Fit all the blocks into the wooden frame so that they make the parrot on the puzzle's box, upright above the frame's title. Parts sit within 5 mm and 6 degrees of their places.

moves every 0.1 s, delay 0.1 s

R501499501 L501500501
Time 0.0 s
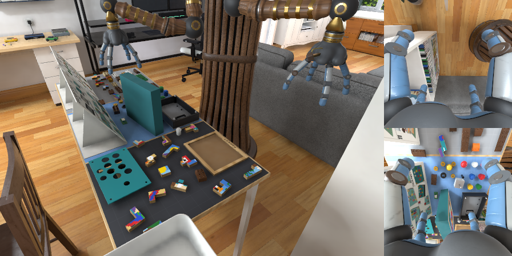C535 R400600542500600500598500481196t500390679i609500679m500609679r391500679e499556556 L619591448500600500402500519195t500610679i610500679m500390679r390500679e545525521

Li503500499r497500499
Li513500495r487500495
Li523500489r477500489
Li529500483r471500483
Li523500484r477500484
Li514500489r486500489
Li507500494r493500494
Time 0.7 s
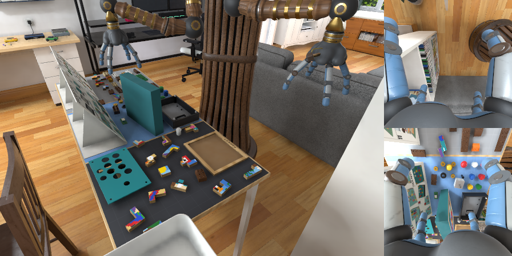C535 R400600542500600500598500481196t500390679i609500679m500609679r391500679e499556556 L619591448500600500402500519195t500610679i639500664m500390679r361500664e545525521

hold
hold
Ri503500499r497500499
Ri513500494r487500494
Ri523500489r477500489
Ri526500486r474500486
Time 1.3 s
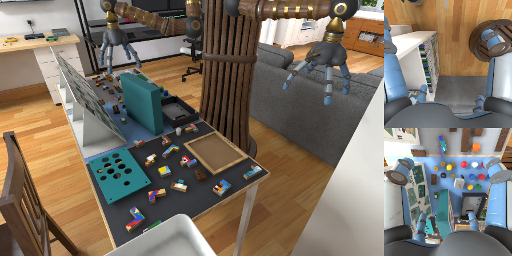C535 R400600542500600500598500481196t500390679i616500676m500609679r384500676e499556556 L619591448500600500402500519195t500610679i646500657m500390679r354500657e545525521

Ri522500486r478500486
Ri515500488r485500488
Ri509500492r491500492
hold
Rt500501500 Lt500499500m500501500
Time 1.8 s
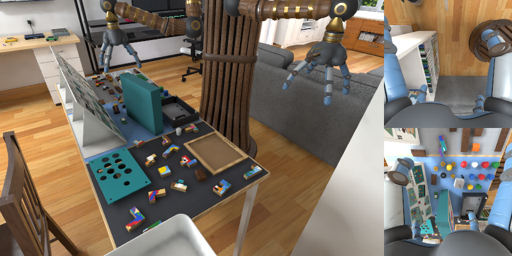C535 R400600542500600500598500481196t500390679i644500658m500609679r356500658e499556556 L619591448500600500402500519195t500610679i646500657m500390679r354500657e545525521

R505499500t500506500m500494500 L502500504t500494500m500506500
R511500499t500511500m500489500 L504502509t500488500m500512500
R511500499t500511500m500489500 L504502510t500489500m500512500
Rt500509500m500489500 Lt500491500m500511500
Rt500506500m500489500 Lt500494500m500511500
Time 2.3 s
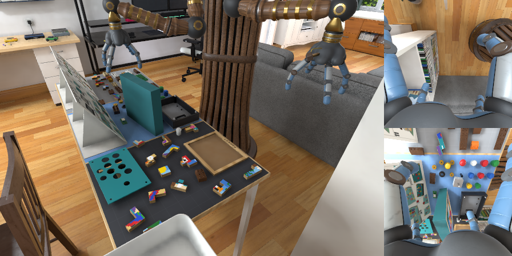C535 R403600541500600500598500481177t500402679i645500657m500598679r355500657e502556557 L620592451500600500402500519175t500598679i646500657m500403679r354500657e545526523

Rt500505500m500489500 Lt500495500m500511500
Rt500505500m500489500 Lt500495500m500511500
Rt500507500m500489500 Lt500493500m500511500
R502499502t500508500m500489500 Lt500492500m500511500
R503498502t500508500m500489500 L502499502t500492500m500512500
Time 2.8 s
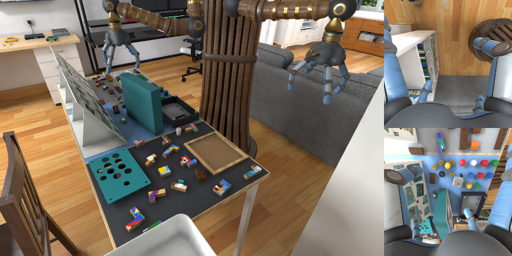C535 R403600541500600500598500481150t500412679i645500657m500581679r355500657e502556557 L620592450500600500402500519149t500588679i646500657m500419679r354500657e545526523

Rt500508500m500489500 Lt500492500m500512500
Rt500508500m500489500 L502500502t500492500m500512500
R501499501t500508500m500488500 Lt500492500m500512500
Rt500508500m500488500 Lt500492500m500512500
Rt500508500m500488500 Lt500492500m500512500
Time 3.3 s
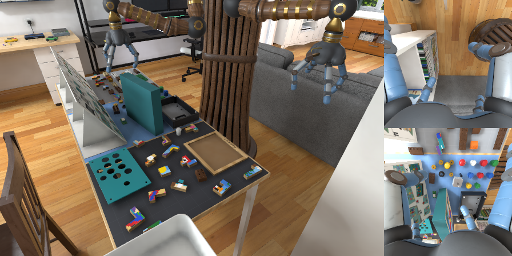C535 R403600541500600500598500481121t500424679i645500657m500565679r355500657e503556557 L620592451500600500402500519119t500575679i646500657m500437679r354500657e545526523

Rt500510500m500487500 Lt500490500m500512500
Rt500511500m500487500 Lt500489500m500513500
Rt500512500m500487496 Lt500488500m500513495 B501500498
Rt500512499m500487490 Lt500488500m500513490 B504501492
Rt500513500m500488488 Lt500487500m500511487 B508502481
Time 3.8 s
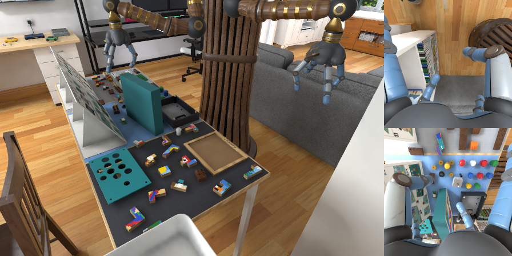C535 R403600542500600500598500480086t500441679i645500657m500546677r355500657e502556557 L620592450500600500402500520084t500559679i646500657m500456677r354500657e545526523

R501500500t500513499m500488488 Lt500487497m500511488 B513503469
Rt500512494m500495493 Lt500487492m500504494 B518504459
Rt500512489m500496496 Lt500488489m500504497 B523504449
Rt500511486m500497498 Lt500490488m500503499 B527505441
Rt500511490m500497499 Lt500489492m500503499 B529505434
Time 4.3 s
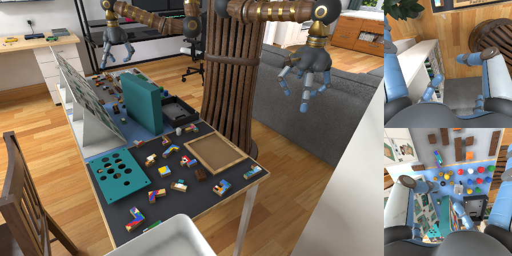C535 R394600558500600500593500464050t500463668i645500657m500532663r355500657e494556556 L591592430500600500407500536049t500537668i646500657m500468663r354500657e530526515

Rt500508497i499500501m500493496r501500501 Lt500491497i496500503m500512493r504500503 B531505429
Rt500495505i501500500m500499500r499500500 Lt500503502i499500500m500501500r501500500 B533506425
Rt500497501 Lt500502498i501500499m500499501r499500499 B534506423
Rt500500497m500502502 Lt500501497 B534505423
Rt500505495 Lt500496497 B533505425
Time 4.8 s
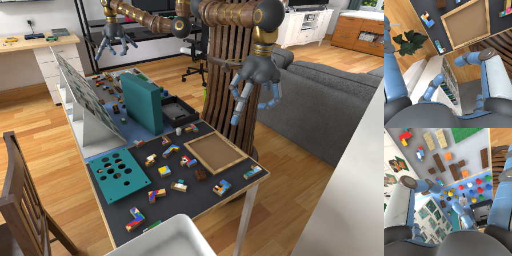C535 R386600585500600500581500441045t500465667i647500657m500529662r353500657e484556557 L544592411500600500419500559042t500533664i645500658m500472662r355500658e509526509

Rt500503497i499500501m500495498r501500501 Lt500495497i497500503m500509495r503500503 B532506428
Rt500509494i496500503m500485491r504500504 Lt500502500i500500501m500499500r500500501 B530506432
Rt500501500i499500500m500501500r501500500 Lt500500501m500498501 B527505439
Rt500501499i499500501m500498499r501500501 B523504447
Rt500497503i503500498m500509505r498500498 B519503457
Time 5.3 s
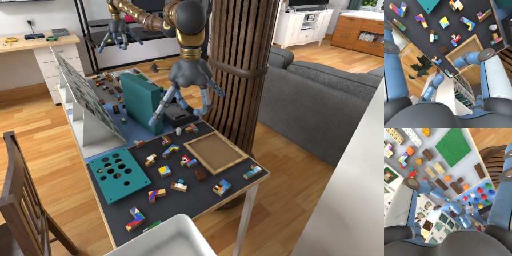C535 R384600613500600500563500422031t500472661i644500659m500523659r356500659e472556561 L493592404500600500437500578040t500531663i646500658m500471662r354500658e484526508

Lt500499500 B514503467
B509502478
Rr497500497 B504501489
hold
hold
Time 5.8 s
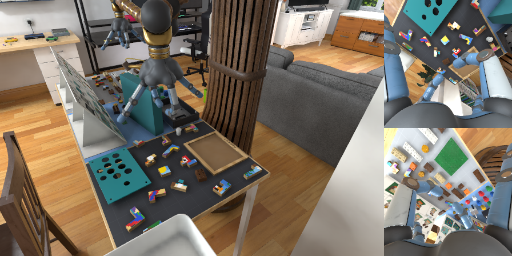C535 R386600623500600500556500417040t500470663i645500658m500529663r357500660e467556564 L475592405501600500444500583040t500530663i645500659m500470663r355500659e473526510

hold
hold
hold
R501499500
R501498501
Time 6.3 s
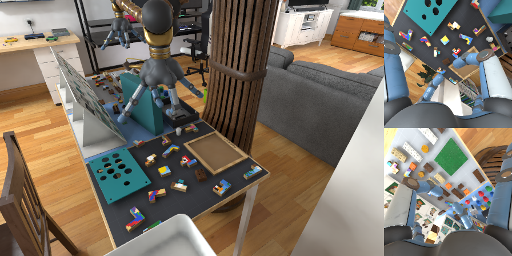C535 R386600623500600500556500417040t500470663i645500659m500530663r356500660e467556564 L475592405500600500444500583040t500530663i645500659m500470663r355500659e473526509

R500497503500502501500
R499496506501503501500e499502506
R498495508501504502500e500503510
R498494510501505502500e499503510
R497493511501506502500e498503511
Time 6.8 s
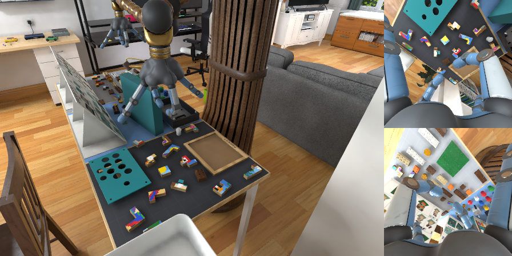C535 R384598627498600501551502414040t500470663i645500659m500530663r356500660e467557567 L475592405500600500444500583040t500530663i645500659m500470663r355500659e473526509

R497492512502507502500e499503513
R497491514502507503500e500504515
R497491516502508503500e500504517
R498491517502509503500e501505519
R499491517502510503500e503505520
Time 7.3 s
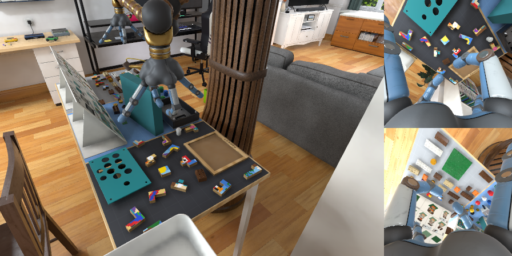C535 R382594634495600505539507408040t500470663i645500659m500530663r356500660e466559574 L475592405500600500444500583040t500530663i645500659m500470663r355500659e473526509

R500491517502510503500e505505522
R501492517501511503500e506504523
R504493517501512503500e508505523
R506495517501512503500e510505523
R508496515501511503500e512504523
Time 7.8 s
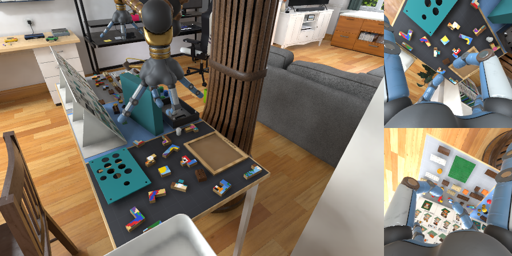C535 R382590644492599510518511402040t500470663i645500659m500530663r356500660e469561587 L475592405500600500444500583040t500530663i645500659m500470663r355500659e473526509

R508496512501510502500e512503522
R505496506502508501500e510502518
R502496500502505501500e508502513
R500497495502503501500e508501510
R501498492502502501500e509501508
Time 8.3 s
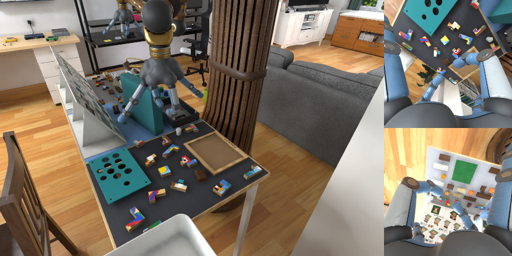C535 R384589648491599514502514401040t500470663i645500659m500530663r356500660e475563598 L475592405500600500444500583040t500530663i645500659m500470663r355500659e473526509

R502499491502502501500
R504501490502502501500
R505503488501502501500
R506504486501502500500e510501504
R508505484500502500500e510501500
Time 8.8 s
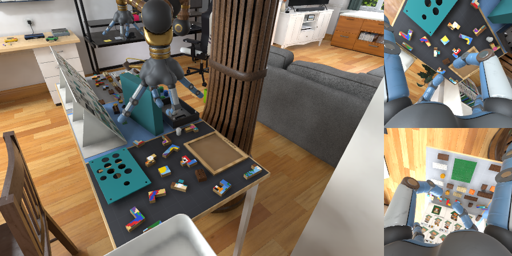C535 R385590642491598518498518402040t500470663i645500659m500530663r356500660e482564603 L475592405500600500444500583040t500530663i645500659m500470663r355500659e473526509

R510507482500502499500
R512509477499502499500
R512509478499502500500e514500499
R512509478498502499500e512500496
R514510476497503499500e513500496
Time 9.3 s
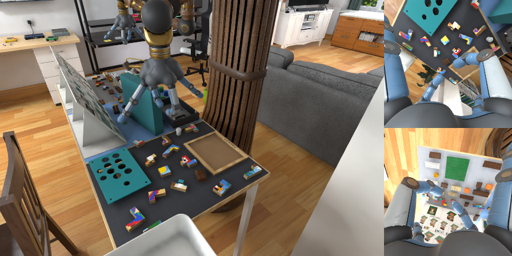C535 R389594632492598518494518402040t500470663i645500659m500530663r356500660e490564605 L475592405500600500444500583040t500530663i645500659m500470663r355500659e473526509

R514510474497502499500e513500496 L502500500
R514510475497502499500e512500495
R514509474497502499500e512499494
R515508473497502498500e511499494
R515508473497502498500e510499493
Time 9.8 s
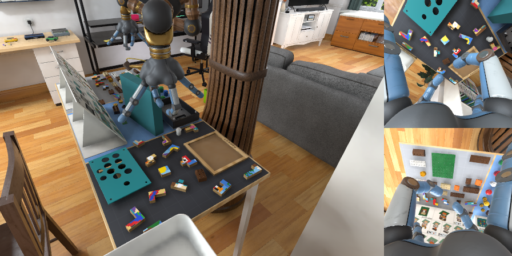C535 R397600618495599514490513401040t500470663i645500659m500530663r356500660e498564602 L475592405500600500444500583040t500530663i645500659m500470663r355500659e473526509

R514507474497502499500e510500493
R513506474496502499500e510499492
R512505474496502499500e508499492
R512504476496502499500e507499492
R512504477496501499500e507499492
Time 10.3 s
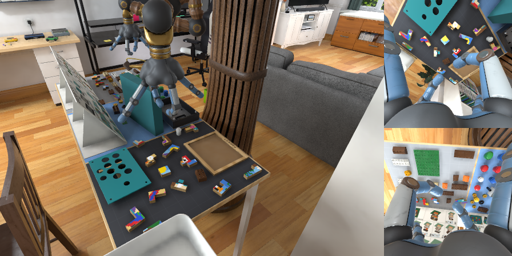C535 R403604603498600508486508401040t500470663i645500659m500530663r356500660e505563598 L475592405500600500444500583040t500530663i645500659m500470663r355500659e473526509

R510503478497501499500e506499493
R509502479497501499500e504499493
R508501482497502499500e504499493
R507500484497502500500e503499494
R506500486497501500500e503500496
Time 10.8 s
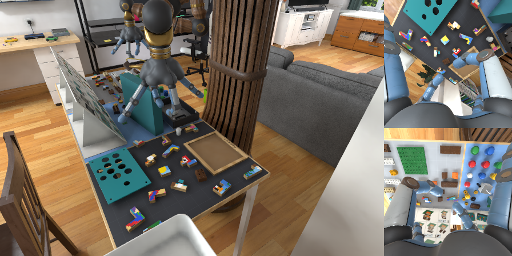C535 R408606592500600503483503402040t500470663i645500659m500530663r356500660e509562594 L475592405500600500444500583040t500530663i645500659m500470663r355500659e473526509

R506500489e501500496
R505500492499500499500e500499497
R504500494499501500500e499499498
R502500496
hold
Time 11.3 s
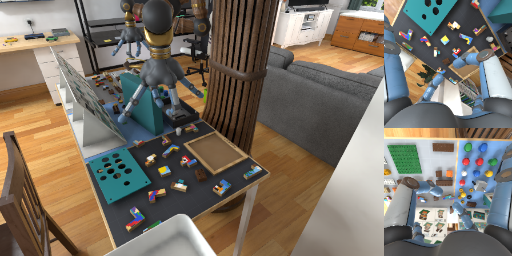C535 R410606586500600500482500402040t500470663i645500659m500530663r356500660e511562592 L475592405500600500444500583040t500530663i645500659m500470663r355500659e473526509

hold
hold
hold
hold
R501499501
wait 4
L502499499500501500500
L504499498500502499500
L506500496499504499500
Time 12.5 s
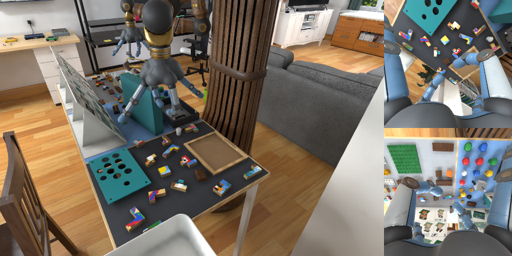C535 R410606586500600500482500402040t500470663i645500659m500530663r356500660e511562592 L476592405500600500445500583040t500530663i645500659m500470663r355500659e473526509

L508500494499505498500
L510499492499507497500
L512499491499509497500
L514500490499510497500
L516500488499511496500
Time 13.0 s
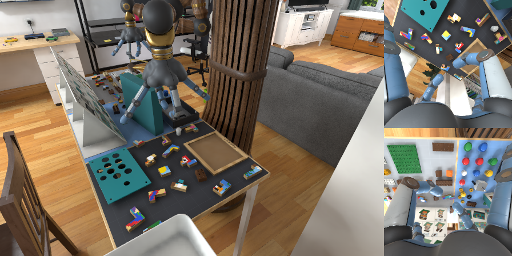C535 R410606586500600500482500402040t500470663i645500659m500530663r356500660e511562592 L480592402505600498455504589040t500530663i645500659m500470663r355500659e476529507

L518499487499513495500
L520500487499514494500
L521500487500516493500
L523500487500517493500
L525500487501518492500
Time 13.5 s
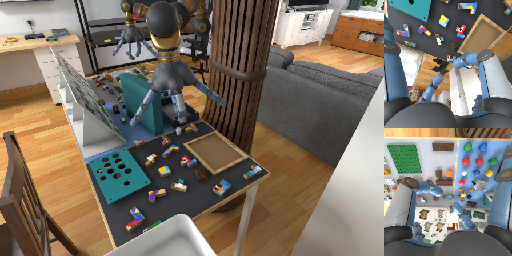C535 R410606586500600500482500402040t500470663i645500659m500530663r356500660e511562592 L490592394514599495480508598040t500530663i645500659m500470663r355500659e484537501

L526501487502519491500e524518487
L527501488502519491500e527519487
L529502489503520490500e527518488
L530502490504521490500e527517488
L530503491505520490500e529516489
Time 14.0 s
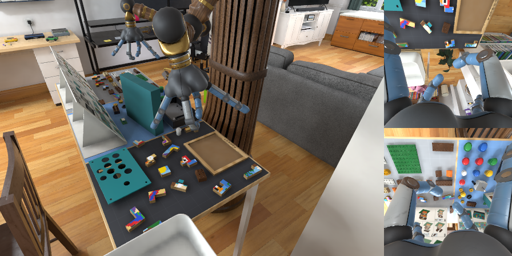C535 R410606586500600500482500402040t500470663i645500659m500530663r356500660e511562592 L504592387529595491519504598040t500530663i645500659m500470663r355500659e497547495

L529503491505520490500e530515489
L528503492506519491500e532515490
R501500501 L528504494506518492500e533515491
L526505495505518493500e535514493
L523505496505517495500e536512494
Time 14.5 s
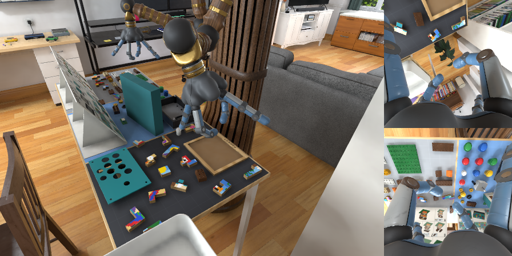C535 R410606586500600500482500402040t500470663i645500659m500530663r356500660e511562592 L520594382542590488553487584040t500530663i645500659m500470663r355500659e515555490

L520505497505516497500e536510495
L517505498504516499500e536509496
L513504500503515501500e537509498
L510504502503514502500e537507499
L506503506504515504500e536506501
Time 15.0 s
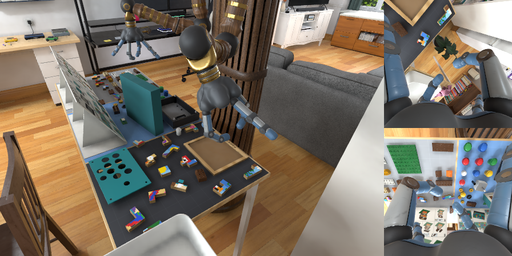C535 R410606586500600500482500402040t500470663i645500659m500530663r356500660e511562592 L530597380542589482575477561040t500530663i645500659m500470663r355500659e536561488

L502503511504515505500e535504503
L499503515504515505500
L497503519505515505500
L495503523506514505500e526501509
L494504525506513505500e522501512
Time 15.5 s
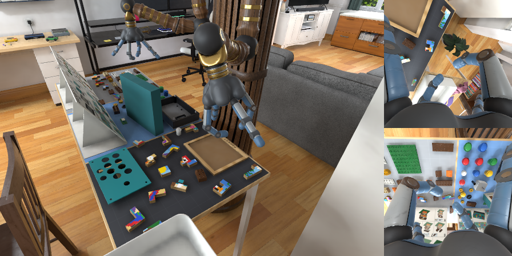C535 R410606586500600500482500402040t500470663i645500659m500530663r356500660e511562592 L530600386530593478591479535040t500530663i645500659m500470663r355500659e556564490

L493505529507513506500e521500514
L493505531507512506500e520500514
L493505531507511505500e517499514
L493505532507511505500e515499514
L492504532507510505500e513498514
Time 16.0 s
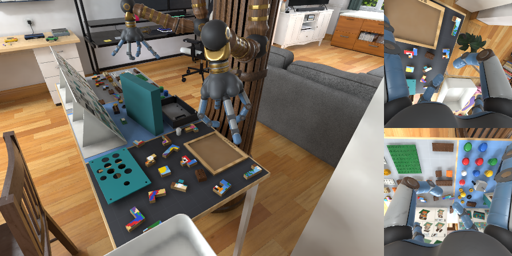C535 R410606586500600500482500402040t500470663i645500659m500530663r356500660e511562592 L526603402516597484598485510040t500530663i645500659m500470663r355500659e568563498

L492503531507509505500e511498514
L493503529506508505500e509498513
L494502528506507504500e508499512
L494501526506507504500e506499510
L495501522505506504500e505498510
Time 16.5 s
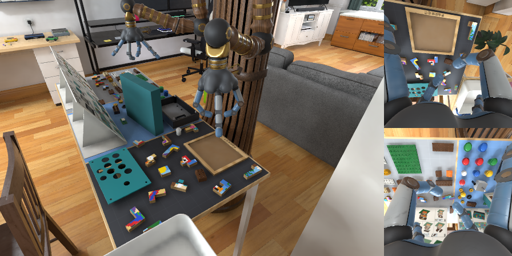C535 R410606586500600500482500402040t500470663i645500659m500530663r356500660e511562592 L521605421505600494599494490040t500530663i645500659m500470663r355500659e576562507

L496501518504504503500e504499508
L497500515503503502500e503499506
L497500512502503502500e502499505
L498500508502502502500
hold
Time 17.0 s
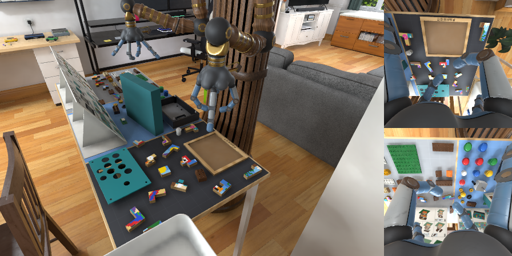C535 R410606586500600500482500402040t500470663i645500659m500530663r356500660e511562592 L518606429501600499598499482040t500530663i645500659m500470663r355500659e578561510

L501499501
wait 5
L500499501
hold
hold
hold
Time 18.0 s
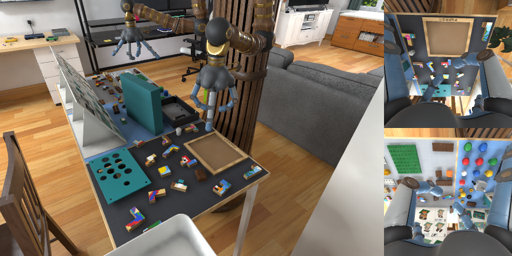C535 R410606586500600500482500402040t500470663i645500659m500530663r356500660e511562592 L518606430500600500598500482040t500530663i645500659m500470663r355500659e578561511

R501501501 L501501501
R501506501e498507500 L501506501e500507500
R500513500e498515500 L501513501e499514500
R500519500e498520500 L501519501e499520500
R501523501e500521500 L500523501e500521500
R501527501e501521500 L500526501e501521500
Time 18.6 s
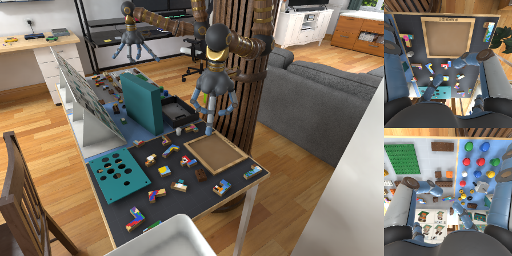C535 R410611586500600500482500402040t500470663i645500659m500530663r356500660e511567592 L518612430500600500598500482040t500530663i645500659m500470663r355500659e578567511

R501524501e500521500 L501523501e500520500
R501520501e499521500 L501520501e500521500
R501520501e499521500 L501520501e500521500
R501520500e499521500 L501520501e500521499
R501520500e499521500 L501520501e499521499
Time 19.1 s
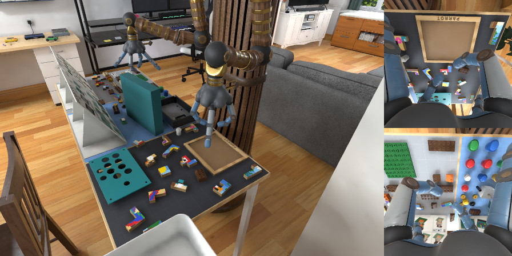C535 R410625586500600500482500402040t500470663i645500659m500530663r356500660e511579592 L518625430500600500598500482040t500530663i645500659m500470663r355500659e579578511

R501520501e499521500 L500520500e499521500
R501520501e499521500 L500520500e499521499
R500520501e498521500 L501520501e500521499
R500517501e498521500 L501517501e499521499
R501512501e497519500 L501512501e498519499
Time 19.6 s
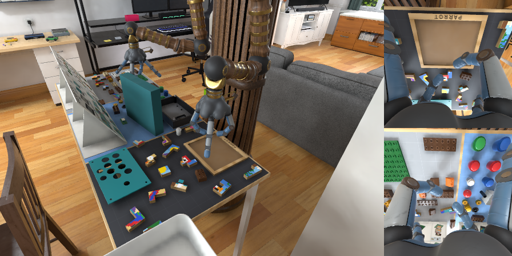C535 R410637586500600500482500402040t500470663i645500659m500530663r356500660e511593592 L518637430500600500598500482040t500530663i645500659m500470663r355500659e579592511

hold
hold
hold
hold
hold
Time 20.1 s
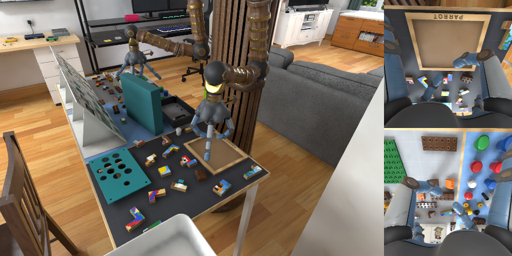C535 R410639586500600500482500402040t500470663i645500659m500530663r356500660e511595592 L518639430500600500598500482040t500530663i645500659m500470663r355500659e578595511

L491502501t500497500m500502500
L480505502500501500500t500495500m500505500
L471507503500504500500t500495500
R500500500 L464509503500508500500t500496500m500505500
L456511504499511500500t500495497i499500500m500507496r501500500
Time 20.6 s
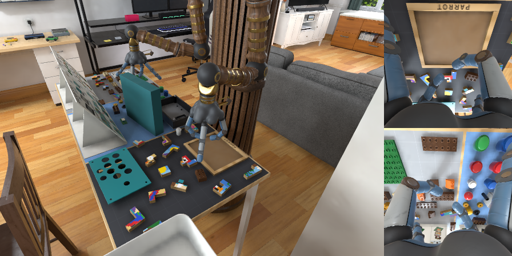C535 R410639586500600500482500402040t500470663i645500659m500530663r356500660e511595592 L510641430500600500598500479032t500525663i645500659m500474663r355500659e575596508

L451512505499513500500t500499500i501500499m500502500r499500499
L450511505500514500500i503500498r497500498
R501500501 L453511504500513501500i503500497r497500497
L461511504500510501500i503500497r497500497
L470510504500507501500
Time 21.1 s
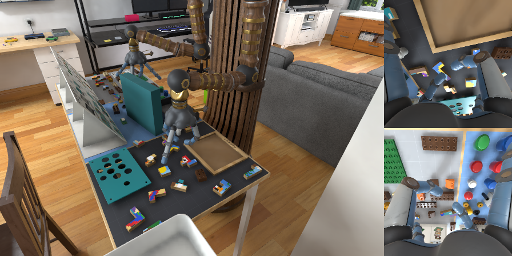C535 R410639586500600500482500402040t500470663i645500659m500530663r356500660e511595592 L484648432501600500590499457026t500523663i645500659m500477663r355500659e561597499

L479510503
L489509501499501501500
L496505500
hold
L501500501
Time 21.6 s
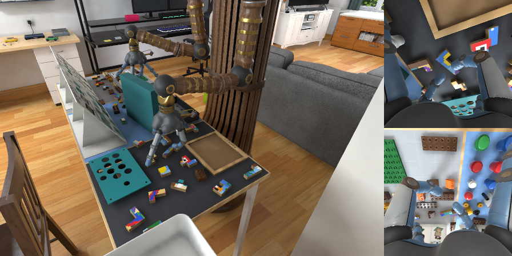C535 R410639586500600500482500402040t500470663i645500659m500530663r356500660e511595592 L473653433501600500587499451026t500523663i646500658m500477663r354500657e555597496

hold
L501501501
L500508500
L500515500
L500514500
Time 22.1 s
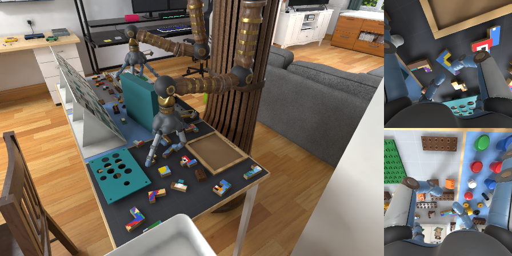C535 R410639586500600500482500402040t500470663i645500659m500530663r356500660e511595592 L473655433500600500587500451026t500523663i646500657m500477663r354500657e556597496

L501509500
L501504500
hold
hold
hold
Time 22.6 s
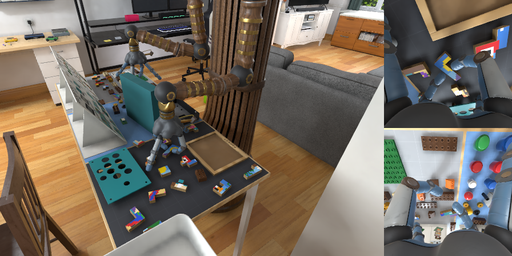C535 R410639586500600500482500402040t500470663i645500659m500530663r356500660e511595592 L473660433500600500587500451026t500523663i646500657m500477663r354500657e556597496

Lt500495500m500505500
hold
Lt500495500m500505500
Lt500495500m500505500
Lt500495500m500505500
Lt500497500m500502500
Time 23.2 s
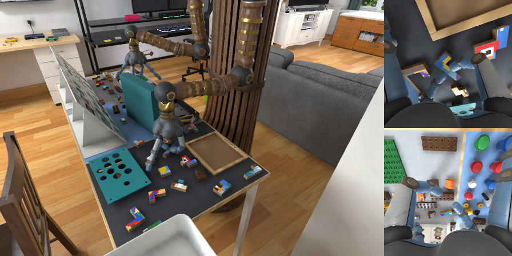C535 R410639586500600500482500402040t500470663i645500659m500530663r356500660e511595592 L473660433500600500587500451014t500516664i646500657m500483664r354500657e556597496

Lt500499498i498500502m500503497r502500502
Li494500505r506500505
L500500501i493500506r507500506
L500498501i493500506r507500506
L501494500i493500505m500502499r507500505
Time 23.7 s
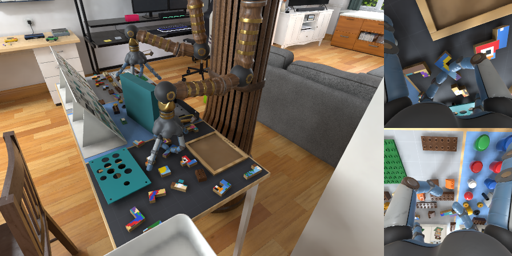C535 R410639586500600500482500402040t500470663i645500659m500530663r356500660e511595592 L473659433500600500587500451013t500516662i640500662m500484662r360500662e556597496

L502487500
L506481498500494500500
L512477495500485500500i498500501r502500501
L518478493500476500500
L522485491500468500500
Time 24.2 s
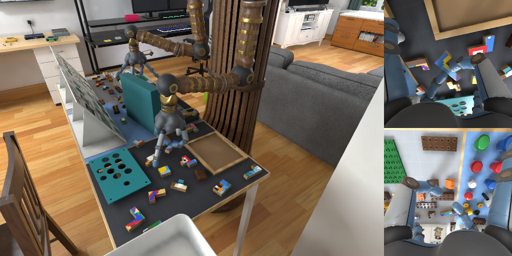C535 R410639586500600500482500402040t500470663i645500659m500530663r356500660e511595592 L477651431500600499594500465013t500516662i634500667m500484662r366500667e557597496

L524492490500463500500
L524497490501462500500
L524499490501463500500
L525499490500463499500
L525499490500463499500
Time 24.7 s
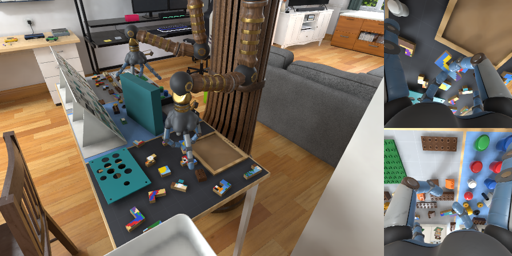C535 R410639586500600500482500402040t500470663i645500659m500530663r356500660e511595592 L489648426500600500594500534013t500516662i633500667m500484662r367500667e561597499

L525500490500464500500
L525500490500464500500
L524499490499463500500
L524499490499463499500
L525499490500463500500
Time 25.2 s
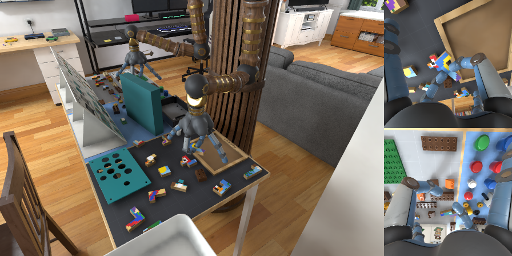C535 R410639586500600500482500402040t500470663i645500659m500530663r356500660e511595592 L503647420500600500548500588013t500516662i633500667m500484662r367500667e564597502

L525499490500463500500
L525500490500463500500
L525500490499463500500
L525500490499463500500
L525502489500467500500
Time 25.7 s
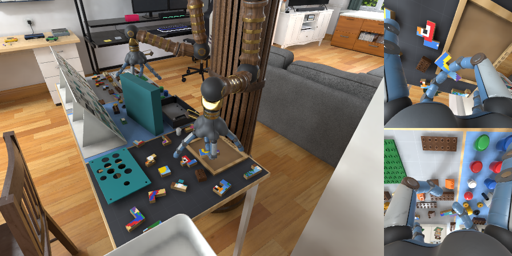C535 R410639586500600500482500402040t500470663i645500659m500530663r356500660e511595592 L517648414500600500478500598013t500516662i633500667m500484662r367500667e565597504

L526506489500473500500
L522509491500482499500
L514511495
L506509498499499500500
hold
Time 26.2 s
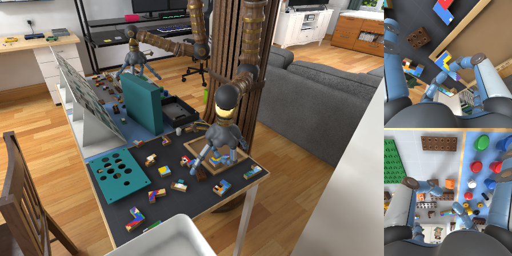C535 R410639586500600500482500402040t500470663i645500659m500530663r356500660e511595592 L527652409500600500445500584013t500516662i633500667m500484662r367500667e565597505

hold
hold
hold
L501502502498500503500
L501505503497499506500
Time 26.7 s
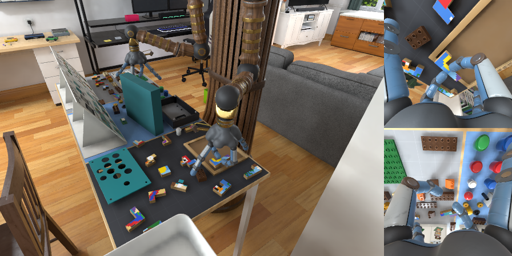C535 R410639586500600500482500402040t500470663i645500659m500530663r356500660e511595592 L527653409500600499445500584013t500516662i633500667m500484662r367500667e566597505

L501507502
L500509501500500499500
L499508500502500497500
L499504499502500497500
L500501499
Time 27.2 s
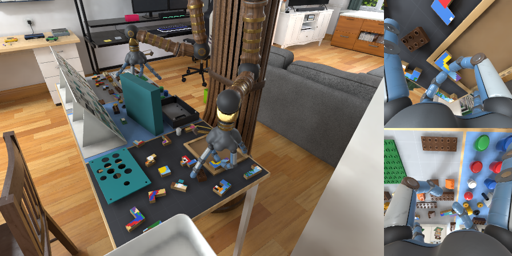C535 R410639586500600500482500402040t500470663i645500659m500530663r356500660e511595592 L527657410498600499445500583013t500516662i633500667m500484662r367500667e567597507

L500500499
L501499500500500500500
hold
hold
hold
Lm500501500
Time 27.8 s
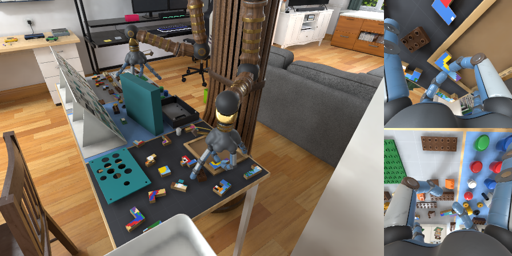C535 R410639586500600500482500402040t500470663i645500659m500530663r356500660e511595592 L527657409499600500445500583013t500516662i633500667m500484662r367500667e566597506

Lt500499500m500501500
Lt500501500m500499500
Lt500502500m500498499
Lt500503500m500497500
Lt500508500i506500496m500492500r494500496
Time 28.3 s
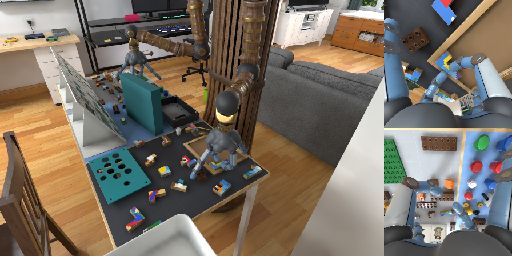C535 R410639586500600500482500402040t500470663i645500659m500530663r356500660e511595592 L527657409499600500445500583015t500518662i633500667m500483662r367500667e566597506

Lt500512500i509500493m500487500r491500493
Lt500513500i510500493m500486500r490500493
Li507500494r493500494
Li504500496m500495501r496500496
Li501500499r499500499
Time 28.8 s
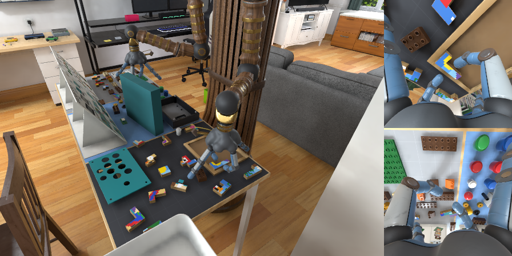C535 R410639586500600500482500402040t500470663i645500659m500530663r356500660e511595592 L527657409499600500445500583046t500533662i642500661m500467662r358500661e566597506

Li505500496r495500496
Li505500496r495500496
hold
L499494500
L496487499i501500499r499500499
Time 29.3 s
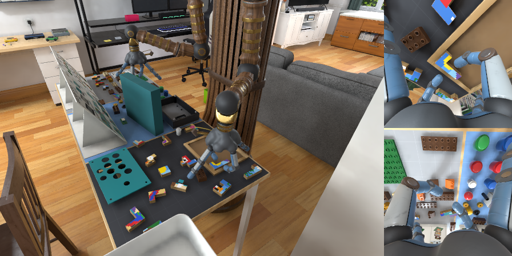C535 R410639586500600500482500402040t500470663i645500659m500530663r356500660e511595592 L527657409499600500445500583046t500533663i645500659m500467663r355500659e566597506

L487483497500506499500
L476484494499514497500
L465488490498524495500
L457492488498533493500
L452494487498538492500
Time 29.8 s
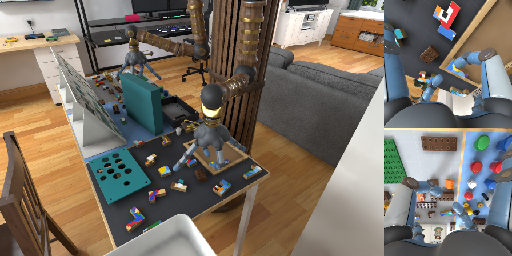C535 R410639586500600500482500402040t500470663i645500659m500530663r356500660e511595592 L514650405504600497470504595046t500533663i645500659m500467663r355500659e561597499

L450495487499540491500
L451496488500540491500
L454496488500537491500
L460496489500530492500
L466496492501521495500
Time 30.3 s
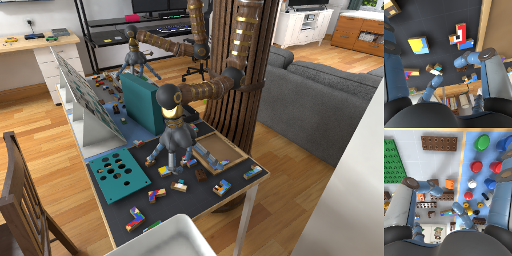C535 R410639586500600500482500402040t500470663i645500659m500530663r356500660e511595592 L488648397517598489542503591046t500533663i645500659m500467663r355500659e544596485

L474497494501512498500
L482497495
L490498497499501500500
L496499500
hold
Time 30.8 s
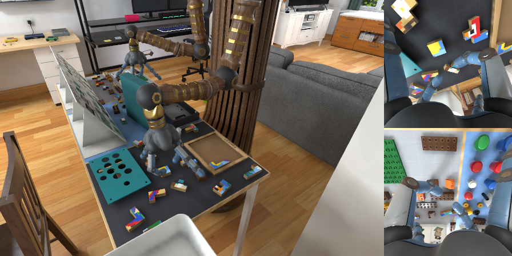C535 R410639586500600500482500402040t500470663i645500659m500530663r356500660e511595592 L477647394519597487556500583046t500533663i645500659m500467663r355500659e535593478

hold
hold
L499508500
L498517501
L499517501
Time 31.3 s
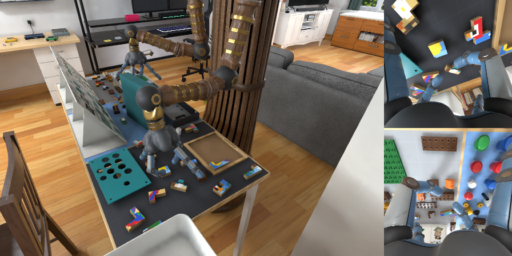C535 R410639586500600500482500402040t500470663i645500659m500530663r356500660e511595592 L477650394519597487556500583046t500533663i645500659m500467663r355500659e535593478

L501511501
L505505503
L510501506
L516499508
L520499510
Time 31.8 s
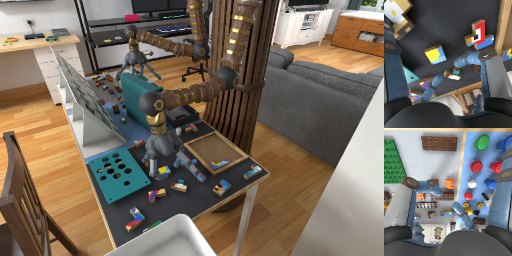C535 R410639586500600500482500402040t500470663i645500659m500530663r356500660e511595592 L479654396519597487556500583046t500533663i645500659m500467663r355500659e537594480

L521499510
L520500510
L516500508
L511499506
L505496503
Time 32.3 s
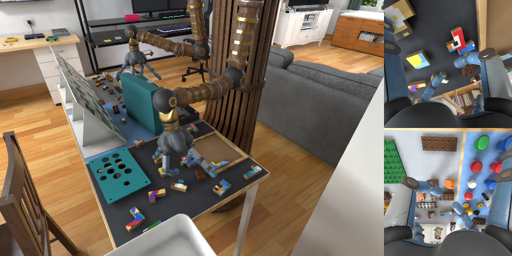C535 R410639586500600500482500402040t500470663i645500659m500530663r356500660e511595592 L489654401519597487556500583046t500533663i645500659m500467663r355500659e545596486

L501492500
L499486500
L498484502
L492490509501501500500
L485498517502504501500
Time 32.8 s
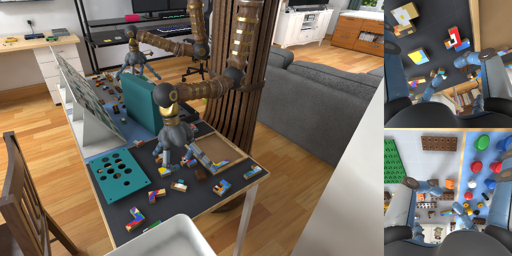C535 R410639586500600500482500402040t500470663i645500659m500530663r356500660e511595592 L489649401519597487556500583046t500533663i645500659m500467663r355500659e545596487

L478501524505511503500
L474502529508519506500
L473503531509523507500
L475503530508523508500
L478504525507519507500
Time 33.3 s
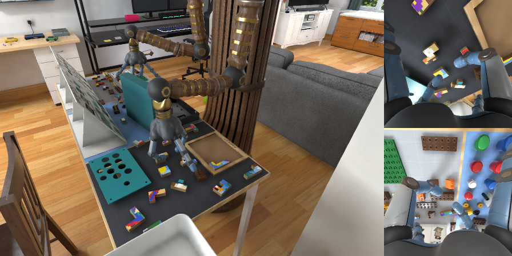C535 R410639586500600500482500402040t500470663i645500659m500530663r356500660e511595592 L475650416508600495579497562046t500533663i645500659m500467663r355500659e546596489

L482505521505514506500
L487507515503508504500
L493507509
L497504504
hold
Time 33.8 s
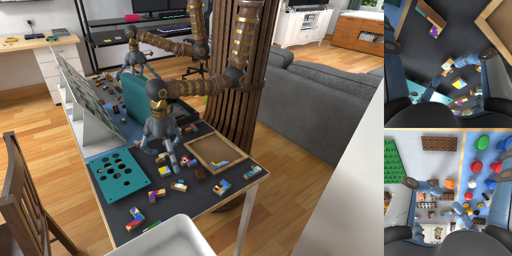C535 R410639586500600500482500402040t500470663i645500659m500530663r356500660e511595592 L467653424500600500588500547046t500533663i645500659m500467663r355500659e547597490

hold
hold
L502508500
L502516500
L501515501
L501509501
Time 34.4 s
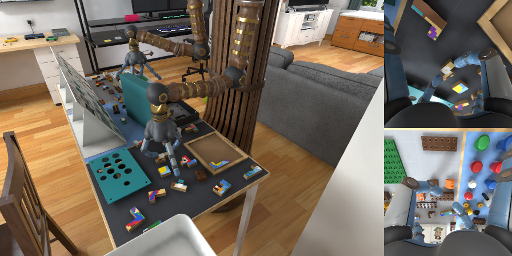C535 R410639586500600500482500402040t500470663i645500659m500530663r356500660e511595592 L467658425500600500588500547046t500533663i645500659m500467663r355500659e547597490

hold
hold
L500499500
hold
hold
hold
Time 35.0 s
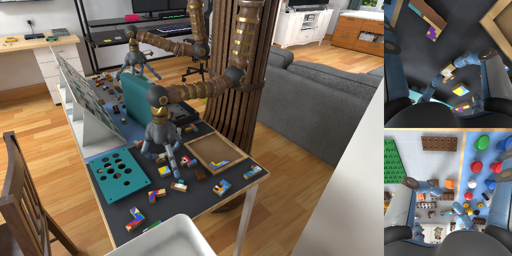C535 R410639586500600500482500402040t500470663i645500659m500530663r356500660e511595592 L467660425500600500588500547046t500533663i645500659m500467663r355500659e547597491

Lt500496500m500505500
hold
Lm500505500
Lt500496500m500505500
Lt500495500m500505500
Lt500495500m500505500
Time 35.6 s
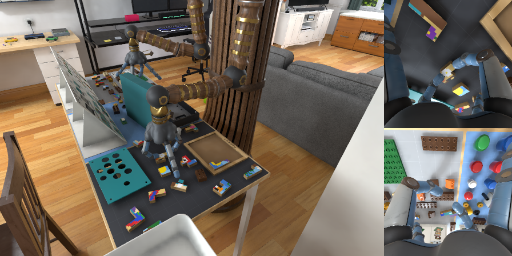C535 R410639586500600500482500402040t500470663i645500659m500530663r356500660e511595592 L467660425500600500588500547035t500528663i645500659m500473663r355500659e547597491

Lt500500499i501500499m500502499r499500499
Lt500499498i498500501m500503497r502500501
Li497500503r503500503
L501499501t500497499i496500503m500504498r504500503
L501498501
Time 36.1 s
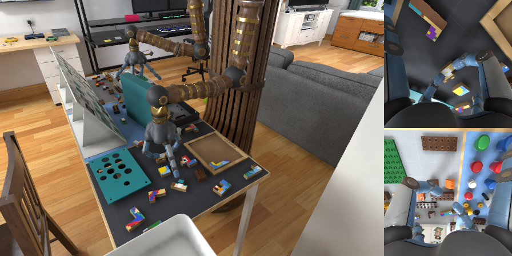C535 R410639586500600500482500402040t500470663i645500659m500530663r356500660e511595592 L467659425500600500588500547033t500527662i640500663m500475662r360500663e547597491

L501496500
L502492499i495500503r505500503
L503485497i494500504r506500504
L507481489500503500500
L515482477500508500500
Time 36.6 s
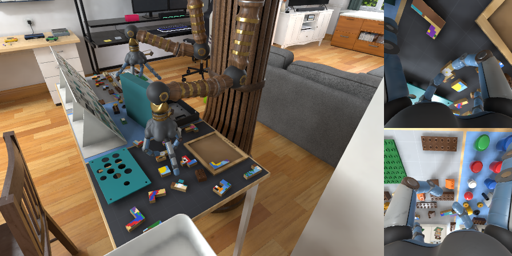C535 R410639586500600500482500402040t500470663i645500659m500530663r356500660e511595592 L468655423500600500589500546033t500527663i635500666m500474663r365500666e547597491

L526488470500515500500i498500502r502500502
L538495468500525499500
L548498481500532499500
L554499506500534500500
L555500526499535500500
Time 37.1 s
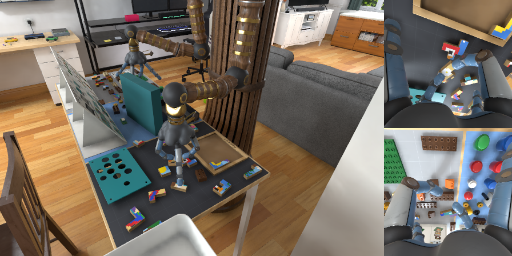C535 R410639586500600500482500402040t500470663i645500659m500530663r356500660e511595592 L487650411500600500600500505032t500527663i632500668m500474663r368500668e550597490

L554500534499535499500
L554499536500535499500
L553500536500535499500
L551501534500534499500
L549500532501532499500
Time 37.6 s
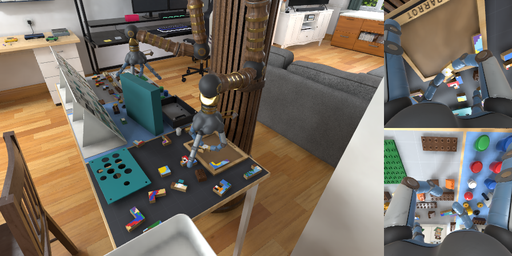C535 R410639586500600500482500402040t500470663i645500659m500530663r356500660e511595592 L519650431500600499577499436032t500527663i632500668m500474663r368500668e579594516

L544500529501526500500
L537502525500516500500
L528504519500508499500
L519506513
L511505507501500500500
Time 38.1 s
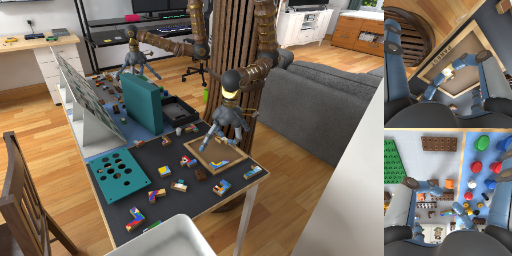C535 R410639586500600500482500402040t500470663i645500659m500530663r356500660e511595592 L536652443500600499555499417032t500527663i632500668m500474663r368500669e595587527

hold
hold
hold
hold
L500502500
L499505500
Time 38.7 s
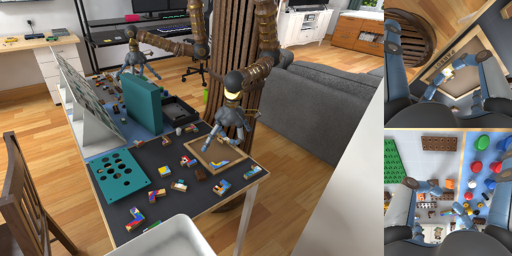C535 R410639586500600500482500402040t500470663i645500659m500530663r356500660e511595592 L538653444500600500556500417032t500527663i632500668m500474663r368500669e597586529

L499510500
L500513500
L501509501
L501503501
L501500501
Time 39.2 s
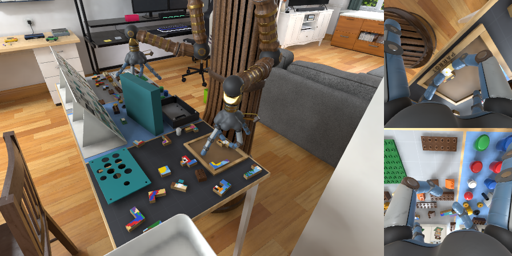C535 R410639586500600500482500402040t500470663i645500659m500530663r356500660e511595592 L538658444500600500556500417032t500527663i632500668m500474663r368500669e597586528

hold
hold
Lt500498499m500503499
Lt500499500m500501500
Lt500501500m500499500
Lt500502500m500498500
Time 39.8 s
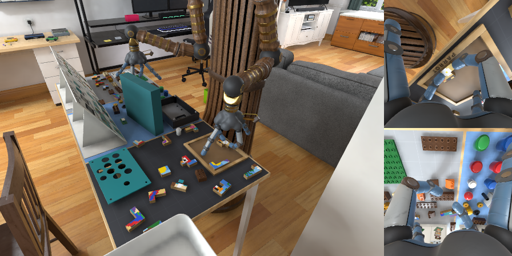C535 R410639586500600500482500402040t500470663i645500659m500530663r356500660e511595592 L538658444500600500556500417032t500526663i632500668m500474664r368500669e597586529

Lt500503500m500497500
Lt500503500i506500496m500496500r494500496
Li509500493r491500493
Li510500492r490500492
hold
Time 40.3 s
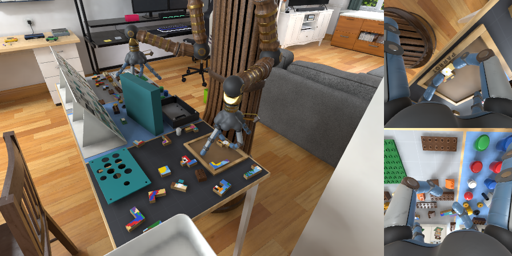C535 R410639586500600500482500402040t500470663i645500659m500530663r356500660e511595592 L538658444500600500556500417040t500530663i638500665m500471663r362500665e597586529

Li508500493r493500494
L500498500i508500493r492500493
L498490497i505500496m500500499r495500496
L494483492i503500497r496500496
L485483483r499500499
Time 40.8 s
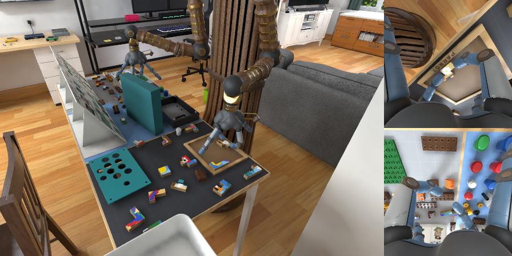C535 R410639586500600500482500402040t500470663i645500659m500530663r356500660e511595592 L537655443500600500556500417040t500530663i645500658m500470663r355500659e596587527

L475488473
L467494463
L463498456500499500500
L460499455499498500500
L460499455499498500500
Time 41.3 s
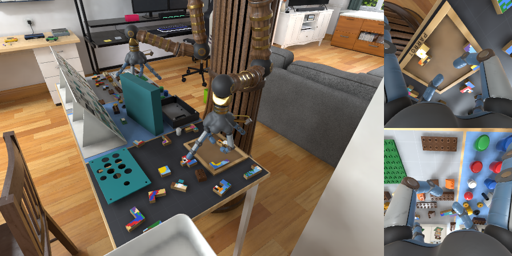C535 R410639586500600500482500402040t500470663i645500659m500530663r356500660e511595592 L523651426500600501556501417040t500530663i646500658m500470663r354500658e580594512

L461498455499498500500
L461498455499498500500
L460499455499498500500
L460499454
L461499454499498500500
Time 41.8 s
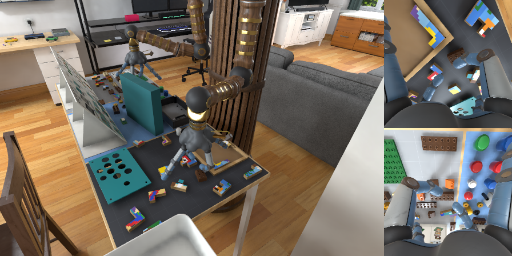C535 R410639586500600500482500402040t500470663i645500659m500530663r356500660e511595592 L501651401500600501559501419040t500530663i646500658m500470663r354500658e552597489

L461499455
L461499455498498500500
L461498454
L461498454498498500500
L461499455498498501500
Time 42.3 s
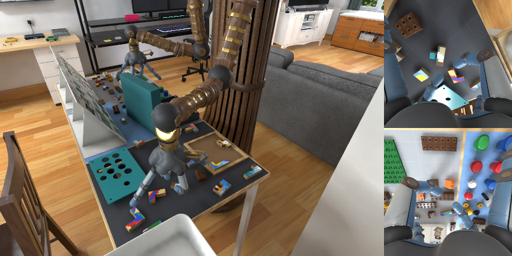C535 R410639586500600500482500402040t500470663i645500659m500530663r356500660e511595592 L476651372501600502562501421040t500530663i646500657m500470663r354500658e521585461

L463499457
L466499460498499500500
L471500467
L478502474498499501500
L486505483
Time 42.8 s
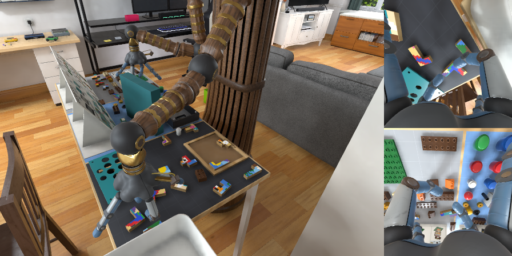C535 R410639586500600500482500402040t500470663i645500659m500530663r356500660e511595592 L459651352501600502563500423040t500530663i646500657m500470663r354500658e507568442

L492506490
L497504496
hold
hold
hold
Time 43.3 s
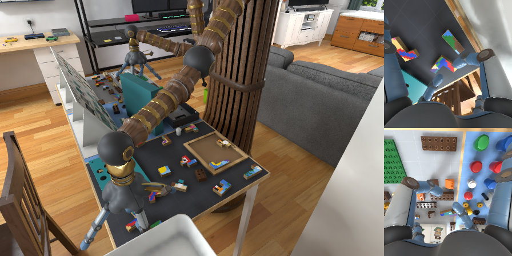C535 R410639586500600500482500402040t500470663i645500659m500530663r356500660e511595592 L454653346500600501564500423040t500530663i646500657m500470663r354500658e504561435

hold
hold
L500507500t500495500m500505500
L499515499
L499513499t500495500
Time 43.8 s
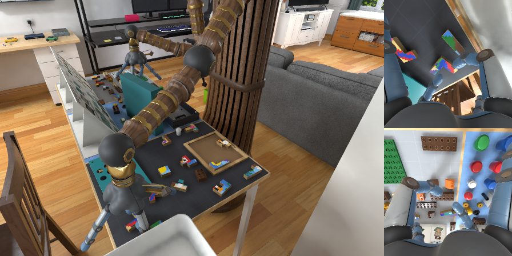C535 R410639586500600500482500402040t500470663i645500659m500530663r356500660e511595592 L454656346500600500564500423036t500528663i646500657m500472663r354500658e504560434

L500508501t500499499i499500501m500502499r501500501
Lt500498499i494500505m500503499r504500503
Lt500499500i500500501m500501500r501500500
Lt500498499i496500503m500502499r502500502
Li495500504r505500504
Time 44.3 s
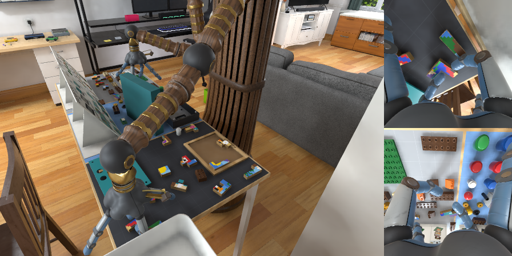C535 R410639586500600500482500402040t500470663i645500659m500530663r356500660e511595592 L454659345500600500564500423028t500524662i643500660m500476662r357500660e504558431

L500499501t500500501i503500498m500500501r498500498
hold
Lt500497501m500503501
Lt500495500m500505500
Lt500495500m500505500
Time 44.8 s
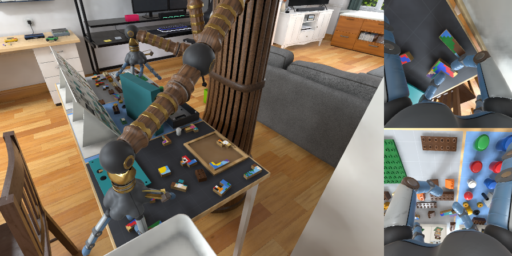C535 R410639586500600500482500402040t500470663i645500659m500530663r356500660e511595592 L453660345500600500564500423025t500522663i645500658m500477663r355500658e504558431

Lt500495500m500505500
Lt500495500m500505500
Lt500495500m500505500
Lt500499499m500501499
Lt500499498i498500501m500503497r503500503
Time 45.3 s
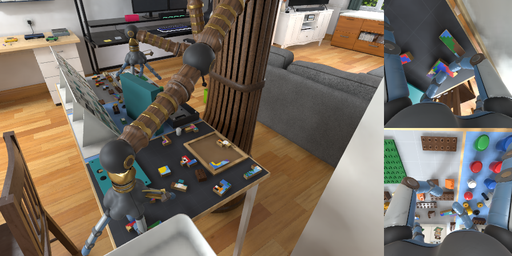C535 R410639586500600500482500402040t500470663i645500659m500530663r356500660e511595592 L453659345500600500564500423014t500516664i645500658m500483664r354500657e504558431

L501499502i496500503m500504496r504500504
Lt500497499i495500504m500505498r506500505
L501497501t500497499i498500501r508500506
L501495501i501500499m500504499r508500506
L501492503m500504498r506500505
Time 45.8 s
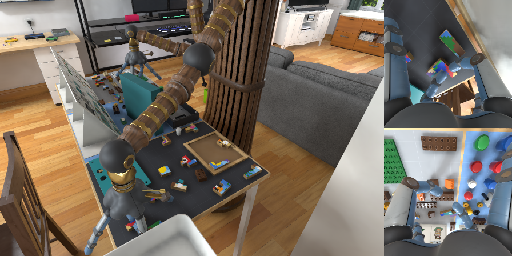C535 R410639586500600500482500402040t500470663i645500659m500530663r356500660e511595592 L454659345500600500564500423012t500516663i635500667m500484663r362500663e504558431

L503485505i504500497r505500504
L508481510
L516483519
L525488529500494500500
L531494537500484500500
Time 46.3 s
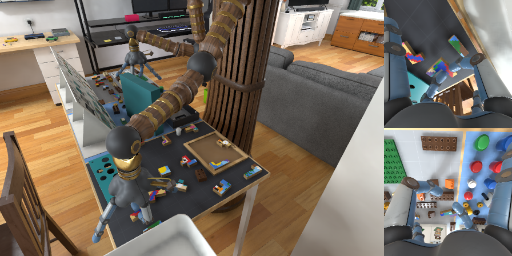C535 R410639586500600500482500402040t500470663i645500659m500530663r356500660e511595592 L458651351500600499565500424012t500516663i636500666m500484664r367500668e507567441

L533498538501474499500
L531500535501466499500
L528500532501462500500
L527501531501462500500i501500499r502500501
L527501530501462500500
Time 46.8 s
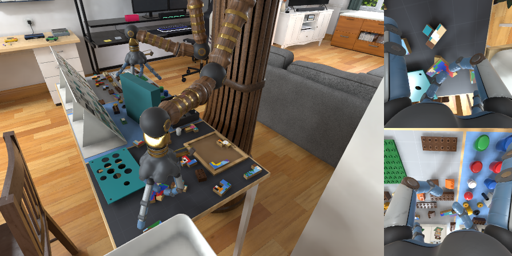C535 R410639586500600500482500402040t500470663i645500659m500530663r356500660e511595592 L474650370499600498596500471012t500516663i636500666m500484664r368500668e520585463

L527500531502461500500e517513527
L526500531502461500500
L526500531501462499500
L527500530501462499500
L527500530501462500500
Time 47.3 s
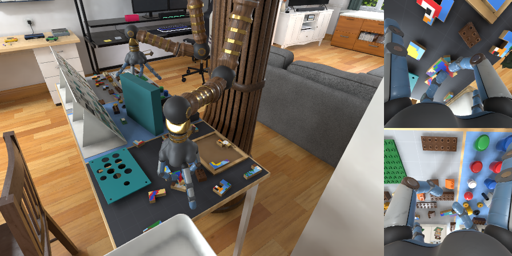C535 R410639586500600500482500402040t500470663i645500659m500530663r356500660e511595592 L489650386500600499590500543012t500516663i633500668m500484664r370500669e533593479

L527501530501461500500
L527501531501461500500
L527500531501462500500
L527500530501462501500
L527500530501462501500
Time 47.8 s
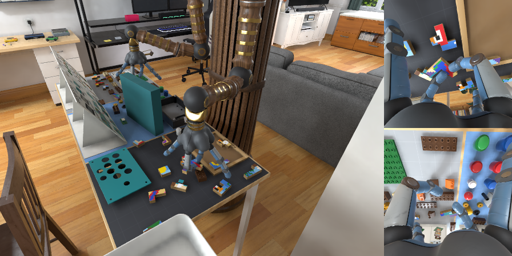C535 R410639586500600500482500402040t500470663i645500659m500530663r356500660e511595592 L503650403501600499538501592012t500516663i633500668m500484664r370500669e554597490

L527500531501462500500
L527500531501461500500
L527500531501461501500
L528501532501465501500
L531501535501471500500
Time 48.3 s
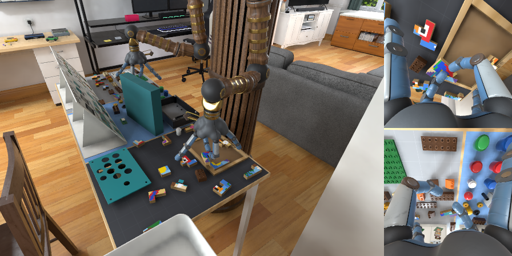C535 R410639586500600500482500402040t500470663i645500659m500530663r356500660e511595592 L519650421500600499461501592012t500516663i633500668m500484664r370500669e580595505

L530501535501480500500
L526501530500491500500e533488523
L519503522e526490515
L513506514
L507505508501500500500
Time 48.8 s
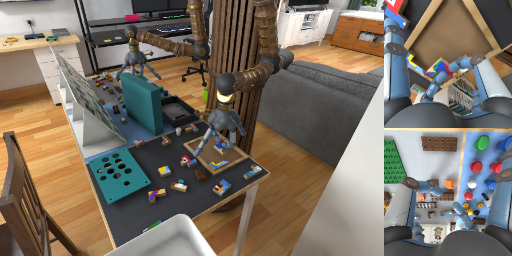C535 R410639586500600500482500402040t500470663i645500659m500530663r356500660e511596592 L531652435500600499445501583012t500516663i633500668m500484664r370500669e596589517

hold
hold
hold
hold
L501502500
L501504500
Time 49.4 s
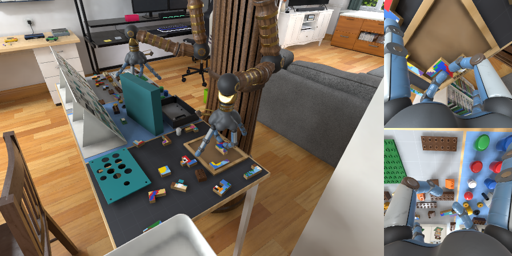C535 R410639586500600500482500402040t500470663i645500659m500530663r356500660e511595592 L531653436500600500445500583012t500516663i633500668m500484664r370500669e596589517

L500509500499501500500m499504497
L500512501
L501509503
L501503503
hold
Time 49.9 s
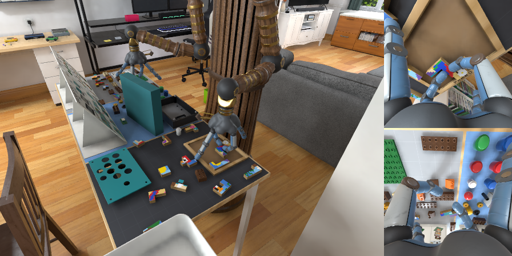C535 R410639586500600500482500402040t500470663i645500659m500530663r356500660e511595592 L531658436501600499445501584012t500516663i633500668m500484664r370500669e597589518

hold
hold
Lt500499499i502500498m500502498
Lt500499500i501500500m500501500
Lt500501500i501500500m500499500
Lt500502500m500498500
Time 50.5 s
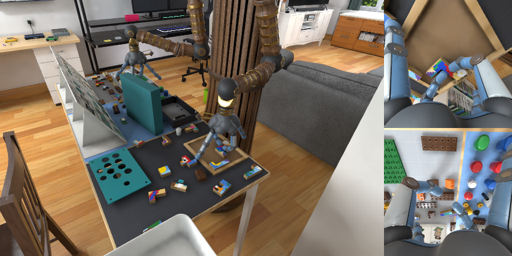C535 R410639586500600500482500402040t500470663i645500659m500530663r356500660e511595592 L531658437500600499445501584013t500516663i632500669m500483664r370500669e597589518

Lt500503500m500497500
Lt500507500i505500496m500493500r493500495
Lt500507500i507500495r489500492
Li506500495r488500491
Li505500496r491500493
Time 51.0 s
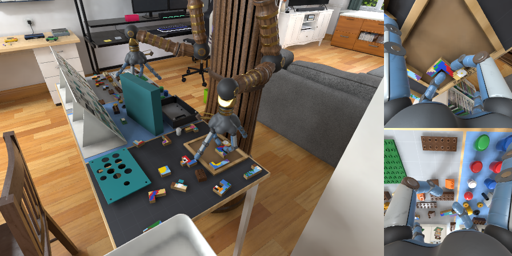C535 R410639586500600500482500402040t500470663i645500659m500530663r356500660e511595592 L531658437500600499445501584026t500523663i637500665m500477663r362500664e597589518

Li508500493
Lr497500497
Lm500500499r498500498
L499494499
L496486497
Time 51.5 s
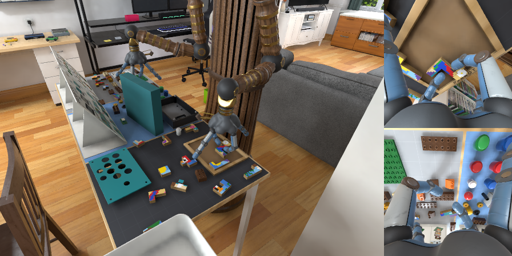C535 R410639586500600500482500402040t500470663i645500659m500530663r356500660e511595592 L531657437501600499445501584028t500524663i645500658m500476663r355500658e597589518

L489483490500503501500
L480486480500509500500
L472491471500518499500
L465496465500529499500
L461499462500536500500
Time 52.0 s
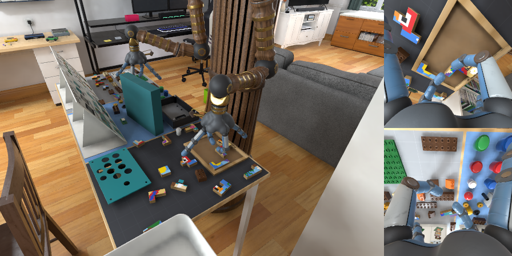C535 R410639586500600500482500402040t500470663i645500659m500530663r356500660e511595592 L521651426500600499464501593028t500524663i646500658m500476663r354500658e587593509

L460499461500539500500
L461499462500539500500
L462499463499538500500
L463499463499537500500
L463498463499536500500
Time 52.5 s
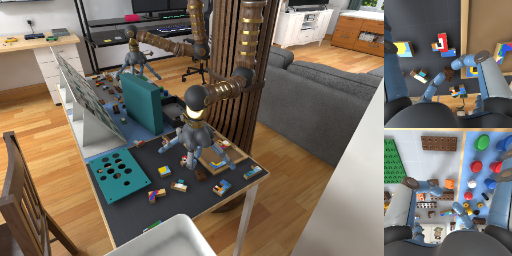C535 R410639586500600500482500402040t500470663i645500659m500530663r356500660e511595592 L497651402500600501543499590028t500524663i646500658m500476663r355500658e551597490

L463498462498537500500
L461499461498539500500
L460499460498539500500
L462499461498536500500
L466499464498530500500
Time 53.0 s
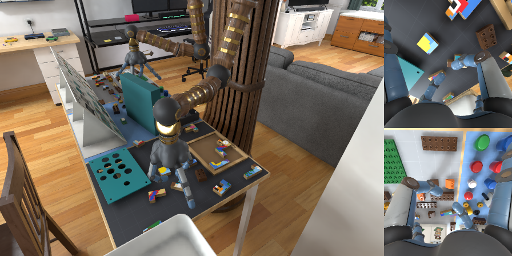C535 R410639586500600500482500402040t500470663i645500659m500530663r356500660e511595592 L477651383500600501590500544028t500524663i646500658m500476663r354500658e527591477

L472500470498520500500
L478502477498511500500
L486504484498504500500
L492505491
L497504496e494496497
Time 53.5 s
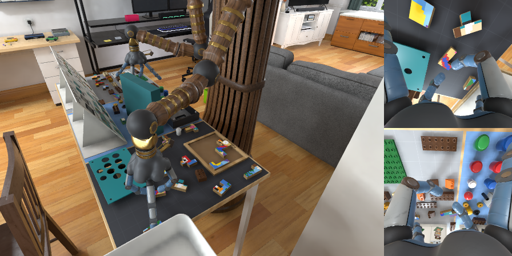C535 R410639586500600500482500402040t500470663i645500659m500530663r356500660e511595592 L464653369501600501598499518028t500524663i646500658m500476663r354500658e513582462

Le496498500
hold
hold
L501508500
L500516499
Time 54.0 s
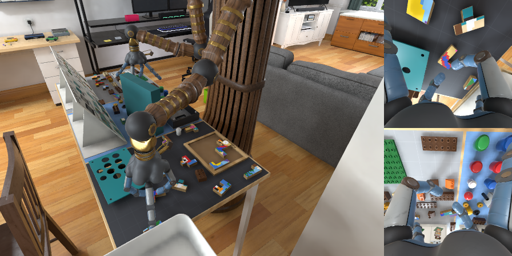C535 R410639586500600500482500402040t500470663i645500659m500530663r356500660e511595592 L464655369500600500598500519028t500524663i646500658m500476663r354500658e511581462

L500514499
L501508501
L501503501
hold
hold
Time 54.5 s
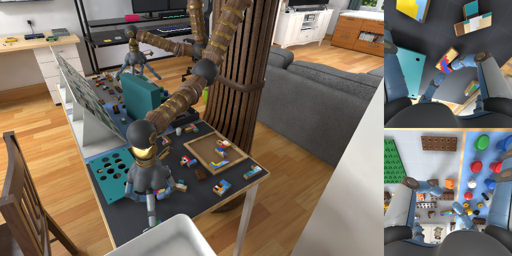C535 R410639586500600500482500402040t500470663i645500659m500530663r356500660e511595592 L464660368500600500598500519028t500524663i646500658m500476663r355500658e512581461

hold
Lt500497499m500502500
Lt500494499m500505500
Lt500495500
Lt500495500m500505500
Lt500495500m500505500
Lt500495500m500505500
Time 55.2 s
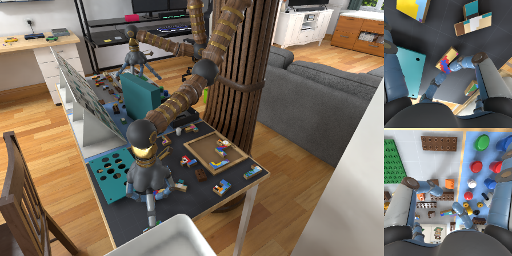C535 R410639586500600500482500402040t500470663i645500659m500530663r356500660e511595592 L464660368500600500598500519018t500519663i646500658m500481663r355500658e512581461

Lt500498500m500502500
Lt500499498i498500502m500503497r502500502
Li494500505r505500504
L500499501i493500506r506500505
L500498501r507500506
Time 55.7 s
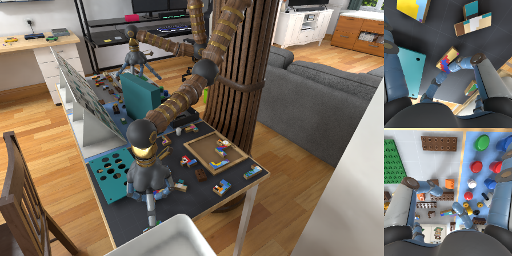C535 R410639586500600500482500402040t500470663i645500659m500530663r356500660e511595592 L464659368500600500598500519013t500516662i644500659m500483662r356500659e512581461

L501497501i494500505m500502499r506500505
L501494501r507500505
L503488503t500498499r507500505
L506483506500501500500i500500499
L515482514500503500500i501500499r503500502
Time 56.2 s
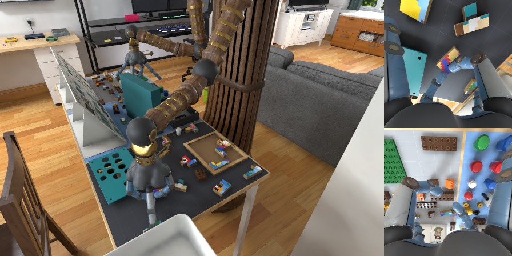C535 R410639586500600500482500402040t500470663i645500659m500530663r356500660e511595592 L464657369500600500598500519013t500516662i636500666m500484662r366500667e512581462

L525484522500507500500i500500499
L535491530500513500500i496500503
L541497536501519500500
L546500540501523500500
L547500541501525500500
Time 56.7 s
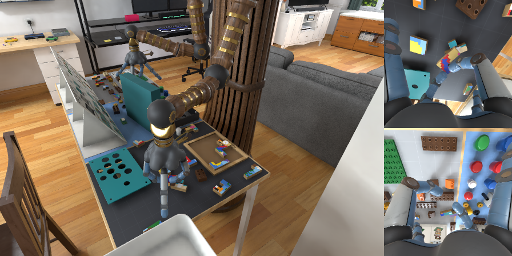C535 R410639586500600500482500402040t500470663i645500659m500530663r356500660e511595592 L481650384500600499600500495013t500516662i633500668m500483662r369500669e533593478

L547500542501525499500
L547501542501524499500
L548501542502524499500
L547500541502525500500
L547500541501525500500e558496530
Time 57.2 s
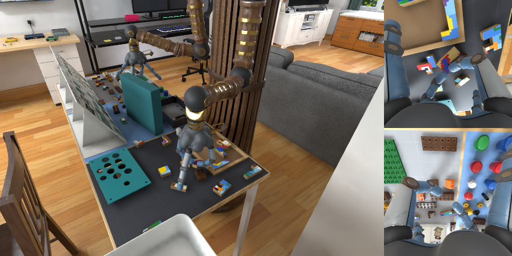C535 R410639586500600500482500402040t500470663i645500659m500530663r356500660e511595592 L504650404500600499589499454013t500516662i632500669m500483662r369500669e557597493

L547501541501524500500e561492529
L545500539501523500500
L542500537501520499500
L536501531501513500500
L529503525501507500500
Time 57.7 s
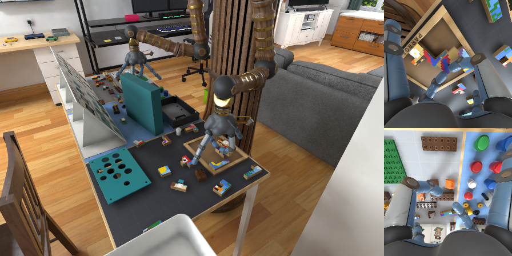C535 R410639586500600500482500402040t500470663i645500659m500530663r356500660e511595592 L528650426500600499560499420013t500516662i632500669m500483662r369500669e590592510

L520505518
L512506511
L506504505
L502501502
hold
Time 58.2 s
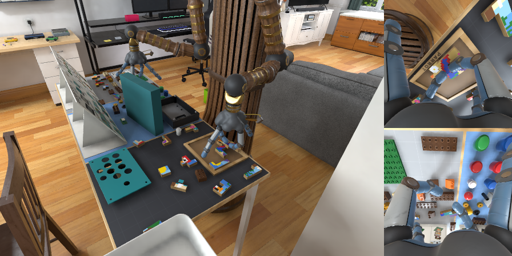C535 R410639586500600500482500402040t500470663i645500659m500530663r356500660e511595592 L538653435500600499555500416013t500516662i632500669m500483662r369500669e602587517

hold
L500502499502500497500
L500504498503500495500
L499506499
L501508501
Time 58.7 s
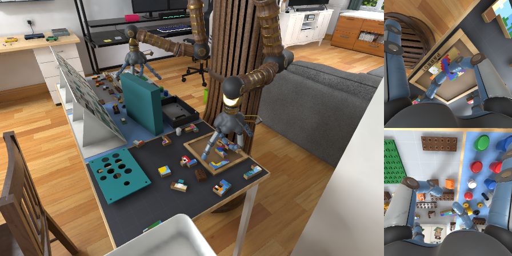C535 R410639586500600500482500402040t500470663i645500659m500530663r356500660e511595592 L538654434504600503555500417013t500516662i632500669m500483662r369500669e599588514

L501506501499500501500
L501503502498500502500
L501501503
L501500503
hold
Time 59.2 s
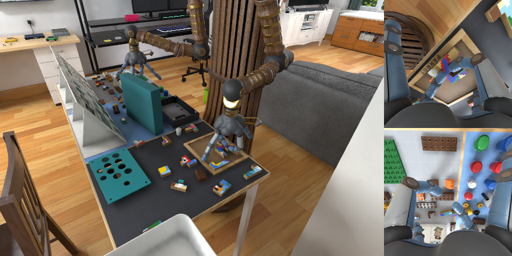C535 R410639586500600500482500402040t500470663i645500659m500530663r356500660e511595592 L538657435503600501555499417013t500516662i632500669m500483662r369500669e600588515

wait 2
L501499501t500499500m500501500
Lt500501500m500499500
Lt500502500m500498500
Lt500503500m500497500
Lt500506500i506500495m500494500r493500495
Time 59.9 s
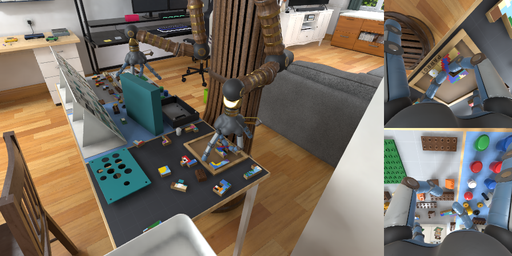C535 R410639586500600500482500402040t500470663i645500659m500530663r356500660e511595592 L538657435503600501555499417015t500517662i632500669m500482662r369500669e601587516

Li510500492r489500492
Li511500491r488500491
Li509500493r491500493
hold
L500498501
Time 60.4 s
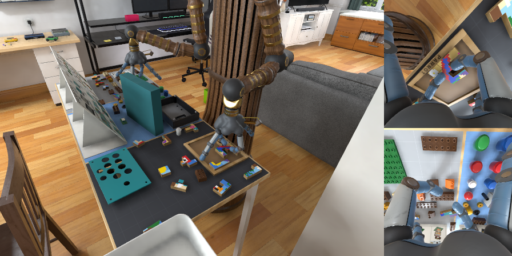C535 R410639586500600500482500402040t500470663i645500659m500530663r356500660e511595592 L538657435503600501555499417026t500523662i643500660m500477662r357500660e601587516

L500490501i501500499r498500499
L499481500500499500500
L495473500499495500500
L487469500498490500500
L472474498496483500500r499500499
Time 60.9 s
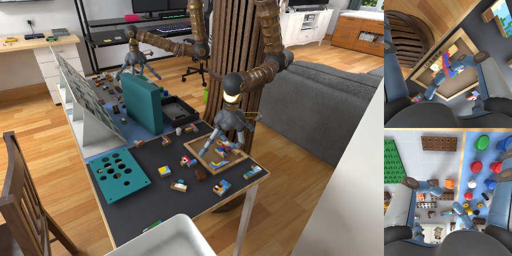C535 R410639586500600500482500402040t500470663i645500659m500530663r356500660e511595592 L537649435503600500558499418026t500523662i645500658m500477662r355500658e600588515

L457483496495476500500
L448492496494473501500
L444497496494472501500
L444499495493472502500
L445499495493472503500
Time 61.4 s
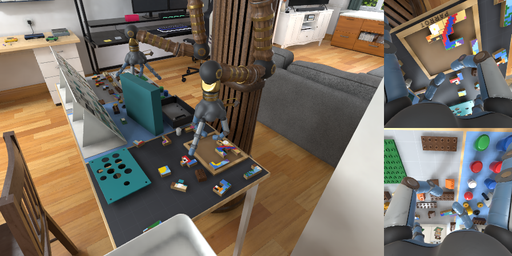C535 R410639586500600500482500402040t500470663i645500659m500530663r356500660e511595592 L513641432504600492587493452026t500523662i646500658m500477662r355500659e583594510

L445500496493472504500
L445500496493472505500
L449500496494475505500
L454501496495479504500
L463505497496486503500
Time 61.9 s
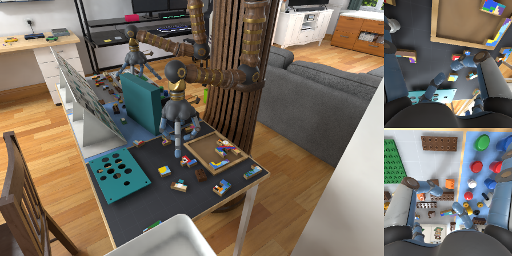C535 R410639586500600500482500402040t500470663i645500659m500530663r356500660e511595592 L483642429505598481600496504026t500523662i646500658m500477662r355500659e562597500

L472509498497492503500
L484511499
L494511500
L499507500
hold
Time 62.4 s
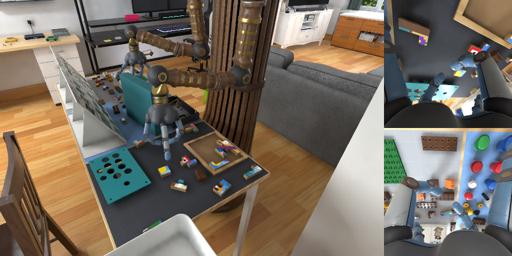C535 R410639586500600500482500402040t500470663i645500659m500530663r356500660e511595592 L470647427505597478598499519026t500523662i646500658m500477662r355500659e554598496

hold
L501509501
L501518501
L501517500
L501511499
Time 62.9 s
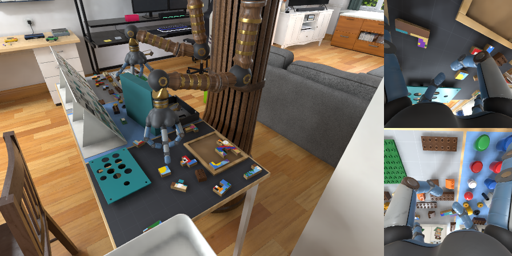C535 R410639586500600500482500402040t500470663i645500659m500530663r356500660e511595592 L469651427505597478598500519026t500523662i646500658m500477662r355500659e554598496

L504506495
L507502490
L511499483
L514499478
L515499476
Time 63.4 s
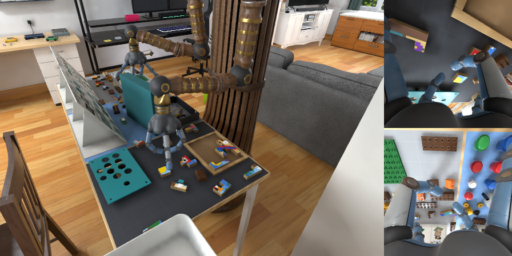C535 R410639586500600500482500402040t500470663i645500659m500530663r356500660e511595592 L472655422504597478598500519026t500523662i646500658m500477662r355500659e555598496

L515499476
L514499476
L513499478
L511499482
L508498488
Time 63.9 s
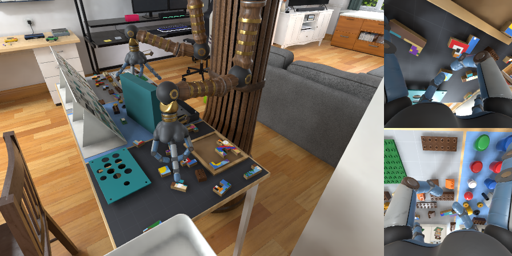C535 R410639586500600500482500402040t500470663i645500659m500530663r356500660e511595592 L480655409504597478598500519026t500523662i646500658m500477662r355500659e553597494

L504495495
L501491500
L499487502
L499485504
L498490514502500500500
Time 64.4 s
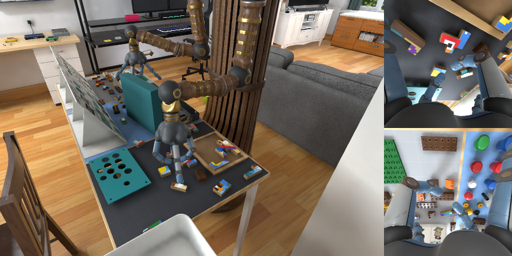C535 R410639586500600500482500402040t500470663i645500659m500530663r356500660e511595592 L481651406504597478598500519026t500523662i646500658m500477662r355500659e553597494

L497498526504500500500
L495503535508501501500
L494503539512503502500
L495504537513503502500
L496506531512502502500
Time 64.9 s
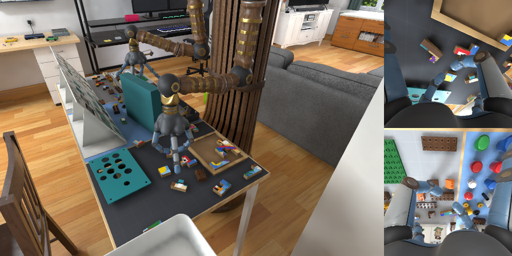C535 R410639586500600500482500402040t500470663i645500659m500530663r356500660e511595592 L479650421502599488599500517026t500523662i646500658m500477662r355500659e555598496

L497508522
L498508514503501501500
L499505507
L500501502501500500500
hold
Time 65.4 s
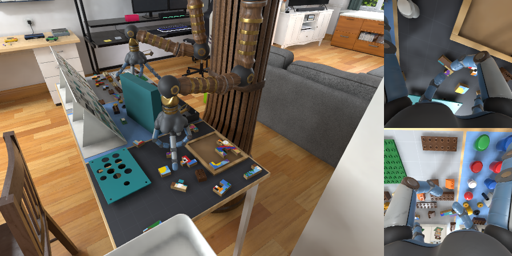C535 R410639586500600500482500402040t500470663i645500659m500530663r356500660e511595592 L477654432500600499599500514026t500523662i646500658m500477662r355500659e557598497

L501499500
L501501500
L501508501
L500514502500499500500
L500513502
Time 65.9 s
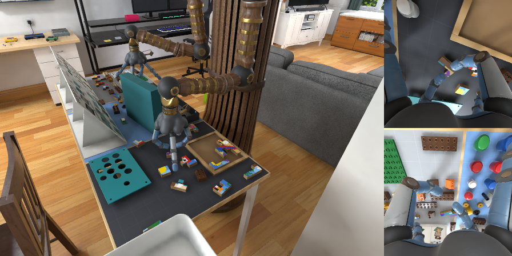C535 R410639586500600500482500402040t500470663i645500659m500530663r356500660e511595592 L477655432500600500599500515026t500523662i646500658m500477662r355500659e557598497

L501509501
hold
L501501500
hold
hold
Lt500498501m500502501
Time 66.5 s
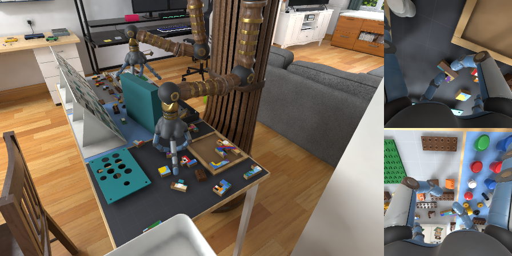C535 R410639586500600500482500402040t500470663i645500659m500530663r356500660e511595592 L477660432500600500599500515026t500523662i646500658m500477662r355500659e557598497

Lt500496501m500504501
Lt500495500m500505500
Lt500495500m500506500
Lt500495500m500506500
Lt500495500m500505500
Lt500499499m500502498r499500499
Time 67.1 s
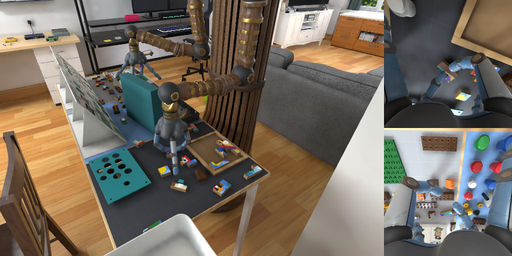C535 R410639586500600500482500402040t500470663i645500659m500530663r356500660e511595592 L477660432500600500599500515014t500517663i646500658m500483664r355500659e557598497

Lt500499497i495500504m500503496r502500501
Li493500506r503500503
L500499501t500499499i492500506m500503498r503500503
L500498501i493500505m500502499r501500501
L501497500i494500505
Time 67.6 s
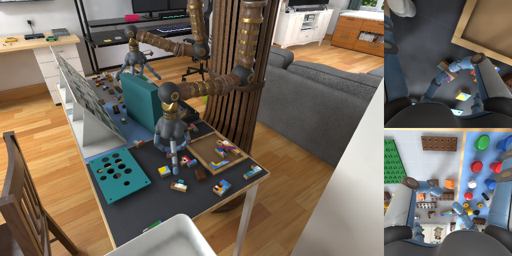C535 R410639586500600500482500402040t500470663i645500659m500530663r356500660e511595592 L477660432500600500599500515013t500516662i640500663m500484662r360500663e557598497

L501495500
L502489501
L504482503
L512477508
L522477514t500498499i501500499r501500501
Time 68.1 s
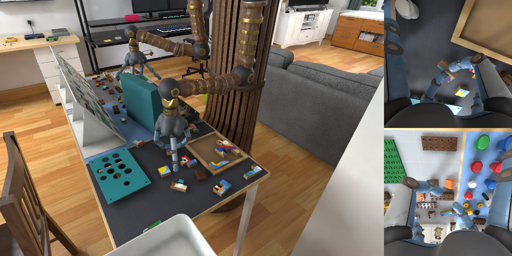C535 R410639586500600500482500402040t500470663i645500659m500530663r356500660e511595592 L477655433500600500599500515013t500516663i634500667m500484662r361500663e558598498

L535484521
L544493526500498500500
L544498526500490500500i499500501m500502499
L537499522500480500500
L527500516501470499500
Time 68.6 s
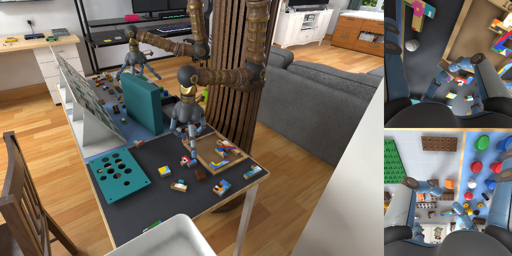C535 R410639586500600500482500402040t500470663i645500659m500530663r356500660e511595592 L496648444500600499598501522013t500516663i635500667m500484663r361500664e576596509

L518500511501464499500i501500499
L514500509500462500500
L515500508500461500500
L515500509501461500500i499500500
L514499509500462500500
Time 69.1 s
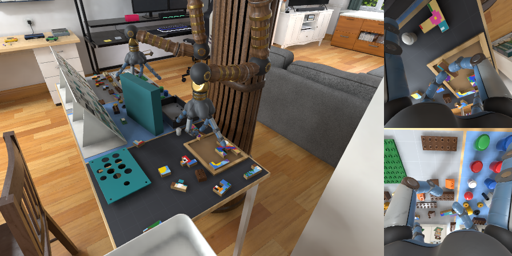C535 R410639586500600500482500402040t500470663i645500659m500530663r356500660e511595592 L506648450500600500563500578013t500516663i635500667m500483663r361500664e582593521

L515500509500462500500e507494516
L515500509500462500500e512494511
L515501509500462500500e513494510
L515502508500461500500e515493508
L515504509500462500500e517492508
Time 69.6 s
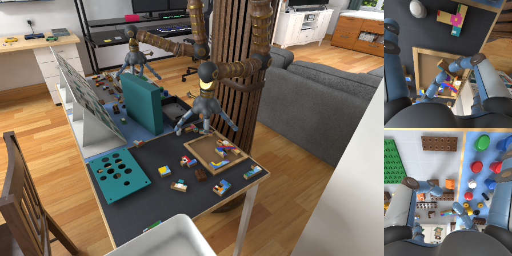C535 R410639586500600500482500402040t500470663i645500659m500530663r356500660e511595592 L514648455500600500493500600013t500516663i633500667m500483663r361500664e586589529

L515506509500465500500e515492509
L512510507500478500500e514494506
L508511505500491500500e511495503
L504507503e506497502
L502502501
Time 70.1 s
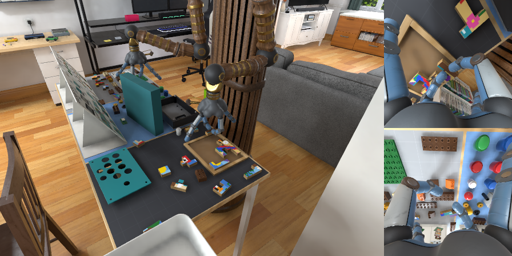C535 R410639586500600500482500402040t500470663i645500659m500530663r356500660e511595592 L520652459500600500445500584013t500516663i633500667m500483663r361500664e594586533

hold
hold
L501501500
L501504499
L500510499
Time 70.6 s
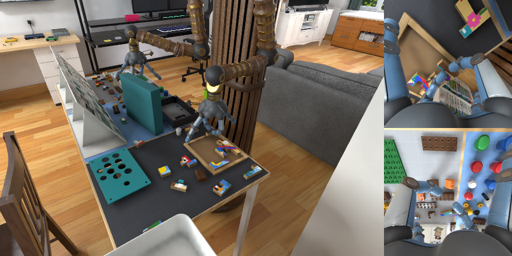C535 R410639586500600500482500402040t500470663i645500659m500530663r356500660e511595592 L521653459500600500445500584013t500516663i633500667m500483663r361500664e594585533

L500513500
L501509502
L501504503
hold
hold
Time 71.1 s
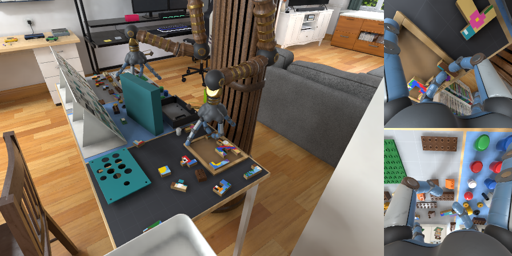C535 R410639586500600500482500402040t500470663i645500659m500530663r356500660e511595592 L521658460500600500445500584013t500516663i633500667m500483663r361500664e594585533

L501499500500499500500
hold
hold
Li499500501m500502499
Lt500499500i500500501m500501500
Lt500501500i500500499m500499500
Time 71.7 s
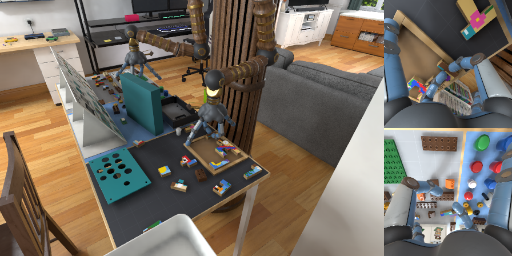C535 R410639586500600500482500402040t500470663i645500659m500530663r356500660e511595592 L521658460500600500445500583013t500516663i633500667m500483663r361500664e594585533

Lt500502500i500500499m500498500
Lt500503500i500500499m500497500
Lt500507500i507500496m500494500r497500497
Li509500494r495500495
Lt500504500i509500493r494500494
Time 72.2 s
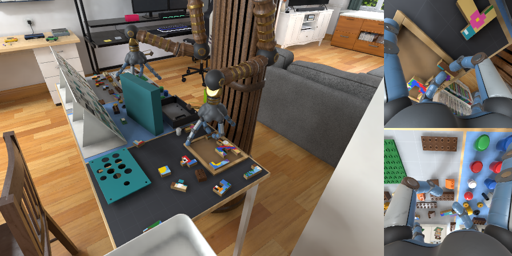C535 R410639586500600500482500402040t500470663i645500659m500530663r356500660e511595592 L521658460500600500445500583022t500521663i637500665m500479663r361500664e594585533

Li506500495r495500495
Li505500496r496500497
hold
hold
L500498501
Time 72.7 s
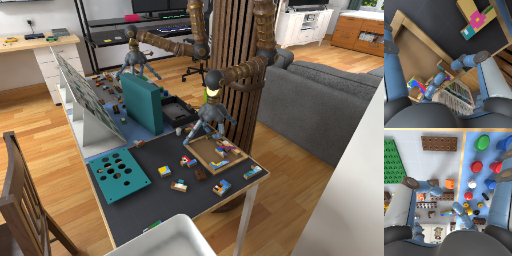C535 R410639586500600500482500402040t500470663i645500659m500530663r356500660e511595592 L521658460500600500445500583027t500523663i646500658m500477663r354500657e594585533

L498491500
L494484498499498501500
L484483493497491501500
L474484489495483501500
L466488485493475503500e480511487
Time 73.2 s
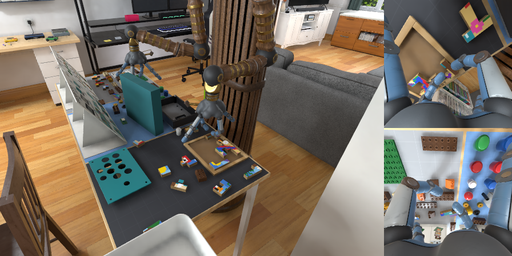C535 R410639586500600500482500402040t500470663i645500659m500530663r356500660e511595592 L517652458499600498440501580027t500523663i646500658m500477663r354500657e592587532

L460493484492470504500e479511485
L458495484492469505500
L459495483492470507500
L465496486493476506500
L471497489495483505500
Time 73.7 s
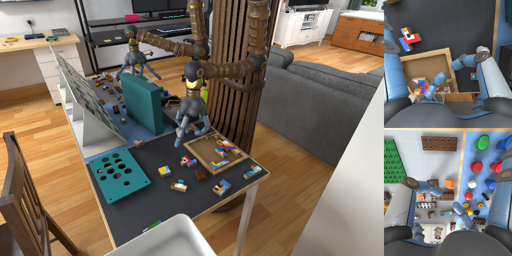C535 R410639586500600500482500402040t500470663i645500659m500530663r356500660e511595592 L495648448497599483407503536027t500523663i646500658m500477663r354500658e578592525

L478497491497491504500
L485498493499497502500
L493498497
L498499499
hold
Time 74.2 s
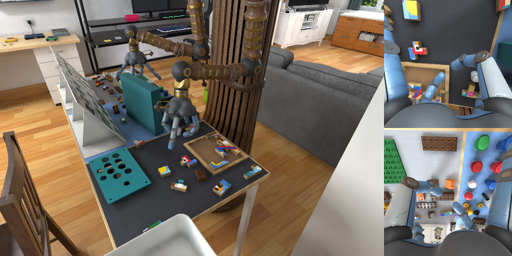C535 R410639586500600500482500402040t500470663i645500659m500530663r356500660e511595592 L484647444496597478402500520027t500523663i646500658m500477663r354500658e571595519

hold
L502510501
L502518501
L501517501
L501512500
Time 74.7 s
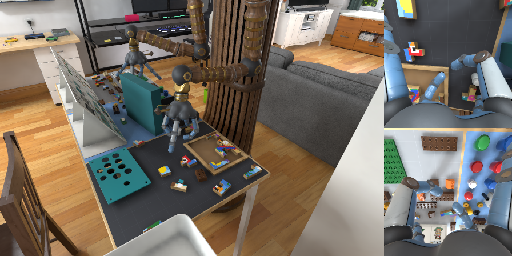C535 R410639586500600500482500402040t500470663i645500659m500530663r356500660e511595592 L484652444496597478402500520027t500523663i646500658m500477663r354500658e571595520

L505506496
L509501491
L512499486
L514500484
L513500486
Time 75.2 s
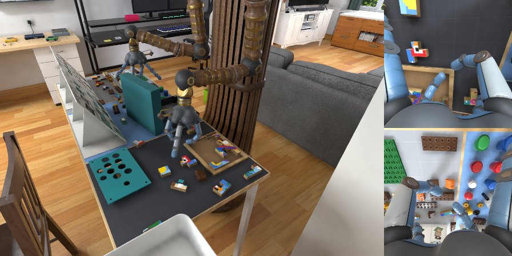C535 R410639586500600500482500402040t500470663i645500659m500530663r356500660e511595592 L488655439496597478402500520027t500523663i646500658m500477663r354500657e572594520

L510499489
L505495495
L501491500
L499486502
L500484503
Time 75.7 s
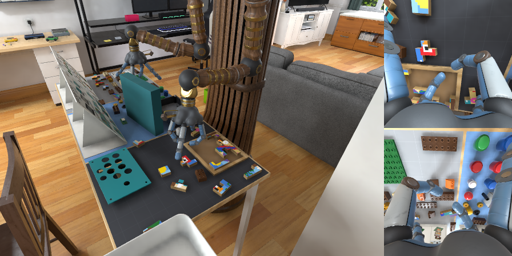C535 R410639586500600500482500402040t500470663i645500659m500530663r356500660e511595592 L491652436495597478402500520027t500523663i646500658m500477663r354500657e572594520

L504490512502504499500
L509498523505509497500
L512502531511519495500
L514502535515527493500
L515503538513522495500
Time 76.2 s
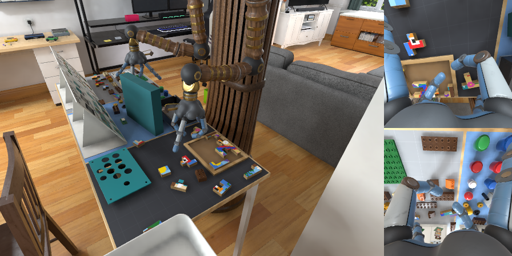C535 R410639586500600500482500402040t500470663i645500659m500530663r356500660e511595592 L495649447497599490409502541027t500523663i646500658m500477663r354500658e574594522

L516503539508511497500
L514504535503504499500
L511505529501501500500e523492511
L508507520e518495504
L505507511
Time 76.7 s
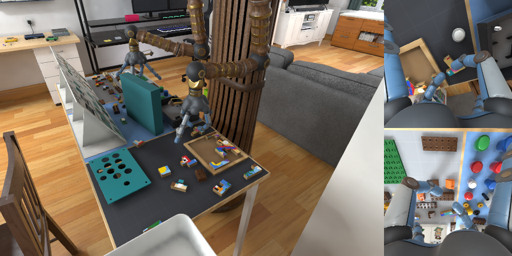C535 R410639587500600500482500402040t500470663i645500659m500530663r356500660e511595592 L502652466500600499416500555027t500523663i646500658m500477663r354500658e583590528

L503505505
hold
hold
hold
L501502501500509500500
L502505502500517500500
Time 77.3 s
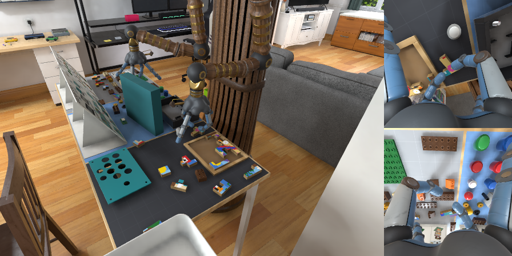C535 R410639586500600500482500402040t500470663i645500659m500530663r356500660e511595592 L503654467500600500416500555027t500523663i646500658m500477663r354500658e586589529

L502509502500513500500
L502512501
L501511500
L500508500
hold
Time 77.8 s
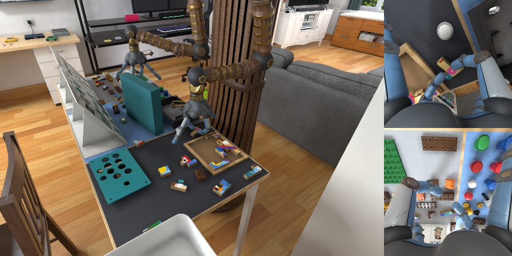C535 R410639586500600500482500402040t500470663i645500659m500530663r356500660e511595592 L503659468500600500427500568027t500523663i646500658m500477663r354500658e588589528

hold
hold
Lt500495500m500505500
hold
Lt500495500m500505500
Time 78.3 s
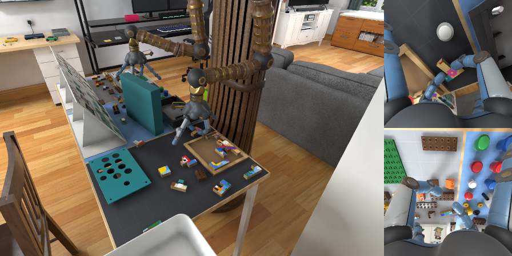C535 R410639586500600500482500402040t500470663i645500659m500530663r356500660e511595592 L503660468500600500427500568022t500521663i646500658m500479663r354500658e588589528

Lt500495500m500505500
Lt500495500m500505500
Lt500495500m500505500
Lt500499498m500503497r501500501
Li497500503m500504496r504500503
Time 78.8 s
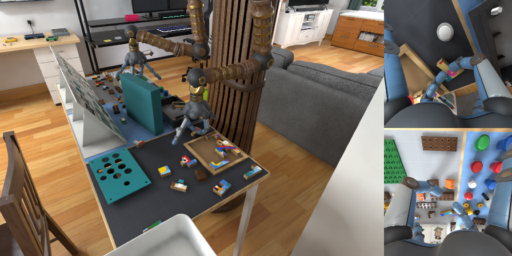C535 R410639586500600500482500402040t500470663i645500659m500530663r356500660e511595592 L503659468500600500427500568013t500516664i646500658m500483665r354500658e588589528

Li495500504r505500505
L501500500i494500505m500502498r505500504
L501498500t500498499r507500506
L501497501i494500504
L502493500
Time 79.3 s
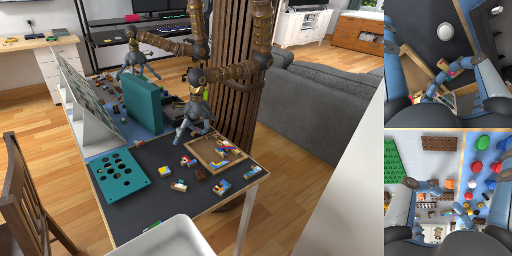C535 R410639586500600500482500402040t500470663i645500659m500530663r356500660e511595592 L503659468500600500427500568013t500516662i640500663m500484662r361500664e588589528

L503486498i495500504r500500499
L508483492500506500500i496500503
L516483484500515500500
L522487478500524500500
L525493475500532500500
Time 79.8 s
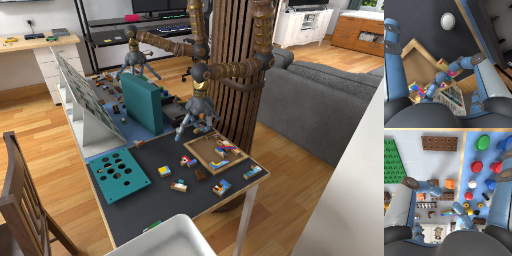C535 R410639586500600500482500402040t500470663i645500659m500530663r356500660e511595592 L508652463500600500438500579013t500516662i633500668m500484662r367500668e589589527

L526498475500537500500
L526500474500538500500e516498483
L526500474500538499500
L526499474500537499500
L526499475499537500500
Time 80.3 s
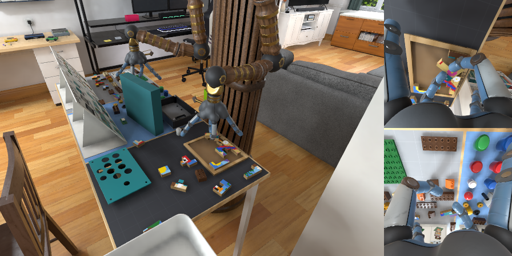C535 R410639586500600500482500402040t500470663i645500659m500530663r356500660e511595592 L522651449500600500505500600013t500516662i632500668m500484662r368500669e597588520

L526500475499538500500
L526500475500538499500
L526499474500538499500e520493479
L525500475499533500500e521492480
L524501476499525500500
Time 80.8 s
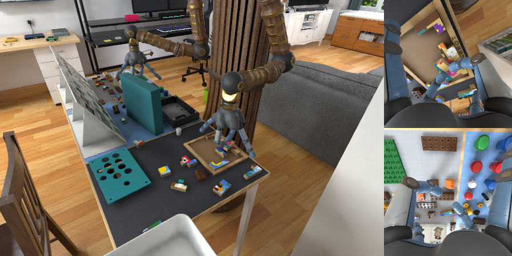C535 R410639586500600500482500402040t500470663i645500659m500530663r356500660e511595592 L536651434500600500570499572013t500516662i632500668m500484662r368500669e606585510

L520503481499516500500
L514504487499507500500
L508504493
L503502498
hold
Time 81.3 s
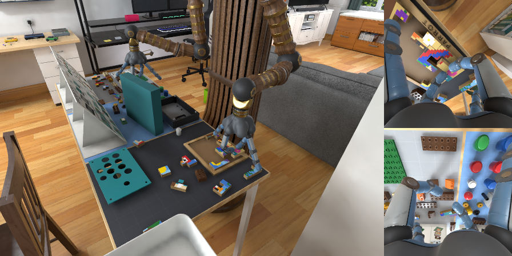C535 R410639586500600500482500402040t500470663i645500659m500530663r356500660e511596592 L544653426500600500583500556013t500516662i632500668m500484662r368500669e611584505

hold
L500501501
L499504501499501500500
L499508501
L500510502
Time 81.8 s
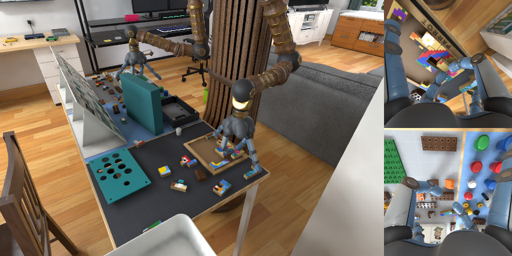C535 R410639586500600500482500402040t500470663i645500659m500530663r356500660e511596592 L543654426500600499583500555013t500516662i632500668m500484662r368500669e611584505

L501506502
hold
L501499501
hold
hold
hold
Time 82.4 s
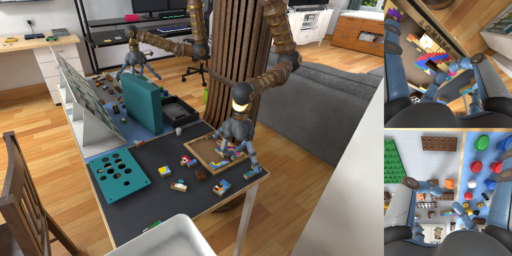C535 R410639586500600500482500402040t500470663i645500659m500530663r356500660e511596592 L544657426500600499583500555013t500516662i632500668m500484662r368500669e612583506

R492500506t500495501m500506502 Lt500499499m500501499r497500498
R482501511500499500500t500492506m500510508 Lt500499500m500501500r499500500
R473502515499495499500t500491508 Lt500501500m500499500
R467503519499492499500t500493507 L500498501t500502500m500498500
R459503523500487500500t500497503 L500493501t500503500m500497500r502500501
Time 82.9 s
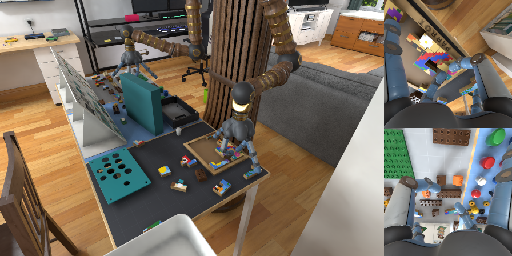C535 R401640591501600500487500401058t500462670i645500659m500539670r356500660e503597594 L544657426500600499583500555013t500516662i632500668m500483663r367500668e612583506

R454503526500482501500t500496503 L500488501t500503500i506500496m500497500r494500496
R451503528500480501500t500500499 L500479501i510500493r490500493
R450503528500480501500t500501498 L501472501i511500492r489500491
R450503528500480501500t500502498 L501472501i508500493r492500493
R451503528500480501500 L501477501
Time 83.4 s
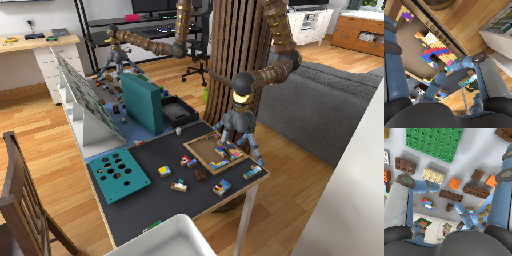C535 R375642605501600500522499402060t500460671i645500659m500539671r356500660e478597599 L543646427500600499583501555020t500520663i642500661m500480663r360500663e612583506

R453502527500481501500 L501487500i504500496
R458502525500483501500 Li503500497r495500496
R465501520500488502500 Lr495500496
R472501516500493502500e476490512 Lr495500496
R480500512 Li503500497r498500498
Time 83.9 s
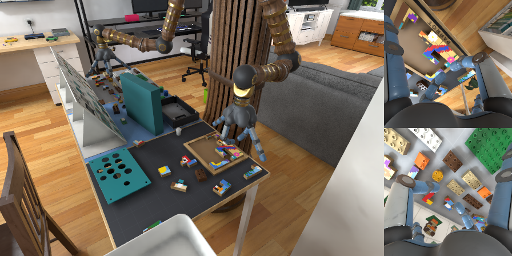C535 R351644618501600499550498413060t500460671i645500659m500539671r356500659e454591606 L543642427500600499583500555020t500520663i641500662m500480663r355500659e611584505

R486500509
Li503500497
R499499501 Li503500497
Li503500497
Li503500497
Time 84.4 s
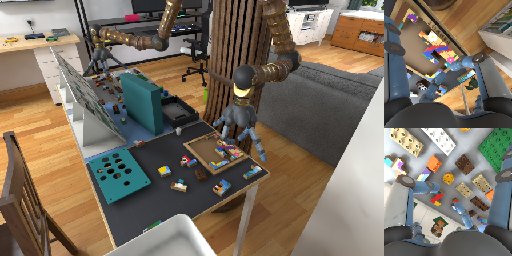C535 R346644621501600499551499414060t500460671i645500659m500539671r356500659e448589609 L543642427500600499583500555020t500520663i638500664m500480663r354500658e611583505

Li504500496
hold
Rt500509506i506500494m500492502r494500494 Li506500495
Ri491500507r507500506
Rt500509505i487500511m500492502r511500509
Rt500509503i483500513m500492501r517500513 Li505500496
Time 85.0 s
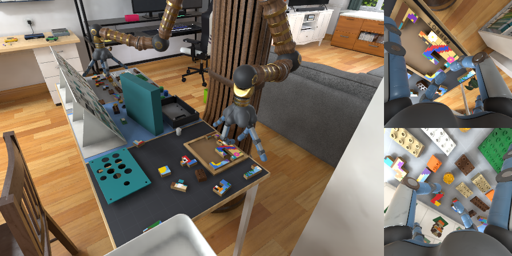C535 R346645621500600499551499414049t500466676i645500658m500535673r356500659e448589609 L543642427500600499583500555020t500520663i638500664m500480663r354500658e611583505

Ri482500512m500492501r518500512 Li505500496
Ri481500511m500492501r518500511 Li505500496
Ri481500510m500492500r519500510 Li505500496
Ri480500509m500495501r520500509
Ri480500508m500498502r520500508
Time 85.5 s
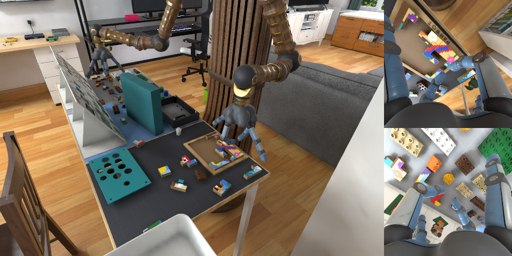C535 R346645621500600499551499414029t500475679i616500678m500524674r382500677e448589609 L543642427500600499583500555020t500520663i644500659m500480663r354500658e611583505

Ri480500507m500501503r520500507 Li502500498
Ri479500506m500503503r521500506
Rm500503503r519500504
Ri490500502r514500502
Ri508500497r492500497
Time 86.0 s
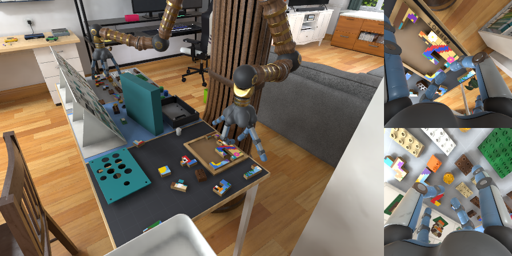C535 R346644621500600499551499414030t500475679i587500689m500524678r413500688e448589609 L543642427500600499583500555020t500520663i644500659m500480663r354500658e611583505

Ri496500500r509500500
Ri494500500r511500500
Ri488500501r515500501
Ri491500500r511500500
Ri492500500r509500499
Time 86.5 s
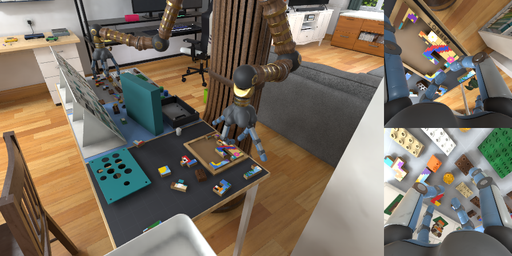C535 R346644621500600499551499414031t500475679i580500689m500525679r426500688e448589609 L543642427500600499583500555020t500520663i644500659m500480663r354500658e611583505

Ri492500500r508500499
Ri492500499r507500499
Ri493500499r507500498
Ri494500499r506500498
Ri493500498r506500498
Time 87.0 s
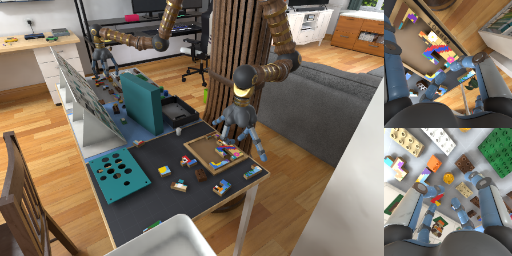C535 R346644621500600499551499414031t500475679i568500688m500525679r438500687e448589609 L543642427500600499583500555020t500520663i644500659m500480663r354500658e611583505

Ri494500498r506500498
Ri494500498r506500498
Ri493500498r506500497
Ri493500498r506500497
Ri493500498r506500497
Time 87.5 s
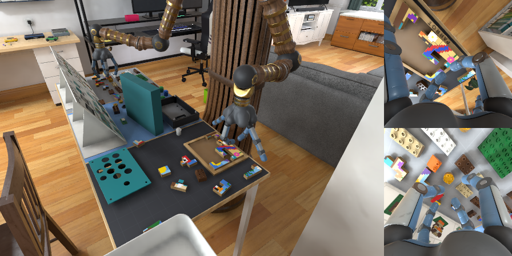C535 R346644621500600499551499414031t500475679i558500685m500525679r447500683e448589609 L543642427500600499583500555020t500520663i644500659m500480663r354500658e611583505

Ri494500497r506500497
Ri495500497
Ri495500497
Ri495500497
hold
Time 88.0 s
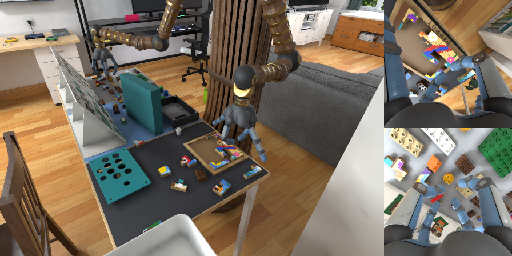C535 R346644621500600499551499414031t500475679i548500681m500525679r455500679e448589609 L543642427500600499583500555020t500520663i644500659m500480663r354500658e611583505

hold
hold
R493503495
R484508489
R479511485
R477512483
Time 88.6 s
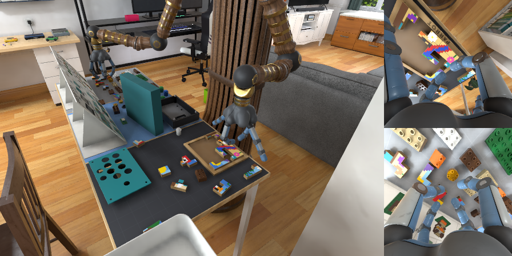C535 R341647618501600499551499414031t500475679i545500679m500525679r455500679e445587609 L544642427500600499583500555020t500520663i644500659m500480663r354500658e611583505

R481510486
R487506491
R494502495
hold
hold
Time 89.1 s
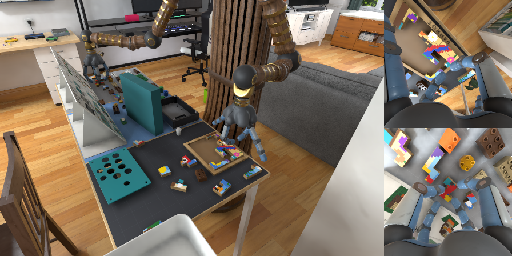C535 R333652612501600499551499414031t500475679i545500679m500525679r455500679e437584608 L543642427500600499583500555020t500520663i644500659m500480663r354500658e611583505

R501499501
R501500501
R501503501
R501507501
R501509501
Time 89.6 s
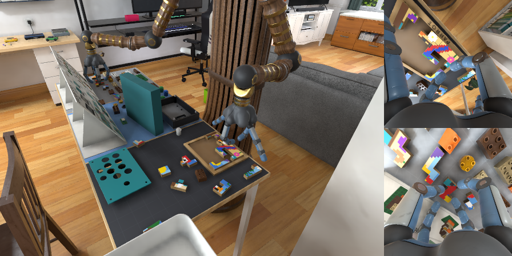C535 R333653612500600499551499414031t500475679i545500679m500525679r455500679e437584608 L543642427500600499583500555020t500520663i644500659m500480663r354500658e611583505

R502509500
R502508500
R501506500
R501503500
hold
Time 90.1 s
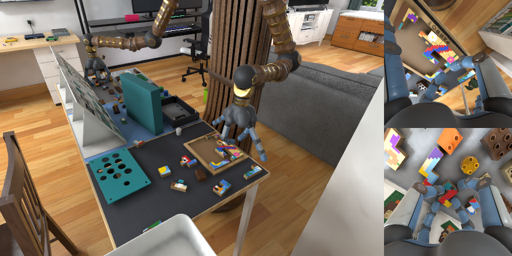C535 R333658613500600499551499414031t500475679i545500679m500525679r455500679e437584608 L543642427500600499583500555020t500520663i644500659m500480663r354500658e611583505

R501499500
hold
Rt500510500m500492500
hold
Rm500492500
Rm500494499
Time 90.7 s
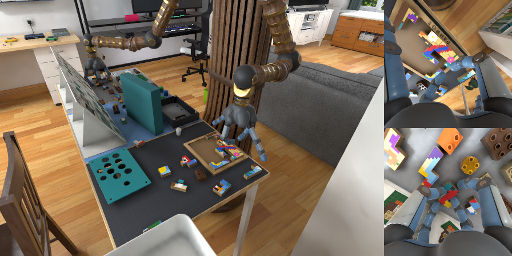C535 R333658613500600499551499414017t500483679i545500679m500520680r455500679e437584608 L543642427500600499583500555020t500520663i644500659m500480663r354500658e611583505

Rt500504499m500490498
Rt500506498m500489497
Rt500507497m500488496
Rt500509496m500485493
Rt500511494m500485492
Rt500513493m500487493
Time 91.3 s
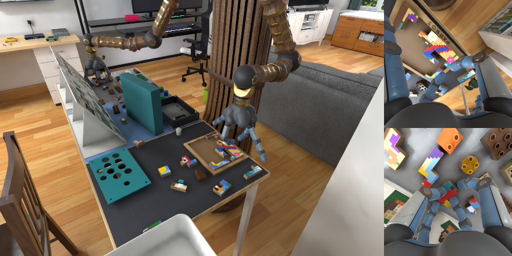C535 R333657612500600499551499414014t500483680i545500679m500517681r455500679e437584608 L544642427500600499583500555020t500520663i644500659m500480663r354500658e611583505

hold
hold
hold
Re499501493
Re499501488
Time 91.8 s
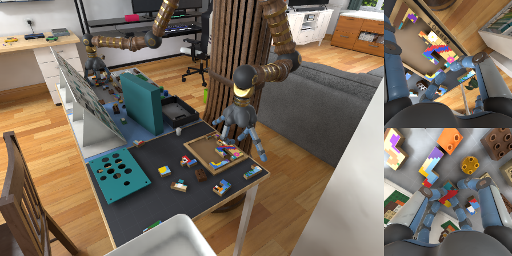C535 R333657613500600499551499414014t500485680i545500679m500518681r455500679e437584607 L544642427500600499583500555020t500520663i644500659m500480663r354500658e611583505

Re499500487
Re498499488
Re498500488
Re498500488
Re498499488
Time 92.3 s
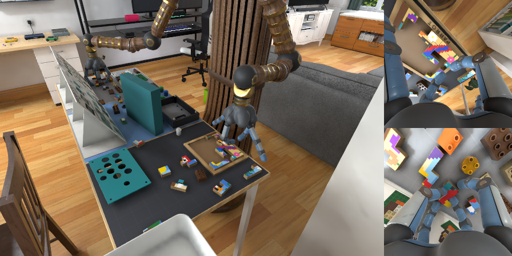C535 R333657613500600499551499414014t500485680i545500679m500518681r455500679e436584602 L543642427500600499583500555020t500520663i644500659m500480663r354500658e611583505

Re498499488
Re498499487
Rt500501499m500496497e497498487
R501499500t500502498m500495496
R501496500
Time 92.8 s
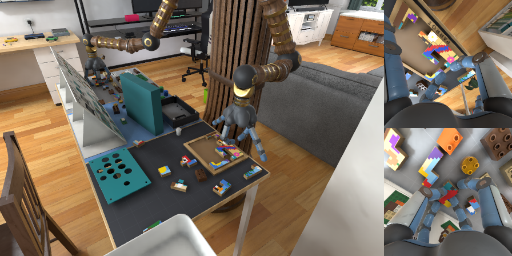C535 R333657612500600499551499414015t500483680i545500679m500518681r455500679e436583595 L543642427500600499583500555020t500520663i644500659m500480663r354500658e611583505

R500490500t500505496m500491494
R500482500t500507496m500488493
R503473500t500509496m500485492
R506465500
R520469500
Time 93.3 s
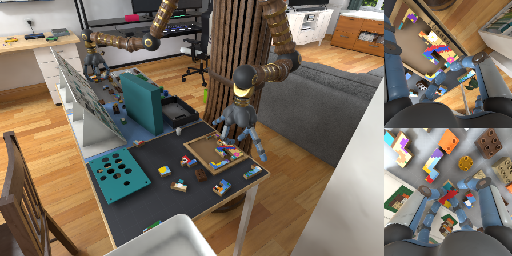C535 R334648613500600499551500414015t500484679i545500679m500518679r455500679e436584594 L543642427500600499583500555020t500520663i644500659m500480663r354500658e611583505

R541483500
R556494500
R562498500
R563500499
R563501499
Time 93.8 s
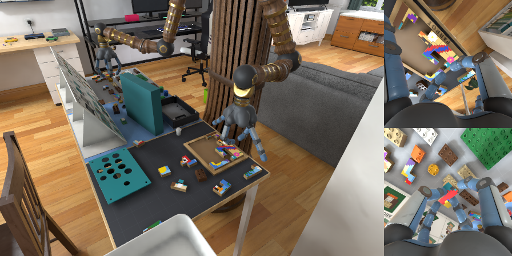C535 R359641613499600500551500414014t500484679i545500679m500518679r455500679e457592596 L544642427500600499583500555020t500520663i644500659m500480663r354500658e612583505

R563501499
R562501496
R557501485
R549500469
R543500457
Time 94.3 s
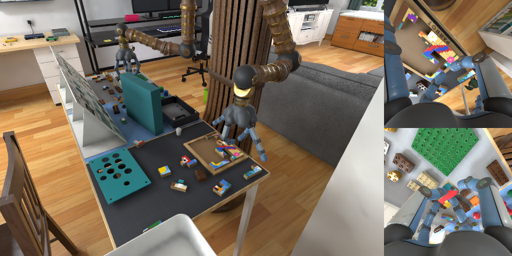C535 R391641608499600500551500414014t500484679i545500679m500518679r455500679e489597602 L544642427500600499583500555020t500520663i644500659m500480663r354500658e611583505

R541500452
R540501452
R539501453
R540500453
R540500452
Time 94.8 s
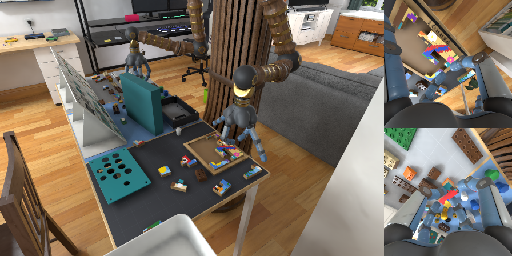C535 R415641579500600500551501414014t500484679i545500679m500518679r455500679e512595608 L544642427500600499583500555020t500520663i644500659m500480663r354500658e611583505

R539500452
R539500452
R539500452
R539500453
R539500453
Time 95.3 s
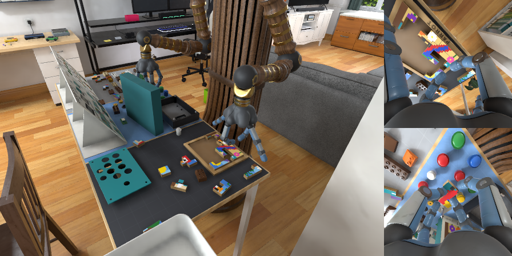C535 R435641555500600500551500414014t500484679i545500679m500518679r455500679e519593612 L544642426500600499583500555020t500520663i644500659m500480663r354500658e611583505

R539500453
R538499453
R539499453
R539500453
R538500453
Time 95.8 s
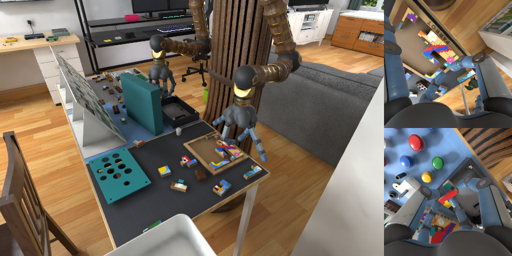C535 R457641529500600500551500414014t500484679i545500679m500518679r455500679e517593611 L544642426500600499583500555020t500520663i644500659m500480663r354500658e611583505

R538499453
R538499453
R538500453499501499500
R538500453499502499500
R536499453499506499500
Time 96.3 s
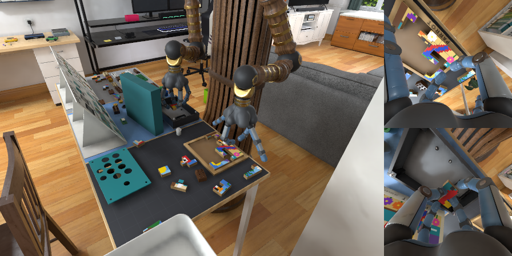C535 R478641502499600501549501413014t500484679i545500679m500518679r455500679e504596602 L544642426500600499583500555020t500520663i644500659m500480663r354500658e611583505

R532499453499512498500
R522499452499515498500
R506499452498515499500
R494498452498515498500
R488498448498516498500e459483450
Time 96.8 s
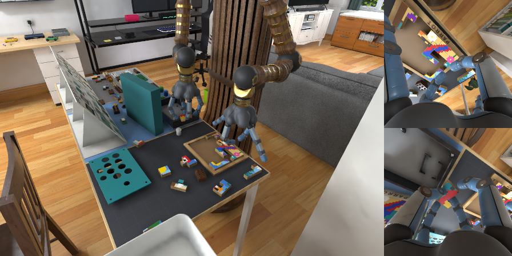C535 R490641476498600501528501404014t500484679i545500679m500518679r455500679e481595579 L544642426500600499583500555020t500520663i644500659m500480663r354500658e611583505

R486498443499517498500e464478445 L500499502
R486498440499518498500e474474444
R487498440498518499500
R487499444498517499500
R489502451498515499500
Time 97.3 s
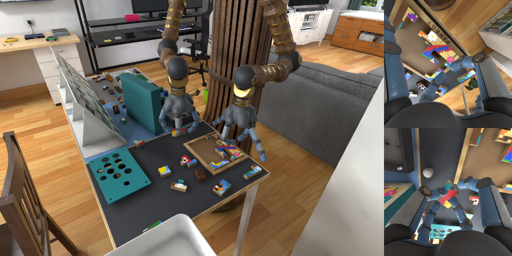C535 R483641444499600502495502400014t500484679i545500679m500518679r455500679e465582548 L543642426500600499583500555020t500520663i644500659m500480663r354500658e611583505

R493512468498510499500
R496522486497506499500
R498521497
R499514500498501500500
R499507501
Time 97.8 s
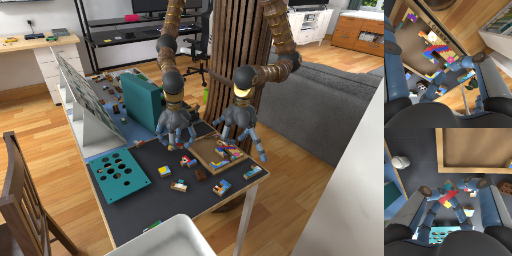C535 R481650432500600500481500402014t500484679i545500679m500518679r455500679e465575535 L544642427500600499583500555020t500520663i644500659m500480663r354500658e612583506

R499502501
hold
hold
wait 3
R499498501
hold
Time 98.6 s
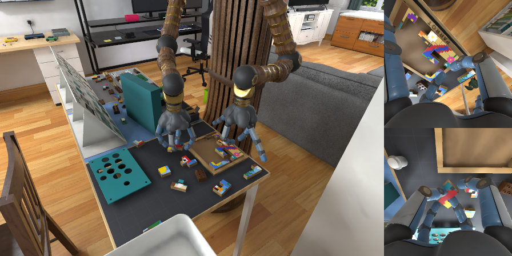C535 R480651432500600500481500402014t500484679i545500679m500518679r455500679e465575536 L544642427500600499583500555020t500520663i644500659m500480663r354500658e611583505

hold
hold
R501507502
R501514502
R500513502
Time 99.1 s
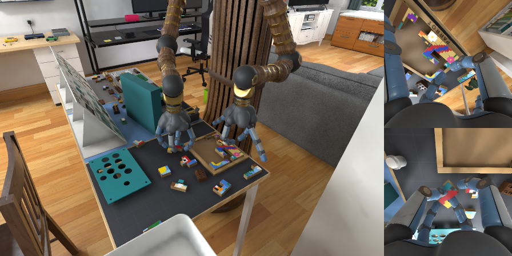C535 R480654432500600500481500402014t500484679i545500679m500518679r455500679e466575536 L544642427500600499583500555020t500520663i644500659m500480663r354500658e612583505

R500507501
R500503501
hold
hold
Rt500490499m500507500
Rt500489499m500508500
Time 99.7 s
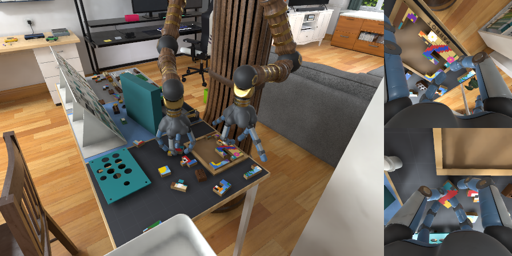C535 R480657432500600500481500402015t500484679i545500679m500518679r455500679e466575535 L544642427500600499583500555020t500520663i644500659m500480663r354500658e611583505

Rt500489498
Rt500492500m500506501
Rt500499501m500502500
Rt500503502m500499500
Rt500504501m500499500
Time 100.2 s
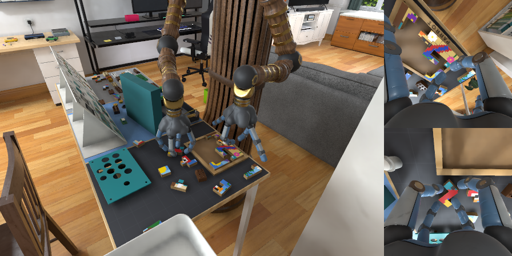C535 R480657432500600500481500402035t500471679i545500679m500526679r455500679e466575535 L544642427500600499583500555020t500520663i644500659m500480663r354500658e612583505

Rt500503500
hold
hold
R500491501
R500483502
R500482502
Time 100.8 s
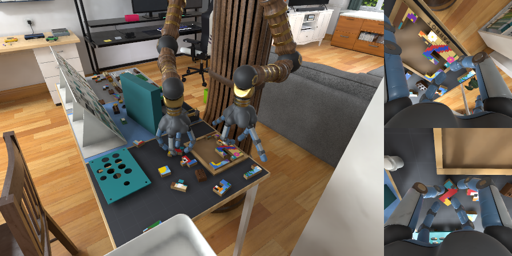C535 R480654432500600500481500402030t500475679i545500679m500525679r455500679e466575536 L544642426500600499583500555020t500520663i644500659m500480663r354500658e611583505

R500486502
R500491501
hold
hold
hold
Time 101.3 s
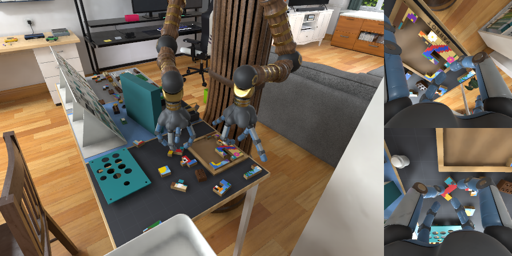C535 R480649432500600500481500402030t500475679i545500679m500525679r455500679e465575536 L544642427500600499583500555020t500520663i644500659m500480663r354500658e611583505

Rt500485492i584500491m500498483r416500491
Rt500489488i601500478r399500478
Rt500494485m500500487
Rt500504491
Rt500507496
Rt500506499
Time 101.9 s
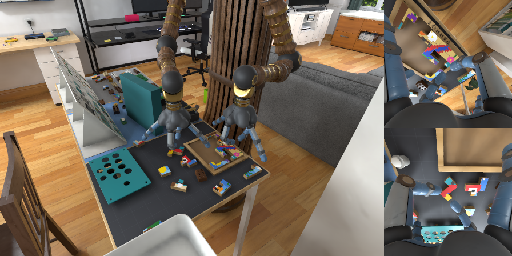C535 R480649432500600500481500402035t500469664i644500659m500523663r356500659e465575536 L544642427500600499583500555020t500520663i644500659m500480663r354500658e611583505

Rt500507499
Rt500501498i499500501m500496497r501500501
R501503501t500502500i501500500m500501500r499500500 L505499499
R500509501t500502500m500501500 L513500496
R500509501 L521500493
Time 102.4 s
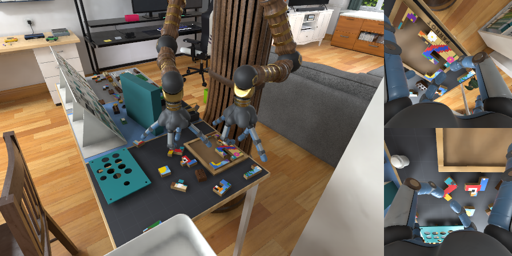C535 R480650432500600500481500402028t500474662i646500658m500521662r355500658e465575536 L544642426500600499583500555020t500520663i644500659m500480663r354500658e612583506

L528500491
L536501488500500500500e514491502
L543502486
L547502484
L549501482
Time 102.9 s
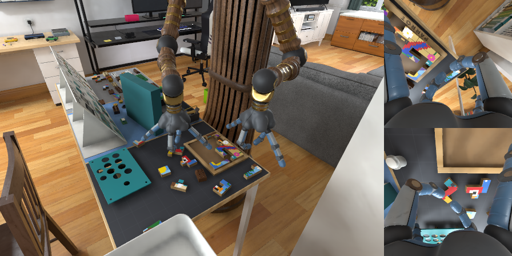C535 R480653432500600500481500402027t500477663i646500657m500523663r354500657e466575536 L561643420500600500583500555020t500520663i644500659m500480663r354500658e618579507

L548501483500500500500
L545501484
L538501487
L532501490
L525500492
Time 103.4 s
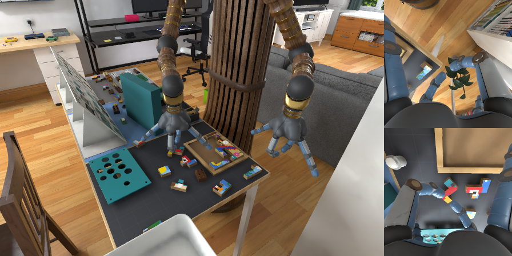C535 R480653432500600500481500402027t500477663i646500657m500523663r354500657e466575536 L586644411499600501583500555020t500520663i644500659m500480663r354500658e624575508

L518500494
L510500497
L504499500
hold
hold
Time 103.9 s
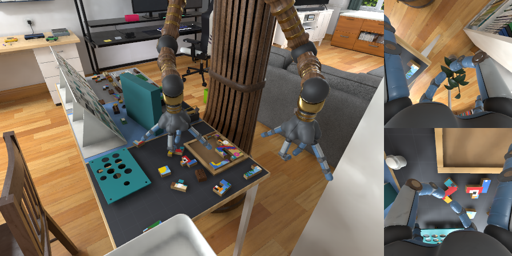C535 R480653432500600500481500402027t500477663i646500657m500523663r354500657e466575536 L595645407500600500583500555020t500520663i644500659m500480663r354500658e626573507

hold
hold
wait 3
R501509501500502500500
R501517500500504500500
R501515500
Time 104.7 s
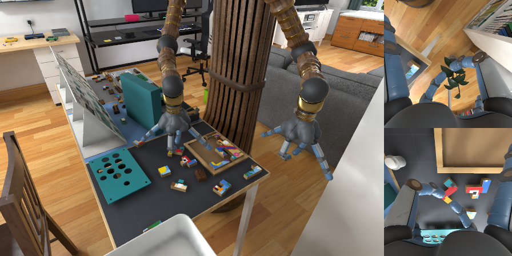C535 R480654432500600500480500402027t500477663i646500657m500523663r354500657e466575535 L595645407500600500583500555020t500520663i644500659m500480663r354500658e626573507

R501508501
R500504501
hold
hold
hold
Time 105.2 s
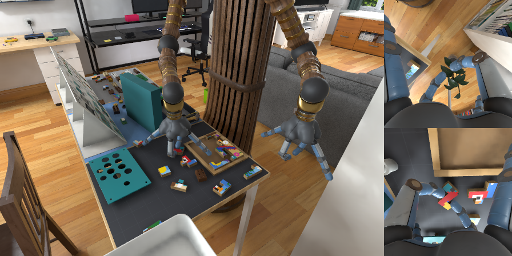C535 R480659432500600500477500403027t500477663i646500657m500523663r354500657e467575535 L595645407500600500583500555020t500520663i644500659m500480663r354500658e626573507

Rt500503500m500498500
Rt500505500m500495500
hold
Rt500505500m500495500
Rt500505500m500495500
Rt500505500m500495500
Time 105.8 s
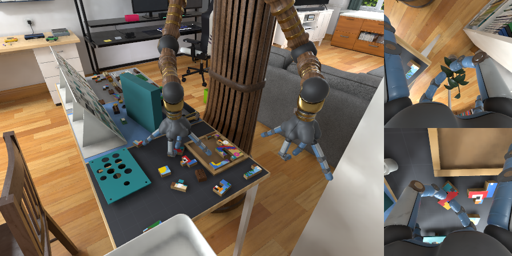C535 R480659432500600500477500403014t500484663i646500657m500517663r354500657e467575535 L595645407500600500583500555020t500520663i644500659m500480663r354500658e626573507

Rt500505500m500495500
Rt500501499i499500501m500498498r501500501
Rt500502498i496500503m500497497r505500504
R501499501i495500505r506500505
R501496501i495500504r506500505
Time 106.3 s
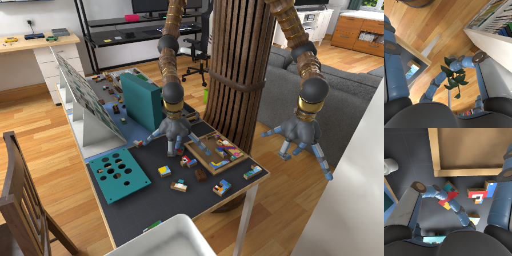C535 R480659432500600500477500403013t500485663i644500659m500517663r357500660e467575535 L595645407500600500583500555020t500520663i644500659m500480663r354500658e626573507

R502490502i493500505r507500506
R505484503500499500500
R516480504500493500500i494500504r504500503 L500499502
R529481505500484500500r499500499
R543487506500475500500
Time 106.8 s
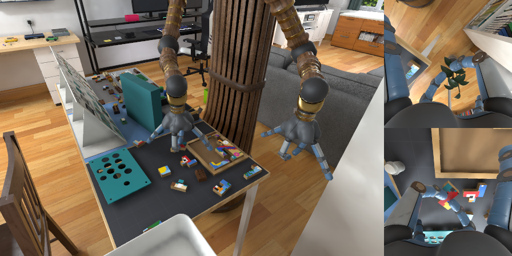C535 R485652433500600499485500401013t500485663i635500666m500517663r365500666e467576536 L594645408500600500583500555020t500520663i644500659m500480663r354500658e626573507

R552494508500468500500i498500501r501500500e508497493
R556498509500465500500
R554500508500466500500
R547500507500473500500r502500502
R538501506500481499500
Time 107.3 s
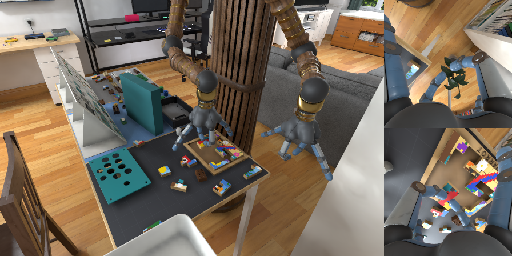C535 R514650436500600499544500410013t500485663i633500667m500517663r366500666e472575533 L595645408500600500583500555020t500520663i644500659m500480663r354500658e626573507

R527504505500490499500
R517505503
R508503502r499500499
R502500502500500499500
hold
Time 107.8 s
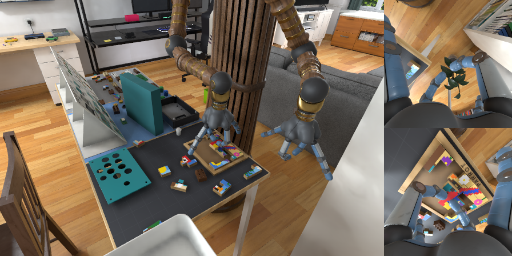C535 R524652438500600500555500417013t500485663i633500667m500517663r366500668e477574531 L594645408500600500583500555020t500520663i644500659m500480663r354500658e626573507

Rr501500500
R500500501
R498501501
R497502501
R498503502
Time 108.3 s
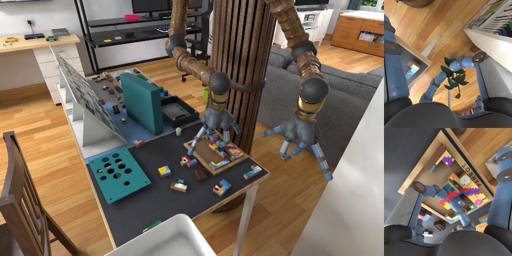C535 R524653438501600500555499417013t500485663i633500667m500517663r367500667e477574531 L595645408500600500583500555020t500520663i644500659m500480663r354500658e626573507

R499504502
R500507501
R501509501
R501506502
R502502502
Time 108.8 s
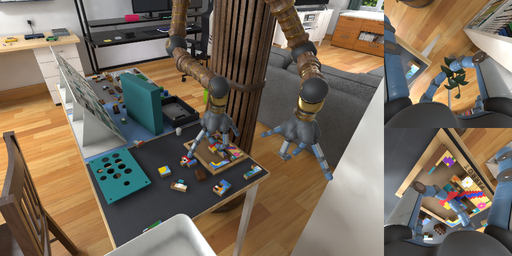C535 R523656438501600500555500417013t500485663i633500667m500517663r367500667e477574531 L595645408500600500583500555020t500520663i644500659m500480663r354500658e626573507

hold
R501499501
hold
L500499501
Rt500501498m500498498
Rt500500499m500499499
Rt500499500m500501500
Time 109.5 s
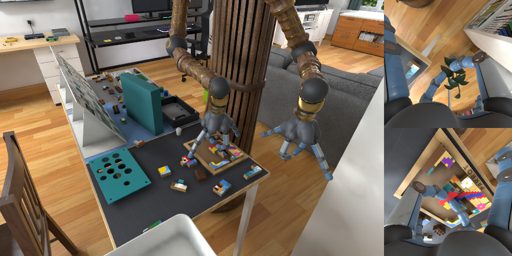C535 R524657438501600500555499417013t500484663i633500667m500517663r367500667e478574531 L594645407500600500583500555020t500520663i644500659m500480663r354500658e626573507

Rm500502500
Rt500498500m500503500
Rt500493500i506500496m500507500r494500496
Rt500488500i508500494m500511500r491500493
Rt500485500i510500493m500514500r490500493
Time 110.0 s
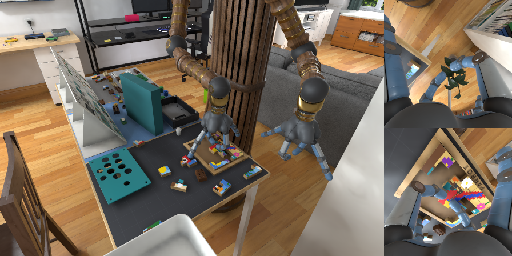C535 R524657438501600500555499417019t500482663i634500667m500520663r366500667e478574531 L594645407500600500583500555020t500520663i644500659m500480663r354500658e626573507

Ri507500495r492500494
Ri505500496
Ri503500498r498500498
hold
hold
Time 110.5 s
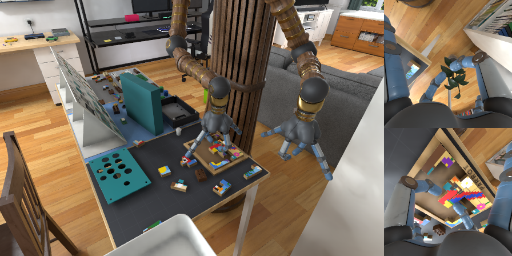C535 R524657438501600500555499417047t500467663i645500659m500533663r355500658e478574531 L594645407500600500583500555020t500520663i644500659m500480663r354500658e626573507

R500498501r497500497
R500496502
R499488503500501500500
R497480507500502500500
R491477519500508500500
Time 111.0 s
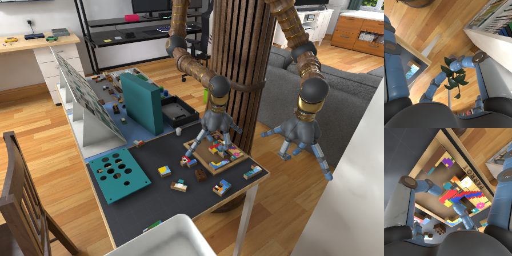C535 R524655438501600500555499417047t500467663i646500658m500533663r357500660e477575532 L594645407500600500583500555020t500520663i644500659m500480663r354500658e626573507

R485479533500515500500
R479484546500520500500
R475487553501523500500
R474491555501524500500
R475493555501524500500
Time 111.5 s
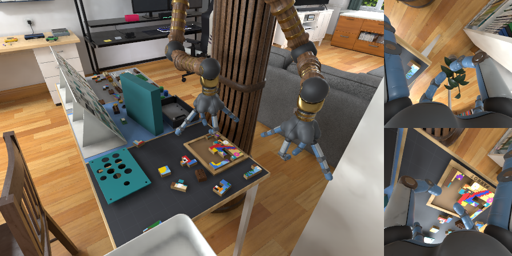C535 R514644457502600498529498404048t500467663i646500658m500534663r356500660e474587554 L594645408500600500583500555020t500520663i644500659m500480663r354500658e626573507

R474494554502524500500
R472494553502524500500
R471495553502523500500
R469496552502523501500
R467497552502517501500
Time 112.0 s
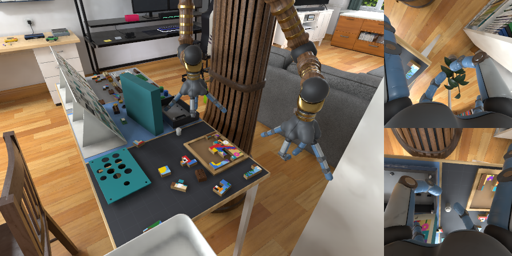C535 R499640485504600497484498401048t500467663i646500658m500534663r356500660e490597588 L595645408500600500583500555020t500520663i644500659m500480663r354500658e626573507

R464497551501509501500
R461498550501504501500
R460499549501502500500
R459499548501502500500e525494521
R457499547e521494515
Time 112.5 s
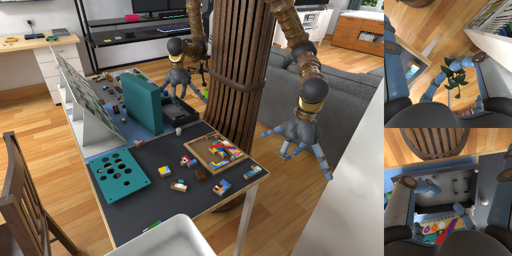C535 R479639512505600497467498406048t500467663i646500658m500534663r356500660e510595609 L595645408500600500583500555020t500520663i644500659m500480663r354500658e626573507

R457500547501502501500
R457501546
R456502546501502500500
R455502545501502500500
R454503544501502500500
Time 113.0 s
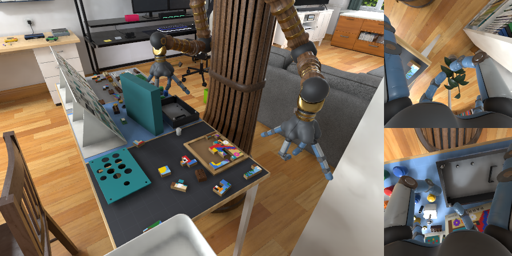C535 R453639540505600496463498407048t500467663i646500658m500534663r356500660e519592616 L595645408500600500583500555020t500520663i644500659m500480663r354500658e626573507

R453504543501502500500
R450505538501502500500
R447506533501502500500
R444507525501502500500
R441507517501502500500
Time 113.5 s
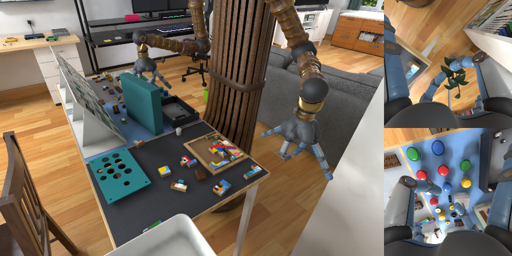C535 R429641559506600496460499408048t500467663i646500658m500534663r356500660e512595611 L595645408500600500583500555020t500520663i644500659m500480663r354500658e626573507

R439508509501502500500
R438508502500502501500
R441509498500502501500
R447510497500502501500
R456511497500502501500
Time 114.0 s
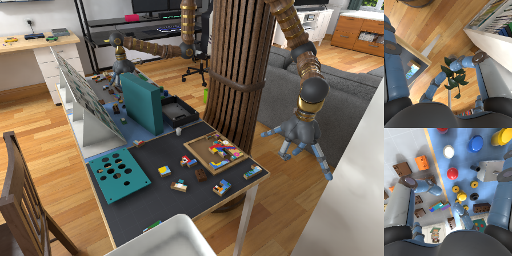C535 R396646562508600496457500410048t500467663i646500658m500534663r356500660e486597598 L594645407500600500583500555020t500520663i644500659m500480663r354500658e626573507

R466512498
R478512499
R490512500
R497508500
hold
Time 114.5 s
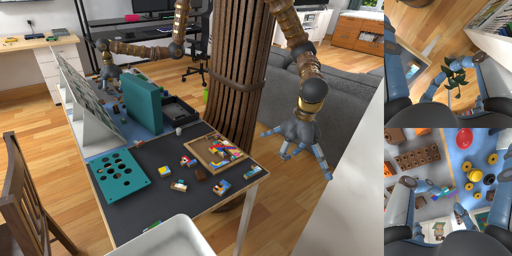C535 R379653561508600496456500410048t500467663i646500658m500534663r356500660e473596593 L594645408500600500583500555020t500520663i644500659m500480663r354500658e626573507

R501500500
hold
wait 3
R501500501
hold
R500500501
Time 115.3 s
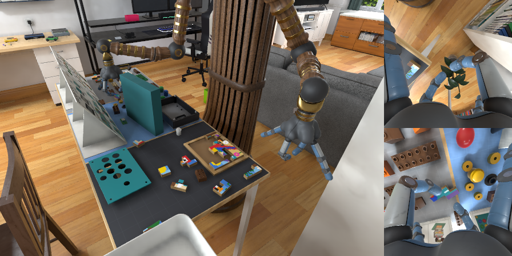C535 R380653561507600496456500410048t500467663i646500658m500534663r356500660e474596593 L594645408500600500583500555020t500520663i644500659m500480663r354500658e626573507

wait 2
R501503501500505500500
R501506500500509500500
R501510500500507500500
R501512501
R501511501
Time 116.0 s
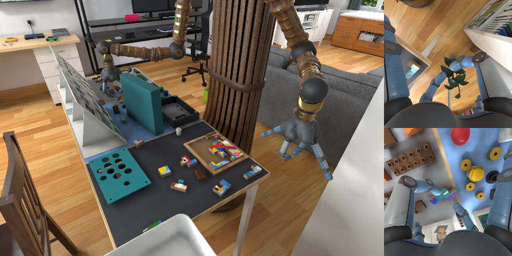C535 R380656561507600496448500415048t500467663i646500658m500534663r356500660e474596593 L594645408500600500583500555020t500520663i644500659m500480663r354500658e626573507

R500507501
R500504501
hold
hold
hold
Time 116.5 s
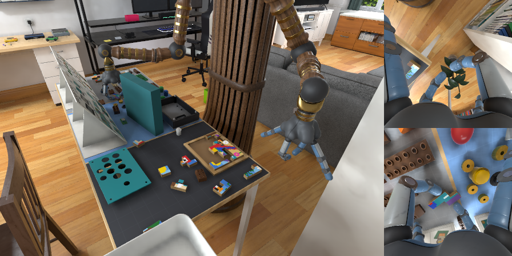C535 R380660561507600496448500415048t500467663i646500658m500534663r356500660e474596593 L594645408500600500583500555020t500520663i644500659m500480663r354500658e626573507

Rt500504500m500495500r498500498
hold
Rm500495500
Rm500495500r497500497
Rt500506500m500495500
Rm500495500
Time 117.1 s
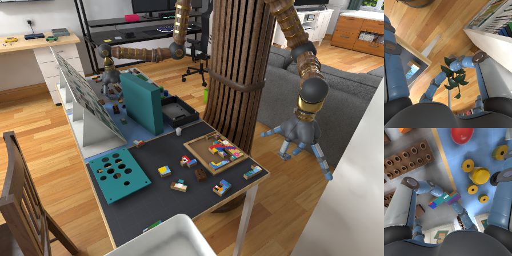C535 R380660561507600496448500415038t500470663i646500658m500528663r357500661e474596593 L594645407500600500583500555020t500520663i644500659m500480663r354500658e626573507

Rt500501500m500499500
Rt500501498i498500501m500496497r498500498
R500500501i496500504r501500500
R500499501t500503498i494500505m500494497r502500501
R501498501i492500506m500495498r502500501
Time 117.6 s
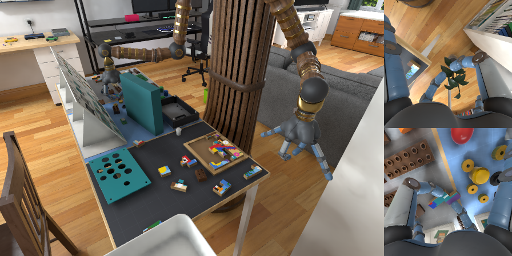C535 R380660561507600496448500415034t500473663i643500660m500526663r360500663e474596593 L594645407500600500583500555020t500520663i644500659m500480663r354500658e626573507

R501497501
R501492501i494500504r499500499
R501484502i495500504
R509478504
R521476507500499499500
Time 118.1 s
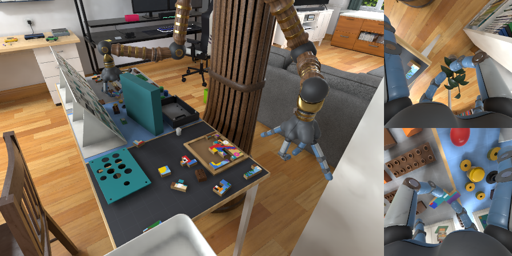C535 R380654561506600496448500415033t500473663i634500667m500525663r366500668e475596593 L594645407500600500583500555020t500520663i644500659m500480663r354500658e626574507

R535479511500497500500
R548484515499497500500
R556488513499497499500
R559490508500497499500
R558491497
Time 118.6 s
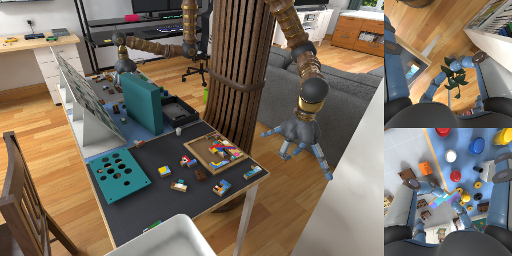C535 R403645567506600495452499412033t500473663i632500669m500525663r366500668e493597602 L595645408500600500583500555020t500520663i644500659m500480663r354500658e626573507

R556491484500501499500
R552491472499504499500
R547492463499505499500
R543493457500505498500
R541495455500505498500
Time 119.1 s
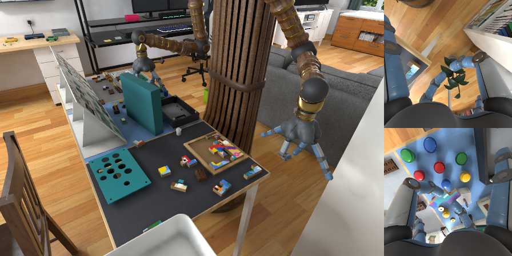C535 R432640553505600495447499415033t500473663i632500669m500525663r366500668e512594611 L595645408500600500583500555020t500520663i644500659m500480663r354500658e626573507

R540496454499505499500e504500497
R540497453499505499500e502501495
R539499454499505499500
R538500454499504499500
R538501453499504499500
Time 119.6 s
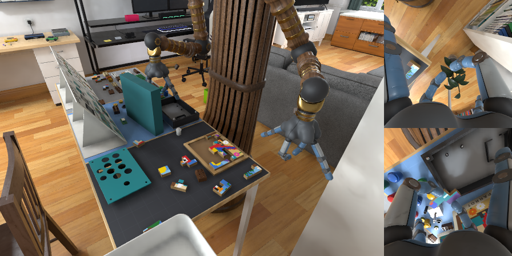C535 R454638528505600495439500421033t500473663i632500669m500525663r366500668e513595610 L595645408500600500583500555020t500520663i644500659m500480663r354500658e626574507

R538502452499504499500
R537502453499504499500
R538501453499504499500
R538501452499504499500
R538502452498504499500
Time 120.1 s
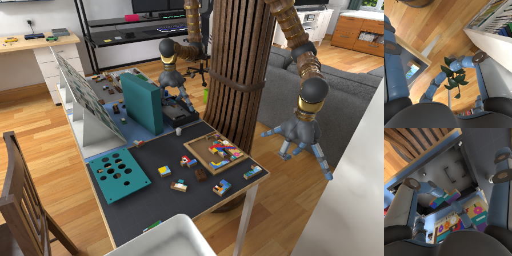C535 R475639501505600496432500426033t500473663i632500669m500525663r366500668e503597601 L595645408500600500583500555020t500520663i644500659m500480663r354500658e626574507

R537502453498504499500
R537502453498504499500
R537503453498504499500
R538503453499504499500
R538503453499504498500
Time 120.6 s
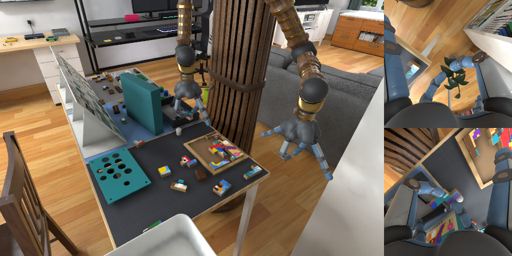C535 R496641475504600495426499432033t500473663i632500669m500525663r366500668e484596582 L594645408500600500583500555020t500520663i644500659m500480663r354500658e626574507

R538503452498504498500
R538504452498504498500
R538504452498504498500
R538504453498504498500m498496498r496500497
R538504453498504498500
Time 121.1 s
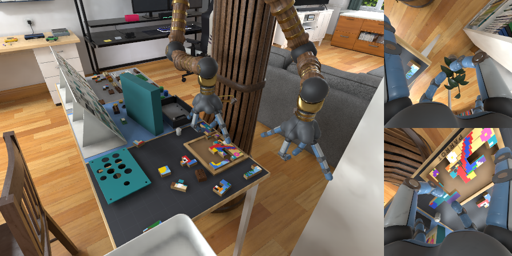C535 R517644448504600495421500439033t500473663i632500669m500525663r367500668e475586551 L594645407500600500583500555020t500520663i644500659m500480663r354500658e626574507

R536504455498504498500
R533505458498504499500
R528507465498503499500
R523508472
R515509482
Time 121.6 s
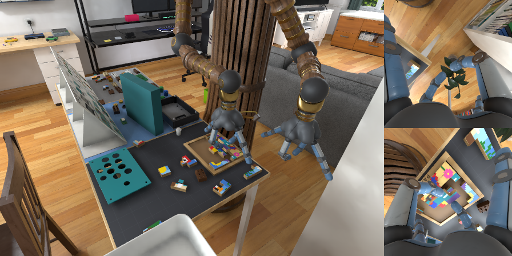C535 R535648426503600495417500445033t500473663i632500669m499525663r365500667e485570525 L595645407500600500583500555020t500520663i644500659m500480663r354500658e626574507

R508509491
R502508498
R500503500
hold
hold
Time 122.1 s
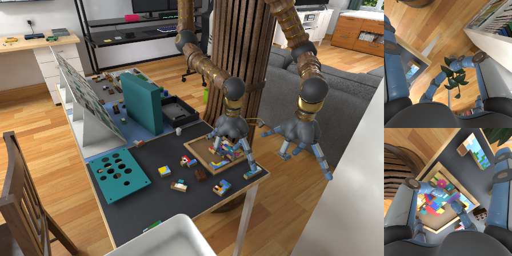C535 R538652422504600494417500445033t500473663i632500669m499525663r365500667e490566520 L594645408500600500583500555020t500520663i644500659m500480663r354500658e626574507

Rm500496498
R500500501
R499502501501499501500
R499503501501498502500
hold
hold
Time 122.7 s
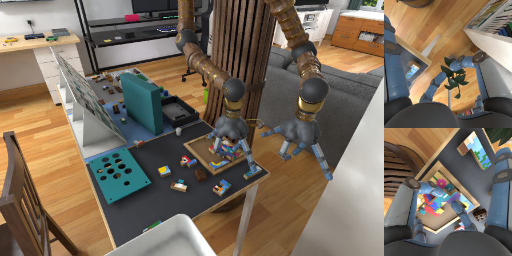C535 R537653422503600494418499443033t500473663i632500669m500525663r365500667e491565519 L594645407500600500583500555020t500520663i644500659m500480663r354500658e626574507

hold
hold
R500499501500501500500
hold
hold
R500499502
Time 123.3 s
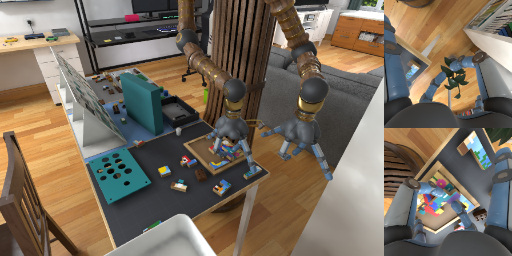C535 R537653422503600494417499444033t500473663i632500669m500525663r365500667e491564519 L594645407500600500583500555020t500520663i644500659m500480663r354500658e626574507

hold
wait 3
R500499501500500501500
R500501501
R500505502
R500509502
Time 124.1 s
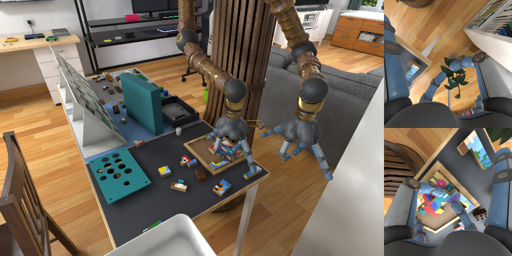C535 R537654422502600495417499444033t500473663i632500669m500525663r365500667e492564519 L594645407500600500583500555020t500520663i644500659m500480663r354500658e626574507

R500506502
hold
R500499501
hold
Rt500502499m501497498
Rt500501500m500499500r499500499
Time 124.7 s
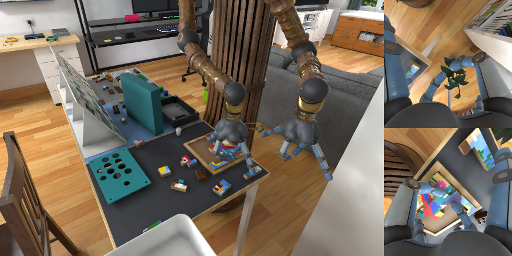C535 R537657422502600495417499444033t500473663i632500669m500525663r365500667e493564519 L594645407500600500583500555020t500520663i644500659m500480663r354500658e626574507

Rt500499500m500501500r499500500
Rt500498500m500502500
Rt500497500m500503500r499500499
Rt500494501i506500495m500508500r494500496
Rt500496500i510500492r492500494
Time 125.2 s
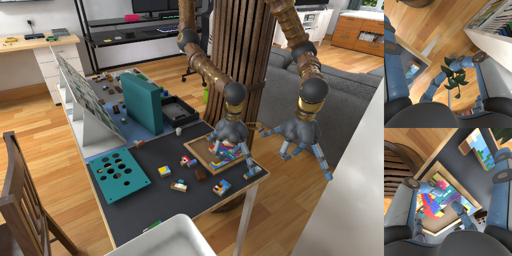C535 R537657422502600495417499444036t500471663i632500669m500526663r365500667e493564519 L594645407500600500583500555020t500520663i644500659m500480663r354500658e626574507

Ri511500491r491500493
Ri509500493r494500494
hold
Ri503500497r497500497
Ri501500499
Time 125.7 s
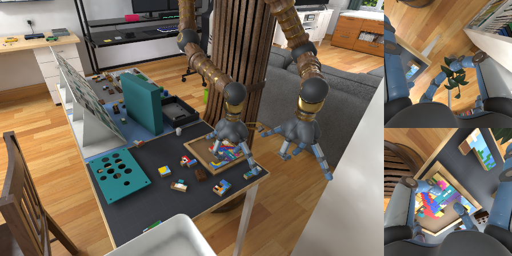C535 R537657422502600495417499444047t500467663i645500659m500533663r359500662e493564519 L594645407500600500583500555020t500520663i644500659m500480663r354500658e626574507

R500497502r495500496e498496497
R499488503r495500496
R496478506r496500496
R487478519r498500498
R477481531500499500500r498500498
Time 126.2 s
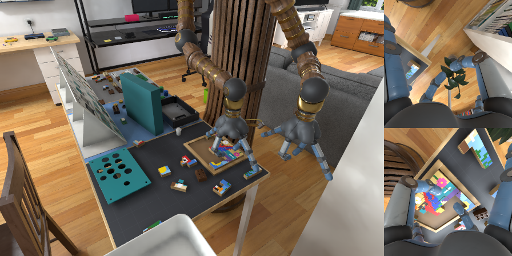C535 R537652423502600494417498444047t500467663i646500658m500533663r355500659e489565520 L594645407500600500583500555020t500520663i644500659m500480663r354500658e626573507

R469486541501498500500
R464490546
R462494549501498501500
R462496550
R463497550502498501500r497500497e493523550
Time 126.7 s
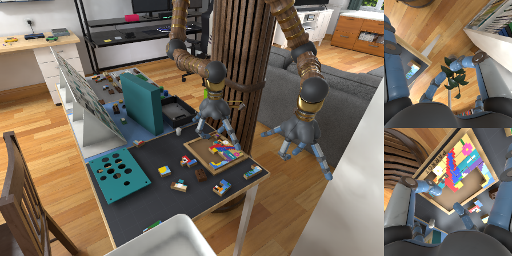C535 R519644444503600493419498441047t500467663i646500658m500533663r356500660e476582544 L594645408500600500583500555020t500520663i644500659m500480663r354500658e626573507

R462497550e499520549
R462497550502499502500
R462497550502498502500
R462497550
R462497550502498501500
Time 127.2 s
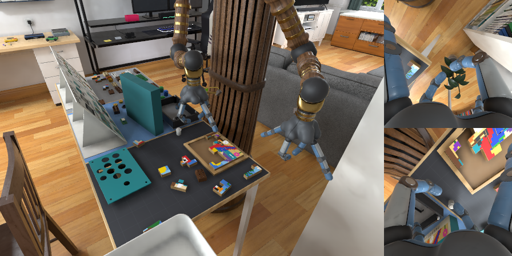C535 R498642471503600494421498439047t500467663i646500658m500533663r357500660e480595575 L594645408500600500583500555020t500520663i644500659m500480663r354500658e626574507

R462497551502497502500
R462497551502496502500
R462497550502493502500
R462498550502490502500
R461498551502489502500
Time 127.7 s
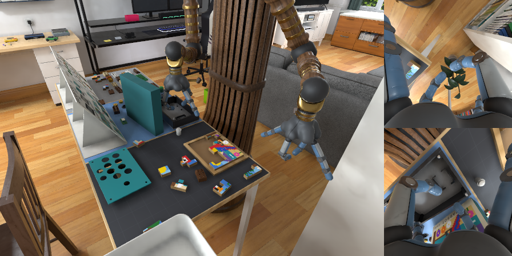C535 R478640497503600494426498432047t500467663i646500658m500533663r357500660e501597598 L595645408500600500583500555020t500520663i644500659m500480663r354500658e626574507

R461498551502489502500
R461498550502488502500
R461498550502488502500
R461498550502488502500
R460498550501488502500
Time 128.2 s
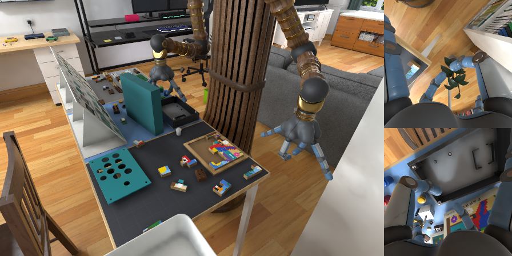C535 R456639524502600496443498418047t500467663i646500658m500533663r357500660e513595609 L595645408500600500583500555020t500520663i644500659m500480663r354500658e626574507

R460499549501488501500
R459499548502489501500
R458500547502489501500
R456501546501488501500
R455502545501488501500
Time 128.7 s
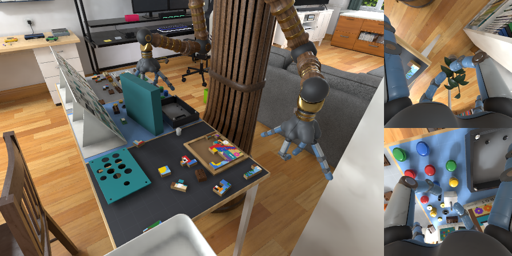C535 R434638550502600496463497407047t500467663i646500658m500533663r357500660e514594612 L595645408500600500583500555020t500520663i644500659m500480663r354500658e626574507

R455503544501488501500
R455504544501488501500
R454503544501488501500
R454503544501488502500
R455504543501488502500
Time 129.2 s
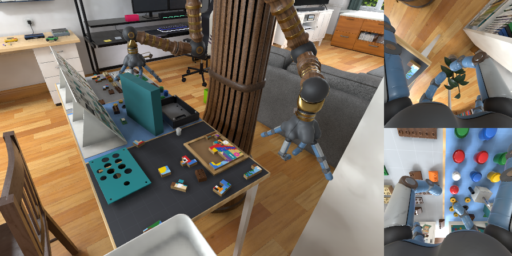C535 R410639574502600497487497401047t500467663i646500658m500533663r357500660e503596608 L595645408500600500583500555020t500520663i644500659m500480663r354500658e626574507

R455504543501488501500
R455504544501488501500
R454504544502488502500
R454503543502488502500
R455503543501488501500
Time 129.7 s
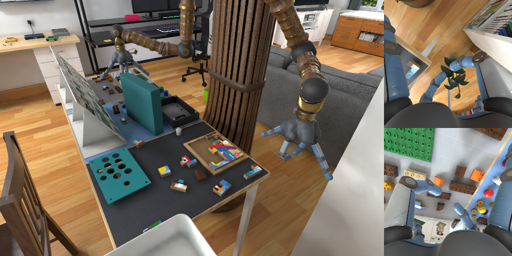C535 R385641597501600497511497401047t500467663i646500658m500533663r357500660e484597601 L594645408500600500583500555020t500520663i644500659m500480663r354500658e626574507

R455504544501488501500
R455504544502488502500
R455503543502488502500
R456503543502488501500
R456503543502488501500
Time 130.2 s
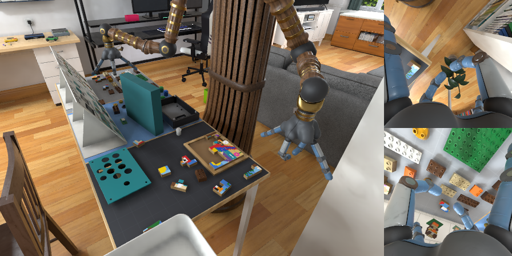C535 R360644620502600498534497406047t500467663i646500658m500533663r357500660e457593595 L594645408500600500583500555020t500520663i644500659m500480663r354500658e626574507

R459505539501489502500
R464506535501490502500
R472508528502492502500
R479509521502495502500
R488509512501497502500
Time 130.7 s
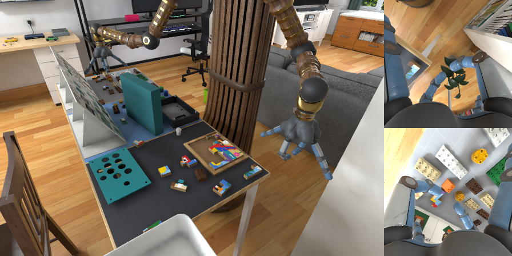C535 R339647640502600498552498415047t500467663i646500658m500533663r357500660e433582600 L594644408500600500583500555020t500520663i644500659m500480663r354500658e626574507

R495508505501498501500
hold
R501501499
hold
hold
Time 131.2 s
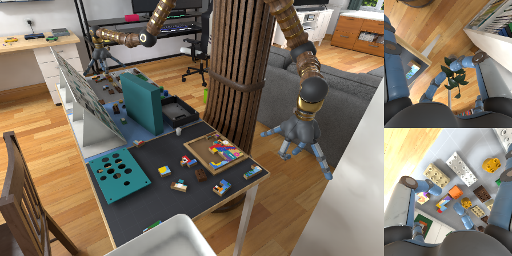C535 R336651644501600499555499416047t500467663i646500658m500533663r357500660e430580602 L594644408500600500583500555020t500520663i644500659m500480663r354500658e626574507

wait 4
R501499500
hold
hold
Rt500509504i500500499m500492502r494500494
Rr506500505
Ri499500500m500492502r510500508
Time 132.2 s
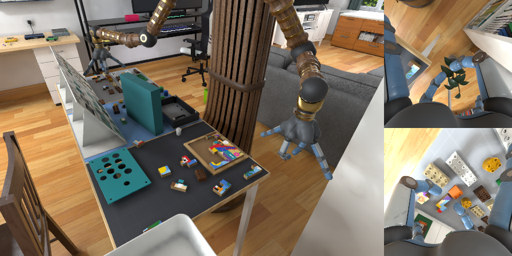C535 R336651643501600500555499416044t500469664i645500658m500532664r356500660e430580602 L594644408500600500583500555020t500520663i644500659m500480663r354500658e626574507

Rt500502502i496500502m500494502r517500513
Ri495500503m500497503r518500512
Rm500500503r518500511
Rm500502504r519500510
Rm500504504r520500509
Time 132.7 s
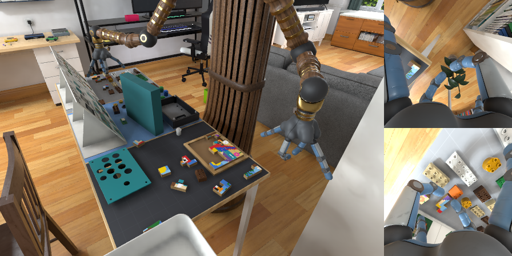C535 R336651643501600500555499416029t500475668i640500661m500524668r379500676e430580602 L594644408500600500583500555020t500520663i644500659m500480663r354500658e626574507

Rm500504504r520500508
Rm500504504r516500506
Rm500504504r512500504
Rt500500501m500504504r505500501
Rt500499502m500504504r492500497
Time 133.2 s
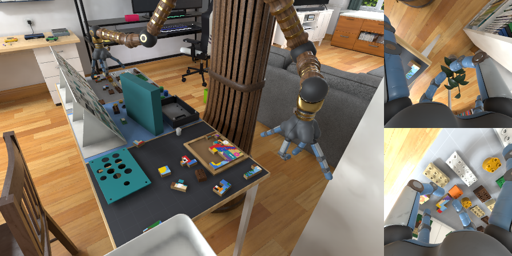C535 R336651643501600500555499416035t500476669i639500661m500530675r405500687e430580602 L594644408500600500583500555020t500520663i644500659m500480663r354500658e626574507

Rt500498503m500503503r492500497
Rt500496505r494500498
Rt500495505
Rt500494505
Rt500494505
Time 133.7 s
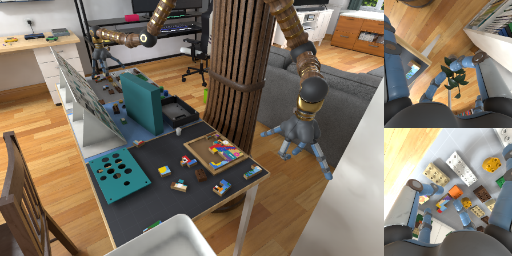C535 R336651643501600500555499416044t500472674i639500661m500535679r408500688e430580602 L594644408500600500583500555020t500520663i644500659m500480663r354500658e626574507

hold
hold
hold
hold
Rr492500497
Rr494500498
hold
hold
hold
hold
hold
hold
hold
Rr492500497
Rr494500498
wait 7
R495499491
R489500481
R485500475
R484500474500501501500
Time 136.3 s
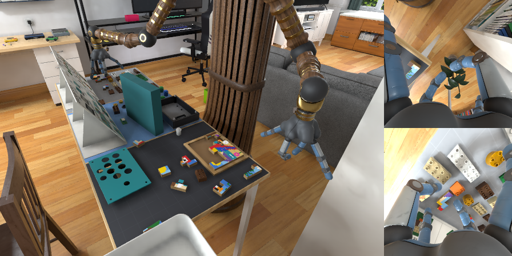C535 R333651639501600499555499416050t500465679i639500661m500535679r408500688e429580601 L594644408500600500583500555020t500520663i644500659m500480663r354500658e626574507

R487500477
R491500483
R495500492
R498501496r489502497
Rr488503497
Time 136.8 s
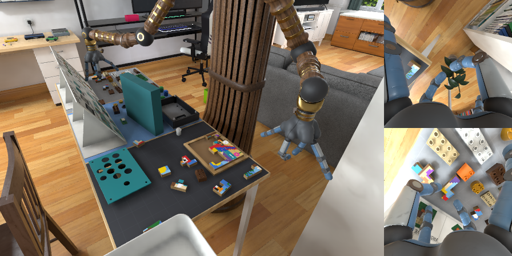C535 R327651630500600500553500415050t500465679i639500661m500535679r416497690e426578598 L594644408500600500583500555020t500520663i644500659m500480663r354500658e626573507

hold
Rr492503498
hold
Rr492506498
Rr492509498
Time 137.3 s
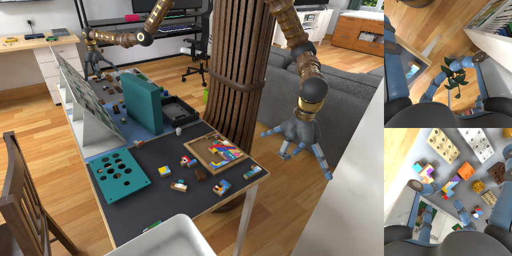C535 R327651629499600499553500415050t500465679i639500661m500535679r419497690e426578598 L594645408500600500583500555020t500520663i644500659m500480663r354500658e626574507

Rr492511497
Rr492511497
Rr492507497
Rr492500497
Rr494492498
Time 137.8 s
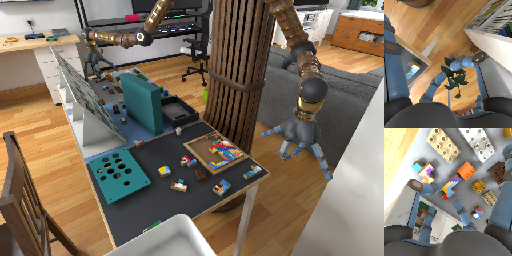C535 R327651629500600499554500416050t500465679i639500661m500535679r420507689e426578598 L594644408500600500583500555020t500520663i644500659m500480663r354500658e626574507

Rr498486498
Rr506486499
Rr514486500
Rr518498500
Rr515506500
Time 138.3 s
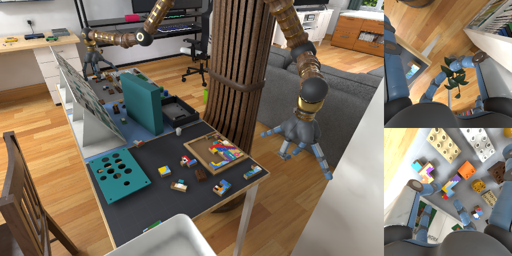C535 R327652628500600499554500416050t500465679i639500661m500535679r427490687e426577598 L594644408500600500583500555020t500520663i644500659m500480663r354500658e626574507

Rr509510499
R501499501r507507498
R501499502r506503498
Rr506501498
Rr506501498
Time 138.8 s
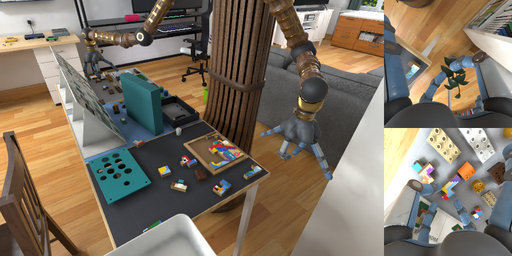C535 R327651629500600499554500416050t500465679i639500661m500535679r442499685e426577598 L594644408500600500583500555020t500520663i644500659m500480663r354500658e626573507

R501499500r506501497
Rr506500497
Rr505500497
Rr506500497
hold
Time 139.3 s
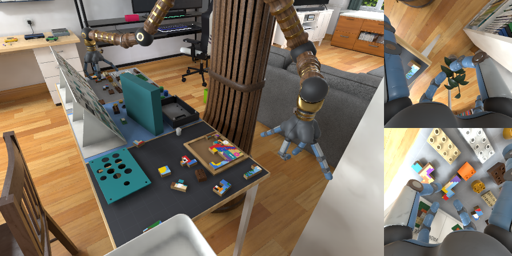C535 R327651629500600499554500416050t500465679i639500661m500535679r451500681e426577598 L594644408500600500583500555020t500520663i644500659m500480663r354500658e626573507

hold
Rr501500499
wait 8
R501499499
hold
hold
hold
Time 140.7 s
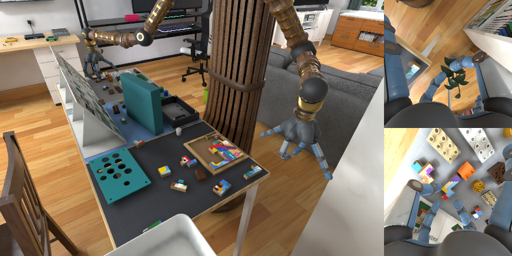C535 R327651629500600499554500416050t500465679i639500661m500535679r455500679e426578598 L594644408500600500583500555020t500520663i644500659m500480663r354500658e626573507

R501504500
R501508500
R501510500
R501510500
R501508501
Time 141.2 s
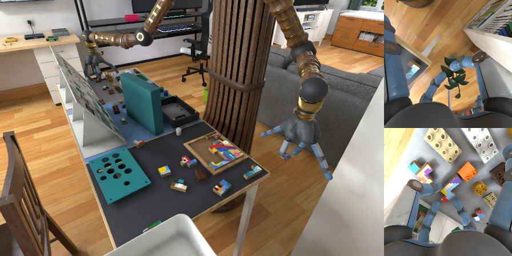C535 R327655629500600499554499416050t500465679i639500661m500535679r455500679e426577598 L594644408500600500583500555020t500520663i644500659m500480663r354500658e626573507

R501506501
R501503500
hold
hold
Rt500500499
Rt500511499m500491500
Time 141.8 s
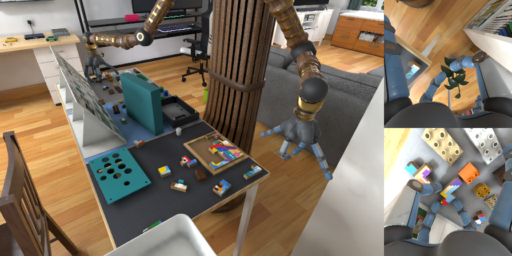C535 R327658629500600499554500416050t500465679i639500661m500535679r455500679e426577598 L594644408500600500583500555020t500520663i644500659m500480663r354500658e626573507

Rt500512499
Rt500508500m500491500
Rt500503500m500493499
Rt500504500m501489498
Rt500506499m501487496
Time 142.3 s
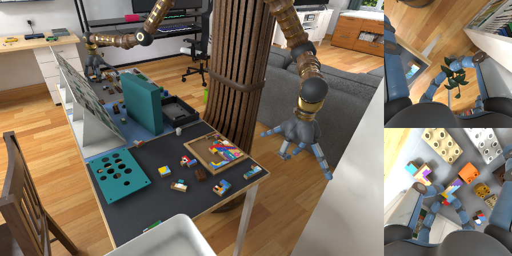C535 R327657628500600499554499416036t500473680i639500661m500528681r455500679e426577598 L594644408500600500583500555020t500520663i644500659m500480663r354500658e626573507

Rt500508498m501485495
Rt500509496m501483492
Rt500510494
Rt500511492m500484492
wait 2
R501498501
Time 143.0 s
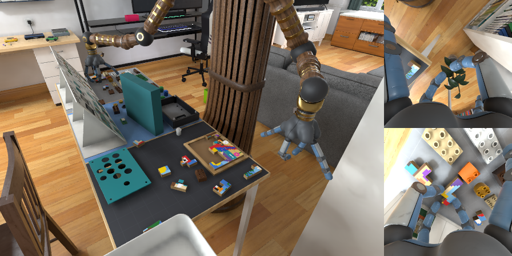C535 R327657628500600499554499416034t500474678i639500661m500528681r455500679e426577598 L594644408500600500583500555020t500520663i644500659m500480663r354500658e626574507

R501494501
R502486500
R505479497
R515478489500501500500
R528480480500503499500
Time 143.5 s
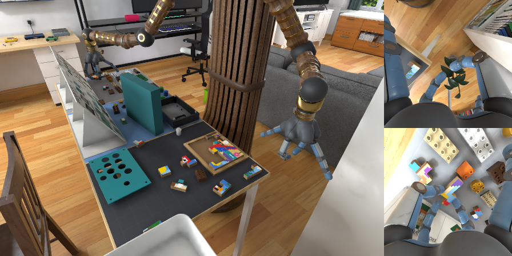C535 R328651628500600500554500416034t500475678i639500661m500528681r455500679e427578598 L594644408500600500583500555020t500520663i644500659m500480663r354500658e626573507

R540485472500505499500
R546489466500507499500
R550493464500507499500
R551495463499507499500
R552497463499508499500
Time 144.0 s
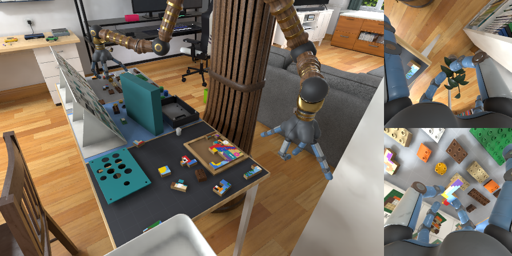C535 R351644611499600501544501410034t500475678i639500661m500528681r455500679e450590593 L594644408500600500583500555020t500520663i644500659m500480663r354500658e626573507

R551497464499508498500
R551497464499508498500
R551497463498507499500
R551497463498507499500
R552496463499508498500
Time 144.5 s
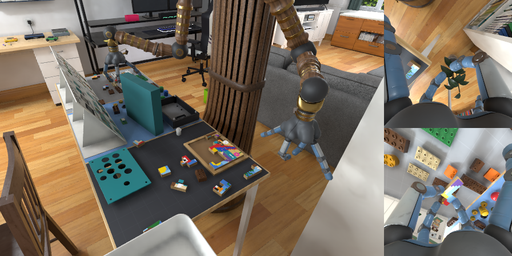C535 R379642590499600500530501405034t500475678i639500661m500528681r455500679e478597597 L594645408500600500583500555020t500520663i644500659m500480663r354500658e626574507

R551496463499508498500
R551497464499507498500
R551497463499507499500
R551497463499508499500
R551497463499508498500
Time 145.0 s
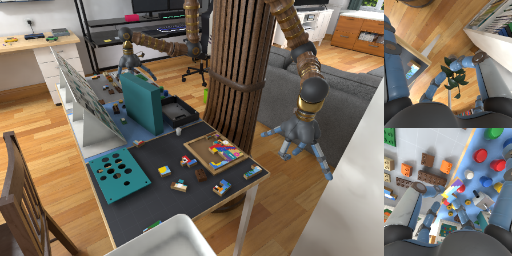C535 R407639570499600501516501401034t500475678i639500661m500528681r455500679e499597607 L594645408500600500583500555020t500520663i644500659m500480663r354500658e626574507

R551498462499507498500
R550499462499507499500
R549499462499507499500
R549500462499507499500
R549501462499506499500
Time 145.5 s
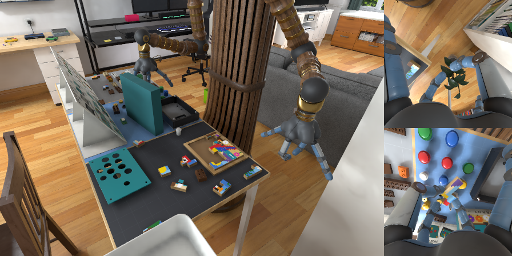C535 R435638549499600501501501400034t500475678i639500661m500528681r455500679e510595614 L595645408500600500583500555020t500520663i644500659m500480663r354500658e626574507

R549501460499506499500
R548501460499506499500
R545501458499505499500
R543501456499505499500
R541501454499504499500
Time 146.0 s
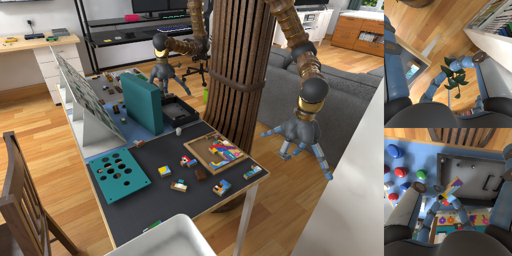C535 R463638524499600501488500401034t500475678i639500661m500528681r455500679e510595612 L595645408500600500583500555020t500520663i644500659m500480663r354500658e626574507

R540502453499502498500
R538502451499502499500
R535501450
R532501448499501499500
R529501445498501498500
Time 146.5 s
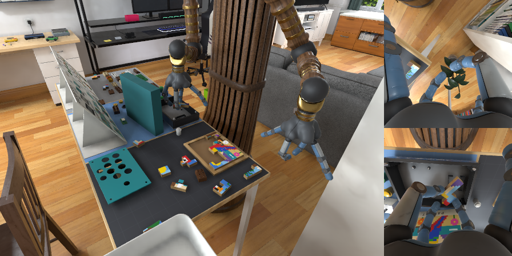C535 R482639499499600501485501401034t500475678i639500661m500528681r455500679e500597600 L595645408500600500583500555020t500520663i644500659m500480663r354500658e626574507

R523502443498501498500
R515503441499501498500
R505504439499501499500
R496505439498501499500
R487505440498501498500
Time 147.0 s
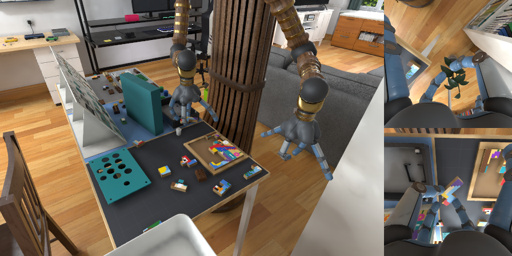C535 R491642467498600501482501402034t500475678i639500661m500528681r455500679e478593570 L594645407500600500583500555020t500520663i644500659m500480663r354500658e626574507

R480505443
R477506448
R478508454498501499500
R482509463
R487510473
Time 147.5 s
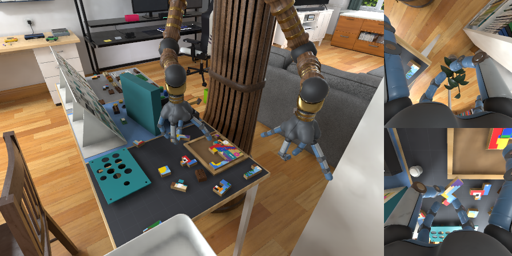C535 R481646438500600501480501402034t500475678i639500661m500528681r455500679e467580543 L594645407500600500583500555020t500520663i644500659m500480663r354500658e626573507

R492510484
R495509494
R498506500
hold
R500499501
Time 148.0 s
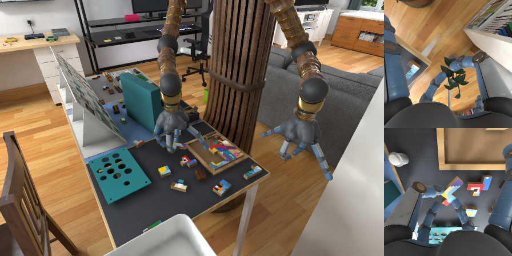C535 R478651432500600500480500402034t500475678i639500661m500528681r455500679e466575536 L594645408500600500583500555020t500520663i644500659m500480663r354500658e626573507

R500499501499500500500
R500499501
R500500501
R499506501
R499513502
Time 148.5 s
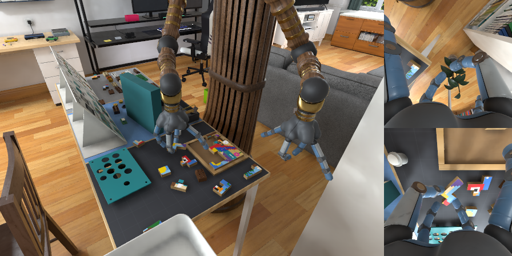C535 R478652432500600499480499402034t500475678i639500661m500528681r455500679e466576536 L594645407500600500583500555020t500520663i644500659m500480663r354500658e626573507

R499512503
R500508502
hold
hold
hold
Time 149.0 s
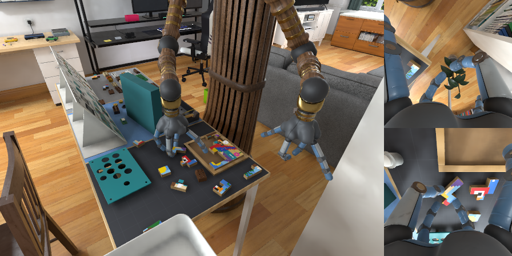C535 R478657432500600499480500402034t500475678i639500661m500528681r455500679e467576536 L594645407500600500583500555020t500520663i644500659m500480663r354500658e626573507

hold
hold
hold
R499499502
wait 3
Rt500487499m500509500
Rt500488497m500508499
Rt500489496
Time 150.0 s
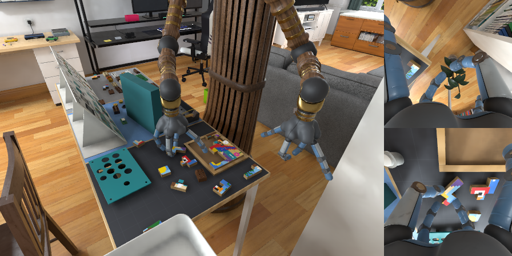C535 R478657433500600499480499402036t500473677i639500661m500528680r455500679e467576537 L594645407500600500583500555020t500520663i644500659m500480663r354500658e626573507

Rt500495501m500506500
Rt500500503m500501499
Rt500503504
Rm500498499
Rm500499500
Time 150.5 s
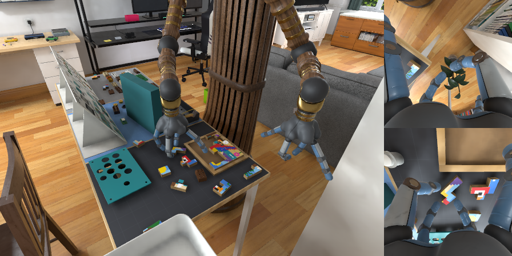C535 R478657433500600499480499402053t500463678i639500661m500536679r455500679e467576536 L594645407500600500583500555020t500520663i644500659m500480663r354500658e626573507

hold
hold
R500491501
R500483501
R500482501
R500485502
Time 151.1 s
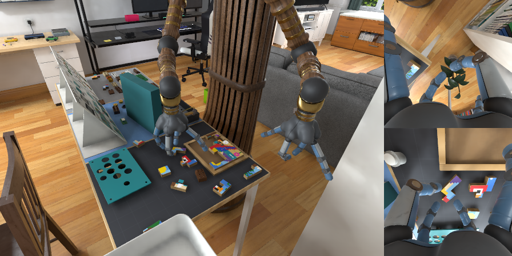C535 R478653432500600499480499402050t500465678i639500661m500535679r455500679e466576537 L594645407500600500583500555020t500520663i644500659m500480663r354500658e626573507

R500491501
hold
hold
Rt500494493i507500497m500505492r416500491
Rt500499488m500500485r399500479
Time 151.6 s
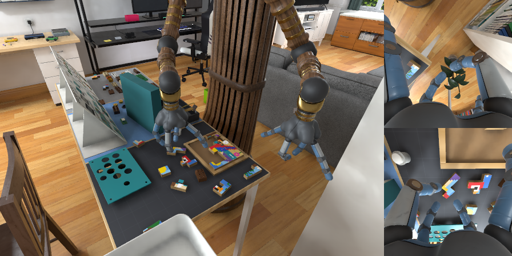C535 R478650433500600499480499402050t500465678i639500661m500535679r455500679e466576537 L594645407500600500583500555020t500520663i644500659m500480663r354500658e626573507

Rt500502486m500499486
Rt500508491m500494492
Rt500508496m500490497
Rm500490499r497500497
Rt500504499m500494499
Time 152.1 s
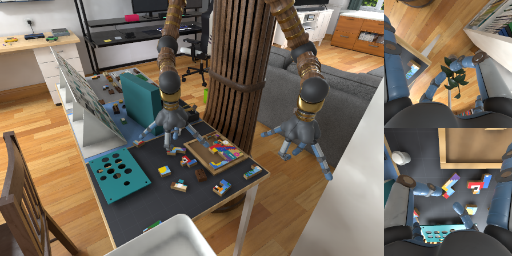C535 R478650433500600499480499402038t500471663i645500659m500528664r355500658e466576537 L594645407500600500583500555020t500520663i644500659m500480663r354500658e626573507

Rt500503499m500497499
Rt500503500
Rt500496501
Rt500500498i499500501m500492496r503500503
Rt500503500i501500499m500499500r499500500
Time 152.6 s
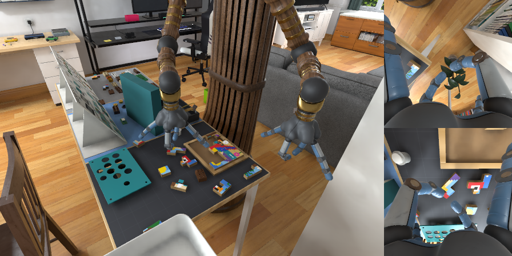C535 R478650433500600499480499402030t500474663i645500659m500524663r354500657e466576537 L594645407500600500583500555020t500520663i644500659m500480663r354500658e626573507

Rt500506498i500500499m500496498r502500502
Rt500508496i497500502m500492495r504500504
Rt500501501i503500497m500503502r500500499
Ri505500496m500505503r497500497
Rt500497503i505500496
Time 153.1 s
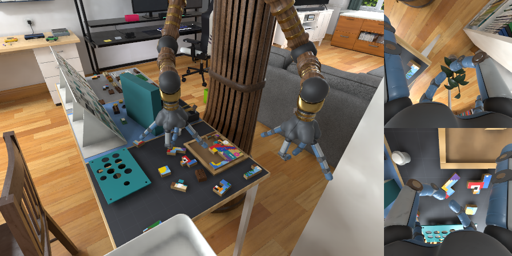C535 R478650433500600499480499402017t500480660i639500664m500516659r358500661e466576537 L594645407500600500583500555020t500520663i644500659m500480663r354500658e626573507

R501502501t500494501i505500496m500508502
R502508500t500489500m500511500
R502509500
R501504501i502500498
hold
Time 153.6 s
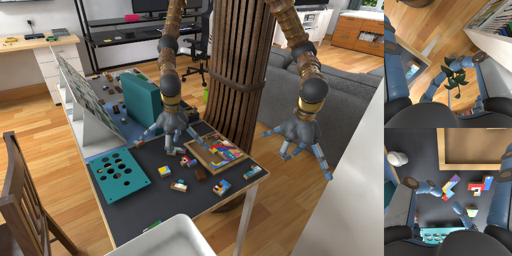C535 R478652432500600500480500402043t500468663i644500659m500531663r354500657e466576536 L594645407500600500583500555020t500520663i644500659m500480663r354500658e626573507

hold
Ri503500497
R500504501500499500500
R501513502500497500500
R501516503500496500500
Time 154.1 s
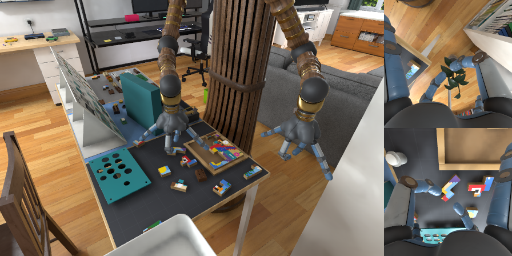C535 R478654432500600500481500402047t500467663i644500660m500533663r354500657e467576536 L594645408500600500583500555020t500520663i644500659m500480663r354500658e626573507

R501512502
R501506501
hold
R500500502
hold
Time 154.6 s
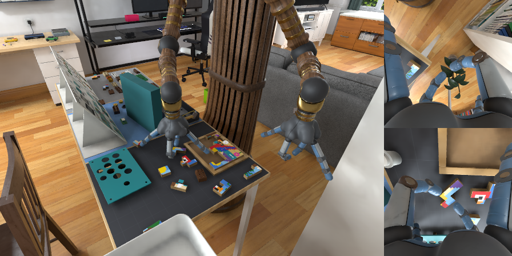C535 R478659432500600500484500401047t500467663i644500660m500533663r354500657e467576536 L594645407500600500583500555020t500520663i644500659m500480663r354500658e626573507

hold
Rt500504500i502500498m500495500
hold
hold
Rt500503500m500495500
Rt500506500m500495500
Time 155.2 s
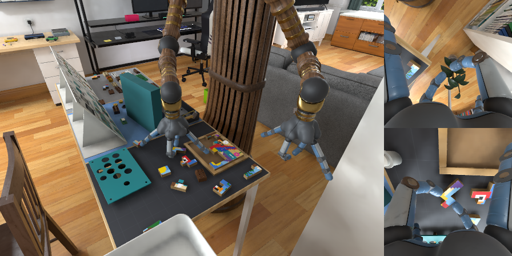C535 R478659433500600500484500401039t500470663i643500660m500529663r354500657e467576536 L594645407500600500583500555020t500520663i644500659m500480663r354500658e626573507

Rm500495500
Rt500505500m500495500
R500499501t500501499m500497498r502500501
Rt500501498i499500500r506500505
Ri498500502r507500506
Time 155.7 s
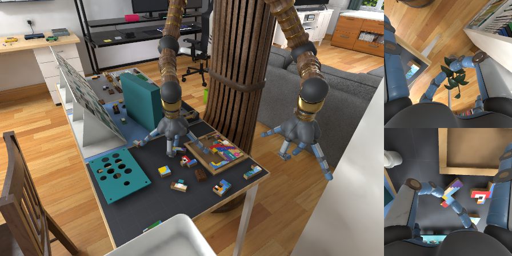C535 R478659433500600500484500401032t500474664i643500661m500526664r354500658e467576536 L594645408500600500583500555020t500520663i644500659m500480663r354500658e626573507

Ri498500502
R500498501r506500505
R500497501i499500500r507500505
R500496501
R502492501
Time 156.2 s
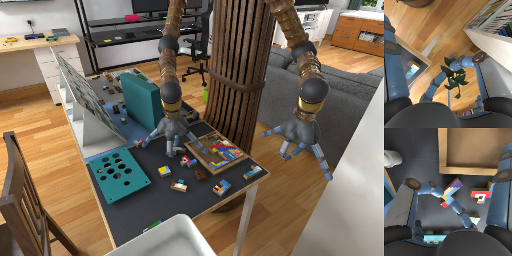C535 R478659433500600500484500401033t500473663i639500664m500526663r364500665e467576536 L594645407500600500583500555020t500520663i644500659m500480663r354500658e626573507

R504485501i495500503r502500501
R512481500500505500500
R525481498500513500500
R539486495500522500500
R550492492500530500500
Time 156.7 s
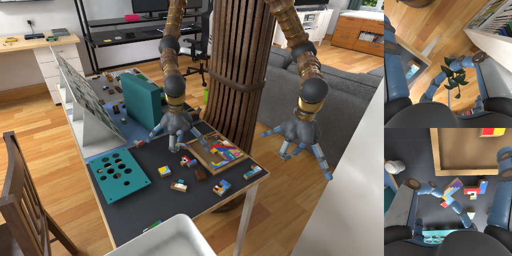C535 R484652432500600499475500403033t500473663i633500667m500526663r368500668e469576536 L594645408500600500583500555020t500520663i644500659m500480663r354500658e626573507

R557497492501533500500
R557499492500534500500
R551499493499530500500
R542500495499523499500
R532502496499514499500
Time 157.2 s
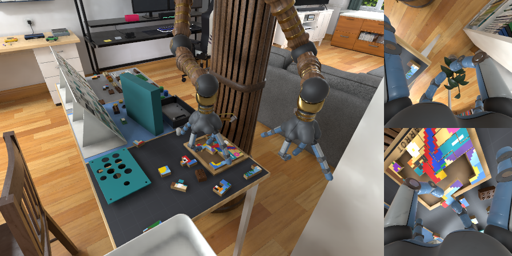C535 R513650427500600500425500434033t500473663i633500667m500526663r368500668e485572527 L595645407500600500583500555020t500520663i644500659m500480663r354500658e626573507

R521504497
R512505499500501500500
R505502501
R501499501499500499500
hold
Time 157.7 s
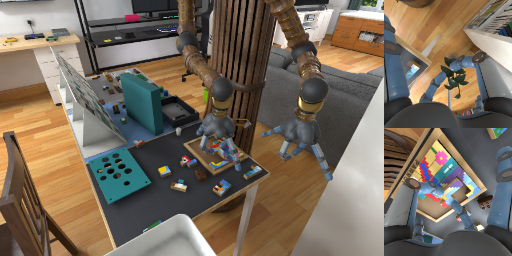C535 R524652425500600500417500445033t500473663i633500667m500526663r368500668e491569524 L594645407500600500583500555020t500520663i644500659m500480663r354500658e626573507

hold
R498500500
R498502500
R498503500
R499504501
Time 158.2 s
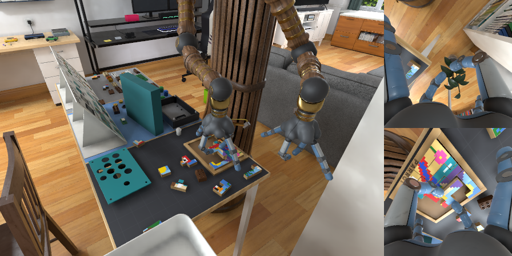C535 R523653425501600500417500445033t500473663i633500667m500526663r368500668e491569524 L594645407500600500583500555020t500520663i644500659m500480663r354500658e626573507

R500506501
R501509502
R501506503
R501501503
R501499502
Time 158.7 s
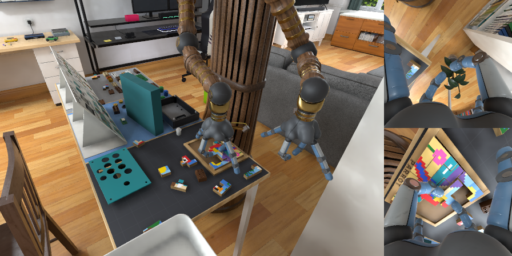C535 R523657425500600500417500445033t500473663i633500667m500526663r368500668e491569524 L594645407500600500583500555020t500520663i644500659m500480663r354500658e626573507

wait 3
Rt500501499m500499499
Rt500501500m500499500
Rt500499500m500501500
Rt500498500m500502500
Rt500497500m500503500
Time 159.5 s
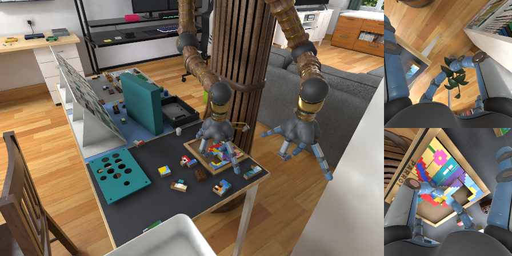C535 R523657425500600500417500445033t500473663i633500667m500526663r368500668e491569524 L594645407500600500583500555020t500520663i644500659m500480663r354500658e626573507

Rt500494500i505500496m500507500r494500496
Ri509500494r490500493
Ri509500493r490500493
Ri508500494r492500494
Ri505500496r495500496
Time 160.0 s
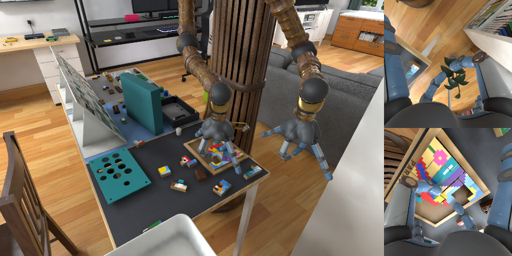C535 R523657425500600500417500445046t500467663i640500662m500532663r359500662e491569524 L594645407500600500583500555020t500520663i644500659m500480663r354500658e626573507

hold
Rr499500499
R500493503
R499483504
R494478512500499500500r498500498
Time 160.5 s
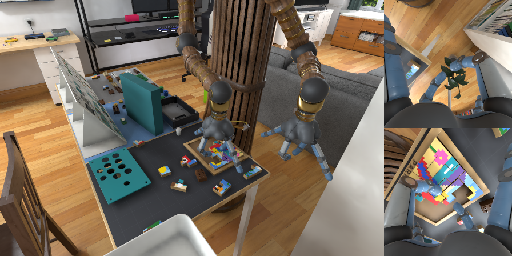C535 R523655426500600500417500445047t500467663i646500658m500533663r356500659e491570524 L594645407500600500583500555020t500520663i644500659m500480663r354500658e626573507

R486478526500499500500
R480482539500499500500
R474487547499499500500
R472491552499498500500
R472493554500498500500
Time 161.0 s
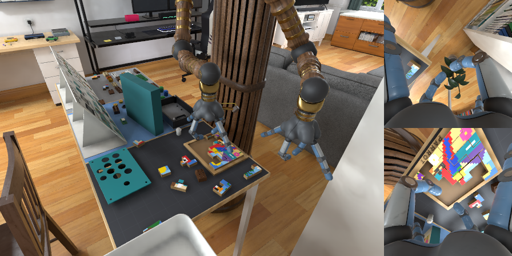C535 R513645443501600497418499443047t500467663i646500658m500533663r356500659e484582542 L594645408500600500583500555020t500520663i644500659m500480663r354500658e626573507

R472495555501499500500
R471496555501499500500
R471495554500498500500
R471495554500498500500
R470495555500498500500
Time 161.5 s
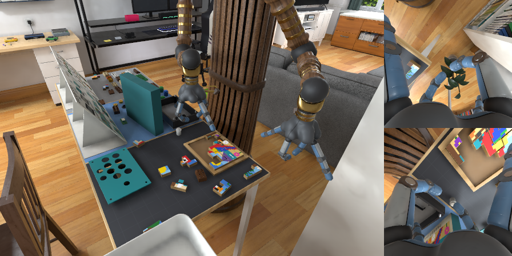C535 R495641475504600494420500440047t500467663i646500658m500533663r356500659e487596580 L594645408500600500583500555020t500520663i644500659m500480663r354500658e626574507

R469496554
R468496553501499500500
R467497552500498500500
R465498551
R464498551500499501500
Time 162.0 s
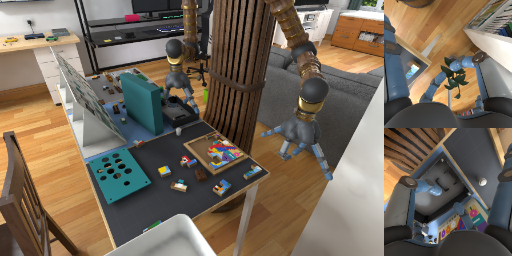C535 R479638501505600492422499437047t500467663i646500658m500533663r356500659e496597601 L595645408500600500583500555020t500520663i644500659m500480663r354500658e626574507

R462498550500499500500
R461500548500499500500
R460501547500499500500
R458501547500499500500
R457501545500499500500
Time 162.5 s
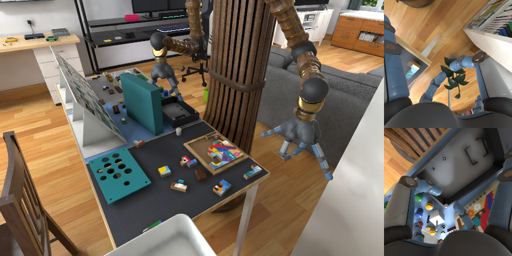C535 R458638526507599490424499436047t500467663i646500658m500533663r356500659e506595618 L595645408500600500583500555020t500520663i644500659m500480663r354500658e626574507

R456502544500499500500
R455503543500499500500
R455505541499500500500
R454506540499500500500
R452507539
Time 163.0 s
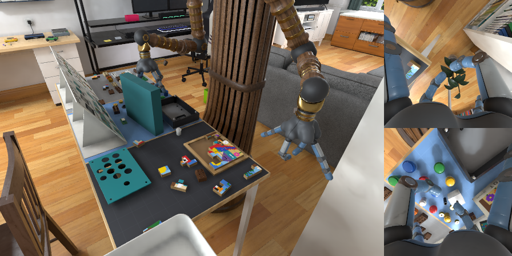C535 R434639549508599488425498434047t500467663i646500658m500533663r356500659e509594620 L595645408500600500583500555020t500520663i644500659m500480663r354500658e626574507

R451508536500500500500
R451509535500500500500
R450509535499500500500
R450509535499500500500
R450508535
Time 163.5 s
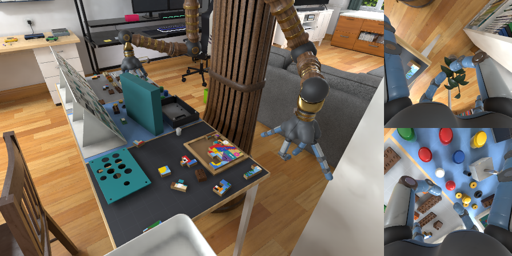C535 R407644569510598485425498434047t500467663i646500658m500533663r356500659e498597611 L595645408500600500583500555020t500520663i644500659m500480663r354500658e626574507

R450507535500500500500
R451506535
R451504536500501500500
R452501538500502500500
R452498539501504500500
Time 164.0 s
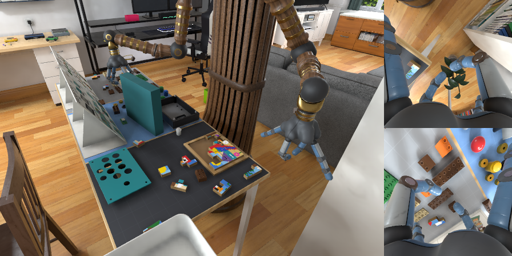C535 R380647588512598483425497434047t500467663i646500658m500533663r356500659e476597597 L594645408500600500583500555020t500520663i644500659m500480663r354500658e626574507

R453495539501505500500
R454493540501505500500
R457493539501505499500
R461493536501505499500
R467496530502505500500
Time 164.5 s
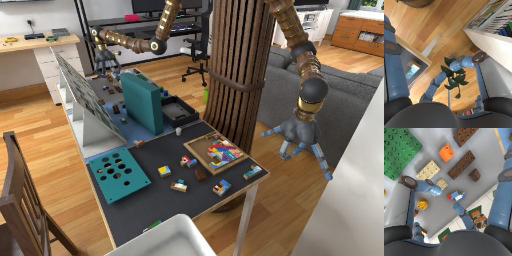C535 R355645609513597480420499440047t500467663i646500658m500533663r356500659e446588590 L594645408500600500583500555020t500520663i644500659m500480663r354500658e626574507

R474501524502504500500
R482505517
R491507508501501501500
R497506502
R500503501
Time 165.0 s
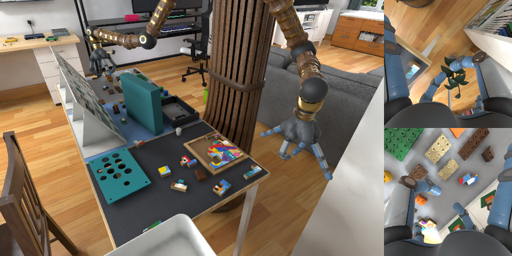C535 R344647619513597480417500444047t500467663i646500658m500533663r356500659e431581593 L594644408500600500583500555020t500520663i644500659m500480663r354500658e626573507

hold
hold
hold
R501499500
hold
Re501501504
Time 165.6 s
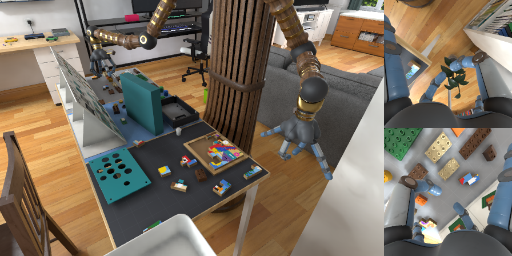C535 R344647619513597481417500444047t500467663i646500658m500533663r356500659e431581593 L594644408500600500583500555020t500520663i644500659m500480663r354500658e626573507

Re503502508
Re503503511
R500499500500500500500e503502511
Re503502509
hold
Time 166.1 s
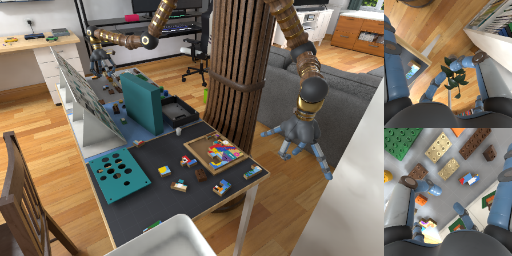C535 R344647619513597481417500444047t500467663i646500658m500533663r356500659e433582597 L594644408500600500583500555020t500520663i644500659m500480663r354500658e626574507

R501500501
hold
hold
R501509501
R500517502
R500517502
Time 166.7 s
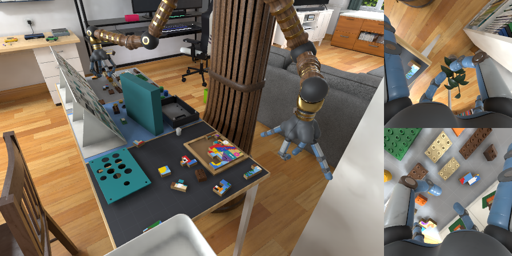C535 R344649619513597481417500444047t500467663i646500658m500533663r356500659e433582598 L594644408500600500583500555020t500520663i644500659m500480663r354500658e626574507

R499511501
R497505497
R493501492
R492499490
R493498491r498500498
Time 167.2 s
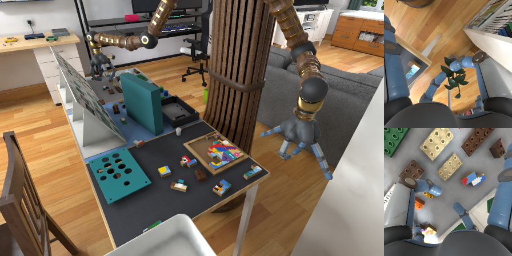C535 R342655617513597481417500444047t500467663i646500658m500533663r356500659e432581598 L594644408500600500583500555020t500520663i644500659m500480663r354500658e626574507

R497495496r497500497
R501492500
R502487502r497500497
R500484503500501500500
R492490510502504501500
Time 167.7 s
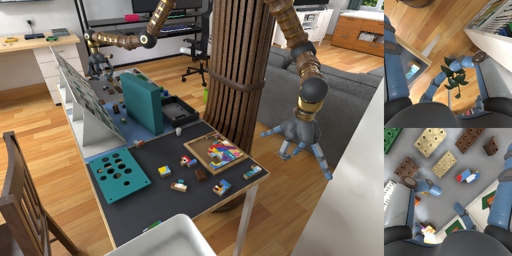C535 R340651615513597481417500444047t500467663i646500658m500533663r356500659e431581598 L594644408500600500583500555020t500520663i644500659m500480663r354500658e626574507

R482498520505508502500
R474501527511517504500
R469501532516525506500
R466502535513520506500
R466502536507511504500
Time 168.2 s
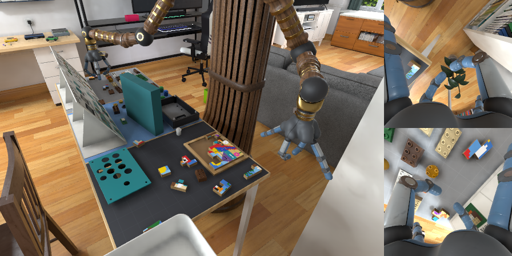C535 R329650627505600494406502467047t500467663i646500658m500533663r356500660e425577599 L594644408500600500583500555020t500520663i644500659m500480663r354500658e626574507

R470503532
R476504526
R483505518
R490506511501500502500
R496504505
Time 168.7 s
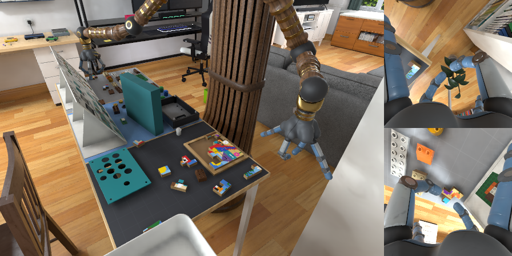C535 R314653642502600499403501476047t500467663i646500658m500533663r356500660e409563609 L594644408500600500583500555020t500520663i644500659m500480663r354500658e626574507

hold
hold
hold
hold
hold
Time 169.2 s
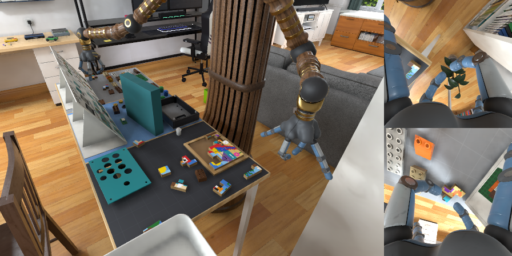C535 R313654644500600500403500476047t500467663i646500658m500533663r356500660e408562610 L594644408500600500583500555020t500520663i644500659m500480663r354500658e626574507

hold
R502499500
hold
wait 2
R501501498500504500500
R501504498500507500500
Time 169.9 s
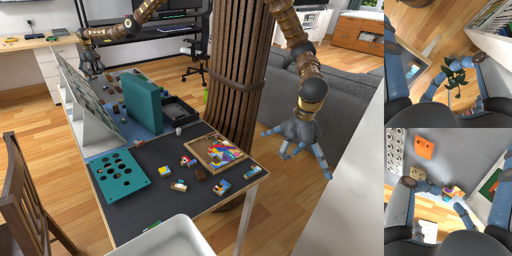C535 R313654644500600500403500476047t500467663i646500658m500533663r356500660e409562610 L594644408500600500583500555020t500520663i644500659m500480663r354500658e626574507

R501508498500505500500
R501510500
R502509500
R501507500
R501503500
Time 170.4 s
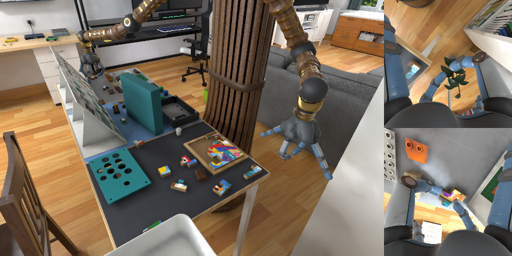C535 R313659643501600500401500483047t500467663i646500658m500533663r356500660e408561610 L594644408500600500583500555020t500520663i644500659m500480663r354500658e626574507

hold
hold
Rt500502500m500497500r498500498
Rt500504500m500495500
Rm500495500
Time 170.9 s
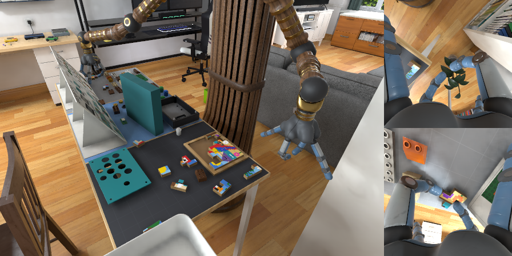C535 R313660643500600500401500483045t500468663i646500658m500532663r357500660e407561611 L594644408500600500583500555020t500520663i644500659m500480663r354500658e626574507

Rm500495500r497500497
Rt500504500m500495500
Rt500506500m500495500
Rt500501499m500499499
Rt500501498i498500502m500496497r498500498
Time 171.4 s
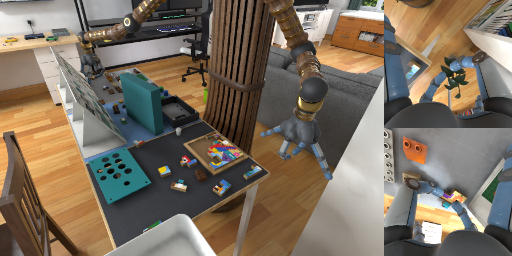C535 R313660643500600500401500483035t500473664i646500658m500527664r358500661e407561611 L594644408500600500583500555020t500520663i644500659m500480663r354500658e626574507

R501500500i496500504r500501500
Rt500503499i495500504m500495498r501500501
Ri495500504r501500501
R501498500
R501496500i495500504m500496498r501500501
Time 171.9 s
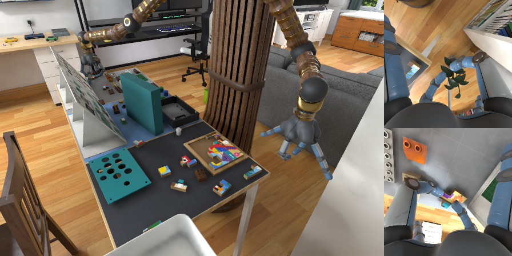C535 R313660643500600500401500483035t500472663i640500663m500526663r360500663e407561611 L594644408500600500583500555020t500520663i644500659m500480663r354500658e626574507

R502489499
R505481497
R514478491500498500500
R524480482500497500500
R534484475500495500500
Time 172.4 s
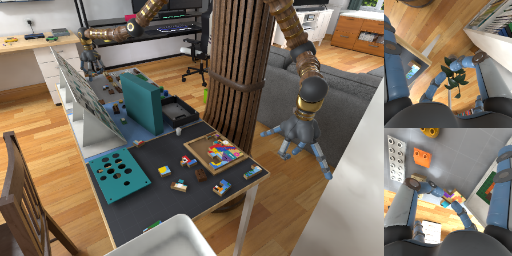C535 R317652640500600500402500481033t500473663i635500666m500525663r361500664e412566606 L594644408500600500583500555020t500520663i644500659m500480663r354500658e626574507

R541488470500494499500
R546492467500494499500
R549494464499493499500
R550495462499493499500
R550496462499493499500
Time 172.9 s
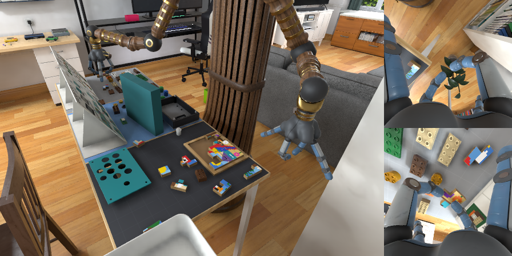C535 R340646623499600500405499470033t500473663i635500666m500525663r361500664e438585596 L594644408500600500583500555020t500520663i644500659m500480663r354500658e626574507

R551496463499493498500
R551496463499493498500
R550496463499493499500
R550496463499493499500
R550496463499493498500
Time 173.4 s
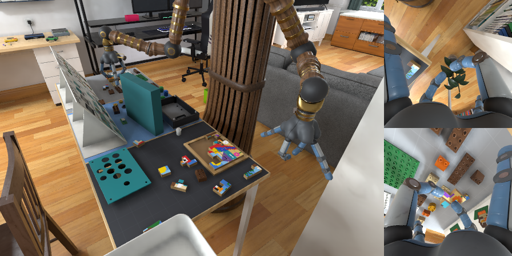C535 R368644602499600501409499458033t500473663i635500666m500525663r361500664e467595595 L594645408500600500583500555020t500520663i644500659m500480663r354500658e626574507

R550496463499493498500
R551496463499493499500
R551496463499493499500
R550496464499492499500
R549497463499492499500
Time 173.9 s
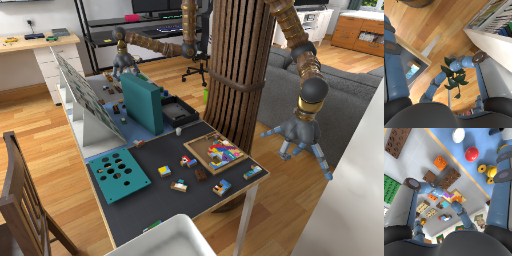C535 R396641581499600501416500446033t500473663i635500666m500525663r361500664e492598602 L594645408500600500583500555020t500520663i644500659m500480663r354500658e626574507

R549497462499493499500
R549497462499493498500
R549498462499492498500
R549499462499491499500
R549500461499490499500
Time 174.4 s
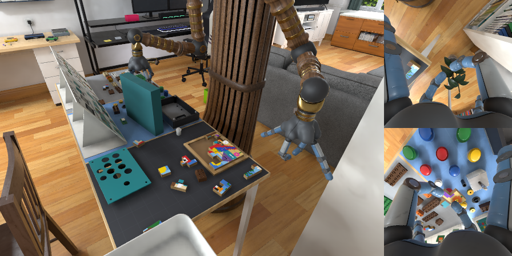C535 R423639560500600501424500435033t500473663i635500666m500525663r361500664e508596611 L595645408500600500583500555020t500520663i644500659m500480663r354500658e626574507

R548501461499489499500
R547501461499489499500
R547501460499489499500
R547502460499488499500
R547503460499486499500
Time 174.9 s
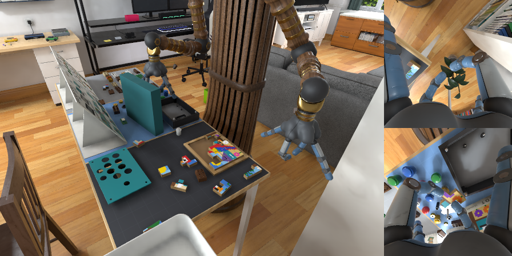C535 R449640538500600501440500420033t500473663i635500666m500525663r361500664e513594616 L595645408500600500583500555020t500520663i644500659m500480663r354500658e626574507

R546503460499486499500
R545503459499486499500
R544503457499484499500
R543504456499482499500
R541504455499481499500
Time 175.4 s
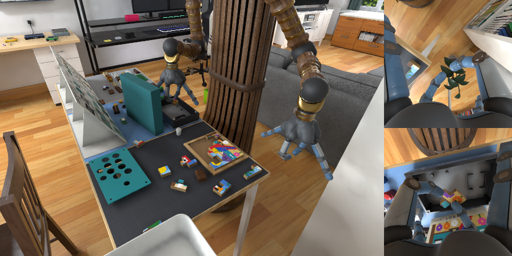C535 R475642515499600501465500406033t500473663i635500666m500525663r361500664e507596612 L595645408500600500583500555020t500520663i644500659m500480663r354500658e626574507

R540503454499479499500
R539503453499478499500
R538503452499479499500
R538503452499479499500
R538503452498479498500
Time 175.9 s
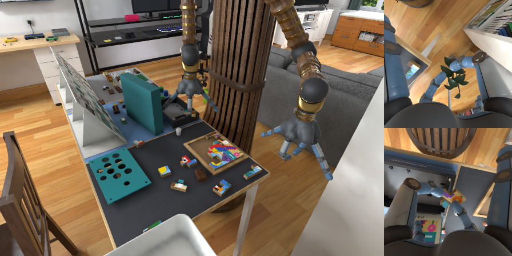C535 R497644490499600501503501400033t500473663i635500666m500525663r361500664e493598593 L595645408500600500583500555020t500520663i644500659m500480663r354500658e626574507

R538504452498479498500
R538504452499479499500
R535504454499480499500
R532505459499482498500i499500500m502497498
R527507467499485498500
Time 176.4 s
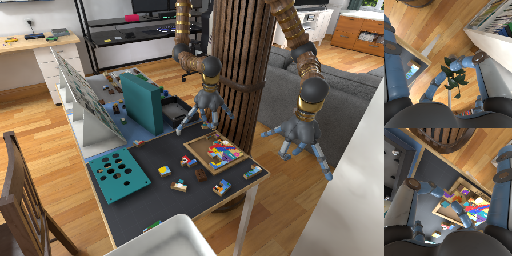C535 R518647464499600501541502409033t500473663i635500666m500525663r361500664e482592563 L594645407500600500583500555020t500520663i644500659m500480663r354500658e626574507

R520508474498488498500
R512509483498492498500i498500501
R506509493
R501506498499499499500
hold
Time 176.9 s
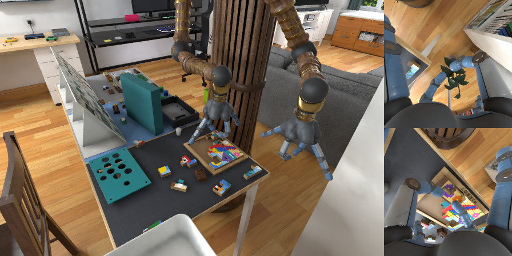C535 R526652454500600501555501416033t500473663i633500667m501525663r361500664e482585548 L594645407500600500583500555020t500520663i644500659m500480663r354500658e626574507

hold
Rm500497499
R500499501499500500500
hold
R500500501500500499500
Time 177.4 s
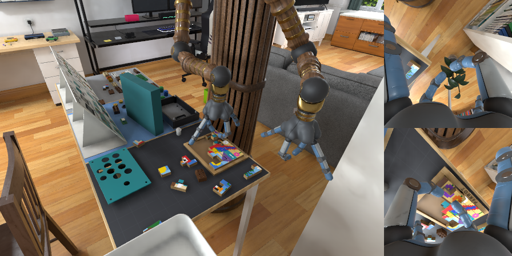C535 R526652454500600500555500417033t500473663i632500668m501525663r361500664e482586549 L594645407500600500583500555020t500520663i644500659m500480663r354500658e626574507

R500502500501501496500
R499503500501501495500
hold
hold
hold
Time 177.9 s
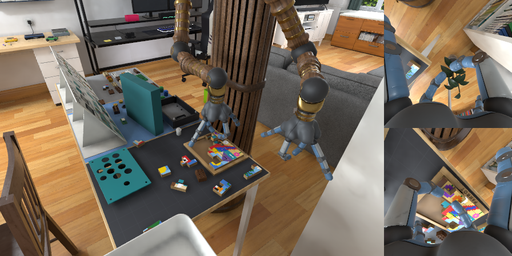C535 R526653453505600501555498416033t500473663i632500668m501525664r361500664e482586549 L594645407500600500583500555020t500520663i644500659m500480663r354500658e626574507

hold
hold
R499500502
hold
Rm499497498
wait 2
R500500501500499499500
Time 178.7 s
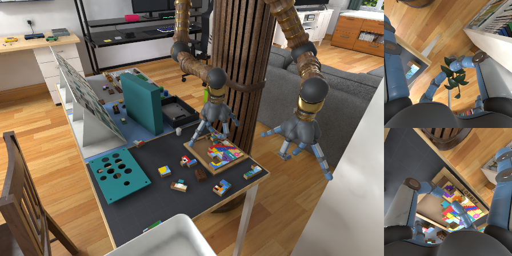C535 R526653454505600501555498416033t500473663i632500668m500525663r361500664e482586549 L594645407500600500583500555020t500520663i644500659m500480663r354500658e626574507

R501499502
hold
hold
R500500501
hold
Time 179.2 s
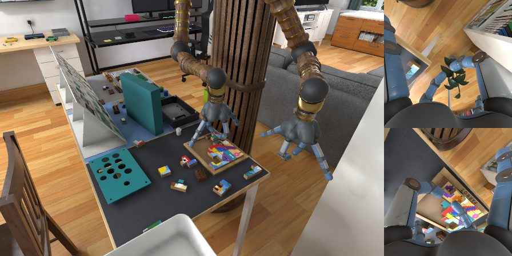C535 R526653454506600501555498417033t500473663i632500668m500525663r361500664e481586550 L594645407500600500583500555020t500520663i644500659m500480663r354500658e626574507

hold
R500499501500499499500
R500500501
R500504501500500501500
R500508501499500501500
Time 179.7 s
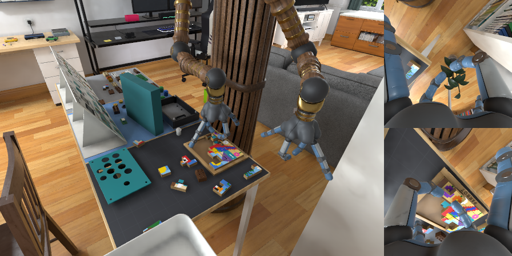C535 R526654454507600501556497417033t500473663i632500668m500525663r361500664e481586550 L594645407500600500583500555020t500520663i644500659m500480663r354500658e626574507

R501507501499500501500
R501504501499500501500
hold
hold
hold
Rt500501499m500498499
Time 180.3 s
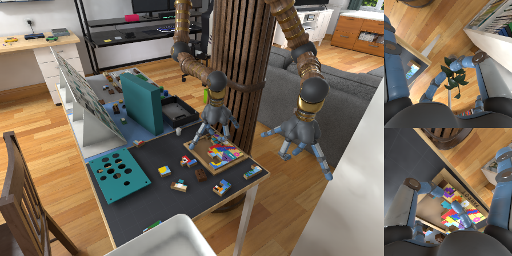C535 R526657454505600500556497417033t500473663i632500668m500525663r361500664e482586550 L594645407500600500583500555020t500520663i644500659m500480663r354500658e626574507

Rt500499500m500499500
Rm500501500
R500499502t500498500m500502500
Rt500496500i504500498m500506500r498500498
Rt500494500i508500494m500508500r496500496
R500499501t500496500i510500493r494500495
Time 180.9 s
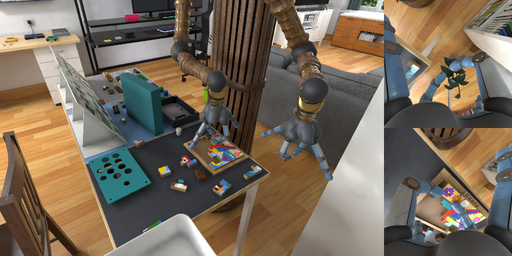C535 R526657454505600500556497417037t500471663i633500667m500527663r361500664e482586550 L594645407500600500583500555020t500520663i644500659m500480663r354500658e626574507

Ri508500493r495500496
Ri506500495r495500496
Rr496500496
Ri505500496r497500497
R500499501r497500497
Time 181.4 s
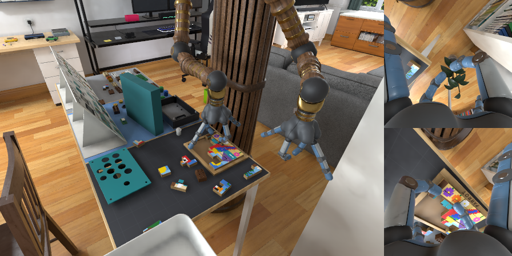C535 R526657454505600500556497417047t500467663i642500662m500533663r357500660e482586550 L594645407500600500583500555020t500520663i644500659m500480663r354500658e626574507

R499493502r495500496
R498483503500501500500i501500499
R492478511500504500500r497500497
R483478523501510500500
R475482535501515501500
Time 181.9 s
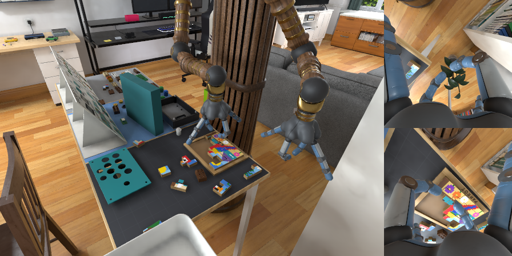C535 R524651455505600500554497416047t500467663i646500658m500533663r354500657e481587552 L594645407500600500583500555020t500520663i644500659m500480663r354500658e626574507

R468487544501518501500
R464492549502520501500
R462495550502521501500
R462497550502521501500
R462498550502521501500
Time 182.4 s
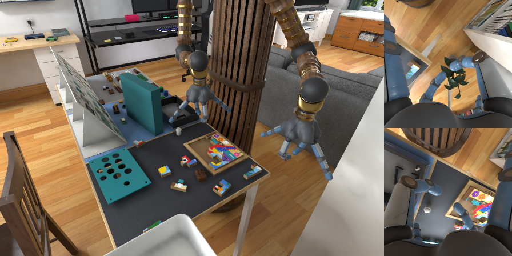C535 R506644478505600499522498402047t500467663i646500658m500533663r354500657e486596579 L594645408500600500583500555020t500520663i644500659m500480663r354500658e626574507

R462497550502521502500
R462497550503521502500
R461497550503521501500
R460498549502521501500
R460498548502520502500
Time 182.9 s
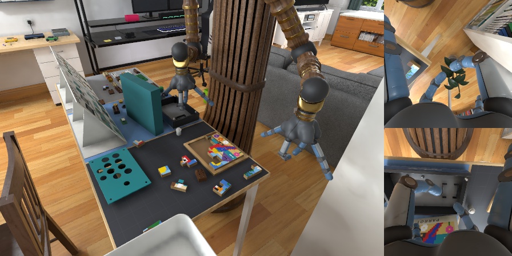C535 R485642505505600499482500402047t500467663i646500658m500533663r354500657e501597604 L595645408500600500583500555020t500520663i644500659m500480663r354500658e626574507

R459497548502519502500
R458497547502517501500
R456498545502514501500
R454498543501511501500
R453498542501510502500
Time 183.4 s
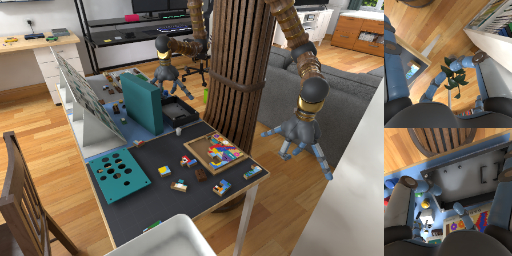C535 R462640530504600499451501413047t500467663i646500658m500533663r354500657e512594617 L595645408500600500583500555020t500520663i644500659m500480663r354500658e626574507

R452500541501510502500
R452500540501510501500
R451500540501509501500
R451501540501509501500
R451502539501509501500
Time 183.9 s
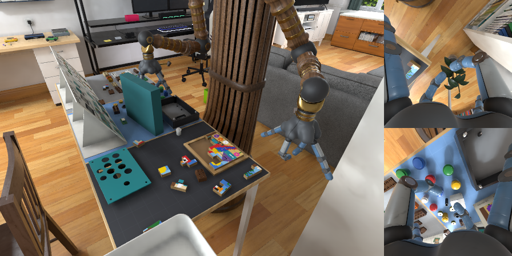C535 R436640552503600499436501424047t500467663i646500658m500533663r354500657e513594615 L595645408500600500583500555020t500520663i644500659m500480663r354500658e626574507

R450503538501509501500
R449503536501509501500
R447504533501509501500
R446505530501509501500
R445505528501508501500
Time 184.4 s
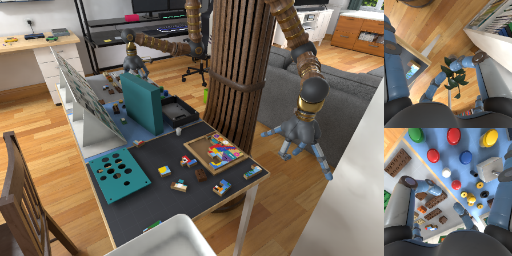C535 R408641572503600499423501436047t500467663i646500658m500533663r354500657e501597607 L595645408500600500583500555020t500520663i644500659m500480663r354500658e626574507

R444506527501508502500
R443506525501509502500
R443507524501508501500
R443507523501508502500
R445507522501508502500
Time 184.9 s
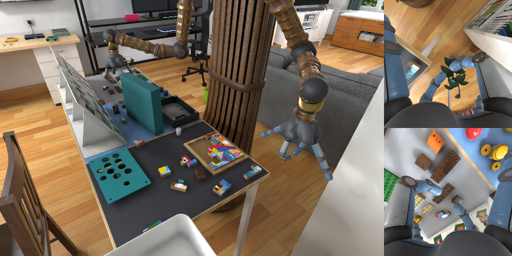C535 R377645586502600499414502449047t500467663i646500658m500533663r354500657e476597596 L594645408500600500583500555020t500520663i644500659m500480663r354500658e626574507

R450508521501507502500
R457509518501506502500
R466510514501505502500
R478511508501503502500
R489511505
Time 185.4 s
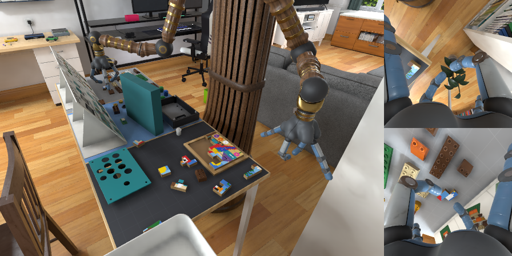C535 R352650596502600499408501460047t500467663i646500658m500533663r354500657e454591591 L594644408500600500583500555020t500520663i644500659m500480663r354500658e626574507

R496508502500501501500
R499503500
hold
hold
hold
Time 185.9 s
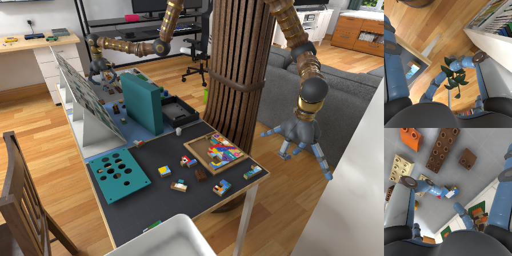C535 R348654597501600499408500462047t500467663i646500658m500533663r354500657e451591590 L594645408500600500583500555020t500520663i644500659m500480663r354500658e626574507

hold
hold
R501499500
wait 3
R501508501
R501516501
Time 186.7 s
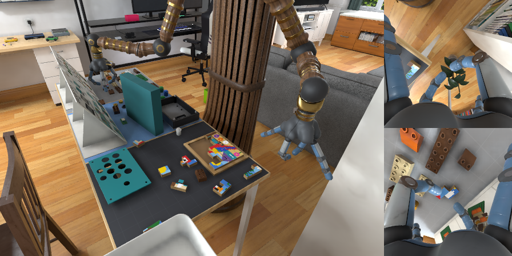C535 R348654597500600499408500461047t500467663i646500658m500533663r354500657e452591591 L594645408500600500583500555020t500520663i644500659m500480663r354500658e626574507

R501515501
R501509500
R501504500
hold
hold
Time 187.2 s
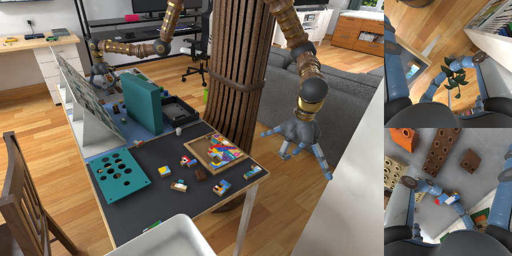C535 R349660597501600499408500462047t500467663i646500658m500533663r354500657e452591591 L594644408500600500583500555020t500520663i644500659m500480663r354500658e626574507

R500499501t500502500m500498500
Rt500504500m500496500
hold
Rm500494500
Rt500503500m500494500
Rt500506500m500494500
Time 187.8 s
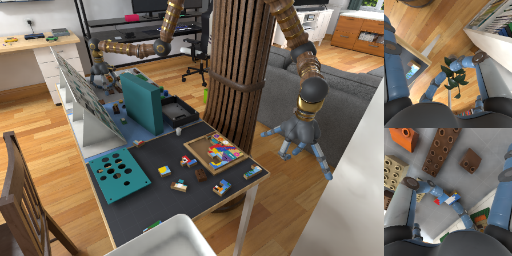C535 R349660597501600499408500462040t500471663i646500658m500529664r354500657e452591591 L594645408500600500583500555020t500520663i644500659m500480663r354500658e626574507

Rm500494499
Rt500501499i499500501m500497498r501500501
Rt500501498i496500503m500496497r506500505
Ri495500505m500496496r507500506
R501497501i494500505r508500506
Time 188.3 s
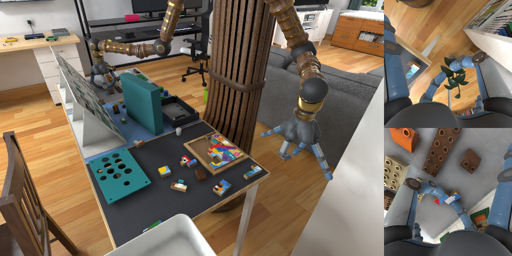C535 R349660597501600499408500461034t500472664i645500659m500526664r355500659e452591591 L594645408500600500583500555020t500520663i644500659m500480663r354500658e626574507

R502489500i493500505m500498499r507500505
R504481499
R515478496500499500500i495500503r504500503
R529478492
R542481487500498500500t500502499i498500502m500497499
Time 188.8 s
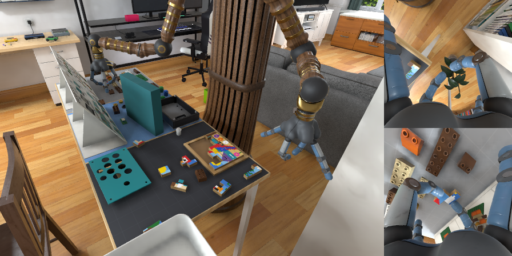C535 R352653596500600499408500461033t500473663i635500666m500525663r365500666e455592591 L594644408500600500583500555020t500520663i644500659m500480663r354500658e626574507

R551485484500497500500
R557488483500497499500
R559490482500497499500
R559492481499496499500
R559492481499496498500
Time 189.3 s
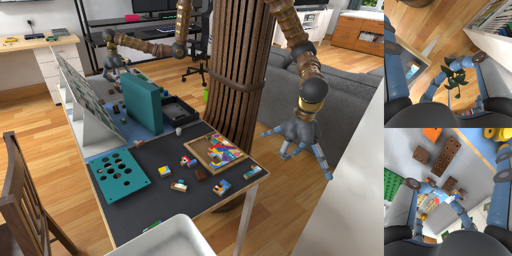C535 R379644587499600500410499457033t500473663i633500668m500525663r367500667e480597598 L595645408500600500583500555020t500520663i644500659m500480663r354500658e626574507

R558492480499497498500
R557494478499497498500
R556495474500497499500
R554496470500497499500
R551497466
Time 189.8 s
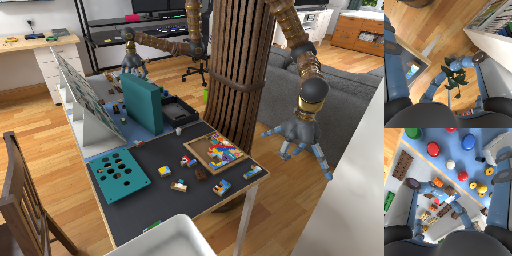C535 R410640575499600500413499451033t500473663i633500668m500525663r367500667e505596609 L595645408500600500583500555020t500520663i644500659m500480663r354500658e626574507

R549498462
R546500459499499499500
R543501457499498499500
R541502455
R540502454
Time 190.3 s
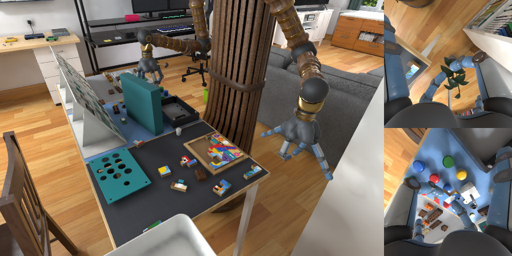C535 R437639553499600500414499449033t500473663i633500668m500525663r367500667e516593616 L595645408500600500583500555020t500520663i644500659m500480663r354500658e626574507

R539502454499499499500
R539502453499498499500
R539502453
R539502453499499499500
R538502452
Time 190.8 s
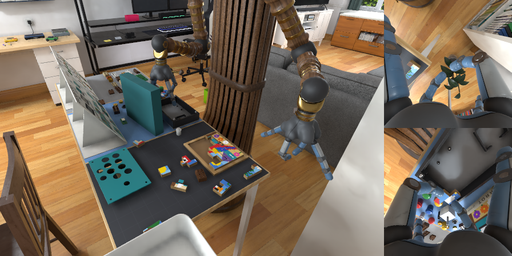C535 R459640527499600501415500447033t500473663i633500668m500525663r367500667e512595613 L595645408500600500583500555020t500520663i644500659m500480663r354500658e626574507

R536502451499499499500
R535502450
R533503449
R531503448498499499500
R529502447
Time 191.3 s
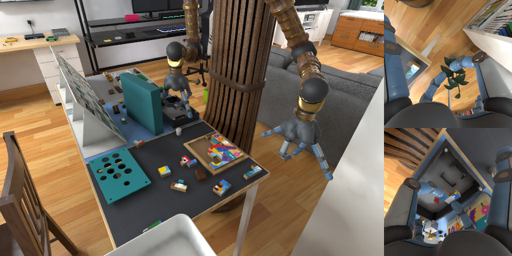C535 R479642500499600501415500447033t500473663i633500668m500525663r367500667e498597598 L595645408500600500583500555020t500520663i644500659m500480663r354500658e626574507

R527502445
R526503444
R525503444499499498500
R524502444
R523501443
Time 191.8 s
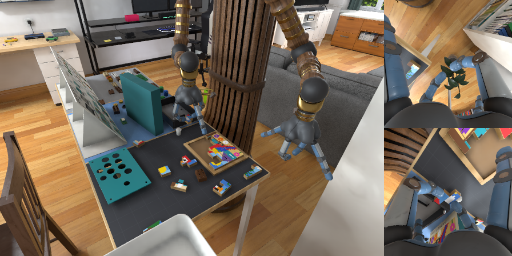C535 R495644470499600501416500446033t500473663i633500668m500525663r367500667e478593570 L594645407500600500583500555020t500520663i644500659m500480663r354500658e626574507

R523502443
R523502443
R523502444
R521502448497499498500
R519504454
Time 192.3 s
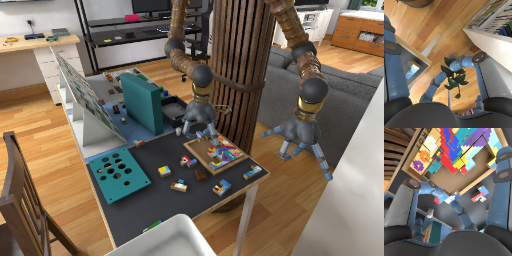C535 R508646438499600502416500446033t500473663i633500668m500525663r367500667e476578536 L594645407500600500583500555020t500520663i644500659m500480663r354500658e626574507

R515506462
R511508472
R506509484
R502508493
R500504498
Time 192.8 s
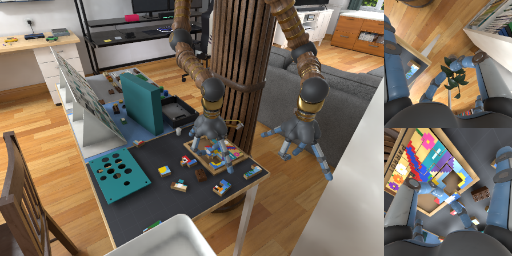C535 R516651420500600501417500445033t500473663i633500668m500525663r367500667e484563518 L595645407500600500583500555020t500520663i644500659m500480663r354500658e626574507

R500500500499500500500
R500499501
hold
hold
R499501501
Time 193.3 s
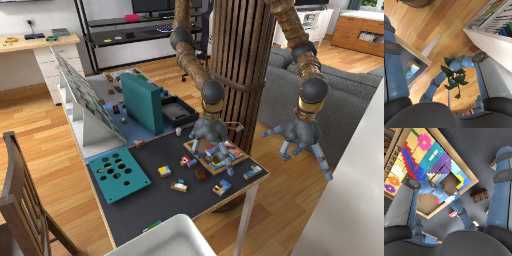C535 R516652419500600500417500445033t500473663i633500668m500525663r367500667e485563518 L594645407500600500583500555020t500520663i644500659m500480663r354500658e626574507

R498503501
R499502501
R500500501
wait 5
R500498502
hold
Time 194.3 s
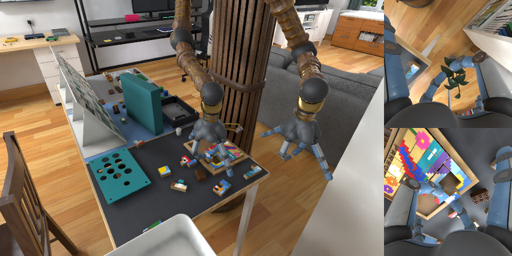C535 R515654419500600500417500445033t500473663i633500668m500525663r367500667e485563517 L594645407500600500583500555020t500520663i644500659m500480663r354500658e626574507

hold
hold
R500499501500500501500
hold
R500499502
hold
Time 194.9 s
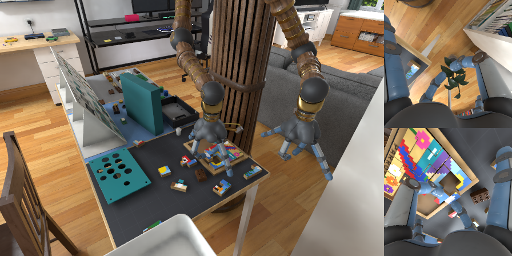C535 R515653419499600500417499445033t500473663i633500668m500525663r367500667e485563517 L594645407500600500583500555020t500520663i644500659m500480663r354500658e626574507

hold
R500499501
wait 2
R500501501
R500505501
R500509502
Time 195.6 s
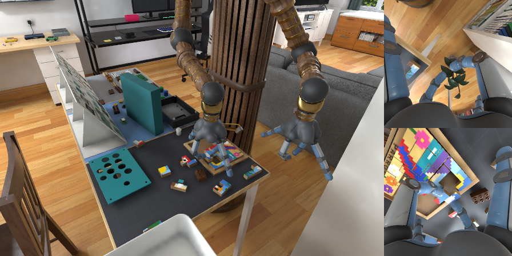C535 R515654419499600500417499445033t500473663i633500668m500525663r367500667e485563517 L594645407500600500583500555020t500520663i644500659m500480663r354500658e626574507

R501506502
hold
R500499501
hold
Rm500498499 Lt500503500m500497500
Rt500501500m500499500
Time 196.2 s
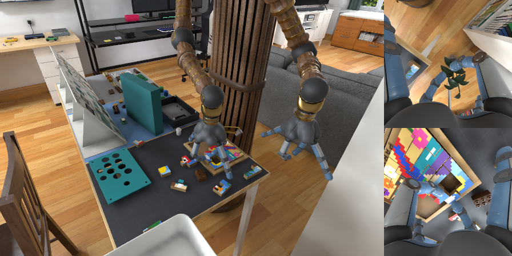C535 R515657419499600500417499445033t500473663i633500668m500525663r367500667e486562517 L594645407500600500583500555020t500520663i644500659m500480663r354500658e626574507

Rt500499500m500501500
Rt500498500
Rt500497500m500503500
Rt500497500i506500496m500505500r494500496
Ri509500493r491500493
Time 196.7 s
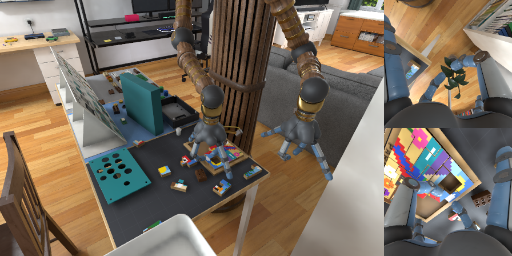C535 R515657419499600500417499445037t500471663i633500668m500527664r367500667e486562517 L594645407500600500583500555026t500523663i644500659m500477663r354500658e626574507

Ri509500492r490500493
Rr493500494
Ri503500497r495500496
R500496502i507500494m500500499
R499488504
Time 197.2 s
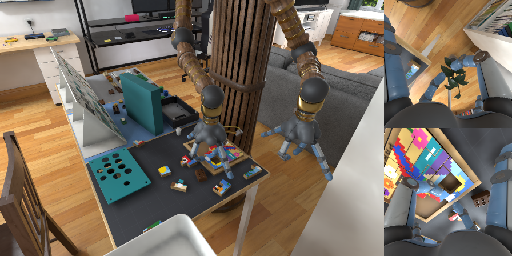C535 R515657419499600500417499445042t500470663i638500664m500531664r355500658e486562517 L594645407500600500583500555026t500523663i644500659m500477663r354500658e626574507

R498483505
R499487504i505500496 Le490507501
Le478515504
R500499502501500500500 Le473518505
Le473517503
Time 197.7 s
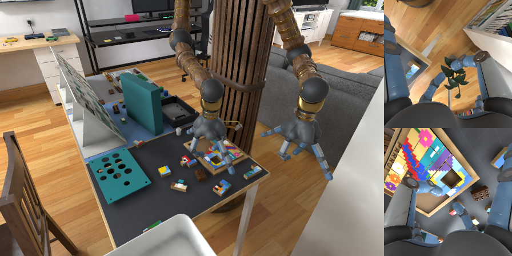C535 R514651420499600500417499445041t500470663i646500658m500530663r354500658e484564519 L594645407500600500583500555026t500523663i644500659m500477663r354500658e622577509

Le473516502
Le472516501
Le472515500
Le472514499
Le472513498
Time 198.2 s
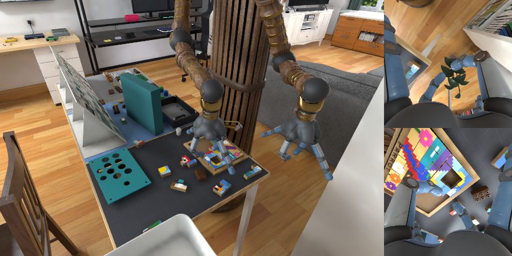C535 R514651420499600500417500445041t500470663i646500657m500530663r354500658e484564519 L594645407499600500583501555026t500523663i644500659m500477663r354500658e607585511

Le473512498
Le473511497
R500498503 L499499501e474510495
R495491513 L492499497e479508491
R489483526 L482500492500499499500
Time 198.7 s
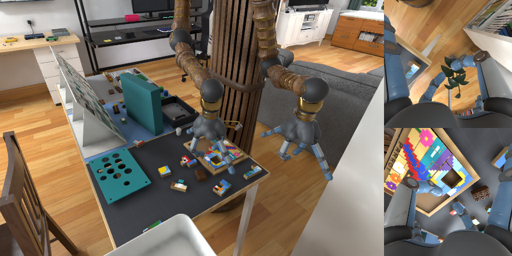C535 R514651421499600500417500445041t500470663i646500657m500530663r354500658e484564519 L594645407500600500583501555026t500523663i644500659m500477663r354500658e592591511

R483484540 L471500486501495499500
R478491550 L463500482501490498500
R475496554e485531550 L454500477501481497500
R475496555 L449501474501473496500
R476496555 L446501471501470495500
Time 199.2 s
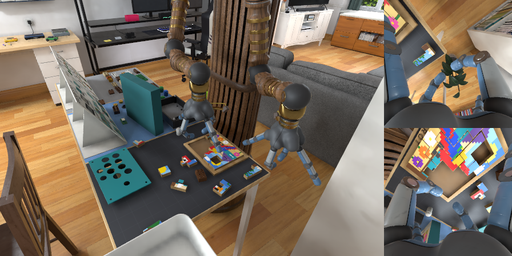C535 R502644448500600499417499445041t500470663i646500657m500530663r354500658e473584549 L572645395503600502565496576026t500523663i644500659m500477663r354500658e570597495

R476497556 L445500471500468494500
R476497556 L445500471500468494500
R476496556 L445500471499468494500
R476496556501500501500 L445500471498468493500
R476497556 L445500471498468493500e438479468
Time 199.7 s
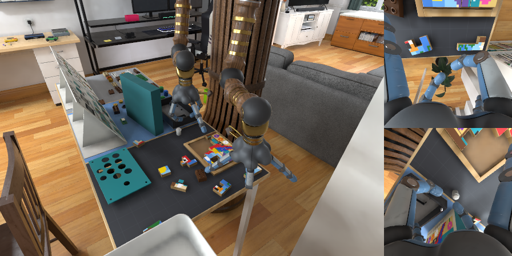C535 R489642474501600499417500445041t500470663i646500657m500530663r354500658e480594574 L545646380510599507514491599026t500523663i644500659m500477663r354500658e541595480

R476497556 L445500471498469493500
R476497556502500501500 L445500471497469493500
R476497556 L448500472496471493500
R476496556 L451500474496475493500
R475496556 L458500478497483495500
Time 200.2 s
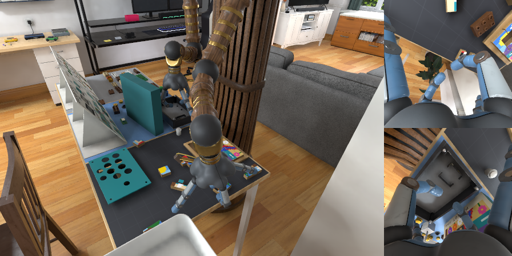C535 R476640504501600498417500444041t500470663i646500657m500530663r354500658e501597600 L516647364517598512457496590026t500523663i644500659m500477663r354500658e512581461

R475496556 L466499482497490498500
R477497553 L476500487
R479497549 L484499492
R482497541 L492499497
R485498534 L497499499
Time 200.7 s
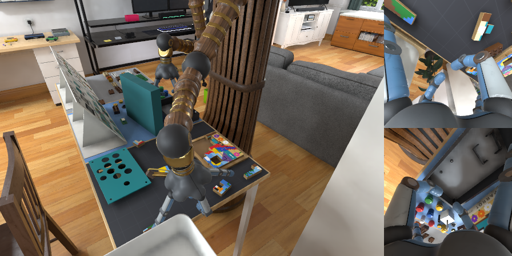C535 R463638532501600499417500444041t500470663i646500657m500530663r354500658e517593617 L501647356519597513445500583026t500523663i644500659m500477663r354500658e502570450

R489499525 L500500501
R493499517
R496499509
hold
R500500502
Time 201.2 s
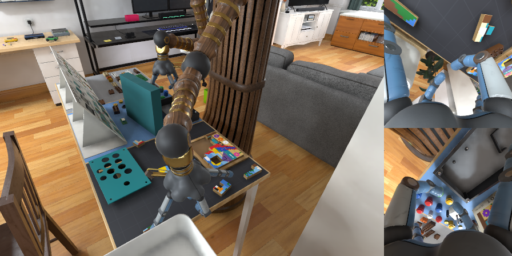C535 R459638541500600500417500444041t500470663i646500657m500530663r354500658e522590621 L501647356519597512445500584026t500523663i644500659m500477663r354500658e502570450

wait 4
R501500501
hold
hold
hold
Le504501498
Le511505497
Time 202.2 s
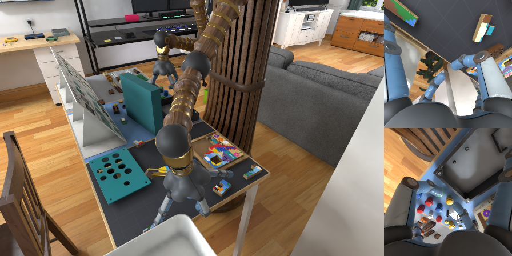C535 R459638541500600500417500445041t500470663i646500657m500530663r354500658e522590621 L501647356519597512445500584026t500523663i644500659m500477663r354500658e502570450

L501498501e515508496
Le516508496
Le516507495
Le516505495
R500500501 Le515505495
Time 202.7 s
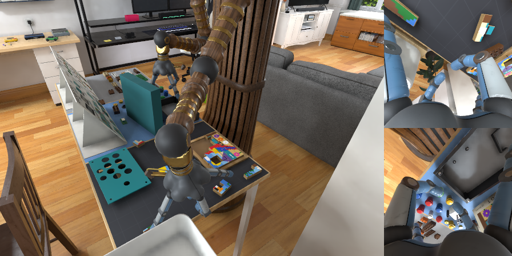C535 R459638541500600500417500445041t500470663i646500657m500530663r354500658e522590621 L501647356519597512445501584026t500523663i644500659m500477663r354500658e510574449

Le515505494
Le515504494
Le514503494
Le514503494
Le514503494
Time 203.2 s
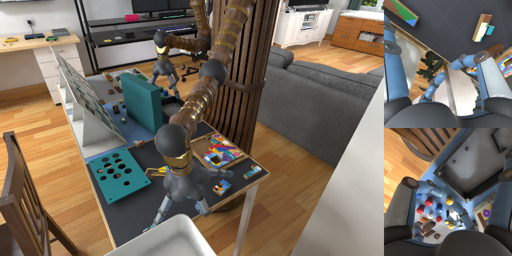C535 R459638541500600500417500445041t500470663i646500657m500530663r354500658e522590621 L501647356519597512445500584026t500523663i644500659m500477663r354500658e518577447

Le513501493
Le513501493
Le513501493
Le513501493
Le511500493
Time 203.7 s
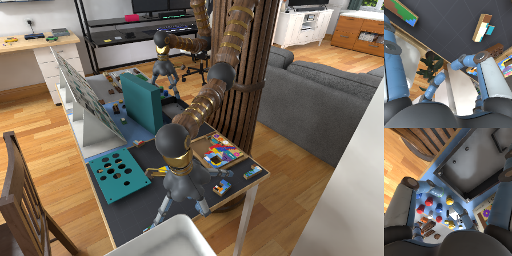C535 R459638541500600500417500445041t500470663i646500657m500530663r354500658e522590621 L501647356519597512445501584026t500523663i644500659m500477663r354500658e526578444

L500499502
L500499502
hold
hold
L498508499
L496516497
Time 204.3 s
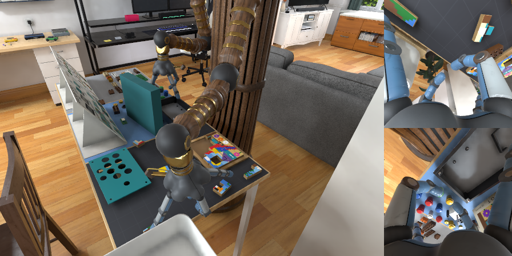C535 R459638541500600500417500445041t500470663i646500657m500530663r354500658e522591621 L501647356519597512445500584026t500523663i644500659m500477663r354500658e529579443

L497516498
L499511501
L498504507
L495500513
L492499518
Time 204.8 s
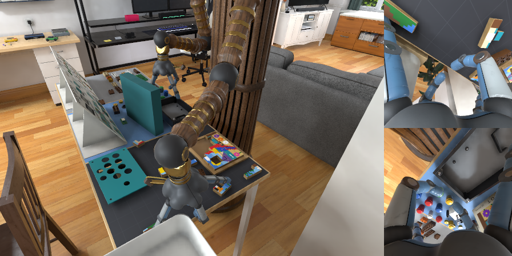C535 R459638541500600500417500445041t500470663i646500657m500530663r354500658e522591621 L499654355519597512445500584026t500523663i644500659m500477663r354500658e528578442

L490499521
L491499518
L494498514
L498495507
L500491502
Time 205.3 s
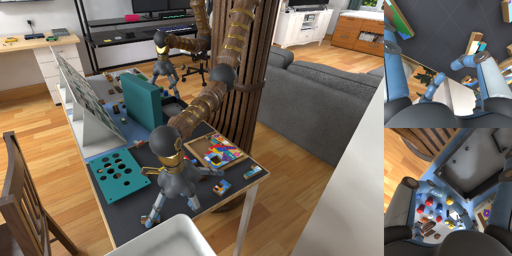C535 R459638541500600500417500445041t500470663i646500657m500530663r354500658e522591621 L494654364519598512445501584026t500523663i644500659m500477663r354500658e528582449

L501486500
L500482499
L498476499
L493471498500501501500
L481472493499505503500
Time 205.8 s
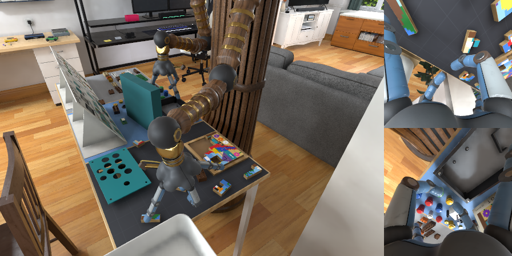C535 R459638541500600500417500445041t500470663i646500657m500530663r354500658e522591621 L494646364518598512445500584026t500523663i644500659m500477663r354500658e528582449

L468477487498509506500
L457486482498511508500
L452497479497513508500
L456511481496513508500
L464522485495511508500
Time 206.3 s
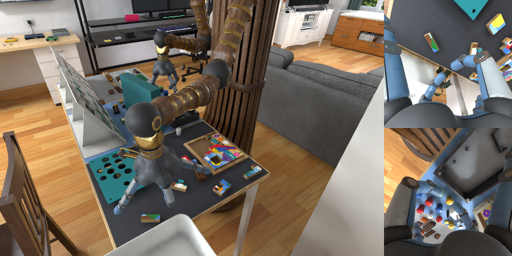C535 R459638541500600500417500445041t500470663i646500657m500530663r354500658e522591621 L475637355510599506461498592026t500523663i644500659m500477663r354500657e520575442

L479527492496508507500
L492528498497506505500
L499524501
L501517502498501502500
L501509502
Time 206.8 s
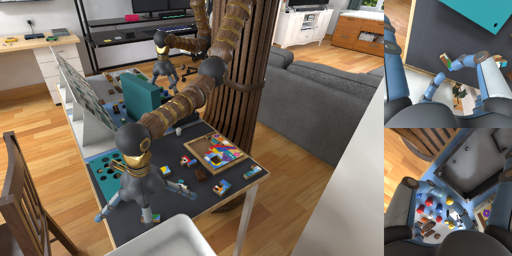C535 R459638541500600500417500445041t500470663i646500657m500530663r354500658e522590621 L464651350501600501474499597026t500523663i644500659m500477663r354500657e517572439

hold
hold
hold
L502501500500512500500
L503504499500522500500
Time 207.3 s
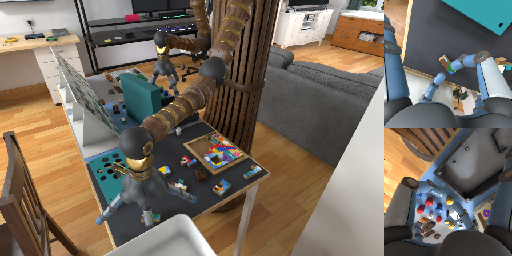C535 R459638541500600500417500445041t500470663i646500657m500530663r354500658e522590621 L464653350500600500474500597026t500523663i644500659m500477663r354500657e518573440

L503508500500516500500
L502511502
L501510502
L500506501
L500502501
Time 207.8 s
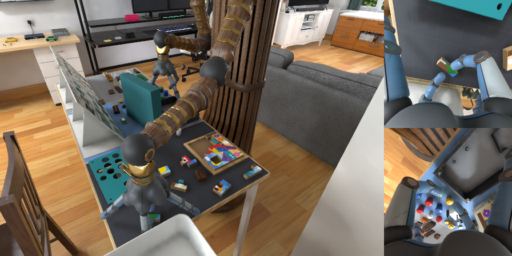C535 R459638541500600500417500445041t500470663i646500657m500530663r354500658e522590621 L465659350500600500496500600026t500523663i644500659m500477663r354500657e519572438

L500500501
hold
hold
Lt500497500i502500498m500502500
Lt500495500m500505500
hold
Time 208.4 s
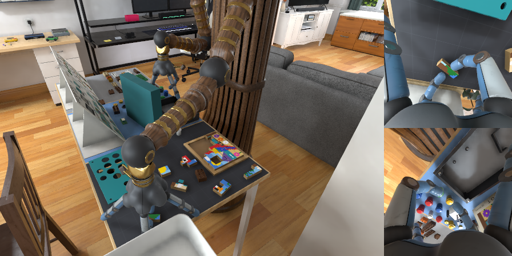C535 R459638541500600500417500445041t500470663i646500657m500530663r354500658e522590621 L465660350500600500495500600024t500521663i644500660m500478663r354500657e519572438

Lt500495500m500505500
Lt500495500m500505500
Lt500495500m500505500
Lt500500499m500502499
Lt500499498i500500499m500503497r505500504
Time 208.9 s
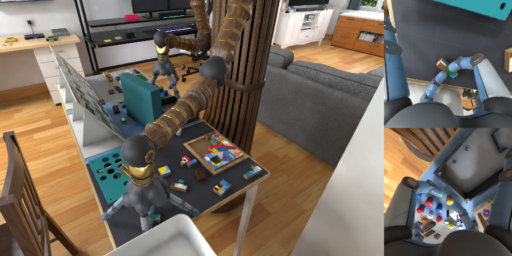C535 R459638541500600500417500445041t500470663i646500657m500530663r354500658e522590621 L465659350500600500495500600013t500516664i643500660m500483664r354500657e519572438

Li498500501r507500506
Li498500502m500502498r508500506
Lr508500506
Li502500499e494499502
hold
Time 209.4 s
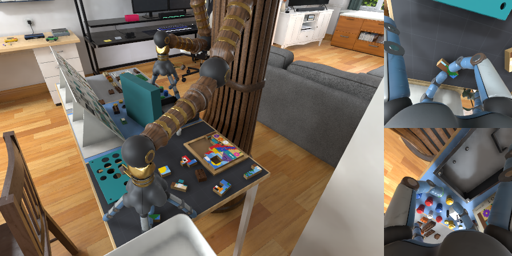C535 R459638541500600500417500445041t500470663i646500657m500530663r354500658e522591621 L465659350500600500495500600013t500516662i639500664m500483662r364500665e519572438

L500498502e494498502
L501497501i499500501r502500501
L501492503i498500502
L502484505500501500500
L505480514500505500500i500500499
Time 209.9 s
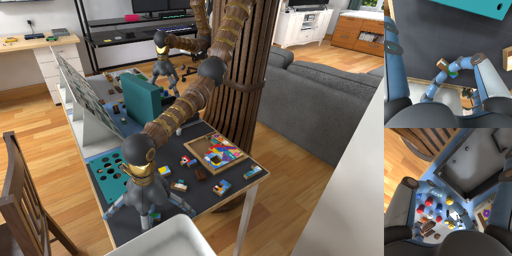C535 R459638541500600500417500445041t500470663i646500657m500530663r354500658e522590621 L465657350500600500496500600013t500516662i638500665m500483662r367500667e517572440

L509480525500510500500
L513487536500519500500i500500499
L516494543500531500500i496500503
L517499546500538499500
L517500545501539499500
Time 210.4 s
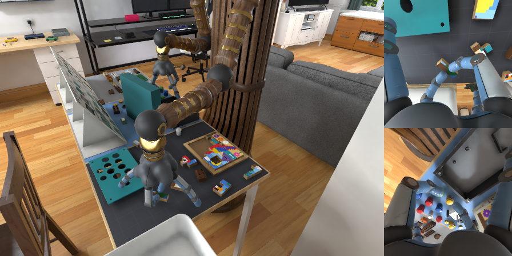C535 R459638541500600500417500445041t500470663i646500657m500530663r354500658e522590621 L472650367499600499533501594013t500516662i636500665m500483662r367500667e526584454

L516500545501540499500
L516500545501540499500
L517500545501540499500
L517500545501540499500
L516500545501540499500
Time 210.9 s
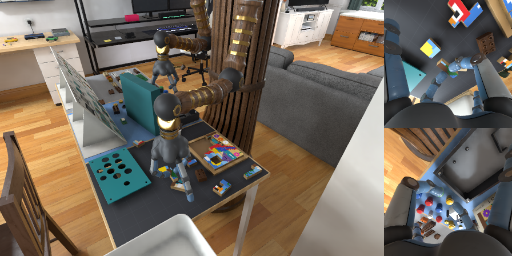C535 R459638541500600500417500445041t500470663i646500657m500530663r354500658e522591621 L481650391500600499589501546013t500516662i633500668m500483662r367500667e540593474

L516500545501540499500
L517500545501540500500
L517500545501540500500
L517500545501540499500
L517500545501540499500
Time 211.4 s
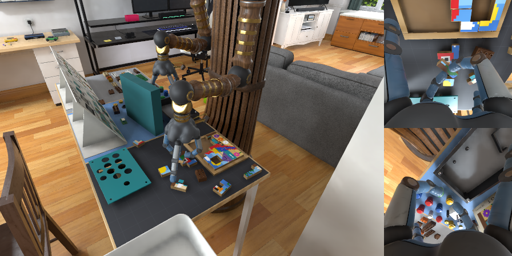C535 R459638541500600500417500445041t500470663i646500657m500530663r354500658e522591621 L489650416499600499596500470013t500516662i633500668m500483662r367500667e553597494

L516500545501538499500
L517500544500536499500
L516501541500528500500
L514502537501517500500
L511504528501508500500
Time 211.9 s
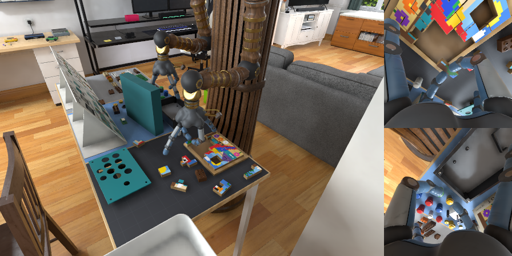C535 R459638541500600500417500445041t500470663i646500657m500530663r354500658e522591621 L499651441500600499557500418013t500516662i633500668m500483662r367500667e570595516

L507506518
L504505509
hold
hold
hold
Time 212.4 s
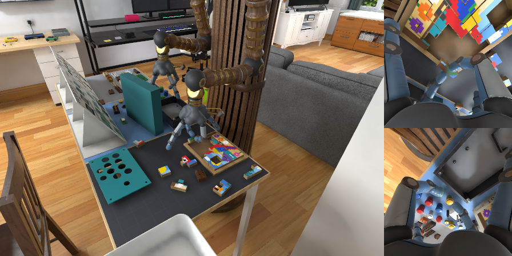C535 R459638541500600500417500445041t500470663i646500657m500530663r354500658e522591621 L501653446500600500555500417013t500516662i633500668m500483662r367500667e574594520

L500499501
L501500501500501500500
L502501500
L503504499
L502508499501500499500
L501509500501500498500
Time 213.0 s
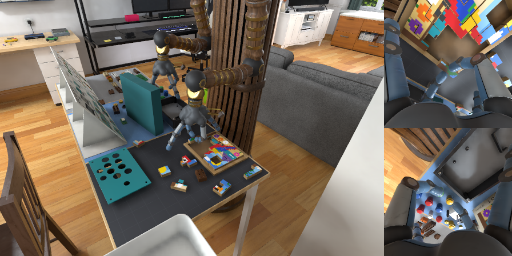C535 R459638541500600500417500445041t500470663i646500657m500530663r354500658e522591621 L501654446500600500555500416013t500516662i633500668m500483662r367500667e574594520

L500506501501500498500
L500503501501500498500
L499501501
L499500501
hold
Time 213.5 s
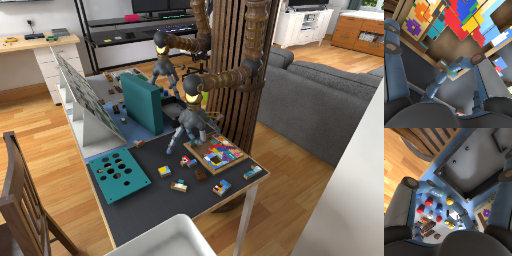C535 R459638541500600500417500445041t500470663i646500657m500530663r354500658e522591621 L501657446503600502555500416013t500516662i633500668m500483662r367500667e572595518

hold
hold
hold
L501500500
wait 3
Lt500499500m500501500
Lt500501500m500499500
hold
Lt500503500m500498500
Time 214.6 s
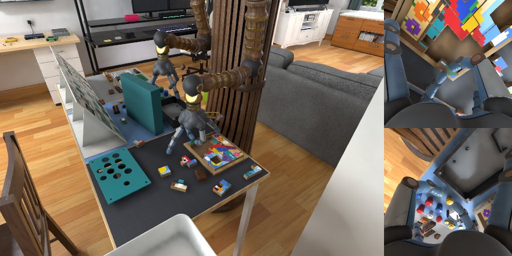C535 R459638541500600500417500445041t500470663i646500657m500530663r354500658e522591621 L501657446503600502555500416013t500516663i633500668m500483663r367500667e572595517

Lt500507500i506500496m500493500r494500496
Lt500512500i509500493m500488500r491500494
Lt500514500i509500492m500486500r491500493
Li507500494r493500494
Li505500496r495500496
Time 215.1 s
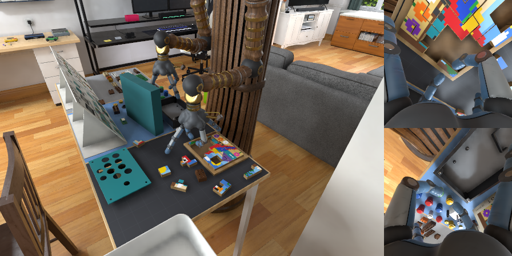C535 R459638541500600500417500445041t500470663i646500657m500530663r354500658e522591621 L501657446503600502555500416036t500528662i640500662m500473662r359500662e572595517

hold
Li501500499
L500499500
L500493498
L500486494499499500500
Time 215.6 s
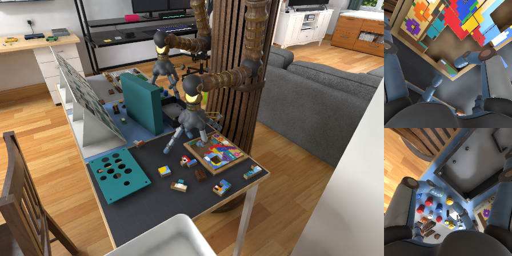C535 R459638541500600500417500445041t500470663i646500657m500530663r354500658e522591621 L501657446503600502555500416046t500533662i645500658m500467662r354500658e572595517

L499483483498493500500
L497485472497484500500
L495489460494474500500
L495493452492466501500
L495495448490461502500
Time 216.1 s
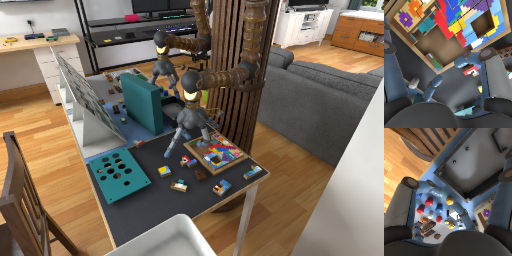C535 R459638541500600500417500445041t500470663i646500657m500530663r354500658e522591621 L499650433503600497573496432046t500533662i646500658m500467663r354500658e566596511

L494495446489459503500
L494496448490461505500
L495496451490464506500
L496496459492472505500
L497496467494482504500
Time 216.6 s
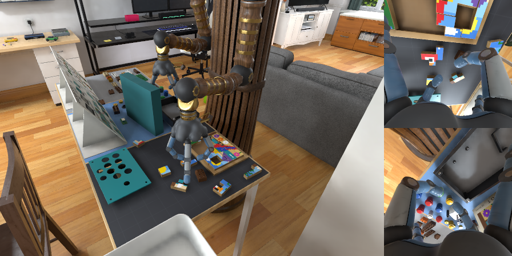C535 R459638541500600500417500445041t500470663i646500657m500530663r354500658e522591621 L496648403504598483600496501046t500533662i646500657m500467663r354500658e555598497

L497497475496490502500
L498498482
L499498490
hold
hold
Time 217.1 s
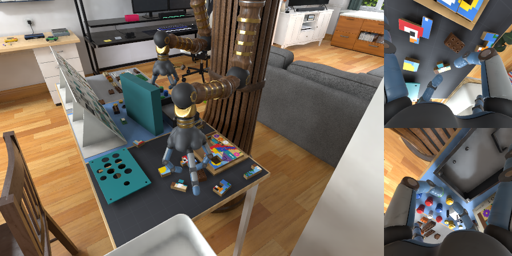C535 R459638541500600500417500445041t500470663i646500657m500530663r354500658e522591621 L495647390505597478598499519046t500533662i646500658m500467663r354500658e551597489

hold
hold
L500509501
L500518502
L501518502
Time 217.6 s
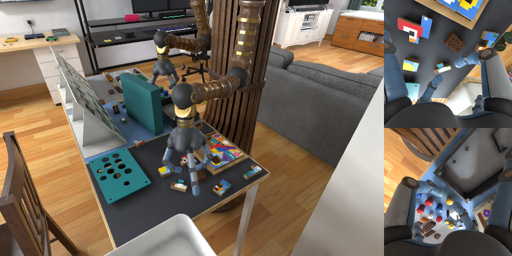C535 R459638541500600500417500445041t500470663i646500657m500530663r354500658e522591621 L495649390505597478598500519046t500533662i646500657m500467662r354500658e551597490

L502512501
L504505498
L507500495
L511499493
L513499492
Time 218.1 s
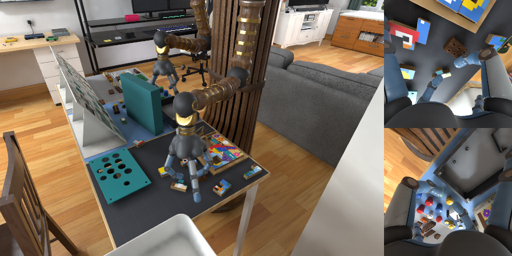C535 R459638541500600500417500445041t500470663i646500657m500530663r354500658e522591621 L497654389505597478598500519046t500533662i646500657m500467662r354500658e552597490

L512499493
L508498494
L504495498
L500491501
L499487502
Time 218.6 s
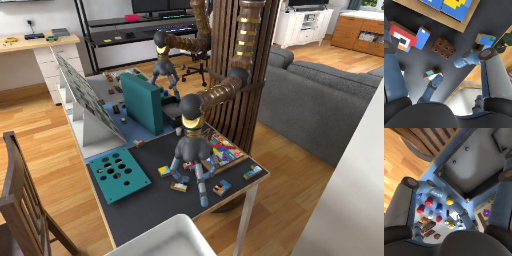C535 R459638541500600500417500445041t500470663i646500657m500530663r354500658e522591621 L501654385505597478598500519046t500533662i646500657m500467662r354500658e552597490

L498484504
L496490514502499501500
L494498525505498502500
L493502533511495503500
L492503536516491504500
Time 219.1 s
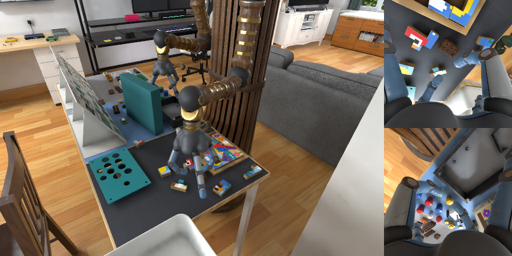C535 R459638541500600500417500445041t500470663i646500657m500530663r354500658e522591621 L499649391503598481598501520046t500533662i646500657m500467662r354500658e552597491

L491504533517491504500
L493505529515493504500
L495506521510496503500
L498507513
L499504506
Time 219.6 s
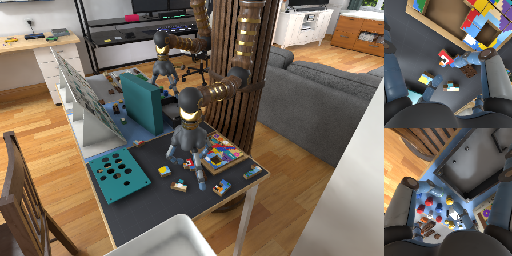C535 R459638541500600500417500445041t500470663i646500657m500530663r354500658e522591621 L495653409497600507594500533046t500533662i646500657m500467662r354500658e552597491

L500501503
hold
hold
L500508501500501500500
L499515501500502500500
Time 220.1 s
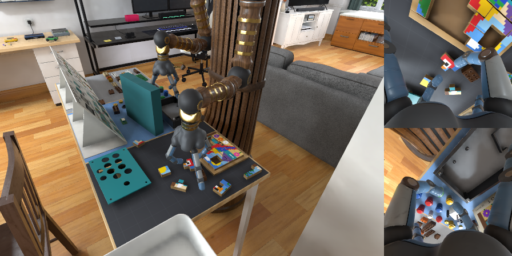C535 R459638541500600500417500445041t500470663i646500657m500530663r354500658e522591621 L495654410497600507594500533046t500533662i646500657m500467662r354500658e553597492

L500514502
L500508501
L500504501
hold
hold
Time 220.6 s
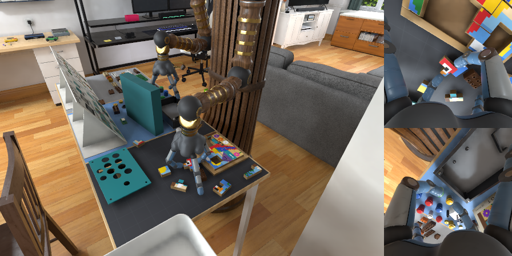C535 R459638541500600500417500445041t500470663i646500657m500530663r354500658e522591621 L494660410497600507595500532046t500533662i646500657m500467662r354500658e553597492

L501499501t500498500m500502500
Lt500496500m500505500
hold
Lm500505500
Lt500495500m500505500
Lm500505500
Lt500495500m500505500
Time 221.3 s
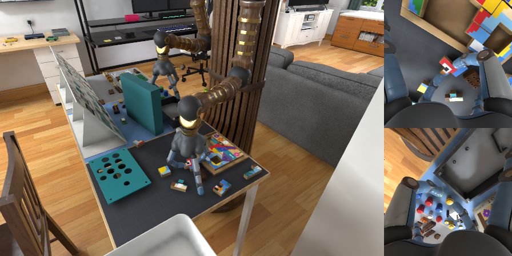C535 R459638541500600500417500445041t500470663i646500657m500530663r354500658e522591621 L494660410497600507595500532036t500529663i646500657m500473663r354500658e553597492

Lt500499499i499500501m500502498
Li494500505m500503497r503500503
L500499501i493500506r505500504
L500497501i492500506m500502499r506500505
L501492502i493500505m500502499
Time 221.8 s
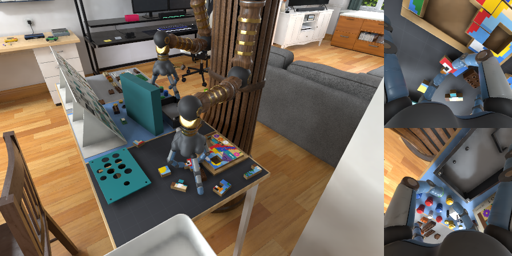C535 R459638541500600500417500445041t500470663i646500657m500530663r354500658e522591621 L494659410497600507595500532033t500527663i642500661m500475662r357500660e553597492

L503486504500503500500i494500504r505500504
L506483509499513500500t500498499i496500503r505500504
L509484513499524500500
L512488516499531500500
L512492516499535499500i499500501
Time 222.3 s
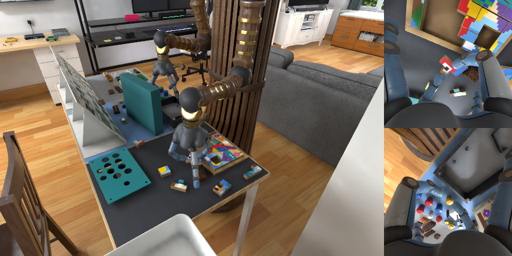C535 R459638541500600500417500445041t500470663i646500657m500530663r354500658e522591621 L497653414499600507599501512033t500527663i634500667m500475662r364500666e555597495

L513496517500536499500
L513498517500535499500
L513499518500535499500
L513500519501535499500e509499517
L514501519501533499500
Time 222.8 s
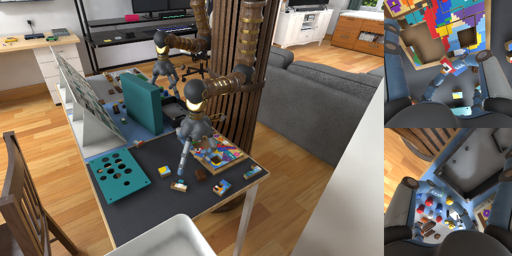C535 R459638541500600500417500445041t500470663i646500657m500530663r354500658e522591621 L504651422504600505585500447033t500527663i633500668m500475662r365500666e560597503

L514502518501529499500
L510504515501518499500
L508505511500507500500
L505504506500501500500
hold
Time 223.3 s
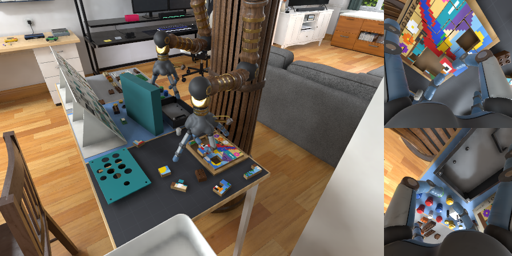C535 R459638541500600500417500445041t500470663i646500657m500530663r354500658e522591621 L510653431506600504555500416033t500527663i633500668m500475662r365500666e566596511

hold
L499501502
L498503503
L499507502
L501510501
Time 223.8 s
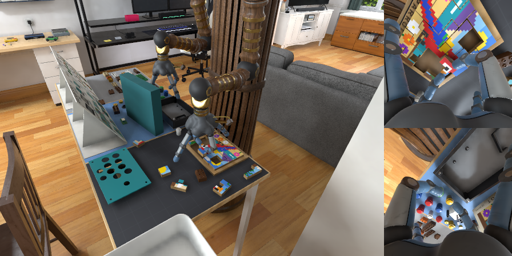C535 R459638541500600500417500445041t500470663i646500657m500530663r354500658e522591621 L510654432507600504555500417033t500527663i633500668m500475662r365500666e566596512

L502507500
hold
L501499500
hold
hold
hold
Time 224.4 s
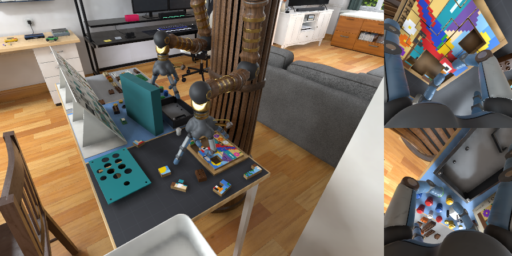C535 R459638541500600500417500445041t500470663i646500657m500530663r354500658e522591621 L510657431507600504555500417033t500527663i633500668m500475662r365500666e567596512

Lt500499499m500501500
Lt500499500m500501500
Lt500501500m500499500
Lt500502500m500498499
Lt500503500m500497500
Li505500496m500496500r496500497
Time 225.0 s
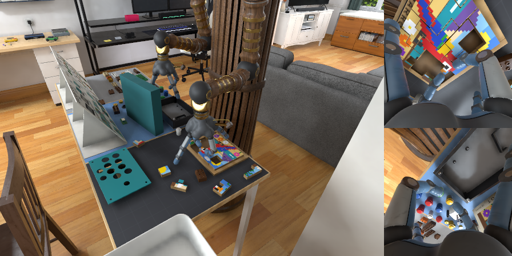C535 R459638541500600500417500445041t500470663i646500657m500530663r354500658e522591621 L510657431507600504555500417035t500528663i633500668m500474662r365500666e567596512

Li509500493r493500494
Li510500492r492500493
Li508500494r493500494
Li505500496r495500496
L501495499i503500498
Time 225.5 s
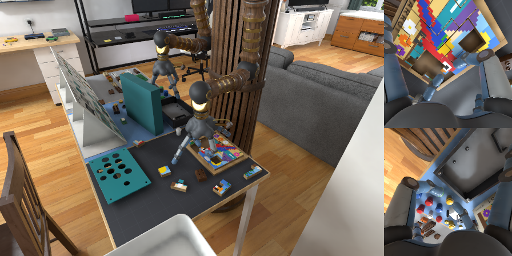C535 R459638541500600500417500445041t500470663i646500657m500530663r354500658e522591621 L510657431507600504555500417040t500530663i644500659m500470662r356500659e567596512

L503488495r499500499
L506485486499499501500i501500499
L509486475499498502500
L513491465498495502500
L517496456497493503500i503500497
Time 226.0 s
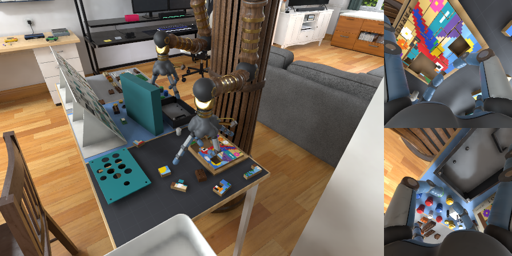C535 R459638541500600500417500445041t500470663i646500657m500530663r354500658e522591621 L513651423505600503557500418040t500530663i644500660m500470662r354500658e565597509

L519499451496492504500
L519499449496492504500
L519499450496492504500
L518499454496493504500
L515500460496494503500
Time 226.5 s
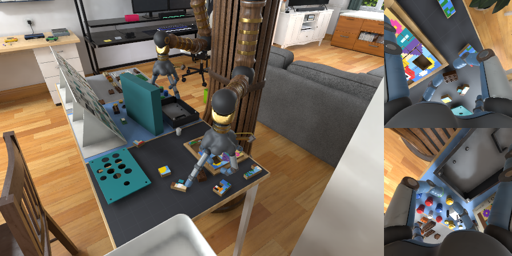C535 R459638541500600500417500445041t500470663i646500657m500530663r354500658e522591621 L524651393496600497570501428040t500530663i644500660m500470662r354500658e556597493

L512501467497496502500
L509503476498498501500
L506505485
L503504493
L501502499
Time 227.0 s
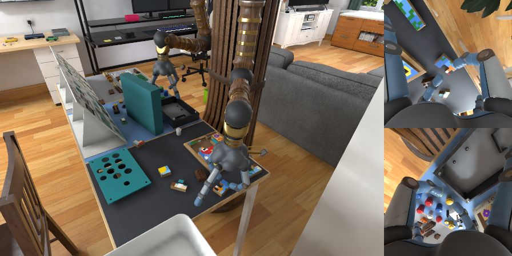C535 R459638541500600500417500445041t500470663i646500657m500530663r354500658e522591621 L528653380494600495572501431040t500530663i644500660m500470662r354500658e553597485

hold
hold
hold
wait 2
L500498501
hold
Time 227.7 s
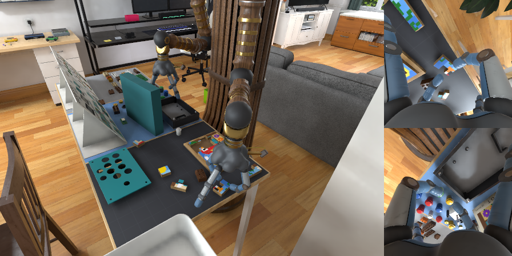C535 R459638541500600500417500445041t500470663i646500657m500530663r354500658e522591621 L528654380495600495572500431040t500530663i644500660m500470662r354500658e553597485

hold
hold
L500508500t500495500i502500498m500504500
L499515499
L499514499t500495500m500504500
L500508501t500499500i503500497m500501500
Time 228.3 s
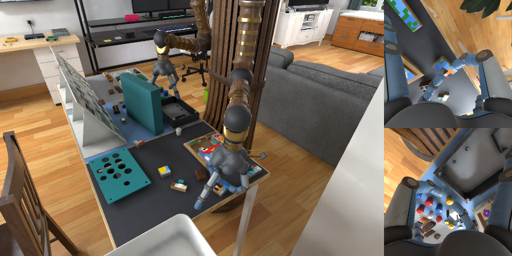C535 R459638541500600500417500445041t500470663i646500657m500530663r354500658e522591621 L528657380495600495572500431034t500526663i643500660m500472662r354500658e553597485

L501503501t500499499i502500498m500503499r503500503
Lt500499500i503500497m500502500r499500500
L500499501m500501499r501500501
Lt500499499i501500499m500501499r502500502
Lt500497500i504500496m500504501r499500499
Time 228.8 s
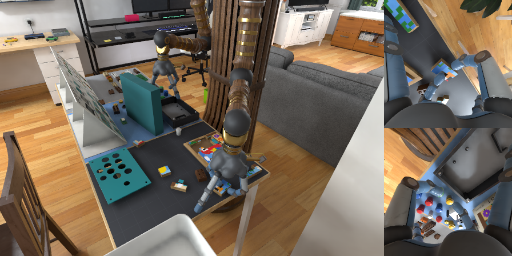C535 R459638541500600500417500445041t500470663i646500657m500530663r354500658e522591621 L528659380495600495572500431029t500524662i642500662m500476662r355500658e553597485

Lt500496500m500503501r498500498
Lt500496501m500503501
Lt500496500m500505500
Lt500496500
Lt500495500m500505500
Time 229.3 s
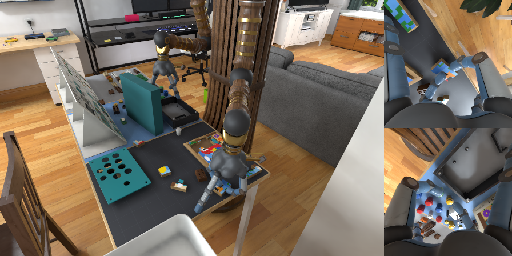C535 R459638541500600500417500445041t500470663i646500657m500530663r354500658e522591621 L528660380495600494572500431018t500518663i641500662m500480663r357500660e553597485

Lt500496500m500505500
Lt500501500m500501500
Lt500499498i503500497m500503497r499500499
Li501500499r501500501
Lt500497499i500500499m500503498r502500502
L500498501i500500499r503500502
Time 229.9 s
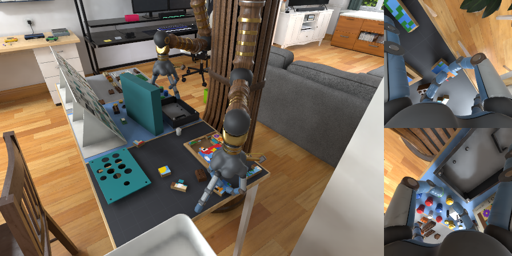C535 R459638541500600500417500445041t500470663i646500657m500530663r354500658e522591621 L528659380495600494572500431013t500516662i640500663m500484662r358500661e553597485

L500496502i501500500
L500490503r502500501
L499484506500497500500r505500503
L495481514501487500500i499500500r506500504
L492482523502476500500i496500503
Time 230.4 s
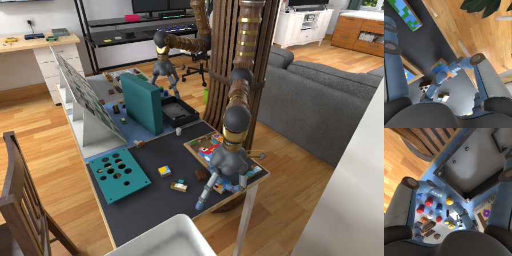C535 R459638541500600500417500445041t500470663i646500657m500530663r354500658e522591621 L527656381495600494574500432013t500515663i638500664m500483663r362500664e554597486

L491488526502467500500
L491495525503462500500i496500503
L491498524503461501500
L491499524503461500500
L491499524503460500500
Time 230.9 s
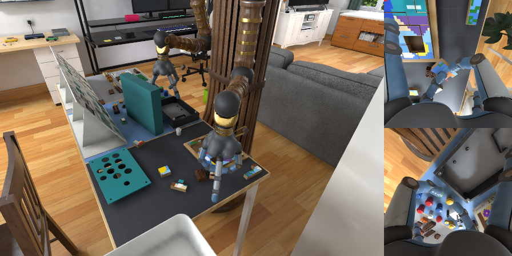C535 R459638541500600500417500445041t500470663i646500657m500530663r354500658e522591621 L522651393497600496599502488013t500515663i634500667m500483663r367500667e557597494

L492499524502460500500
L492500524502461499500
L491500524502461499500
L491499524501460499500
L492499524501460499500
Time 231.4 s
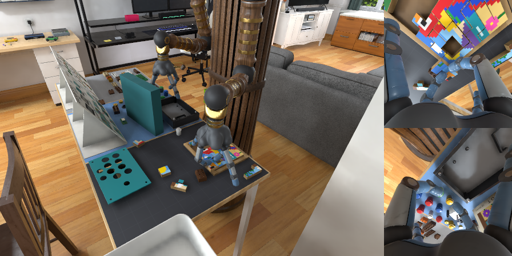C535 R459638541500600500417500445041t500470663i646500657m500530663r354500658e522591621 L518651406501600499580500561013t500515663i633500668m500483663r367500667e560597501

L492500524501461499500
L491499524501461499500e500499512
L492499524501461498500e499499512
L492499524500460498500
L491500524500460498500
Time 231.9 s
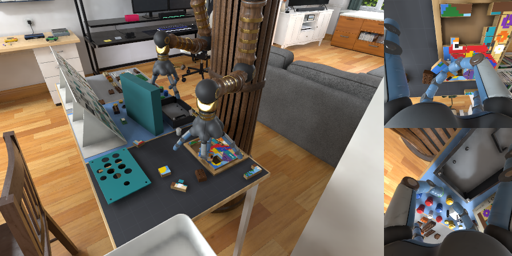C535 R459638541500600500417500445041t500470663i646500657m500530663r354500658e522590621 L513651419504600501515498599013t500515663i633500668m500483663r367500667e561597508

L492500525500461498500
L491500527499466498500
L490502528499473498500
L492504523500484499500
L495505515
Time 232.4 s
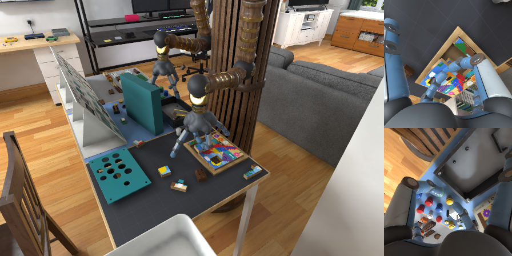C535 R459638541500600500417500445041t500470663i646500657m500530663r354500658e522590621 L508651433507600503450500586013t500515663i633500668m500483663r367500667e562596515

L498504508
hold
L500499501500500500500
hold
hold
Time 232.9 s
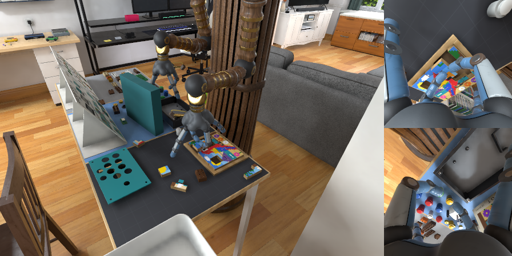C535 R459638541500600500417500445041t500470663i646500657m500530663r354500658e522591621 L506653437507600504445500584013t500515663i633500668m500483663r367500667e563596517

L501502502
L501504503
L501508503
L501511501
L501508500
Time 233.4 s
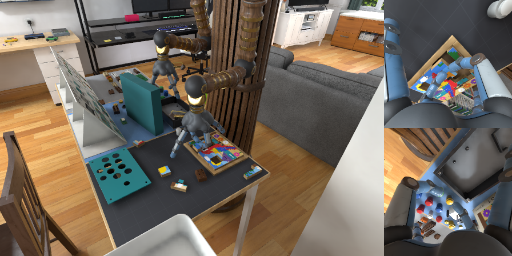C535 R459638541500600500417500445041t500470663i646500657m500530663r354500658e522590621 L506655438507600504445500584013t500515663i633500668m500483663r367500667e564596518

L501502500
hold
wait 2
Lt500499499m500502499
Lt500499500m500501500
Lt500501500m500499500
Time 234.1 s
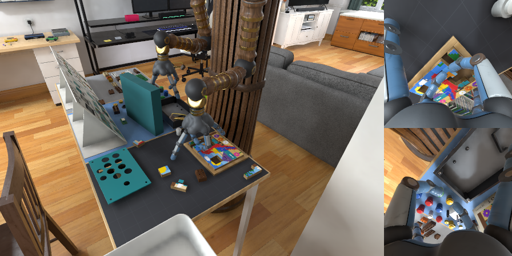C535 R459638541500600500417500445041t500470663i646500657m500530663r354500658e522590621 L506657438507600504445500584013t500515663i633500668m500483663r367500667e564596518

Lt500502500m500498500
Lt500503500m500497500
Lt500508500i505500496m500493500r495500496
Lt500510500i509500493m500492500r491500494
Li510500492r491500493
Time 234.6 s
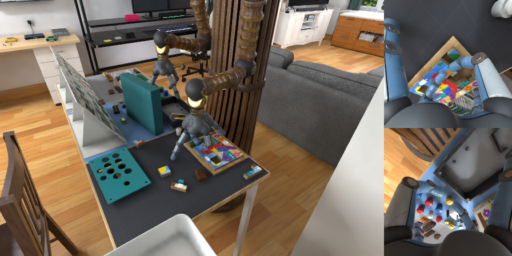C535 R459638541500600500417500445041t500470663i646500657m500530663r354500658e522590621 L506657438507600504445500584019t500519663i634500667m500480663r366500667e564596518

Li508500494m500496500r493500494
Lt500501500i505500496r497500497
Lr497500497
L500499500r494500495
L498494499i502500498r497500497
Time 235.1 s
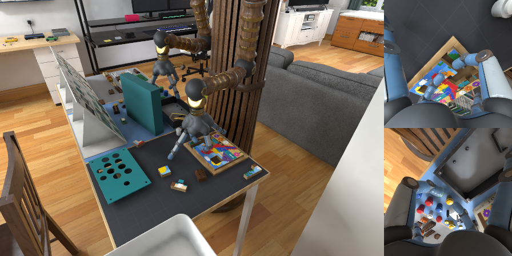C535 R459638541500600500417500445041t500470663i646500657m500530663r354500658e522590621 L506657438507600504445500584034t500527663i645500659m500473663r360500663e564596518

L494486497
L484483493r497500497
L470487486
L459493480
L450497476
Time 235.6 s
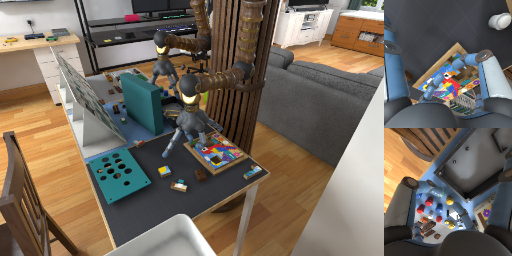C535 R459638541500600500417500445041t500470663i646500657m500530663r354500658e522590621 L498651434507600504445500584034t500527663i644500660m500473663r355500659e560597510

L445499478
L442498484
L443498500
L445499520
L450499534499501502500
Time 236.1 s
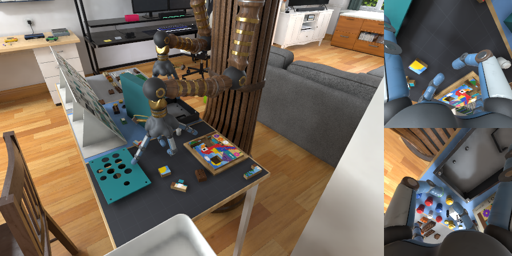C535 R459638541500600500417500445041t500470663i646500657m500530663r354500658e522590621 L468651425508600504445501584034t500527663i644500660m500473663r355500658e544596485

L456499539498502504500
L462500537498504505500
L469502532498505505500
L477504524499504505500
L486507516499502504500
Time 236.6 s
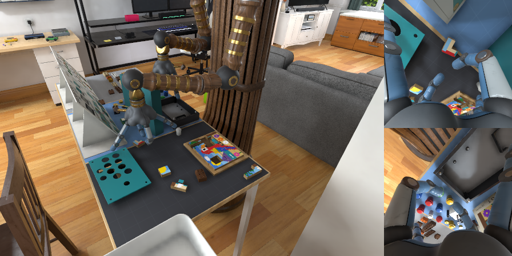C535 R459638541500600500417500445041t500470663i646500657m500530663r354500658e522590621 L444651443504600501449502586034t500527663i644500660m500473663r355500658e537594482

L493506509500501503500
L498503504
hold
hold
hold
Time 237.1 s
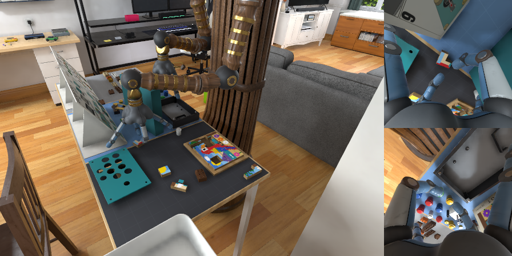C535 R459638541500600500417500445041t500470663i646500657m500530663r354500658e522590621 L440654447500600500451500587034t500527663i644500660m500473663r355500658e537594483

hold
hold
hold
L502499500
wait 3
L500489500t500505500m500494500
L501479497t500506500
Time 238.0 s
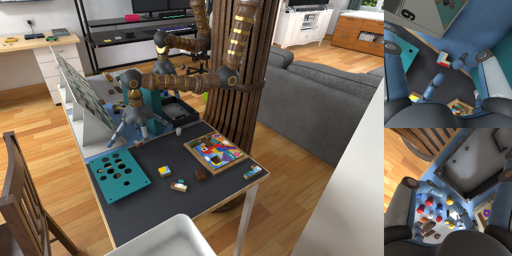C535 R459638541500600500417500445041t500470663i646500657m500530663r354500658e522590621 L440654447500600500451500587034t500527663i644500660m500473663r355500658e537595484

L502478484m500494500
L502484469499499500500
L501491457498491500500
L499497454496482501500e492495480
L491499464493470503500
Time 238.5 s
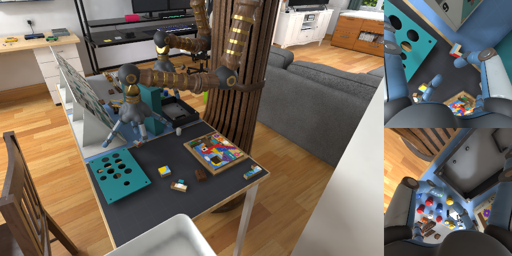C535 R459638541500600500417500445041t500470663i646500657m500530663r354500658e522590621 L441645435500600498446501584046t500533663i644500660m500467663r355500658e534593478

L482499476490461506500
L477499483489458508500
L475500486489460509500
L480503489493473507500
L487507493497489503500
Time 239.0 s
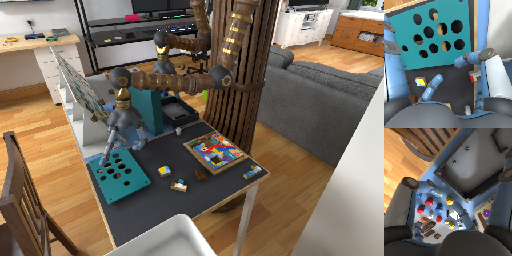C535 R459638541500600500417500445041t500470663i646500657m500530663r354500658e522591621 L431645419496598481405502530047t500533663i644500659m500467663r355500658e528591474

L494505496498497501500
hold
hold
hold
hold
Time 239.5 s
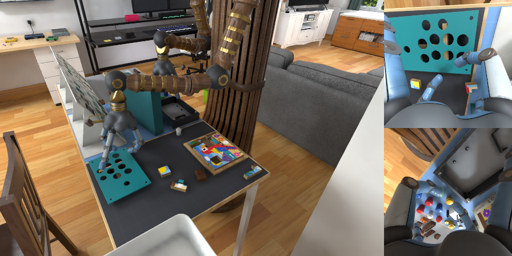C535 R459638541500600500417500445041t500470663i646500657m500530663r354500658e522591621 L427647417496597478402501520047t500533663i644500659m500467663r355500658e525590473

L501509502
L502518503
L502517502
L502511500
L503505497
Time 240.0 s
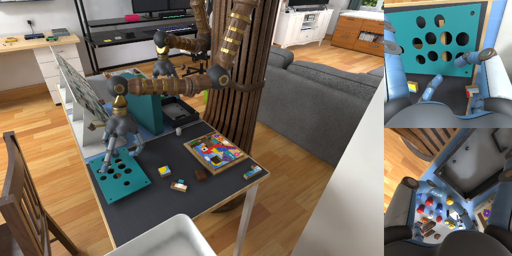C535 R459638541500600500417500445041t500470663i646500657m500530663r354500658e522591621 L428653417496597478402501520047t500533663i644500659m500467663r355500658e526590474

L506501493
L508499490
L509499488
L508499489
L506498492
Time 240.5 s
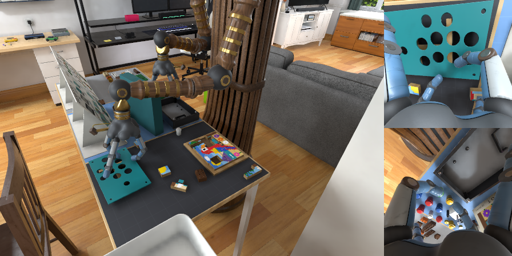C535 R459638541500600500417500445041t500470663i646500657m500530663r354500658e522591621 L431655413496597478402500520047t500533663i644500659m500467663r355500658e528591473

L503495497
L501491501
L500486502
L500482502500501500500
L500476502501506499500
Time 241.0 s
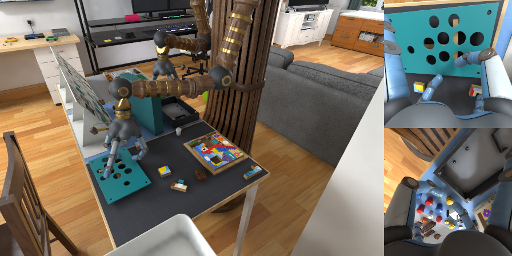C535 R459638541500600500417500445041t500470663i646500657m500530663r354500658e522591621 L432650411496597478402500520047t500533663i644500659m500467663r355500658e528591473

L500470503503513497500e496496488
L501468508506526493500
L503471514508538491500
L503479522509544492500
L504487529510543494500
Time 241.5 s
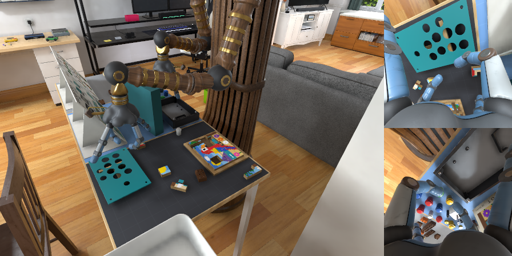C535 R459638541500600500417500445041t500470663i646500657m500530663r354500658e522591621 L432636415497599486417505556047t500533663i644500659m500467663r355500658e526589468

L507495540508534495500
L508503547506523497500
L507518545504511499500
L505531535
L503537520
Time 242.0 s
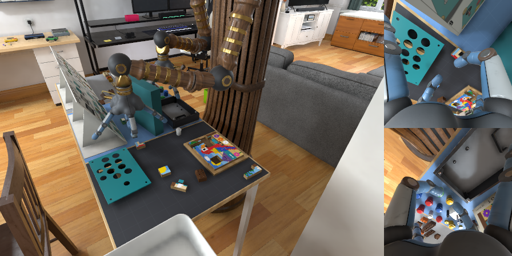C535 R459638541500600500417500445041t500470663i646500657m500530663r354500658e522591621 L435636436500600499458500591047t500533663i644500659m500467663r355500658e530591473

L502535507500500500500
L501527501
L501517500
L501508500
L501502501
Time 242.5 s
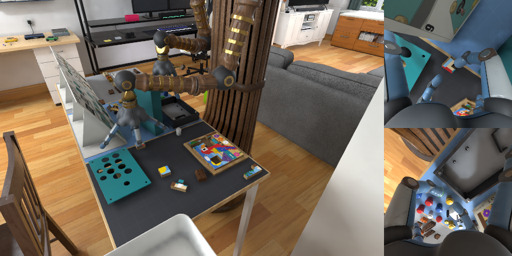C535 R459638541500600500417500445041t500470663i646500657m500530663r354500658e522591621 L436653441500600500459500591047t500533663i644500659m500467663r355500658e533593478

hold
hold
L501501501500497500500
L501504502500494500500
L501509502500495500500
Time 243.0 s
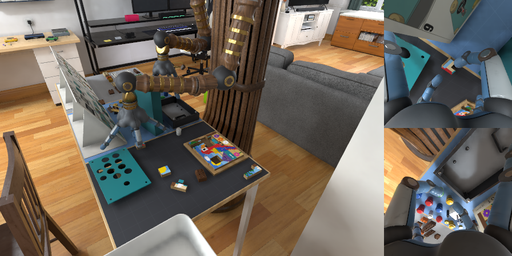C535 R459638541500600500417500445041t500470663i646500657m500530663r354500658e522591621 L436654441500600500457500590047t500533663i644500659m500467663r355500658e533593478

L501511501
L501510501
L501508501
hold
L501500500
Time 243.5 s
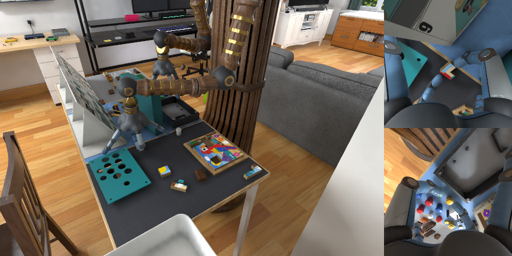C535 R459638541500600500417500445041t500470663i646500657m500530663r354500658e522591621 L436659442500600500453500588047t500533663i644500659m500467663r355500658e533593479

hold
hold
Lt500498500i502500498m500503500
Lt500496500m500505500
Lm500505500
Lm500505500
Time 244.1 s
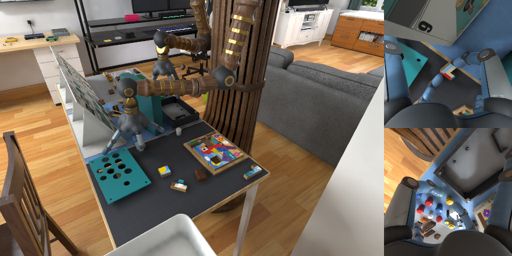C535 R459638541500600500417500445041t500470663i646500657m500530663r354500658e522591621 L436660442500600500453500588041t500530663i643500660m500470663r355500658e533593479

Lt500494500m500505500
Lm500505500
Lt500495500m500505500
Lt500499498i502500498m500504497r501500501
Li499500501r506500505
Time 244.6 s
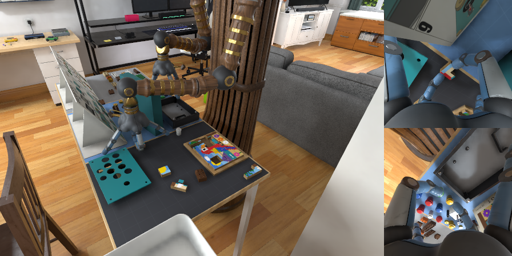C535 R459638541500600500417500445041t500470663i646500657m500530663r354500658e522591621 L436659442500600500453500588033t500526664i643500660m500473664r355500658e533593479

Li498500502r508500506e501499493
L500500501i498500502r508500506
Li498500502m500502499r506500505e502498491
hold
Lr503500503e502498490
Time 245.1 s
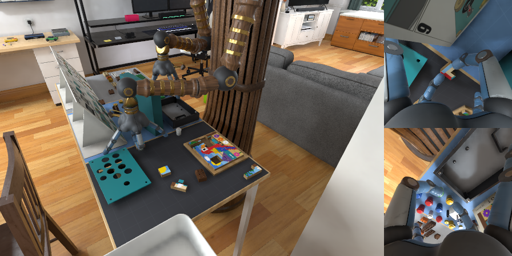C535 R459638541500600500417500445041t500470663i646500657m500530663r354500658e522591621 L436659442500600500453500588033t500527662i640500663m500474662r363500665e534593476

hold
Le502498489
Li499500500r498500499e503498487
Le502498488
Li498500501r497500497
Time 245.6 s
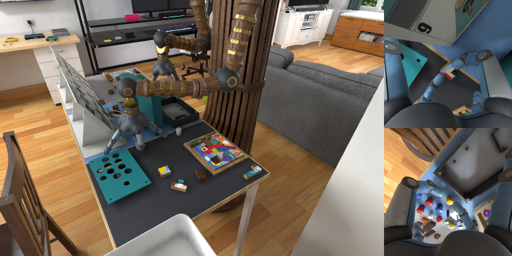C535 R459638541500600500417500445041t500470663i646500657m500530663r354500658e522591621 L436659442500600500453500588033t500527662i638500664m500474662r364500666e536592471

L501498500i495500503e501498493
L501495501
L502489499
L504482499
L511477494
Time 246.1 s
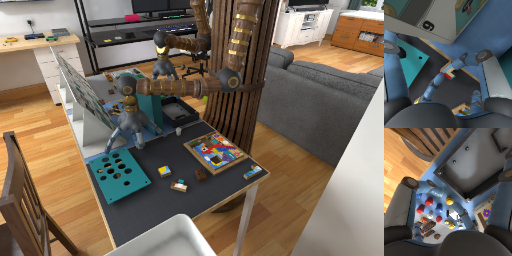C535 R459638541500600500417500445041t500470663i646500657m500530663r354500658e522591621 L436656441500600500453500588033t500527662i633500667m500474662r368500669e537592469

L521477489
L534483481500499500500
L544491475500498499500
L550497472500498499500
L552500472500498499500
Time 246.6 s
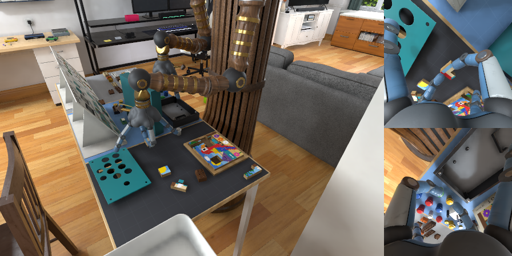C535 R459638541500600500417500445041t500470663i646500657m500530663r354500658e522591621 L453648432499600500452499587033t500527662i633500667m500474662r368500669e544595477

L554500475499498499500
L556500483499498499500
L557500498499497498500
L557500512
L555500523500498498500e499496564
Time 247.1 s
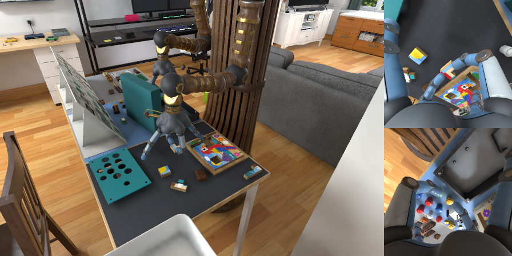C535 R459638541500600500417500445041t500470663i646500657m500530663r354500658e522591621 L483648424499600500448499585033t500527662i633500667m500474662r368500669e550597498

L553500527500498498500
L550501527499498498500
L545503525500498498500
L537506521e497488539
L528509515e487488533
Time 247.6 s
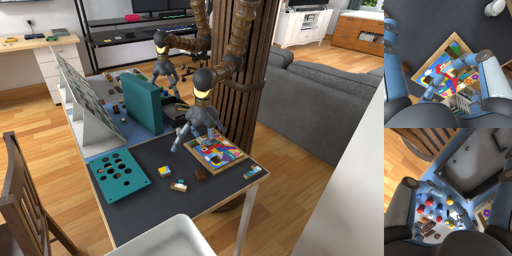C535 R459638542500600500417500445041t500470663i646500657m500530663r354500658e522591621 L509648437499600500445499584033t500527662i633500667m500474662r368500669e550593530

L517512510e483490523
L508511505e485494513
L503506502
L502502501
hold
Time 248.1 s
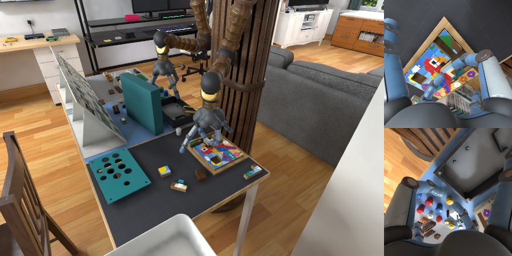C535 R459638541500600500417500445041t500470663i646500657m500530663r354500658e522591621 L516653441500600500445500584033t500527662i633500667m500474662r368500669e543588541

hold
L501501501
L500503502499500500500
hold
L501500501
hold
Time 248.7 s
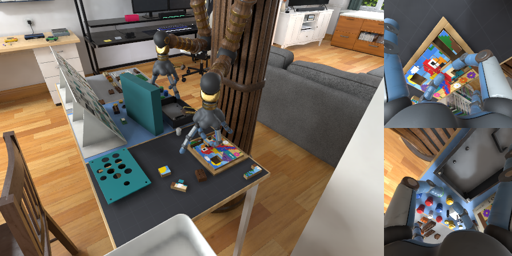C535 R459638541500600500417500445041t500470663i646500657m500530663r354500658e522591621 L516654441500600500445501584033t500527662i633500667m500474662r368500669e544588542

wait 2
L501501501
L501506501
L501510501
L501507499
hold
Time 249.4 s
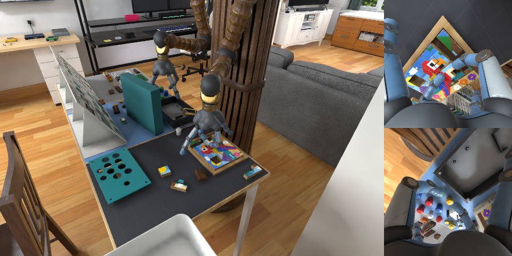C535 R459638541500600500417500445041t500470663i646500657m500530663r354500658e522591621 L516656441500600500445501584033t500527662i633500667m500474662r368500669e544588542

hold
hold
L501496500
L501493500
L501491500
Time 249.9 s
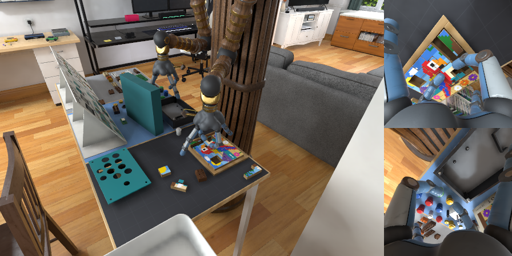C535 R459638541500600500417500445041t500470663i646500657m500530663r354500658e522591621 L516656441500600499445501584033t500527662i633500667m500474662r368500669e544588542

L501490500
L502493499
L503498497
L503501497
L502503499
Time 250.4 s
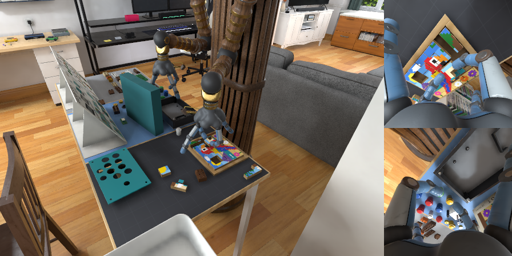C535 R459638541500600500417500445041t500470663i646500657m500530663r354500658e522591621 L517653440500600499445501584033t500527662i633500667m500474662r368500669e544588541

L501503501
L501502501
hold
L500501500
hold
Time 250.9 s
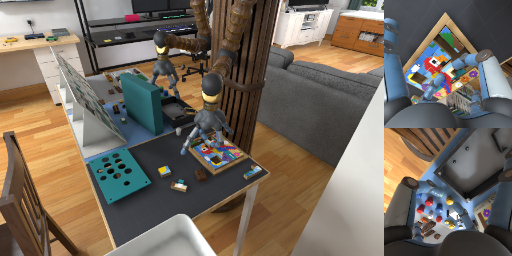C535 R459638541500600500417500445041t500470663i646500657m500530663r354500658e522591621 L517654440500600499445501584033t500527662i633500667m500474662r368500669e544589541

L501500501
L501498501
L500496501
L499495502
L499496504
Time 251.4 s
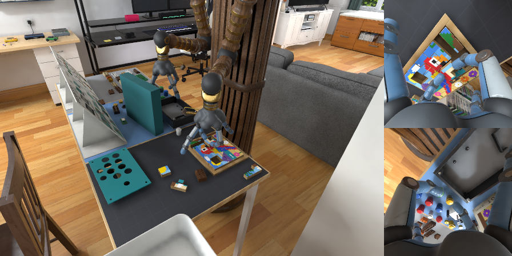C535 R459638541500600500417500445041t500470663i646500657m500530663r354500658e522591621 L516653440500600499445501584033t500527662i633500667m500474662r368500669e544588541

L499497503
hold
hold
hold
L501502501498500505500e495494512
L501505502495500509500e489488522
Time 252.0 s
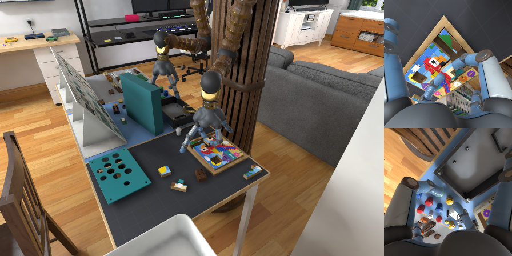C535 R459638541500600500417500445041t500470663i646500657m500530663r354500658e522591621 L516653441500600499445501584033t500527662i633500667m500474662r368500669e544588541

L501509503496500506500e491491518
L501511502498500502500r494500495
L501508500
L502503499
hold
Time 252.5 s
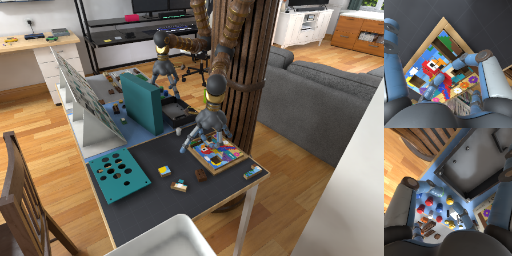C535 R459638541500600500417500445041t500470663i646500657m500530663r354500658e522591621 L516657441492600495445500584033t500527662i633500667m500474662r368500669e541585547

L501499500
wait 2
Lr495500496
Lt500499500m500501500r498500499
Lt500501500m500499500r499500500
Lt500502500m500498500
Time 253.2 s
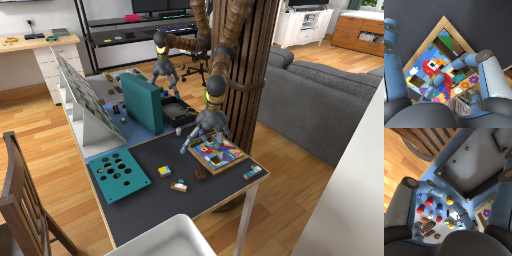C535 R459638541500600500417500445041t500470663i646500657m500530663r354500658e522591621 L516657441492600495445500584033t500527662i633500667m500474663r367500669e541585547

Lt500503500m500497500
Li505500497m500496500r495500496
Li509500494r493500494
Lt500501500i509500493r490500492
Li507500494
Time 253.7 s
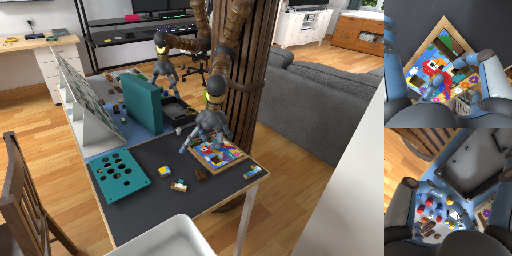C535 R459638541500600500417500445041t500470663i646500657m500530663r354500658e522591621 L516657441492600495445500584040t500530662i641500662m500470663r366500667e541585547

Li505500496
L501498500
L504491497r495500496
L509484493r495500496
L518485484r495500496
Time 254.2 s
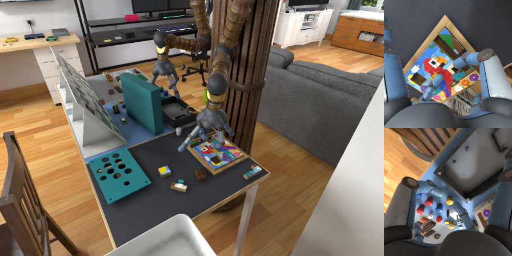C535 R459638541500600500417500445041t500470663i646500657m500530663r354500658e522591621 L517655440492600495445500584041t500530662i646500658m500470663r359500662e541585547

L527489475501500499500r496500496
L535495467502500498500
L541498462502501497500r497500497e505516458
L543499460502501497500r495500496e507514455
L544499460502501497500e511513454
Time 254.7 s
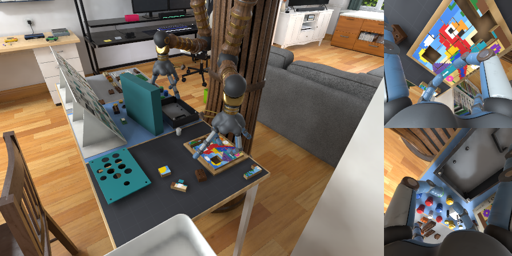C535 R459638541500600500417500445041t500470663i646500657m500530663r354500658e522591621 L535651424495600497446500584041t500530662i646500658m500470663r358500661e544592532

L542499462502501497500r497500497
L539500465501500497500
L532500470501500498500
L526502476
L518504484
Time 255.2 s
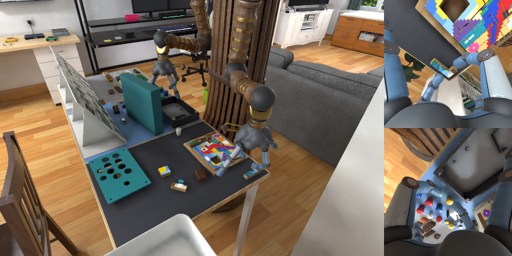C535 R459638541500600500417500445041t500470663i646500657m500530663r354500658e522591621 L555651404499600500447499585041t500530662i646500658m500470663r354500657e550597509

L511506492499500499500
L505504497
hold
hold
hold
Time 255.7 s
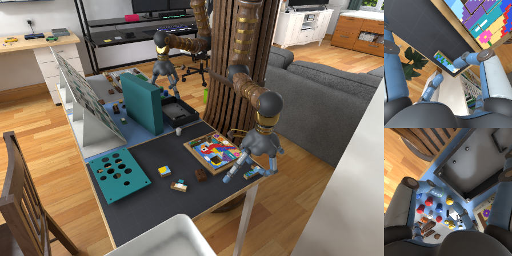C535 R459638541500600500417500445041t500470663i646500657m500530663r354500658e522591621 L559653401500600500447500585041t500530662i646500658m500470663r354500657e552597504

hold
hold
L500499502
hold
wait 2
L500507501t500495500m500505500
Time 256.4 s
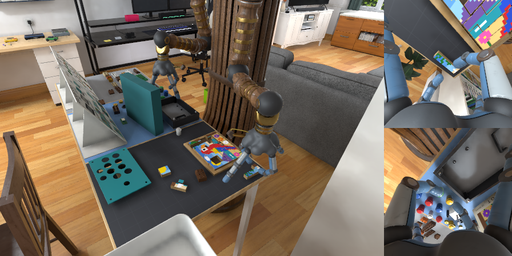C535 R459638541500600500417500445041t500470663i646500657m500530663r354500658e522591621 L559653401500600500447500585041t500530662i646500658m500470663r354500657e552597504

L500515501
L500514501
L501508501t500501500m500501500
L501504501t500499500i498500502m500502499r504500504
Li500500499m500502500r500500501
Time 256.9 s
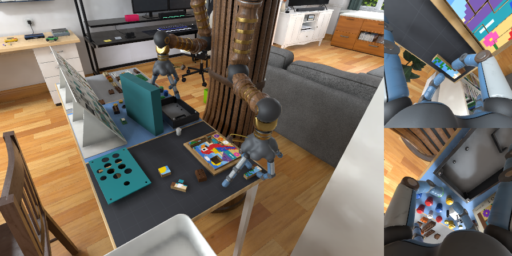C535 R459638541500600500417500445041t500470663i646500657m500530663r354500658e522591621 L559660401500600500447500585032t500526662i645500658m500474663r354500658e552597504

Lt500499499i500500499m500502499r501500501
Lt500499499i498500501m500502499r502500502
Lt500496501i504500497m500504501r499500499
hold
Lt500496501m500504501
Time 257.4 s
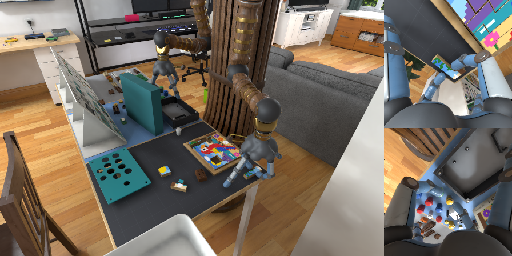C535 R459638541500600500417500445041t500470663i646500657m500530663r354500658e522591621 L559660401500600500447500585025t500523663i640500663m500478663r357500660e552597505

Lt500495500m500505500
Lt500495500m500505500
Lt500495500m500505500
Lt500495500m500506500
Lt500499499i501500499m500503498r498500498
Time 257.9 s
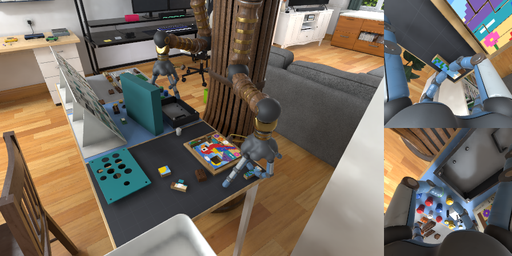C535 R459638541500600500417500445041t500470663i646500657m500530663r354500658e522591621 L559659401500600500447500585014t500517664i644500659m500483664r356500660e552597505

Lt500499498i499500501m500503497r501500501
L500499501i497500502m500503496r503500502
L500497501i497500502r503500502
L499490502t500498499i497500502r503500502
L496484505i494500504m500502499r506500504
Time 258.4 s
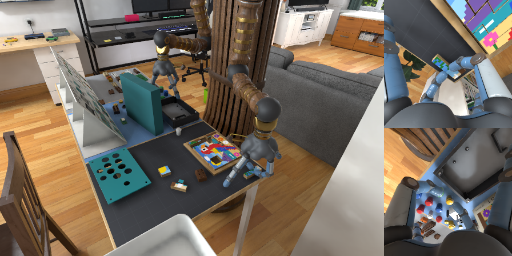C535 R459638541500600500417500445041t500470663i646500657m500530663r354500658e522591621 L559658401500600500447500585013t500517663i640500662m500484662r360500662e552597505

L488482511i494500505r506500505
L479483518
L469488527500499500500e489497523
L461494533e487495531
L457498536i501500499r499500499
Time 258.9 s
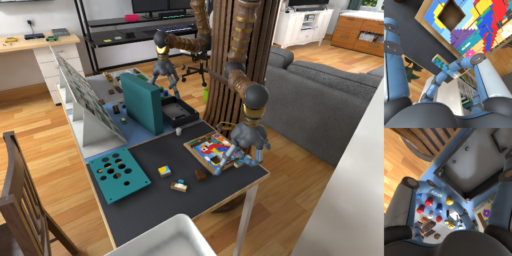C535 R459638541500600500417500445041t500470663i646500657m500530663r354500658e522591621 L548651410500600500446501584013t500516663i634500667m500484663r366500667e549597512

L454499539
L454500539
L455500539501499500500i499500501r501500500
L457500537e493491528
L460500534500499501500
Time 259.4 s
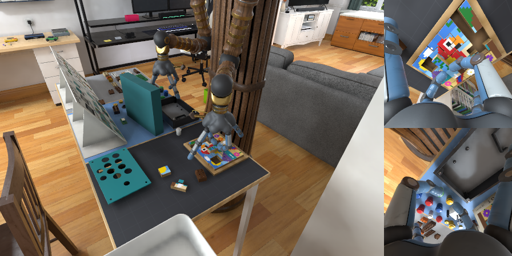C535 R459638541500600500417500445041t500470663i646500657m500530663r354500658e522591621 L520651433501600500445501584013t500516663i635500667m500484663r366500667e544591533

L467501528t500498498i501500499r501500501
L474502523
L481504516
L489505510i499500500
L495504505
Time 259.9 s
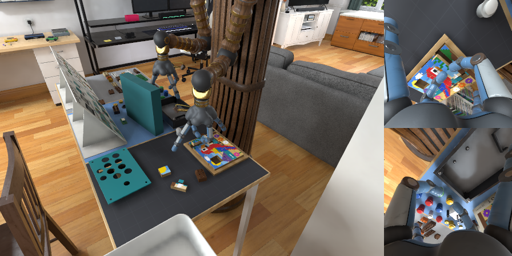C535 R459638541500600500417500445041t500470663i646500657m500530663r354500658e522591621 L507652443501600500445501583013t500516663i635500666m500484663r367500668e544589540

hold
hold
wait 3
L502500500
hold
hold
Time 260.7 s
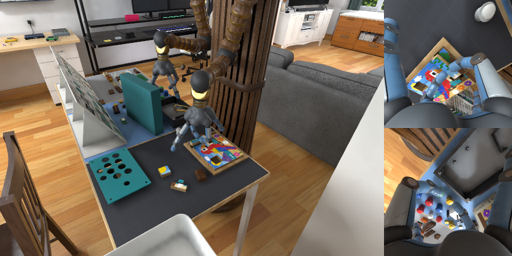C535 R459638541500600500417500445041t500470663i646500657m500530663r354500658e522591621 L506653444500600500445500583013t500516663i634500667m500484663r367500668e544588541

hold
L502501501499500499500
L503502501
L502501501499500499500
hold
hold
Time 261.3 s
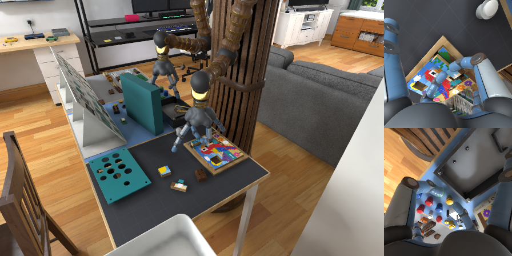C535 R459638541500600500417500445041t500470663i646500657m500530663r354500658e522591621 L507654444501600499445502583013t500516663i634500667m500484663r367500668e544588542

hold
L501500500
L501501500
L501506501
L500511501
L500508500
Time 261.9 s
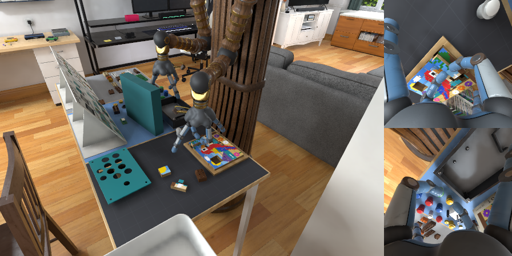C535 R459638541500600500417500445041t500470663i646500657m500530663r354500658e522591621 L507655444502600499445502583013t500516663i634500667m500484663r367500668e544588542

L500502499
hold
L500499500
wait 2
Lt500499499i500500501
Lt500499500i500500501m500501500
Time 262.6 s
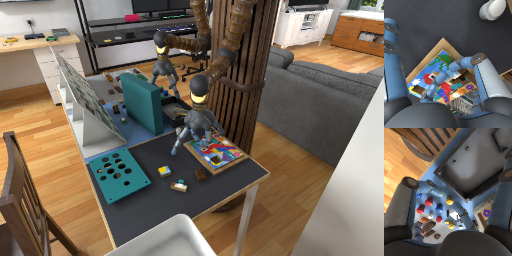C535 R459638541500600500417500445041t500470663i646500657m500530663r354500658e522591621 L507657444502600498445502583013t500516663i634500667m500484663r367500668e544588541

Lt500501500i499500500m500499500
Lt500502500i500500499m500498500
Lt500503500m500497500
Lt500507500i506500495m500493500r494500496
Lt500512500i509500494m500488500r491500493
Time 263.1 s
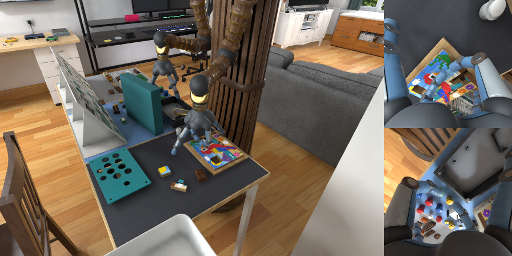C535 R459638541500600500417500445041t500470663i646500657m500530663r354500658e522591621 L507657444502600498445502583016t500518663i634500667m500482663r367500668e544588541

Lt500513500i508500494m500486500r490500492
Li507500495r493500494
Lr495500496
Li505500496
Lt500501500i503500497r498500499
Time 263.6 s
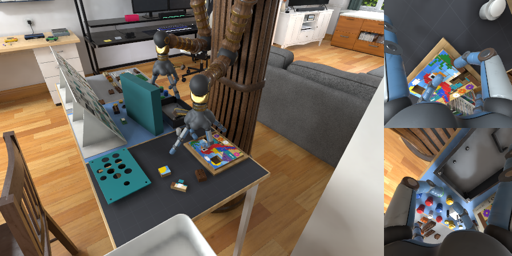C535 R459638541500600500417500445041t500470663i646500657m500530663r354500658e522591621 L507657444502600498445502583045t500532663i643500661m500468663r356500659e544588541

L500498500
L498491498500501501500
L495485493500503500500
L488486485500512500500
L481489477501523500500e506514462
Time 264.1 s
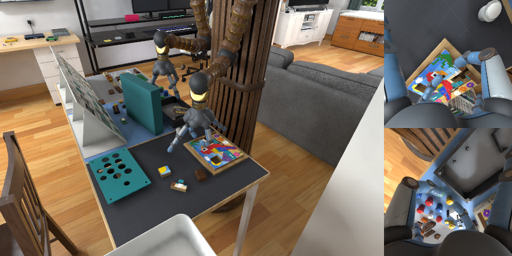C535 R459638541500600500417500445041t500470663i646500657m500530663r354500658e522591621 L505654442501600498447502585047t500533663i646500658m500467663r355500659e545589539

L476494472501533500500
L475498470501539500500
L475499470501542500500
L475499470501543501500
L474499470501542501500
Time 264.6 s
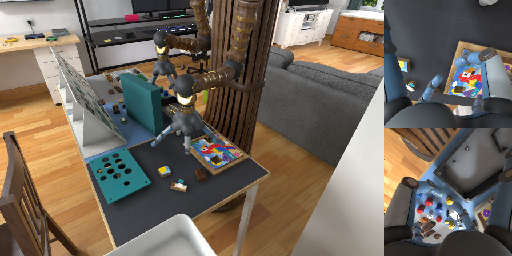C535 R459638541500600500417500445041t500470663i646500657m500530663r354500658e522591621 L492651427502600499507501600047t500533663i646500658m500467663r355500659e550596513

L474499471501542501500
L474499471501542501500
L475499471501540501500
L478500473501531502500
L481502478500520502500
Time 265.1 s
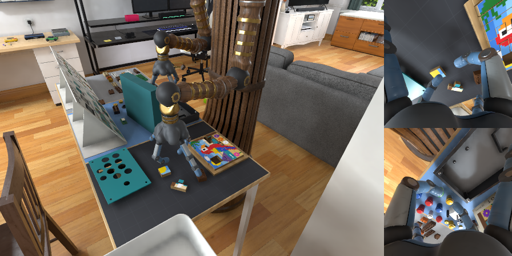C535 R459638541500600500417500445041t500470663i646500657m500530663r354500658e522591621 L478651411502600500577499564047t500533663i646500658m500467663r355500659e549596484

L486505485500510501500e499494474
L492506491
L498504496
hold
L500499502
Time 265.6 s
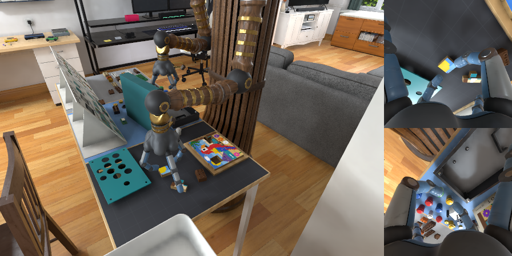C535 R459638541500600500417500445041t500470663i646500657m500530663r354500658e522590621 L471654402501600500588499547047t500533663i646500658m500467663r355500659e548594471

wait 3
L500499501
hold
hold
L498501502496500498500
L497504502493501497500
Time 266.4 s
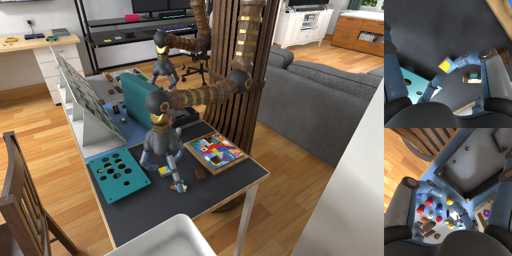C535 R459638541500600500417500445041t500470663i646500657m500530663r354500658e522590621 L471654402501600499588500548047t500533663i646500658m500467663r355500659e548594471

L498508502494501497500
L500510501
L501510501
L501508501
L500504501
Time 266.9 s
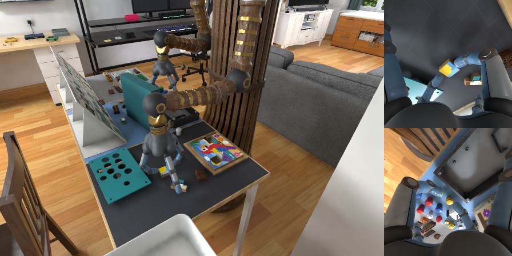C535 R459638541500600500417500445041t500470663i646500657m500530663r354500658e522590621 L470659403504600493588499547047t500533663i646500658m500467663r355500659e548594474

hold
hold
Lt500498500m500503500
Lt500496500m500505500
Lt500496500m500505500
Lm500505500
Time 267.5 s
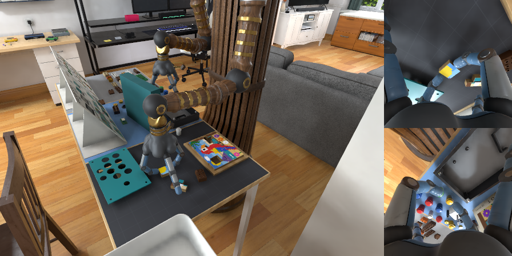C535 R459638541500600500417500445041t500470663i646500657m500530663r354500658e522590621 L470660403504600493588500547041t500531663i646500658m500470663r355500659e548594474

Lt500496500m500505500
Lt500495500m500505500
Lt500495500m500506500
Lt500499499i499500501m500503498
Li495500505m500504497r502500502
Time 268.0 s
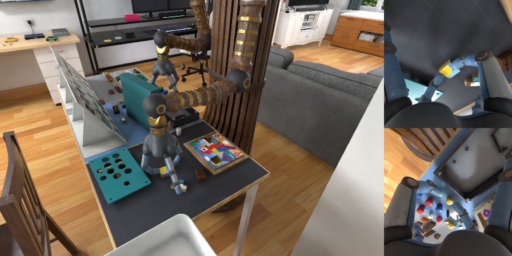C535 R459638541500600500417500445041t500470663i646500657m500530663r354500658e522590621 L470659403504600493588500547033t500527664i646500658m500474665r355500659e548594474

L501499501t500499498i492500506r504500503
L501497501i493500506m500502498r504500504
L503490501i495500504r503500503
L506483502500497501500i495500504r505500504
L516481505500488501500i497500502r503500502
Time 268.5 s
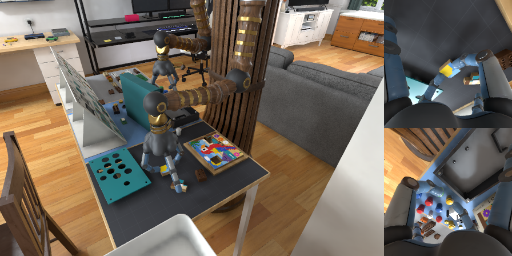C535 R459638541500600500417500445041t500470663i646500657m500530663r354500658e522591621 L471657403504600493588500548033t500528663i638500664m500475663r359500662e548594474

L527483507501478501500
L534489508501468501500i498500501r497500497
L537496509501462500500
L538499509501460500500
L538499509501459500500
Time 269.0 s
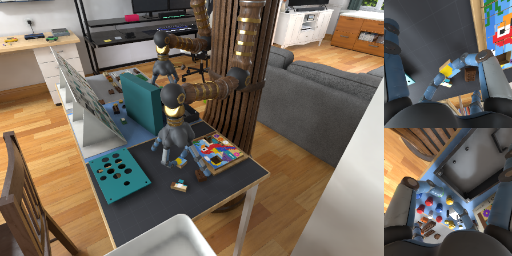C535 R459638541500600500417500445041t500470663i646500657m500530663r354500658e522590621 L487651407504600497551501586033t500527663i633500667m500475663r367500668e550597486

L539500509501459499500
L538500510501460498500
L538500509500460498500
L537499509500461498500e496500522
L536500510501466498500e494499520
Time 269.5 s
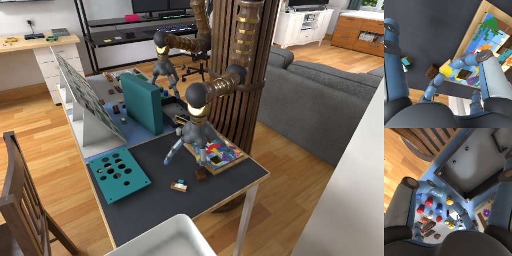C535 R459638541500600500417500445041t500470663i646500657m500530663r354500658e522591621 L508651412505600501475500597033t500527663i633500667m500475663r367500668e551597501

L534502509501474498500
L526504506500485498500
L517506504
L508504503
hold
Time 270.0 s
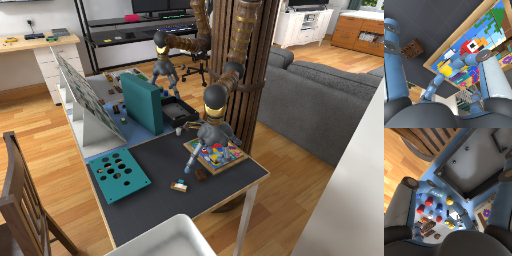C535 R459638541500600500417500445041t500470663i646500657m500530663r354500658e522591621 L522653415506600504445500583033t500527663i633500667m500475663r367500668e549597510

hold
L501500499
L501502499
hold
hold
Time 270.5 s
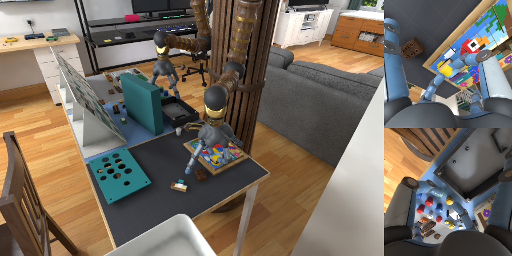C535 R459638541500600500417500445041t500470663i646500657m500530663r354500658e522591621 L522654415507600504445500584033t500527663i633500667m500475663r367500668e549597510

hold
hold
L501499501500499500500
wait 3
L500501500
L500506500
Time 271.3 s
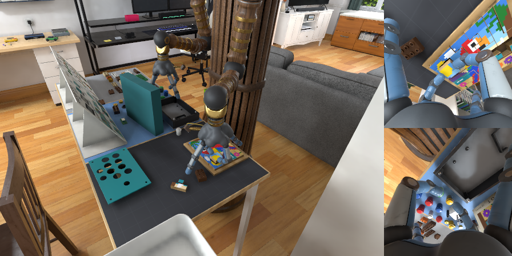C535 R459638541500600500417500445041t500470663i646500657m500530663r354500658e522591621 L522654415507600504444500583033t500527663i633500667m500475663r367500668e549597510

L501509501
L501506501
L500502501
hold
hold
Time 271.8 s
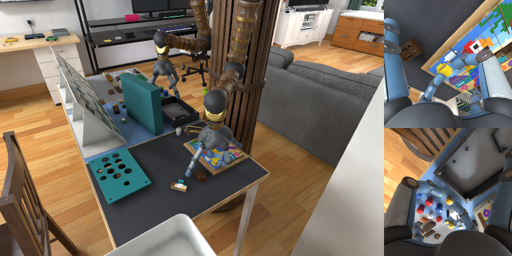C535 R459638541500600500417500445041t500470663i646500657m500530663r354500658e522591621 L522657415507600504444500583033t500527663i633500667m500475663r367500668e549597510

Lm500501500r495500496
Lt500499500r498500499
Lt500501500m500499500r499500500
Lt500502500
Lt500503500m500497500
Lt500506501i506500496m500492500r494500496
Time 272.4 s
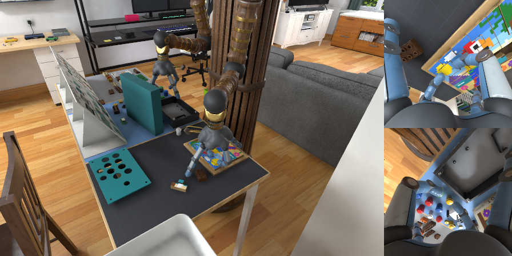C535 R459638541500600500417500445041t500470663i646500657m500530663r354500658e522591621 L522657415507600504444500583034t500528663i633500667m500475663r367500668e549597510

Lt500504500i509500493r493500494
Li510500493r489500491
Li507500494r491500493
L501499501r494500495
L500497500i503500498r497500498
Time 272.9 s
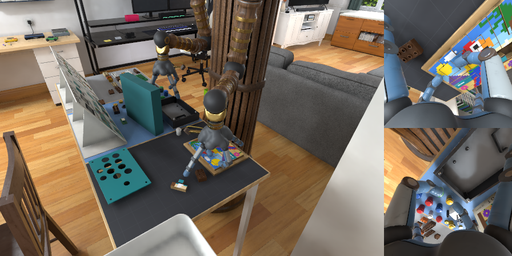C535 R459638541500600500417500445041t500470663i646500657m500530663r354500658e522591621 L522657415507600504444500583046t500533663i643500660m500467663r357500660e549597510

L497491498501501500500r498500498
L491485494501504500500r498500498
L481485485500513500500
L473489477499525501500
L465495470500535501500
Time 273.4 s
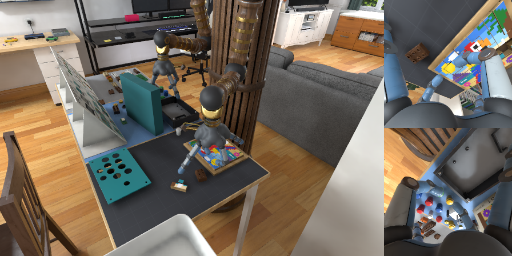C535 R459638541500600500417500445041t500470663i646500657m500530663r354500658e522591621 L518652411507600504452500588047t500533663i646500658m500467663r354500658e551597504

L460498467500541501500
L459499466500543501500
L460499468499542501500
L466500473499533501500
L473501479499523501500e499492465
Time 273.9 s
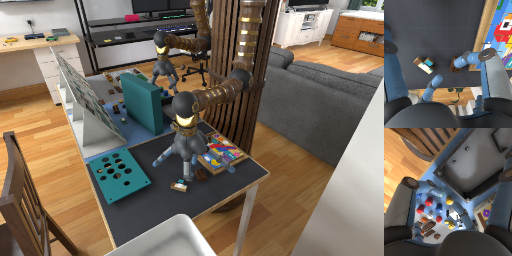C535 R459638541500600500417500445041t500470663i646500657m500530663r354500658e522591621 L497651393509600498526499597047t500533663i646500658m500467663r354500658e551595477

L481504486499513501500
L489506491
L495504497
hold
hold
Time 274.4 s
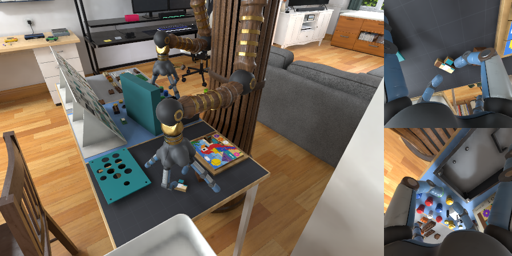C535 R459638541500600500417500445041t500470663i646500657m500530663r354500658e522591621 L487653385508600496547500588047t500533663i646500658m500467663r354500658e551592465

L501499501500500501500
hold
L500501501
L500507500
L500514499
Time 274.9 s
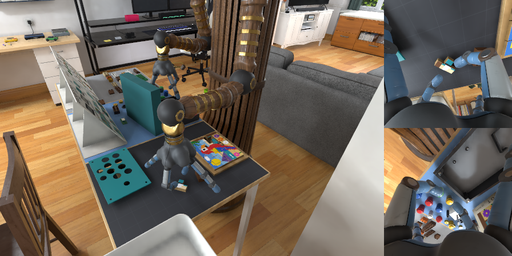C535 R459638541500600500417500445041t500470663i646500657m500530663r354500658e522591621 L487654385507600496547500588047t500533663i646500658m500467663r354500658e551593466

L500513500
L500508501
hold
L500500501
hold
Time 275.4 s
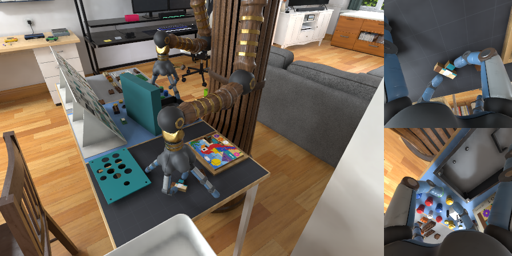C535 R459638541500600500417500445041t500470663i646500657m500530663r354500658e522591621 L487659384507600496547500588047t500533663i646500658m500467663r354500658e550592466

hold
Lt500498500m500503500
Lt500496500m500505500
hold
Lm500505500
Lt500495500m500505500
Lt500495500m500505500
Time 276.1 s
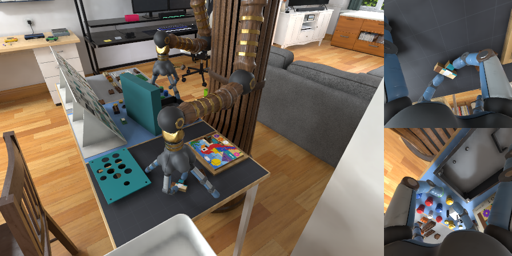C535 R459638541500600500417500445041t500470663i646500657m500530663r354500658e522591621 L487660384507600496547500588038t500529663i646500658m500472663r354500658e550592466

Lt500498500m500502500
Lt500499498i498500502m500503497r502500502
Li495500504r506500505
Li494500505
Lm500502499r505500504
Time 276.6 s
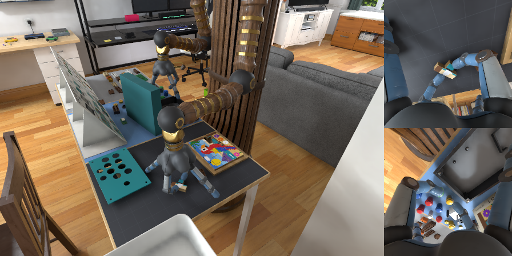C535 R459638541500600500417500445041t500470663i646500657m500530663r354500658e522591621 L487660384507600496547500588035t500528663i644500659m500474663r356500659e550592466

Li494500505r505500504
Li494500504r506500504e504498495
hold
Lr504500502e506498493
L500499501i496500503m500502499
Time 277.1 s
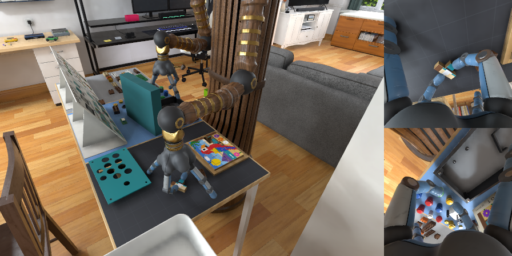C535 R459638541500600500417500445041t500470663i646500657m500530663r354500658e522590621 L487659384507600496547500588033t500527662i637500664m500474662r365500666e552592465

L501498501r501500501
L501493503
L502485505
L505481513500504500500
L511481524500510500500
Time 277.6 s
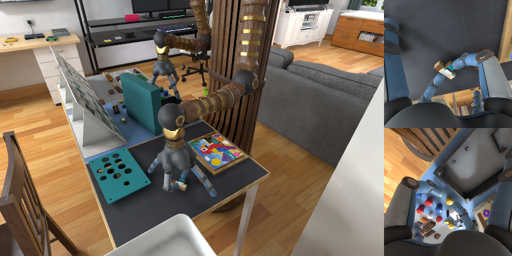C535 R459638541500600500417500445041t500470663i646500657m500530663r354500658e522590621 L488655386507600496547500588033t500527662i634500667m500475662r367500668e553593467

L516486534500515499500
L519493541500519499500
L520498544500521499500
L519500544500519499500
L519500543500517499500
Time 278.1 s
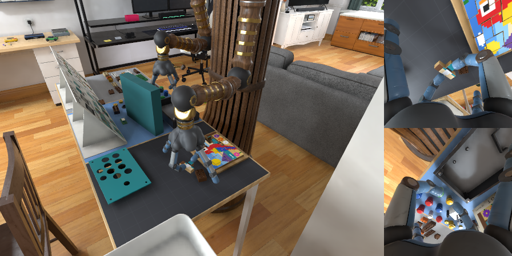C535 R459638541500600500417500445041t500470663i646500657m500530663r354500658e522590621 L496651403504600494571501571033t500527662i634500667m500475662r367500668e551597492

L520500544500514498500e484494564
L522500547500508498500
L524500550
L525500552
L524501551e495477562
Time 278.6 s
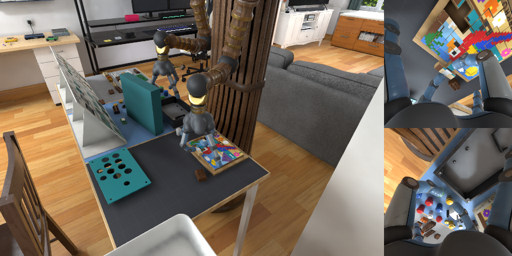C535 R459638541500600500417500445041t500470663i646500657m500530663r354500658e522591621 L508650431503600493584501555033t500527662i634500667m500475662r367500668e543590535

L522502545e486474556
L518503537e478472547
L512505526e478477533
L508506516e487485520
L504504507
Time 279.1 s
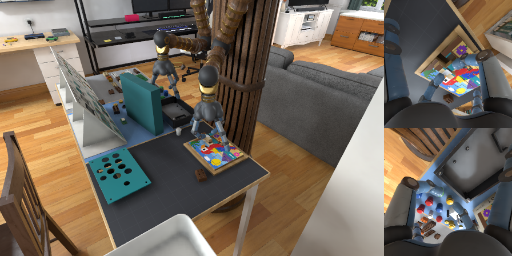C535 R459638542500600500417500445041t500470663i646500657m500530663r354500658e522590621 L517652450504600493584501555033t500527662i634500667m500475662r367500668e535579556

L502501502
hold
hold
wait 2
L501500500
L501500499
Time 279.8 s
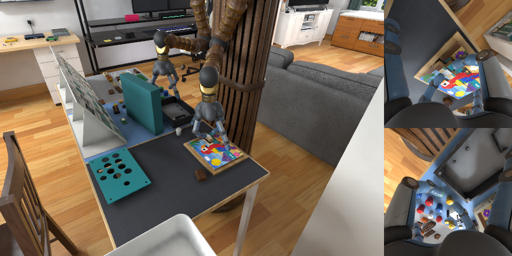C535 R459638542500600500417500445041t500470663i646500657m500530663r354500658e522590621 L518653451505600494583500555033t500527662i634500667m500475662r367500668e534578558

hold
L501500500
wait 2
L501502500
L501504500500499500500
L501508500
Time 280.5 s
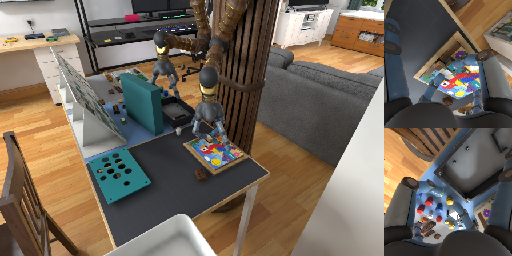C535 R459638542500600500417500445041t500470663i646500657m500530663r354500658e522590621 L518653451505600494583500555033t500527662i634500667m500475662r367500668e534578558

L501511501
L501507501
L501502500
hold
hold
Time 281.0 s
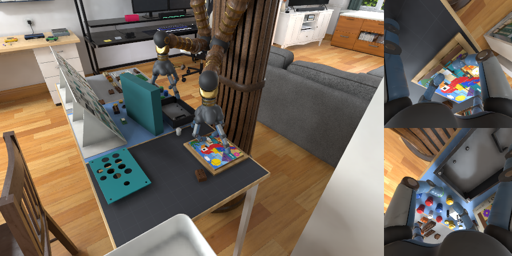C535 R459638541500600500417500445041t500470663i646500657m500530663r354500658e522590621 L518657451505600494583500556033t500527662i634500667m500475662r367500668e535578557

Lm500501500
hold
L501499500t500501500m500499500
Lt500502500m500498500
Lt500503500m500497500
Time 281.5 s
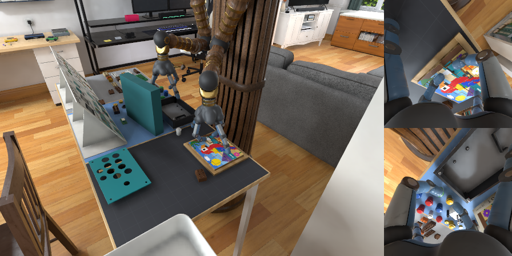C535 R459638541500600500417500445041t500470663i646500657m500530663r354500658e522590621 L518657451505600494583500556033t500527662i634500667m500475662r367500668e535578557

Lt500505500i505500496m500493500r494500496
Li509500493r491500493
Lt500503501i510500492r490500492
Li508500494m500498501r492500494
Lr495500496
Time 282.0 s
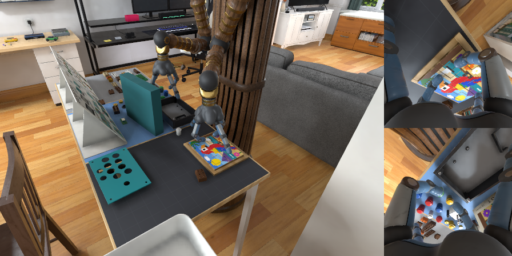C535 R459638541500600500417500445041t500470663i646500657m500530663r354500658e522590621 L518657451505600494583500556045t500533662i641500662m500468662r360500662e535578557

L501498500i502500498
L502490498r499500499
L503481494500500501500i501500499e497502496
L506474486502500502500i503500497e495509485
L510470478504500502500i503500497e497516471
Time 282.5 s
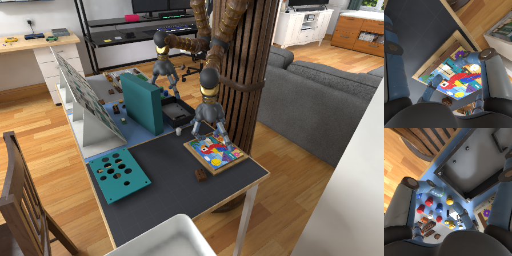C535 R459638542500600500417500445041t500470663i646500657m500530663r354500658e522591621 L518653450504600493583500556047t500533663i642500661m500467663r355500658e534578557

L511472474504500503500i504500496e499519464
L511477475504500503500e501518463
L509483480i505500496e502514469
L506488486e502509479
L503494494e501504489
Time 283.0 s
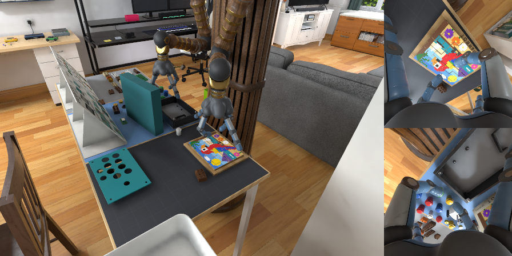C535 R459638541500600500417500445041t500470663i646500657m500530663r354500658e522591621 L523639438500600499583500556047t500533663i643500660m500467663r354500658e534587540

L502498499i501500499
L501499500500500500500
hold
hold
hold
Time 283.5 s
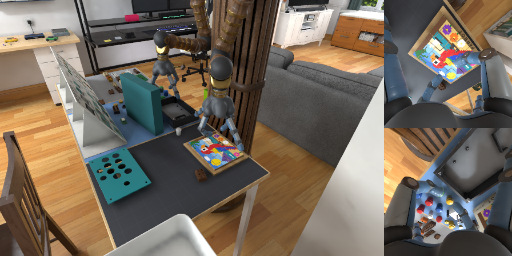C535 R459638541500600500417500445041t500470663i646500657m500530663r354500658e522591621 L524638436500600500583500556047t500533663i646500658m500467663r354500658e534588538

L501500501
hold
hold
hold
hold
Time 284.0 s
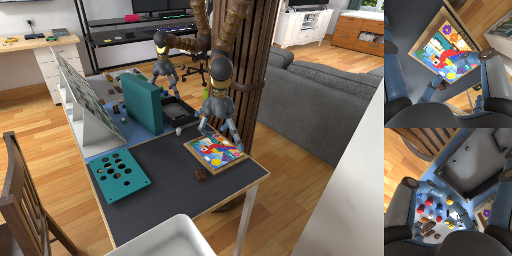C535 R459638541500600500417500445041t500470663i646500657m500530663r354500658e522591621 L524638436500600500583500556047t500533663i646500658m500467663r354500658e534588538

hold
hold
hold
hold
hold
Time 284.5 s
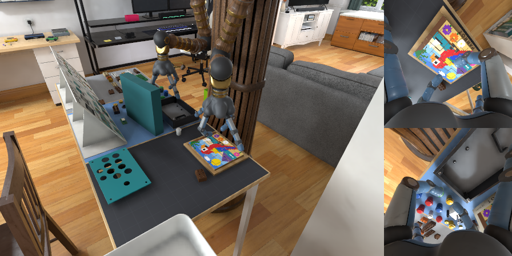C535 R459638541500600500417500445041t500470663i646500657m500530663r354500658e522591621 L524638436500600500583500556047t500533663i646500658m500467663r354500658e534588538

done
